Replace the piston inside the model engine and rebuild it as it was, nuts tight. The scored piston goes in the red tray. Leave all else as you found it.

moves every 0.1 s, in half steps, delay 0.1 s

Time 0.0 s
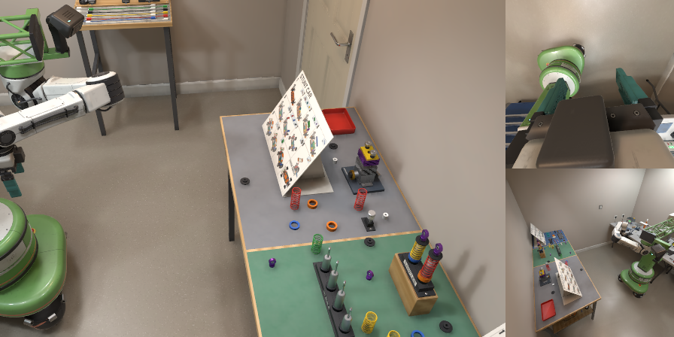C542 R328743498500600500527500404094e390692551

hold
R500496500
R500490500e500490500
R500480500e500480500
R500472500e500470500
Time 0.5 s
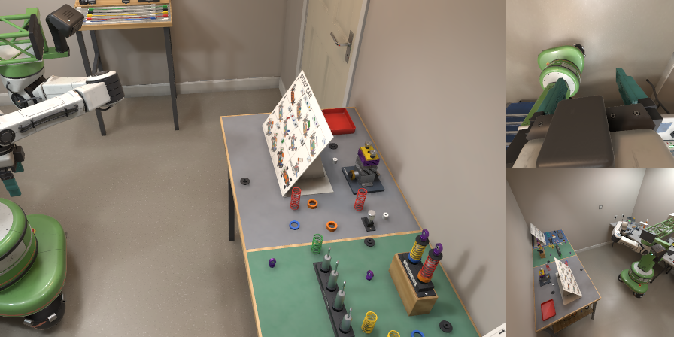C542 R328741498500600500527500404094e390692552

R500464500e500464500
R500454500e500456500
R500444500e498450499
R500444500e498450499
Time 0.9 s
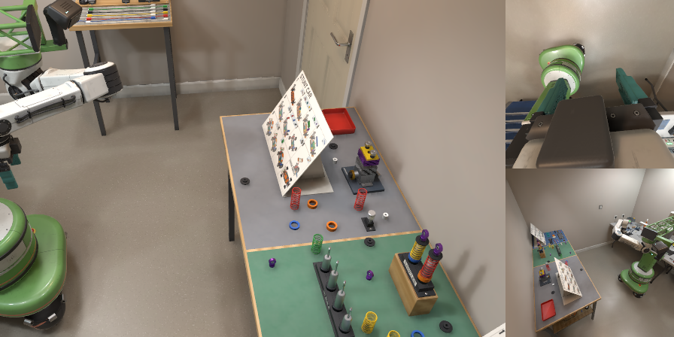C542 R328733498500600500527500404094e390684552

R498448499e498452499
R498458499e500456500
R500458500e500458500
R500456500e500458500
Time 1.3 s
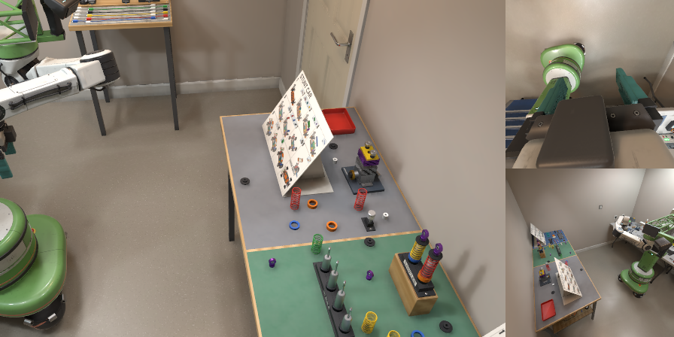C542 R328722498500600500527500404094e390674552

R500458500e500458500
R499458502e500456500
R499456502e500456500
R500456500e500456500
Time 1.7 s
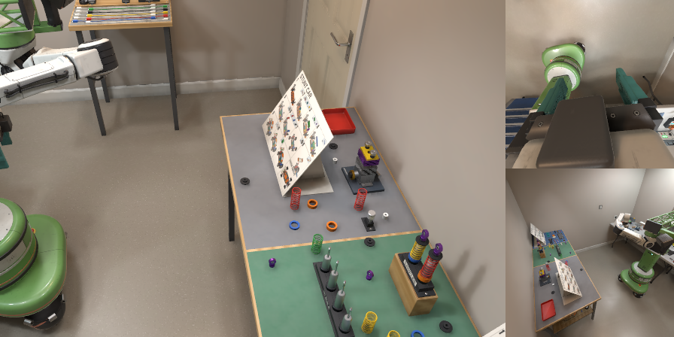C542 R328713498500600500527500404094e390665552

R500456500e500456500
R500454500e500456500
R500458500e500458500
R500458500e500458500
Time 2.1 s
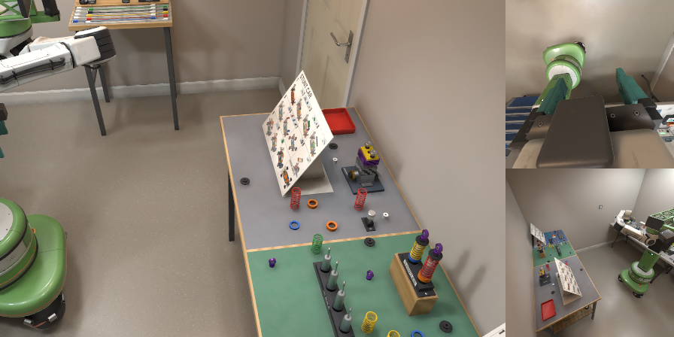C542 R328704498500600500527500404094e390656552

R500458500e500458500
R500456500e500458500
R500458500e500458500
R498458499e500458500
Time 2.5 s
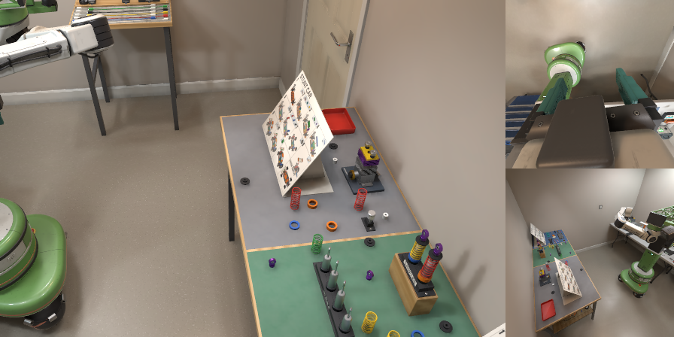C542 R328695498500600500527500404094e390647552

R498460499e500460500
R500462500e500462500
R500460500e500460500
R500462500e500460500
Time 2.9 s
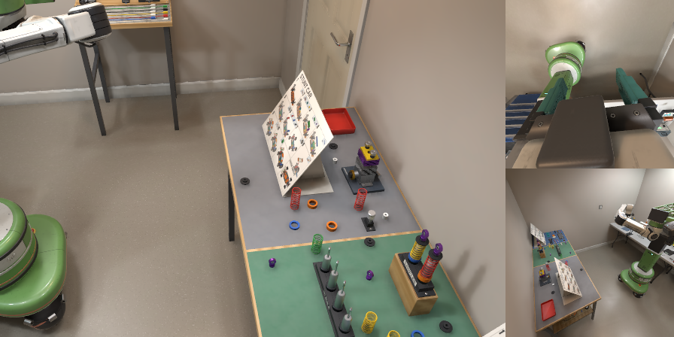C542 R328687498500600500527500404094e390639552

R499466502e501464498
R499476502e503470499
R500486500e501482498
hold
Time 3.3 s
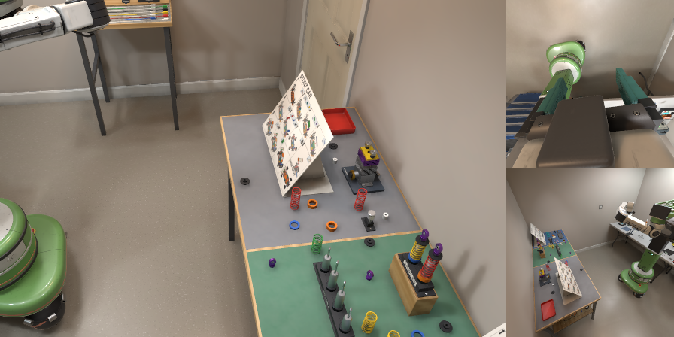C542 R328681498500600500527500404094e390631551

hold
hold
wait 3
B502497501
B504492502
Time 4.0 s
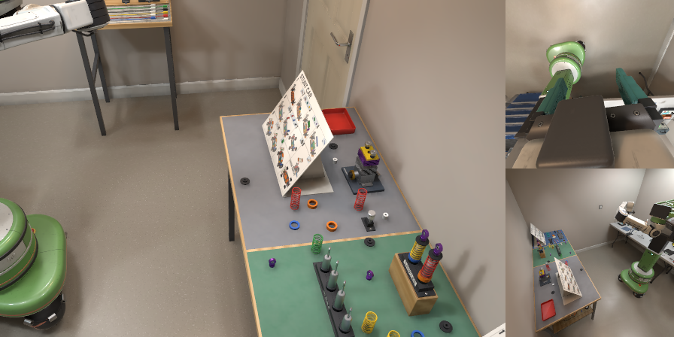C542 R328681498500600500527500404094e390630551

B507487503
B509483504
R500498500 B511479505
B514475506
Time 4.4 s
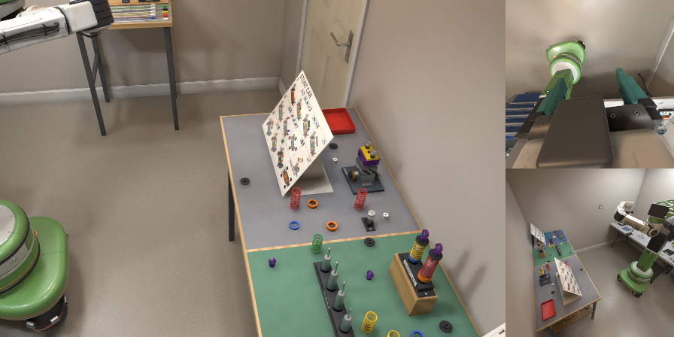C542 R333681495500600500528500404094e394630549

B516470507
B518466508
B520462508
B522459509
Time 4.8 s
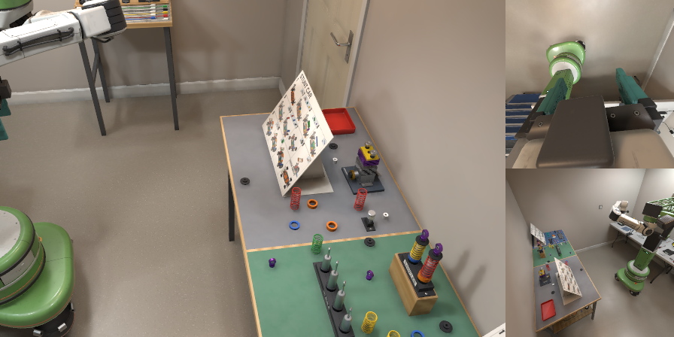C542 R344680486500600500530500405094e405630542

B525456511
B526452511
B528449512
B529447513
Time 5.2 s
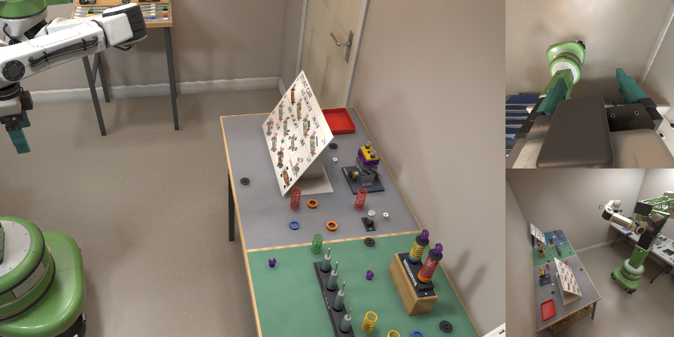C542 R362680474500600500533500406094e421630531

B531445513
B532442513
B533440514
B533438514
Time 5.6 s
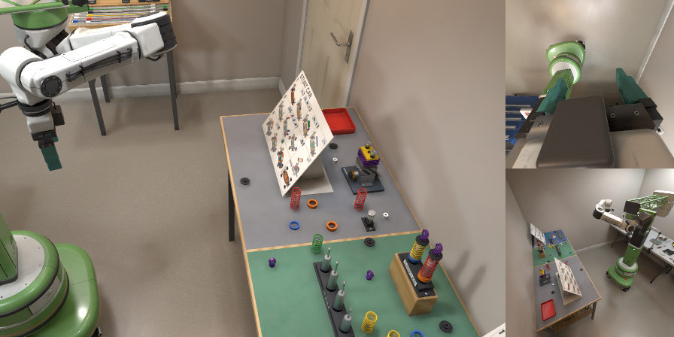C542 R386680460500600500537500407094e442630519

B534437515
B535437515
B536436515
B536435515
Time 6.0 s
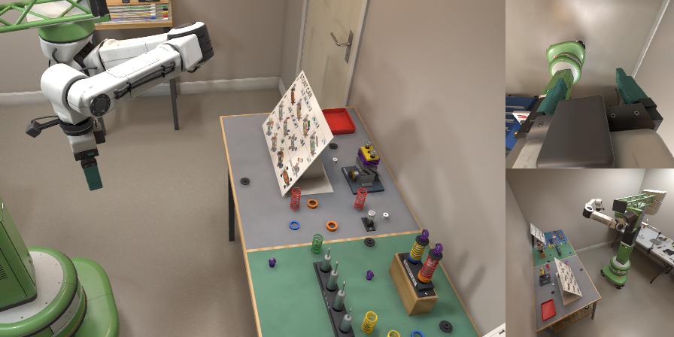C542 R413680445500600500541500409094e467630507

B535435515
B535436515
B535437515
B535438515
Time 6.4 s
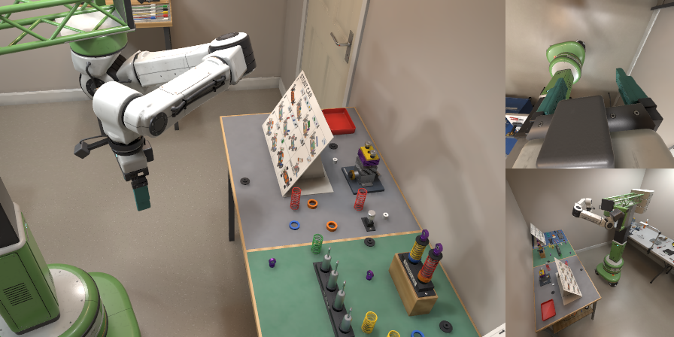C542 R441680430500600500545500411094e492630495

B534439514
B532440514
B531442514
B530444513
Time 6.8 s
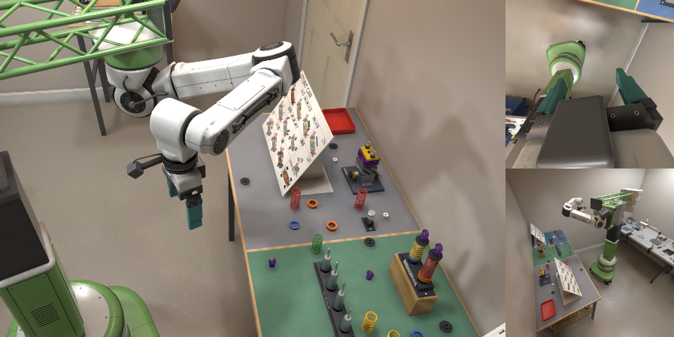C542 R469680418500600500549500413094e517630485

B529447512
B528450512
B526453511
B524456510
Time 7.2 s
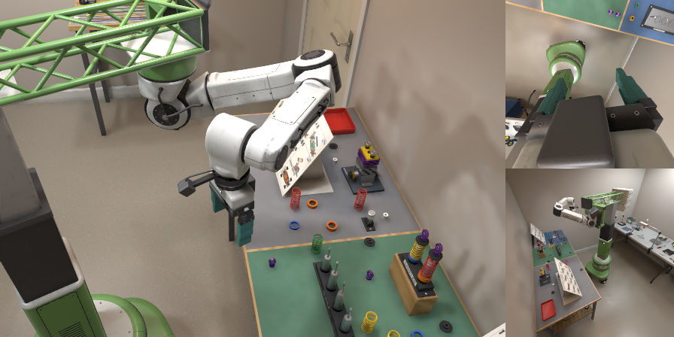C542 R494680408500600500553500415094e539630477

B522459509
B520463509
B518467508
B516471507
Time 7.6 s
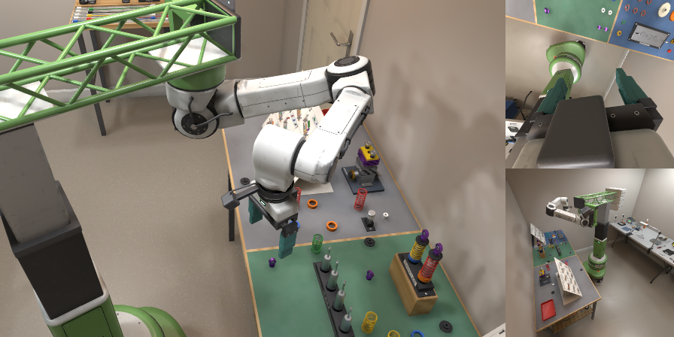C542 R513680401500600500555500417094e556630471

B514475506
B511479505
B509483504
B506488502
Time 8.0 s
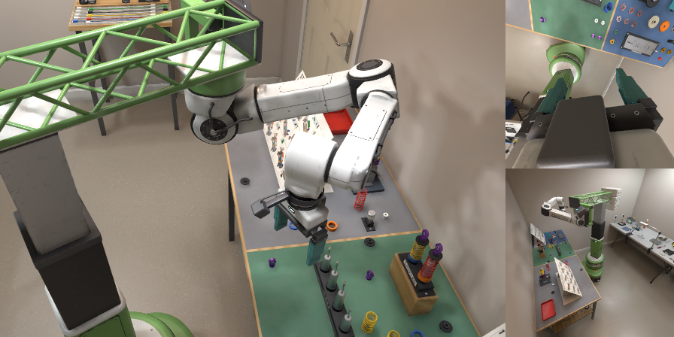C542 R525680397500600500557500418094e567630468

B504493501
hold
hold
hold
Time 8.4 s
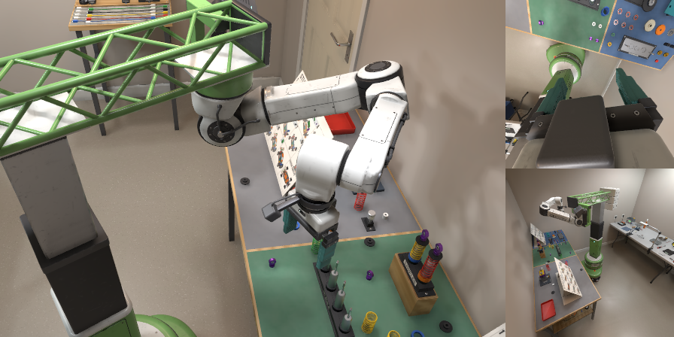C542 R529680396500600500557500418094e571630467

hold
hold
R510506524500500500460
R524516549500502500460
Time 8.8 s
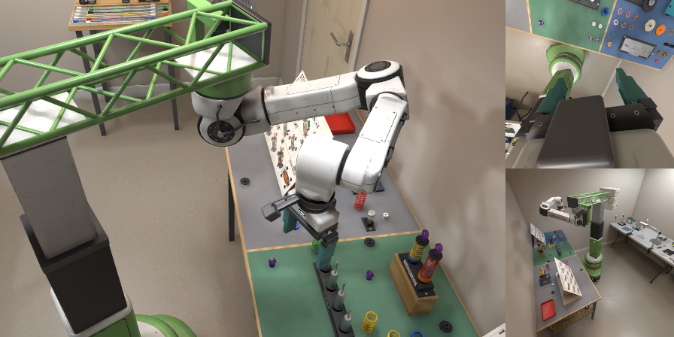C542 R529680396500600500557500418094e571630467

R539526580500512500460
R549532599500526500500
R555536609500538500460
R556538612502548501460
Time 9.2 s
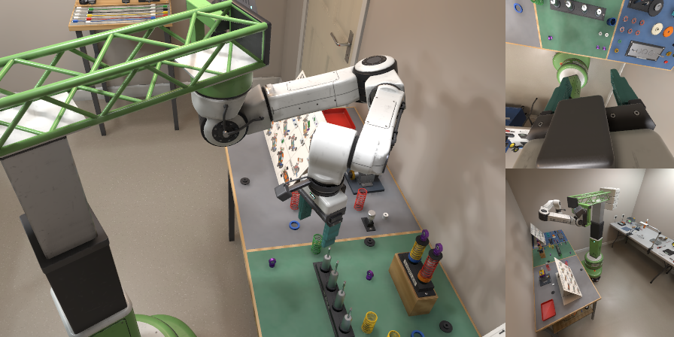C542 R538686414500600499546499411071e573637484

R555538614502556501468e475550639
R556538614500562500500e455530646
R556538614501568498500e446538639
R555538614501572498500e439558626
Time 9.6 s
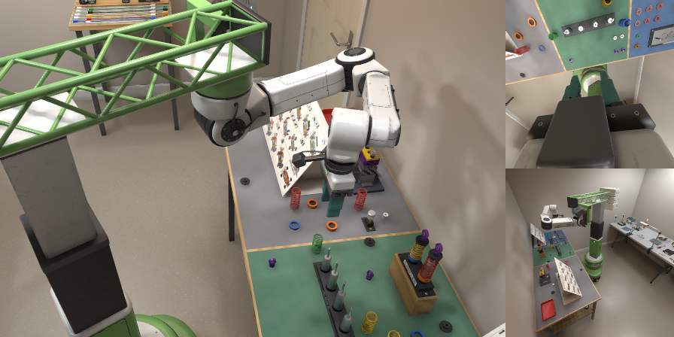C542 R549694438500600499507499400035e568648514

R556538612502574501500e434570614
R555536609502576501500e428562600
R552536605501578498500e423556588
R550536604501578498500e420536577
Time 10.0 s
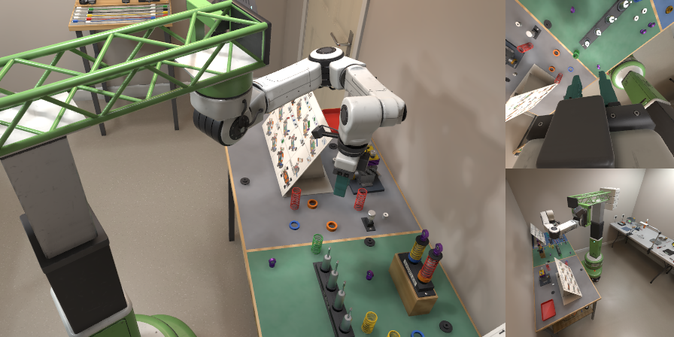C542 R561703461499600499455499411034e554661539

R551536603501578498500e418504572
R551536603501578498500e419500561
R551536603501578498500e428508550
R551534603500580500500e435488540
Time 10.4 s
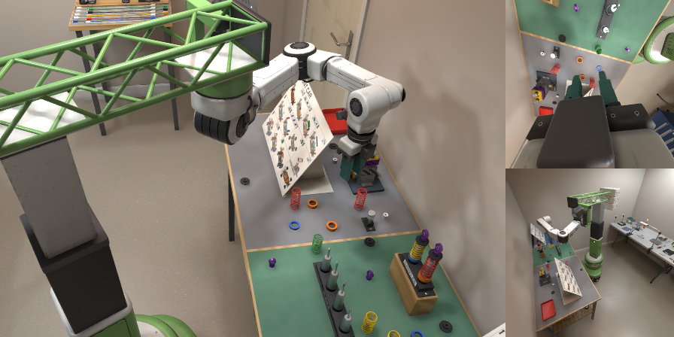C542 R571710483500600499414500448034e537666554

R551538603500580500500e444494531
R554534606501580498500e453500525
R554538606501580498500
R555540609501578498500
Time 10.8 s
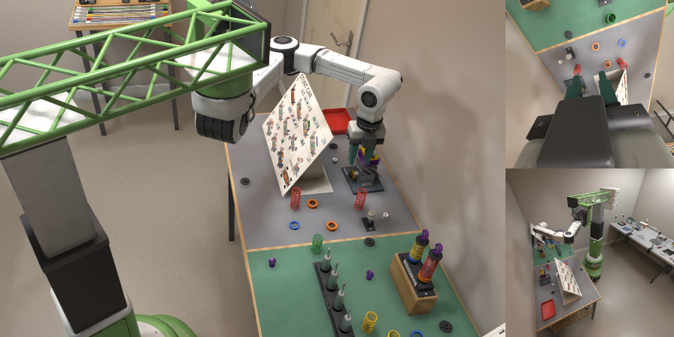C542 R582718505500600500400500502034e524665562

R557540610501576498500
R557542610501574498500e489514503
R556542612501572498500e495508502
R557544610500566500500e507518495
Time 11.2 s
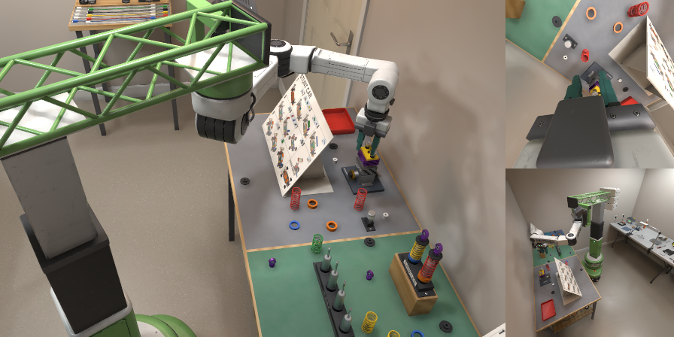C542 R593727528500600500415500553034e519669564

R556546607500560500500e517528489
R556546603501552498500e524524486
R548544592501544498500e529518484
R536538565501530498500e528512486
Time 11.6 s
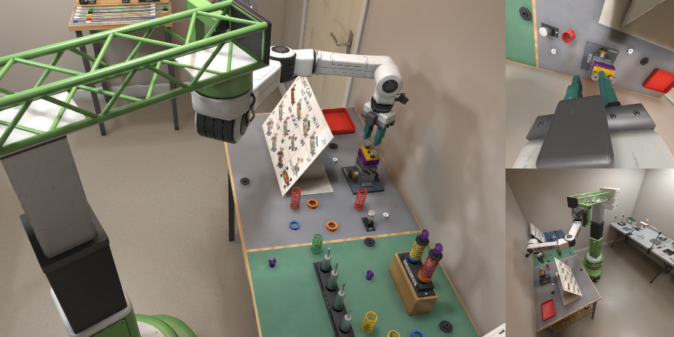C542 R604736551499600500443500582034e522673562

R525528538501518498500e520512488
R512512516501510498500
R505504503
hold
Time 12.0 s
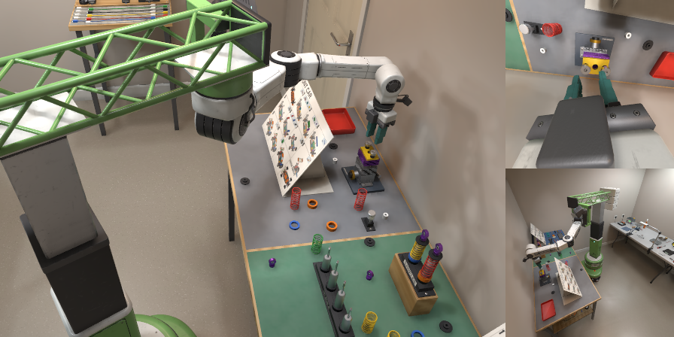C542 R608742559500600500454500589034e526676559

hold
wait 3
R501498498
hold
hold
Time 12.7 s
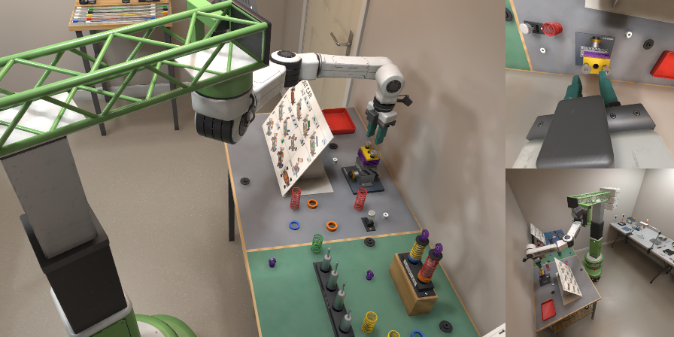C542 R609741558500600500454500589034e526676559

R505518496500506500500
R509538491500514500500
R510552490500516500500
R507552495500512500500
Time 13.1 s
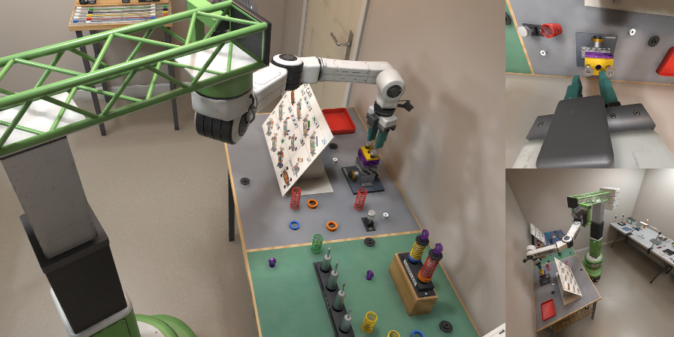C542 R610747557500600500459500591034e527678558

R502550496
R501542498
R500526500
hold
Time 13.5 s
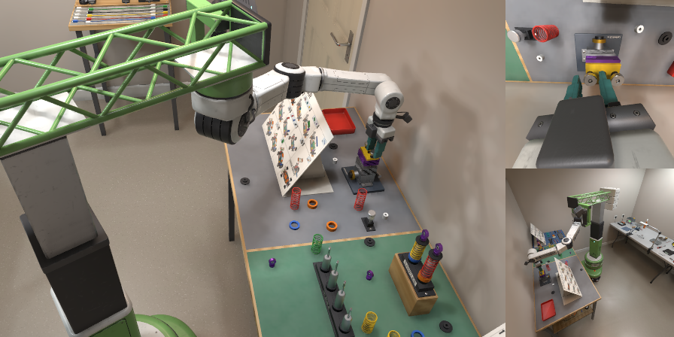C542 R611756557500600500463500593034e529684556

hold
R500498500500500500479
hold
hold
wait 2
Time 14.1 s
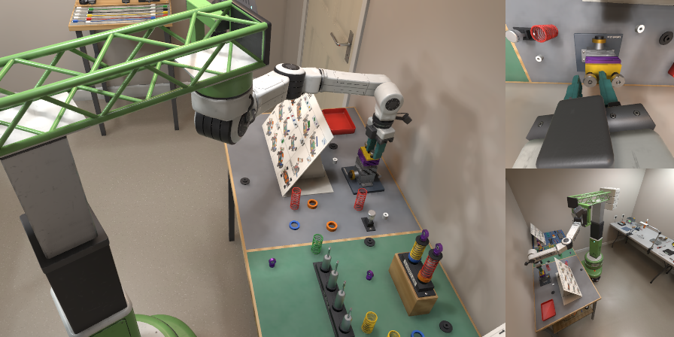C542 R611757557500600500463500593031e529684556

hold
hold
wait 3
R498500499500452500500e499496502
R498498499500404500500
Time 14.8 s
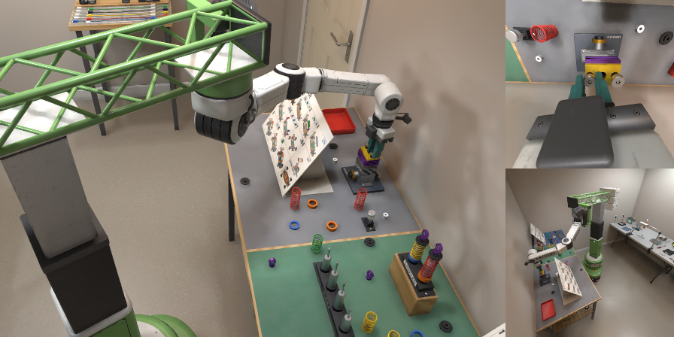C542 R611757557500600500463500593022e529684556

R498498499500382500500
R499498497500378500500e498506499
R499498497500378500500
R501498498500380500500
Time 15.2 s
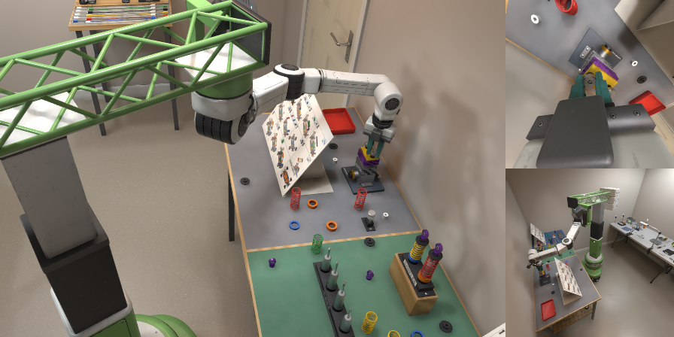C542 R610757557500600500409500542022e529685556

R501498498500380500500e501506498
R501498498500378500500
R501498498500378500500
R501498498500380500500e504506497
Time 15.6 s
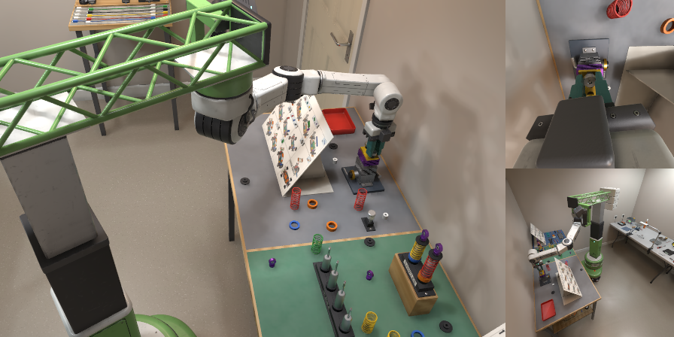C542 R610757557500600500410500457022e528686556

R501498498500380500500
R503498499500380500500
R503498499500380500500e502508496
R503498499500378500500
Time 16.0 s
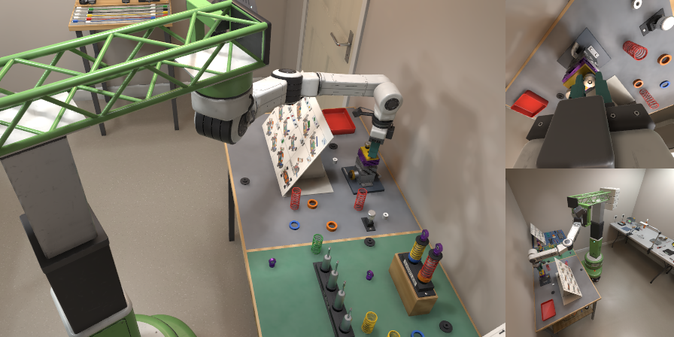C542 R610757557500600500474500403022e528689555

R503498499500378500500
R503498499500380500500e502508496
R503498499500380500500
R502498501500378500500
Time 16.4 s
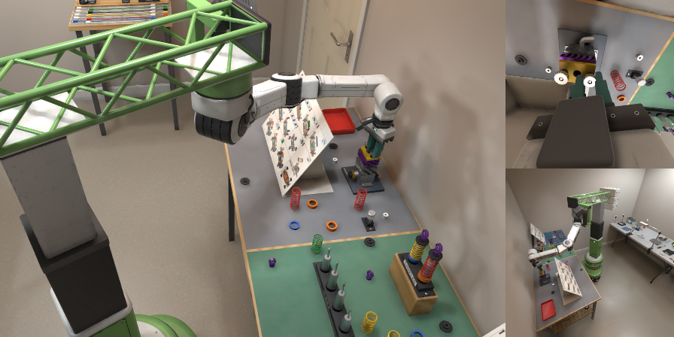C542 R610757556500600500557500418022e528691554

R502498501501378498500e499510497
R502498501503380499500
R502498501502380501500
R502498501500380500500e500510496
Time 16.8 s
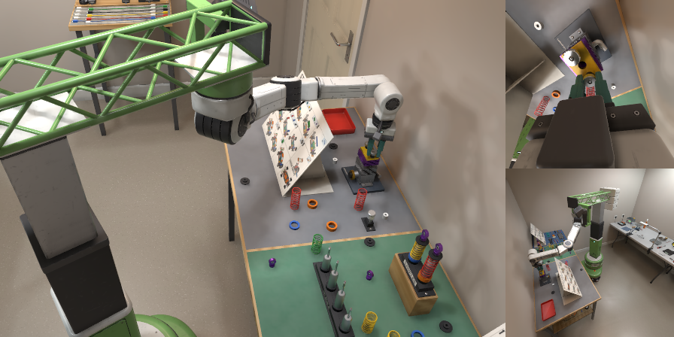C542 R610757556500600500600500490022e528693553

R502498501500378500500
R500498500500378500500
R500498500500378500500e498512495
R500498500500386500510
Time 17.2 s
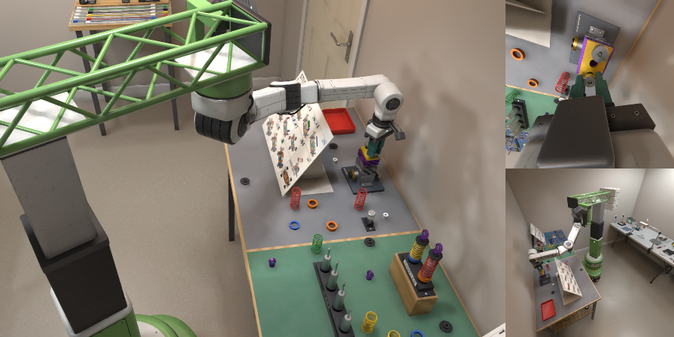C542 R611757556500600500571500570022e528696552

R500498500500418500507
R500498500500454500500
R500498500500482500500
R500498500500494500500
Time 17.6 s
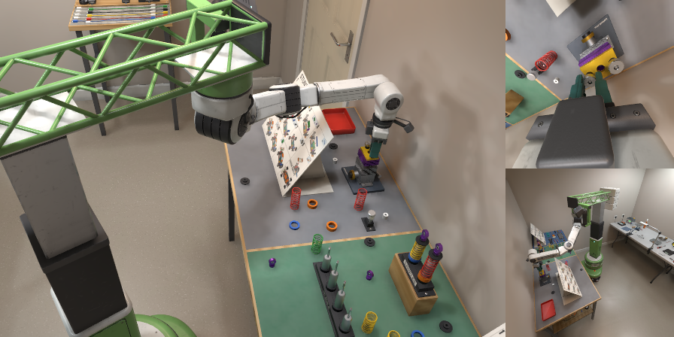C542 R611757557500600500519500598022e528698551

hold
R498500499
hold
hold
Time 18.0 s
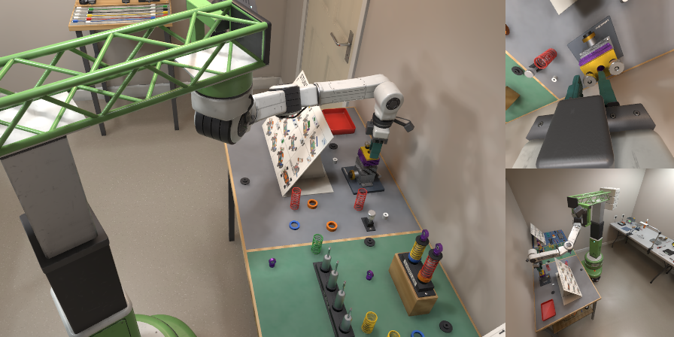C542 R611756557500600500516500599029e528698551

hold
hold
R500500500500548500500
R500500500500598500500e501484507
R500500500500620500500
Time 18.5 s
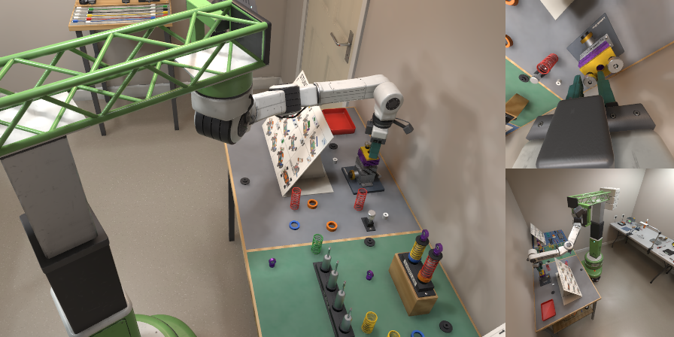C542 R611757556500600500538500593029e528698551

R499498502500622500500
R500500500500622500500e501484507
R500498500500622500500
R500498500500622500500
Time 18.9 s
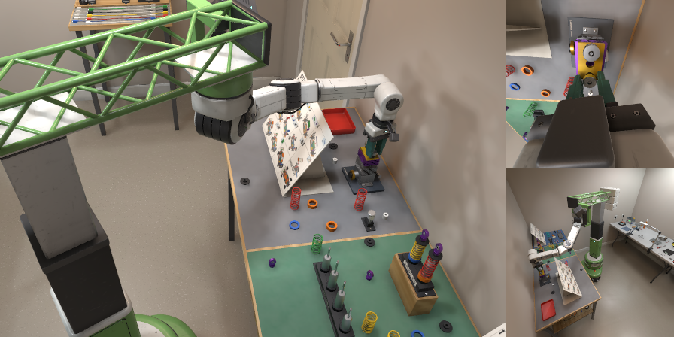C542 R611757557500600500595500530029e528694553

R500500500500622500500e500486504
R500500500500620500500
R500498500500620500500
R499500497500622500500e500488504
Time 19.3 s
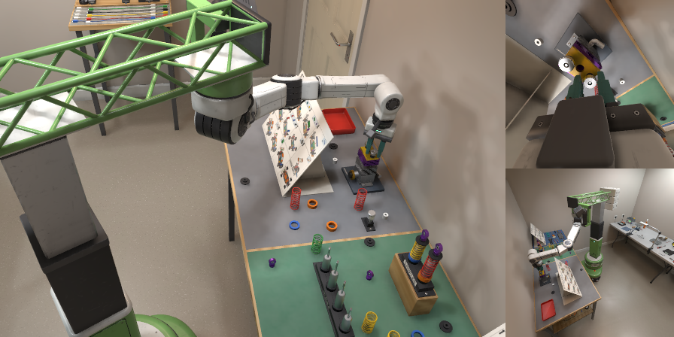C542 R611757557500600500585500447029e528691554

R500498500500622500500
R500498500500622500500
R500500500500622500500e500488504
R498500499500622500500
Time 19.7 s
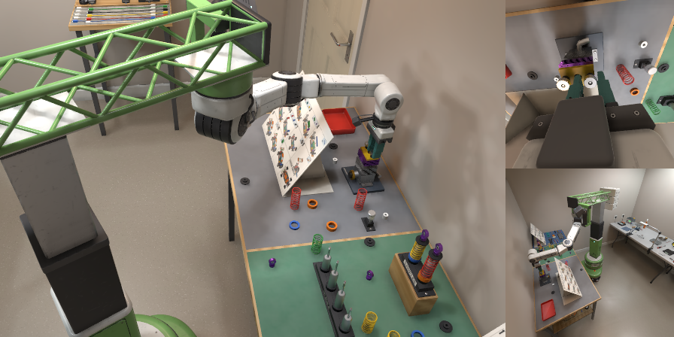C542 R611757557500600500513500401029e528689554

R500498500500622500500
R501498498500622500500
R501498498500622500500e504488502
R500498500500622500500
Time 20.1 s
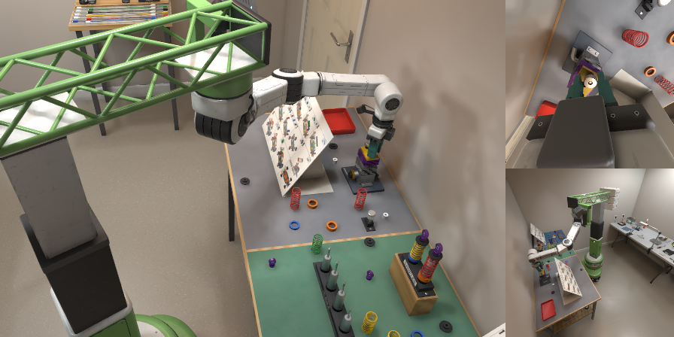C542 R611757557500600500432500427029e528688555

R500500500500622500500
R498500499500622500500e501492503
R498500499500622500500
R499498502500620500500
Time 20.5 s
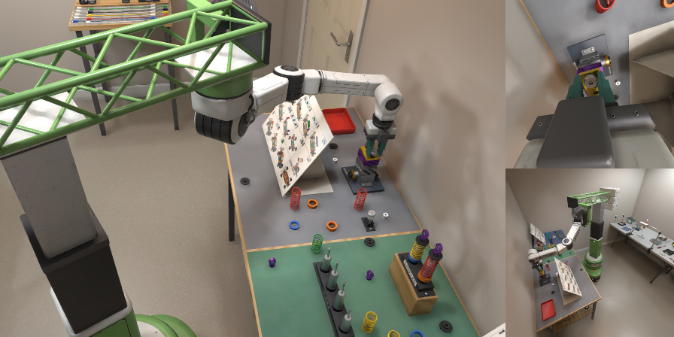C542 R611757557500600500400500506029e529686555

R500500500500620500500e504490502
R500498500500622500500
R500498500500614500484
R500498500498574499500
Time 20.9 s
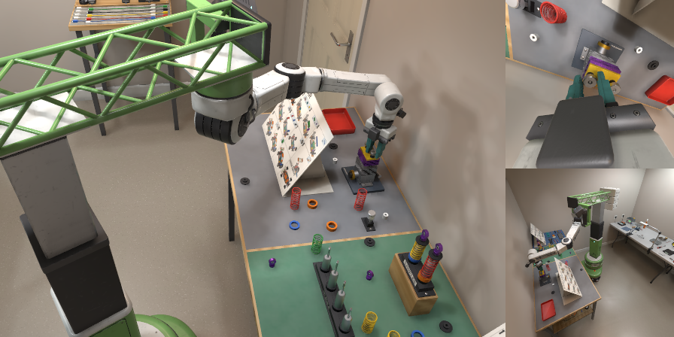C542 R611757557500600500440500580029e529684556

hold
R500500500500504500500
hold
hold
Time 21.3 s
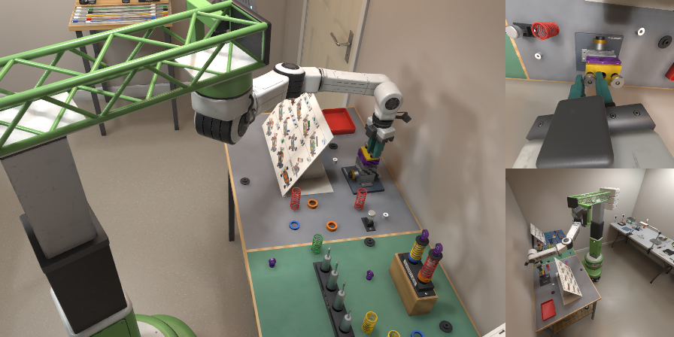C542 R611756557500600500459500591023e529684556

R500500500500492500500
R500500500500452500500e500498500
R500500500500408500500
R500500500500384500500
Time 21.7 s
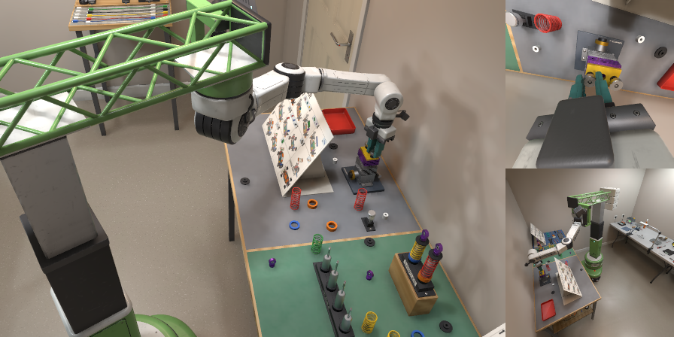C542 R611756557500600500439500579023e529684556

R500500500500380500500e500504500
R501500498500378500500
R501500498500378500500
R501500498500378500500e504506497
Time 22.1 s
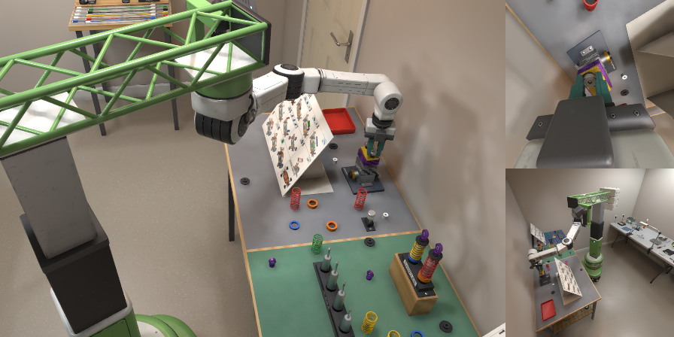C542 R610756557500600500400500505023e529685556

R501500498500380500500
R501500498500380500500
R501500498499378502500e502508496
R503500499500378500500
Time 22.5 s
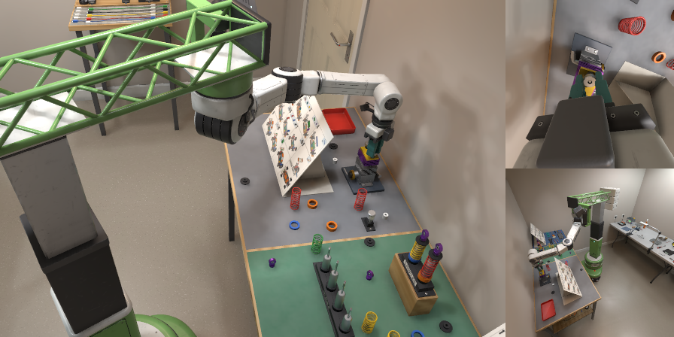C542 R610756557500600500432500427023e528687556

R503500499500380500500
R503500499500380500500e500508496
R503500499500378500500
R503500499500378500500
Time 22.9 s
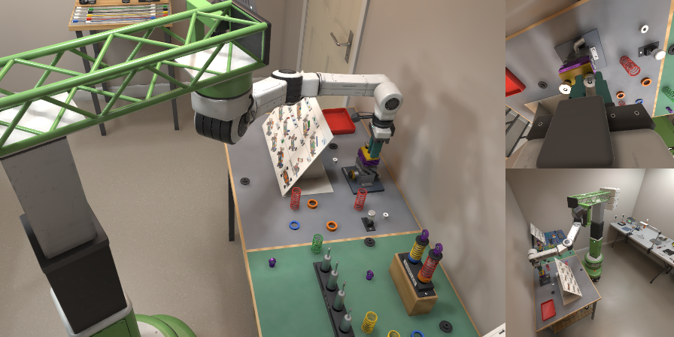C542 R610756557500600500512500401023e528689555

R503500499501378498500e499510497
R502500501501378498500
R502500501500378500500
R502500501500380500500e500510496
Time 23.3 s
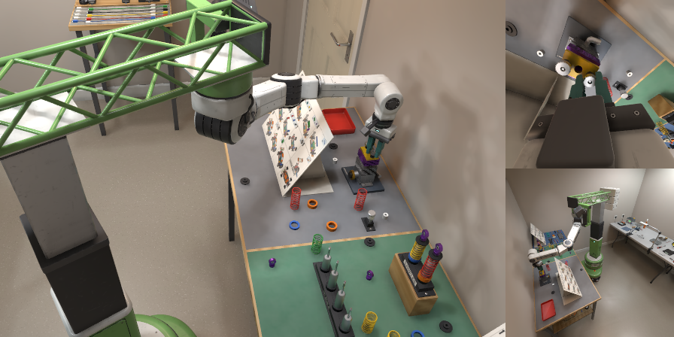C542 R610756556500600500584500445023e528691554

R502500501500380500500
R502500501500378500500
R502500501502378501500e501512494
R502500501502378501500
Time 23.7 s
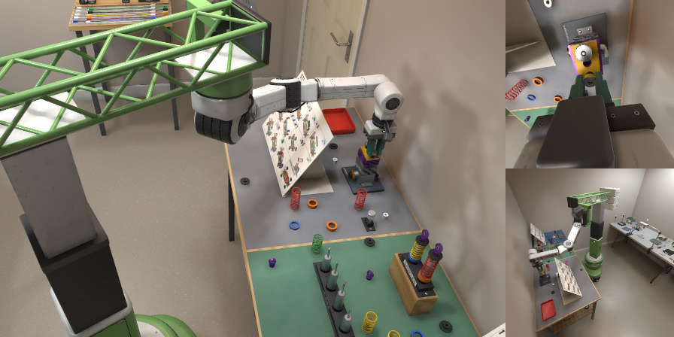C542 R610756556500600500596500529023e528694553

R502500501500378500500e500510496
R499500502500378500500
R499500502500386500510
R500500500500418500507
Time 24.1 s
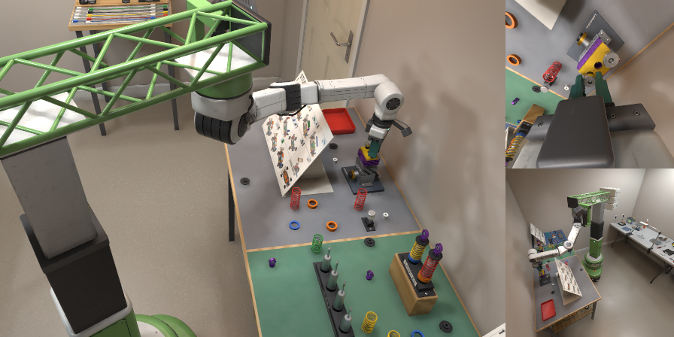C542 R611756557500600500531500595023e528697552

R500500500500454500500
R500500500500480500500
hold
hold
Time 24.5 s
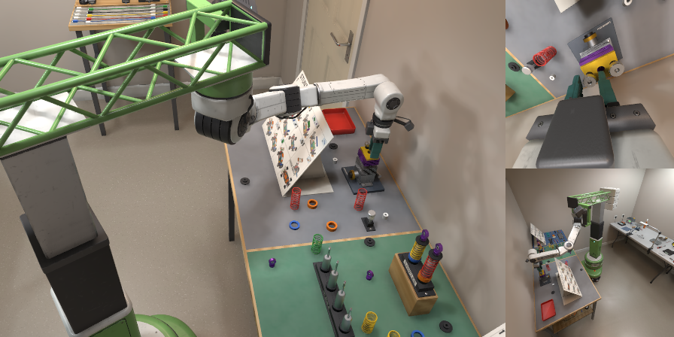C542 R611756557500600500510500600033e528698551

hold
hold
hold
hold
R500498500500550500500e499486506
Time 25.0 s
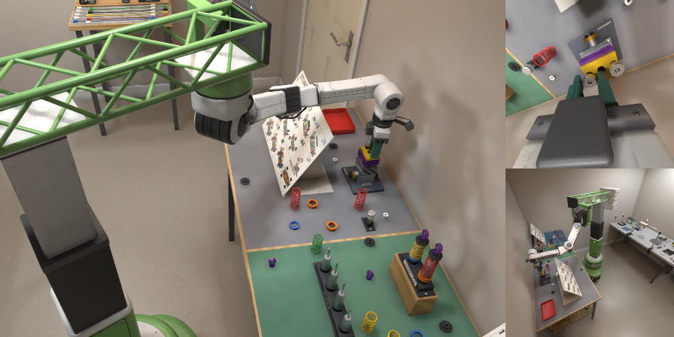C542 R611756557500600500510500600030e528698551

R500498500500598500500
R499498502500620500500
R498500499500622500500e498486508
R498500499500624500500
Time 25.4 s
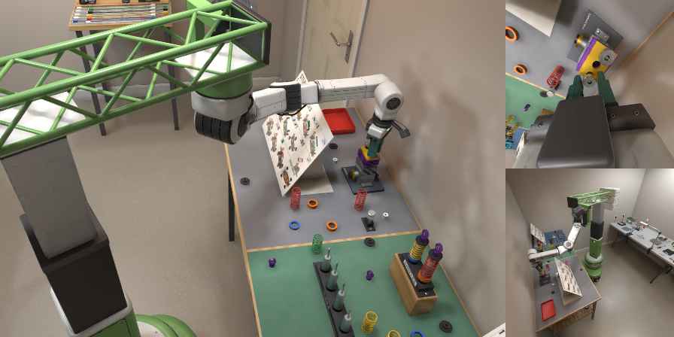C542 R611756557500600500569500572030e528696552

R500498500500624500500
R500498500498622499500e499484506
R500500500498622499500
R499500502500624500500
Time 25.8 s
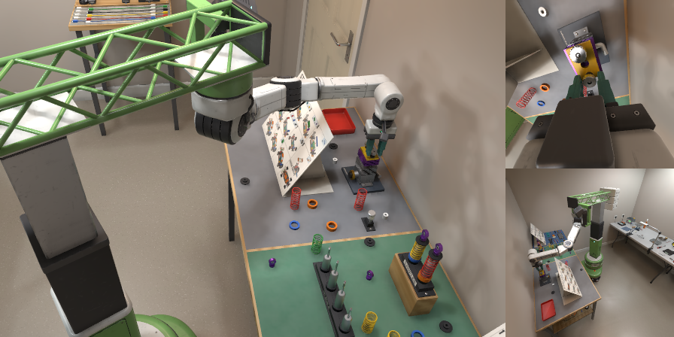C542 R611756557500600500600500492030e528693553

R501500498500624500500e503486504
R501498498500622500500
R500498500500622500500
R500500500500624500500e498488504
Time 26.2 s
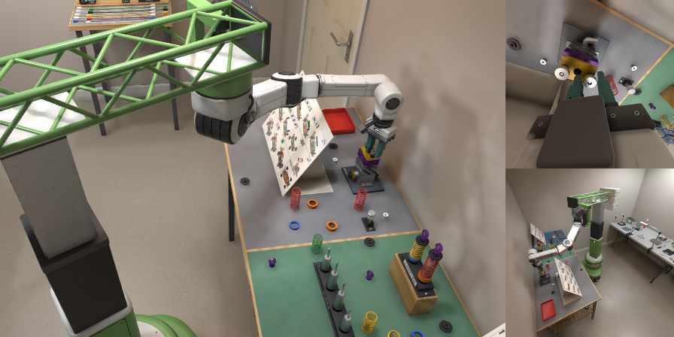C542 R611756557500600500557500418030e528690554

R498498499500624500500
R498498499500622500500
R500500500500622500500e501490503
R500500500500624500500
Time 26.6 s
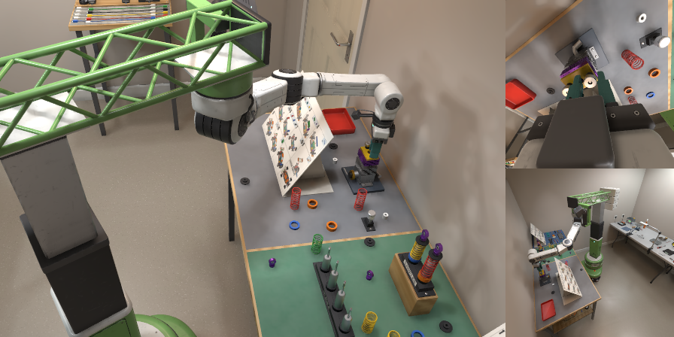C542 R610756557500600500462500407030e529688555

R500498500500624500500
R500500500500624500500e501490503
R500500500500622500500
R500498500500622500500
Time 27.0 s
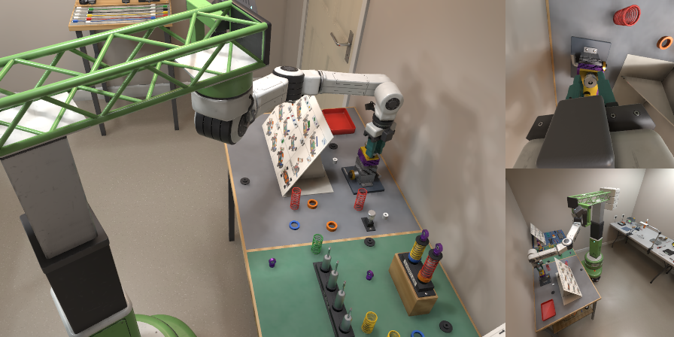C542 R611756557500600500408500461030e529686555

R498498499498624499500e501490503
R498498499498624499500
R500498500500622500500
R500502500500622500500
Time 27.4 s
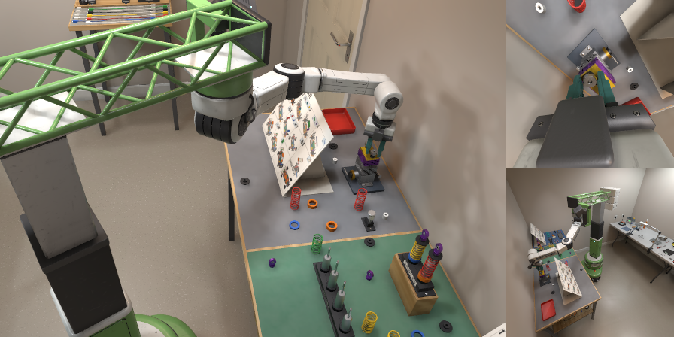C542 R610756557500600500411500546030e529684556

R500500500500616500483e504490502
R500500500500574500500
R500498500500530500500
hold
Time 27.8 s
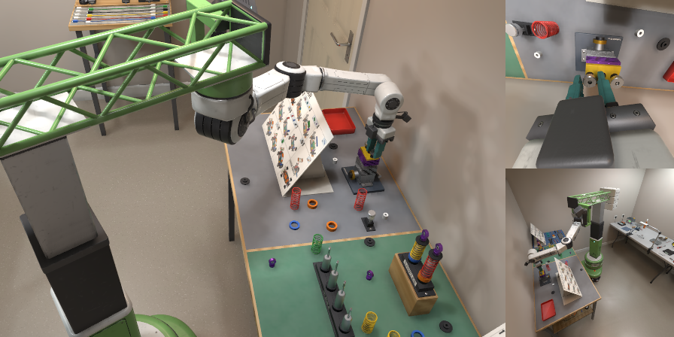C542 R611756557500600500458500591030e529683556

hold
hold
R500498500500490500500
R500498500500450500500
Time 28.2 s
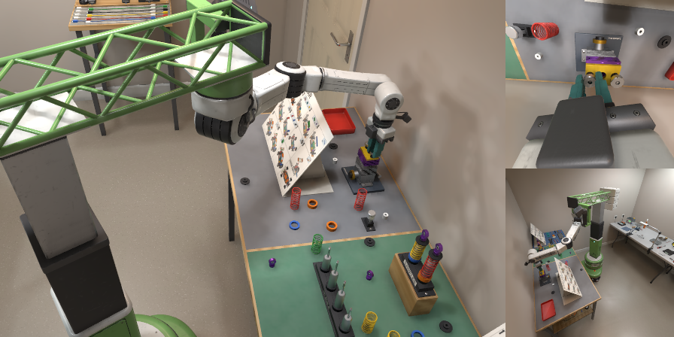C542 R611756557500600500458500591022e529683556

R500498500500408500500
R500498500500384500500e498504499
R500498500500380500500
R500498500500378500500
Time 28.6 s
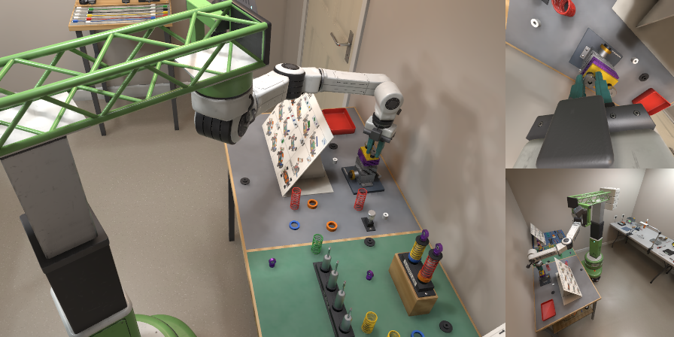C542 R610756557500600500412500547022e529684556

R500498500500378500500e500504500
R501498498500378500500
R501498498500380500500
R501498498500380500500
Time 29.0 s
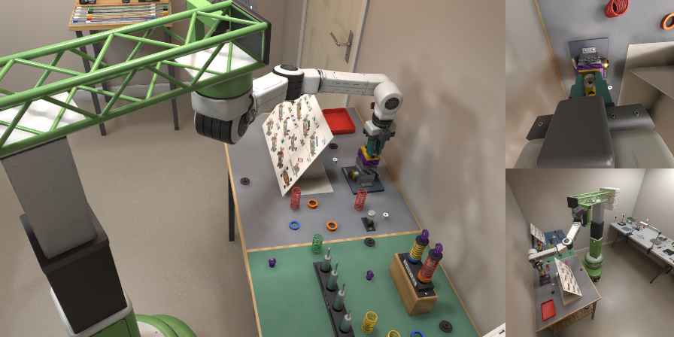C542 R610756557500600500407500462022e529685556

R501498498500378500500e501504498
R501498498500378500500
R503498499500378500500
R503498499499380502500
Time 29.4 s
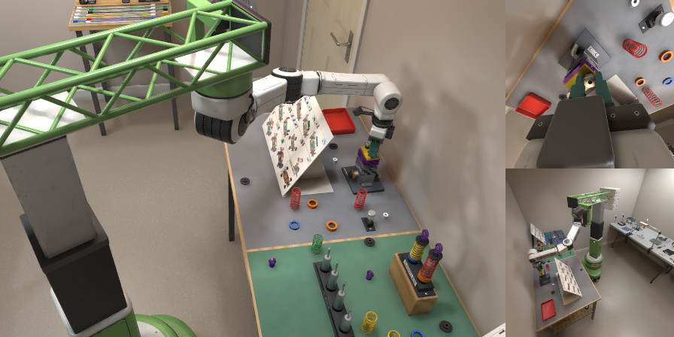C542 R610756557500600500469500405022e528687555

R503498499500380500500e504506497
R502498501500378500500
R502498501500378500500
R502498501500378500500e499508497
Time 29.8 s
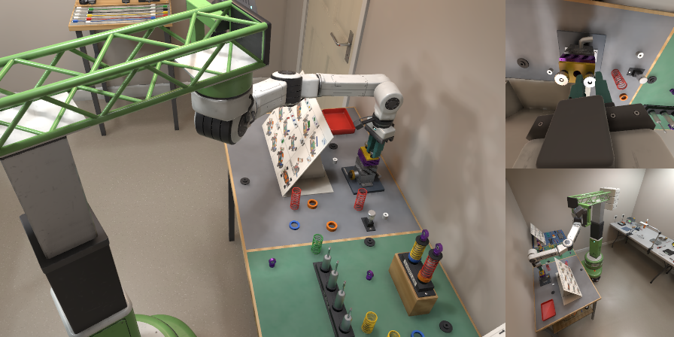C542 R610756557500600500553500415022e528689555

R502498501500378500500
R502498501502380501500
R502498501502380501500e500508496
R502498501502378501500
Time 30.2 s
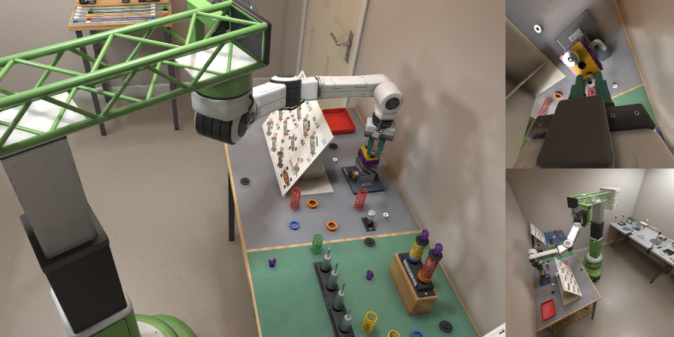C542 R610756556500600500599500486022e528692554

R502498501500378500500
R501498503500378500500e500512496
R499498502500378500500
R499498502502378501500
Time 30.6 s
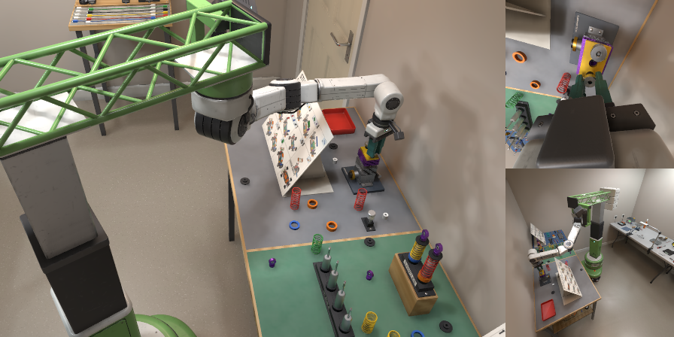C542 R611756556500600500574500567022e528694553

R500498500502386501510e501510494
R500498500500418500507
R500498500500454500500
R499498502500480500500
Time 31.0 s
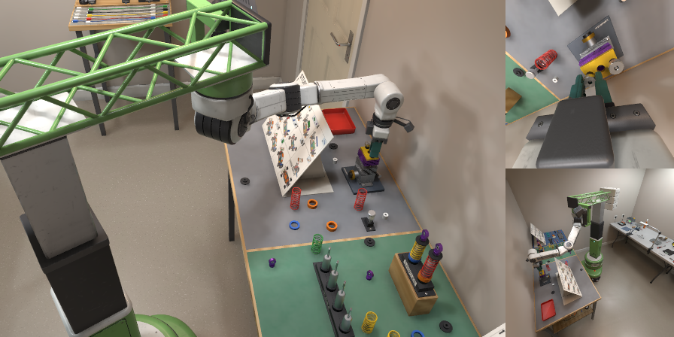C542 R611756557500600500515500599027e528697552

hold
hold
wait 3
R501500498500550500500
R501500498500598500500e502486505
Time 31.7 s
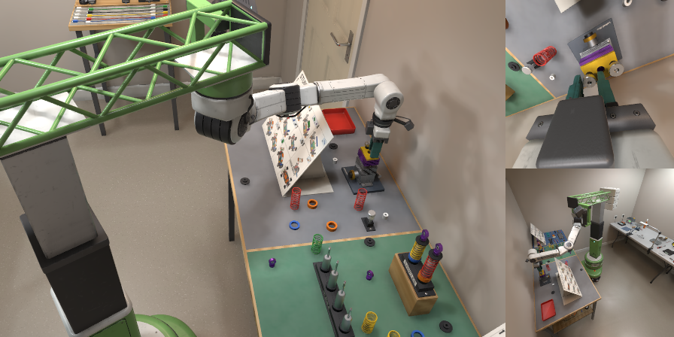C542 R610756557500600500509500600029e528697552

R500500500500620500500
R498498499500622500500
R499500497500624500500e496486507
R500498500500624500500
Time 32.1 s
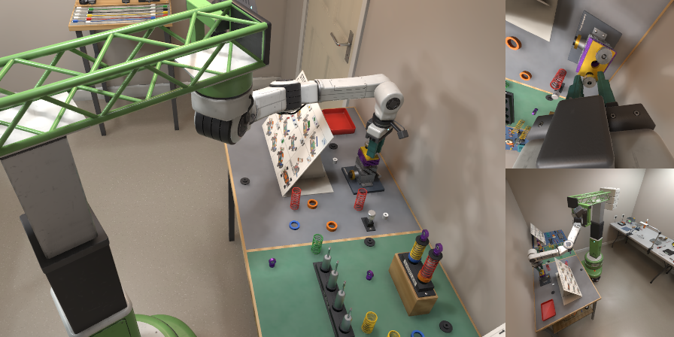C542 R611756557500600500576500565029e528695553

R499498502500624500500
R500500500498624499500e499486506
R501500498498624499500
R500498500500622500500
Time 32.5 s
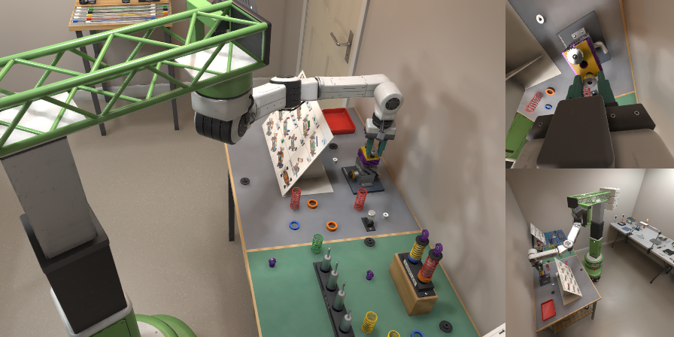C542 R610756557500600500598500481029e528692554

R499500497500622500500e503488504
R500498500500624500500
R499498502500624500500
R501500498500624500500e501486503
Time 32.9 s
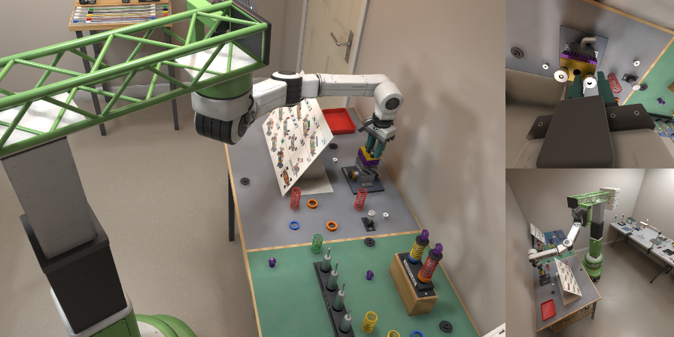C542 R611756557500600500547500412029e528689555

R499500497500624500500
R500498500500622500500
R500498500500622500500
R500498500500624500500e501488503
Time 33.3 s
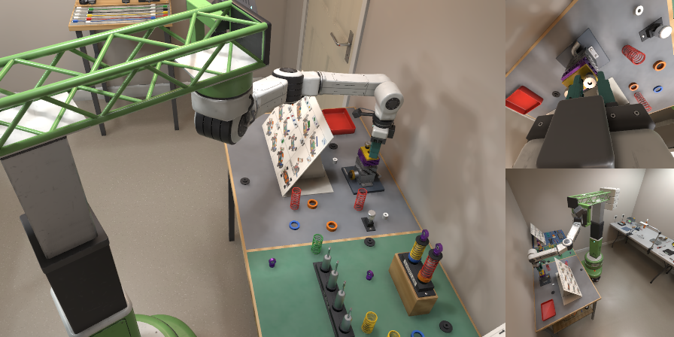C542 R610756557500600500462500408029e529687555

R500500500500624500500
R500500500500624500500
R500500500500624500500e499490502
R498498499500622500500
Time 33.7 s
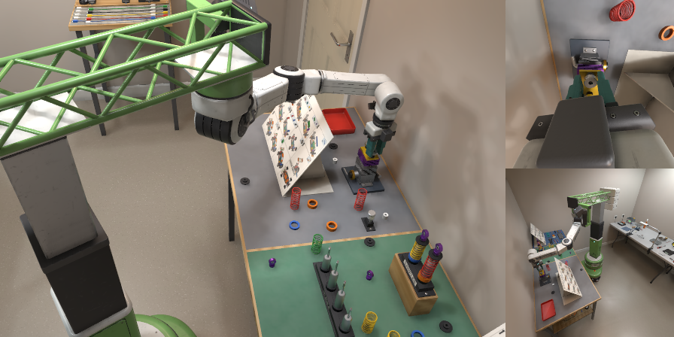C542 R611756557500600500404500472029e529686555

R500498500498622499500
R500500500498624499500e501492503
R500500500500624500500
R498498499500616500484
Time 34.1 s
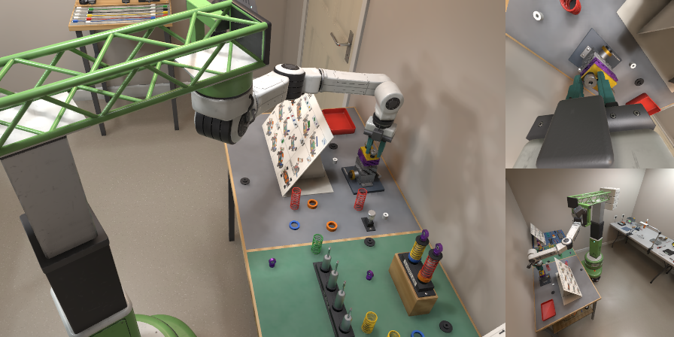C542 R611756557500600500417500556029e529684556

R500498500500574500500
R499500502500528500500
hold
hold
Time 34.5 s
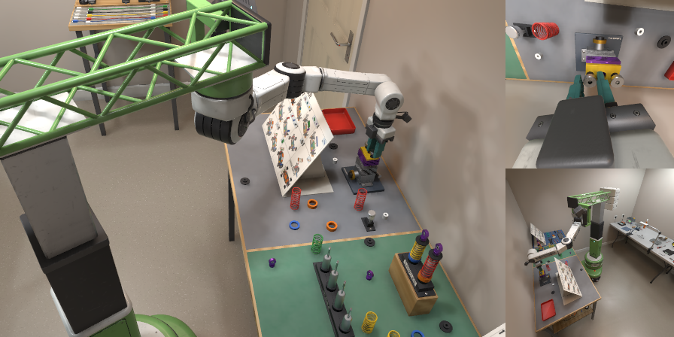C542 R611756557500600500459500591023e529683556

hold
R500500500500492500500
R500500500500452500500e500498500
R500498500500408500500
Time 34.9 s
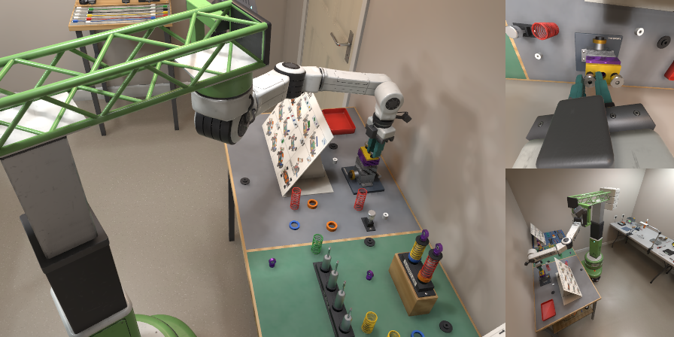C542 R611756557500600500457500590022e529684556

R500498500500384500500
R501498498500380500500e498506499
R501498498500378500500
R501498498500378500500
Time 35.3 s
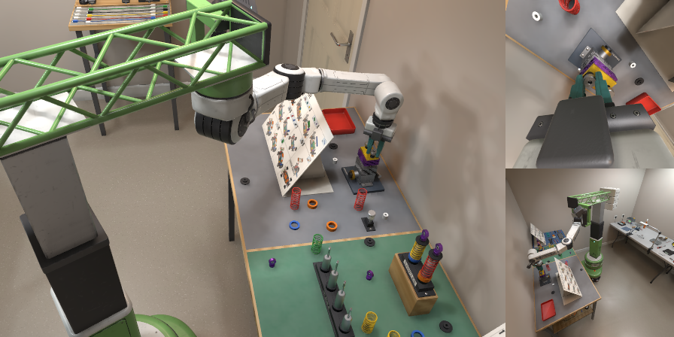C542 R610756557500600500407500538022e529684556

R501498498500378500500e498504499
R501498498500380500500
R501498498500380500500
R501498498500378500500e501506498
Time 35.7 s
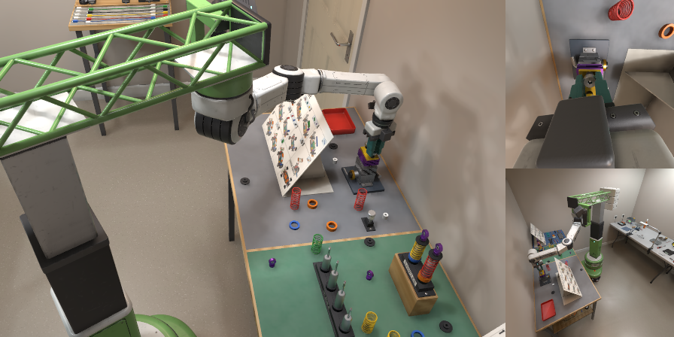C542 R610756557500600500417500444022e528687556

R501498498500378500500
R501498498500378500500
R503498499500380500500e502508496
R503498499500380500500
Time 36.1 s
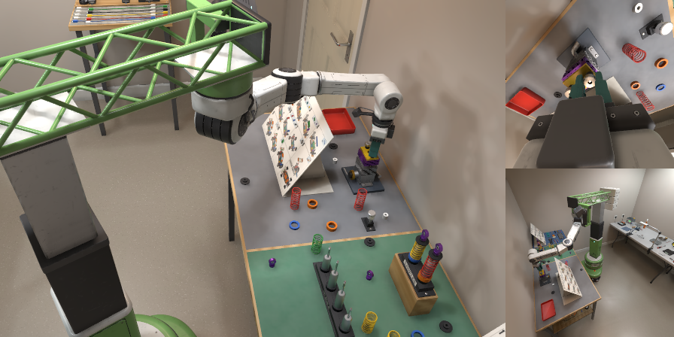C542 R610756557500600500479500402022e528688555

R503498499500378500500
R503498499500378500500e502508496
R503498499500378500500
R502498501500378500500
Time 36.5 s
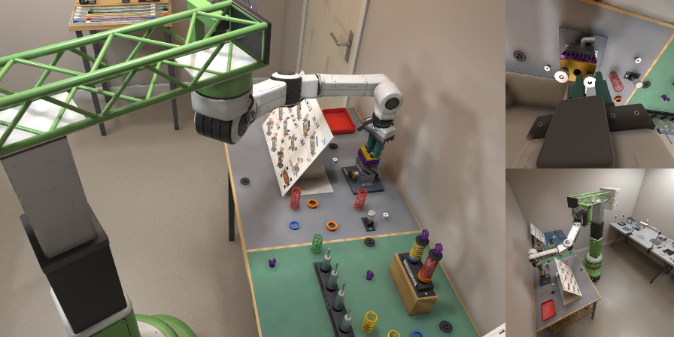C542 R610756557500600500562500421022e528690555

R502498501500380500500e499508497
R502498501500380500500
R502498501500378500500
R502498501500378500500e500510496
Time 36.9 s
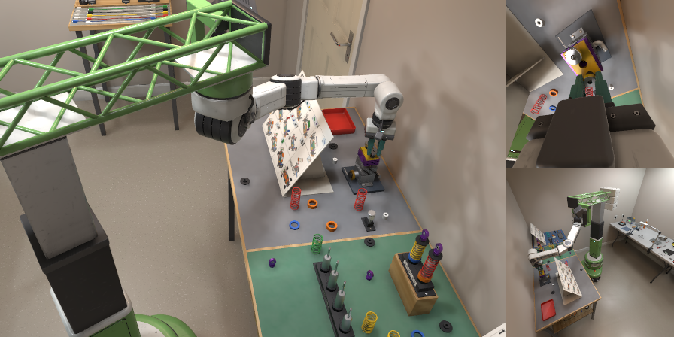C542 R610756556500600500600500496022e528692554

R502498501500378500500
R500498500500378500500
R500498500500378500500e501512494
R500498500500386500510
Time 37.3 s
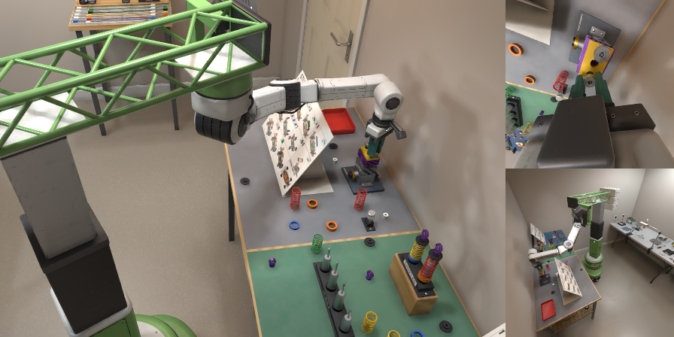C542 R611756556500600500567500574022e528695553

R500498500500418500507
R500498500500454500500
R500498500500480500500
hold
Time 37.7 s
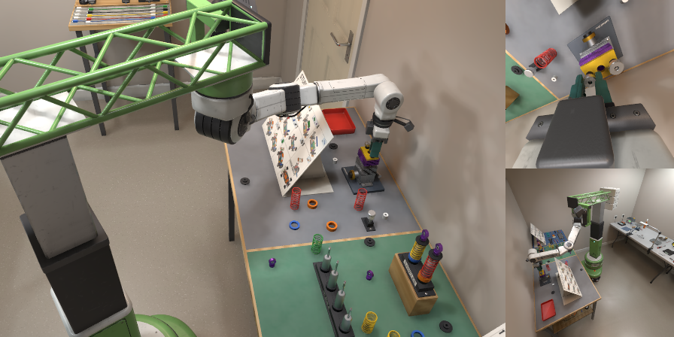C542 R611756557500600500513500599022e528697552

hold
hold
hold
R498500499500548500500
R498500499500594500500e500484509
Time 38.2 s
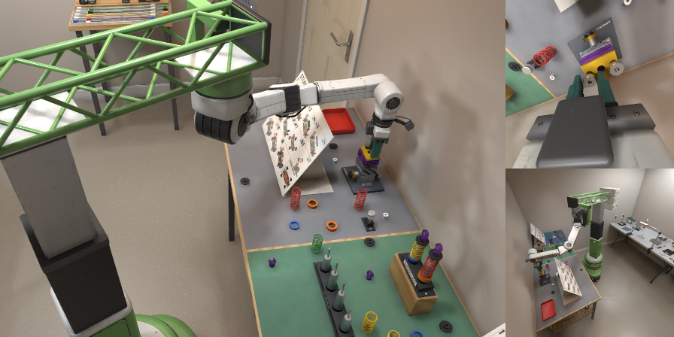C542 R611756557500600500513500599029e528697552

R500500500500614500500
R499498502500616500500
R500500500500618500500e502486505
R500498500500616500500
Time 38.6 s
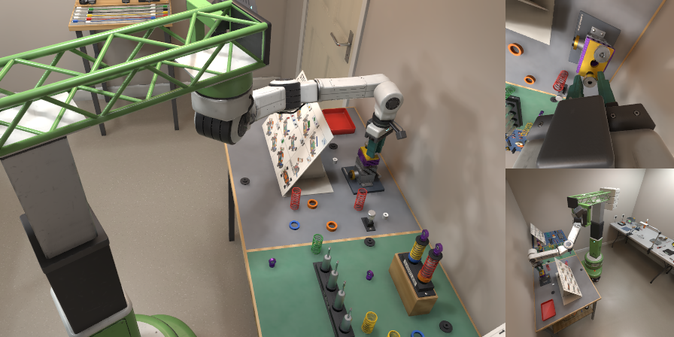C542 R610756557500600500581500558029e528695553

R500500500500616500500
R500500500500616500500e502484505
R500500500500618500500
R500498500500618500500
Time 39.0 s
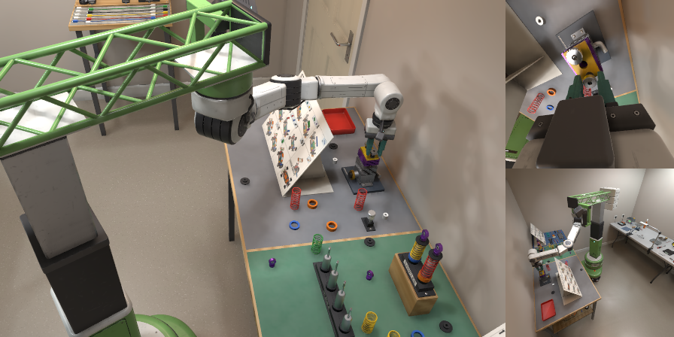C542 R611756557500600500598500479029e528692554

R498500499500616500500
R498498499500616500500e500486504
R501498498500616500500
R500498500500618500500
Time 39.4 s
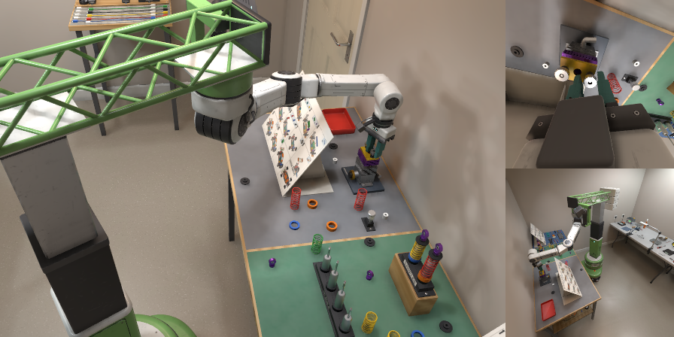C542 R610756557500600500549500413029e528690555

R499500497500618500500
R500498500500610500484e498488504
R500498500500570500500
hold
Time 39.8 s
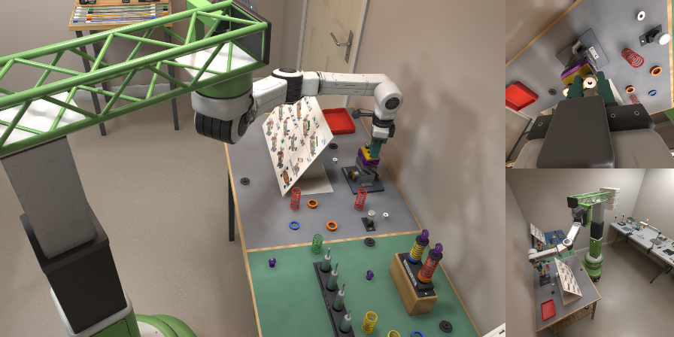C542 R610756557500600500473500404029e528688555

R500500500500504500500
hold
hold
R500500500500492500500
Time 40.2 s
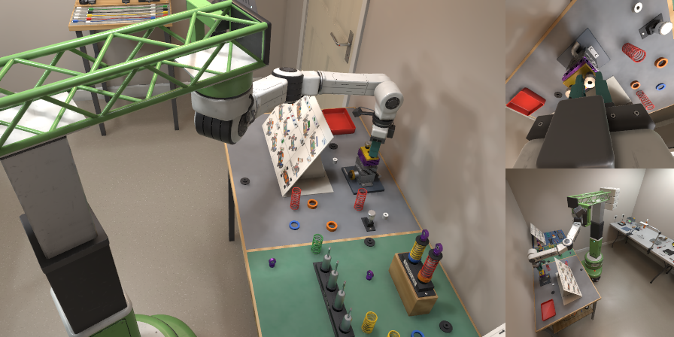C542 R610756557500600500468500405022e528687555

R500500500500456500500
R500500500500416500500
R500500500500396500500e498506499
R500500500500390500500
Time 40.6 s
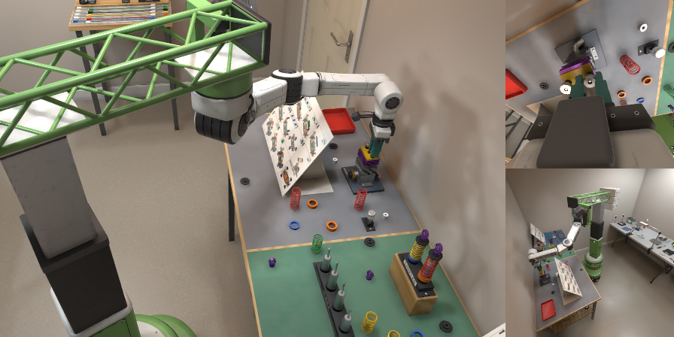C542 R610756557500600500507500400022e528688555

R500500500500390500500
R500500500500390500500e499508497
R500500500500390500500
R500500500500390500500
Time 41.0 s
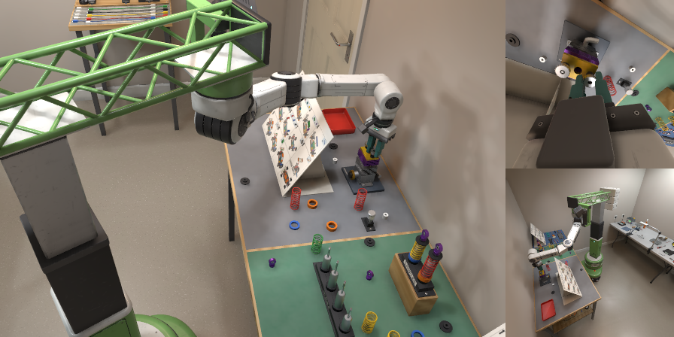C542 R610756557500600500576500435022e528690555

R500500500500390500500e499510497
R500500500500390500500
R500500500500390500500
R500500500500390500500e502508496
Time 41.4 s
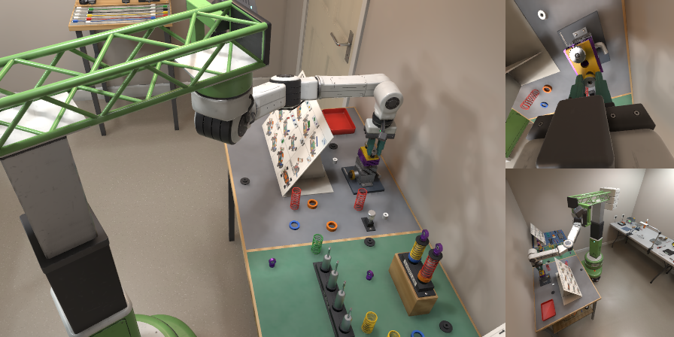C542 R610756557500600500600500508022e528692554

R500500500500390500500
R500500500500390500500
R500496500500390500500
R500494500499398502500e500506496
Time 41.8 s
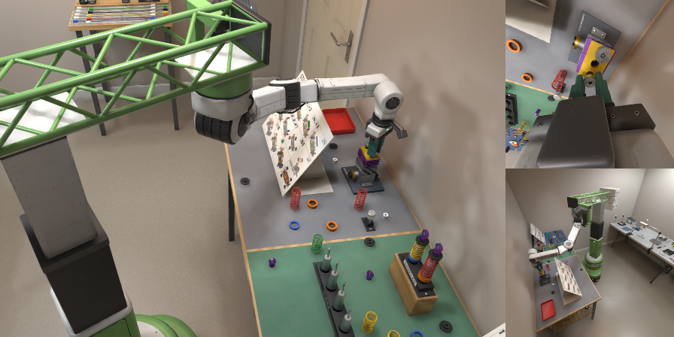C542 R610756557500600500564500577022e528694553

R500494500500434500500
hold
R498498499500496500500
hold
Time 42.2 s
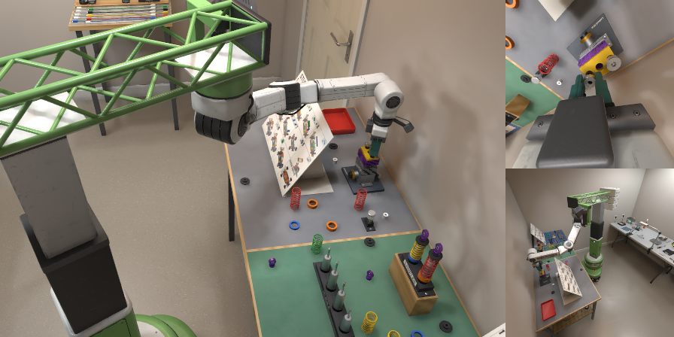C542 R610755557500600500530500595022e528695552

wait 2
R498486495
R495474484500502500500
R483484457500514500500
R471504432500530500500
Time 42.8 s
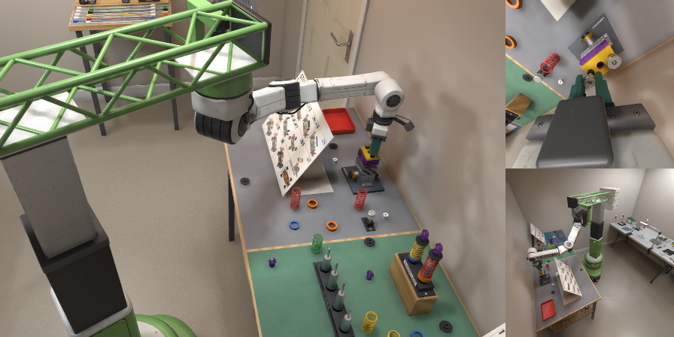C542 R610752555500600500530500595022e527695553

R461524408500558500500e473526504
R457532398500582500500e474524502
R457536398499598502500e480522499
R458536405499604502500e488518498
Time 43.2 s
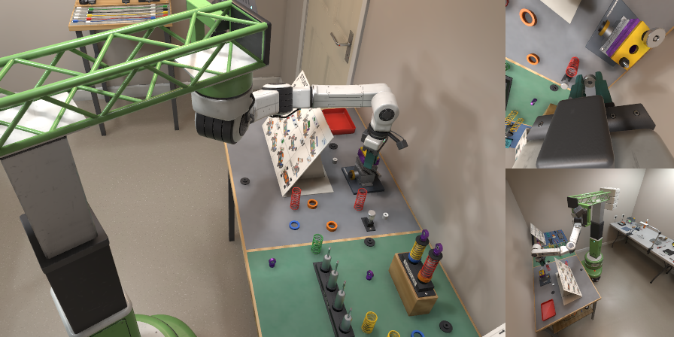C542 R603756538501600501564499577022e521700554

R463536412499604502500e492510498
R465536417500604500500e497508496
R467536418500604500500e502504496
R466538420499606502500e506502497
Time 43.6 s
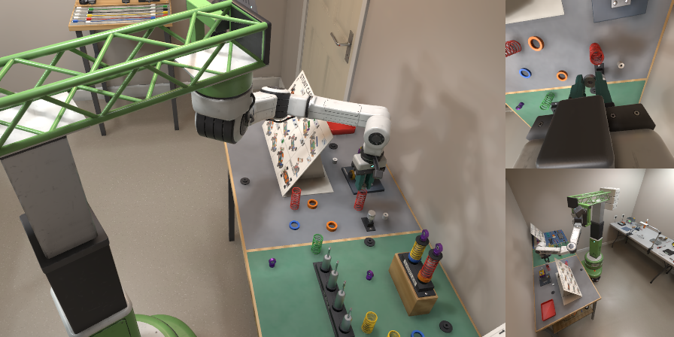C542 R595764519500600501599500513022e520703553

R466538420499606502500e515500492
R467542418499604502500e519502490
R464546415500604500500e526502485
R462552411500604500500e531504480
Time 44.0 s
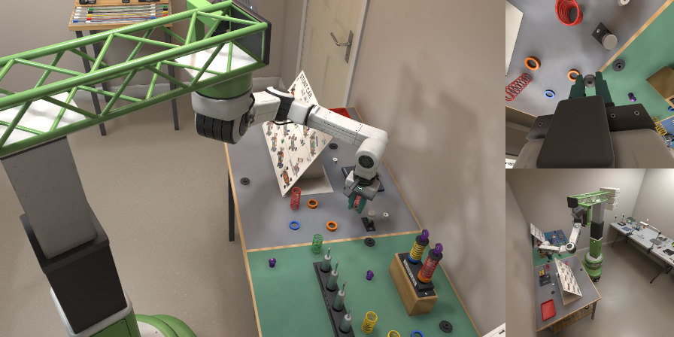C542 R588772502500600500580500441022e522703552

R461558408498596499500e536510472
R463564412497582501500
R473562433499554502500
R483556457500526500500
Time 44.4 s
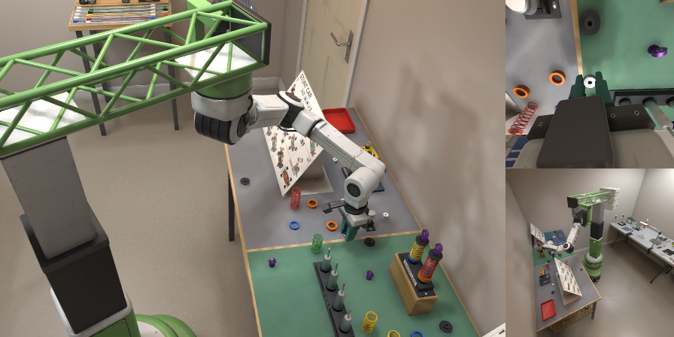C542 R580785484500600500524500403022e529705546

R491542479500510500500
R497530494500502500512
R500516500
hold
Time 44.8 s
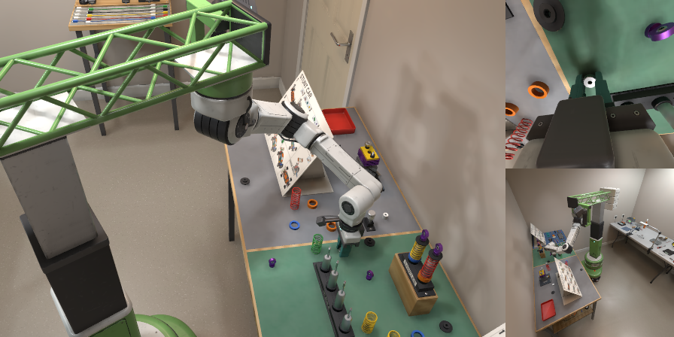C542 R578794478500600500512500401022e531710541

hold
hold
hold
hold
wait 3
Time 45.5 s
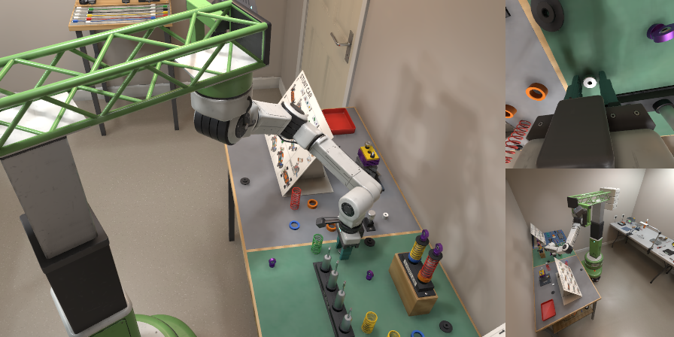C542 R578795478500600500512500401034e531711541

R499498502
hold
hold
R500500500
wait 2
R502478505
R505456516500504500500e503470520
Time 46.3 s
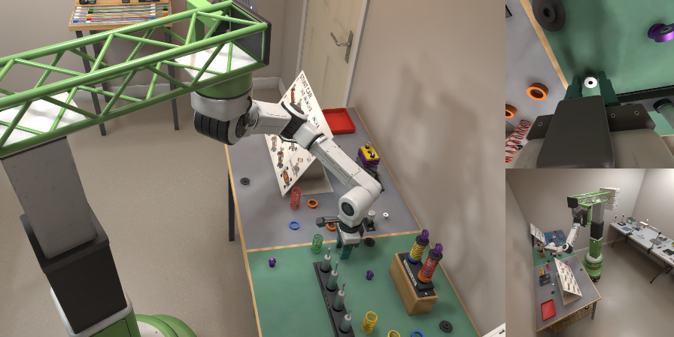C542 R578795478500600500512500401034e531710541

R516440547500518500500
R525436575500538500500
R533432595500564500500
R534432602500584500500e490408549
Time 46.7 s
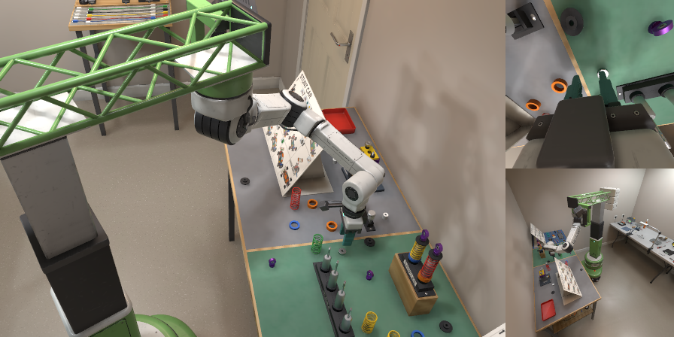C542 R581784487500600500499500400034e530701548

R535436600500594500500e493404542
R531444594500596500500e492418532
R530450587500596500500e487438525
R530454584500598500500e482452520
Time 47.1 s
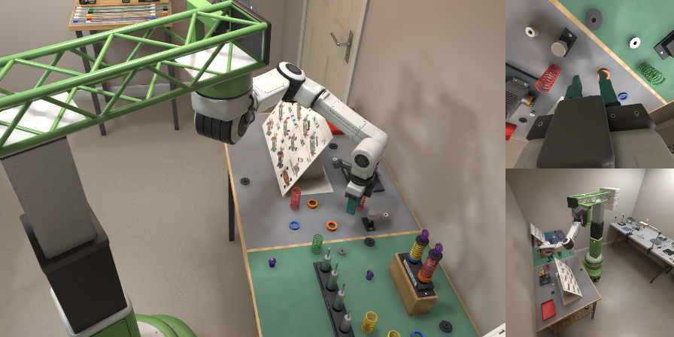C542 R588771508500600500440500420034e528683557

R528454583500598500500e482460517
R528456583500596500500e486466513
R528458583500596500500e487468511
R530458587500596500500e492476507
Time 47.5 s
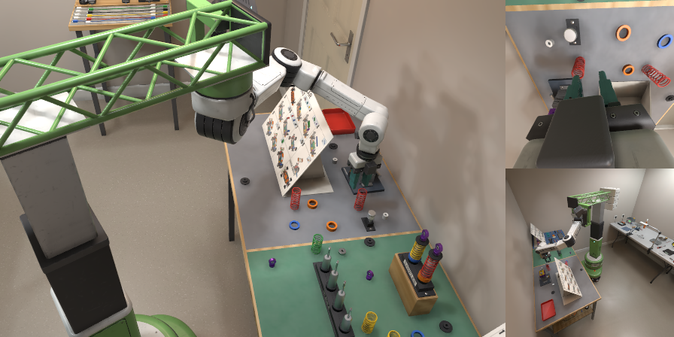C542 R593761525500600500403500477034e524674561

R531460590500596500500e493482505
R531460594500594500500e496486503
R533462599501592498500e504486500
R534468605501584498500e514492496
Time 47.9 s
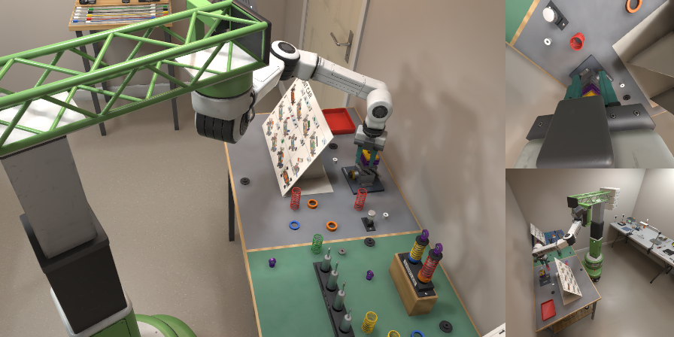C542 R601752547499600500414500551034e523669562

R536478606500574500500e525502488
R531494590500552500500
R521516559501526498500
R510526528
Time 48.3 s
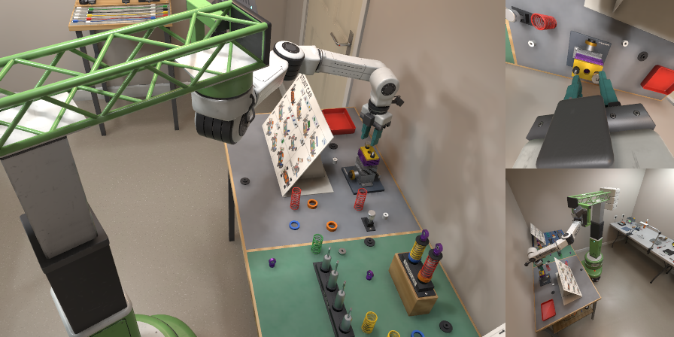C542 R607748565499600499443500582034e527670560

hold
hold
R500500500
hold
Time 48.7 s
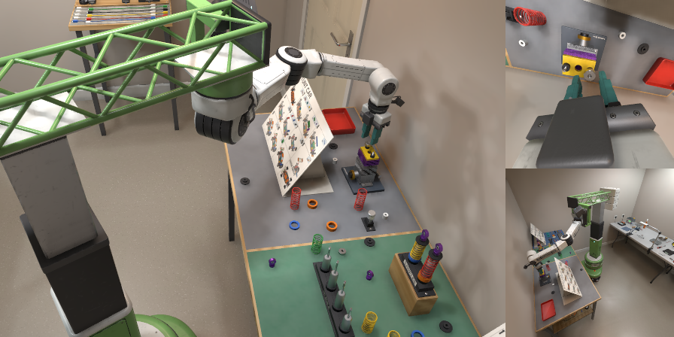C542 R608751569500600500446500584034e529672559

R500502500
R501512498500506500500
R500522500500512500500
R498526499500510500500
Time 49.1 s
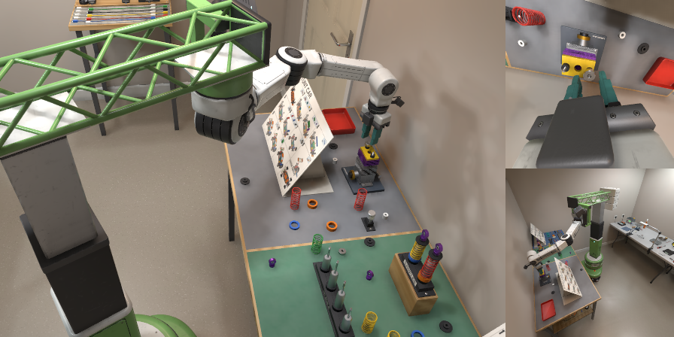C542 R608752569500600500447500585034e529673558

R498522499
R501514498
hold
hold
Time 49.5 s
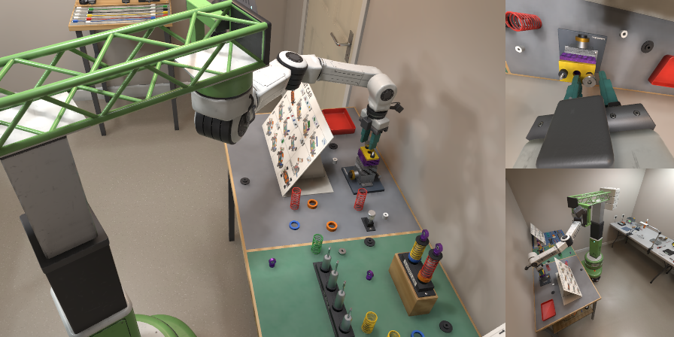C542 R608757569500600500451500587034e529676557

R497498501500500500479
hold
R500498500
hold
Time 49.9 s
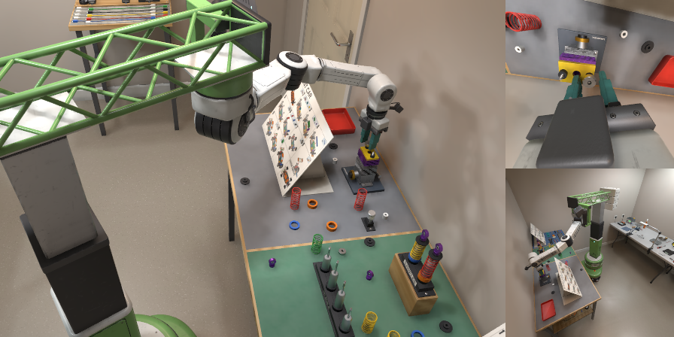C542 R608757569500600500451500587034e529676558

hold
hold
hold
hold
R500500500500452500500e500494500
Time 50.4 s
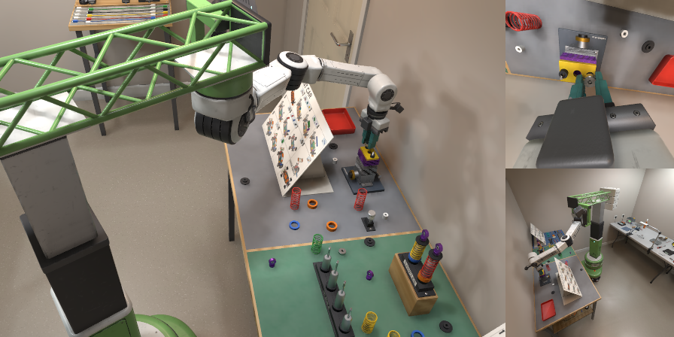C542 R608757569500600500451500587022e530676557

R500500500500404500500
R500500500502382501500
R500500500500380500500e504498500
R500500500500378500500
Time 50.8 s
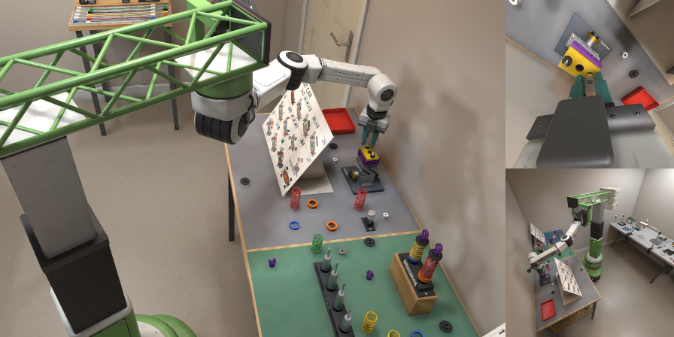C542 R608757569500600500408500540022e530676558

R500500500500378500500
R500498500500378500500e502498501
R500498500500380500500
R503498499500380500500e503496499
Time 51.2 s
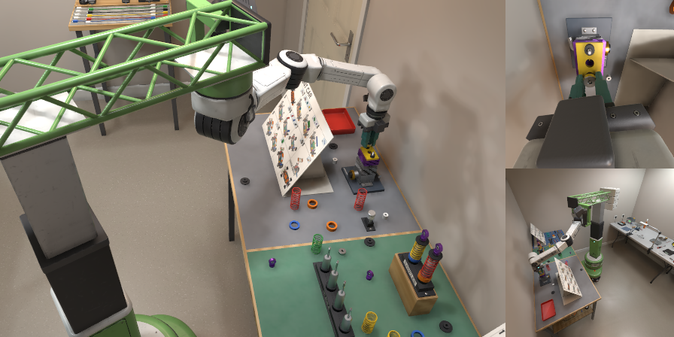C542 R608757569500600500411500455022e529675558

R503498499500378500500
R503498499500378500500e505496498
R503498499500380500500
R504498502500380500500e505496498
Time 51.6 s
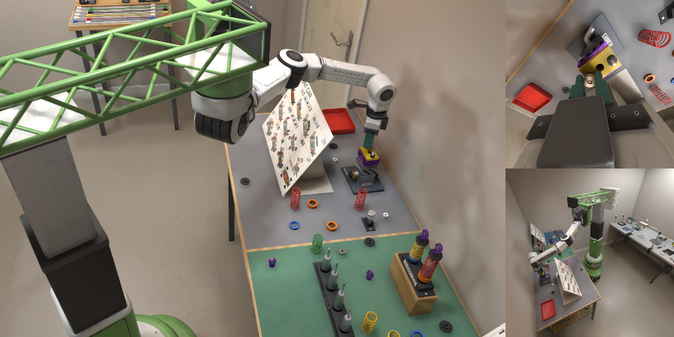C542 R608757569500600500477500403022e529675558

R504498502500378500500
R504498502500378500500e505496498
R504498502501380498500
R504498502501380498500
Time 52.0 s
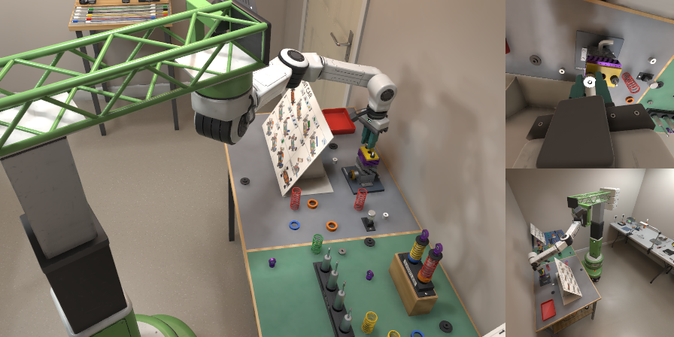C542 R608757569499600500559500419022e530674558

R503498504501378498500e502494501
R503498504503378499500
R503498504503378499500
R503498504502380501500e504496497
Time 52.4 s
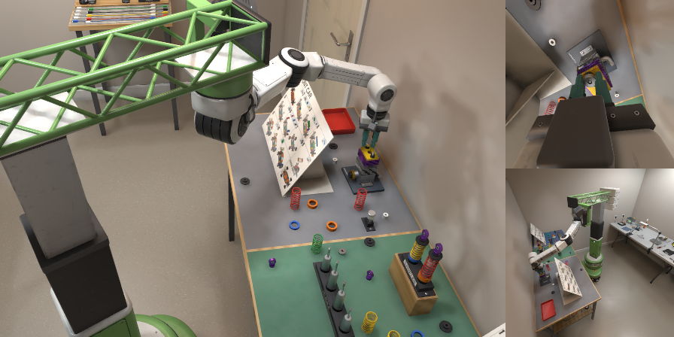C542 R608757569500600500600500493022e530673558

R503498504500380500500
R500498504500378500500e500492500
R500498504502378501500
R500498504502378501500
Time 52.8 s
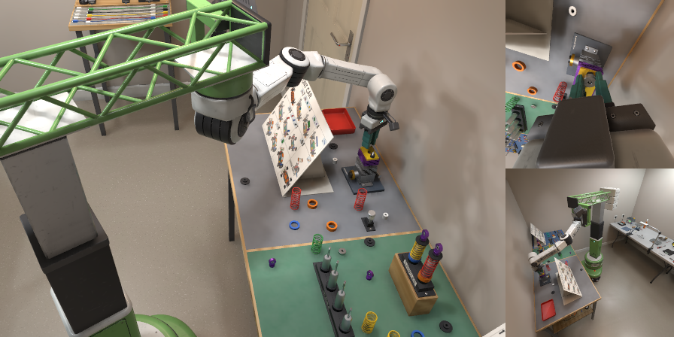C542 R608757569500600500570500572022e530673558

R501498503502386501510e501496498
R499498502500418500507
R499498502500454500500
R499498502502480501500
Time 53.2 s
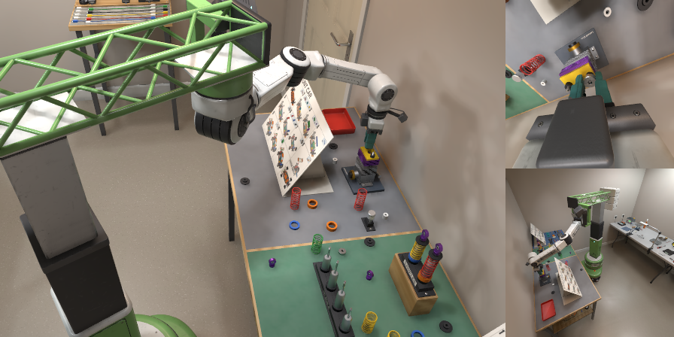C542 R608757569500600500508500600022e531672557

hold
hold
hold
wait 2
R500500500498550499500e500498500
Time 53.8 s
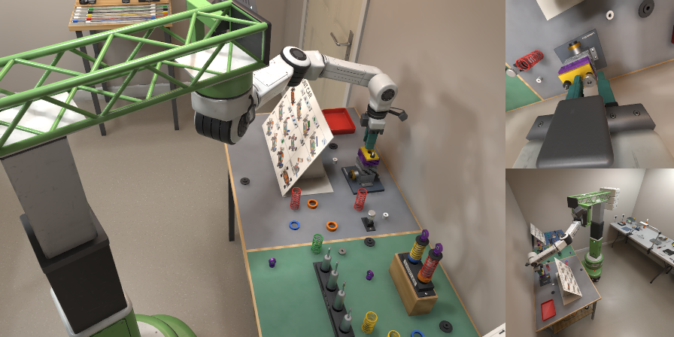C542 R608757569499600500503500600029e531672557

R500500500498598499500
R500500500501620498500
R498500499501622498500e498502504
R498500499500624500500
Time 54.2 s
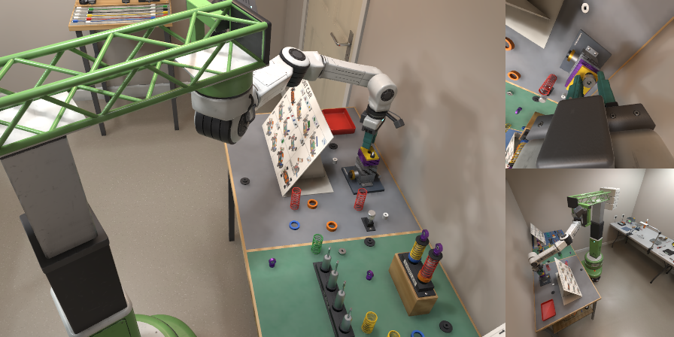C542 R608757569500600500564500577029e530673557

R500498500500624500500
R500500500500624500500e500504500
R498500499500622500500
R501498498500622500500
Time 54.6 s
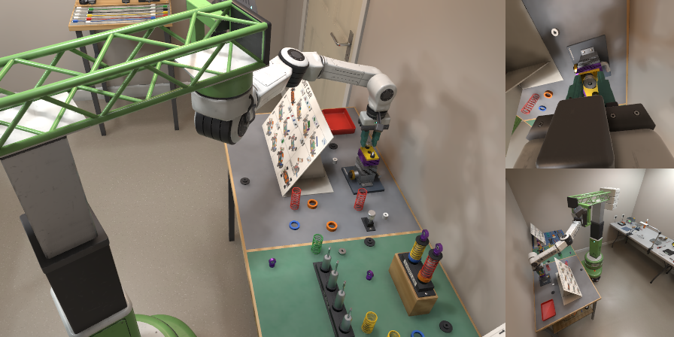C542 R608757569500600500600500499029e530673558

R500500500499624502500e502502496
R500500500500624500500
R500498500500624500500
R498498499500622500500e502500501
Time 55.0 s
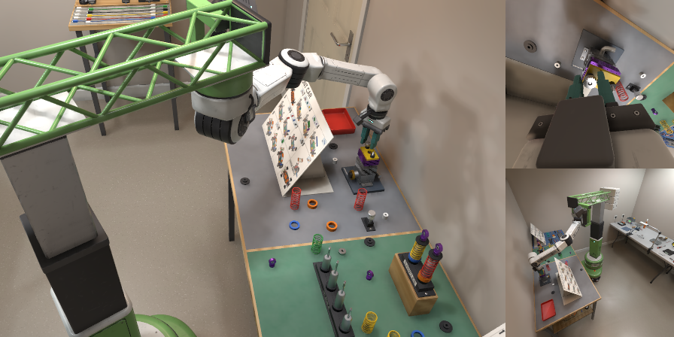C542 R608757569500600500562500422029e530674557

R500498500500622500500
R500498500500624500500
R500500500500624500500e498500499
R500500500500624500500
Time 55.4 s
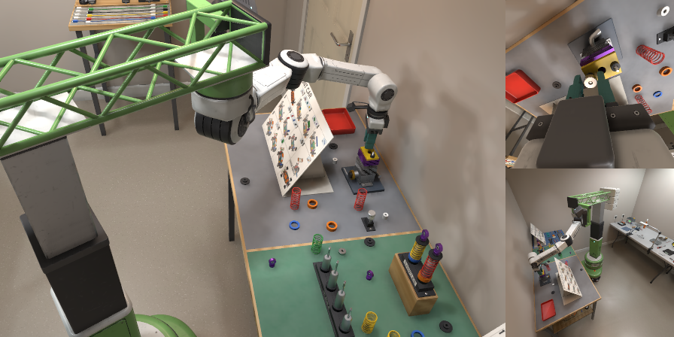C542 R608757569500600500479500402029e530675557

R500500500500622500500
R498500499500622500500e497500501
R498500499500624500500
R500498500500624500500e500498500
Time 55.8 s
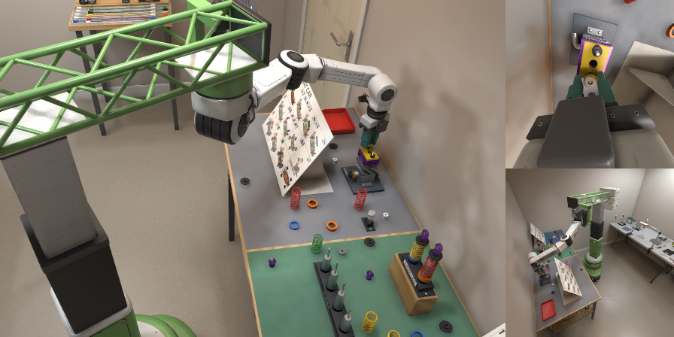C542 R608757569499600500411500454029e530675557

R500498500500622500500
R500498500500622500500e500498500
R500500500498624499500
R500500500498624499500
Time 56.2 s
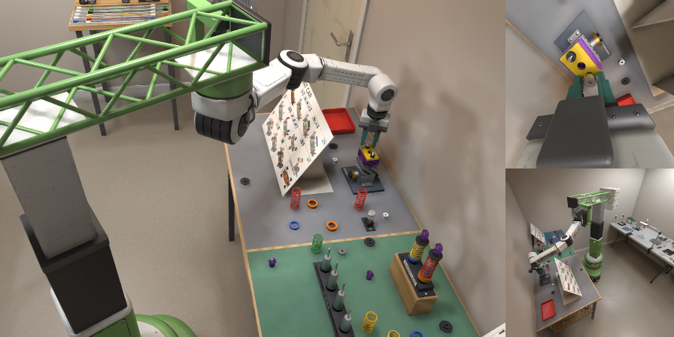C542 R608757569499600500408499540029e530675557

R500500500500616500484e500500500
R500498500501574498500
hold
R498500499500504500500
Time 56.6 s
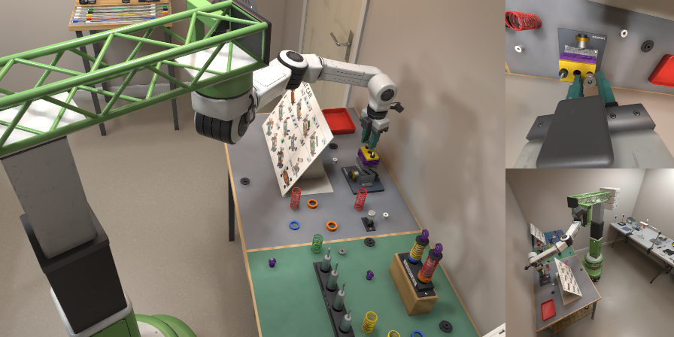C542 R608757569500600500452500588029e530675558

hold
hold
R500500500500492500500
R500500500500452500500
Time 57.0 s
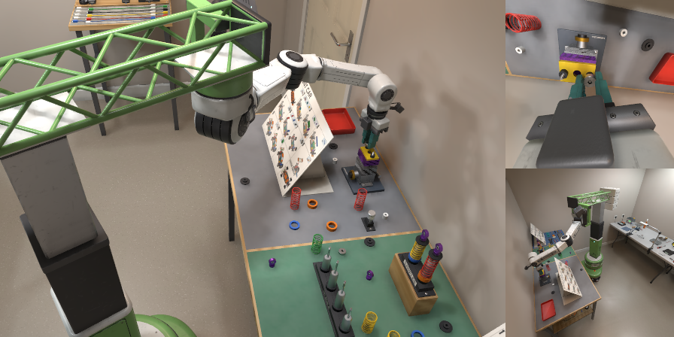C542 R608757569500600501452500588023e529675558

R500500500500408500500e503498499
R500500500500384500500
R500500500500380500500
R500500500500378500500e503498499
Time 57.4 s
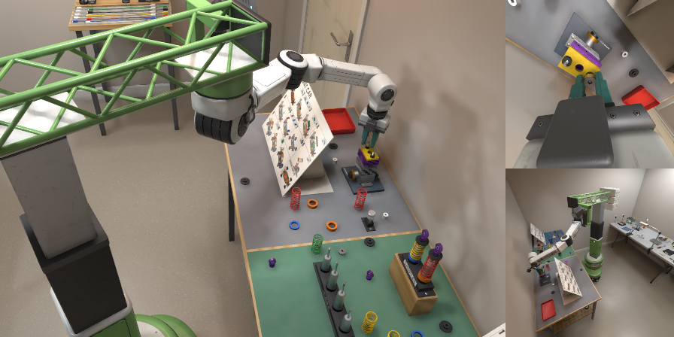C542 R608757569500600500409500541023e530675558

R500500500500378500500
R500500500500378500500e503496499
R500500500500378500500
R500500500500380500500
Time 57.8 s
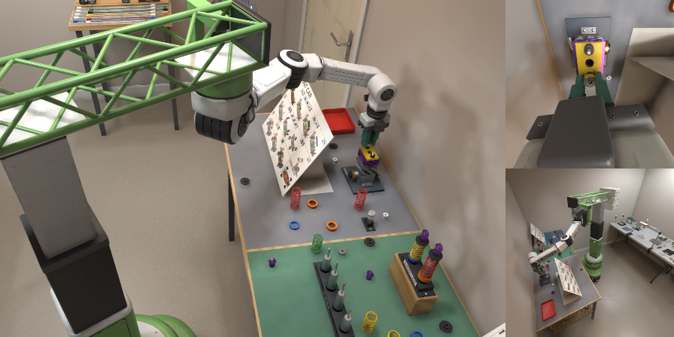C542 R608757569500600500410500456023e530675558

R503500499500380500500e505496498
R503500499500378500500
R503500499500378500500
R502500501500378500500e503498499
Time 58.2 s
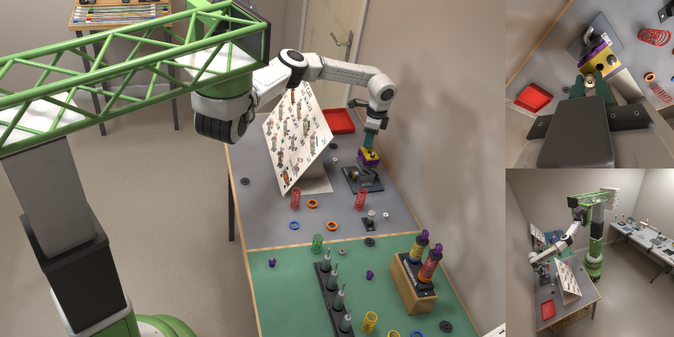C542 R608756569500600500475500403023e530674558

R502500501500378500500
R504500502500378500500
R504500502501378498500e502496501
R504500502501380498500
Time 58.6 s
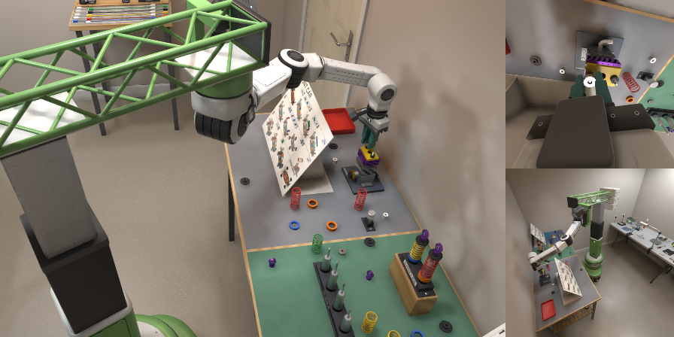C542 R608756569499600499559500419023e530675558

R503500504501380498500
R503500504500378500500e503496499
R503500504502378501500
R501500503502378501500
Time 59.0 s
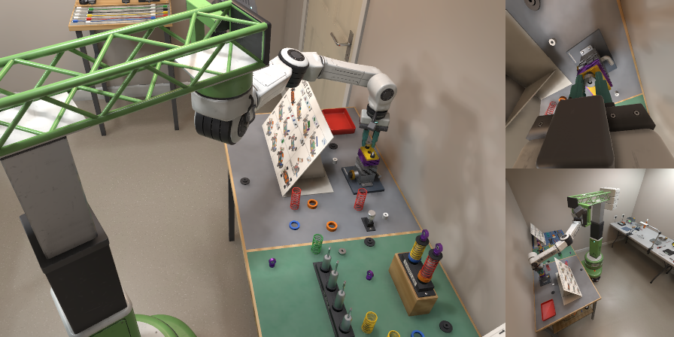C542 R608756569500600499600500492023e530674558

R501498503503378499500e499494502
R501498503503378499500
R501498503500378500500e500494500
R501498503500378500500
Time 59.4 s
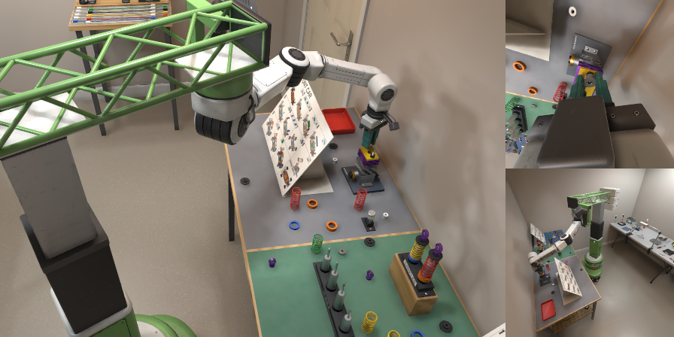C542 R608756569500600500570500572023e530673558

R501498503500386500510
R499498502502418501507e503494499
R499498502502454501500
R499498502500480500500
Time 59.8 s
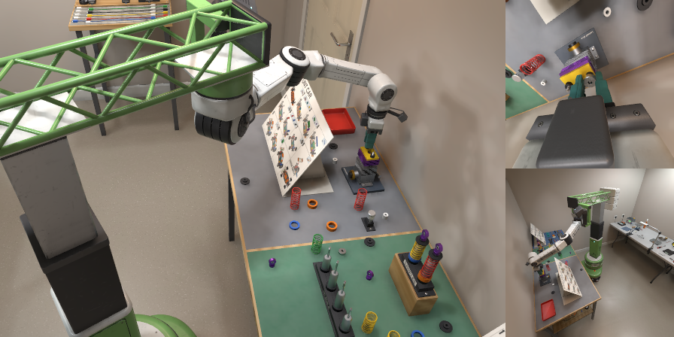C542 R608756569500600500508500600028e530672558

R500500500
hold
hold
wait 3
R500498500500550500500
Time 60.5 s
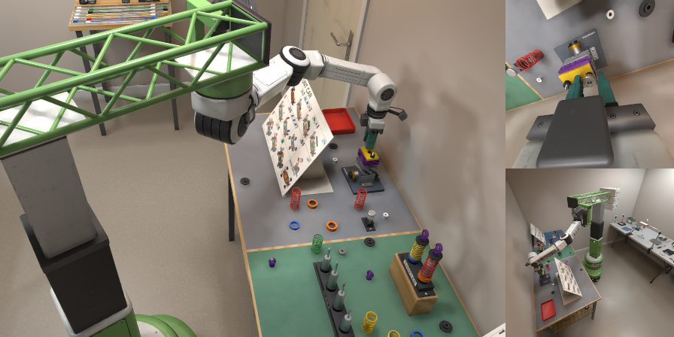C542 R608756569500600500503500600030e530672558

R500500500500598500500e498498499
R498500499500620500500
R498498499500622500500
R498500499500624500500e497504501
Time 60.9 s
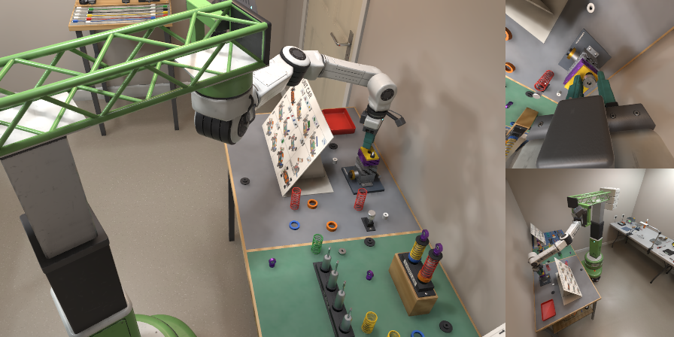C542 R608756569500600500555500583030e530672558

R500500500500624500500
R501500498500624500500
R501498498500622500500e503502499
R500500500500622500500
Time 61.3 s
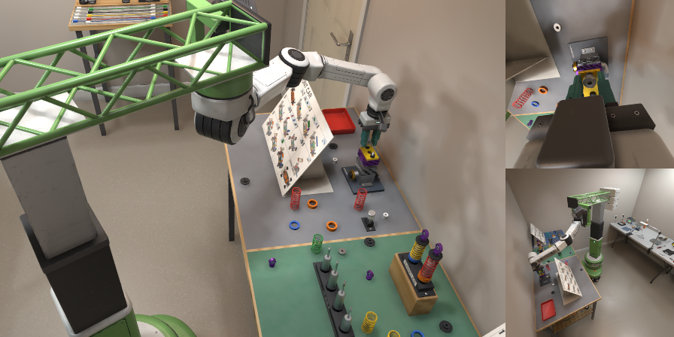C542 R608756569500600500600500510030e530674558

R500498500500624500500e500498500
R498500499500624500500
R500498500500622500500
R500500500498622499500e500500500
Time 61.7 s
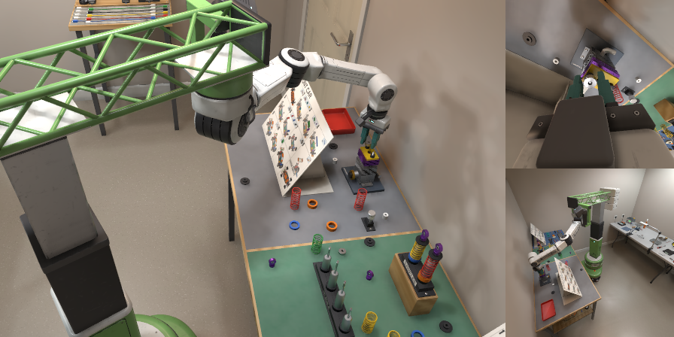C542 R608756569500600500571500429030e530674558

R500500500500624500500
R500498500500624500500
R499500497500622500500e500504500
R499500502500622500500
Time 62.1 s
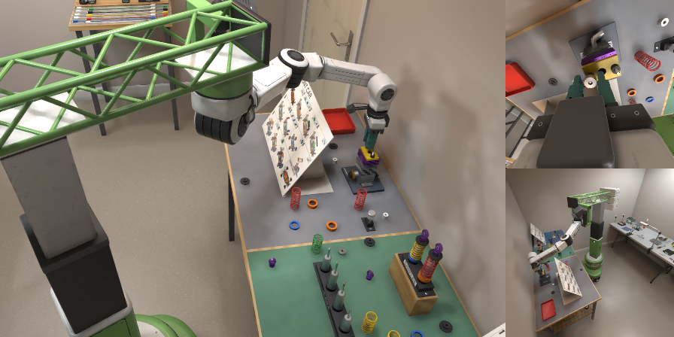C542 R608756569500600500490500401030e530675558

R499498502500624500500
R500500500500624500500e498500499
R500500500500622500500
R500498500500622500500e500498500
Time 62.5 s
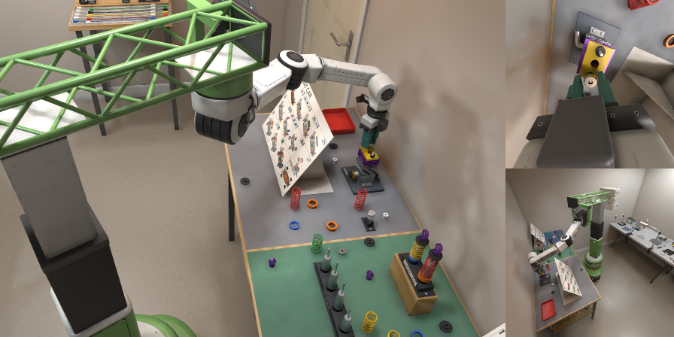C542 R608756569500600500417499445030e530675558

R498500499500624500500
R498498499501624498500e498498504
R500498500498622499500
R500500500500622500500
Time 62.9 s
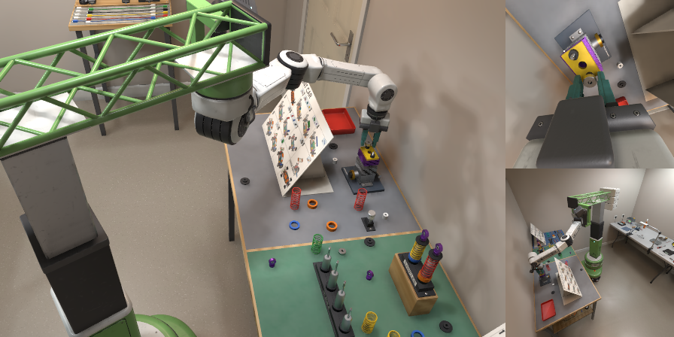C542 R608756569500600500405500530030e529675558

R501502498500616500483e498500499
R501498498500574500500
R500498500500530500500
hold
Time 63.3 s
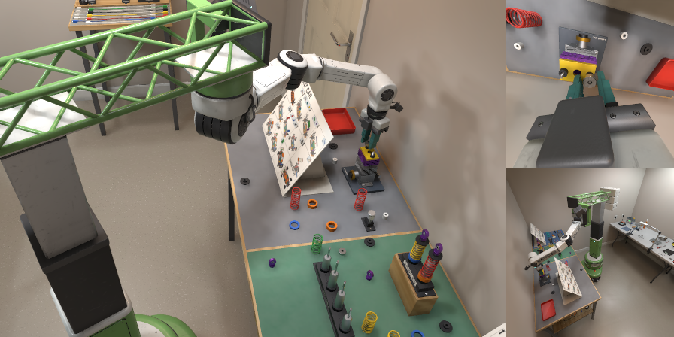C542 R608756569500600500450500587030e530675558

hold
hold
R500500500500490500500
R500500500500450500500
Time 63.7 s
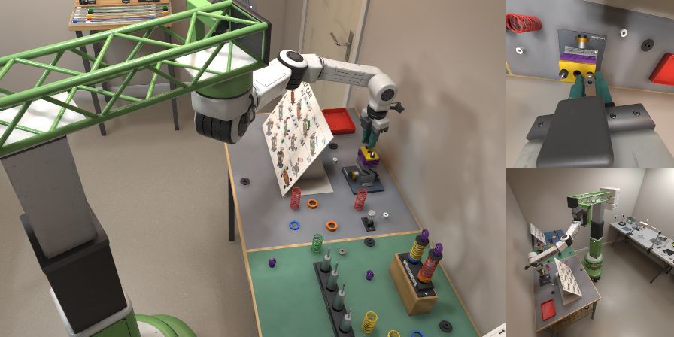C542 R608756569500600500453500588023e530675558

R500500500500408500500e500498500
R500500500500384500500
R500500500500380500500
R500500500500378500500e503496499
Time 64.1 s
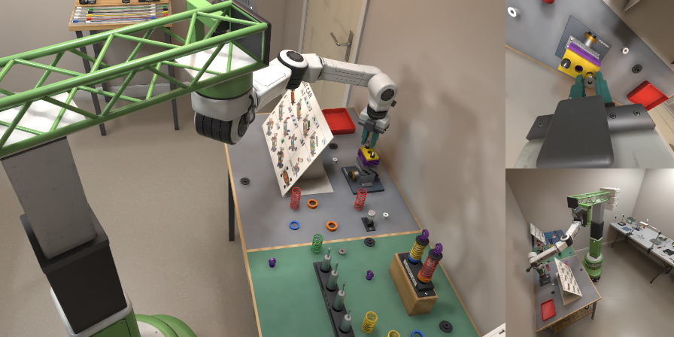C542 R608756569500600500413500550023e530675558

R500500500500378500500
R500500500500378500500
R500498500500380500500e497498501
R500498500500380500500
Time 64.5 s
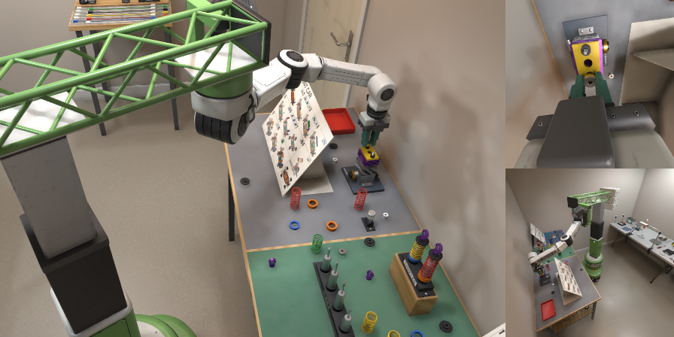C542 R608756569500600500406500466023e529675558

R500498500500378500500e502496501
R503498499500378500500
R503498499500378500500e503496499
R502498501500378500500
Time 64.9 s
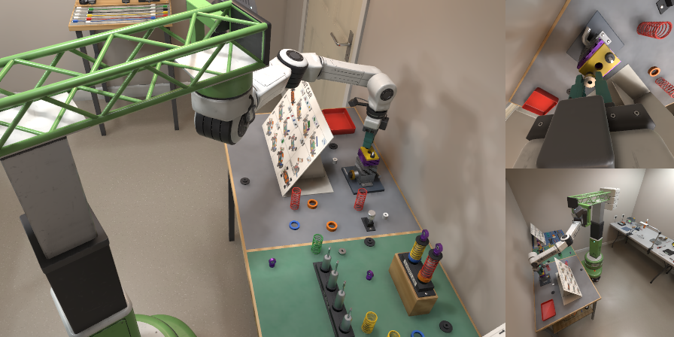C542 R608756569500600500466500406023e529675558

R502498501500378500500e503496499
R502498501500380500500
R502498501500380500500e503492499
R502498501500378500500
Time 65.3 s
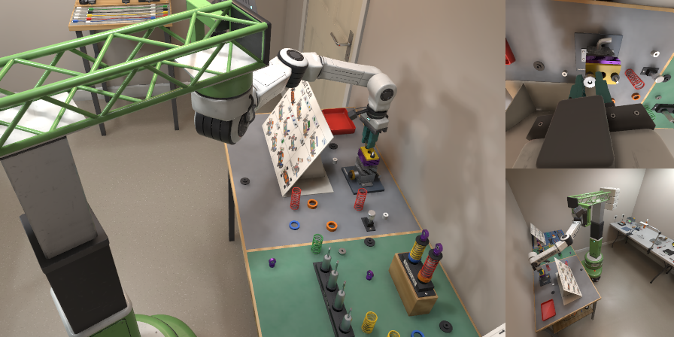C542 R608756569500600500550500413023e529674558

R502498501500378500500
R502498501500378500500e503498499
R501498503500378500500
R501498503500378500500e500494500
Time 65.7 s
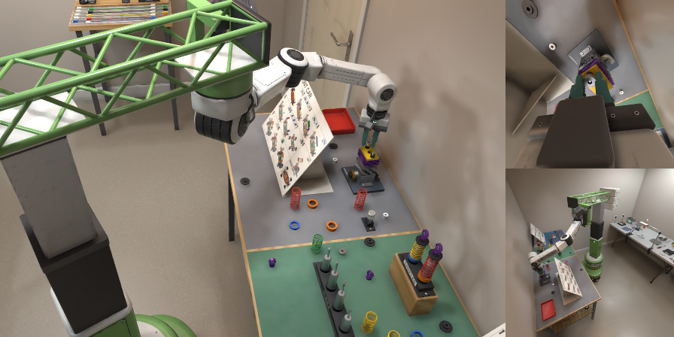C542 R608756569500600500598500482023e530673558

R501498503500378500500
R501498503502380501500e505494498
R501498503500380500500
R499498502500378500500e504494500
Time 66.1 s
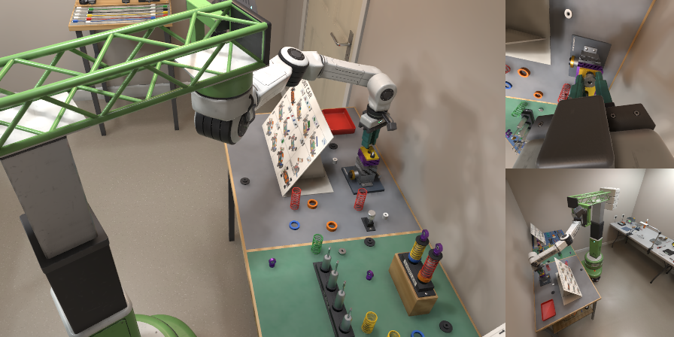C542 R608756569500600500577500564023e530673558

R499498502500384500510
R499498502500416500507
R499498502500454500500
R500498500499482502500
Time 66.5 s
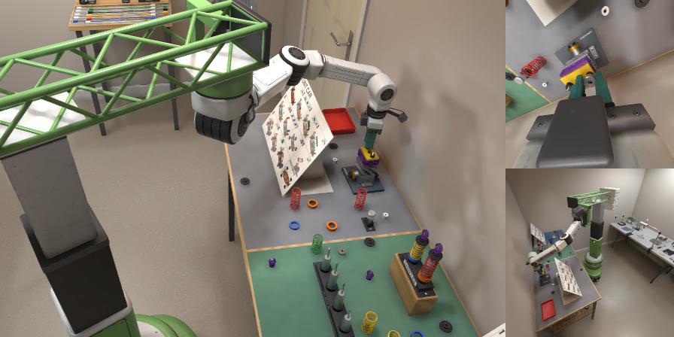C542 R608756569500600500511500599025e530672558

R501500498499494502500
hold
hold
hold
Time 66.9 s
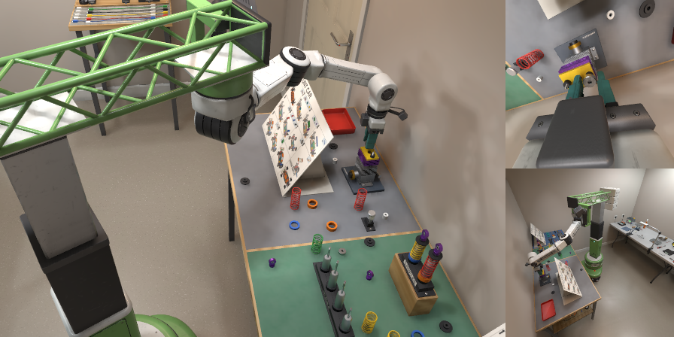C542 R608756569500600500502500600030e531672557

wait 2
R498498499501550498500e498496504
R498498499501598498500
R497498501500622500500e495500502
R500500500500624500500
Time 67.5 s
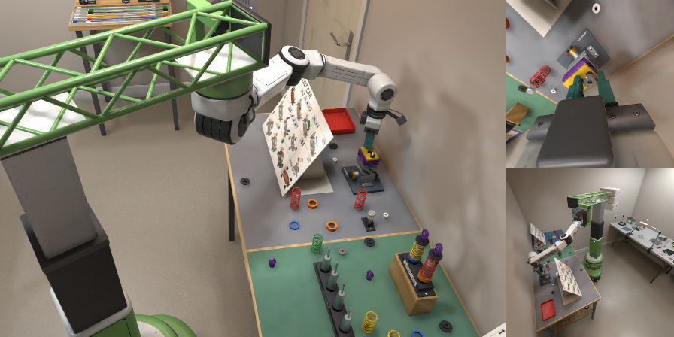C542 R608756569500600500545499589030e530672558

R500500500500624500500e503500499
R500500500500622500500
R500498500500622500500
R498500499500624500500e497504501
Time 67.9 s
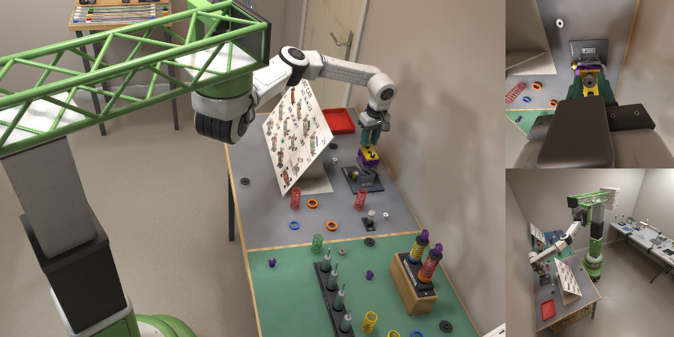C542 R608756569500600500598500521030e530673558

R500500500500624500500
R501498498500624500500
R501500498500624500500e498502499
R498500499500622500500
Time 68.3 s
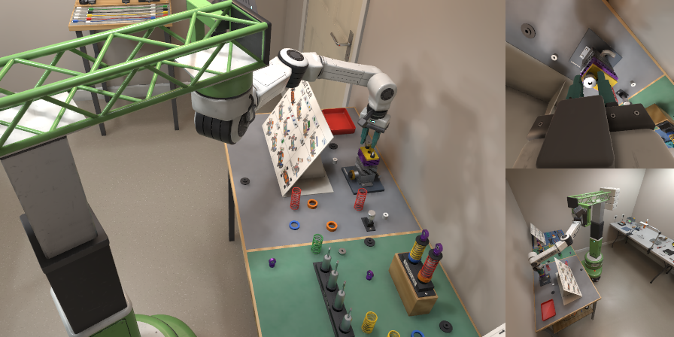C542 R608756569500600500578499438030e530674558

R500498500500622500500
R500498500500624500500e498500499
R499498502500624500500
R500498500500624500500e505498498
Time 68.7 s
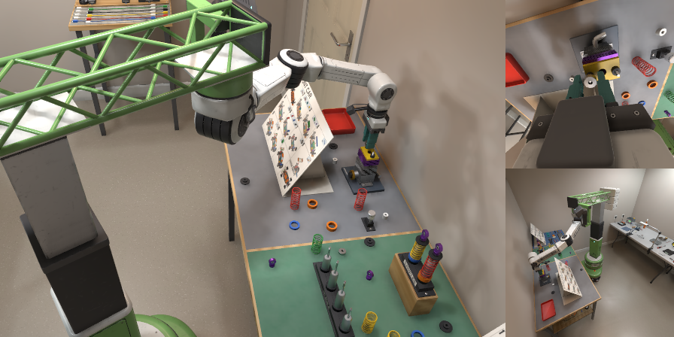C542 R608756569500600499501499400030e530675558

R500500500500622500500
R500500500501622498500
R498500499500624500500e500500500
R498500499500624500500
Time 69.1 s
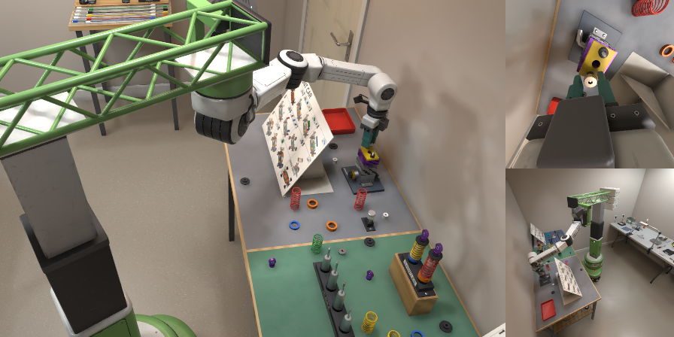C542 R608756569500600500423500436030e530675558

R500498500500624500500
R500500500500622500500e500500500
R500500500500622500500
R500498500500624500500
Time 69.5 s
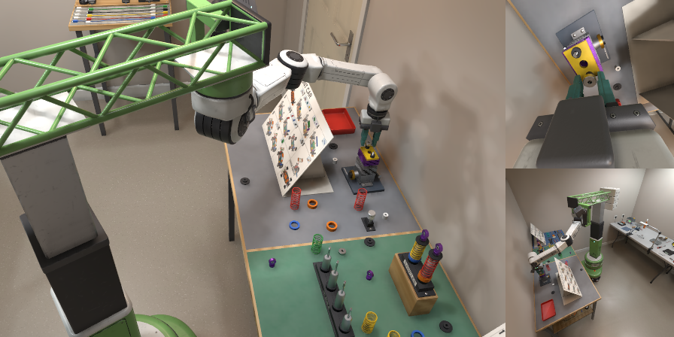C542 R608756569499600500402499519030e530675558

R500500500500624500500e500498500
R501500498498616499483
R501498498498574499500
R497500501500528500500
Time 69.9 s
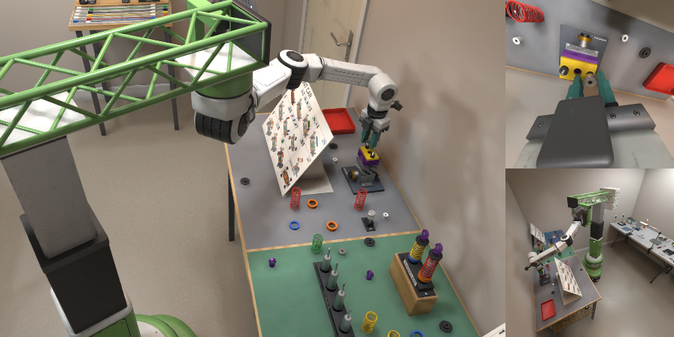C542 R608756569500600500448500585030e530675558

hold
hold
hold
hold
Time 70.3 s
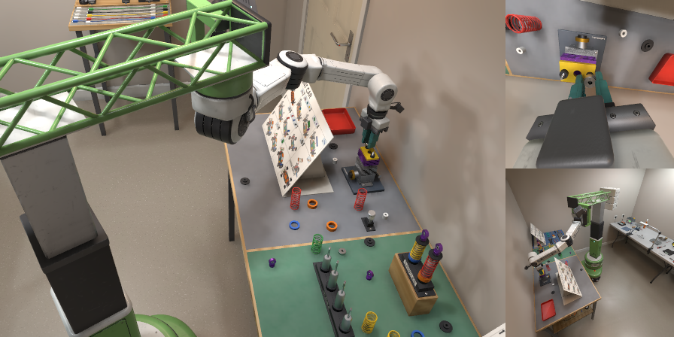C542 R608756569500600500453500588023e529675558

hold
R500498500500492500500
R500498500500452500500
R500498500500408500500e500496500
R499498502500384500500
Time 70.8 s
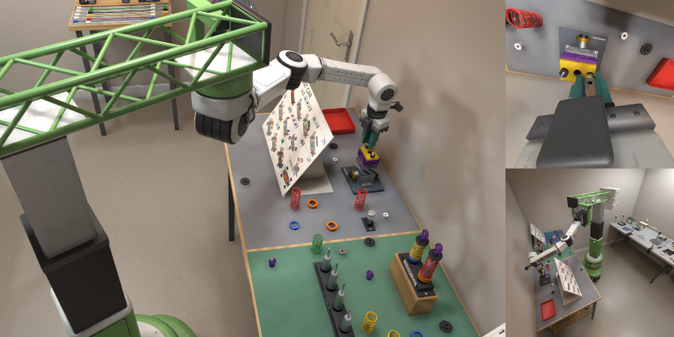C542 R608756569500600500441500581022e529676558

R499498502500380500500e502494501
R499498502500378500500
R500498500502378501500
R500498500502378501500e503496499
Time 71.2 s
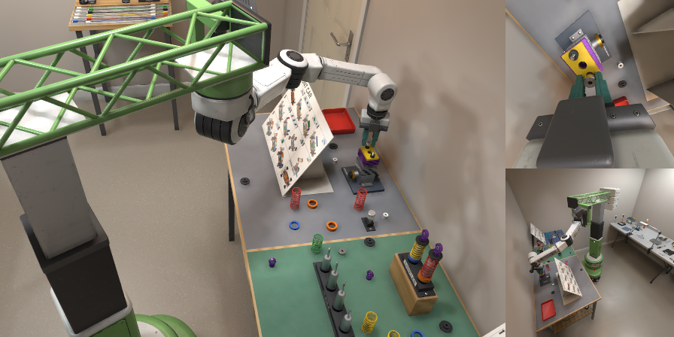C542 R608756569500600500400500509022e529675558

R500498500500380500500
R499498502500380500500e504494500
R499498502500378500500
R500498500500378500500
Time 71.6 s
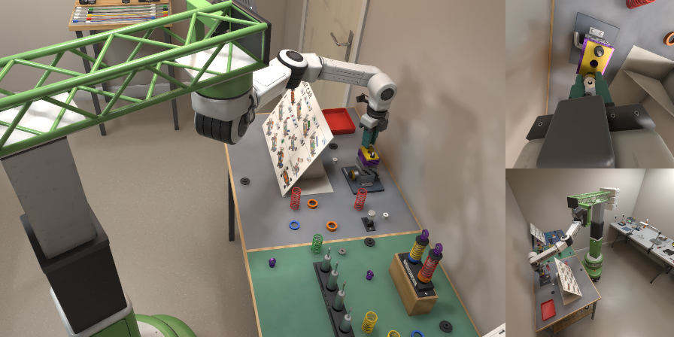C542 R608756569500600500429500430022e529675558

R500498500500378500500e502496501
R500498500499378502500
R500498500499380502500
R500498500500380500500e504496500
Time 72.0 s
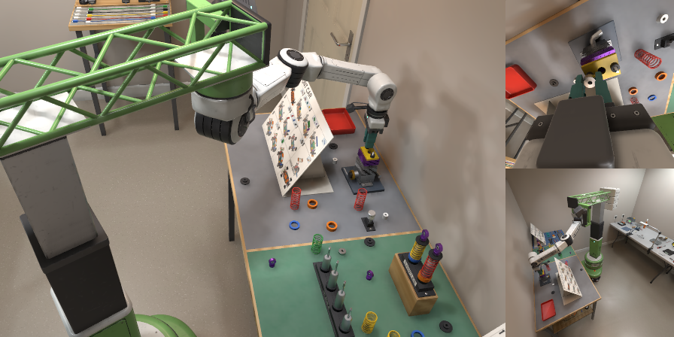C542 R608756569500600500508500400022e530674558

R500498500500378500500
R499498502500378500500
R499498502500378500500e502494501
R499498502500378500500
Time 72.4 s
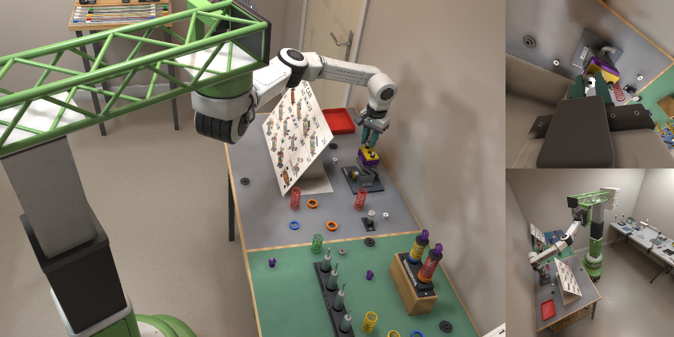C542 R608756569500600500581499442022e529674558

R500498500500378500500
R500498500500380500500e502496501
R500498500500380500500
R499498502500378500500e504490500
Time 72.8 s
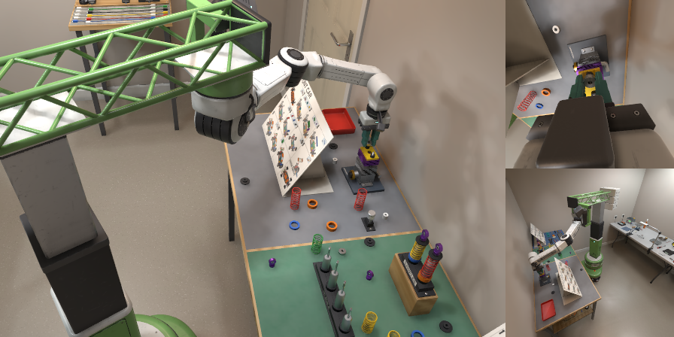C542 R608756569501600500597499525022e529673558

R499498502500378500500
R499498502500378500500
R499498502500384500510
R499498502500416500507e504494500
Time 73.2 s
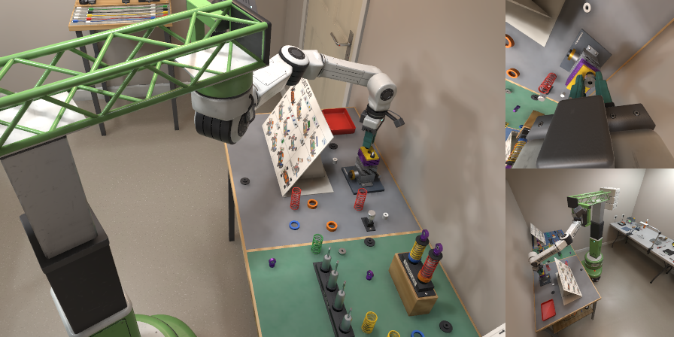C542 R608756569501600500543499590022e530672558

R499498502500454500500
R500498500500482500500
R501498498
hold
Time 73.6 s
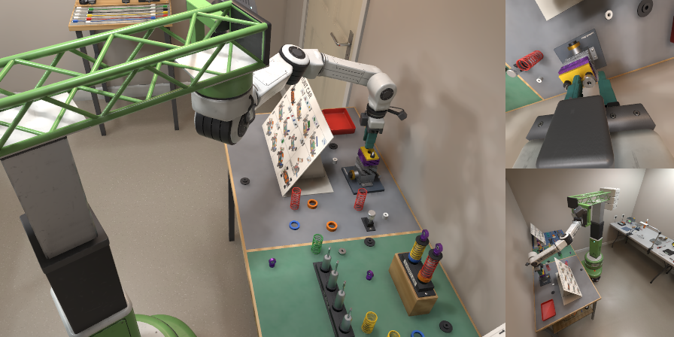C542 R608756569500600501503499600032e530671558

hold
hold
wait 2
R500500500500546500500
R500500500499592502500
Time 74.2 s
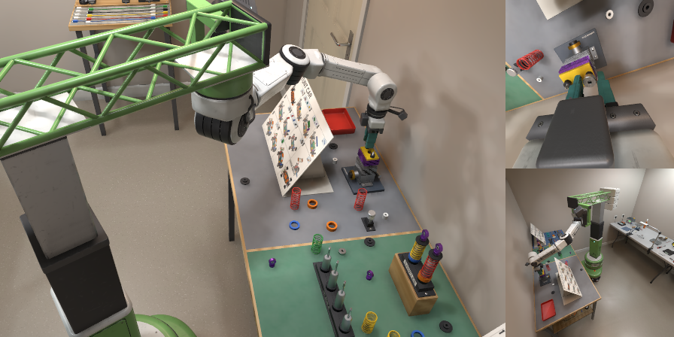C542 R608756569500600500503500600029e530671558

R498500499499614502500e501504498
R498500499500616500500
R500500500500618500500
R500500500500618500500e500502500
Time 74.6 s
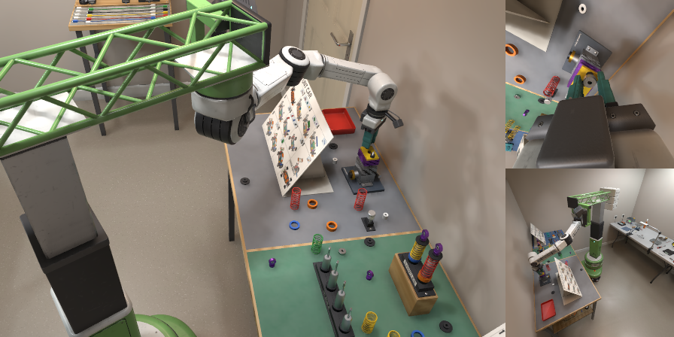C542 R608756569500600500569500572029e530672558

R501500498500618500500
R500498500500616500500
R500500500500616500500e503500499
R500500500500616500500
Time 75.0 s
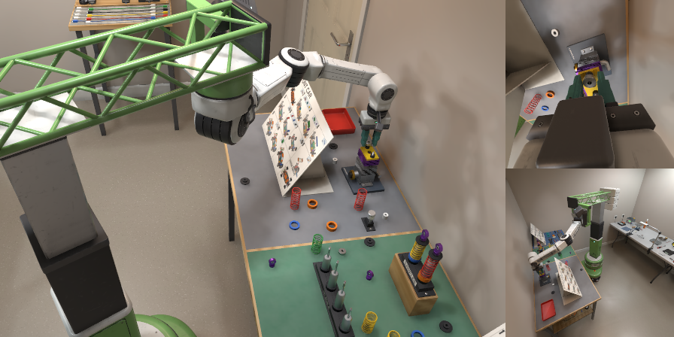C542 R608756569500600500600500496029e530674558

R498498499500616500500
R498500499500616500500e497502501
R500498500500618500500
R500498500500618500500
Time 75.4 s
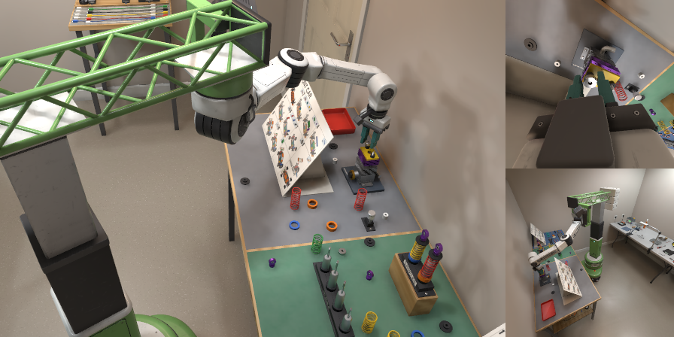C542 R608756569500600500564500423029e530674558

R500500500500616500500e500502500
R500500500500608500484
R501498498500570500500
R498498499500528500500
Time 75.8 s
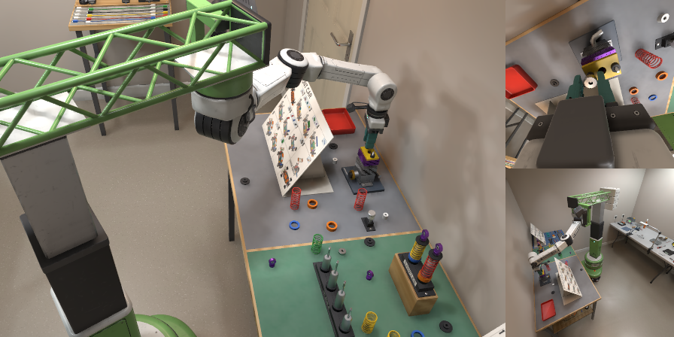C542 R608756569500600500488500401029e530674558

R500498500
hold
hold
hold
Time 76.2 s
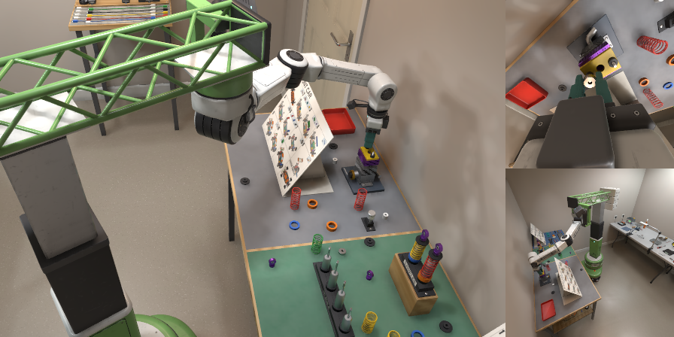C542 R608756569500600500475500403023e530675558

hold
R500500500500492500500
R500500500500456500500
R500500500500416500500e500494500
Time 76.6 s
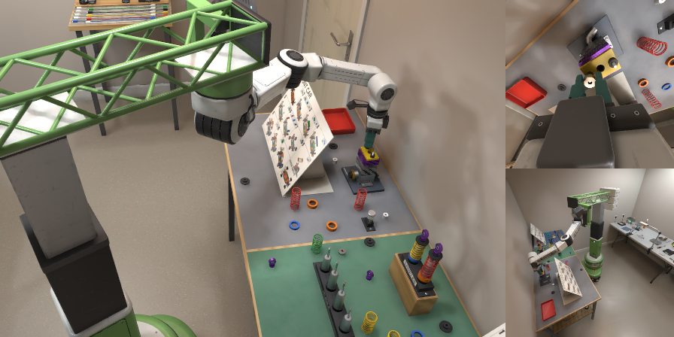C542 R608756569500600500480500402022e530675558

R500500500500394500500
R500500500500390500500
R500500500500390500500e504496500
R500500500500392500500
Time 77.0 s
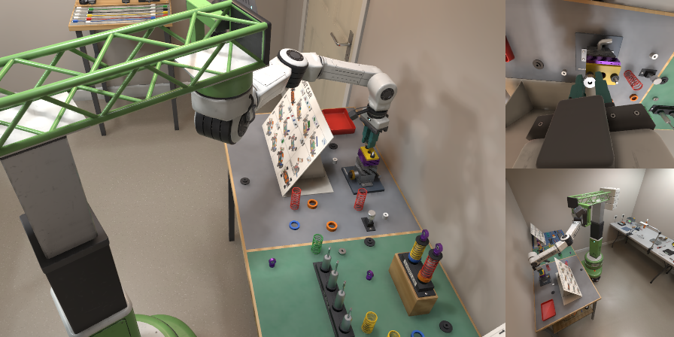C542 R608756569500600500552500415022e529674558

R500500500500392500500
R500500500500390500500e500496500
R500500500500390500500
R500500500500390500500
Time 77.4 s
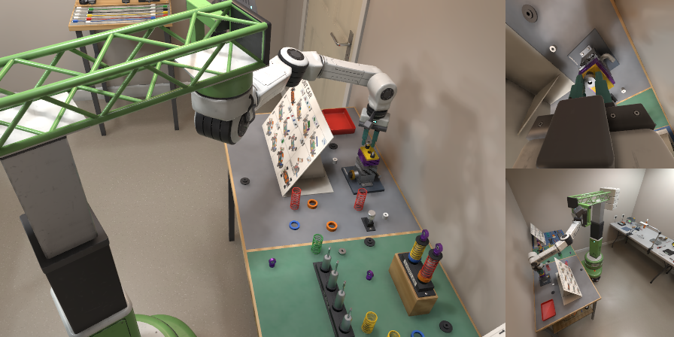C542 R608756569500600500597500476022e530673558

R500500500500390500500e500496500
R500498500500390500500
R500498500500390500500
R500498500500390500500e503494499
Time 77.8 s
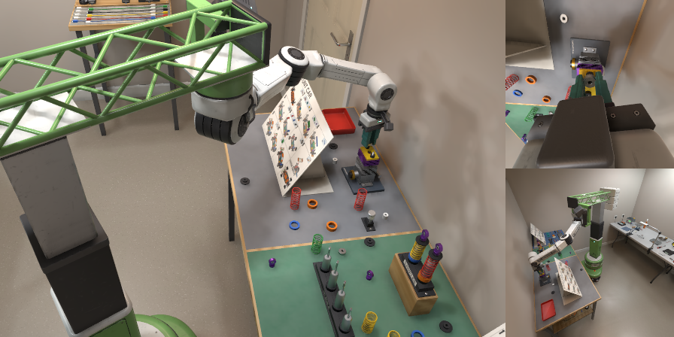C542 R608756569500600500585500552022e530673558

R500496500500390500500
R500492500500396500500
R500494500500434500500
R500496500500474500500
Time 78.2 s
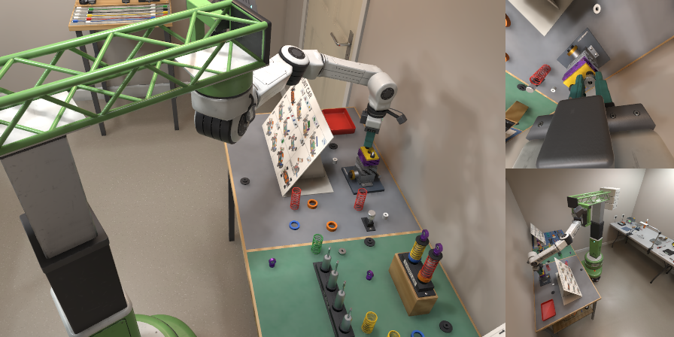C542 R608755569500600500527500596022e530672558

hold
hold
R499476497
R498454487500504500500e493462508
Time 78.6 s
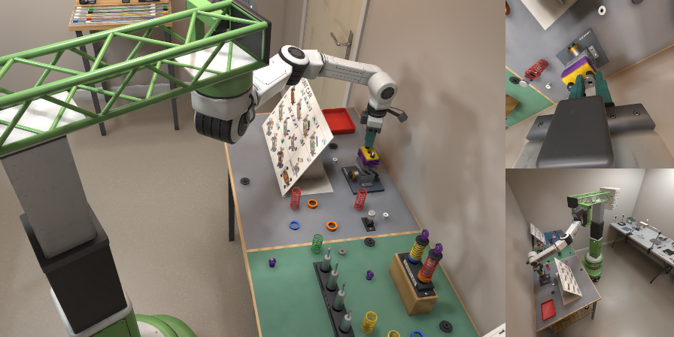C542 R608755569500600500522500597022e530672558

R491452461500516500500
R484474428499534502500
R477502399499562502500
R475524386500584500500e491500504
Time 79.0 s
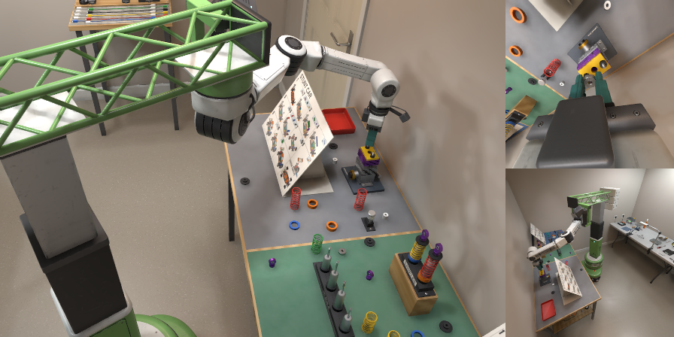C542 R606747559500600500539500592022e527665560

R474538384498598499500e505512498
R477544390499604502500e514516491
R478546397499608502500e517520489
R480546403500608500500e521520486
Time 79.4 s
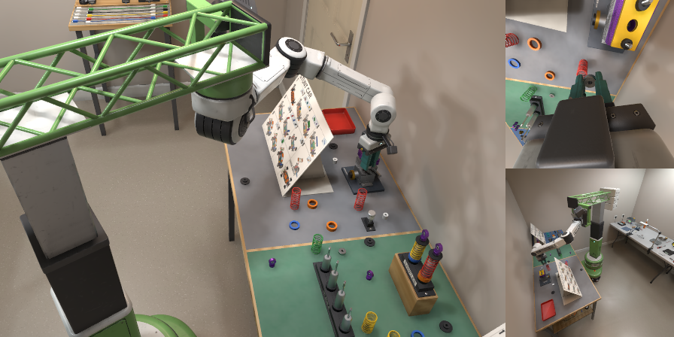C542 R601755535500600500590500544022e528666560

R479550409500608500500e522526485
R480550410500608500500e529524479
R481552408499608502500e534524475
R480556407499608502500e539528469
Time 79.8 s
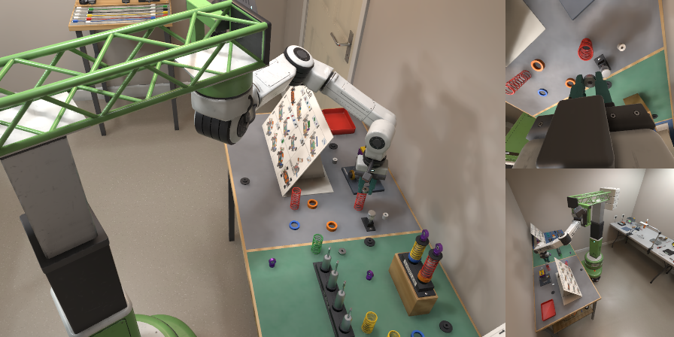C542 R597766516500600500594500467022e533671556

R480558403500608500500e543534462
R477564399500606500500e547536455
R478570397500596500500e552540446
R480570403500580500500e549542442
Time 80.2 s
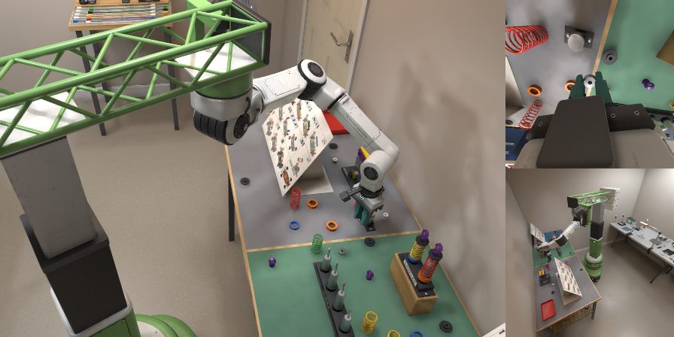C542 R593779495500600500545500411022e542678548

R482564420500552500500e536542449
R486554442498526499500e524538460
R493540471
R499528490500500500512
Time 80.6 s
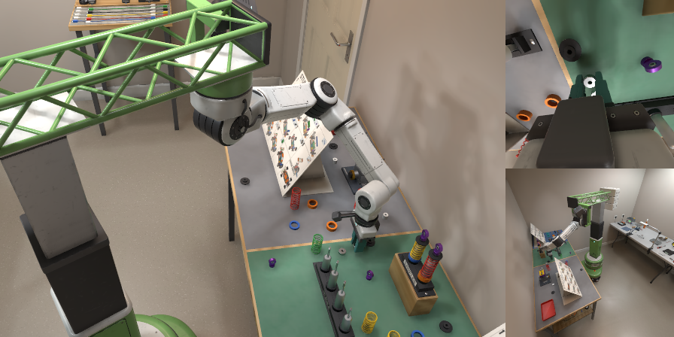C542 R589792480500600500513500401022e550687538

R500514500
R500504500500500500500
hold
hold
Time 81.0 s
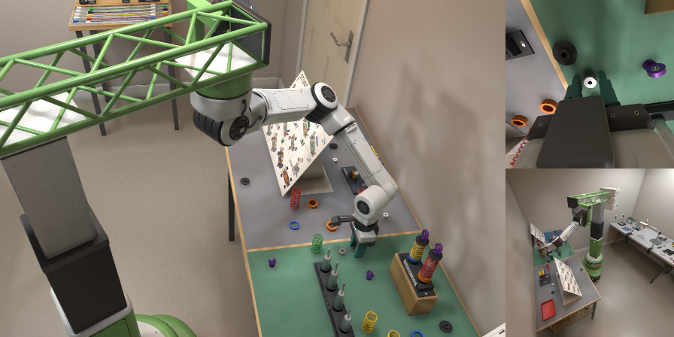C542 R589795480500600500513500401034e551689536

hold
R502478505
R503456515500502500532
R510438544500512500500
R517432573500524500500e475440546
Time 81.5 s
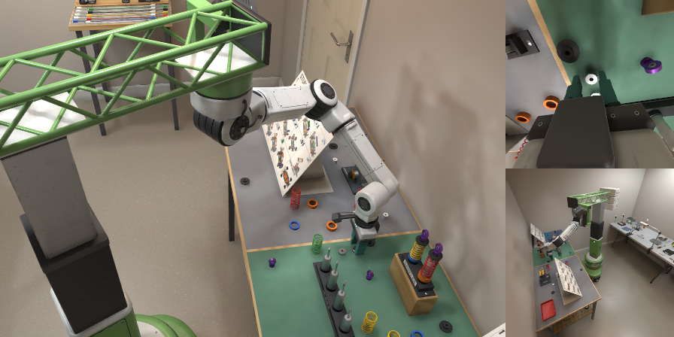C542 R590790481500600500513500401034e550687538

R524428595500540500500
R525428602500556500500
R526430607500566500500
R527432610500572500500
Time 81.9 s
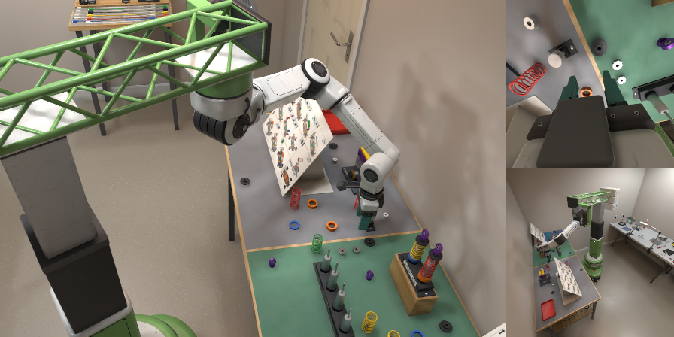C542 R594776499500600500486500401052e543675548

R527434610500576500500e459460535
R526436612500578500500e464464528
R528440613500580500500e467468523
R527444614502578501500
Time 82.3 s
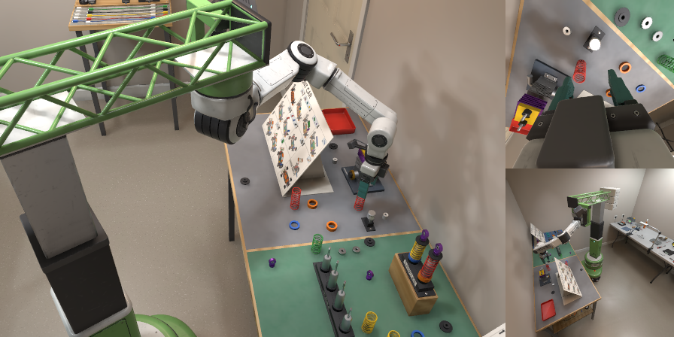C542 R600762522500600500437500422066e534666556

R529446615500572500500
R527454614500566500500
R527466614501554498500
R526482603501542498500e509508496
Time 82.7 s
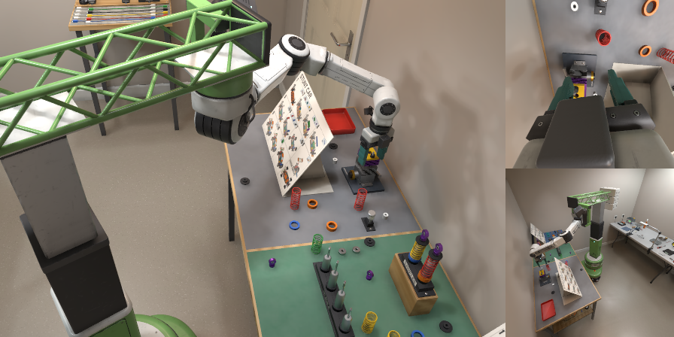C542 R605751546500600499407499463066e529664559

R517508573500524500500
R510522540
R503522515
R502508505503500499500
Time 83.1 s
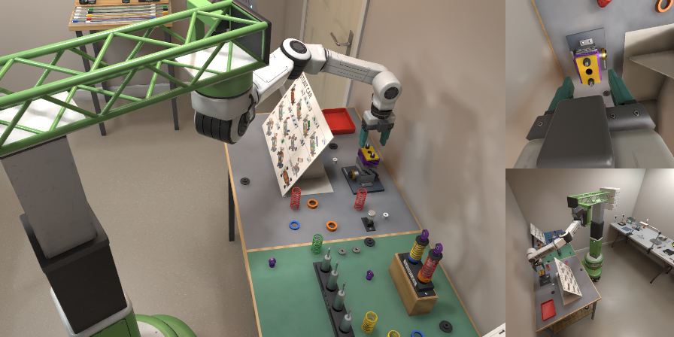C542 R609751562500600499402499482066e531667558

hold
hold
R499520497
R499542497
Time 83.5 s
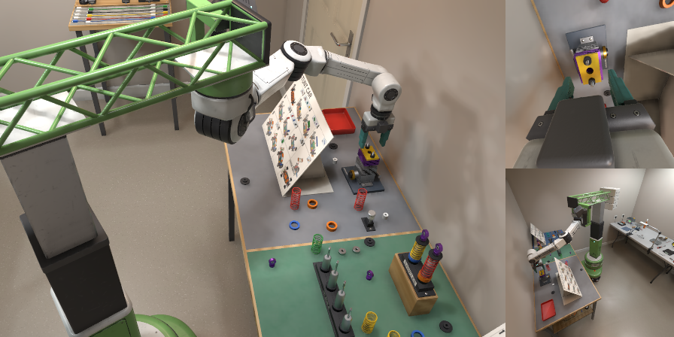C542 R609752563500600500402500482066e531668558

R501556498
R501554498
R500544500
R500532500
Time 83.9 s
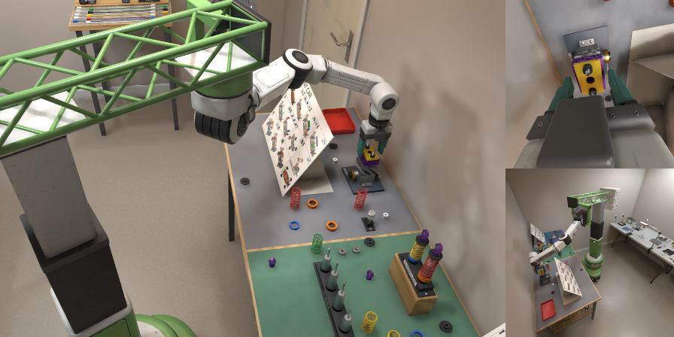C542 R609762563500600500402500482066e532675556

R500516500
hold
hold
R500498500500500500475
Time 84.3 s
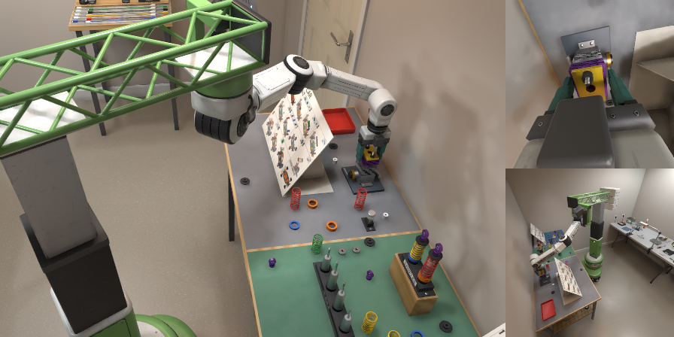C542 R609767563500600500402500482066e533678555

hold
hold
hold
hold
hold
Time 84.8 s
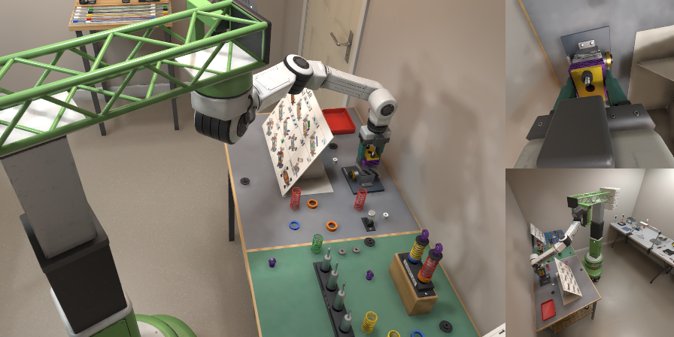C542 R609767563500600500402500482054e533678555

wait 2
R500482500
R500464500e493470508
R499438502e491456513
R498424499e488448514
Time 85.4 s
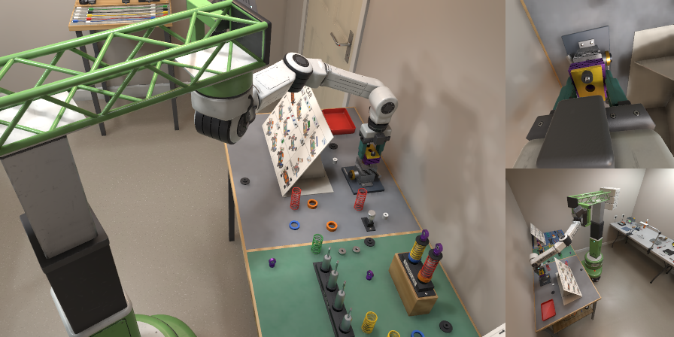C542 R609763563500600500402500482054e533675556

R501420494
R503430486
R506452467
R511474447
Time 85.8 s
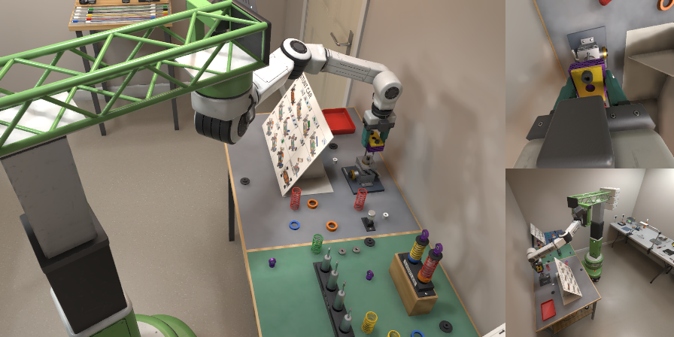C542 R610749562500600500402500482054e531666558

R516502420e521490486
R520522404e532500479
R520538395e539514473
R520546395e542520468
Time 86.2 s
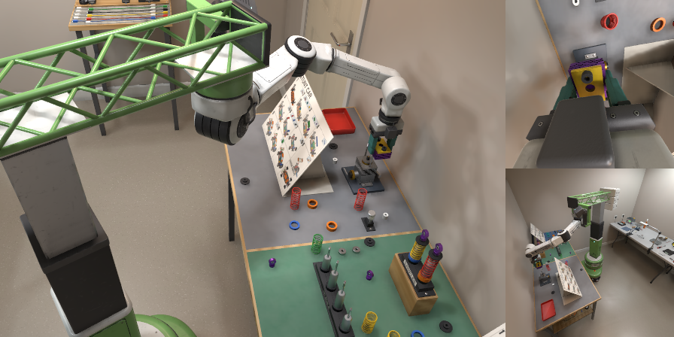C542 R613748547500600500402500482054e535663556

R519554397
R521556398
R521562398
R519562401e548536449
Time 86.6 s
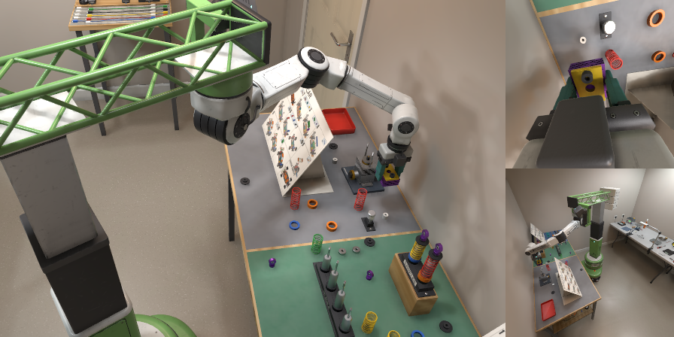C542 R617759525500600500402500482054e544669548

R518562403e546536445
R518564403e544542440
R519568406e542546434
R517568409e541548429
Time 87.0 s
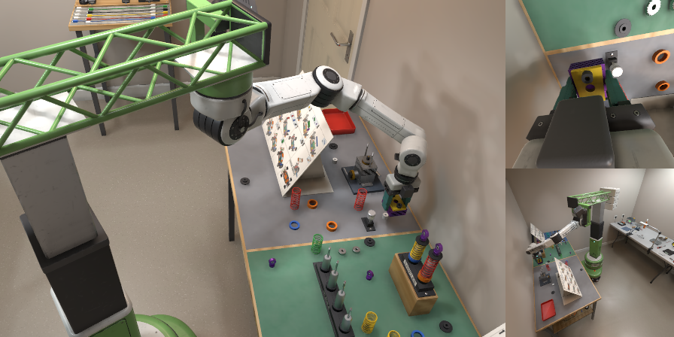C542 R621772505500600500402500482054e554678536

R516564420e533546431
R513556434
R509546453
R507536470
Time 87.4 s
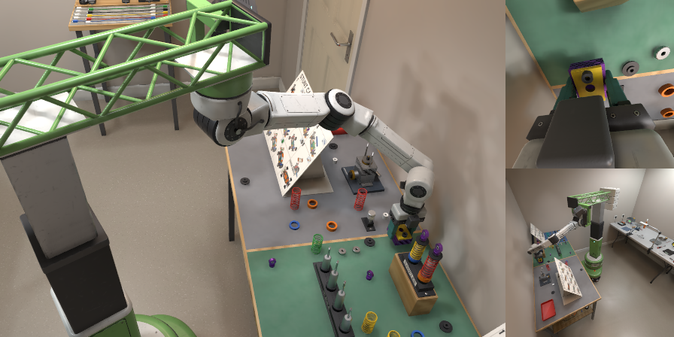C542 R625786488499600500402499482054e561688522

R503528486
R500522496501500498512
R500512500
hold
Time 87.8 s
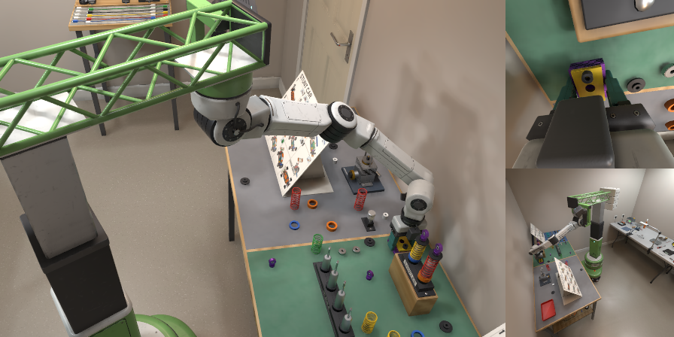C542 R626793484500600500402500482054e562693517

R500500500
hold
hold
hold
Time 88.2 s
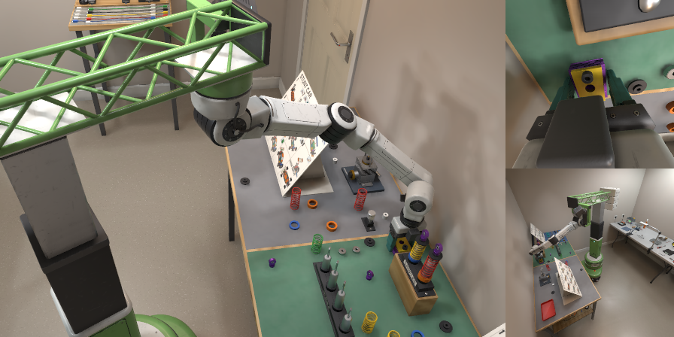C542 R626794484500600500402500482066e562693516

hold
R500474500
R499448502
R499434511e501452532
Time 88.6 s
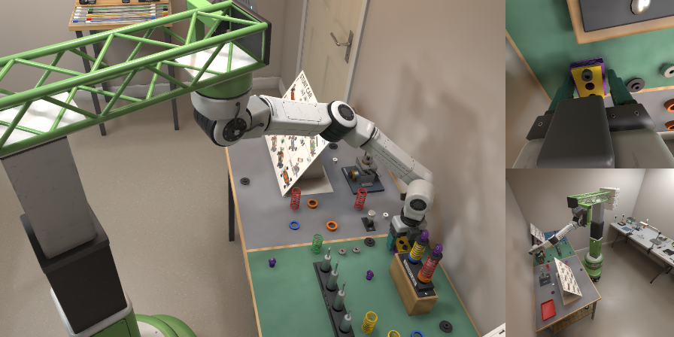C542 R626790484501600500402501482066e562692517

R493438526499500502500e495452538
R488440555
R483444586
R479448607
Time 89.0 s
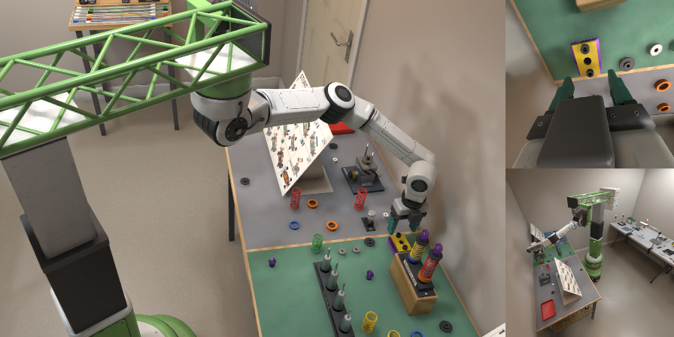C542 R624778492500600500402500482066e560683526

R477448615e451462574
R476450616e447462569
R475452618e445466564
R476456616e445472556
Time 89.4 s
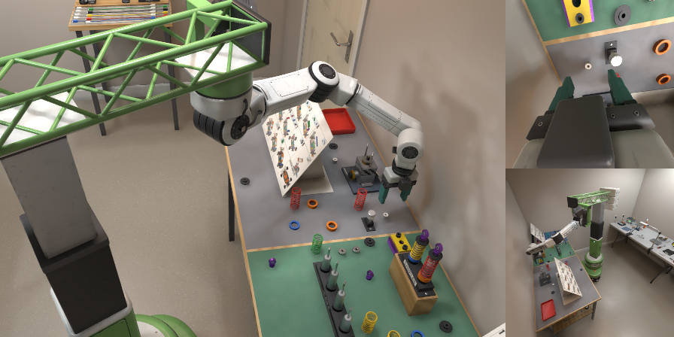C542 R619767516500600500402500482066e550675541

R477454619e448476549
R477456619e449478543
R475460618e451478537
R477462615e459486530
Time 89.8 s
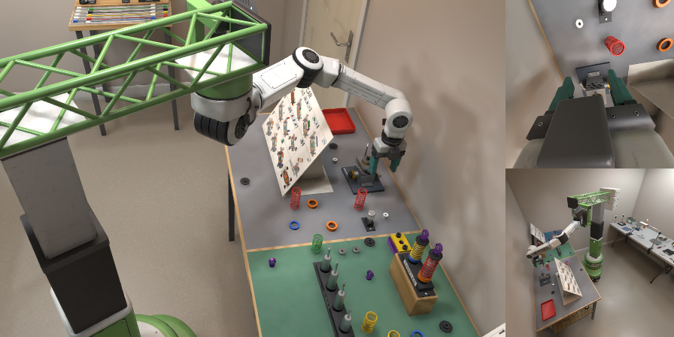C542 R614758541500600500402500482066e539670552

R479468607e467490523
R482482584e478496515
R488490557
R494496528
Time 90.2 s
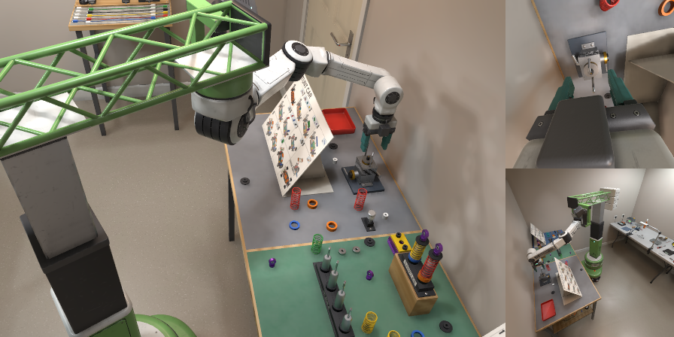C542 R610752561500600500402500482066e532668557

hold
hold
hold
R500522500
R500544500
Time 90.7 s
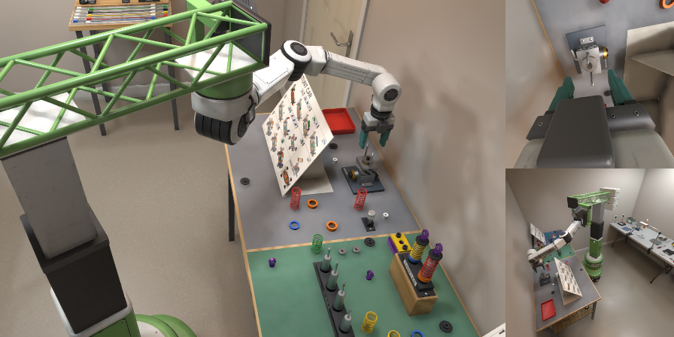C542 R609752563500600500402500482066e531668558

R498560499
R499562497
R500564500e510538485
R500560500e510534485
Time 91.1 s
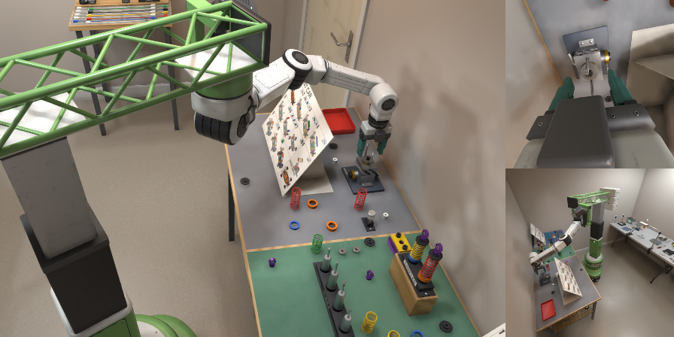C542 R609763563500600500402500482066e532675556

R500546500e507528488
R500532500e505522491
R500516500e503510495
hold
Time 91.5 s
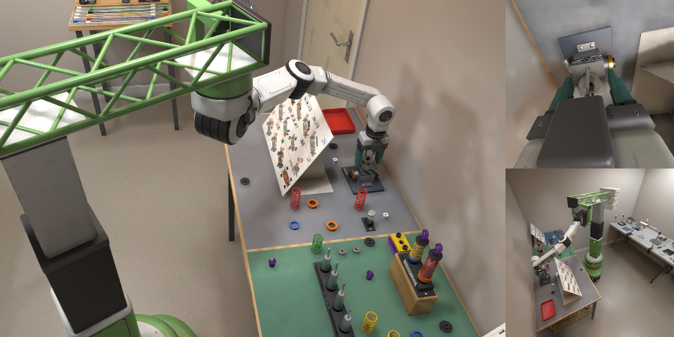C542 R609774563500600500402500482066e534682553

hold
R500498500500500500475
hold
hold
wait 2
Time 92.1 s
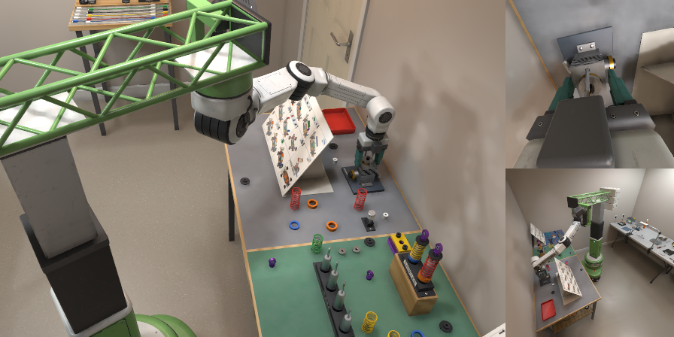C542 R609774563500600500402500482061e535682553

hold
hold
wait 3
R500484500
R500468500
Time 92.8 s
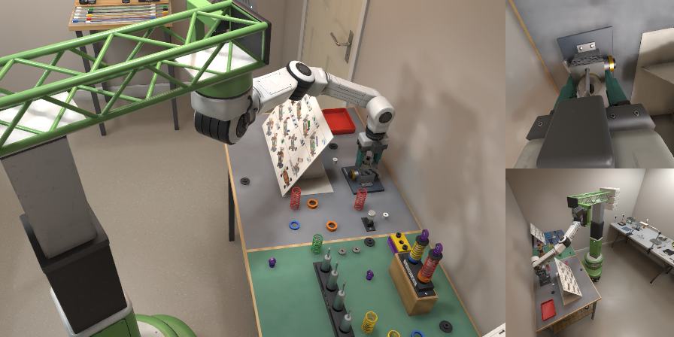C542 R609774563500600500402500482053e535682553

R500444500
R498428499
R500414500e486442517
R500410500e490442515
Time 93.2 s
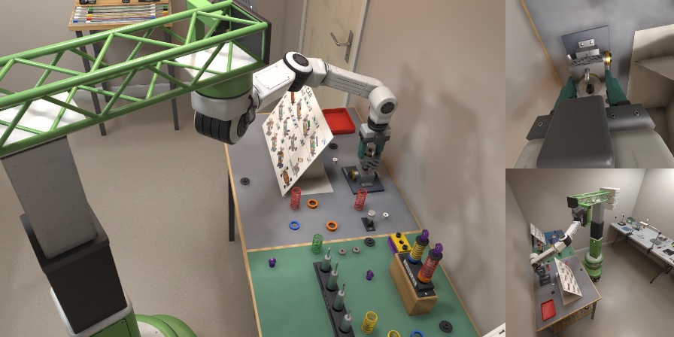C542 R609762563500600500402500482053e533676556

R500412500e489448512
R502420492
R512434473
R523452449e517466489
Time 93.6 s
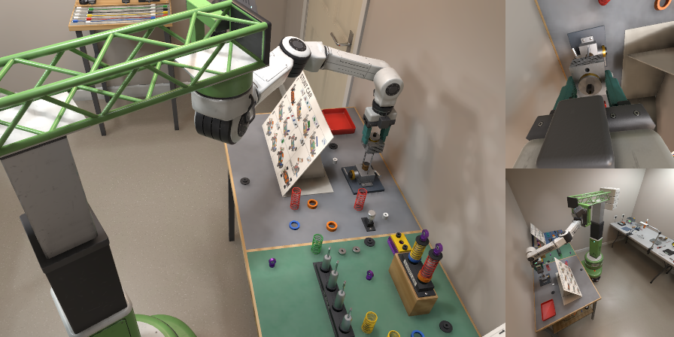C542 R610745562500600500402500482053e530665558

R532482424e533482481
R538510412e546498470
R538544413
R532568428
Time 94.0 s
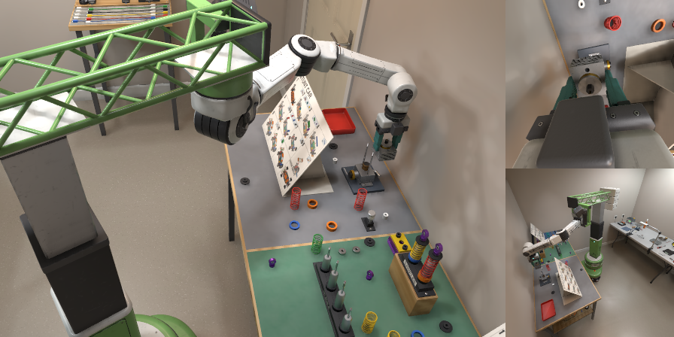C542 R617744546500600500402500482053e537661554

R522586446
R516592461
R512594473e523558469
R508596481e522556467
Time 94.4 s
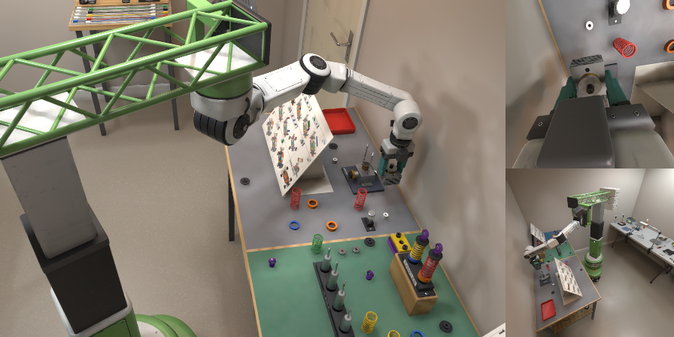C542 R621762536500600500402500482053e544672547

R505594487e518558467
R502588492e513560468
R502570496e505550473
R501550498e502534479
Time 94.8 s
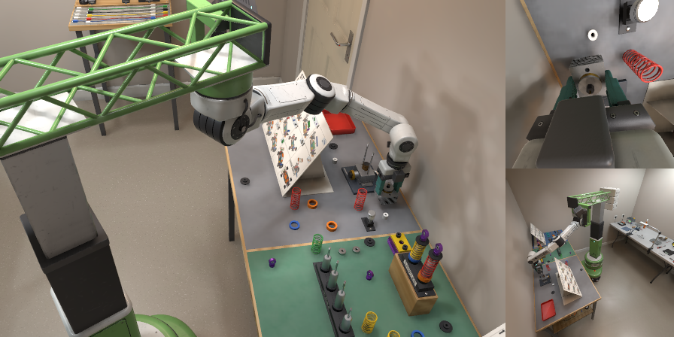C542 R622782533499600500402499482053e549685540

R500532500e503522486
R498524499500500500513e503514490
R500510500e500506496
hold
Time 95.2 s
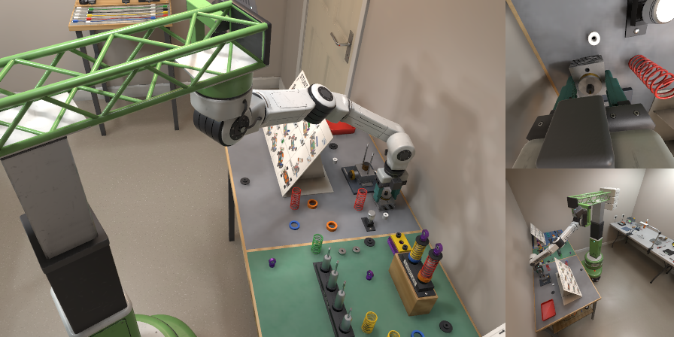C542 R623789533500600500402500482053e550691536

hold
hold
hold
hold
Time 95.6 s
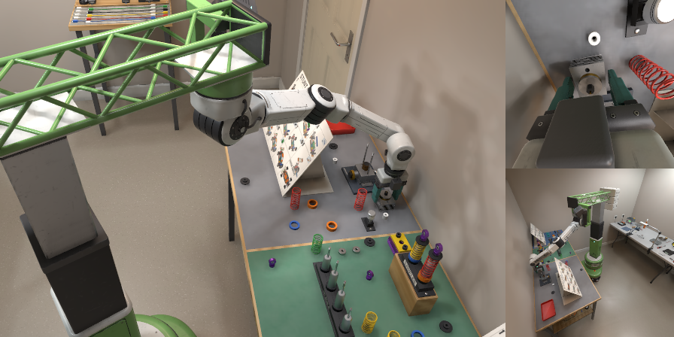C542 R623789533500600500402500482066e550691536

hold
R500476500
R499452502
R498434508
R493428512500500500472
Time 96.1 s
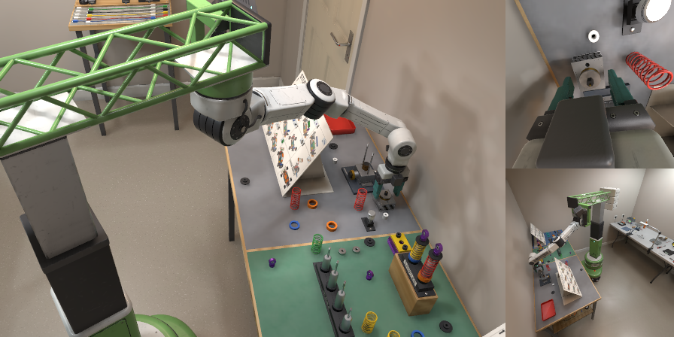C542 R622782534500600500402500482066e549688539

R485422535e473444542
R473422558e463442548
R465424577e455448551
R463426582e449452548
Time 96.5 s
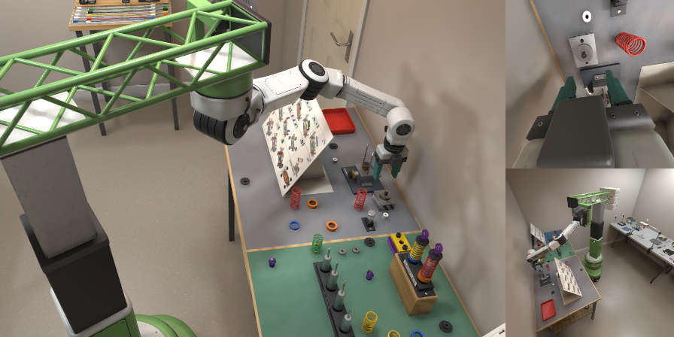C542 R619767542500600500402501482053e544677547

R463432582
R465442577
R472464560
R482482542
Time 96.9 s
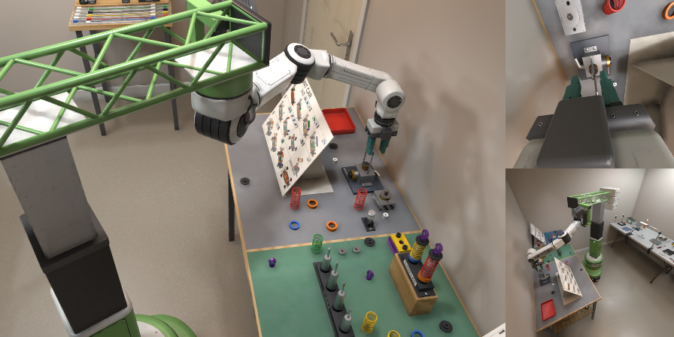C542 R611754559500600500402500482038e534669556

R491494520
R497498505
hold
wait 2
R500520500
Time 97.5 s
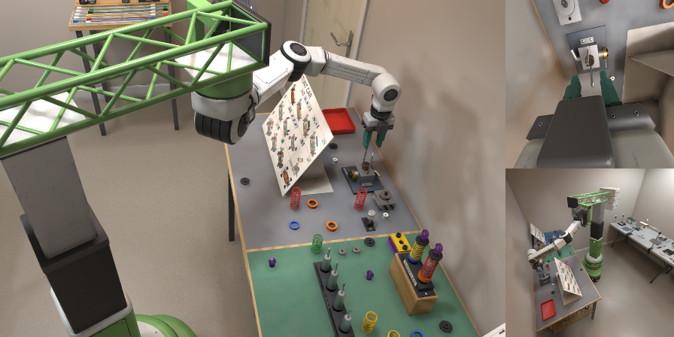C542 R609752563500600500402500482038e531668558

R500544500
R500564500e508532489
R500568500
R500568500
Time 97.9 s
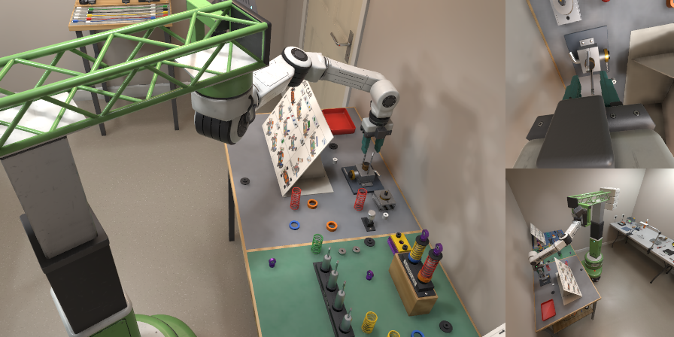C542 R609760563500600500402500482038e532673557

R498562499
R500546500
R500532500
R500516500
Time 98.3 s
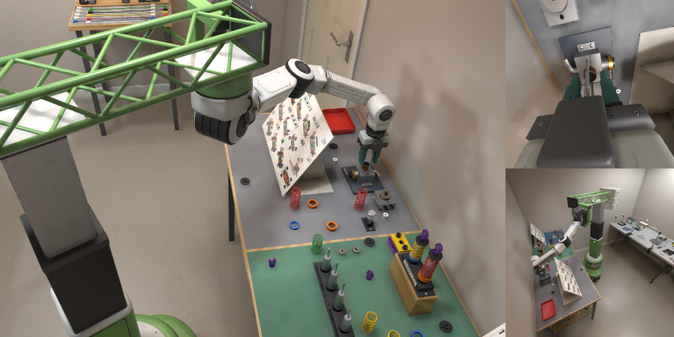C542 R609773563500600500402500482038e534681553

hold
hold
R498498499500500500475
hold
hold
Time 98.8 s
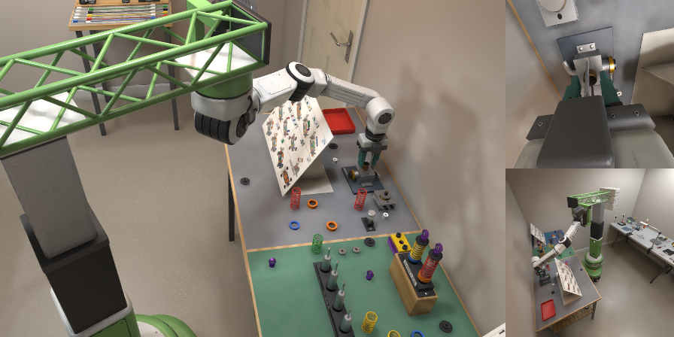C542 R609775563500600500402500482038e534683553

R500500500
hold
hold
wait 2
R500478500
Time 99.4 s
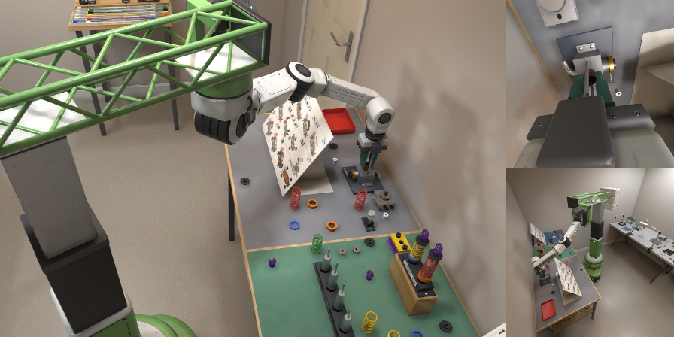C542 R609775563500600500402500482024e534683553

R500454500
R500432500e491452518
R500420500e491442518
R500402500e491434518
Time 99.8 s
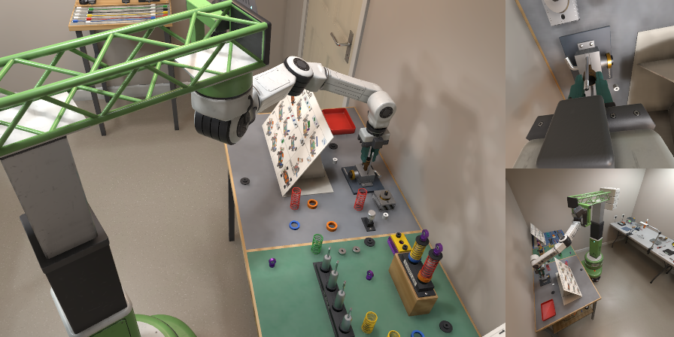C542 R609767563500600500402500482024e533677555

R500386500
R500378500
R500382500e486432509
R500406500e491446504
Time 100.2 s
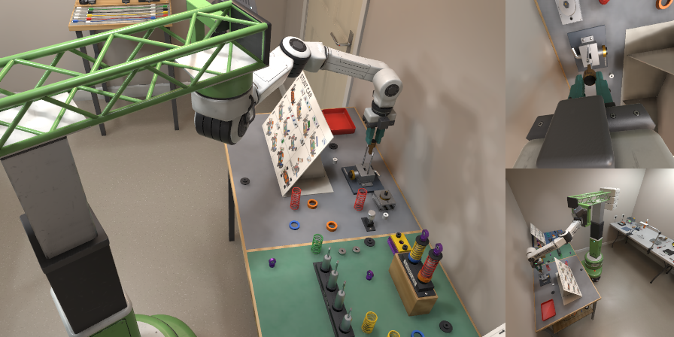C542 R609745563500600500402500482024e530663559

R501434498e496460500
R499468497
hold
R500498500
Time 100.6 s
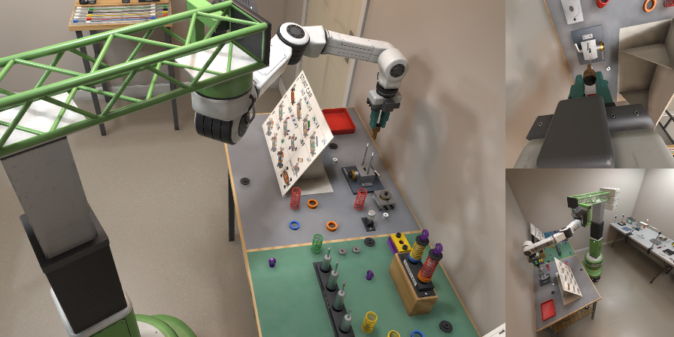C542 R609730563500600500402500482024e528655559

hold
hold
B501502500
B503507499
B506514498
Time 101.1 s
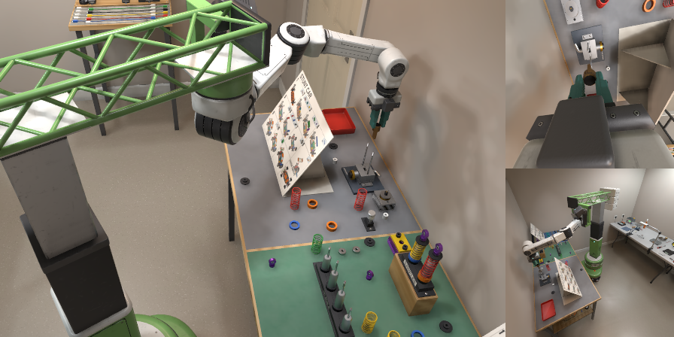C542 R609730563500600500402500482024e528654559

B509521498
B511528497
B514534496
B517540496
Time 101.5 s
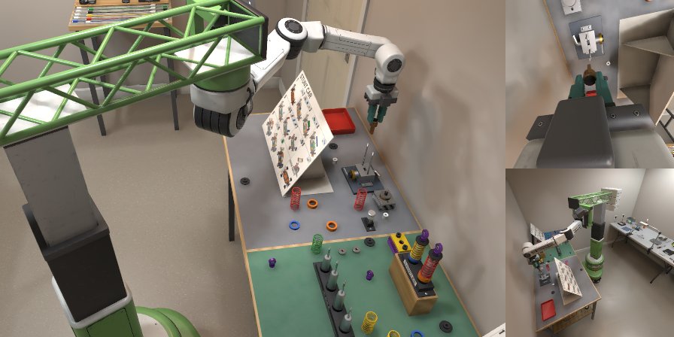C542 R608730571500600500401500483024e527654568

B519546495
B521552494
B523556494
B525559494
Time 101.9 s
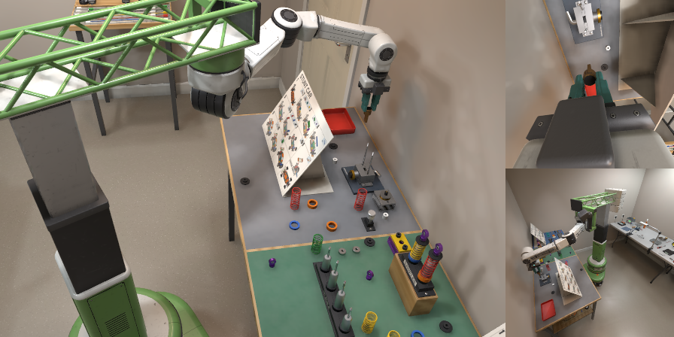C542 R606730589500600500401500484024e525655587

B526561493
B526563493
B527565493
B527565493
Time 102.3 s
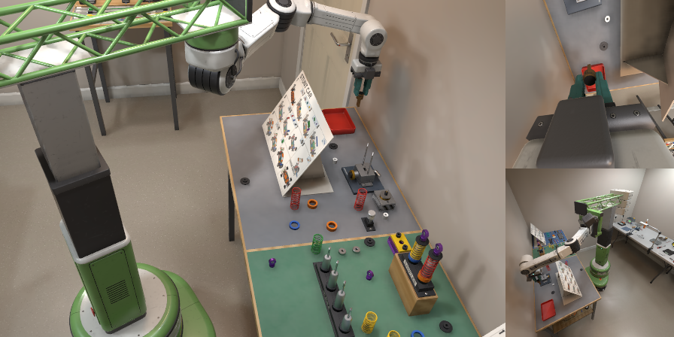C542 R603730614500600500401500486024e522655613

B527564493
B526563493
B525560493
B524557494
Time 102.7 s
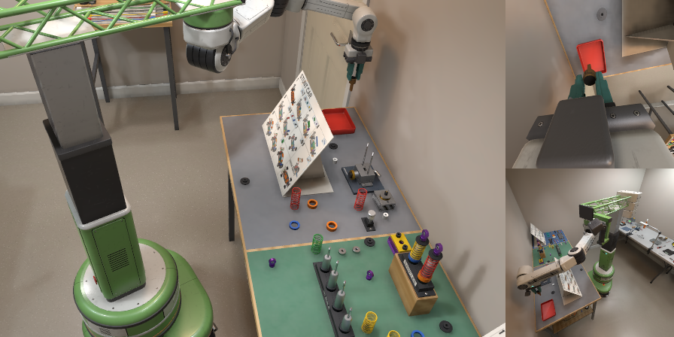C542 R601730640500600500401500488024e520655641

B522553494
B520549495
B518544496
B516538496
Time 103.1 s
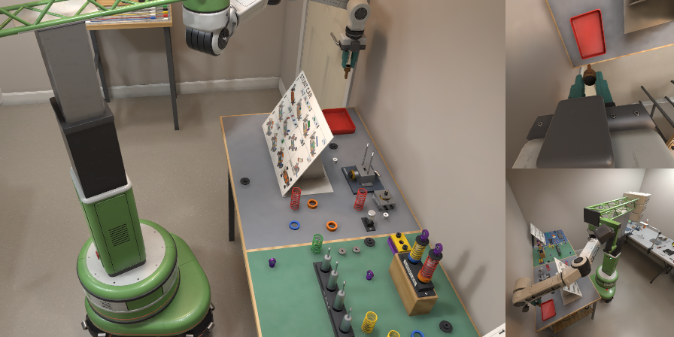C542 R599730664500600500400500490024e518655669

B513531496
B510525497
B507518498
B504510499
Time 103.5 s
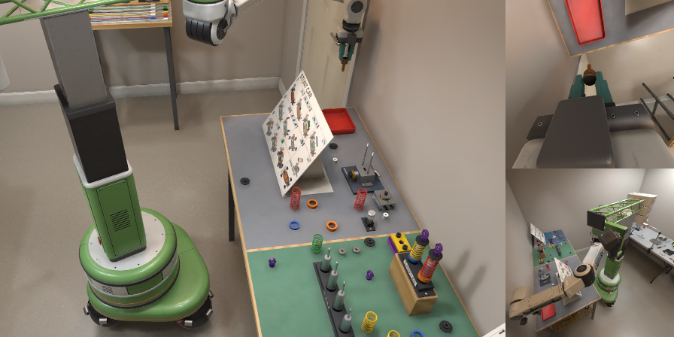C542 R598730674500600500400500491024e517655678

hold
hold
hold
hold
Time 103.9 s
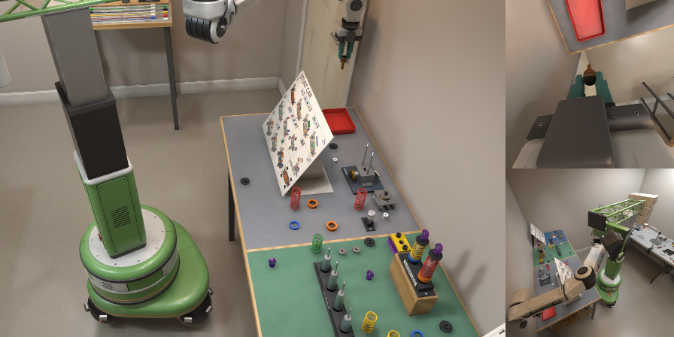C542 R598730677500600500400500492024e517655681

R483514493502488501500
R466528486506470501500
R455540483512440504500
R453540482515414506500e497488501
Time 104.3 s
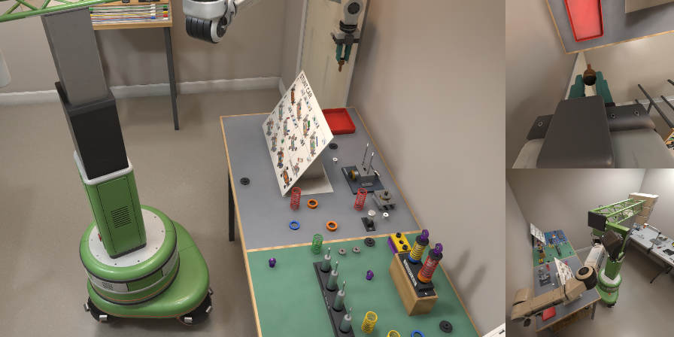C542 R595733675499600502402500482024e515655682

R455542483517400511500e515492490
R459538483516396513500e525500484
R466538479514394517500e532512479
R469536477510392519500e528526481
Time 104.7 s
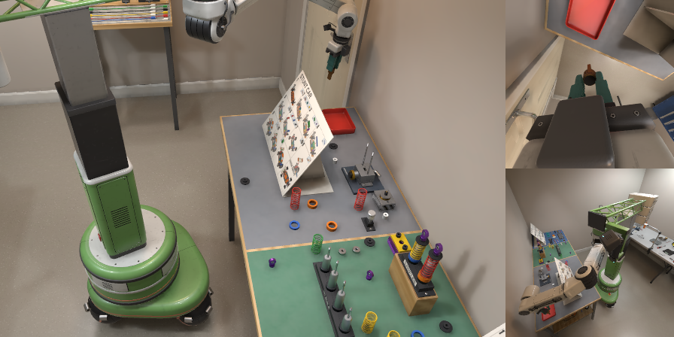C542 R586742672489599509434500425024e517653681

R476536473505392521500e525540484
R481536472502394522500e521550486
R491536470498394521500e516554488
R497536467496394520500
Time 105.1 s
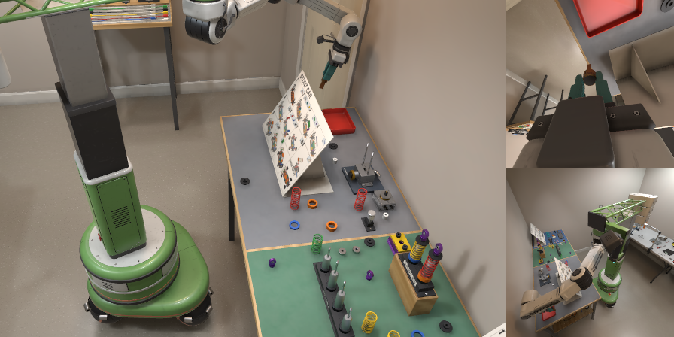C542 R580750666470595498506499400024e522661677

R505538469491394518500
R514536466487394516500e480562507
R522534468483394514500e473556513
R529534468483394511500e460554519
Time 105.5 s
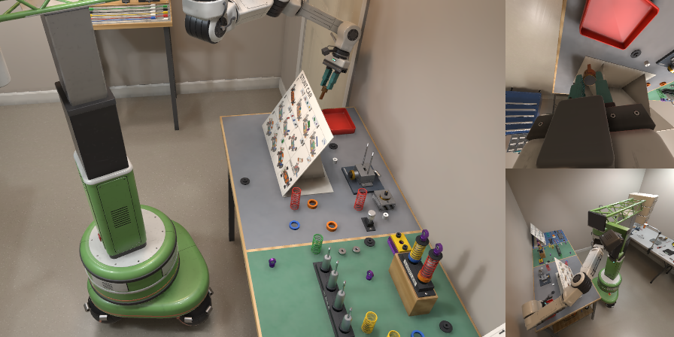C542 R581758660471590468574499432024e522674677

R537536470481394506500e443558526
R544536469479394500500e434554530
R550538470480396499500
R553540474482404495500
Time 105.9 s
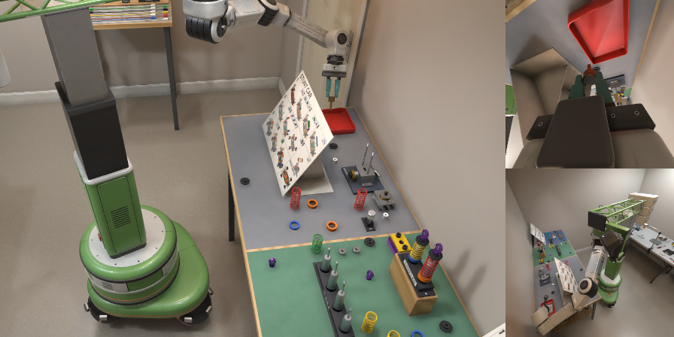C542 R589765653501583444600500502024e512685681

R546538477488434493500
R535530482494464494500
R519518490499486497500
hold
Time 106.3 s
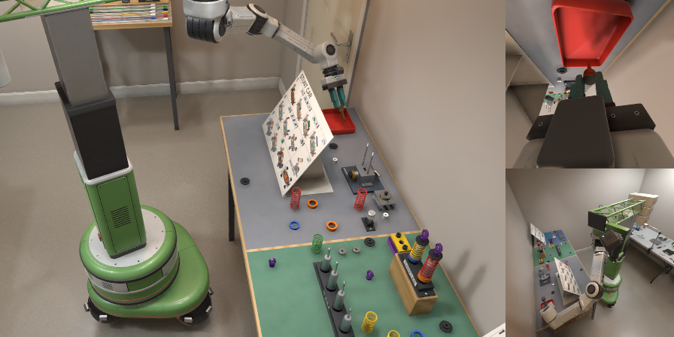C542 R598773649531577444587500550024e503695682

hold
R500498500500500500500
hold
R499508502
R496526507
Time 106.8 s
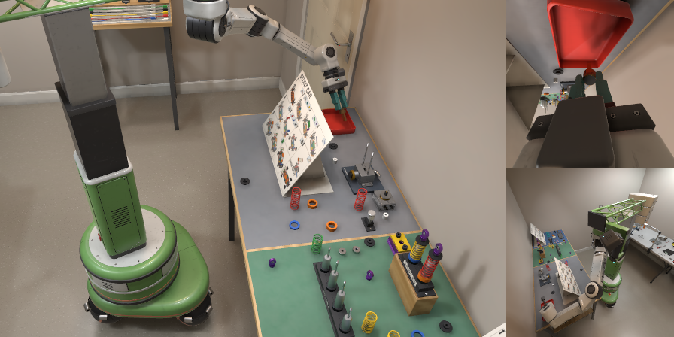C542 R599774648533577445586500551024e504696682

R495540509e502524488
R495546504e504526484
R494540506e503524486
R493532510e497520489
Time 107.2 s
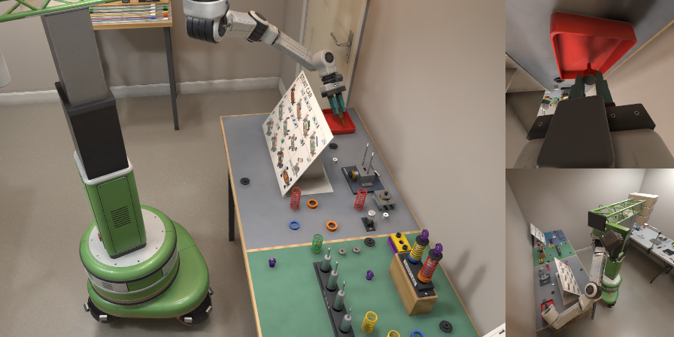C542 R598782650533577445586500551024e504700679

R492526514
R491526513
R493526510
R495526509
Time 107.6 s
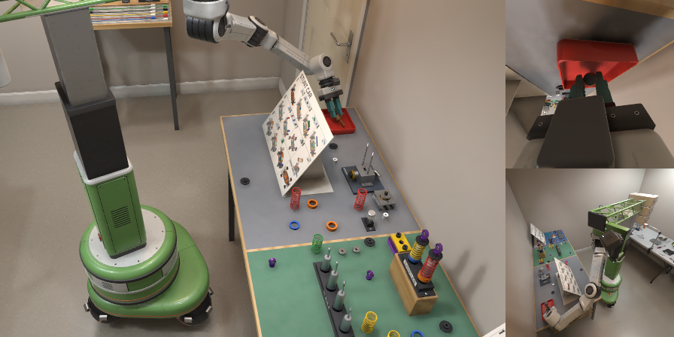C542 R596788652533576445586500551024e504704677

R497520505500500500514
hold
hold
hold
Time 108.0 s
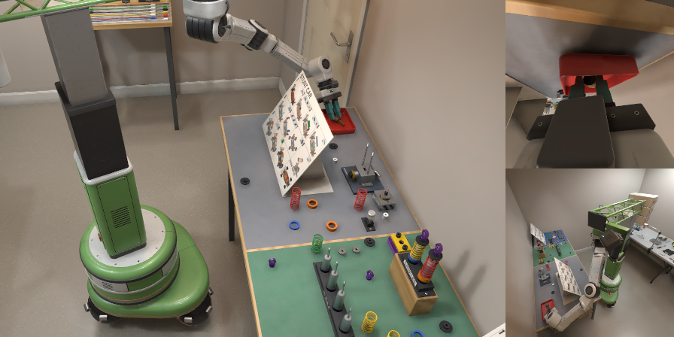C542 R596791653533576444586500551031e504707675

hold
hold
hold
hold
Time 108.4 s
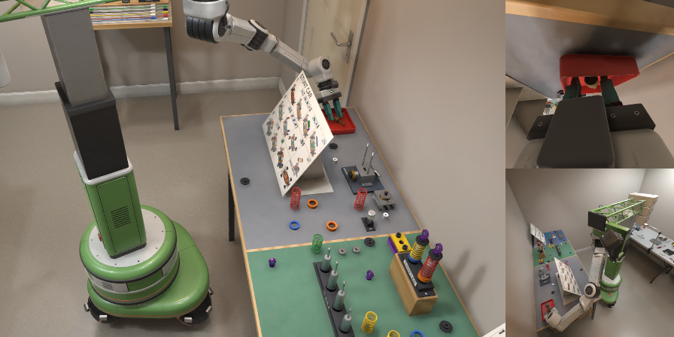C542 R596792653533576445586500551038e504707675

hold
hold
hold
hold
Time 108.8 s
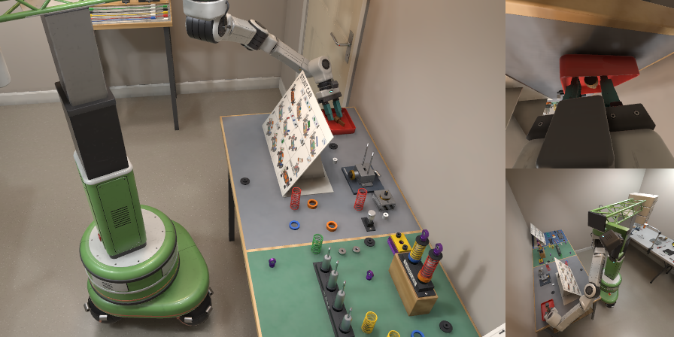C542 R596791653533577445586500551038e504707675

hold
hold
hold
hold
R500480500
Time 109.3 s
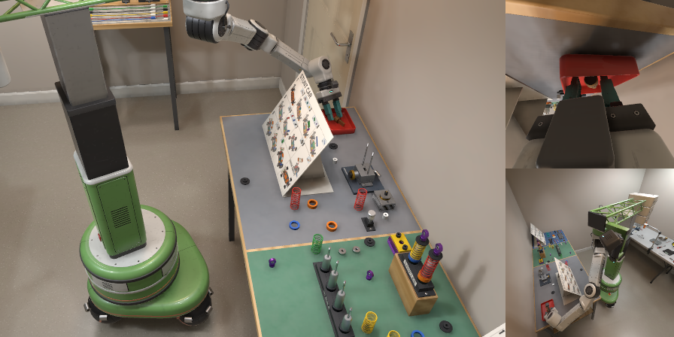C542 R596791653533577445586500551038e504707675

R500458500
R499442502505500503500
R499434502512500507500e503426536
R497416505525500516500e522380539
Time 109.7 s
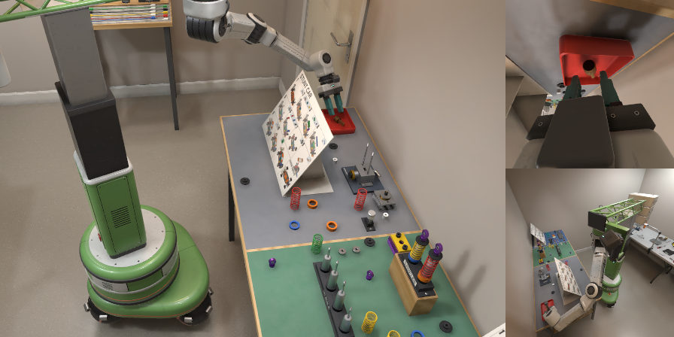C542 R596783654532578447586500551038e503702679

R493400508538500523500e546342529
R493394510547500527500
R493392512552500530500e569334481
R494392511549500531500e563364463
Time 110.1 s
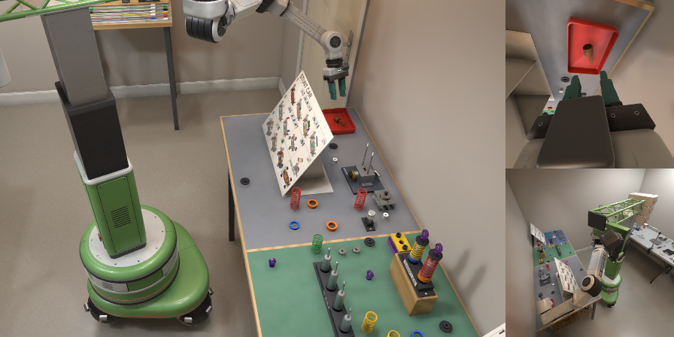C542 R595763655518594471586499552038e510672685

R494394511542500527500e549392460
R496414507531500519500e534424466
R498438504518500512500e520446475
R497470501510502507500e512476486
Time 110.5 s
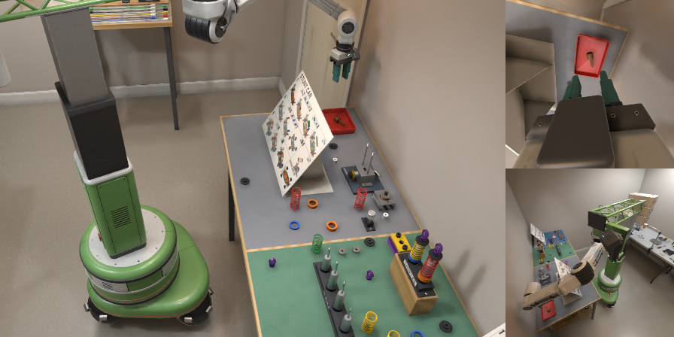C542 R594743657502600498586499552038e520648678

Re505494496
hold
hold
hold
B500499500
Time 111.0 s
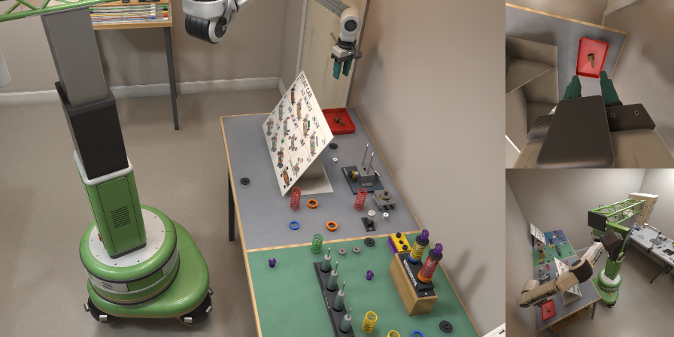C542 R593741658500600500586500551038e522645676

B498496501
B496491501
B494485501
B492480502
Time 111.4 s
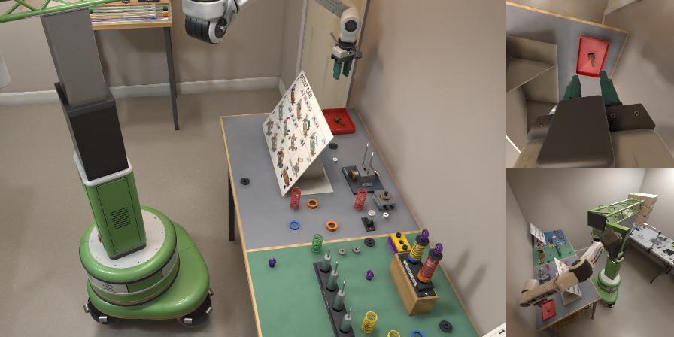C542 R593741656500600500586500551038e522645674

B489476503
B487472503
B486468503
B485464504
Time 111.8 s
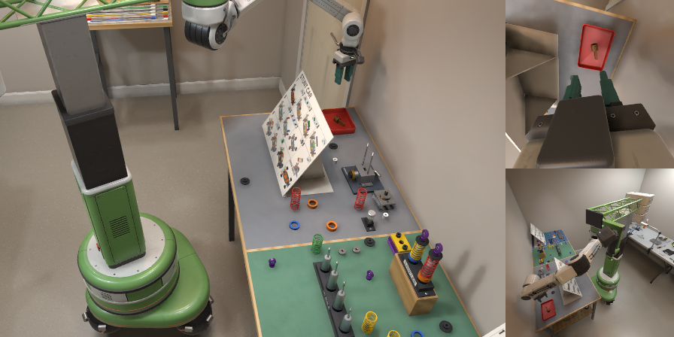C542 R594741646500600500586500552038e522645664

B483460504
B482457504
B481454505
B479451505
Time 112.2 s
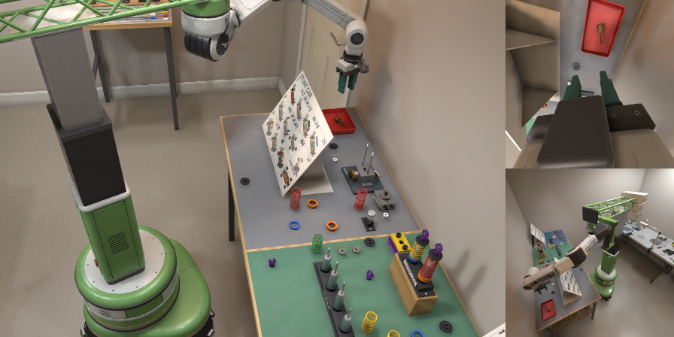C542 R595741630500600500585500553038e523645647

B478449505
B478448505
B478447506
B477446506
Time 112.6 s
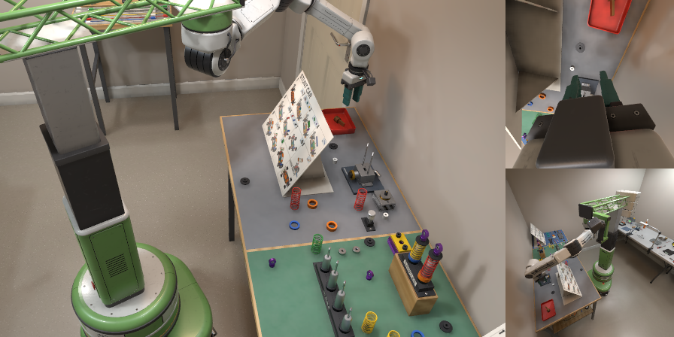C542 R597741609500600500584500554038e524645625

B477446506
B477447505
B478447505
B478448505
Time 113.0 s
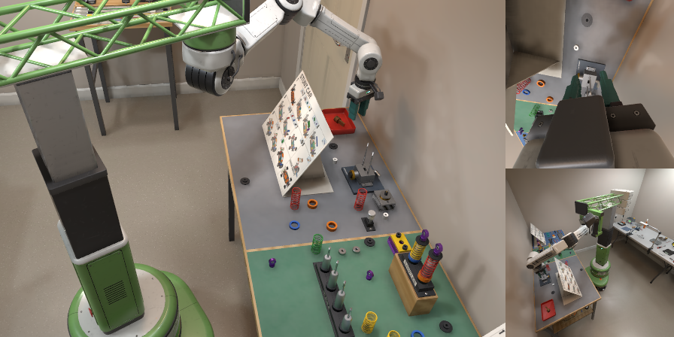C542 R599741587500600500583500556038e526645602

B479450505
B480453505
B481455505
B482458504
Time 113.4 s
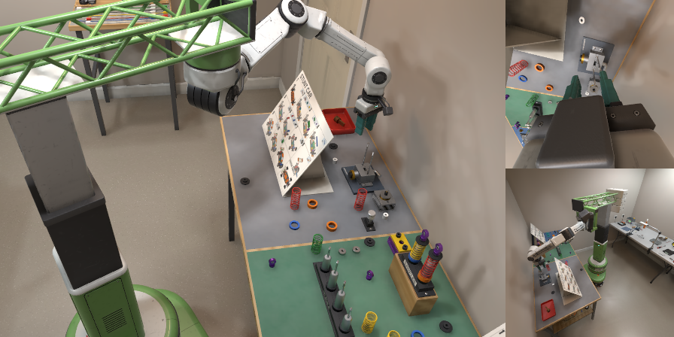C542 R601741566500600500582500557038e528645580

B483461504
B484465504
B486469503
B489473503
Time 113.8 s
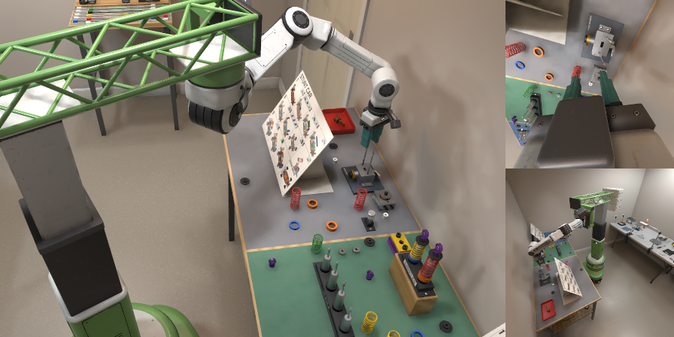C542 R603741550500600500581500558038e530645563

B491477503
B492482502
B494487501
B497492501
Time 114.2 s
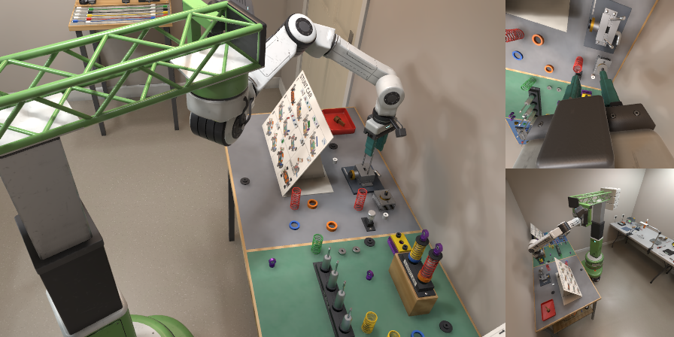C542 R604741541500600500581500559038e531645553

hold
hold
hold
hold
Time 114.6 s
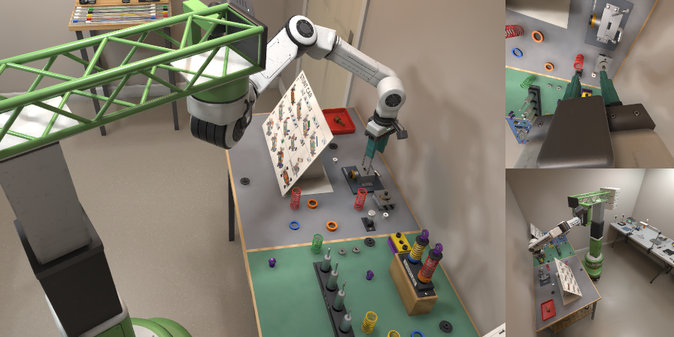C542 R605741539500600500581500559038e531645551

R500514484500506500500
R499532468500514500500
R500554445500530500500
R499568434500542500500
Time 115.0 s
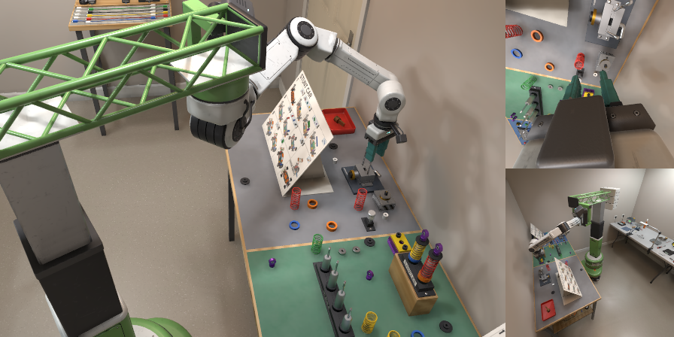C542 R605744536500600500584500555038e533647550

R498578424500552500500
R498582424500552500500
R499580429500540500500e532566479
R500574441500524500500e528560477
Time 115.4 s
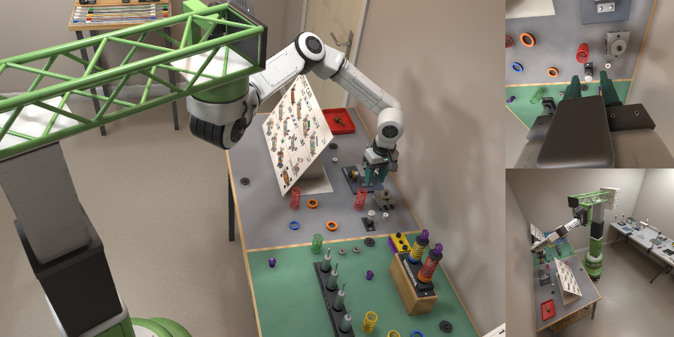C542 R604762519500600500598500520038e541661546

R499560459
R499542477
R499522488
R499506497
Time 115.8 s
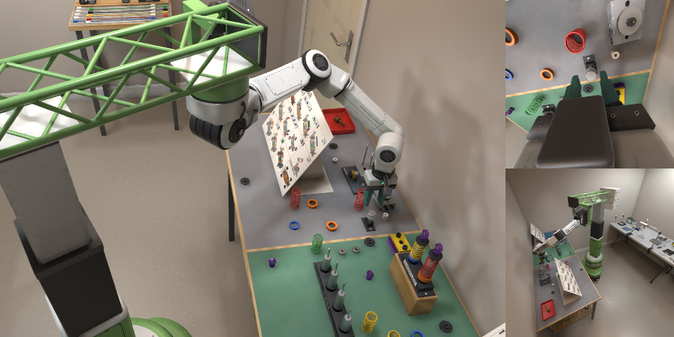C542 R604773512500600500599500513038e544668543

hold
hold
hold
R501514498500498500500
R503530495500496500500
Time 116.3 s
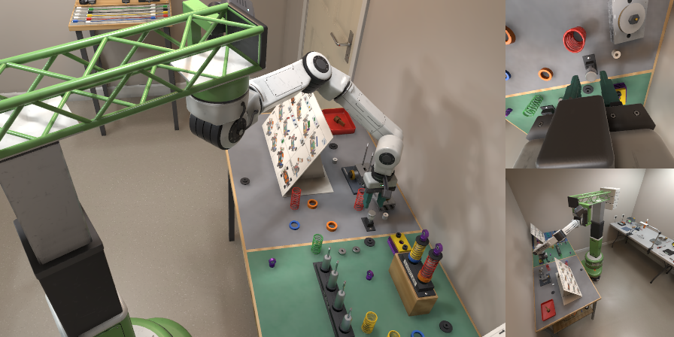C542 R604774511500600500599500513038e544668543

R501538494e495544497
R499532497
R500520500
hold
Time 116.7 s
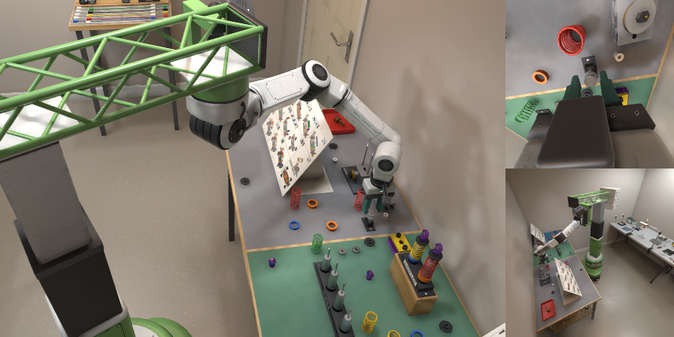C542 R605780511500600500599500515038e544676542

hold
R500498500500500500475
hold
hold
hold
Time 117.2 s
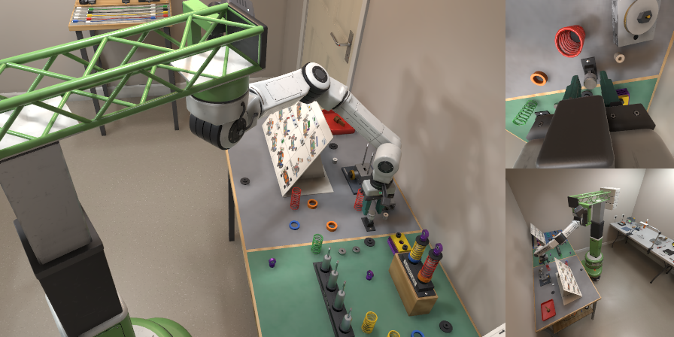C542 R605781511500600500599500515038e544676542

hold
hold
hold
hold
R498482499
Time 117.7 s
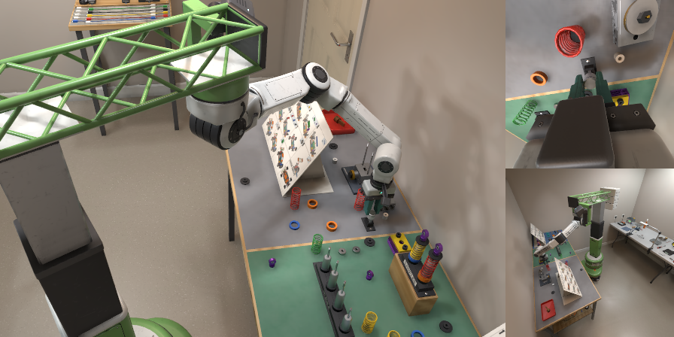C542 R605781511500600500599500515024e544676542

R498466499
R500456500
R500452500
R499438506e491452513
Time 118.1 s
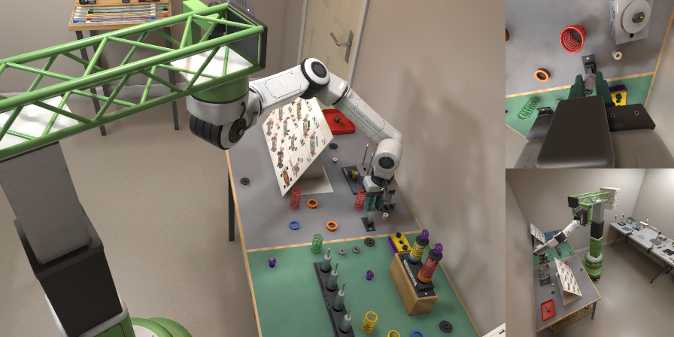C542 R605776511500600500599500515024e543673543

R500422513e487442516
R503406529e477440522
R504398548e472442523
R505402566500498500500e463446526
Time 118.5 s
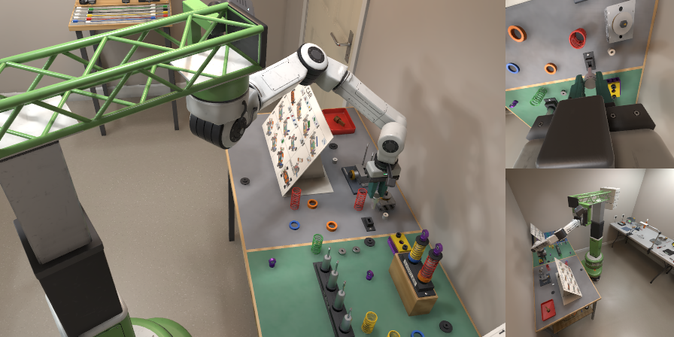C542 R605760514500600500599500515024e540662546

R506412581e462456525
R509426593500498500500e466468520
R509436601e470480518
R510448608500498500500e476490514
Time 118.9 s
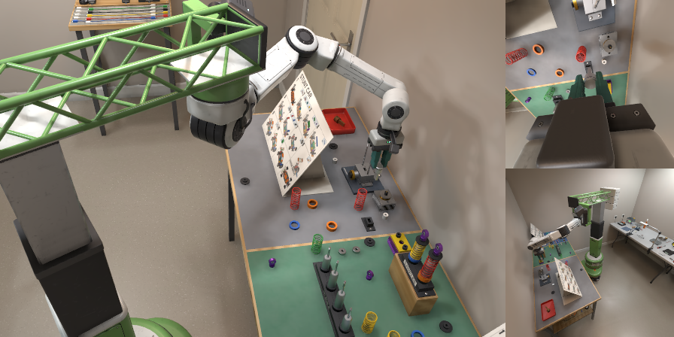C542 R606742530500600500599500516024e533652551

R510460612e484496509
R511476610500498500500
R509492601
R507510572
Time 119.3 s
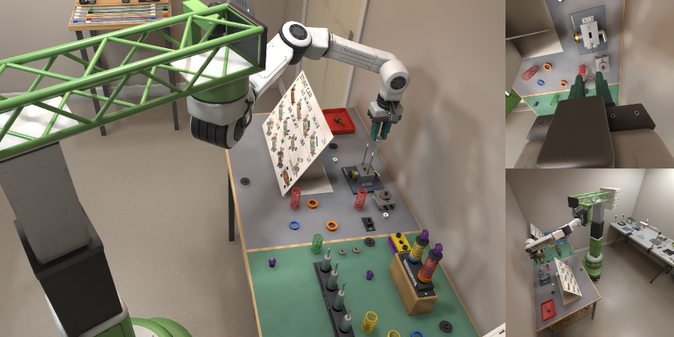C542 R608733553500600500598500517024e529652554

R504520543
R502518517
hold
hold
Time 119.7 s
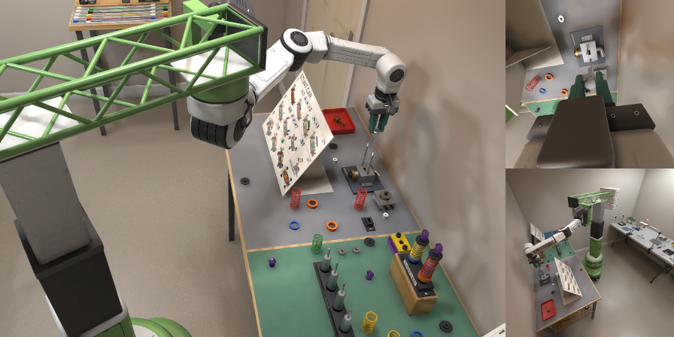C542 R609736564500600500598500517024e530657553

hold
hold
R501514507
R500532513
R497554510503500495500
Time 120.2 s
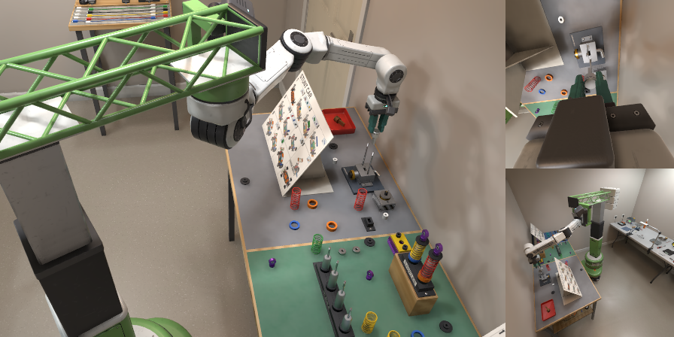C542 R610737564500600500598500518024e530658553

R496564503508498489500e485520510
R491576495513498480500e472514519
R489578492516500475500
R486574492514502474500
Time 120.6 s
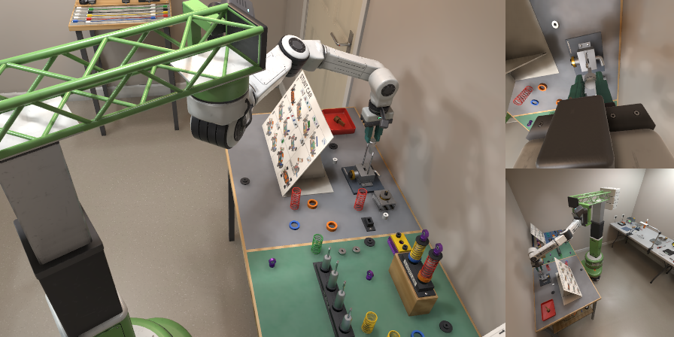C542 R609750565507600505598492518024e527662555

R490564493511500479500
R494550494507500488500
R498534499503500495500
R498518499
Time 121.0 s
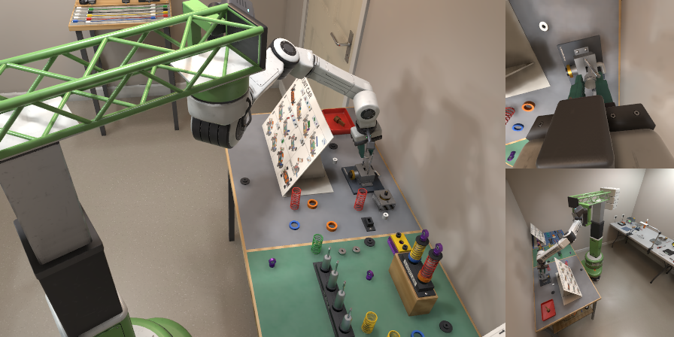C542 R607764564522597514596476516024e522667558

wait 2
R500498500
hold
R500500500
R499504497
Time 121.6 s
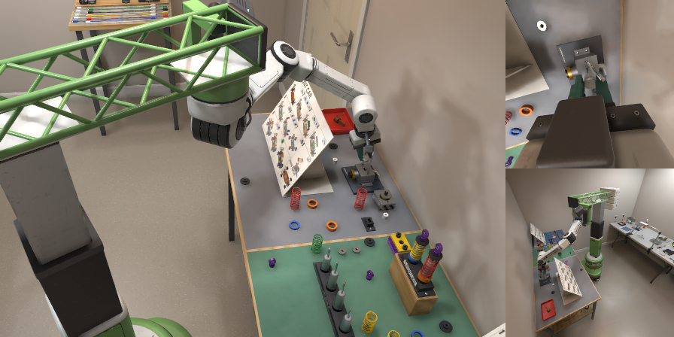C542 R607766564523596514596475516024e522669558

R499508497
hold
R500506500e504496497
R500506500e504496497
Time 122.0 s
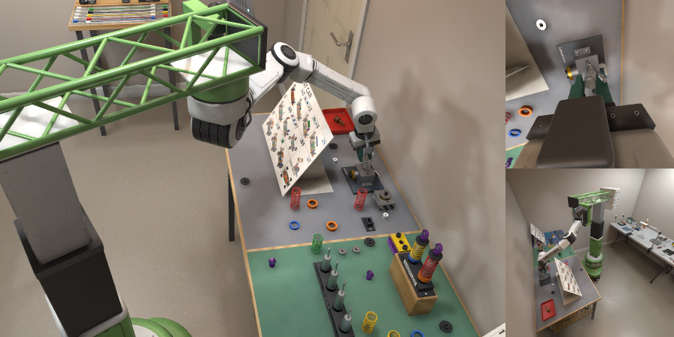C542 R607768564522596514596475516024e522670558

R500498500e497502501
hold
hold
hold
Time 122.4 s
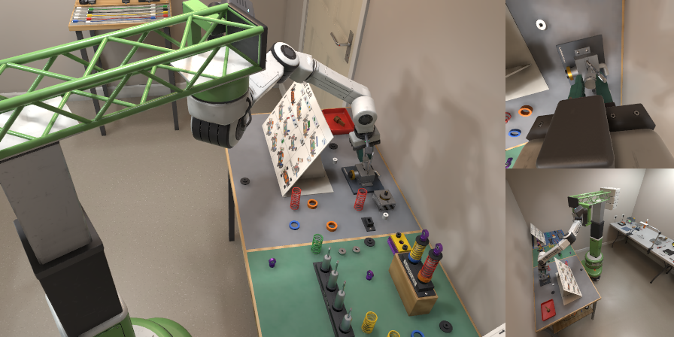C542 R607768563522596514596475516024e522670558

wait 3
R500500500502500501500
R499498497
R498498495
R499498493
R497500494
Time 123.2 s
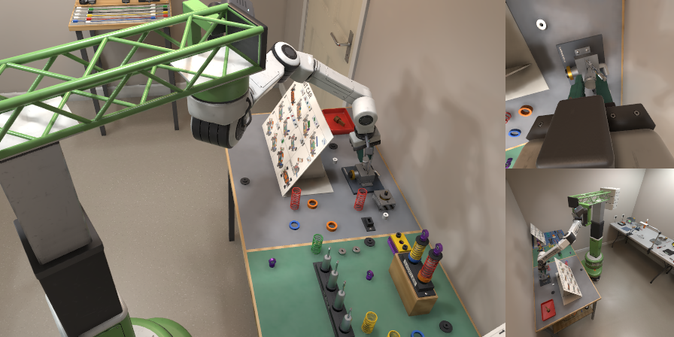C542 R606768563522596515596476516024e522669557

R496500495
R496502498497500501500
R500504500497500505500
R501506503495500509500
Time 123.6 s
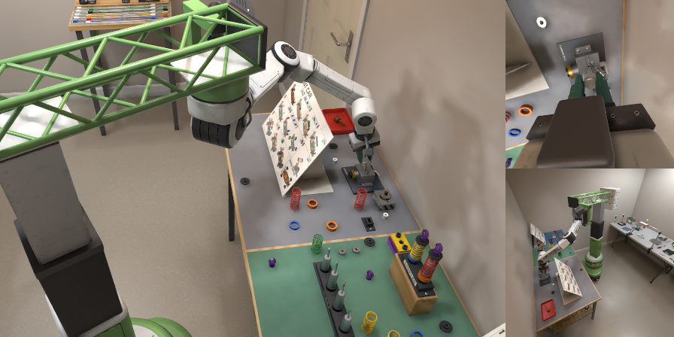C542 R606768562522596514596476516024e522669558

R503504504493500512500
R504502505492500514500
R504504505492500514500
R504504505493500512500
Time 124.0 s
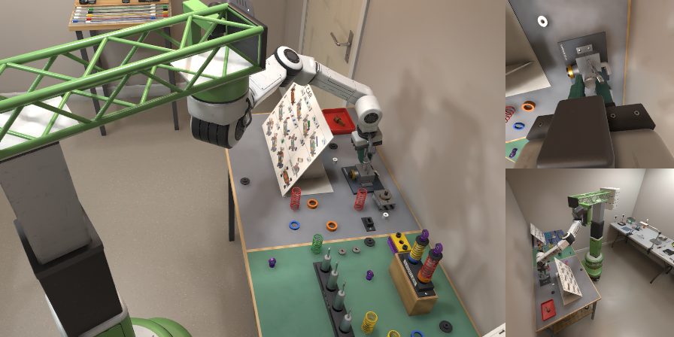C542 R607769563515598510597484517024e525672556

R504504505492500511500
R507504504493500512500
R506504506493500512500
R506502506493500512500
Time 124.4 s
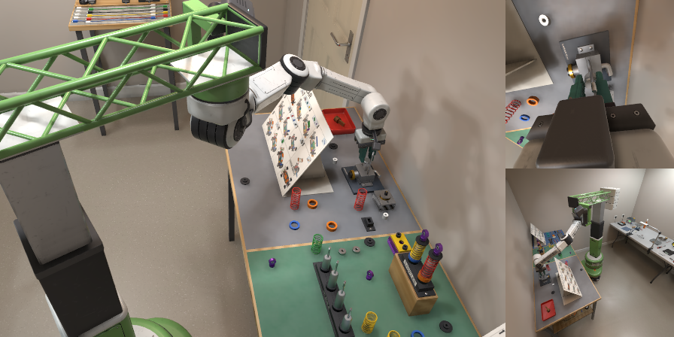C542 R608770564506600504598494518024e530677552

R504504502
R502508501
R500510500
R500512500
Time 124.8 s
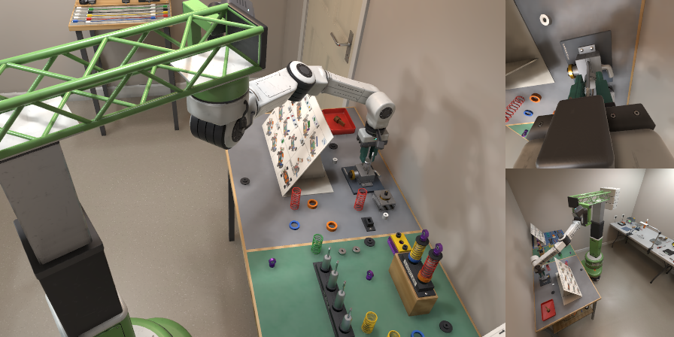C542 R609771565500600501598500518024e534680549

R500510500
R500510500
R500510500
R500512500500500500514
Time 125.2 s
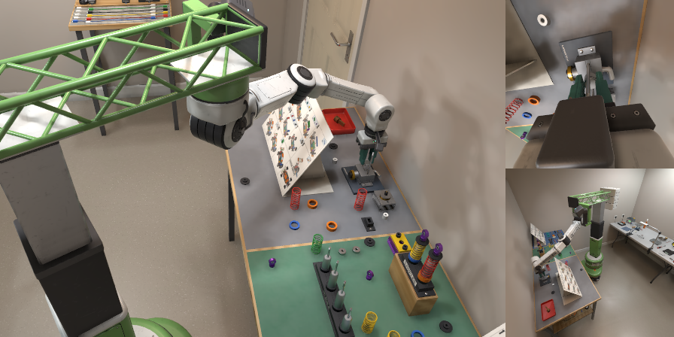C542 R609774565500600501598500518024e535682548

hold
hold
hold
hold
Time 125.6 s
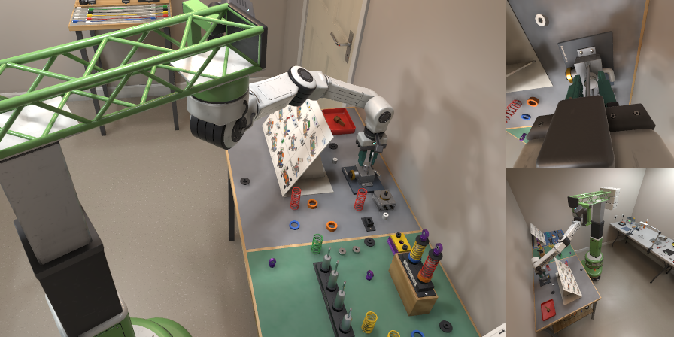C542 R609775565500600501598500518035e535683547

hold
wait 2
R500474500500500500528
R500444500e493456517
R500416500e488436523
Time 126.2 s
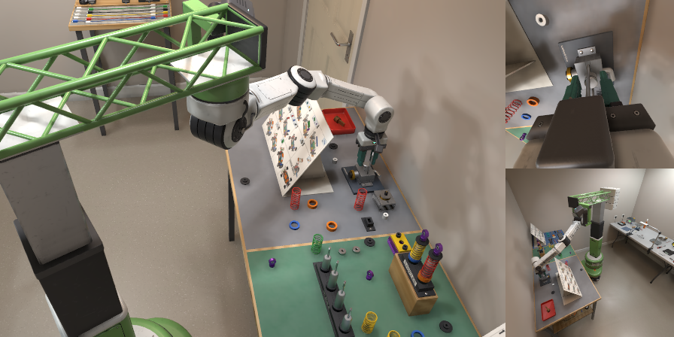C542 R609774565500600501598500518038e535682548

R499406497e486434522
R501416494e487446516
R505440487e499460506
R515484463
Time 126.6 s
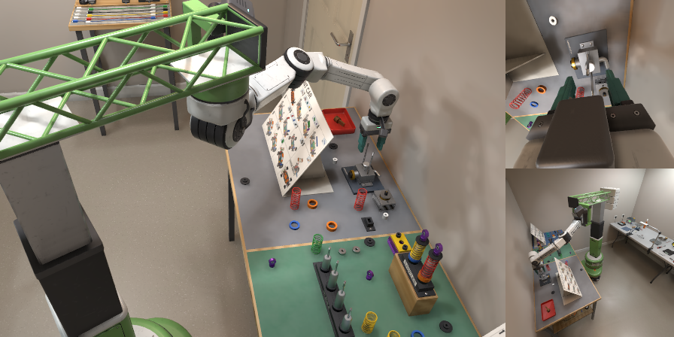C542 R609756564501600501598499518064e532669552

R528522440
R536554417
R540568408
R541576406e555550448
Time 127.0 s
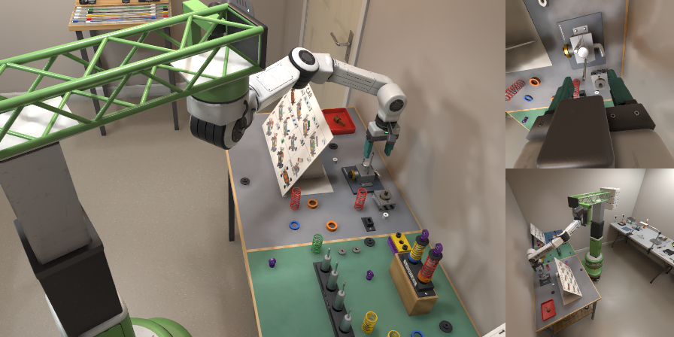C542 R614758553500600501598500518066e537670548

R538574413e552548446
R528562436e536538454
R516544461
R508522481
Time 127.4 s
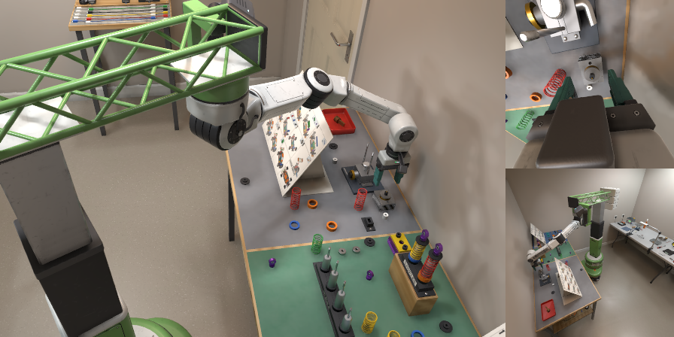C542 R622773536500600501598500518066e547680538

hold
hold
hold
hold
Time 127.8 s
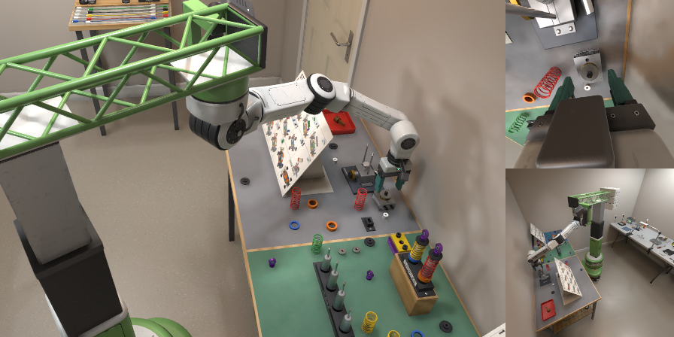C542 R623776533500600501598500518066e548682536

R500516500
R498536499500502500500
R499548497
R500546500
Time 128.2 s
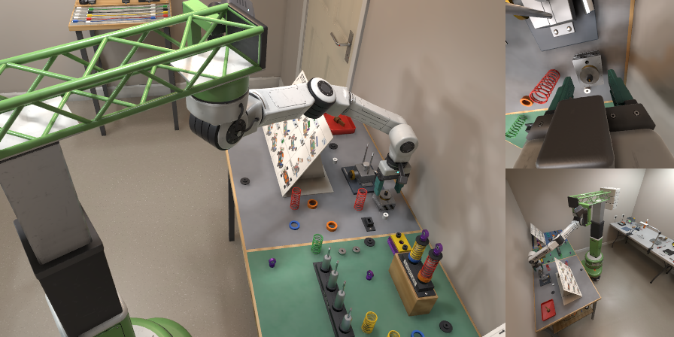C542 R623781533500600501599500517066e548685534

R500538500
R500528500500500500500
R498514499
hold
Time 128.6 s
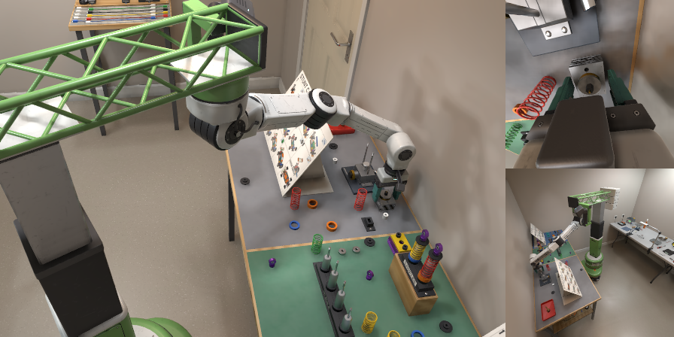C542 R623789533500600500599500517066e550691530

hold
R500500500500500500475
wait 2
R500498500
hold
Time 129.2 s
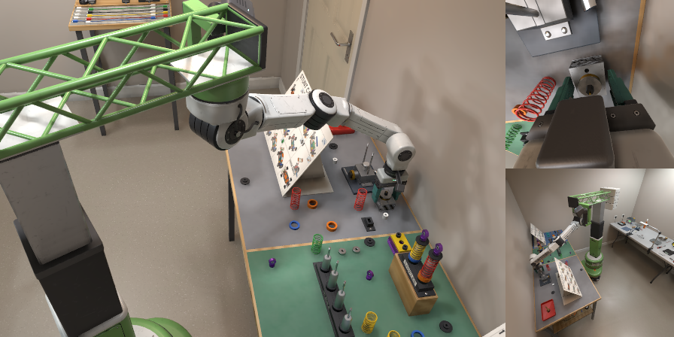C542 R623789533500600500599500517063e549692530

hold
hold
hold
R500484500
R500466500
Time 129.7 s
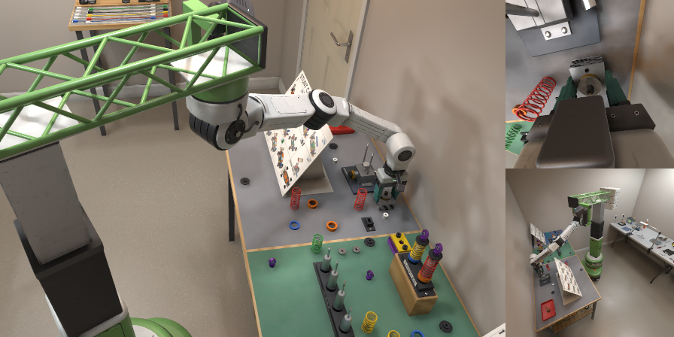C542 R623789533500600500599500517053e549692530

R501444503e497454526
R502426505
R503408511
R504396518
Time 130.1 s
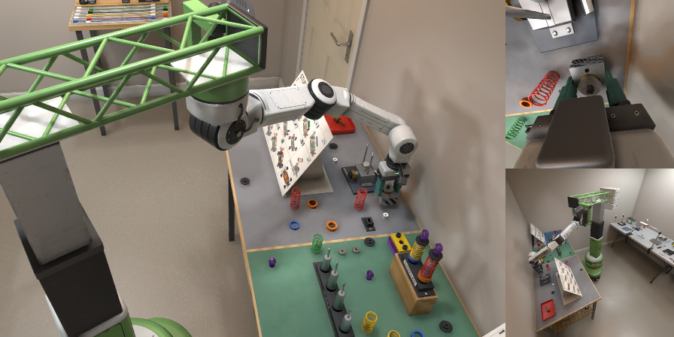C542 R623779534500600501599500517053e549684535

R505392528
R505396541e491438520
R504404556
R498416567
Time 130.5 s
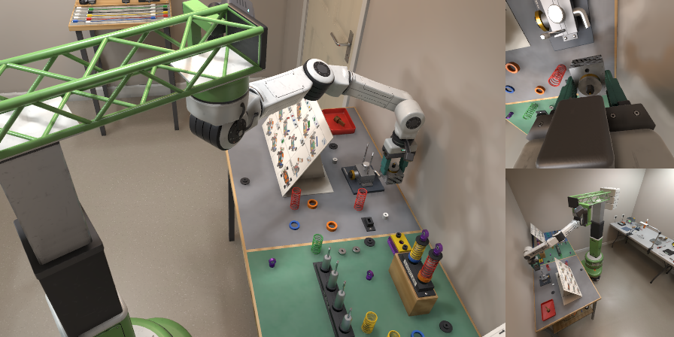C542 R624758540500600500599500517053e546671541

R479434573
R462452575
R443478567
R439498554e446482541
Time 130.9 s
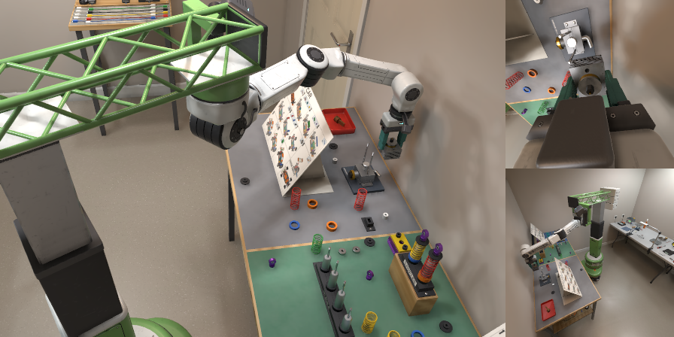C542 R620744554500600500599500517053e540664546

R450512534
R467518519
R486514506
hold
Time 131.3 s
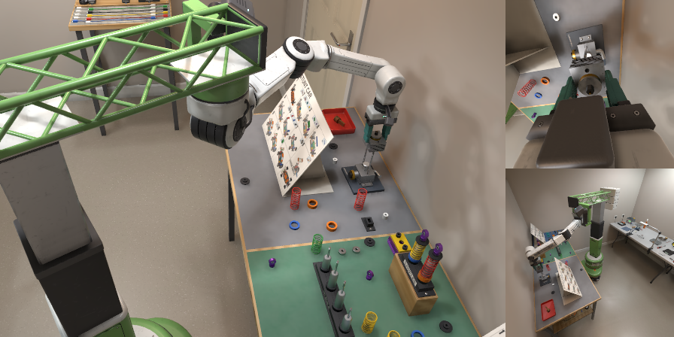C542 R610745562500600500599500517053e531662553

hold
hold
R500500500500498500500
R499504502
R499508502
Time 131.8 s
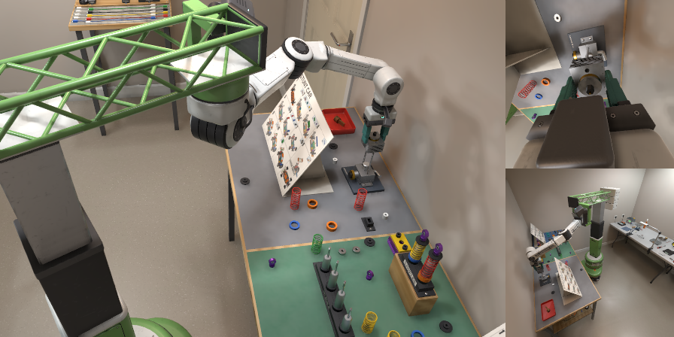C542 R609746563500600500598500518053e531663553

R500508500
R500508500
R500508500
R500508500
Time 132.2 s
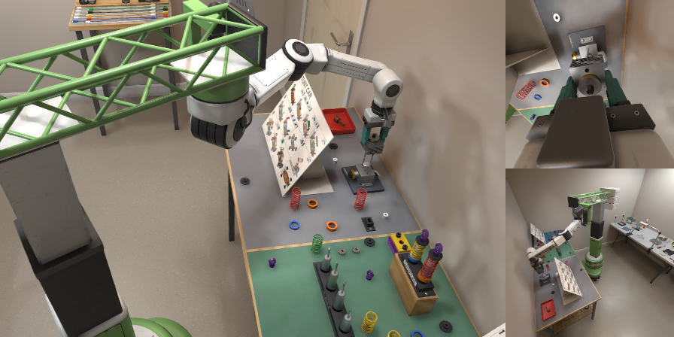C542 R609749563500600500598500518053e531665553

R500508500
R498506499
hold
hold
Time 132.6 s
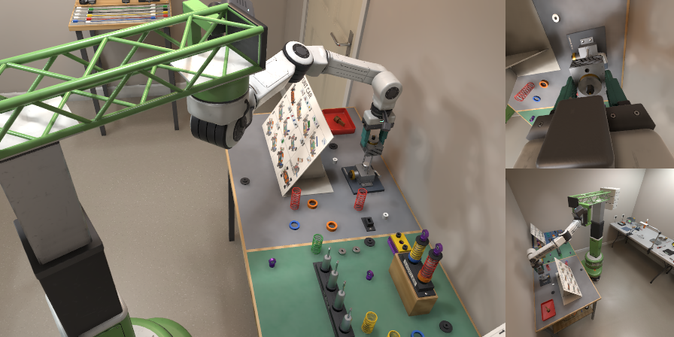C542 R609751563500600500598500518053e531666552

hold
R500518500
R500540500
R501558498
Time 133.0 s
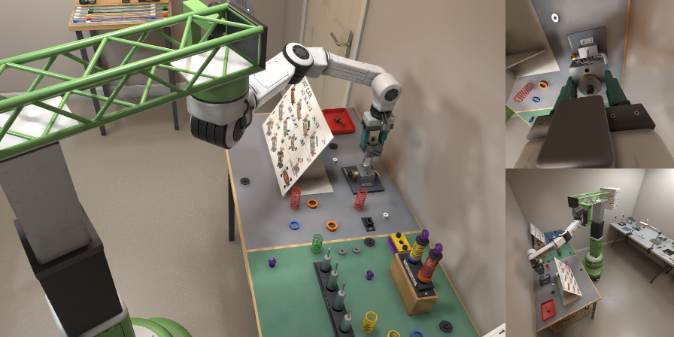C542 R609754563500600500598500518053e532667552

R501560498
R500550500e513530489
R499536502
R500522500
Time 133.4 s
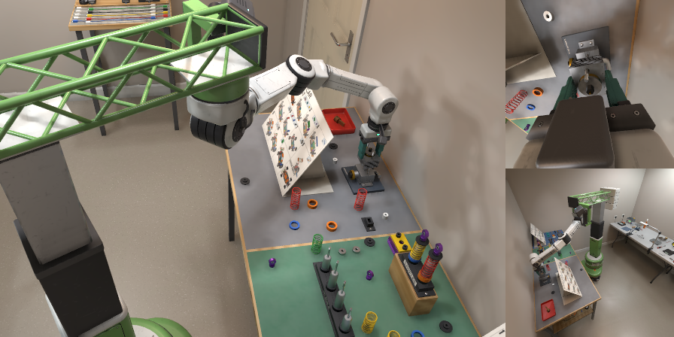C542 R609765563500600500598500518053e534675550

R499520497
R500522500
R500528500
R500526500
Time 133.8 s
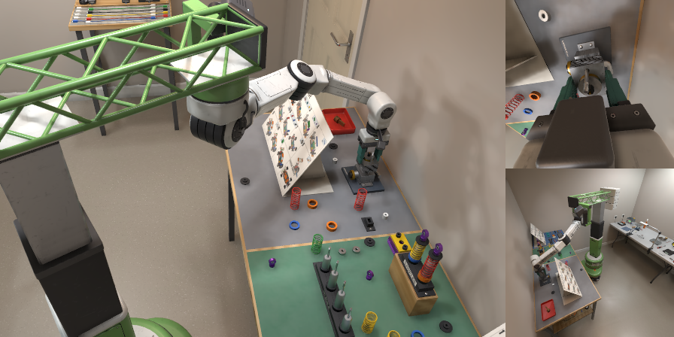C542 R609771563500600500598500518053e535679549

R500518500500500500513
R498510499
hold
hold
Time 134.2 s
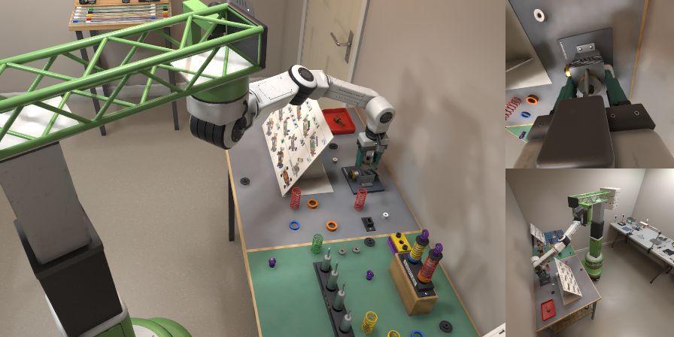C542 R609774563500600500598500518058e535682547

hold
hold
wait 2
R500474500
R500446500
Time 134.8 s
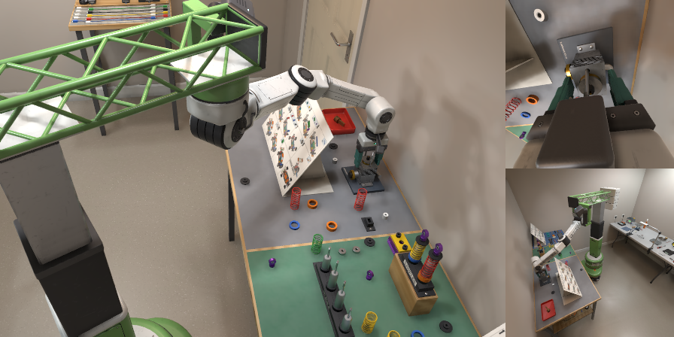C542 R609774563500600500598500518066e535682547

R502420501e487444520
R500412500e485438519
R500420496e492442514
R500440487500502500500
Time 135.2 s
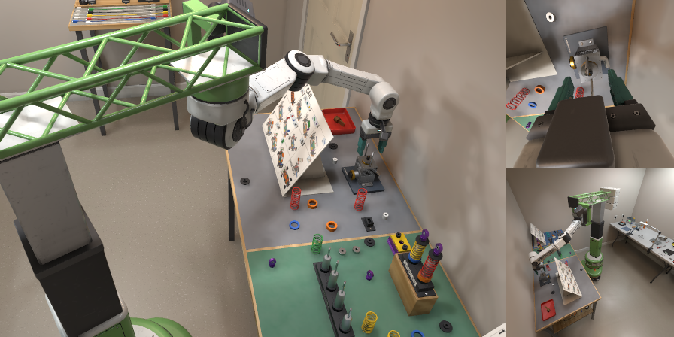C542 R609758563500600501598500518066e533672551

R507472458498516499500
R515500431498536499500
R518520412499566502500
R518528407502590501500e532510479
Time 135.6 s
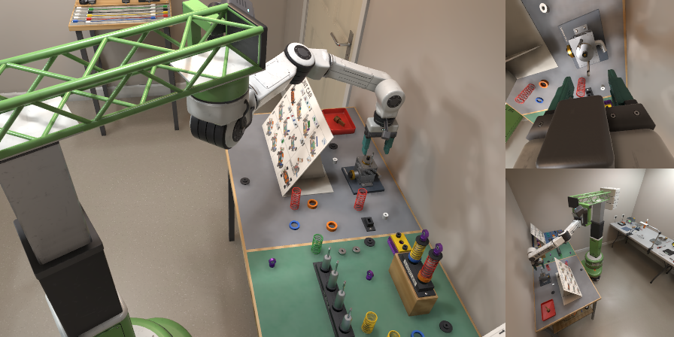C542 R611754553500600500600500500066e533666552

R518528412500602500500e530512478
R517526418500604500500e528514477
R515526426500604500500e528520477
R515526431500604500500e527520476
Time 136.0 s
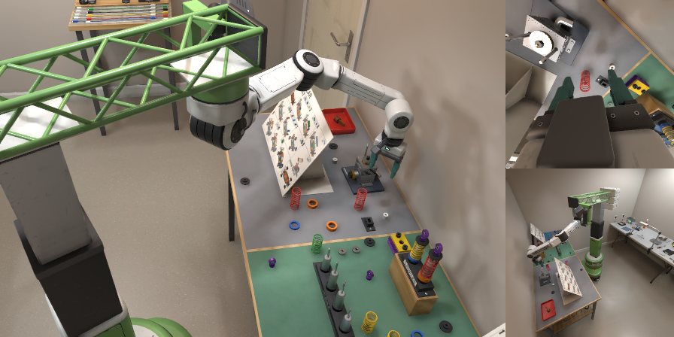C542 R615760535500600500574500433066e539669547

R514526432500604500500e528518474
R514524432500606500500e529518472
R514524432500606500500e527520471
R514526432500604500500e525522470
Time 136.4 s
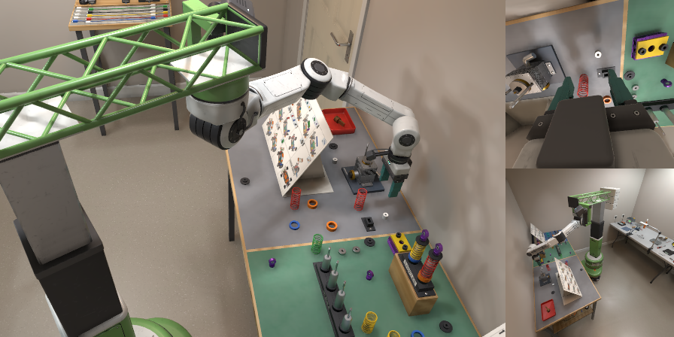C542 R618765521500600500508500400066e544673542

R514526432500604500500e527520467
R513528430500604500500e529522463
R515532426500604500500e529524459
R516534420500604500500e536526449
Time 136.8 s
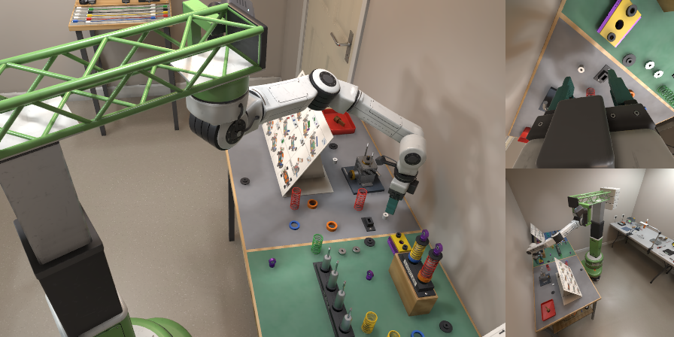C542 R621771506500600500437500422066e550677535

R518538412500598500500e536528442
R518540412500586500500e533530438
R514536428500554500500e528528444
R509526453500524500500
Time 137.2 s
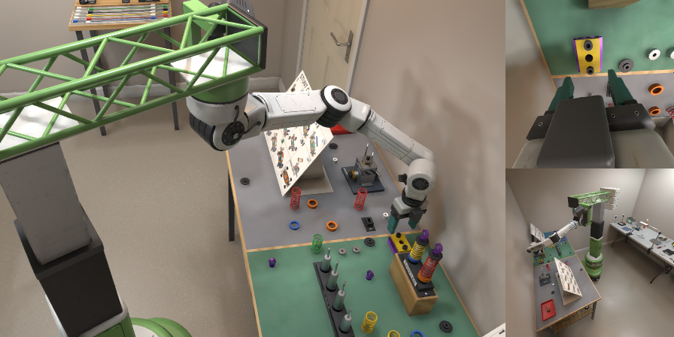C542 R625779489500600500403500476066e558684523

R504514475
hold
hold
hold
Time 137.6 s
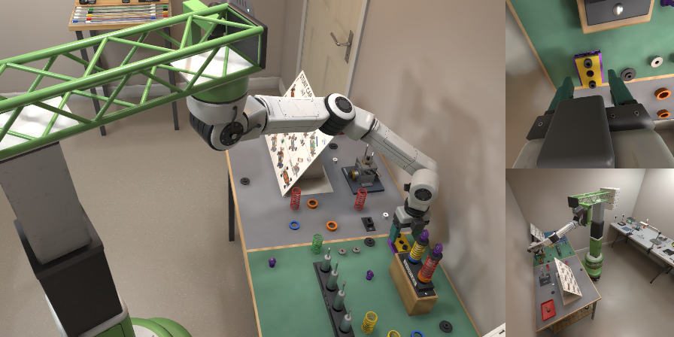C542 R626782484500600500402500482066e560687517

R500516500
R498532499
R498544499
R498542499
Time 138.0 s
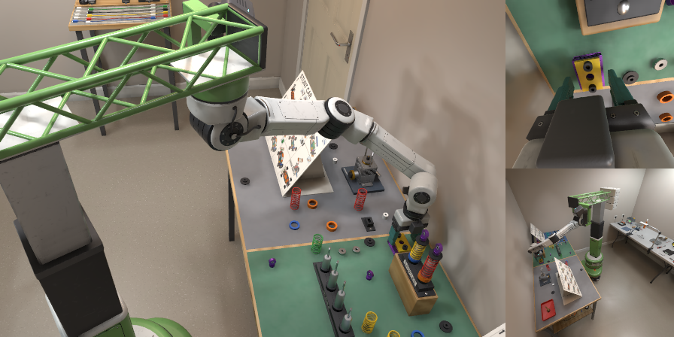C542 R626786484500600500402500481066e560689516

R500536500
R500526500
R500514500
hold
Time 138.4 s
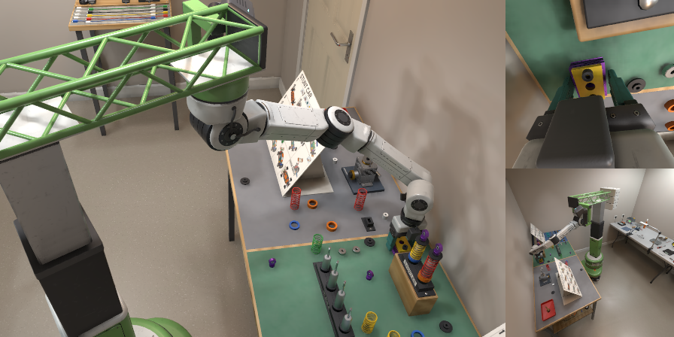C542 R626793484500600500402500481066e560694513

hold
R500498500500500500475
hold
hold
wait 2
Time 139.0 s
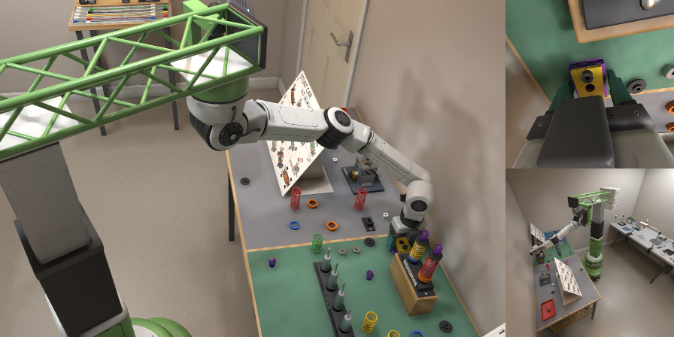C542 R626794484500600500402500481060e559695513

hold
hold
hold
R500484500
R500468504e499476518
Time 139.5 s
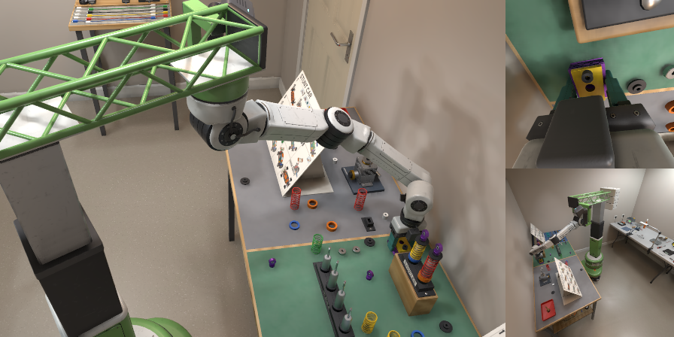C542 R625794484500600500402500481054e559695513

R498452517e496462532
R492444532e492456544
R489434551
R486430568
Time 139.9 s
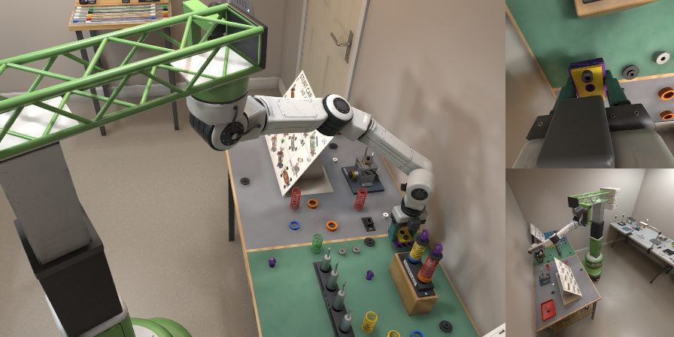C542 R625784488500600500402500481054e559688519

R484430580
R483432586e460454565
R481434590e461454561
R481436590e459458555
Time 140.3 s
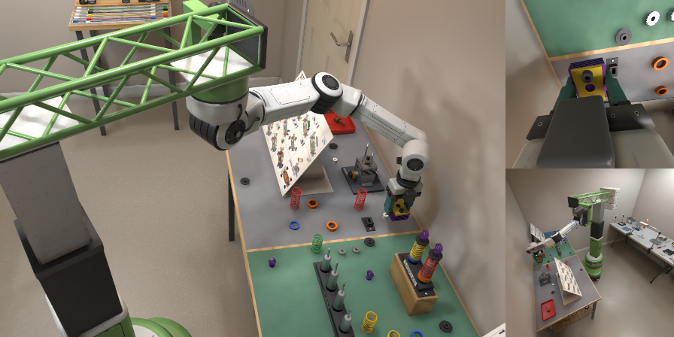C542 R621768508500600500402500481054e550676535

R480440592e456464551
R481442594e460466544
R480448596e458468541
R482450597e458470536
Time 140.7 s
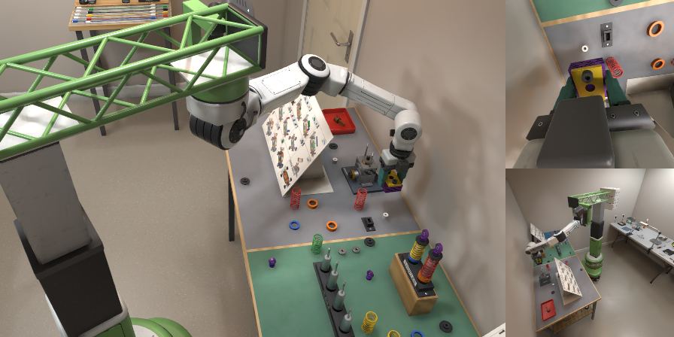C542 R617757525500600500402500481054e543671543

R481454599e460478533
R480456601e462482529
R478466600e466490525
R479474598e469494520
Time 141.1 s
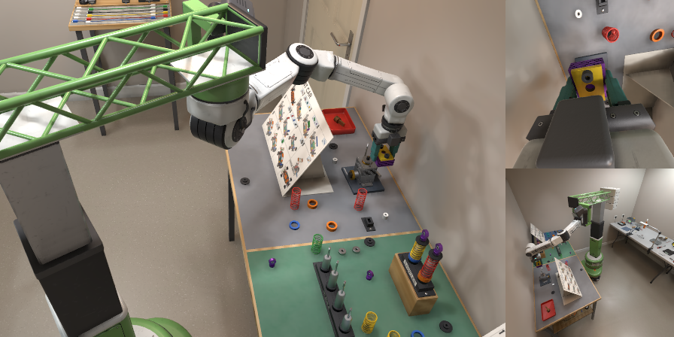C542 R613748546500600500402500481054e535666550

R483492582e480504512
R488510564e488514505
R493524539e500518500
R496526520e501516498
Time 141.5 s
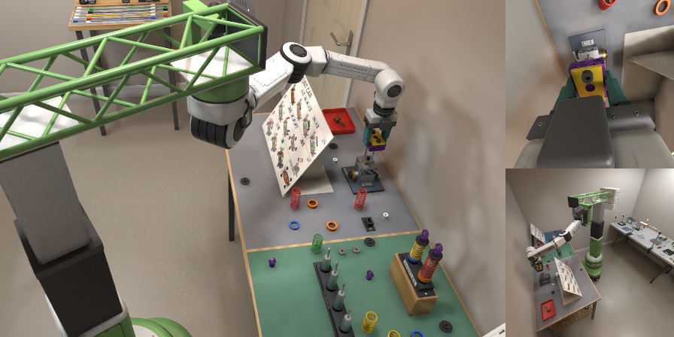C542 R610748562500600500402500481054e531667553

R500518504e499510497
Re498506499
hold
hold
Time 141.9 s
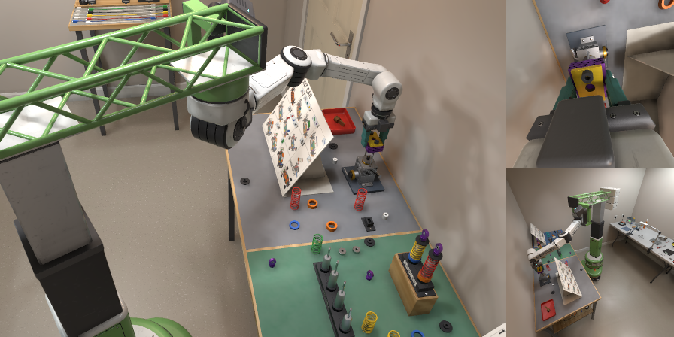C542 R609751563500600500402500481054e531669553

hold
R498502499498502499500
R498508499
R498510499
R500510500
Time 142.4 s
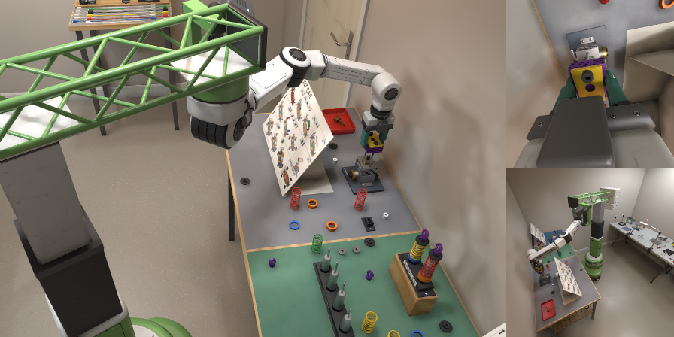C542 R609752563500600499402500482054e530670553

R500510500
R500510500
R500508500
R500508500
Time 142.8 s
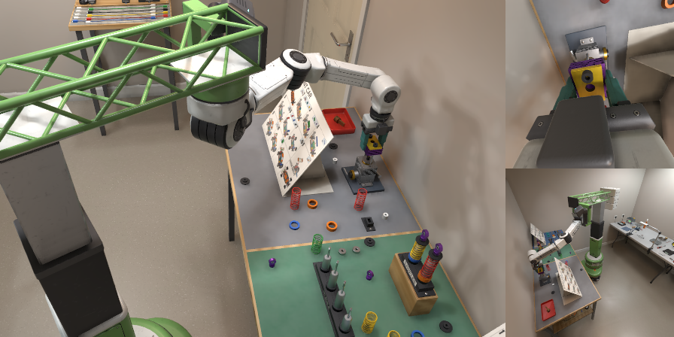C542 R609755563500600499402500482054e531672552

R500510500
R500510500
R498510499
R498510499
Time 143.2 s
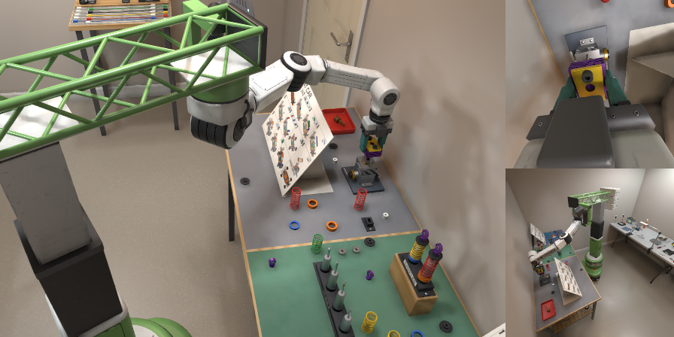C542 R609757563500600499402500482054e531673552

R500510500
R500508500
R501508498
R501510498e506500497
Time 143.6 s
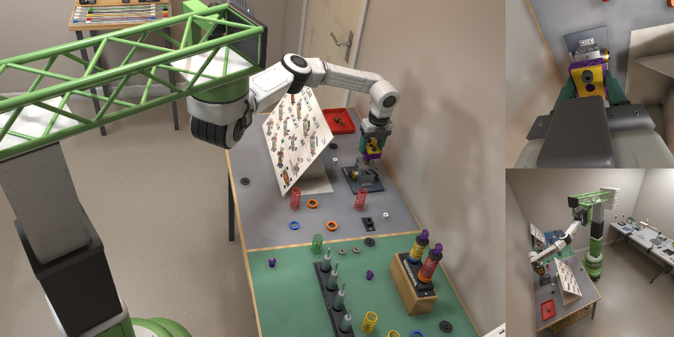C542 R609759563500600499402500482054e531675552

R500510500
R500508500
R498508499
R500510500
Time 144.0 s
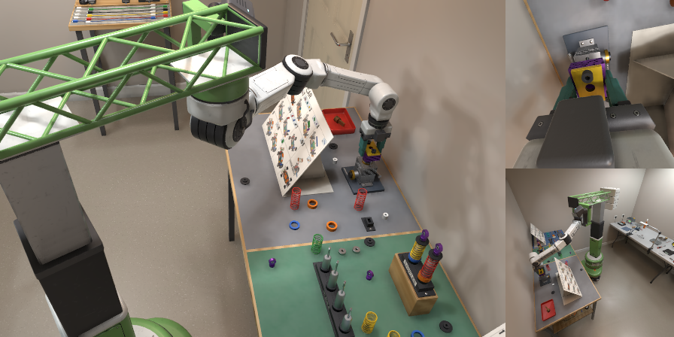C542 R609762563500600499402500482054e532676551

R500510500
R501510498
R498510499
R500510500
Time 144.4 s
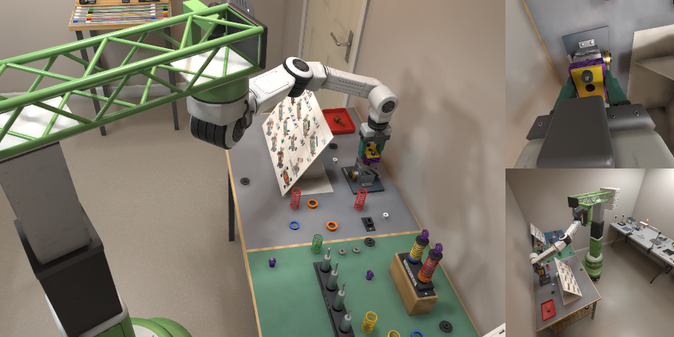C542 R609764563500600499402500482054e533677550

R500508500
R500508500500500500512
R500506500
R500502500
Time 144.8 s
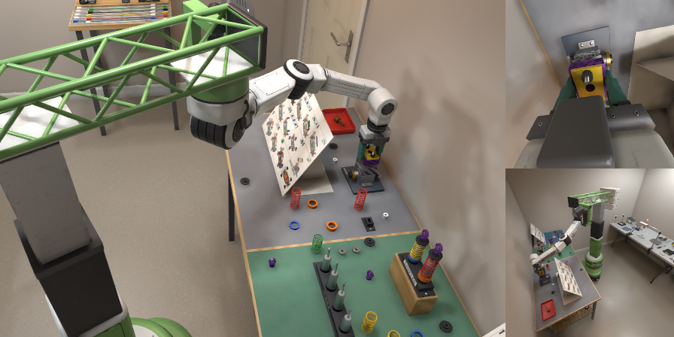C542 R609766563500600499402500482054e533679550

hold
hold
hold
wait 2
R498472499
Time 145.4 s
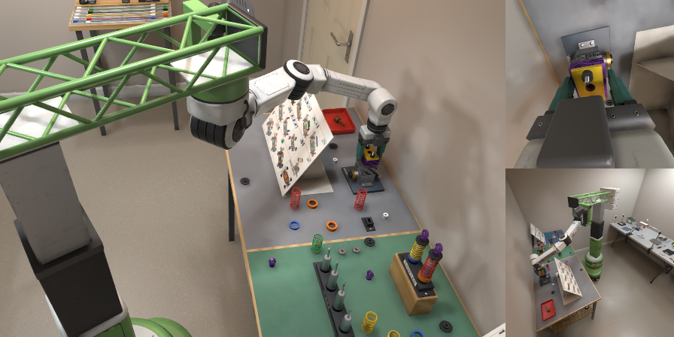C542 R609767563500600499402500482066e533679550

R498446499
R500428500
R500434491500500500470e489454512
R500458466500496500500e498464508
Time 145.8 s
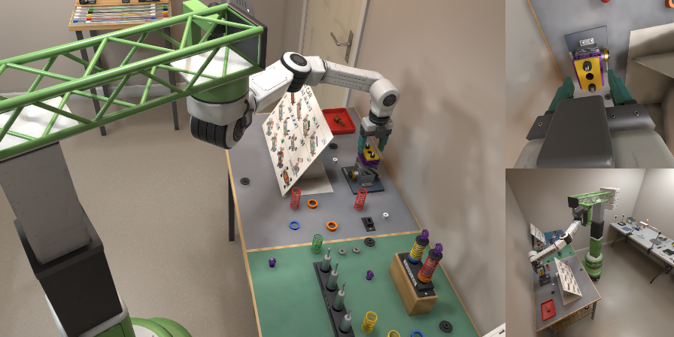C542 R609756563500600500402500482066e531674552

R501490435500488500500e499480502
R502518403500470500500e512494495
R499528384500450500500e519500490
R495536375500436500500e522502485
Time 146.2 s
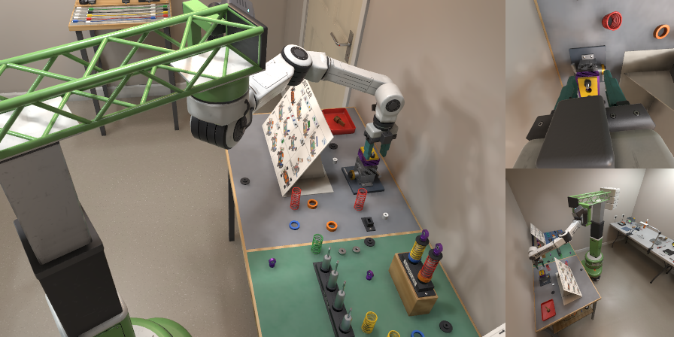C542 R610755547501600500405501468047e531669553

R489540373500426500500e523506483
R481544376499418502500e530510478
R474546379499414502500e531514476
R471544382500412500500e526514478
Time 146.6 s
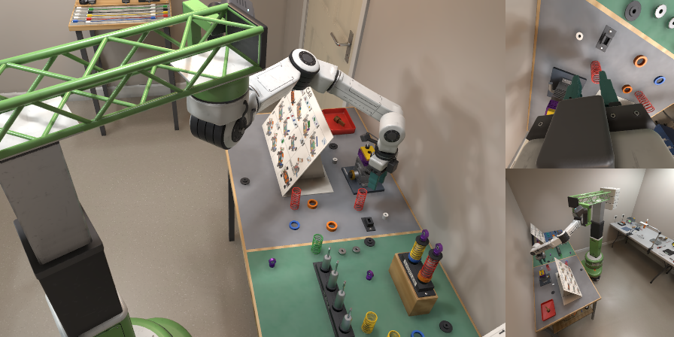C542 R607763522500600500436500423036e536670549

R461552383500414500500e530520473
R456552388498418499500e529522472
R451554392500424500500e528528470
R449556400500436500500e527536467
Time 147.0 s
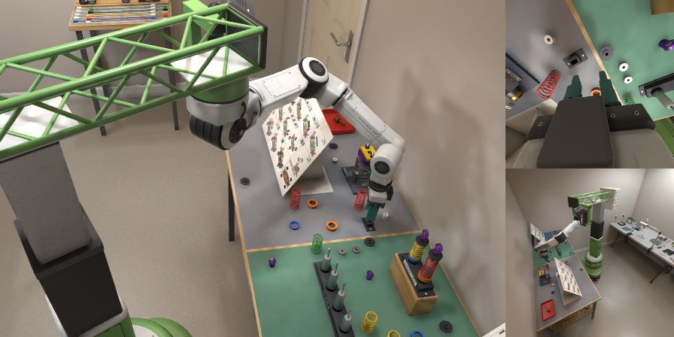C542 R599774498500600500490500401036e543673543

R453558411500450500500e526542464
R464552435500470500500e518538471
R478542461e511530479
R491522484500496500500e507516488
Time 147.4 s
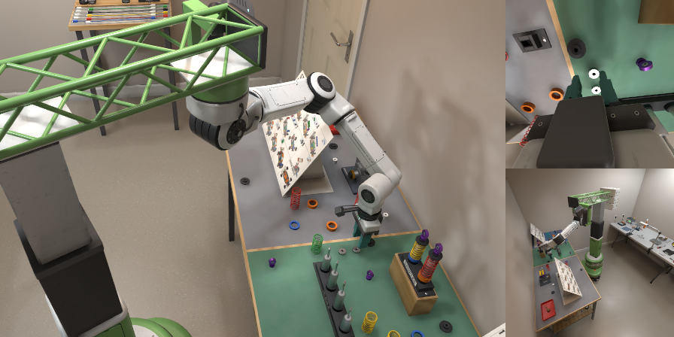C542 R590786481500600501520501402036e548681536

hold
hold
hold
R500514500
R497528501498500499500
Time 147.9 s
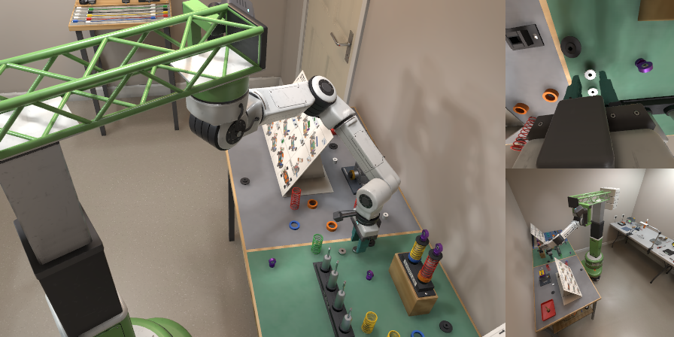C542 R590788480500600501521501402036e549683535

R497536501
R499530502
R498518499
hold
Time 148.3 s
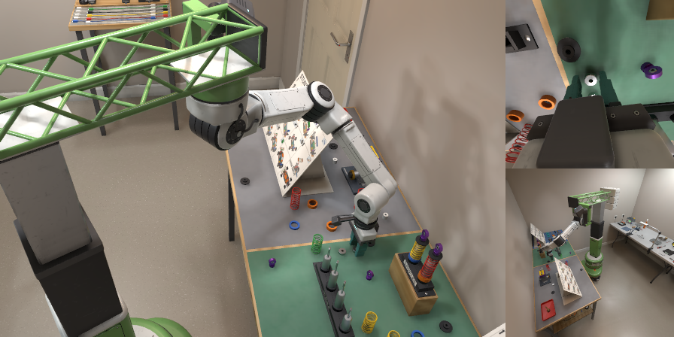C542 R589794480501600500521500402036e548688534

hold
R500498500500500500477
hold
hold
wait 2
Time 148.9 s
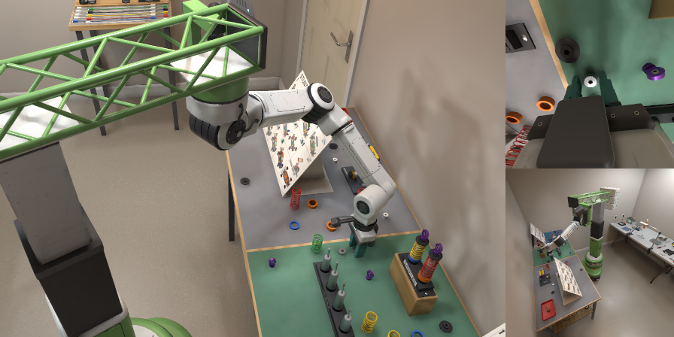C542 R589795480501600500521500402034e548689534

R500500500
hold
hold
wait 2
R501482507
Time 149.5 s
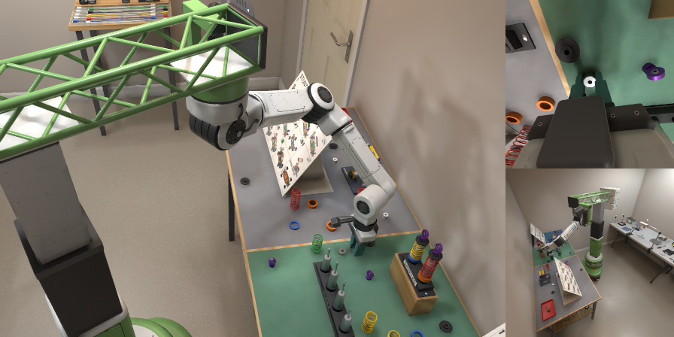C542 R589795480500600500521500402022e548689534

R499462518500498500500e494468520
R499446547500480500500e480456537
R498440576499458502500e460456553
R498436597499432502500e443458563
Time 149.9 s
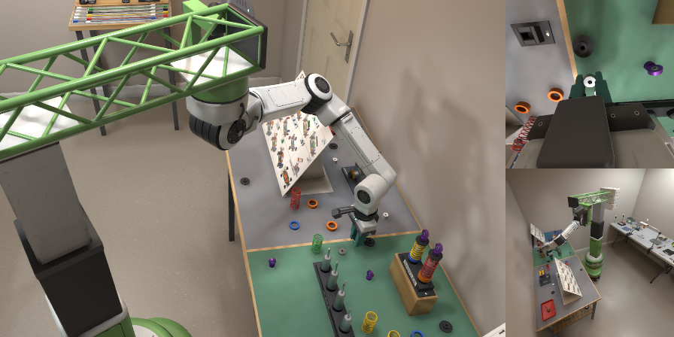C542 R589787487501600500530500405022e546683538

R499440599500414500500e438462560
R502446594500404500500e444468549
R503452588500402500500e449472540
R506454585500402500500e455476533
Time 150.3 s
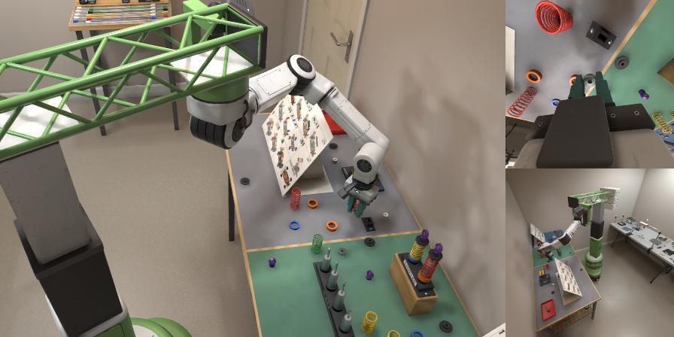C542 R589774507500600500580500440024e534675550

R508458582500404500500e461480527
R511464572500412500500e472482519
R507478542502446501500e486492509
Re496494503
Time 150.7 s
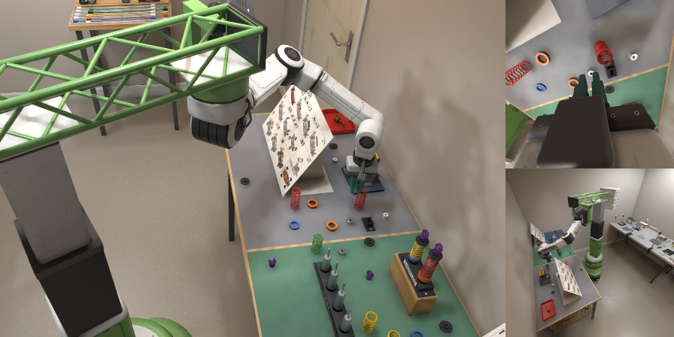C542 R591766523500600500600500501013e525671556

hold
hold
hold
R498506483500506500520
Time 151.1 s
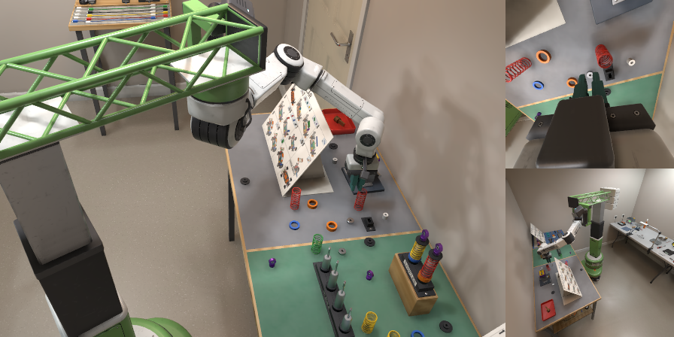C542 R591766523500600500600500504013e525670556

R497518464500514500500
R494540449500536500500
R492560448500556500500e528536478
R493576458500562500500e527544476
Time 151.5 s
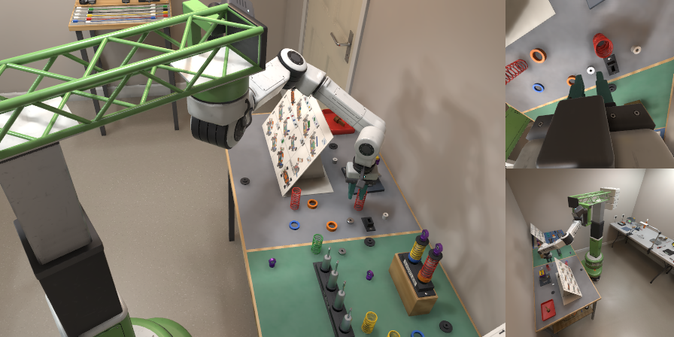C542 R590772515500600500599500486030e528673554

R498576474500556500500e521544477
R498562487500538500500e514538483
R498542495500518500500
R498520499500506500500
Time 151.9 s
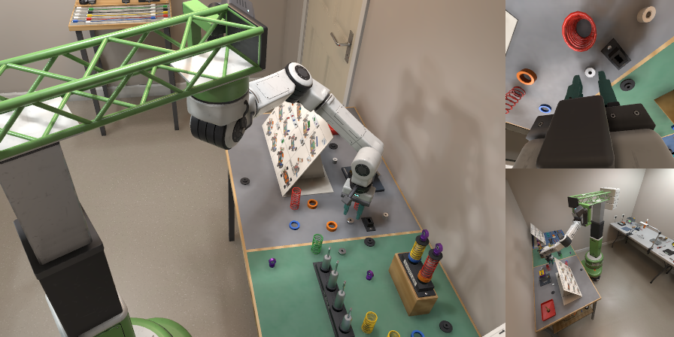C542 R589786511500600501588500453033e532681550

R500506500
hold
hold
R501514498
R501528498
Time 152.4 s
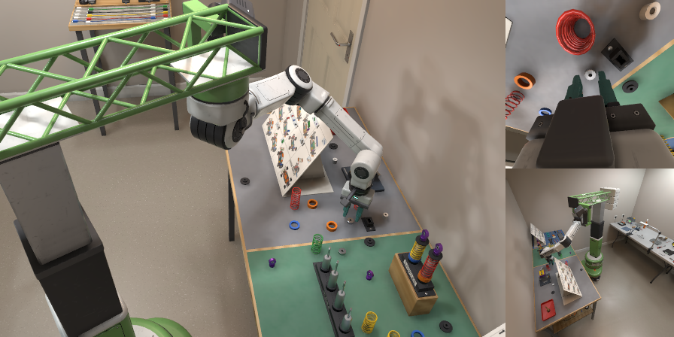C542 R589788511500600500588500452033e533683549

R499534497
R500528500
R500518500
hold
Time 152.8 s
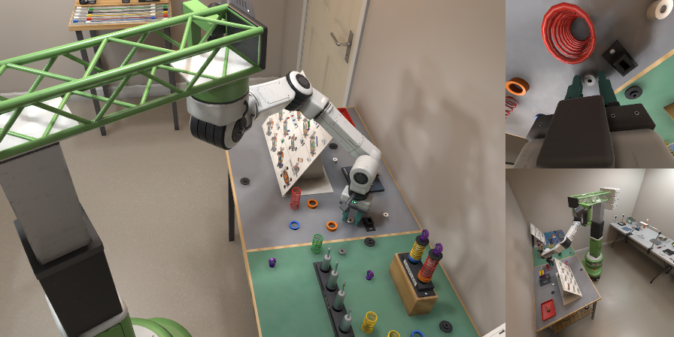C542 R590794510500600500588500452033e533688547

hold
R498498499500500500480
hold
hold
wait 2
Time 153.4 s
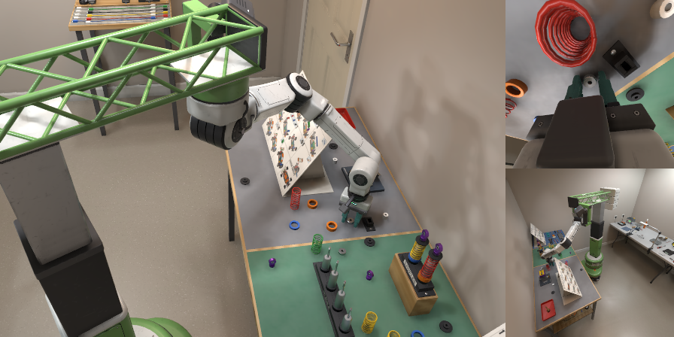C542 R589795510500600500588500452033e533689547

hold
hold
hold
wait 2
R500480500
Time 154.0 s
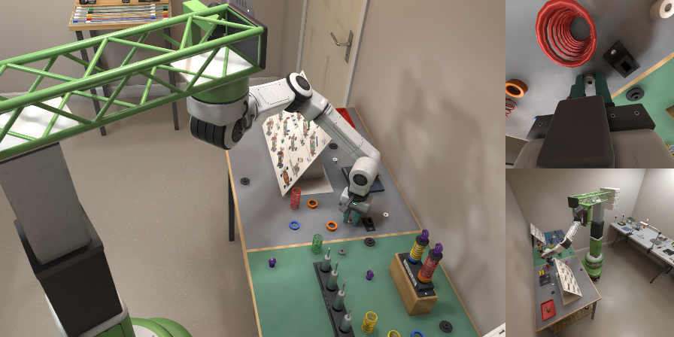C542 R589795510500600500588500452023e533689547

R501456503500498500500e498466512
R502426508500482500500e494448520
R504406514500464500500e487438525
R509394525500440500500e481436526
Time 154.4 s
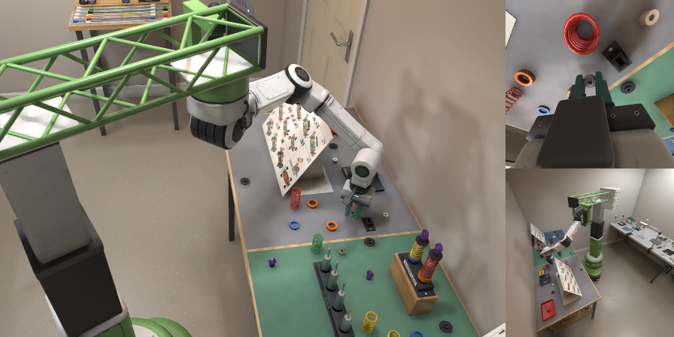C542 R590784511500600500592500460023e532683549

R512392541500422500500e477434526
R516402554500410500500e477444522
R519414565500408500500e473456520
R525432572500406500500e479466514
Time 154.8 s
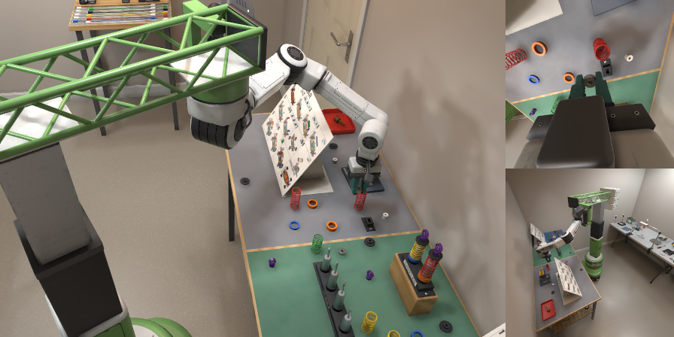C542 R593763521500600501599500516023e528669555

R528444579500406500500e484472509
R529454586500406500500e490482506
R529464593500408500500e494490503
R532474601500408500500e503500499
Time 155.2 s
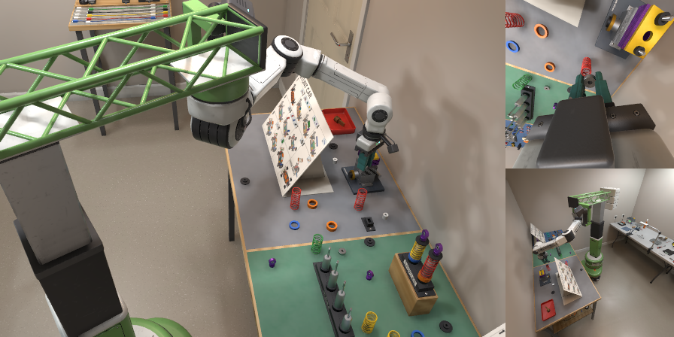C542 R598752538499600500567500574023e524664557

R535482608501410498500e512508495
R535496608503422499500e520518488
R532506601503438499500e532524483
R523518576500464500500e530530482
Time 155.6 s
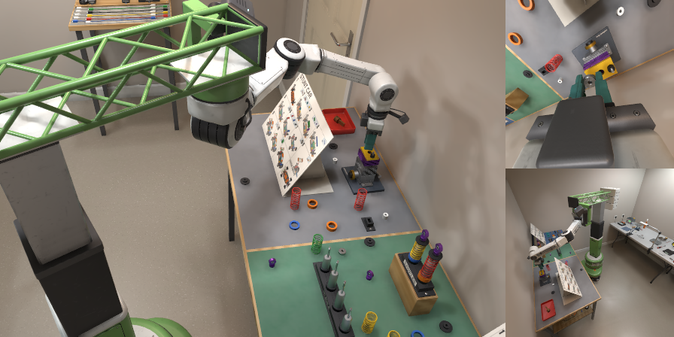C542 R605749560499600500513500599022e526665556

R515520549501486498500e521522486
R508516523e514512491
Re506506497
hold
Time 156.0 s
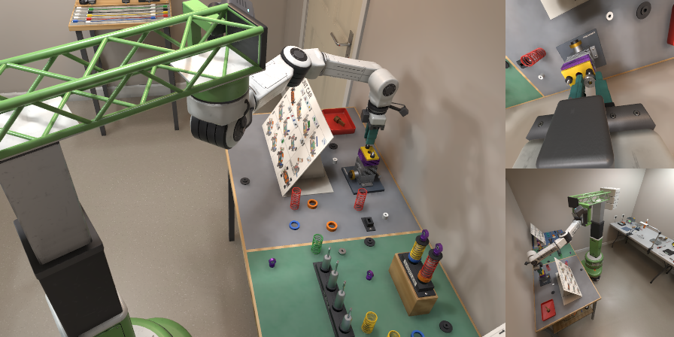C542 R608752569500600500501500600022e531670553

R498498499
hold
hold
R500502500
R500506500
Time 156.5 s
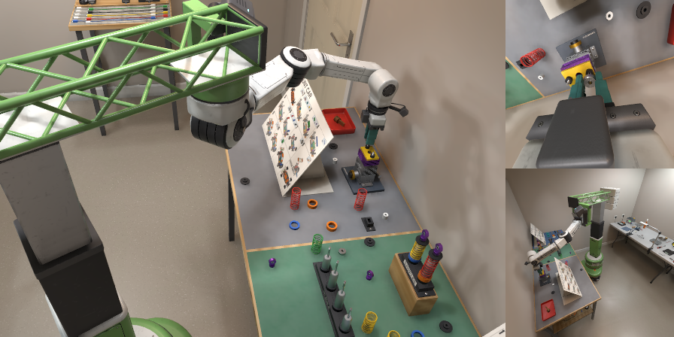C542 R608752569500600500502500600022e530670553

R500510500
R500510500
R501510498
R500512500
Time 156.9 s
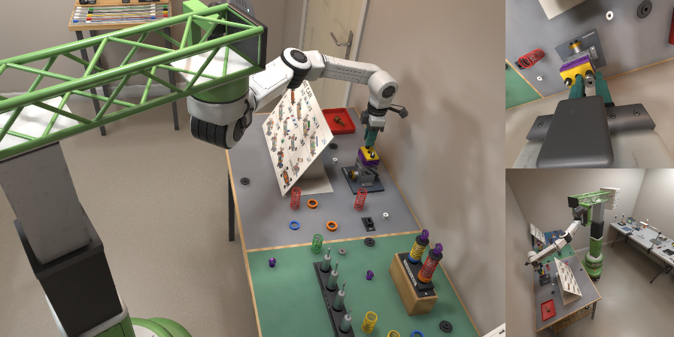C542 R608754569500600500502500600022e531671552

R498510499
R498504499
hold
hold
R500500500500544500500
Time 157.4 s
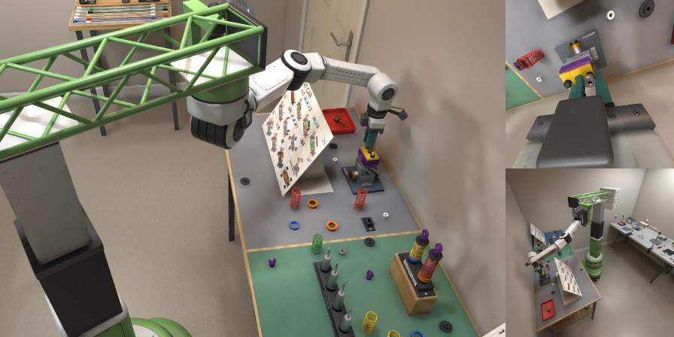C542 R608756569500600500502500600022e531672552

R500500500500588500500
R500500500500610500500e500502500
R500500500500610500500
R500500500500612500500
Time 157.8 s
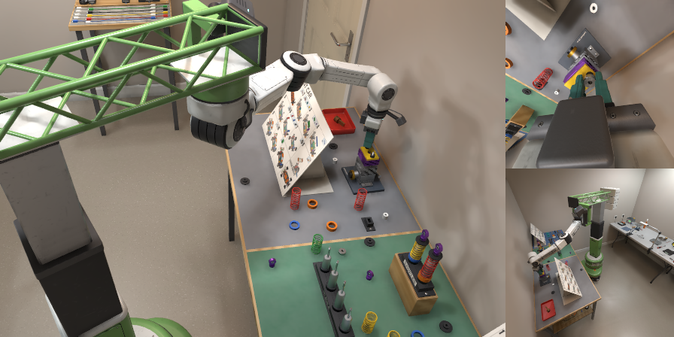C542 R608756569500600500550500587022e531673552

R500500500500612500500e500502500
R500500500500612500500
R500502500500612500500
R500502500500610500500e503502499
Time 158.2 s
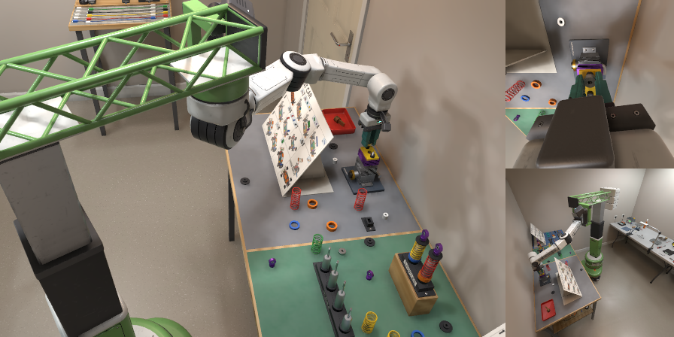C542 R608756569500600500597500525022e531674552

R502502501500610500500
R502502501500612500500
R502502501500612500500e501502498
R502502501500612500500
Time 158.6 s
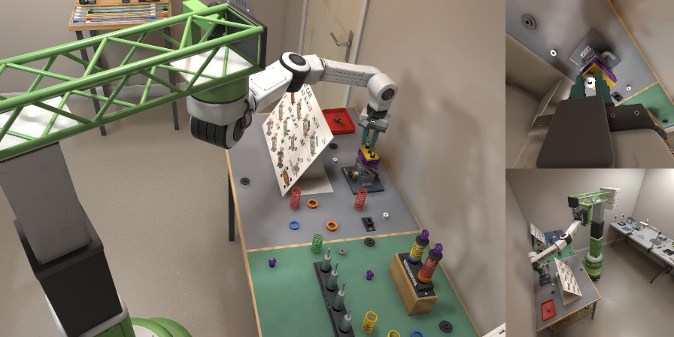C542 R608756569500600500580500439022e531674552

R502502501500612500500
R502502501500612500500e501502498
R502502501501612498500
R502502501501612498500
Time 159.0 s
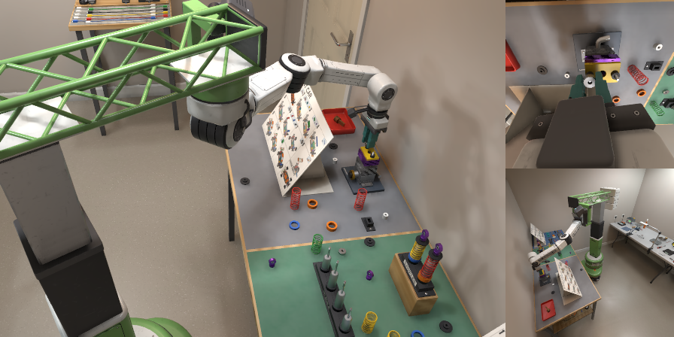C542 R608756569500600500521500402022e531675552

R502502501500610500500e501502498
R502502501500610500500
R502502501500612500500
R502502501498612499500e501502498
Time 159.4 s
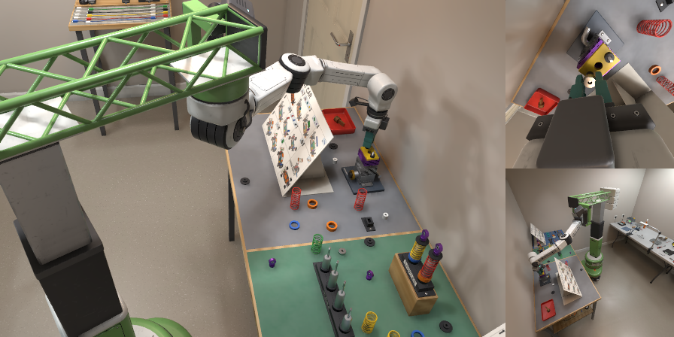C542 R608756569500600500437500422022e530676552

R500502500498612499500
R500502500500612500500
R500502500500612500500
R500502500500612500500e503500499
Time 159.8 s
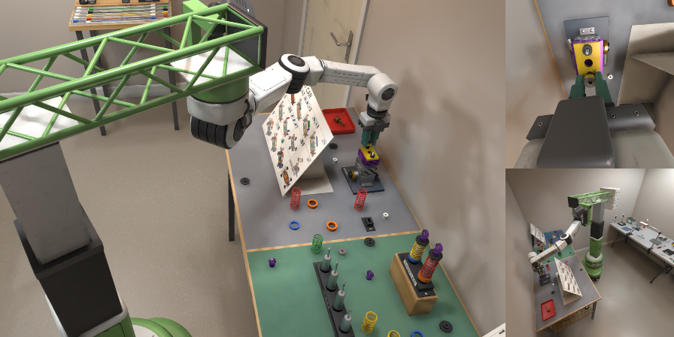C542 R608756569500600500402500482022e530676552

R500502500500610500500
R500502500500610500500
R500502500500606500510e503502499
R500502500500578500507
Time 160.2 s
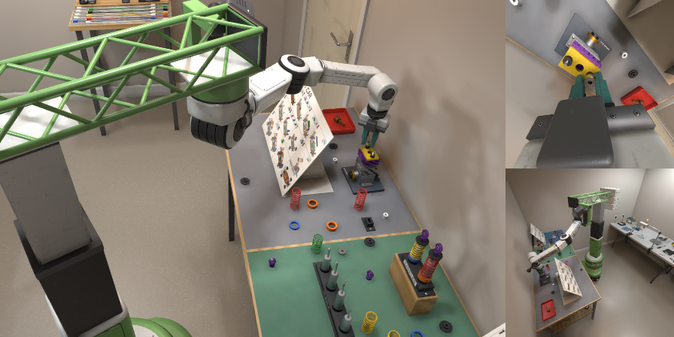C542 R608756569500600500418500558022e530676552

R500502500500544500500
R500502500500518500500
hold
hold
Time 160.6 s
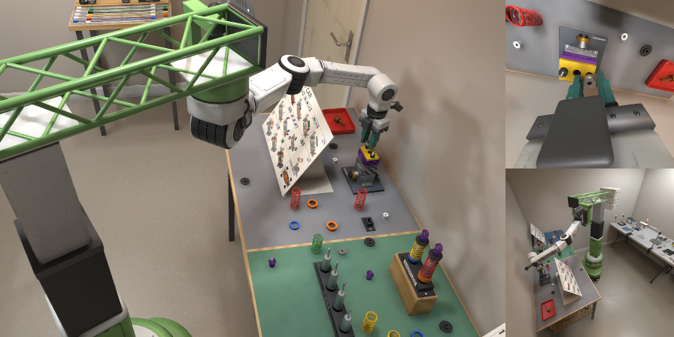C542 R608757569500600500446500584029e530676552

hold
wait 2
R500498500498456499500
R500498500498410499500e499496502
R498498499500388500500
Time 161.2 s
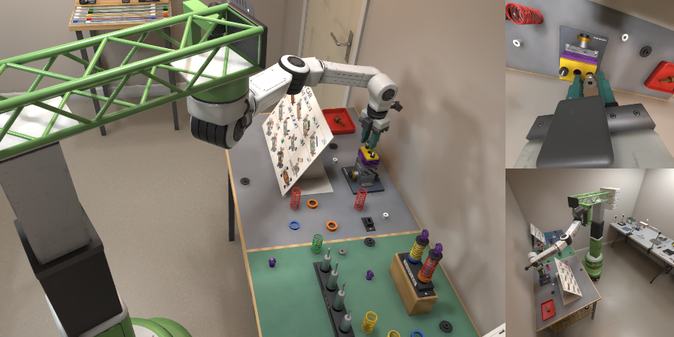C542 R608756569500600500437500578029e530676552

R501496498500386500500
R500498500500386500500
R499500502500386500500e497496501
R500500500500386500500
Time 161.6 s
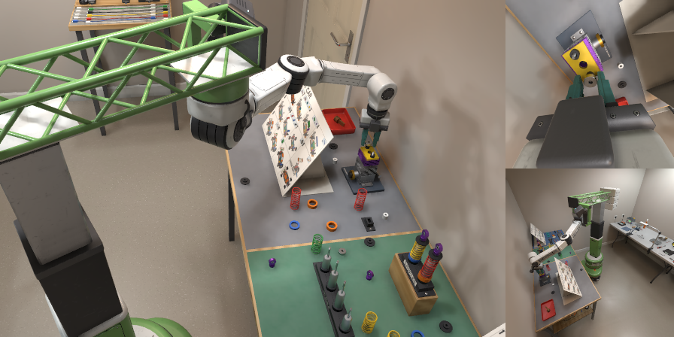C542 R608756569500600500400500508029e530676552

R500498500500386500500
R499500497500386500500e502496501
R498500499500386500500
R500498500500386500500
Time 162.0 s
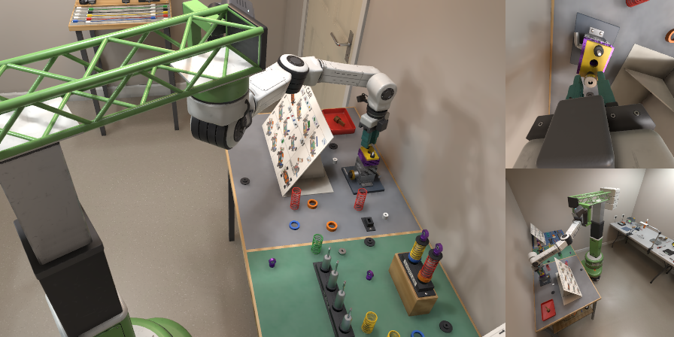C542 R608756569501600500426500433029e530676553

R500498500499384502500e506496497
R500498500499384502500
R501498498500386500500
R498500499500386500500e502496501
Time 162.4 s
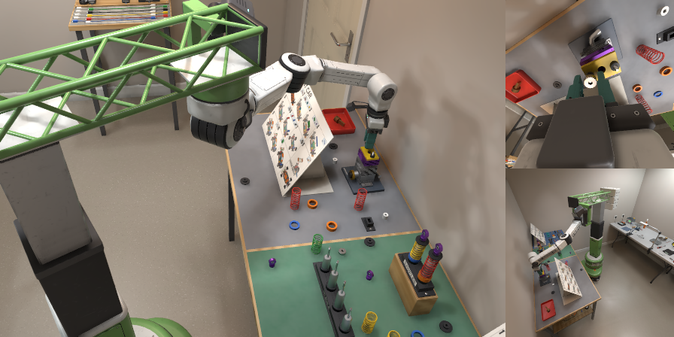C542 R608756569500600500500500400029e531675552

R500500500500386500500
R500498500500386500500
R500500500500386500500e503498499
R497500501500386500500
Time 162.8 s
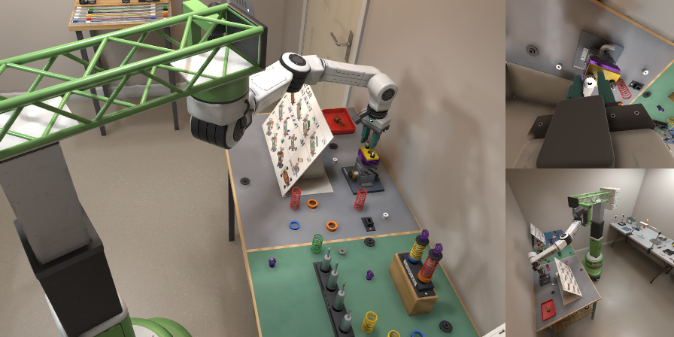C542 R608756569500600500573500431029e531675552

R500498500500386500500
R498498499500386500500e502498501
R501500498500386500500
R500500500500386500500e503494499
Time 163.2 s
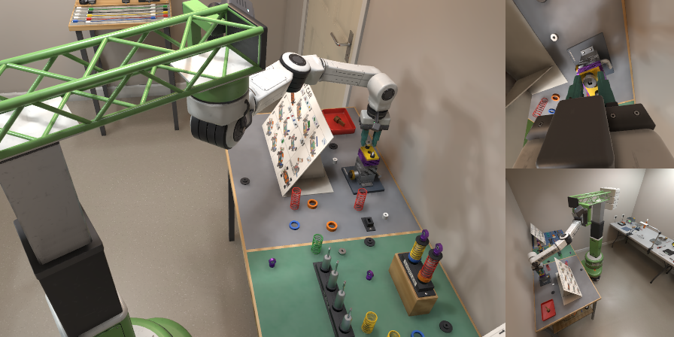C542 R608756569500600500600500507029e531674552

R500500500500386500500
R500498500500386500500
R498498499500386500500e497496501
R498500499500386500500
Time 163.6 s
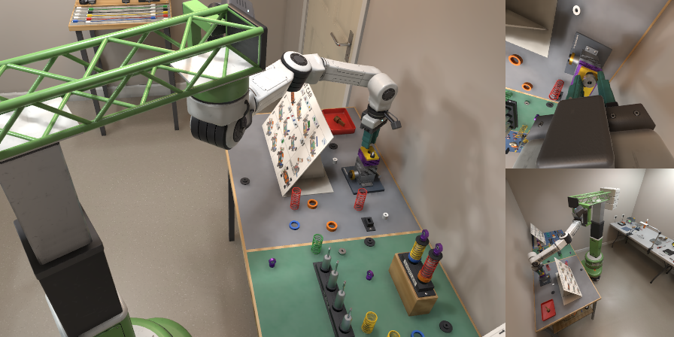C542 R608756569500600500563500577029e531674552

R500498500500394500484
R500500500500432500500e503494499
R500500500500472500500
hold
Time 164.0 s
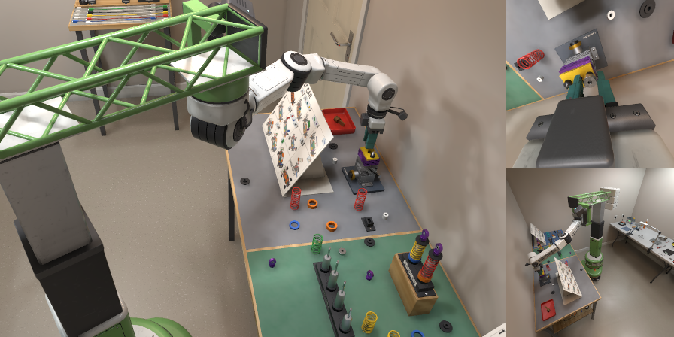C542 R608756569500600500499500600029e531673552

hold
R500498500
R500498500500508500500
R500498500500546500500
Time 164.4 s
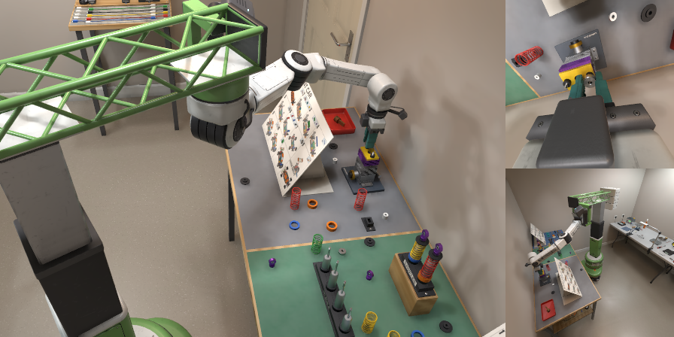C542 R608756569500600500496500600023e531672552

R500498500500586500500
R500498500500608500500
R500498500500612500500e500502500
R500498500500612500500
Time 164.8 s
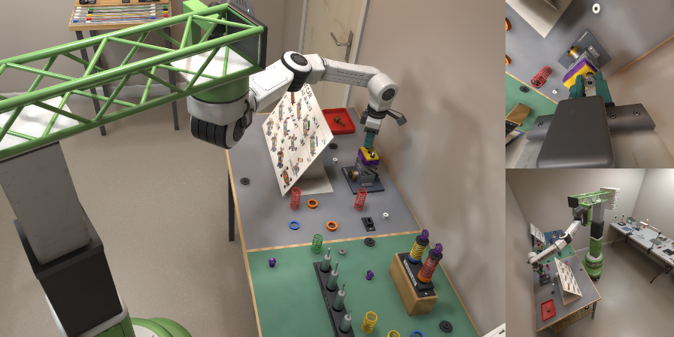C542 R608756569499600500546500589023e531674552

R500498500500612500500e500500500
R500498500500612500500
R499498502500612500500e497500501
R499498502498612499500
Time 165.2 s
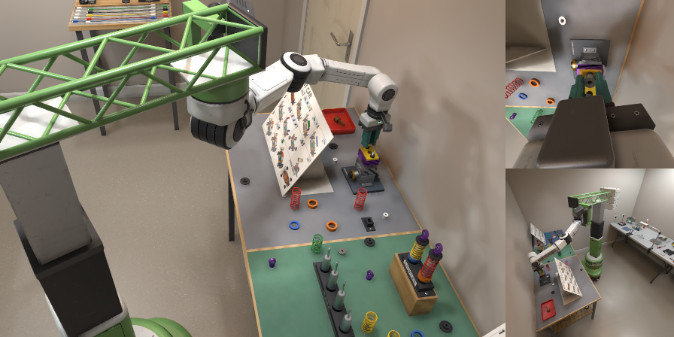C542 R608756569499600500596501528023e531674552

R501498503500612500500e503498499
R502498501500614500500
R502498501501614498500
R502498501501612498500e496500503
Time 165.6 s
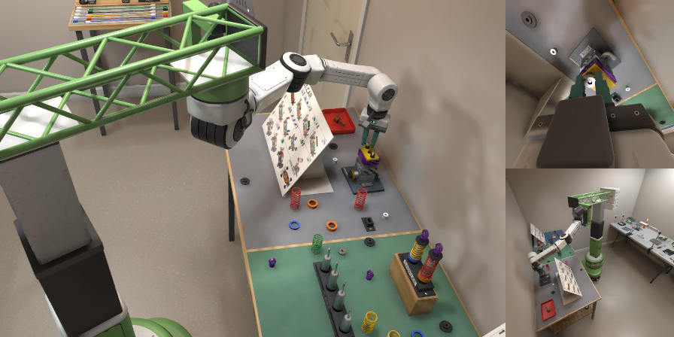C542 R608756569499600500587501450023e531674552

R502498501500612500500
R502498501500612500500
R502498501500612500500e498500499
R502498501499612497500
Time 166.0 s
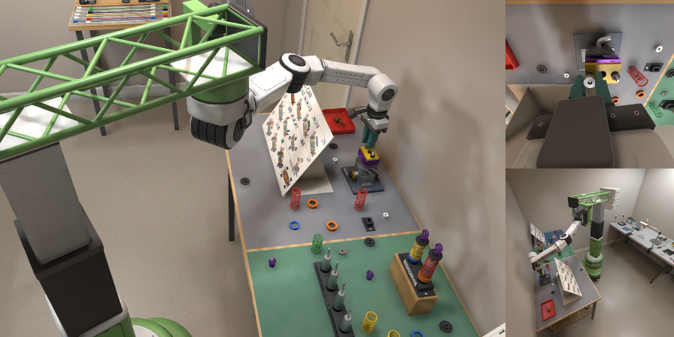C542 R608756569499600500524500403023e530675552

R502498501498614499500
R502500501500614500500e498500499
R502500501500612500500
R503500499500612500500
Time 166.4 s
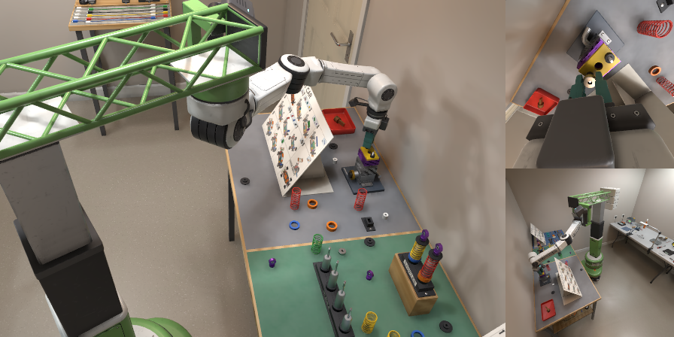C542 R608756569500600500446500416023e530676552

R503500499498612499500e501500498
R500500500498614499500
R500500500500614500500
R500500500500612500500
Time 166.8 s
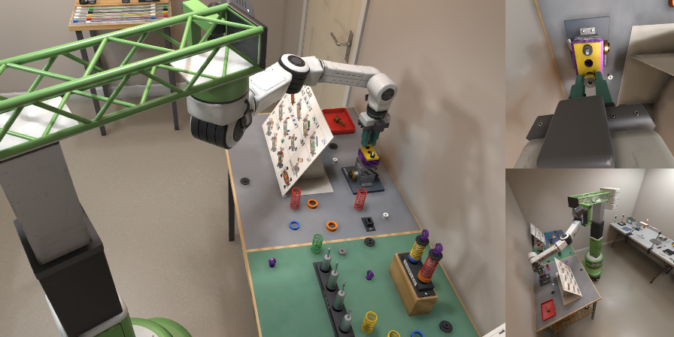C542 R608756569500600500402500481023e530676552

R501500498500612500500e498498499
R501500498500612500500
R500500500498606499510
R500500500498578499507
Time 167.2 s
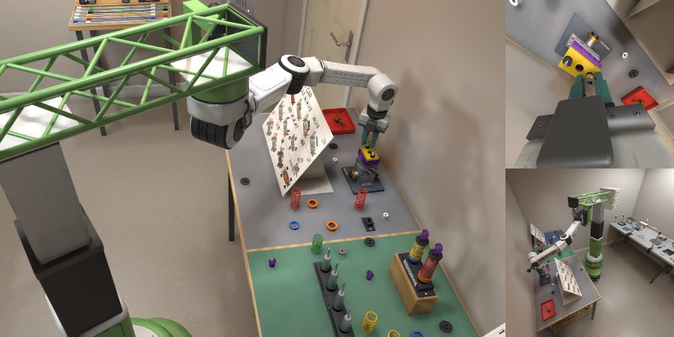C542 R608756569500600500419500558023e530676552

R500500500500544500500
R500500500500520500500
Re500492500
hold
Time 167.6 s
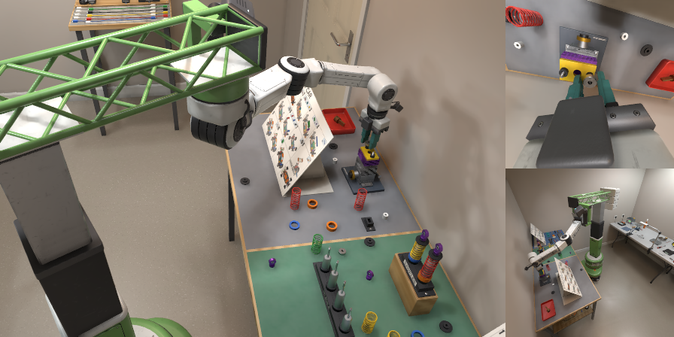C542 R608757569500600499447500585030e530677552

hold
hold
hold
hold
R500498500500454500500
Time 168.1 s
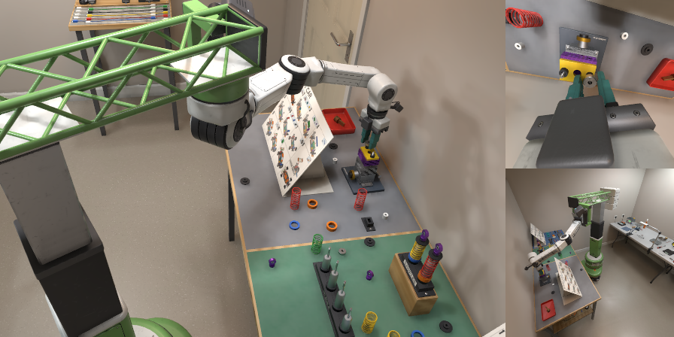C542 R608756569500600500447500585030e531676552

R500498500501408498500
R498498499501386498500e495496504
R498498499500386500500
R501498498500386500500
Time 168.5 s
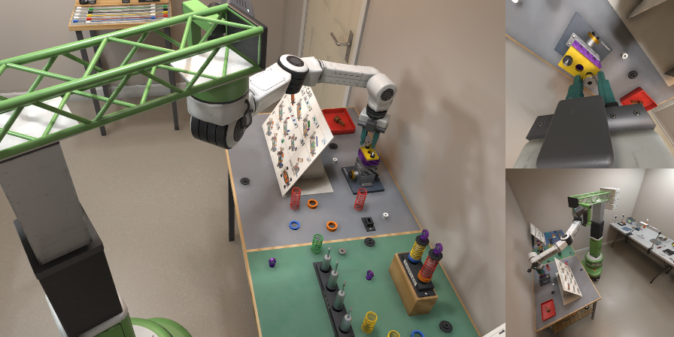C542 R608756569501600500408501538030e530676552

R501502498500386500500e503498499
R500500500500386500500
R500498500500386500500
R500498500499384502500e504496497
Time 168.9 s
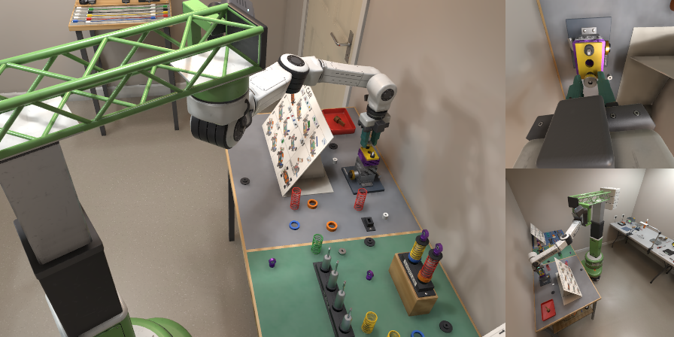C542 R608756569501600500409501458030e530676552

R500498500499384502500
R500498500500386500500
R498500499500386500500e497496501
R498500499500386500500
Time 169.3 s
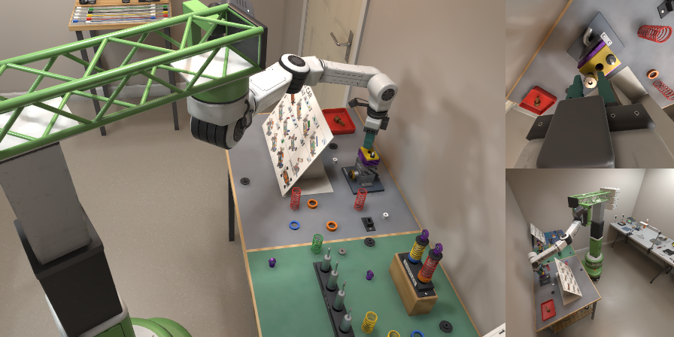C542 R608756569500600500469500405030e530676552

R500498500500386500500
R500498500500384500500e500496500
R500498500500384500500
R500498500499386502500
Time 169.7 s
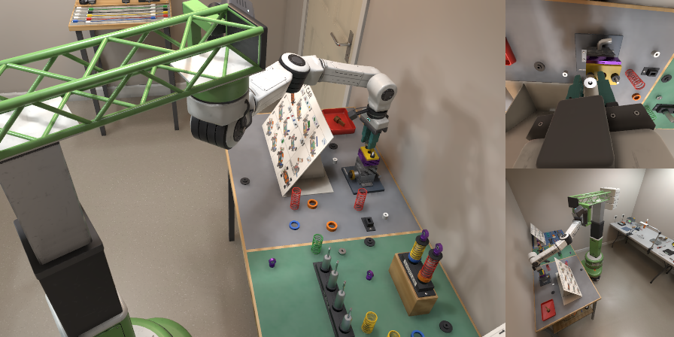C542 R608756569500600500549500413030e530675552

R498500499499386502500e504498497
R498500499500386500500
R500498500500386500500
R500500500500386500500e504496500
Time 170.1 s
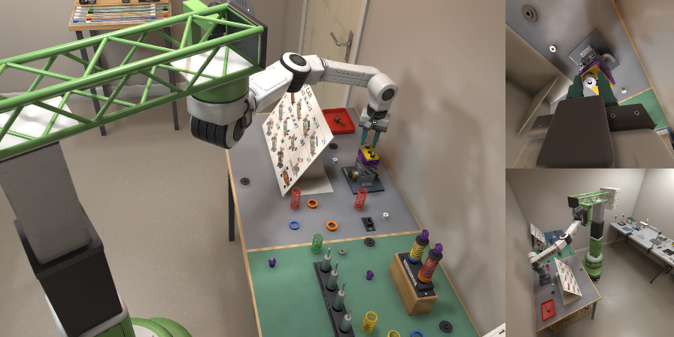C542 R608756569500600500597500476030e531674552

R500500500500384500500
R500498500500384500500
R500500500500386500500
R500500500500386500500e504494500
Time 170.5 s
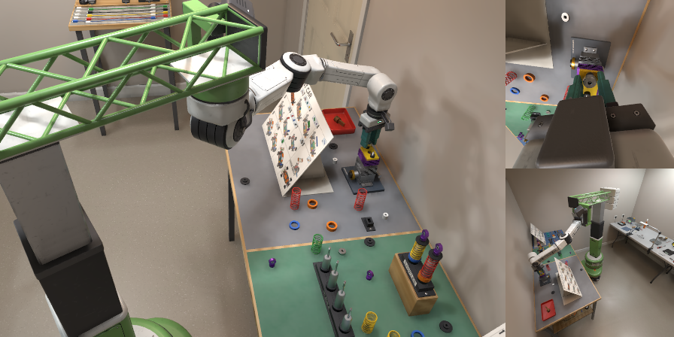C542 R608756569500600499583500556030e531674552

R498500499500386500500
R500498500500386500500
R500500500500392500483
R500498500500430500500
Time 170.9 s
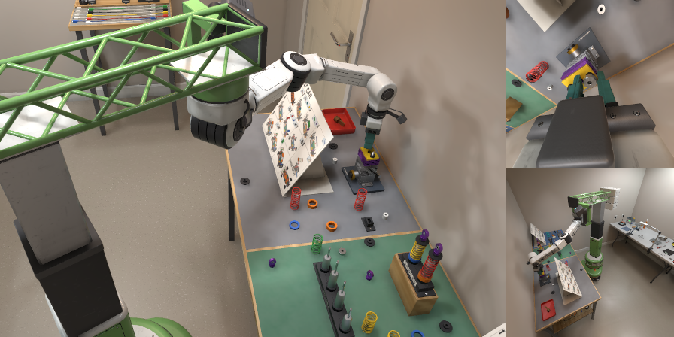C542 R608756569500600499516501599030e531673552

hold
R500498500500496500500
R500500500e503492499
hold
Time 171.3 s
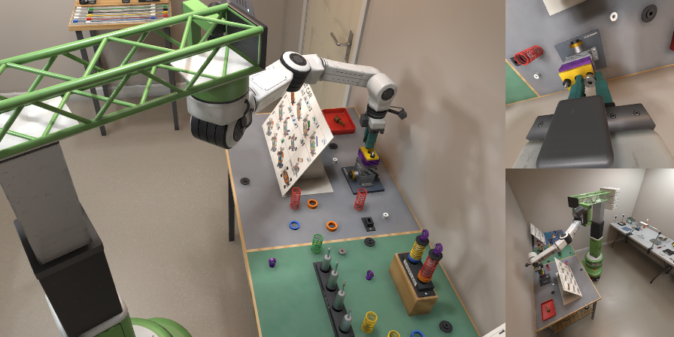C542 R608756569500600499495501600023e531674552

R500500500500508500500
R500500500500546500500
R500500500500586500500
R500500500500608500500
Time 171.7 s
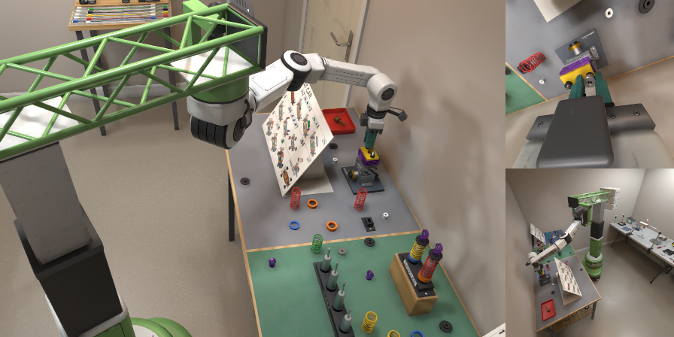C542 R608756569500600499517501599022e531673552

R500500500500612500500e501502498
R500500500501612498500
R500500500501612498500
R500500500500612500500e501500498
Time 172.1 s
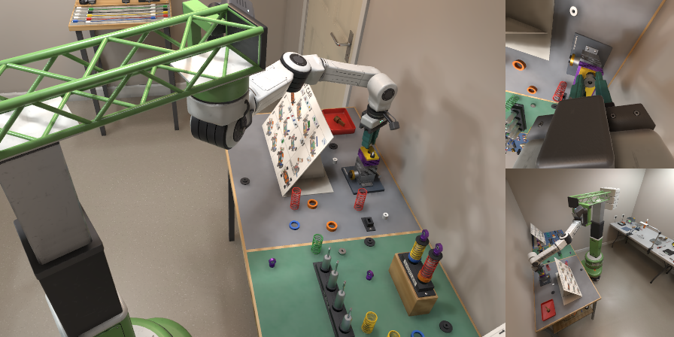C542 R608756569500600499582500557022e531674552

R500500500500612500500
R500500500500612500500
R500500500500614500500e500500500
R500500500500614500500
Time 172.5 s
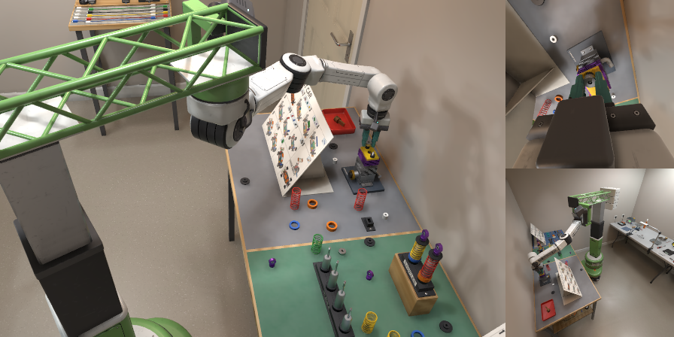C542 R608756569499600500598501480022e531675552

R500500500500612500500
R500500500500612500500e503500499
R500500500500612500500
R500500500500612500500
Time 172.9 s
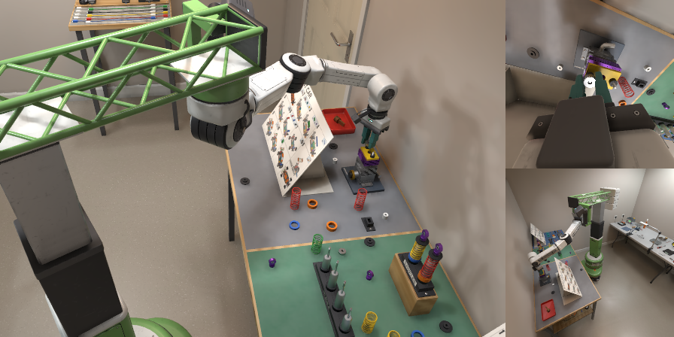C542 R608756569499600500553501415022e531675552

R500500500500612500500
R500500500500614500500e502500501
R500500500500614500500
R500500500498612499500
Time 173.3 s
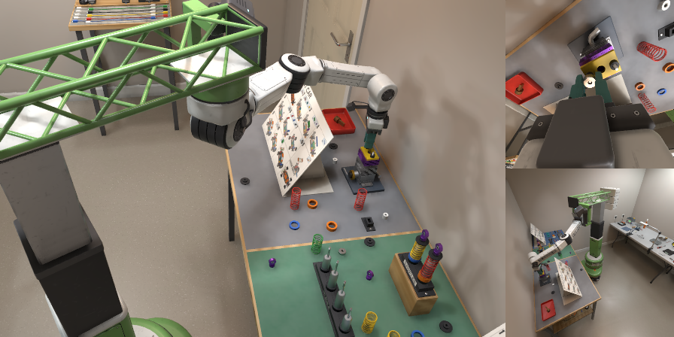C542 R608756569500600501475501403022e530675552

R500500500498612499500e502502501
R500500500500612500500
R500500500500612500500
R500500500500612500500e500502500
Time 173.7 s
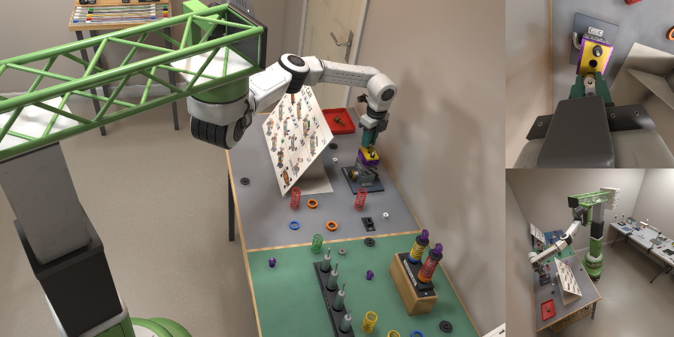C542 R608756569500600500413500451022e530675552

R500500500500614500500
R500500500500614500500
R500500500500612500500e498500499
R500500500500612500500
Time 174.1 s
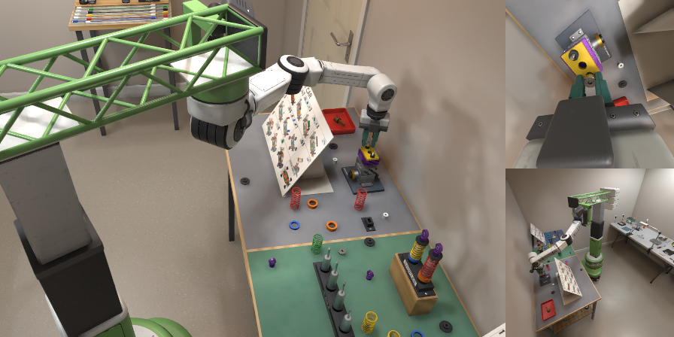C542 R608756569500600500405500530022e530676552

R500500500500608500510
R500500500500578500507
R500500500500544500500e500496500
R500500500500518500500
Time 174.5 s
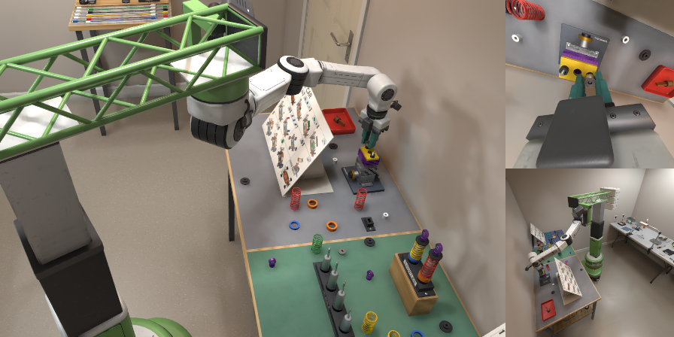C542 R608757569500600500442500581022e530677552

hold
hold
hold
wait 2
R500500500500456500500
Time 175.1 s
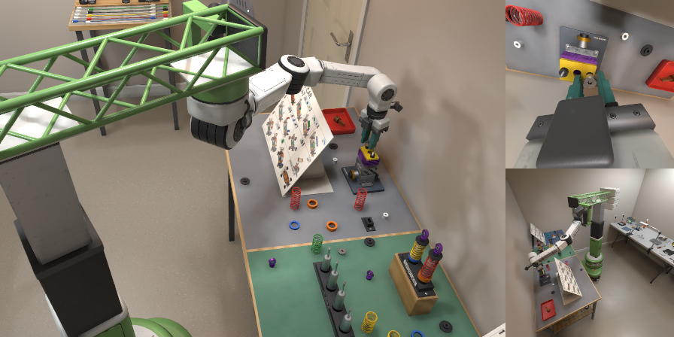C542 R608757569500600500446500584029e530676552

R500500500500410500500
R500500500500388500500e503496499
R498498499500386500500
R500498500500386500500
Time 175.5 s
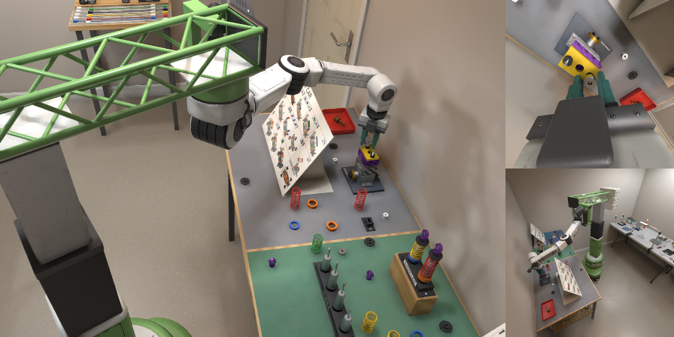C542 R608757569500600500407500537029e530676552

R498500499500386500500e502498501
R500498500500386500500
R500498500502386501500
R500500500500386500500e500498500
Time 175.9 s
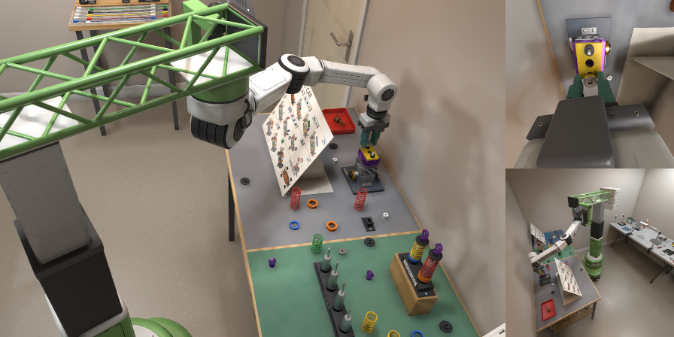C542 R608757569500600500409500458029e530676552

R501500498500386500500
R498498499500386500500
R498498499500386500500e504496500
R500500500500386500500
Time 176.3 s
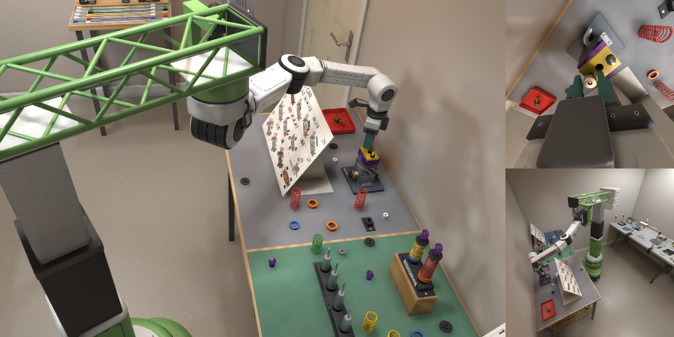C542 R608757569500600500469500405029e530676552

R500498500500386500500
R498500499500386500500e502498501
R500498500500386500500
R500498500500386500500
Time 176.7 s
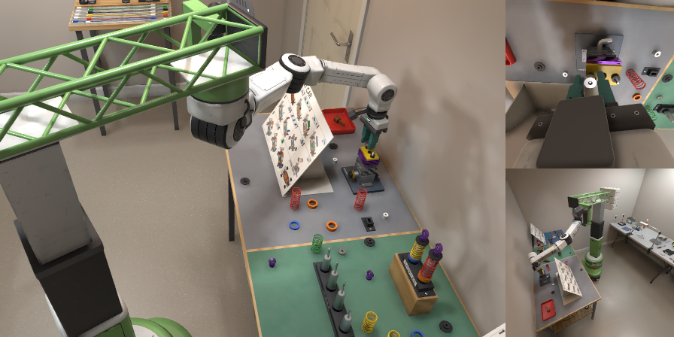C542 R608757569500600500549500413029e530675552

R500498500500386500500e503496499
R498500499500386500500
R500500500500386500500
R500500500498384499500e502496501
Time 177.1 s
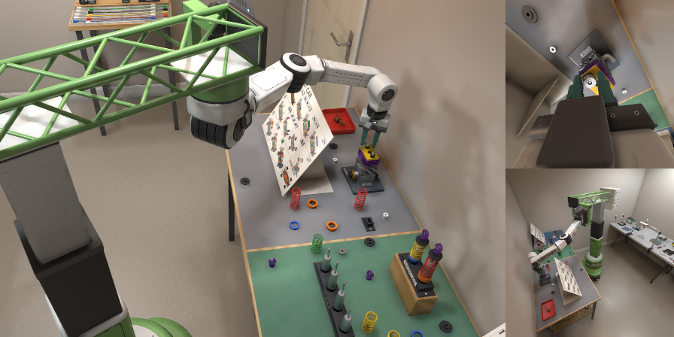C542 R608757569500600500597500476029e531675552

R500498500500386500500
R500498500500386500500
R501500498500386500500
R498500499500386500500e502492501
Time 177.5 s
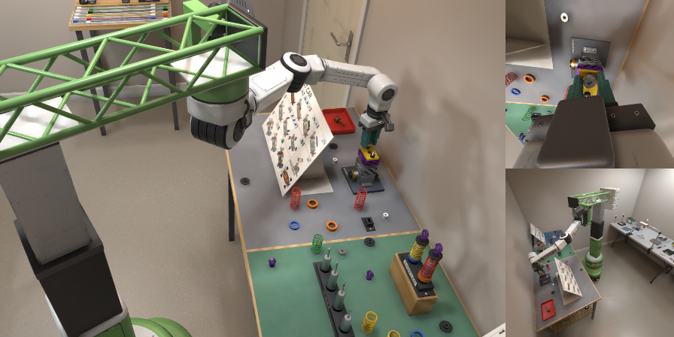C542 R608757569500600500583500555029e531674552

R498498499500386500500
R500498500500386500500
R500500500500394500484
R500500500500432500500
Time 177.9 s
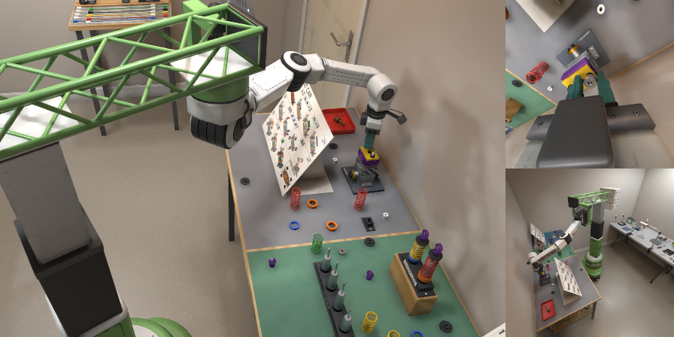C542 R608757569500600499517500599029e531673552

R500500500500472500500
hold
hold
hold
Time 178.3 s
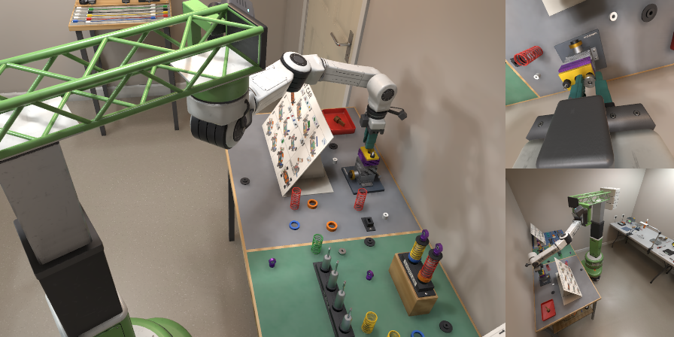C542 R608757569500600500496500600022e531674552

R500498500500508500500
R500498500500546500500e500496500
R500500500500586500500
R500500500500608500500
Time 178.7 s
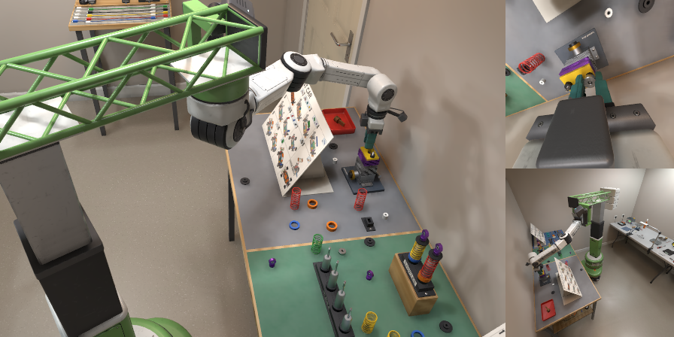C542 R608757569500600500518500598022e531674552

R500500500500612500500e501498498
R500500500500612500500
R500500500500612500500
R500500500500612500500
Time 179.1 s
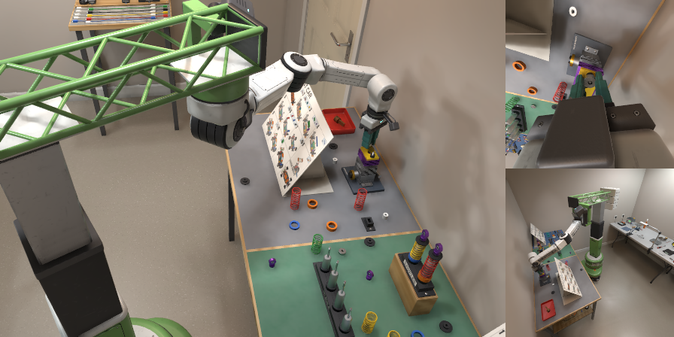C542 R608757569500600500583500556022e531674552

R499500502500612500500e500500500
R499500502498614499500
R499500502500614500500
R500500500500612500500e503502499
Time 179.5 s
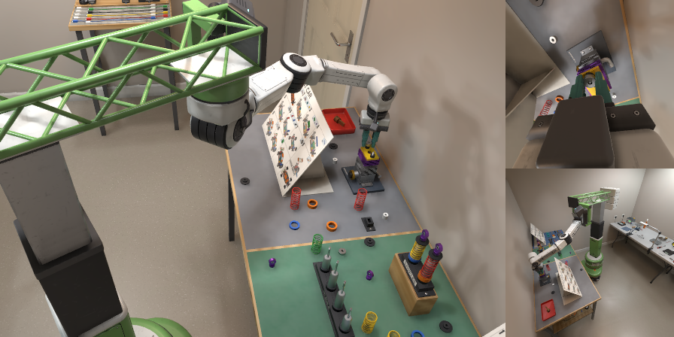C542 R608757569500600500598500478022e531675552

R500500500500612500500
R502500501500612500500
R502500501500612500500e498500499
R502500501500612500500
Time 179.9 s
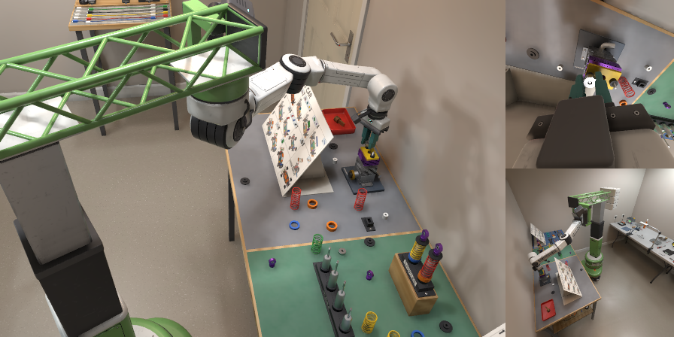C542 R608757569499600500543501410022e531675552

R502500501498614499500
R502500501498614499500e498500499
R502500501499612497500
R502500501501612498500
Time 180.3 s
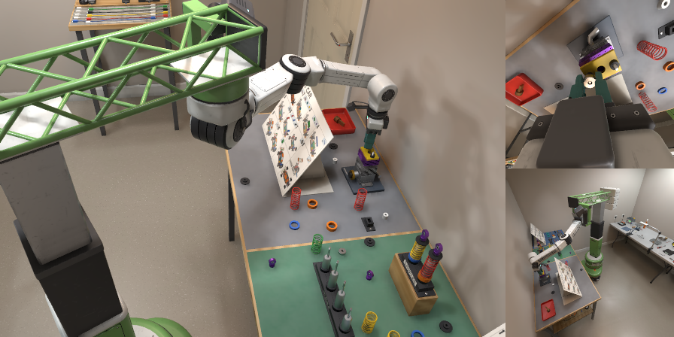C542 R608757569499600500474500404022e531676552

R500500500500612500500
R500500500500612500500e497498501
R500500500500614500500
R500500500500614500500
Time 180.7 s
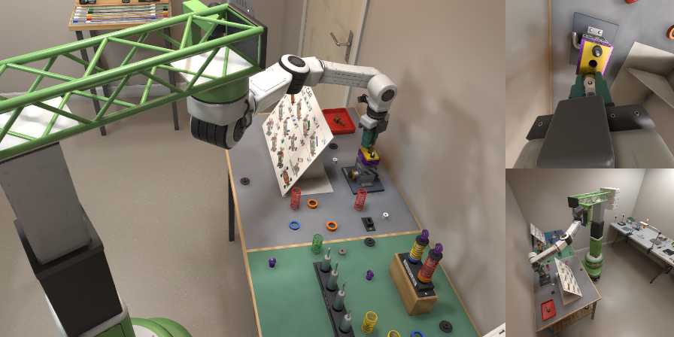C542 R608757569500600501412500452022e530676552

R500500500498612499500e500502500
R500500500498612499500
R500500500500612500500
R500500500500612500500e500500500
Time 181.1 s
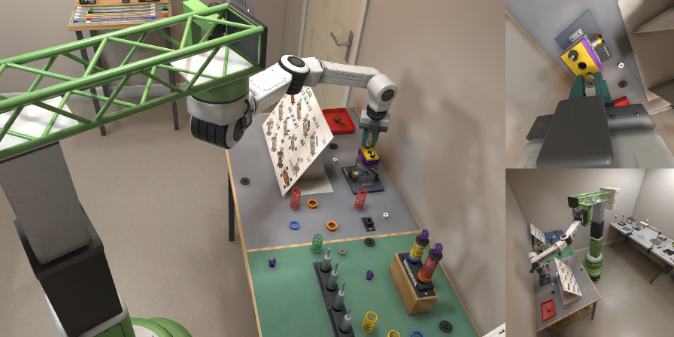C542 R608757569500600500405500531022e530676552

R500500500500608500510
R500500500500578500507
R500500500500544500500
R500500500500518500500
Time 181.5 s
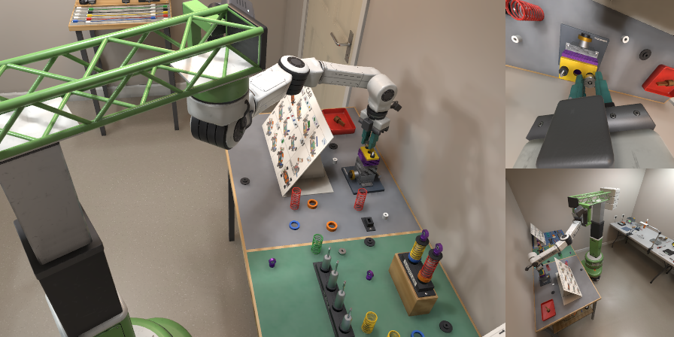C542 R608757569500600500443500582022e530677552

hold
hold
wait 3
R500498500500458500500
R500498500500414500500e500494500
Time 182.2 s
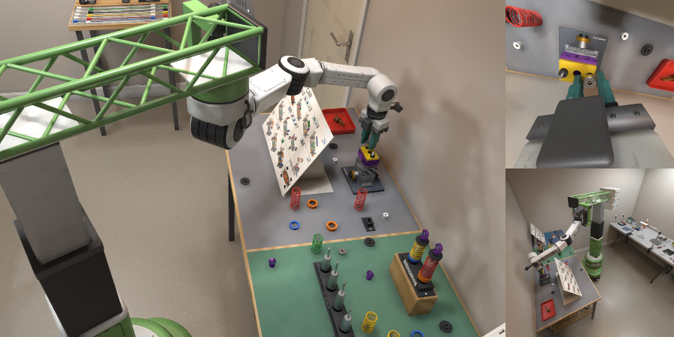C542 R608757569500600500447500585029e530677552

R498498499500394500500
R499498497501392498500
R498500499500392500500e497498501
R500500500500392500500
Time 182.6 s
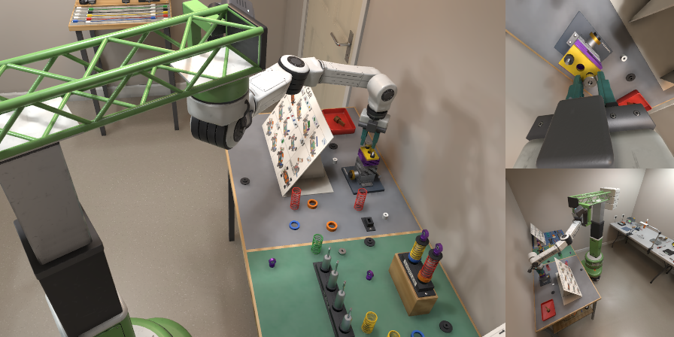C542 R608757569500600500405500532029e530676552

R502498501500392500500
R500500500500392500500e503496499
R500498500500392500500
R500498500500392500500
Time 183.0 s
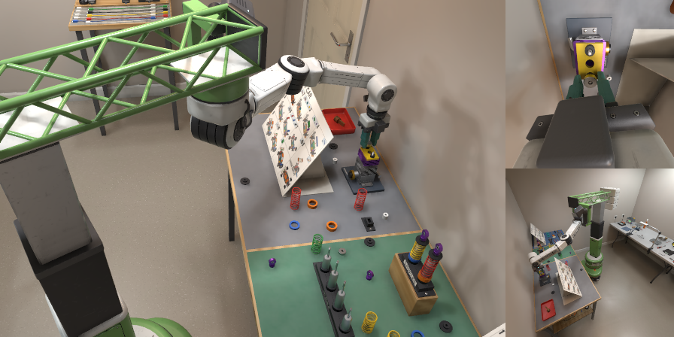C542 R608757569500600500410500456029e530676552

R498500499500390500500
R498500499500390500500e502494501
R499500497500392500500
R500498500500392500500
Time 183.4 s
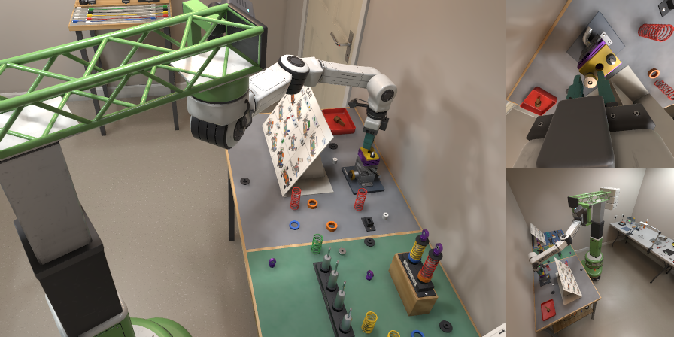C542 R608757569500600500467500405029e530676552

R500498500500392500500
R500498500500392500500e503496499
R500500500500392500500
R500498500500392500500
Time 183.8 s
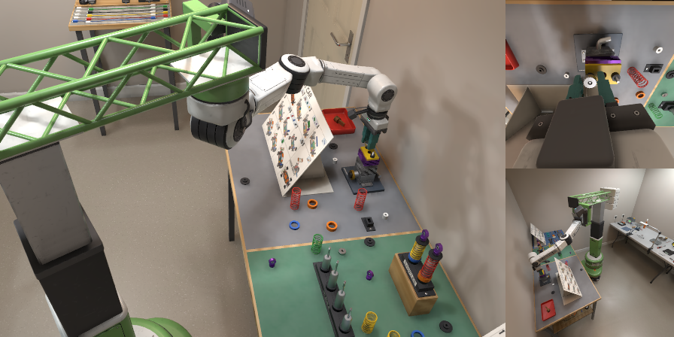C542 R608757569500600500543500410029e531675552

R498500499500392500500e504496500
R498500499500398500484
R500498500500434500500
hold
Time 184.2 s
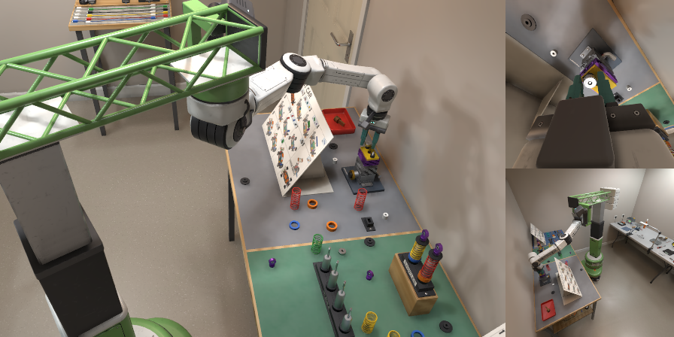C542 R608757569500600500593501464029e531675552

hold
hold
hold
R500500500500506500500
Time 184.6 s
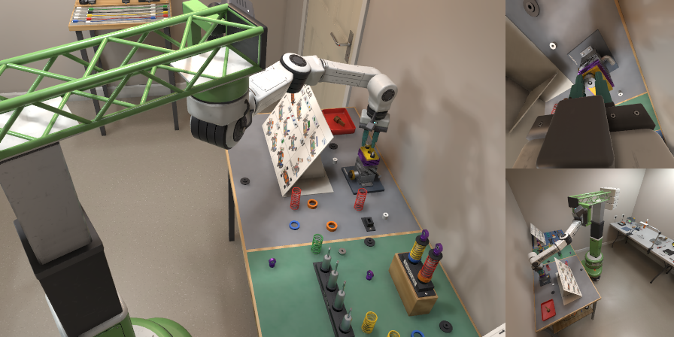C542 R608757569499600500597501475022e531675552

R500500500500540500500
R500500500500578500500
R500500500498598499500e500496500
R500500500498600499500
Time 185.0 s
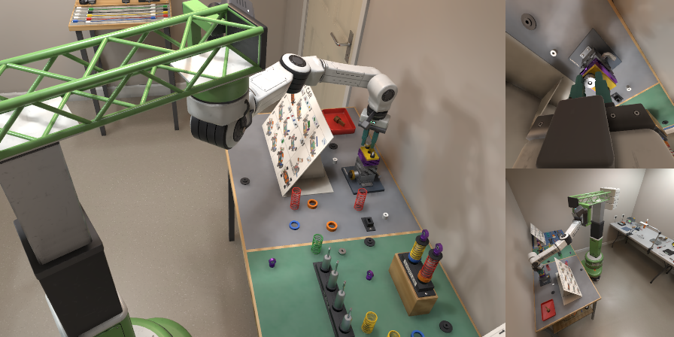C542 R608757569499600500586501449022e531675552

R500500500500600500500
R500500500500602500500
R500500500500602500500
R500500500500602500500e500498500
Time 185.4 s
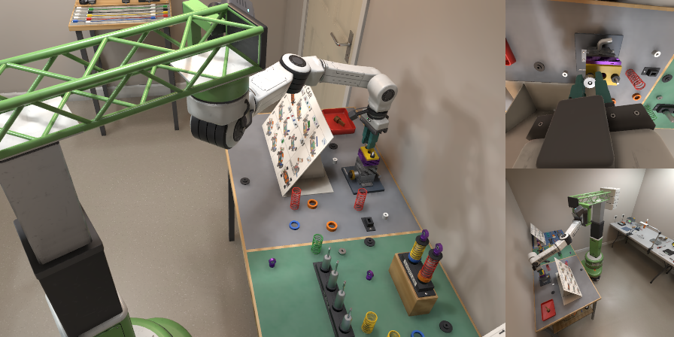C542 R608757569500600500531500405022e531675552

R500500500500600500500
R500500500500600500500
R500500500500602500500
R500500500500602500500e497500501
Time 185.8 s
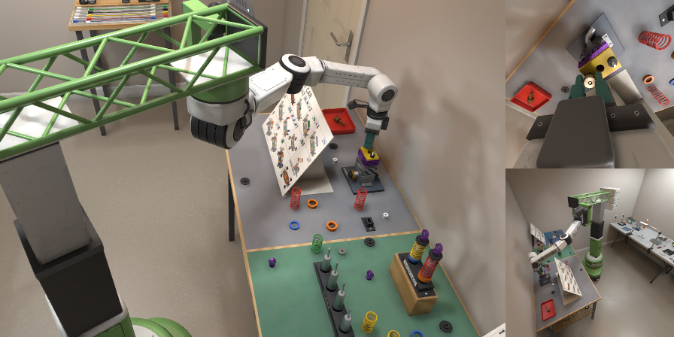C542 R608757569500600501452500412022e530676552

R500500500500602500500
R500500500500600500500
R500500500500588500500e500500500
R500500500500576500500
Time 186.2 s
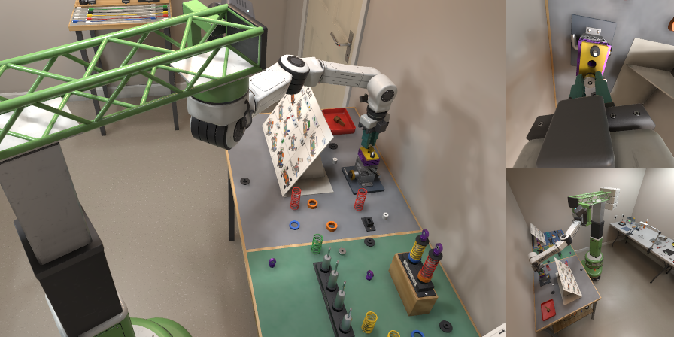C542 R608757569500600501409500458022e530676552

R500500500500572500500
R500500500500572500500
R500500500500572500500e500498500
R500500500500570500500
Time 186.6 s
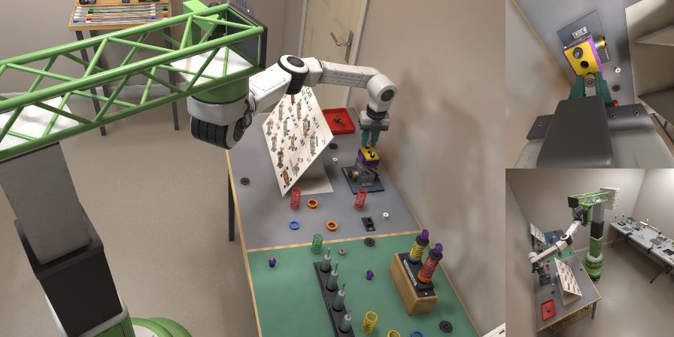C542 R608757569500600500400500510023e530677552

R500500500500570500500
R501500498500566500500
R501500498500544500500
hold
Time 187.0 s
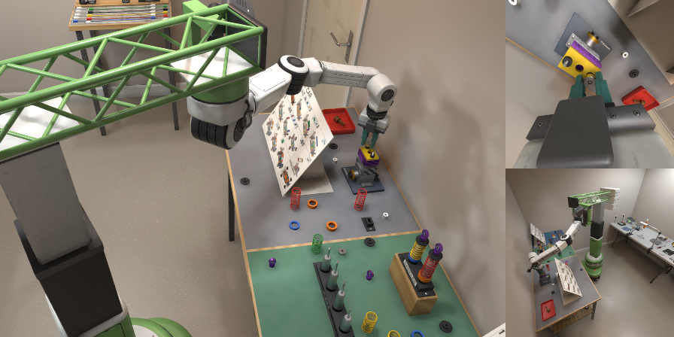C542 R608757569500600500416500555023e530677552

R500500500500506500500
hold
hold
hold
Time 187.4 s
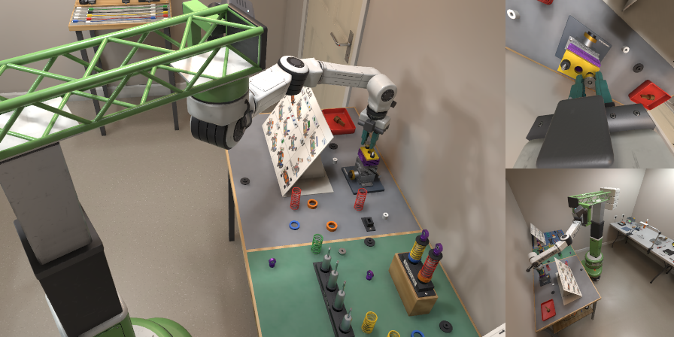C542 R608757569500600500421500561023e530677552

hold
R500500500500500500513
hold
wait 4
R498498499
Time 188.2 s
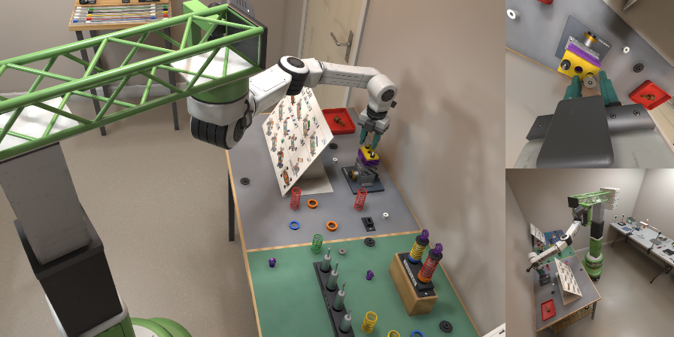C542 R608757569500600500421500561036e530677552

hold
hold
hold
R501474498
R499452493e493466510
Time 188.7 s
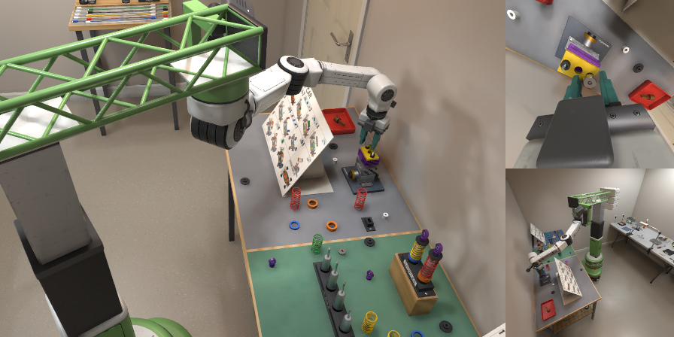C542 R608757569500600500421500561036e530677552

R489446469500492500500e479458518
R479462441500478500500e472464522
R470488411500456500500e466478520
R463512391498438499500e468490517
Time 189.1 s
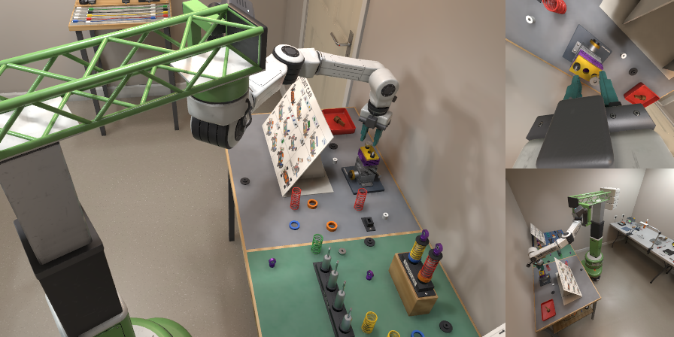C542 R606747561501600501415500552036e526670555

R460530388497424501500e481500510
R462538393499414502500e495506502
R466542395499410502500e501512498
R468542399500408500500e505518496
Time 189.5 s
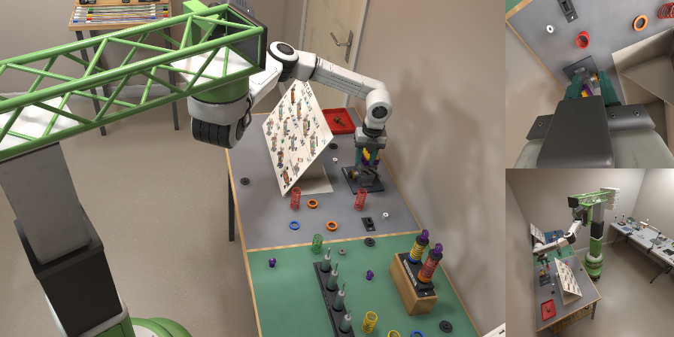C542 R598754538500600500400500499036e522669558

R465546404500406500500e511526492
R469544406500406500500e518526487
R467548405499404502500e510558485
R466554402499404502500e491612479
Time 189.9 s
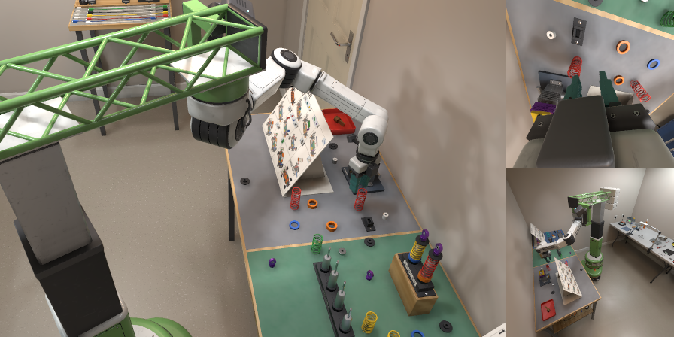C542 R591763518500600501422501438036e524673556

R466558398500402500500e485634469
R467558396500406500500e497612460
R466560395500414500500
R465562400500428500500
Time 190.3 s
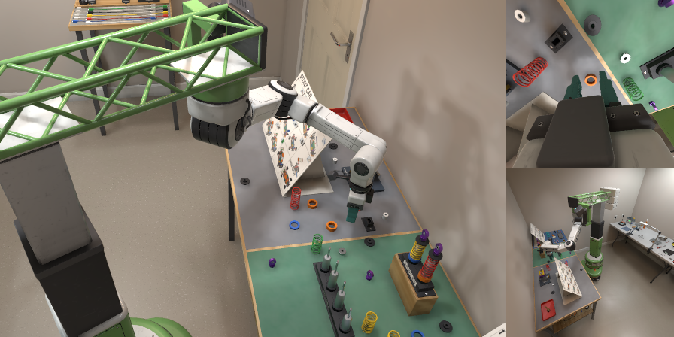C542 R584775496500600500478500402036e523696550

R467558410500444500500
R476546430500468500500
R485532456
R493516480
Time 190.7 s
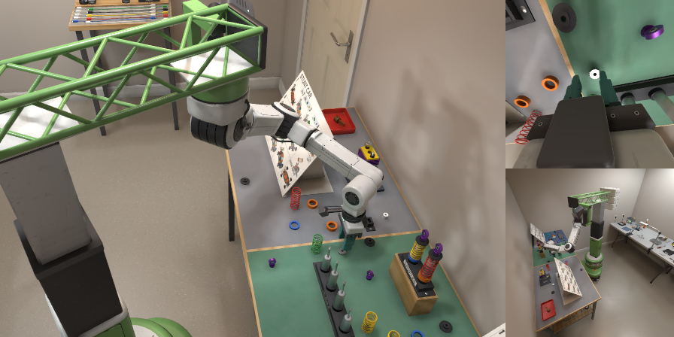C542 R579787479500600500511500401036e525710541

R497506494
hold
hold
R500500500
R500512500
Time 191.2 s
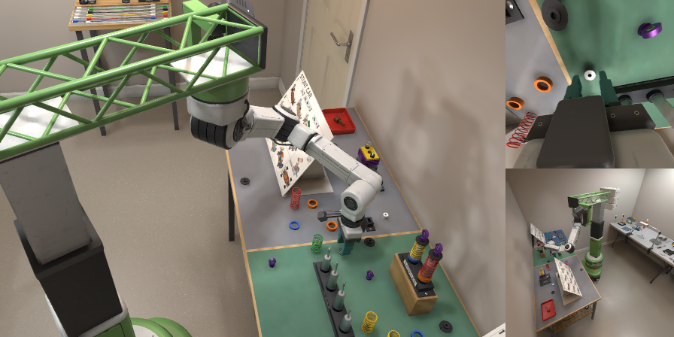C542 R578788478500600500511500401036e525712539

R497526501e500506496
R497532501
R500530500
R500518500
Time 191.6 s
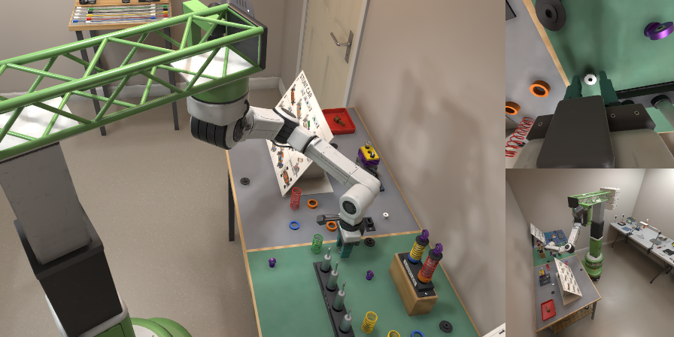C542 R578793478500600500511500401036e525713538

R500506500
hold
R498498499500500500477
hold
R500500500
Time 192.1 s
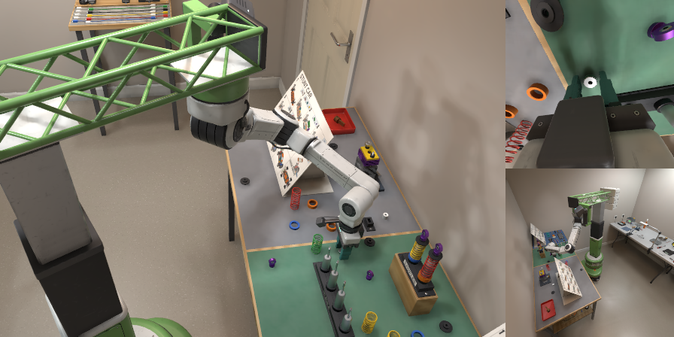C542 R578795478500600500511500401036e525714538

hold
hold
hold
hold
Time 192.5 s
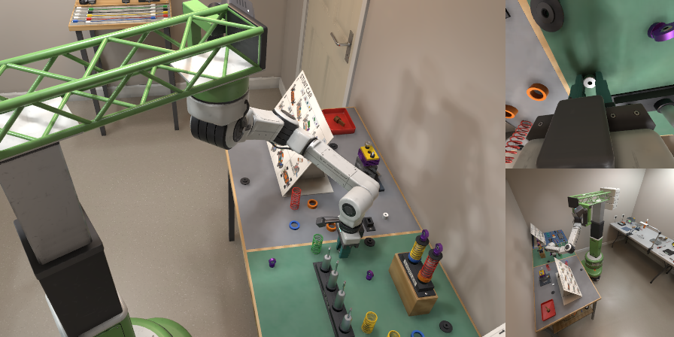C542 R578795478500600500511500401023e525715538

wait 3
R502480505
R508460515500496500500
R518444542500476500500
R527438567500454500500e481474531
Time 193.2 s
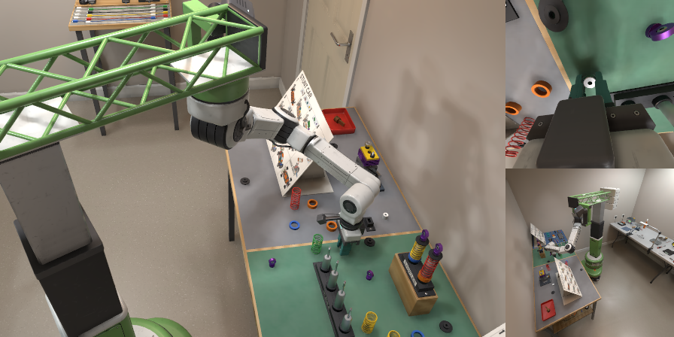C542 R578791479500600500512500401022e524713539

R533436582500428500500e475478530
R534440584500412500500e474488522
R534448580500404500500e478496515
R532454576502404501500e484498509
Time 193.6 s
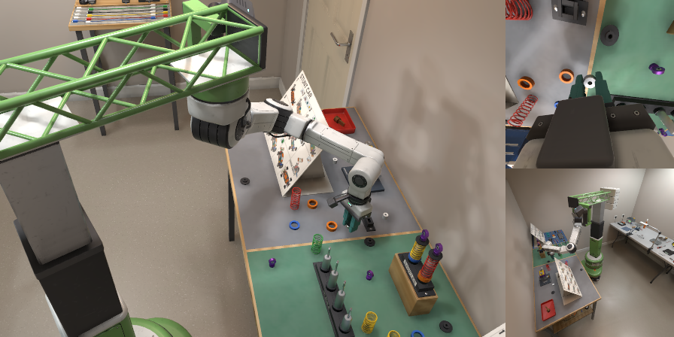C542 R585778495500600500556500417022e520709545

R528456570502404501500e488500505
R527458567500404500500e491500504
R528462565501404498500e495500504
R528462565501404498500e501498503
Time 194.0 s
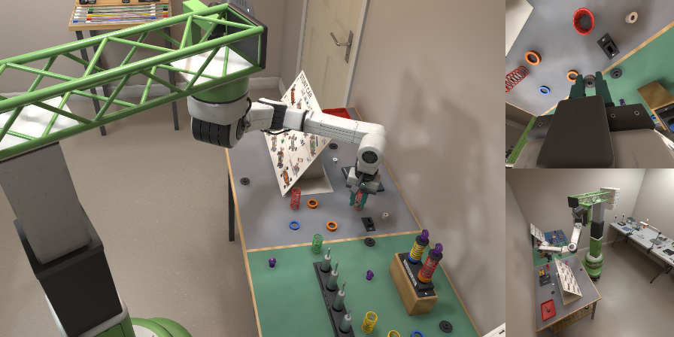C542 R591769510499600499596500473022e517709546

R528462565502402501500e504496500
R527462567500402500500e509492500
R528464570500404500500e511488501
R531464573500404500500e515486501
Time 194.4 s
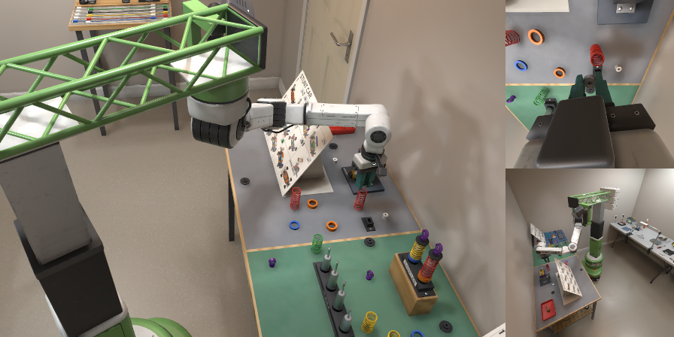C542 R597761524500600499591501542022e517708547

R534462580502404501500e522480501
R536462585503404499500e527474501
R538466593503412499500e531466501
R539474592501424498500e537464499
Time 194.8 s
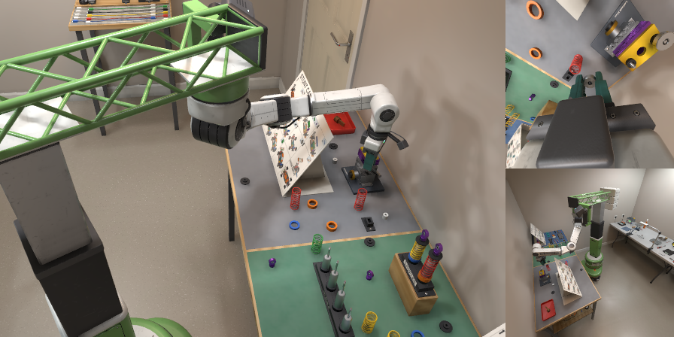C542 R604753541500600499543501590022e522704547

R531494573501454498500
R520510547501482498500
R509512521
R503504506
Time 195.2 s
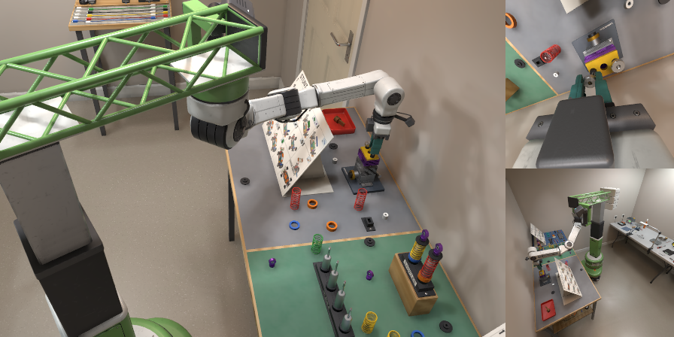C542 R610752556500600499508501600022e528698546

R500500500
hold
hold
R500502500
R500506500
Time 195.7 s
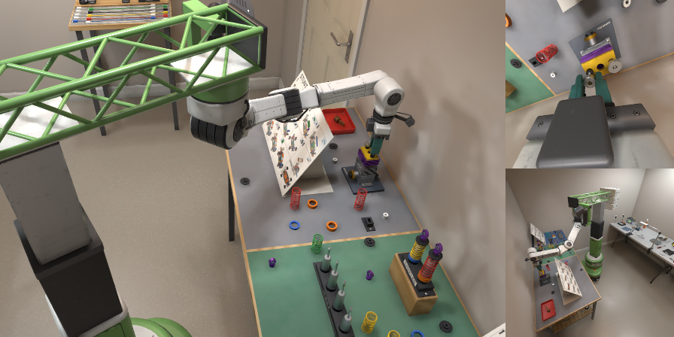C542 R610752557501600500508500600022e528698546

R498510499
R498510499
R500510500
R500512500501500503500
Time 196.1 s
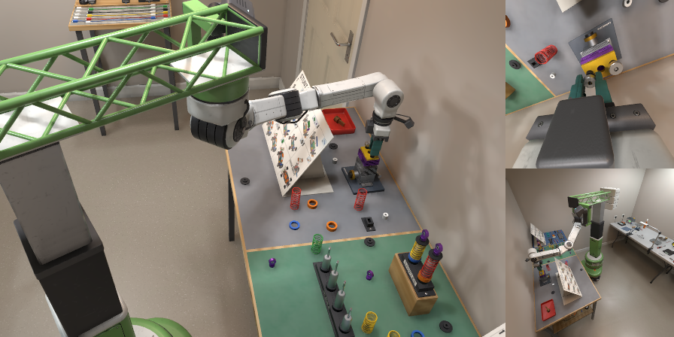C542 R610755557501600500508500600022e528699546

R500508500
hold
R500500500
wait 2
R500500500501544498500
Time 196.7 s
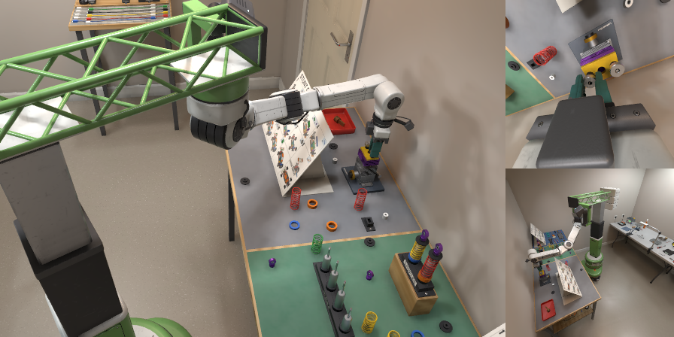C542 R610756557499600500508500600022e529699545

R500500500501590498500e498488508
R500500500500610500500
R499500502500610500500
R499500502500610500500
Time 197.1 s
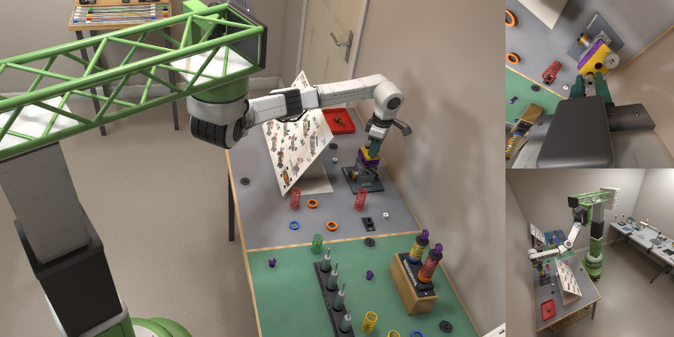C542 R610756557500600500555500583022e528697546

R500500500500612500500e501486507
R500500500500612500500
R500502500500612500500
R500502500500610500500e499488506
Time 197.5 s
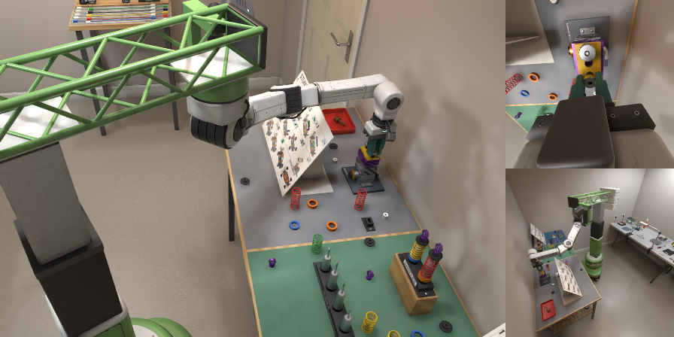C542 R610756557500600500598500518022e528695547

R500502500500610500500
R499502502500612500500
R500502500500612500500
R500502500500612500500e500488504
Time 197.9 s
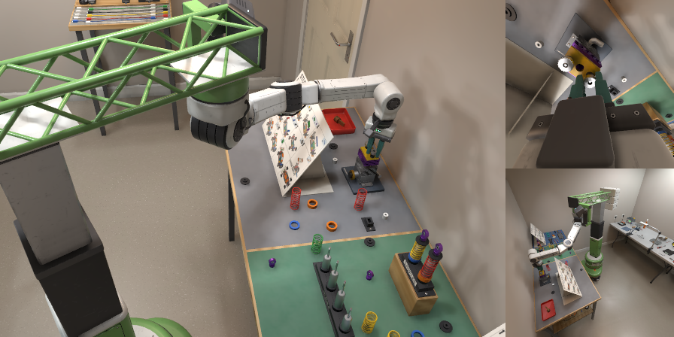C542 R610756557500600500582500442022e528693548

R500502500500610500500
R500502500500610500500
R500502500500612500500
R500502500500612500500e501488503
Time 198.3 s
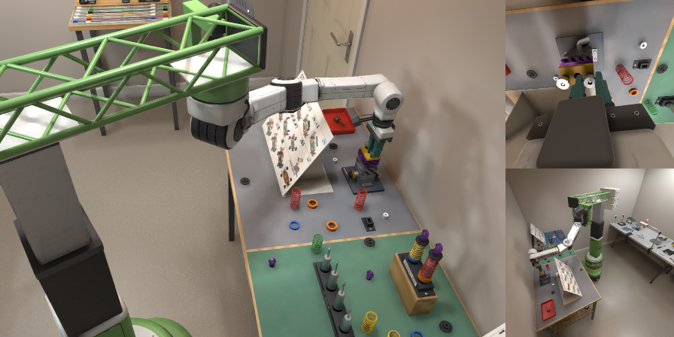C542 R610756557500600500516500401022e528691549

R500502500500612500500
R500502500500612500500
R500502500500610500500
R500502500500610500500e501490503
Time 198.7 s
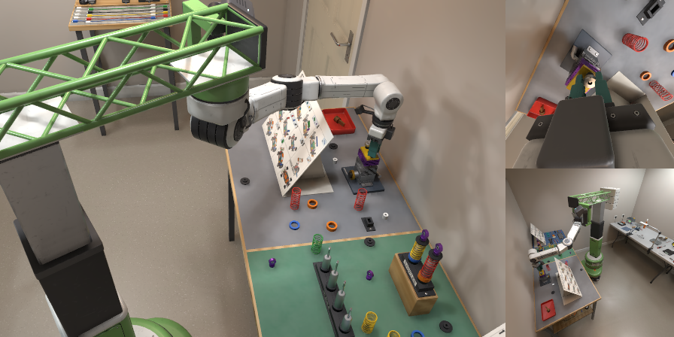C542 R610756557500600500440500420022e528689550

R500502500500612500500
R499502502500612500500
R500502500500612500500
R500502500500610500500e504492502
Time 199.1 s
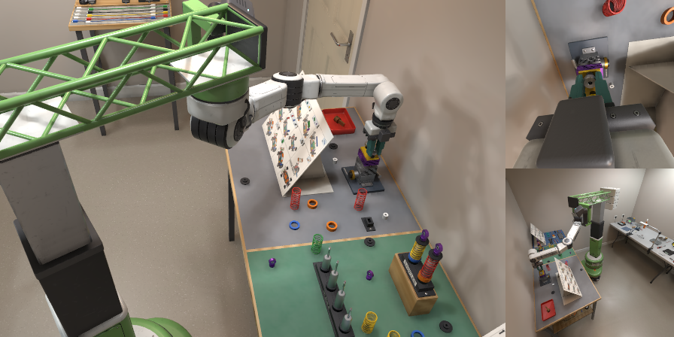C542 R610756557500600500401500488022e528688550

R500502500500610500500
R500502500500612500500
R500502500500606500510
R500502500500578500507
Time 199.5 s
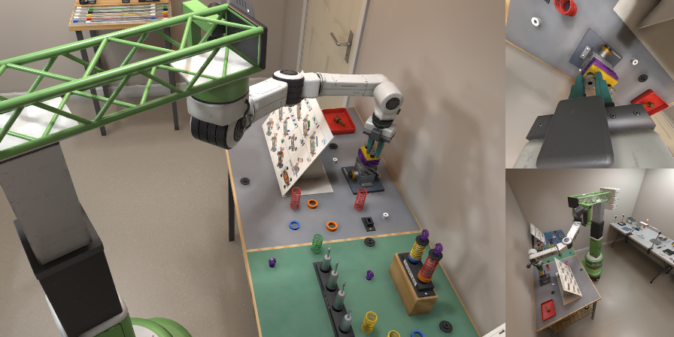C542 R610756557500600500422500562022e529687551

R500502500500544500500e502492501
R500502500500518500500
hold
hold
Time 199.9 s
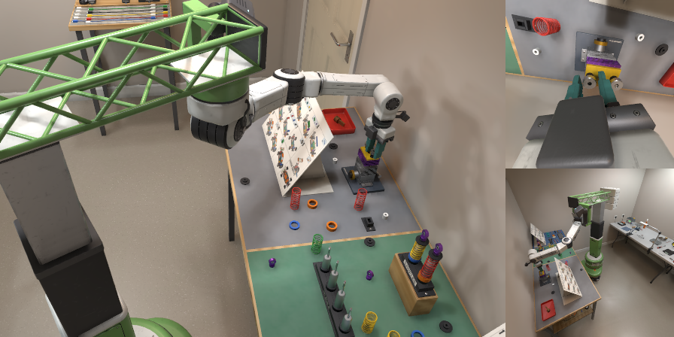C542 R610757557500600500451500587032e529685551

R500498500500500500500
hold
hold
hold
R500498500500454500500
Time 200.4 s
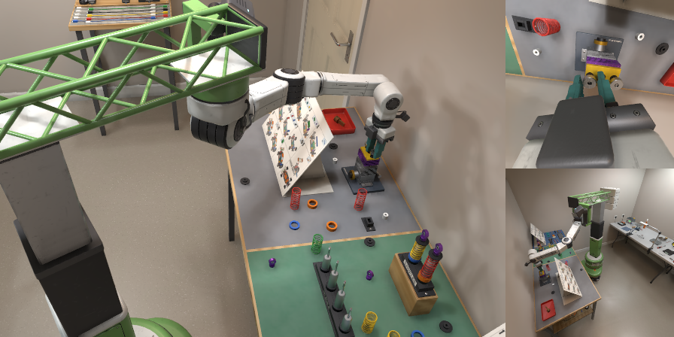C542 R610757557500600500452500587029e529685551

R501498498500410500500
R501498498500390500500
R500498500500388500500e500502500
R498498499500388500500
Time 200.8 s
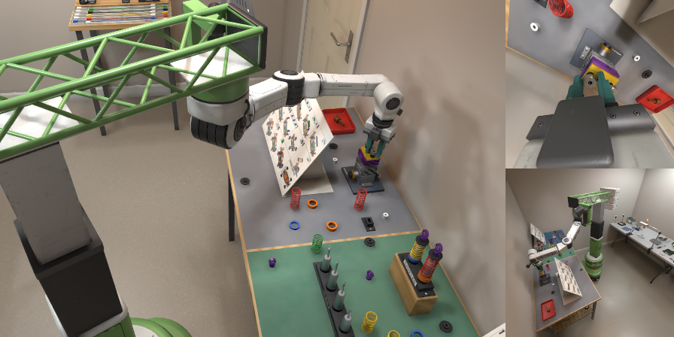C542 R611756557500600500415500553029e529687550

R498498499500388500500
R498500499500386500500
R500500500500386500500e503504499
R500500500500388500500
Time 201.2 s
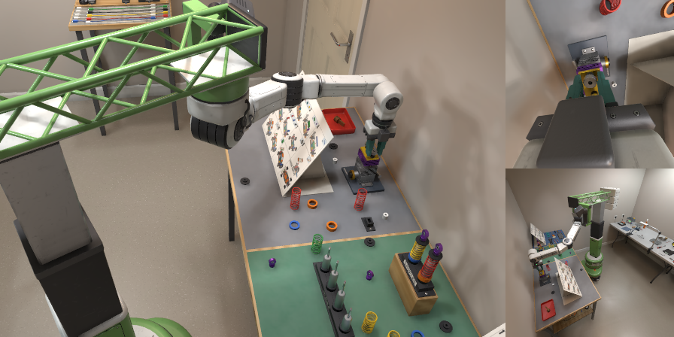C542 R610756557501600500403501475029e528688550

R500498500500388500500
R500498500499386502500
R500498500499386502500e502504496
R500500500500388500500
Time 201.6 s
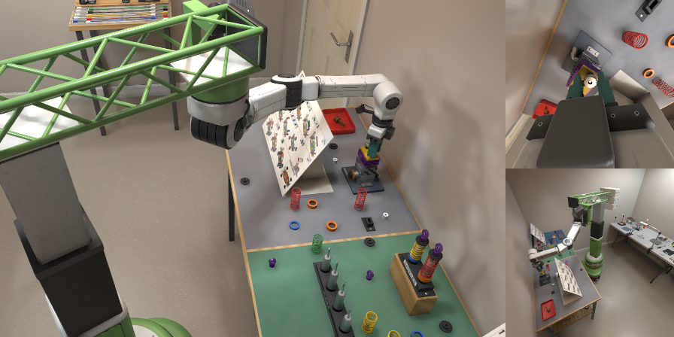C542 R610756557500600500452500412029e528690550

R500500500502388501500
R498500499500388500500
R501500498500388500500e502506496
R500500500500386500500
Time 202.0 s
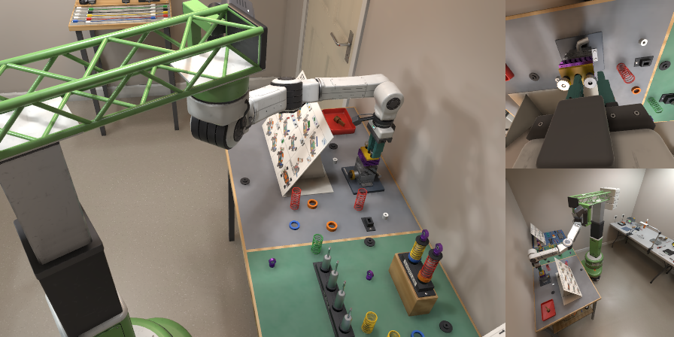C542 R611756557500600500530500405029e528692549

R500498500500386500500
R498500499500388500500
R500498500500388500500e499506497
R501500498500388500500
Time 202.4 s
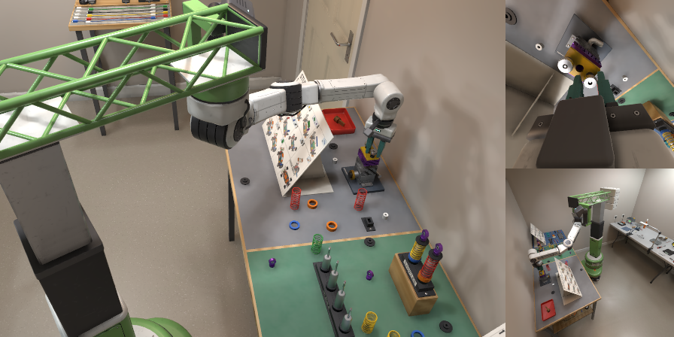C542 R610756557500600500590500457029e528694548

R500498500500388500500
R498500499500388500500
R500498500500386500500e497508496
R500500500500386500500
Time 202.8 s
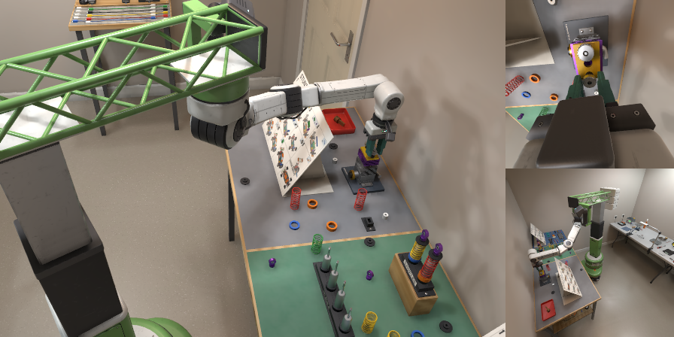C542 R611756557500600500594500535029e528696547

R500500500500388500500
R498500499500388500500e500512496
R500498500500394500484
R500498500500432500500
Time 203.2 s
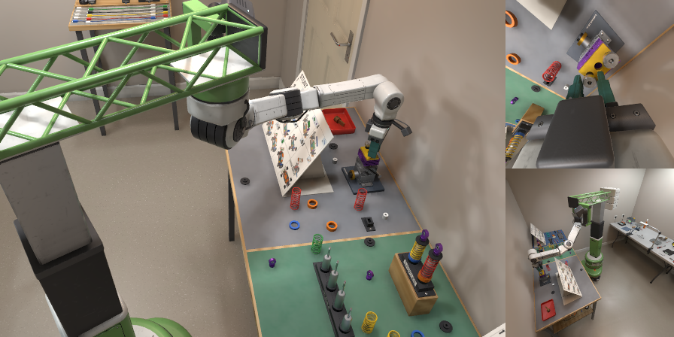C542 R611756557500600500539500592029e528698546

R499500497500474500500
hold
hold
hold
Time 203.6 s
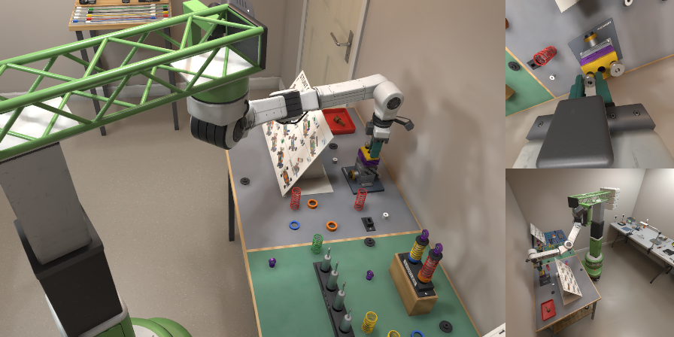C542 R611756557500600500509500600023e528699545

R500500500500508500500
R500500500500546500500
R500500500500586500500
R500500500500606500500e501484507
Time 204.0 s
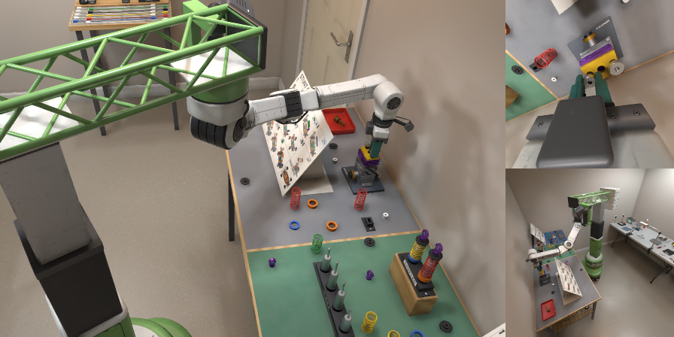C542 R611756557500600500522500598022e528699546

R500500500500612500500
R500500500500612500500
R499500502500612500500e499486506
R499500502500612500500
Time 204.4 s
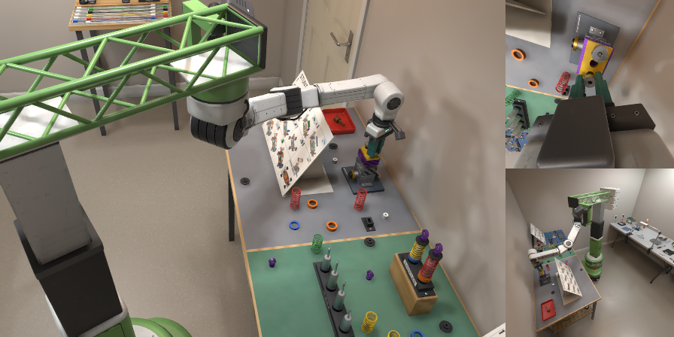C542 R610756557500600500585500553022e528696547

R499500502500612500500
R500500500500612500500
R502500501500614500500e499484506
R502500501500614500500
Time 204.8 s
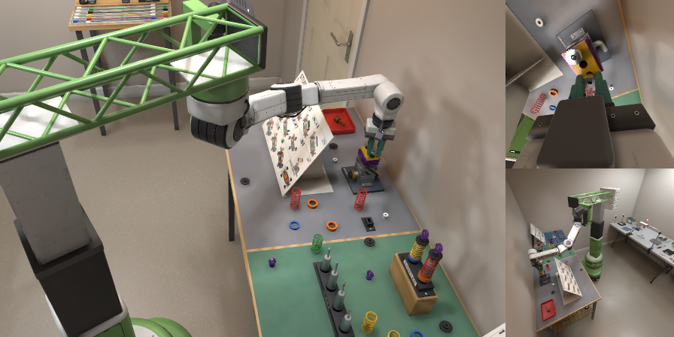C542 R610756557500600500597500476022e528694548

R502500501500612500500
R502500501500612500500
R502500501500612500500e498488504
R502500501500612500500
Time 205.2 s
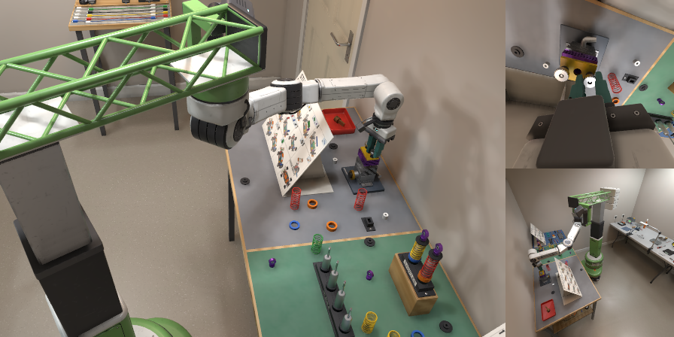C542 R610756557499600500540500408022e528691549

R502500501498612499500
R502500501498614499500
R502500501499614497500e502488505
R502500501501612498500
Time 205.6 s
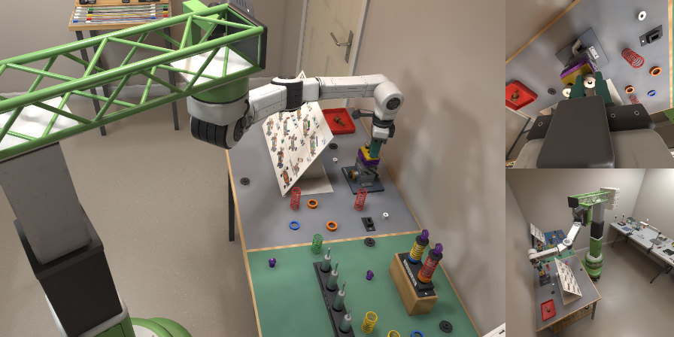C542 R610756557499600500471500404022e529690549

R502500501501612498500
R503500499500612500500
R501500498500612500500e499492502
R501500498500612500500
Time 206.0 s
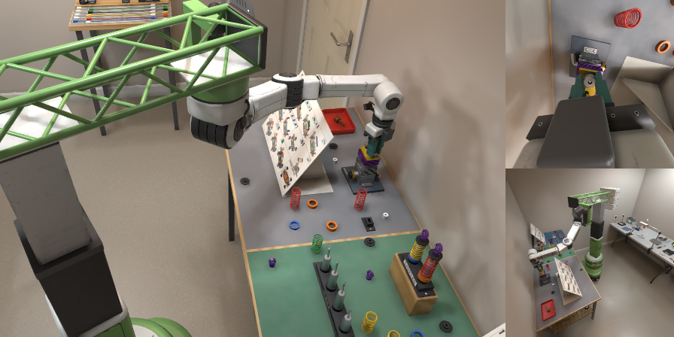C542 R610756557500600500411500455022e529688550

R500500500500614500500
R500500500498614499500e501492503
R500500500498612499500
R500500500500612500500
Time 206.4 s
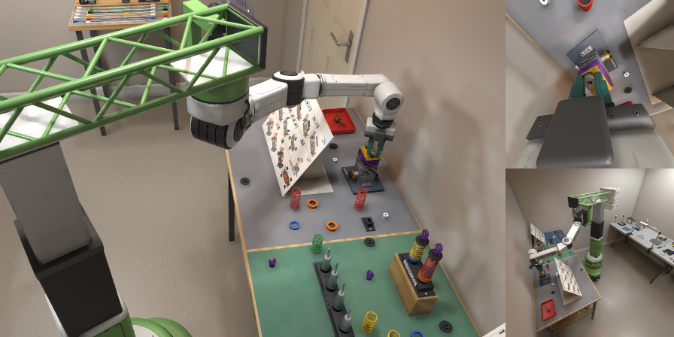C542 R610756557500600500406500534022e529687550

R500500500501608498510
R500500500501578498507e501494503
R500500500500544500500
R500500500500518500500
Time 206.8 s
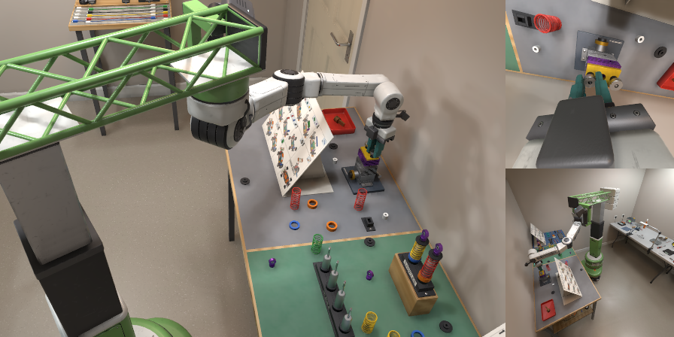C542 R610756557500600500451500587026e529686551

hold
hold
hold
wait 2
R501498498500456500500
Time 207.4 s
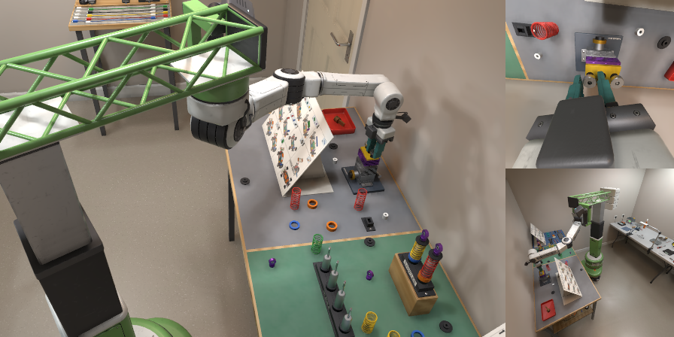C542 R610757557500600500458500591029e529685551

R500498500500410500500
R500500500500388500500e498504499
R498500499500386500500
R498498499500386500500
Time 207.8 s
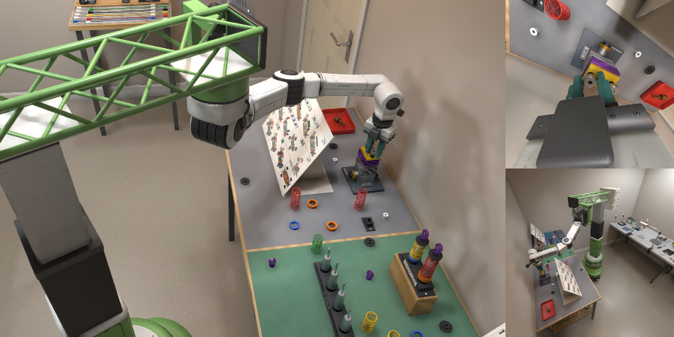C542 R611756557500600500419500559029e529686550

R500498500500386500500e498504499
R500500500500386500500
R500500500500386500500
R498500499500386500500
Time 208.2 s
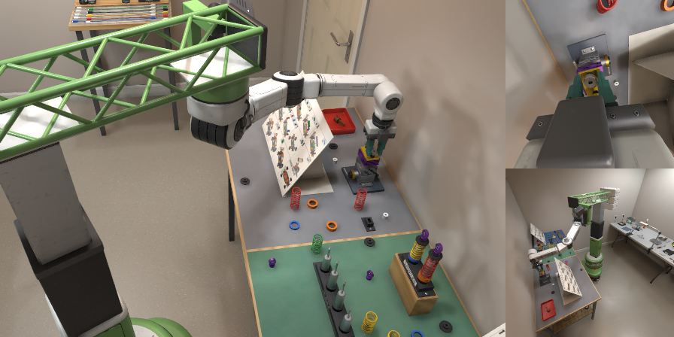C542 R611756557500600500402500481029e529688550

R500498500500386500500e501504498
R500498500500386500500
R500500500500386500500
R498502499500386500500e501506498
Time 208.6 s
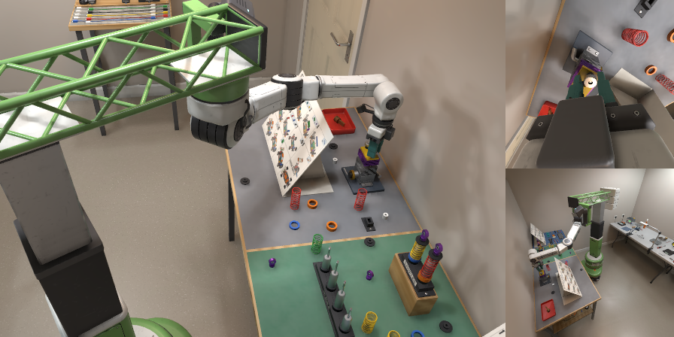C542 R611756557500600500447500415029e528689550

R500500500500386500500
R500498500500386500500
R500498500500386500500
R500498500500386500500e504506497
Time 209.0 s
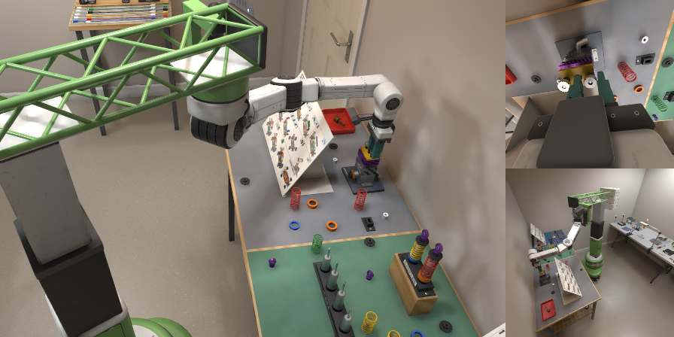C542 R610756557500600500526500403029e528691549

R500500500500386500500
R498500499500386500500
R499500497500386500500
R501498498500386500500e500508496
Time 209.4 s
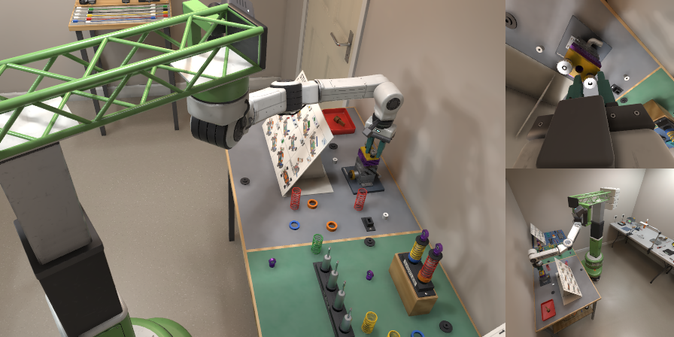C542 R610756557500600501588500453029e528693548

R500500500500386500500
R499498502500386500500
R498500499500386500500e500510496
R500500500500386500500
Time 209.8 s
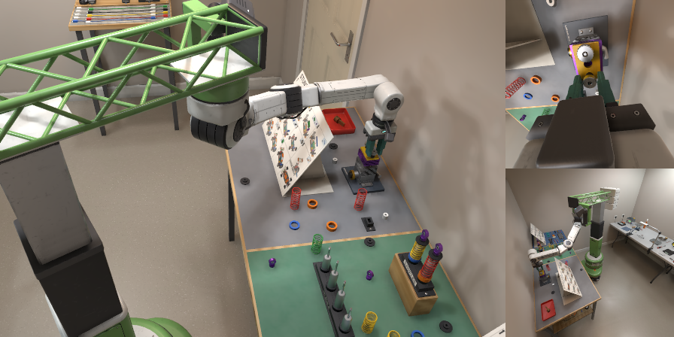C542 R610756557500600500594500533029e528696547

R500500500500386500500
R500498500500386500500e501512494
R501498498500392500484
R498500499500430500500
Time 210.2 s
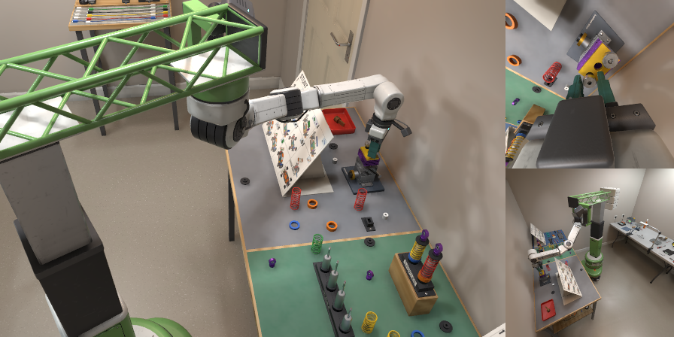C542 R611756557500600500540500592029e529698546

R499500497
hold
hold
hold
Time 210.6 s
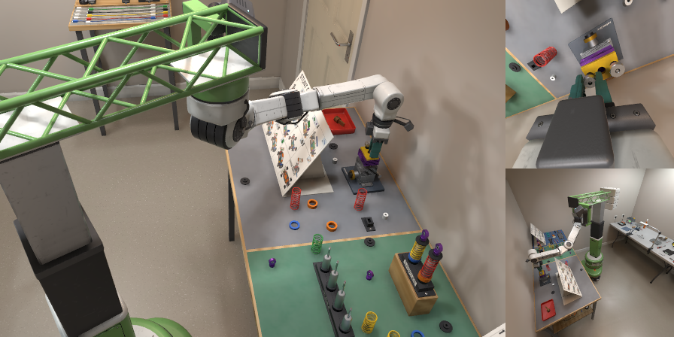C542 R610757557500600499510501599022e528699545

R500498500500508500500
R500498500500544500500
R500498500500586500500e500484509
R500498500500608500500
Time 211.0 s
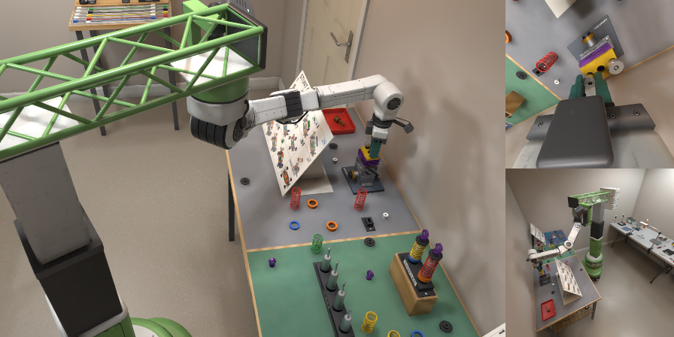C542 R610757557500600500531501595022e528699545

R500498500500612500500
R500498500500612500500
R500498500500612500500e499484506
R500498500500612500500
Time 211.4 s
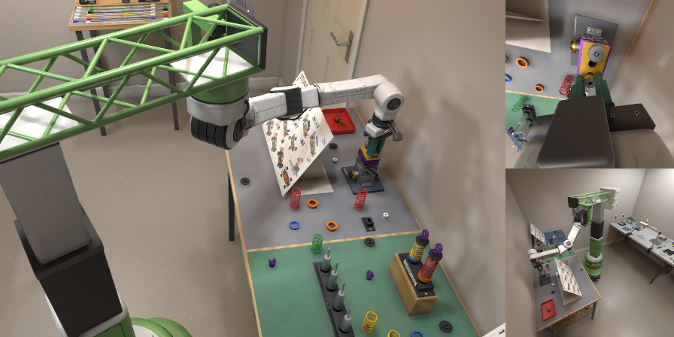C542 R610757557499600500590501544022e529696547

R500498500498612499500
R500498500498612499500
R500498500500612500500e499486506
R500498500501614498500
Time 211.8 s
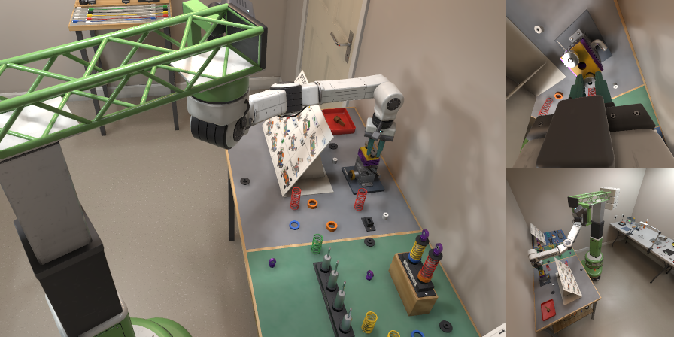C542 R610757557499600500594501465022e528694548

R500498500500614500500
R500498500500612500500
R500498500500612500500e500486504
R500498500500612500500
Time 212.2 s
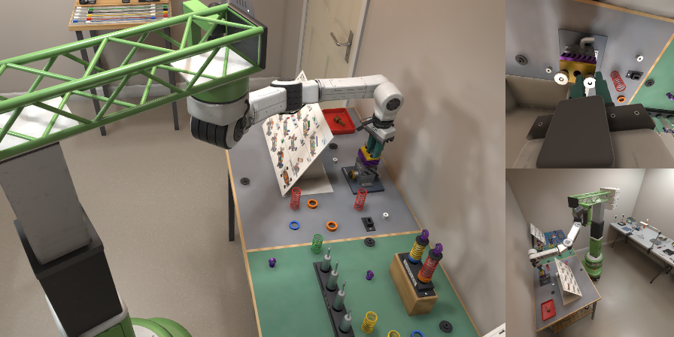C542 R610757557500600500539501408022e528692549

R500498500500612500500
R500498500500612500500
R500498500498614499500e502488505
R500498500498614499500
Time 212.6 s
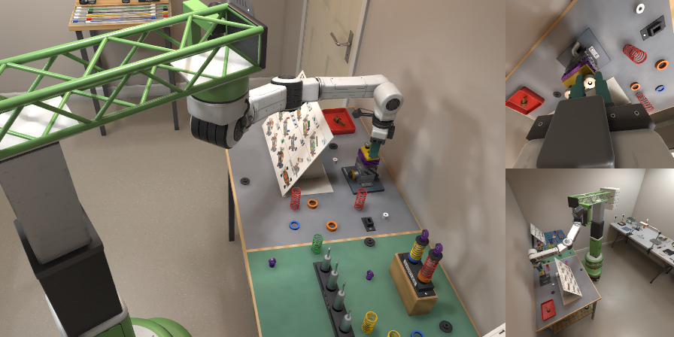C542 R610757557500600500461500408022e528690549

R500498500500612500500
R500498500500612500500
R500498500500612500500e504490502
R500498500500612500500
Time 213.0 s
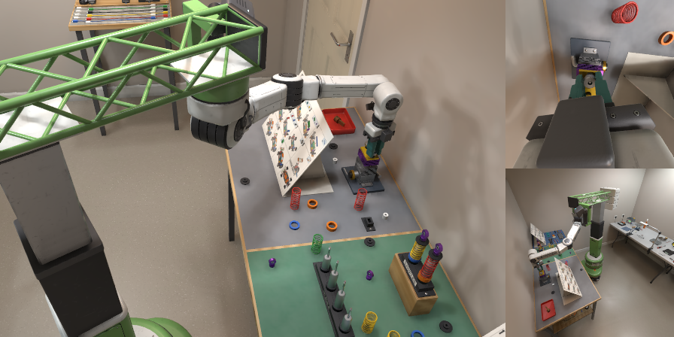C542 R610757557500600500406500465022e528689550

R500498500500612500500
R500500500500614500500e502492501
R500500500500614500500
R500500500500612500500
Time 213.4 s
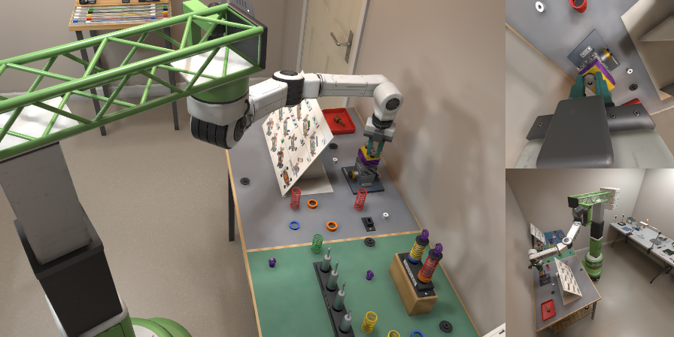C542 R610757557500600500410500544022e529687550

R500500500500606500510
R500500500500578500507e504490502
R500498500500544500500
R500498500500518500500
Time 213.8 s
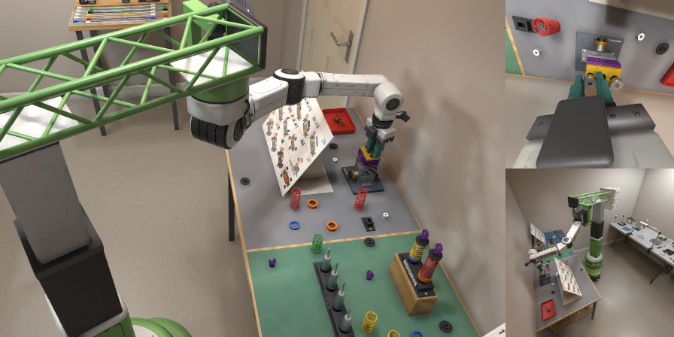C542 R610757557500600500455500589029e529686550

R500500500500506500500
hold
hold
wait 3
R498498499500454500500
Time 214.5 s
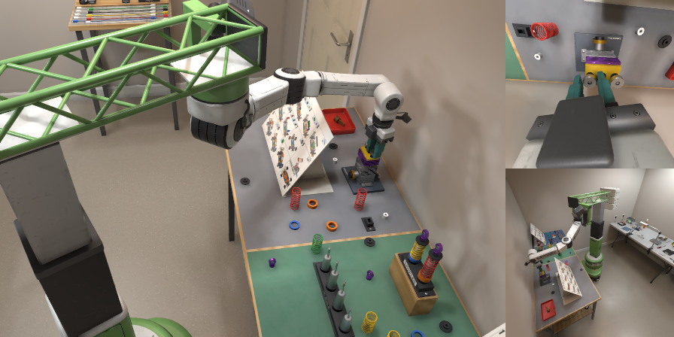C542 R611757557500600500459500591029e529685551

R499498497500408500500
R501498498500388500500
R500498500500386500500e496504500
R498500499500386500500
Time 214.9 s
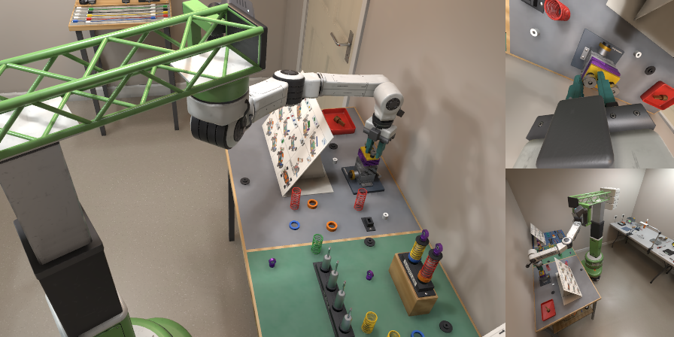C542 R611757557500600500419500559029e529687550

R498500499500386500500
R500500500500386500500e498506499
R500498500500386500500
R500498500500386500500
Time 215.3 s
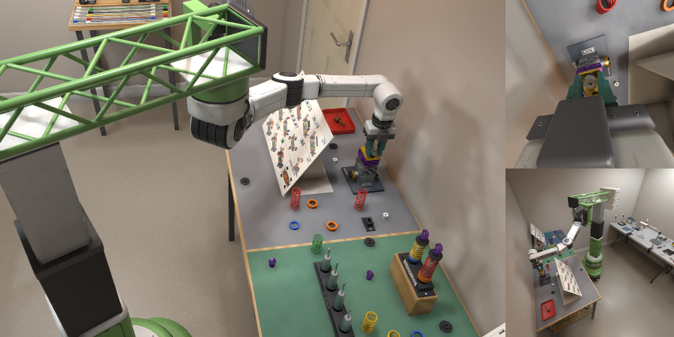C542 R610757557500600500402500481029e528688550

R500500500500386500500e501506498
R500500500502384501500
R500498500502384501500
R498500499500386500500
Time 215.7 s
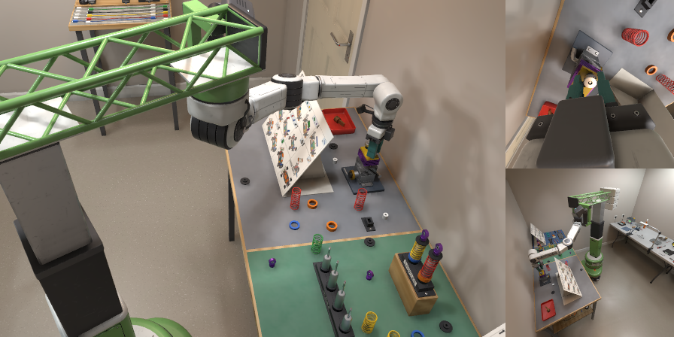C542 R610757557500600500447500415029e528689550

R500500500500386500500e499504497
R500498500500386500500
R500498500500386500500
R498500499500386500500
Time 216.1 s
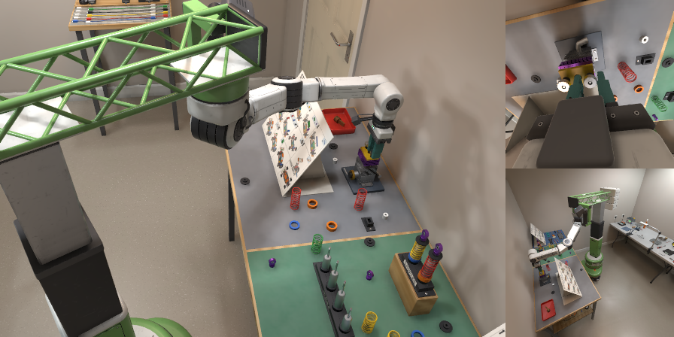C542 R611757557500600501526501403029e528691549

R500500500500386500500e502506496
R501498498500386500500
R500498500500386500500
R498500499500386500500
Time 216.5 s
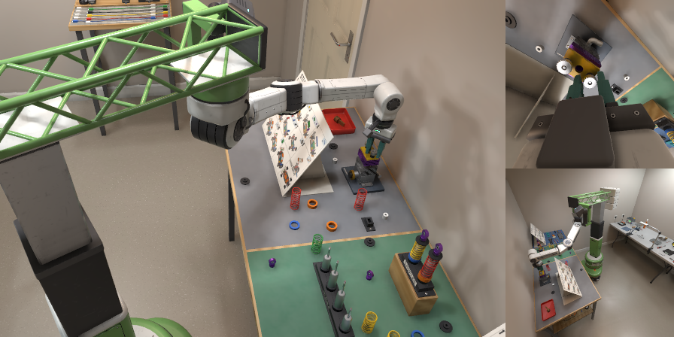C542 R610757557500600500589500453029e528693548

R498500499500386500500e499508497
R500500500500386500500
R500498500500384500500
R500500500500384500500
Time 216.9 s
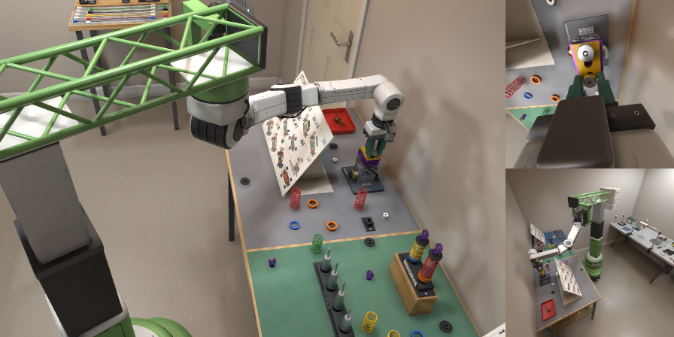C542 R610757557500600500594500533029e528695547

R500500500500386500500e497510496
R500498500500386500500
R500498500500394500484
R499500497500432500500
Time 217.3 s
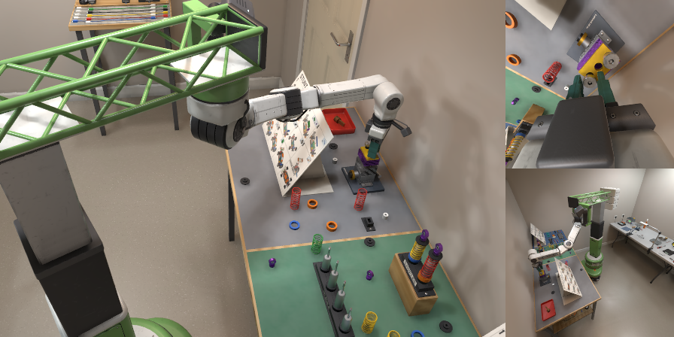C542 R610756557500600499530501595029e528699546

hold
R500498500500496500500
hold
R500498500500500500500
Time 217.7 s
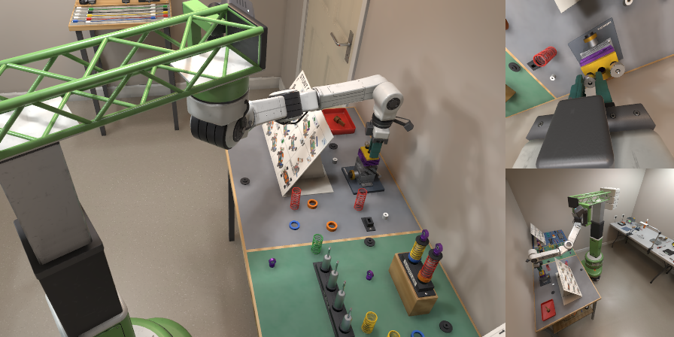C542 R610757557500600499510501599023e528699545

R500498500500508500500
R500498500500544500500
R500498500500586500500e501484507
R500498500500608500500
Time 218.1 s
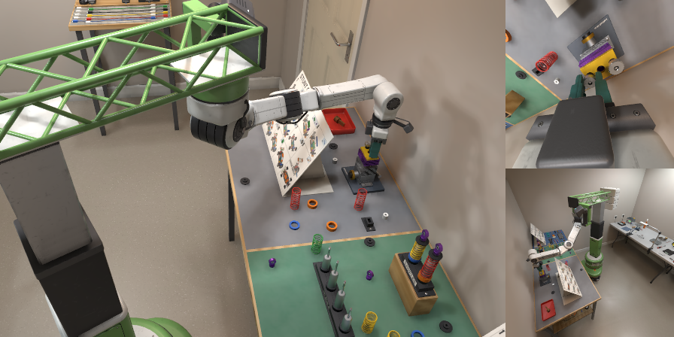C542 R610757557500600499530501595022e528699545

R500498500500612500500
R500498500500612500500e499486506
R500498500500612500500
R500500500500612500500
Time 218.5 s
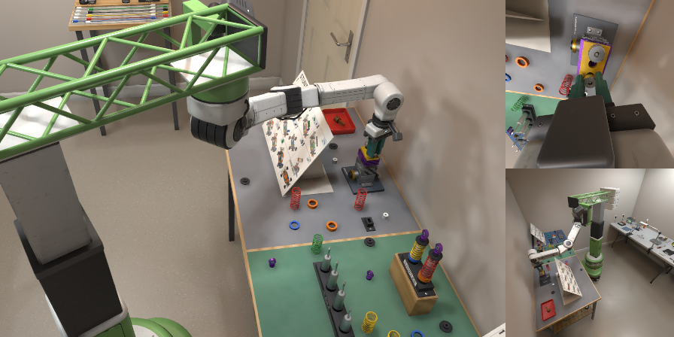C542 R610757557499600500594501535022e528695547

R500500500500612500500e497488505
R500500500500612500500
R500500500500614500500
R500500500500614500500e497488505
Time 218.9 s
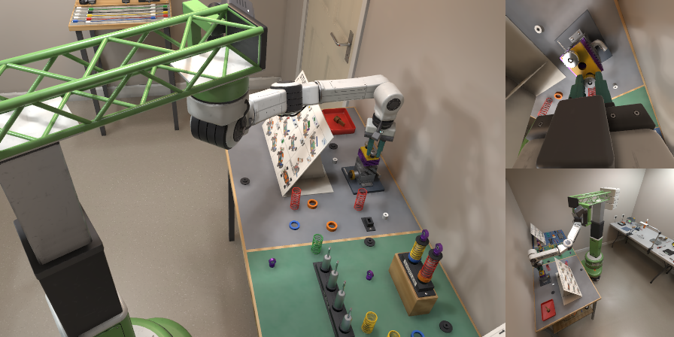C542 R610757557499600500594501466022e529694548

R500500500500612500500
R500500500500612500500
R500500500500612500500
R500500500498612499500e500488504
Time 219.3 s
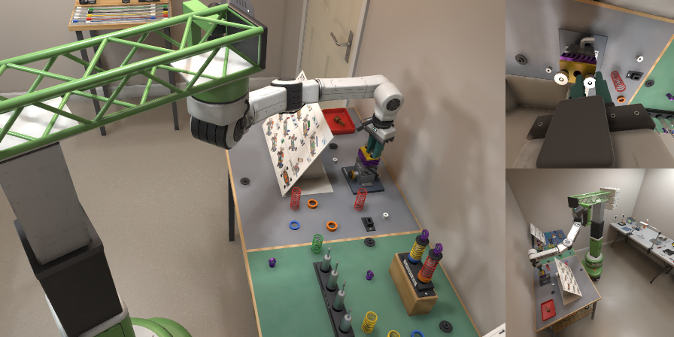C542 R610757557500600501540501408022e528692549

R500500500498612499500
R500500500500612500500
R500500500500614500500
R500500500500614500500e498490504
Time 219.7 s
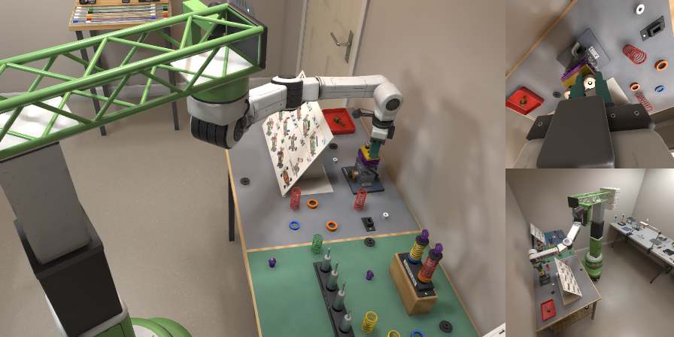C542 R610757557500600500461500408022e528690549

R500500500500612500500
R500500500500612500500
R500500500500612500500
R500500500500612500500e501490503
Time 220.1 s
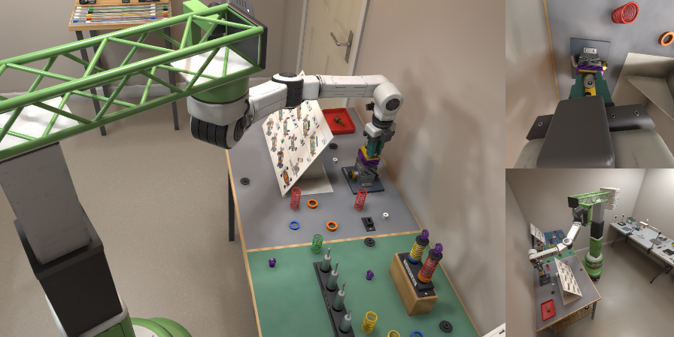C542 R610757557500600500406500465022e528689550

R500500500500614500500
R500500500500614500500
R500500500500612500500e499492502
R500500500500612500500
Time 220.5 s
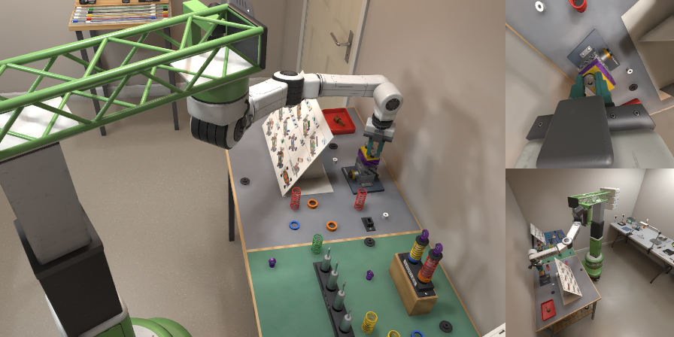C542 R610757557500600500410500544022e529687550

R500500500500606500510
R500500500500578500507
R500500500500544500500
R500500500500520500500
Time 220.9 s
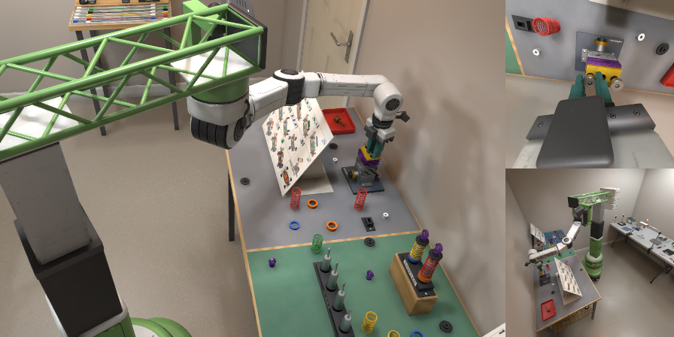C542 R610757557500600500454500589022e529686551

hold
hold
hold
hold
R500498500500456500500e497496501
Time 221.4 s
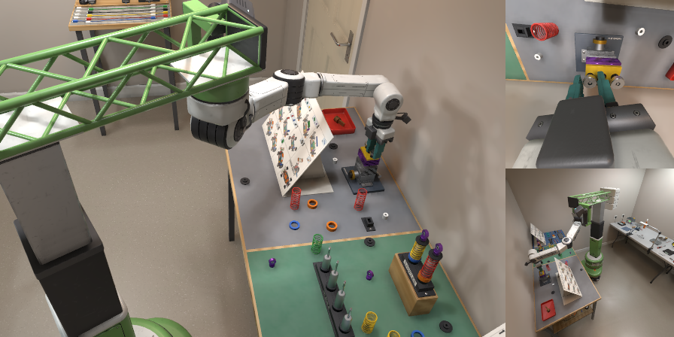C542 R610757557500600500459500591029e529686550

R500498500500412500500
R500498500500392500500
R501498498500392500500e498504499
R501498498500392500500
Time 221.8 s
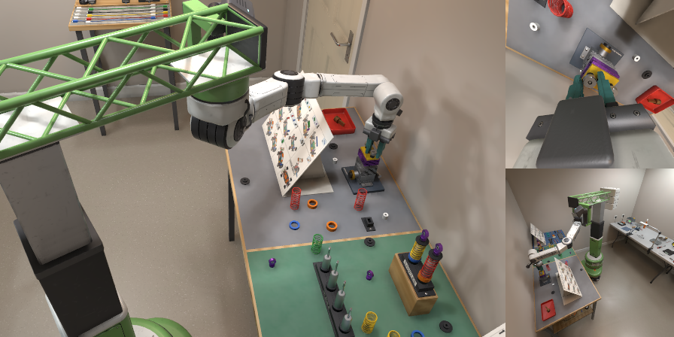C542 R610757557500600500415500553029e529687550

R500498500500392500500
R498500499500392500500e498506499
R498500499500392500500
R500500500500390500500
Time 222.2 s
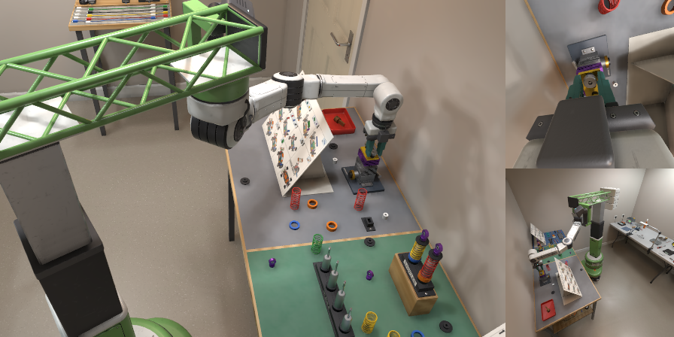C542 R610757557500600500402500478029e529688550

R500500500500390500500e501504498
R500500500500392500500
R500498500500392500500
R498500499500392500500
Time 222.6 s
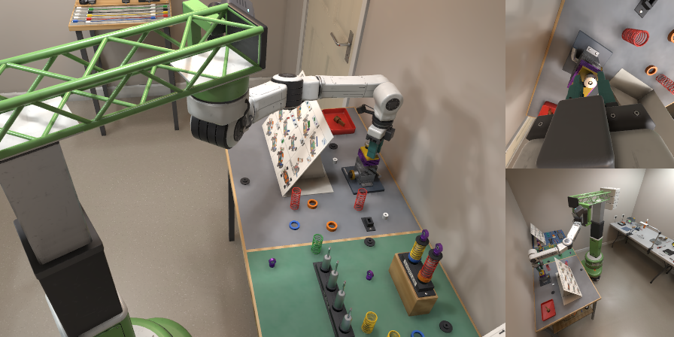C542 R611757557501600500446500416029e528689550

R498500499500392500500e500504500
R500498500500392500500
R500498500499390502500
R500500500499390502500
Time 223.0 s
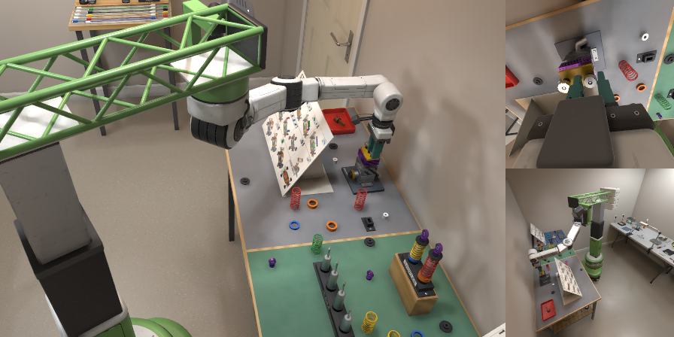C542 R610757557500600500521500402029e528690549

R500500500500392500500
R500500500500392500500e496506498
R498498499500398500484
R499498502502434501500
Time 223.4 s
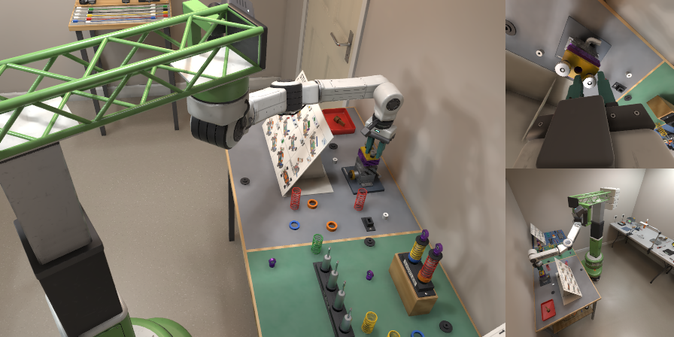C542 R610757557500600500584500446029e528693548

hold
R501500498500496500500
hold
hold
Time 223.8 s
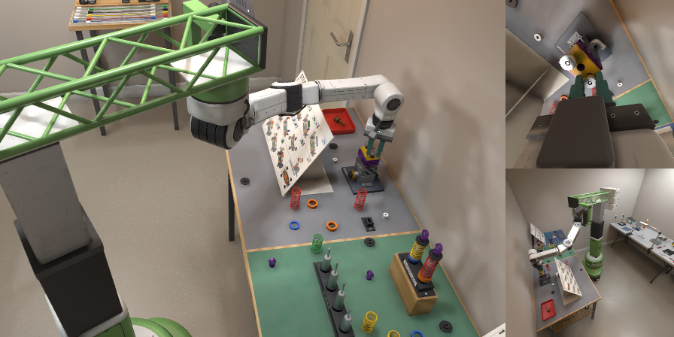C542 R610757557500600500593501463023e529693548

R500500500500508500500
R500500500500542500500
R500500500500578500500
R500500500500596500500e497488505
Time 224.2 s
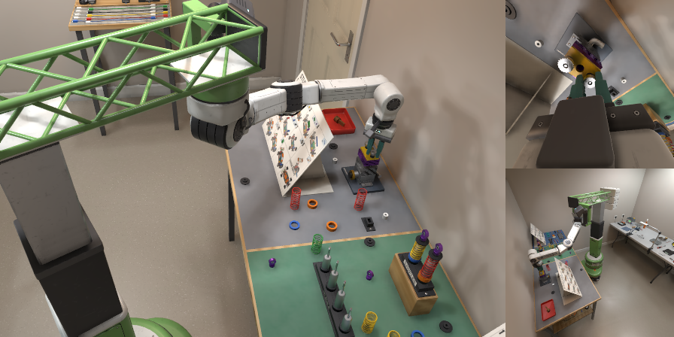C542 R610757557500600500584501446022e529693548

R498500499500600500500
R498500499500602500500
R498500499500602500500
R500500500500602500500e501490503
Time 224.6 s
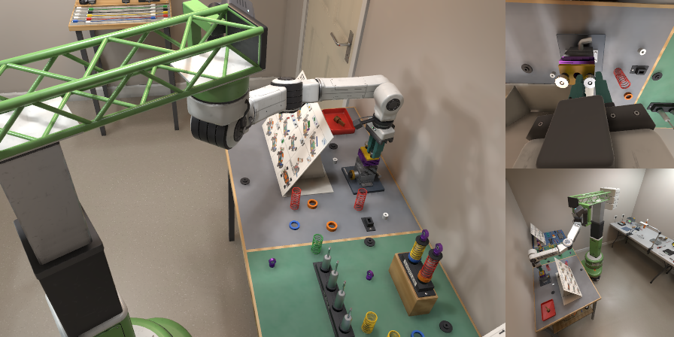C542 R611757557500600501519501402022e528691549

R500500500500602500500
R500500500500602500500
R500500500500602500500
R500500500500602500500e503490504
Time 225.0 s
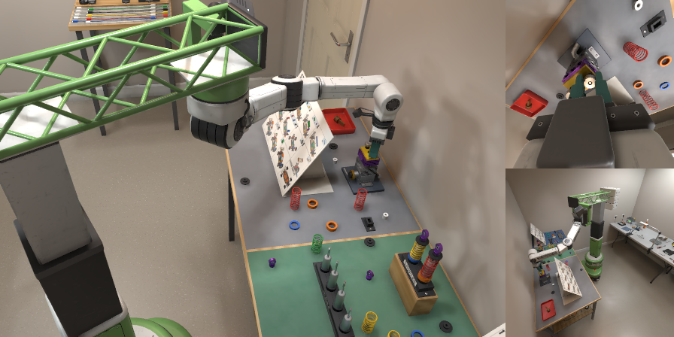C542 R611757557500600501456501410022e528690549

R500500500500602500500
R500500500500602500500
R500500500500600500500
R500500500500588500500e504490502
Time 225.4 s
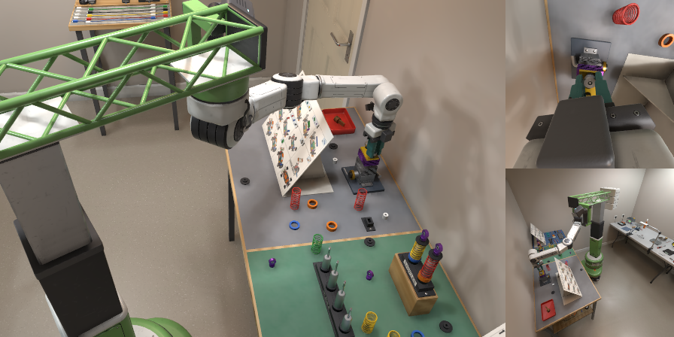C542 R610757556501600500407501462022e528688550

R500500500500578500500
R500500500500572500500
R500500500500570500500
R500500500500570500500
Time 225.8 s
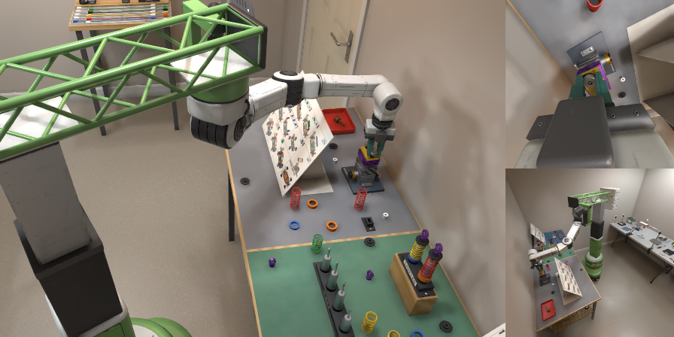C542 R610757557500600500401500516022e528687550

R500500500500572500500
R500500500500572500500
R501500498500566500500e502492501
R499500497500544500500
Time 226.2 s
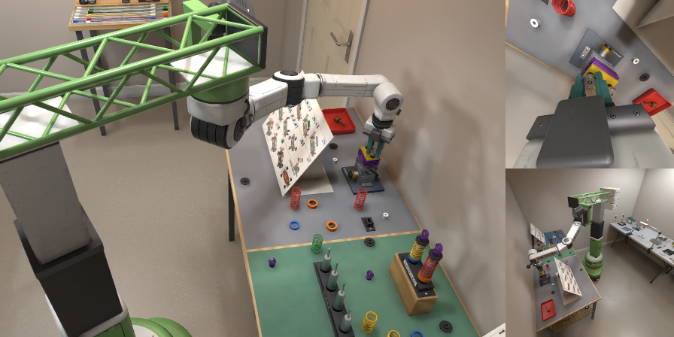C542 R610757557500600500421500561023e529687550

hold
R500500500
hold
hold
R500500500500502500519
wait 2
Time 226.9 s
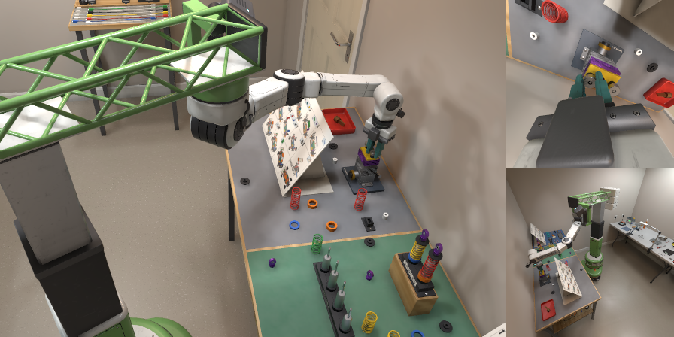C542 R610757557500600500429500571023e529686550

hold
hold
hold
hold
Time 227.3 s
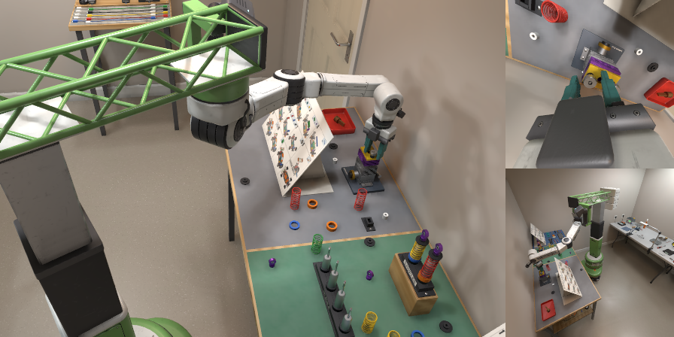C542 R610757557500600500430500571042e529686550

hold
R500484500
R500462500
R490442493
R473434483
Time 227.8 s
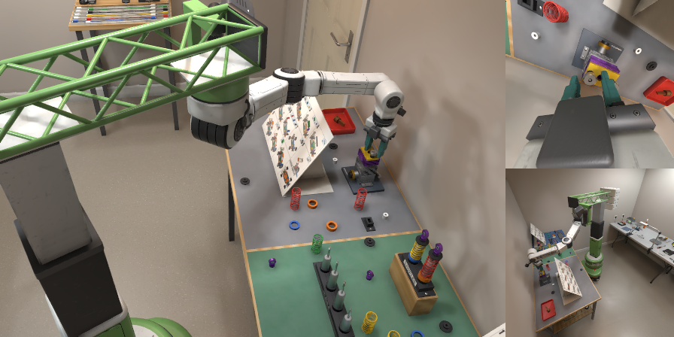C542 R610752557500600500430500571042e528683552

R457434475
R447436467e446474532
R449444468e454474527
R462450477e467476519
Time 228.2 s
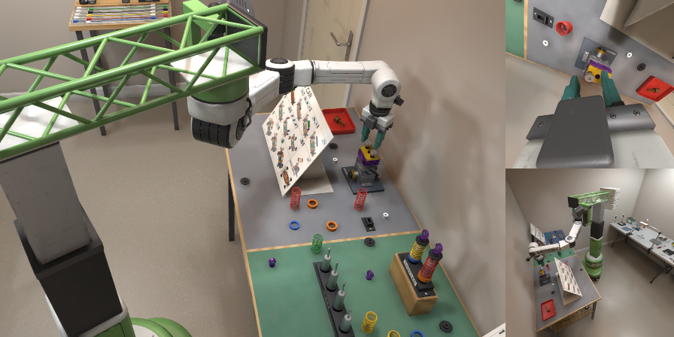C542 R603740552500600500430500571042e520679557

R480466487e484486509
R494484494e496492503
hold
hold
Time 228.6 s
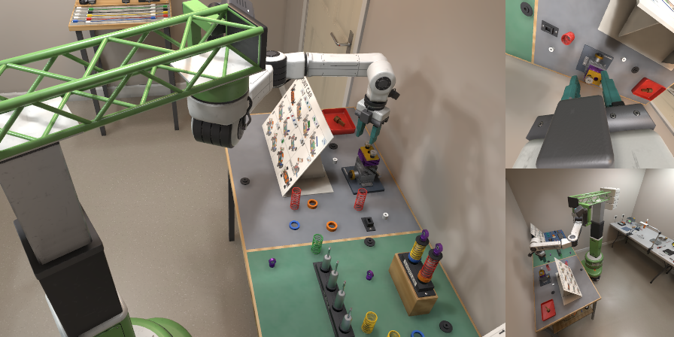C542 R598733549500600500430500571042e516676560

hold
hold
hold
hold
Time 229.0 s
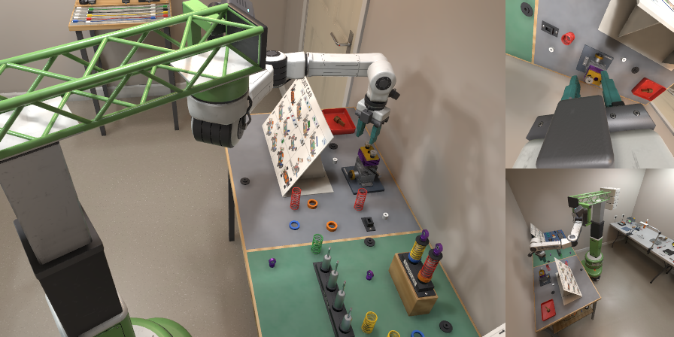C542 R598733549500600500430500571042e516676559

hold
hold
hold
hold
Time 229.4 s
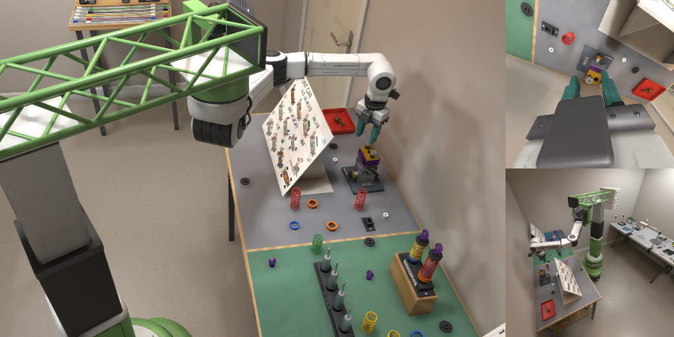C542 R598733549500600500430500571042e516676559

done
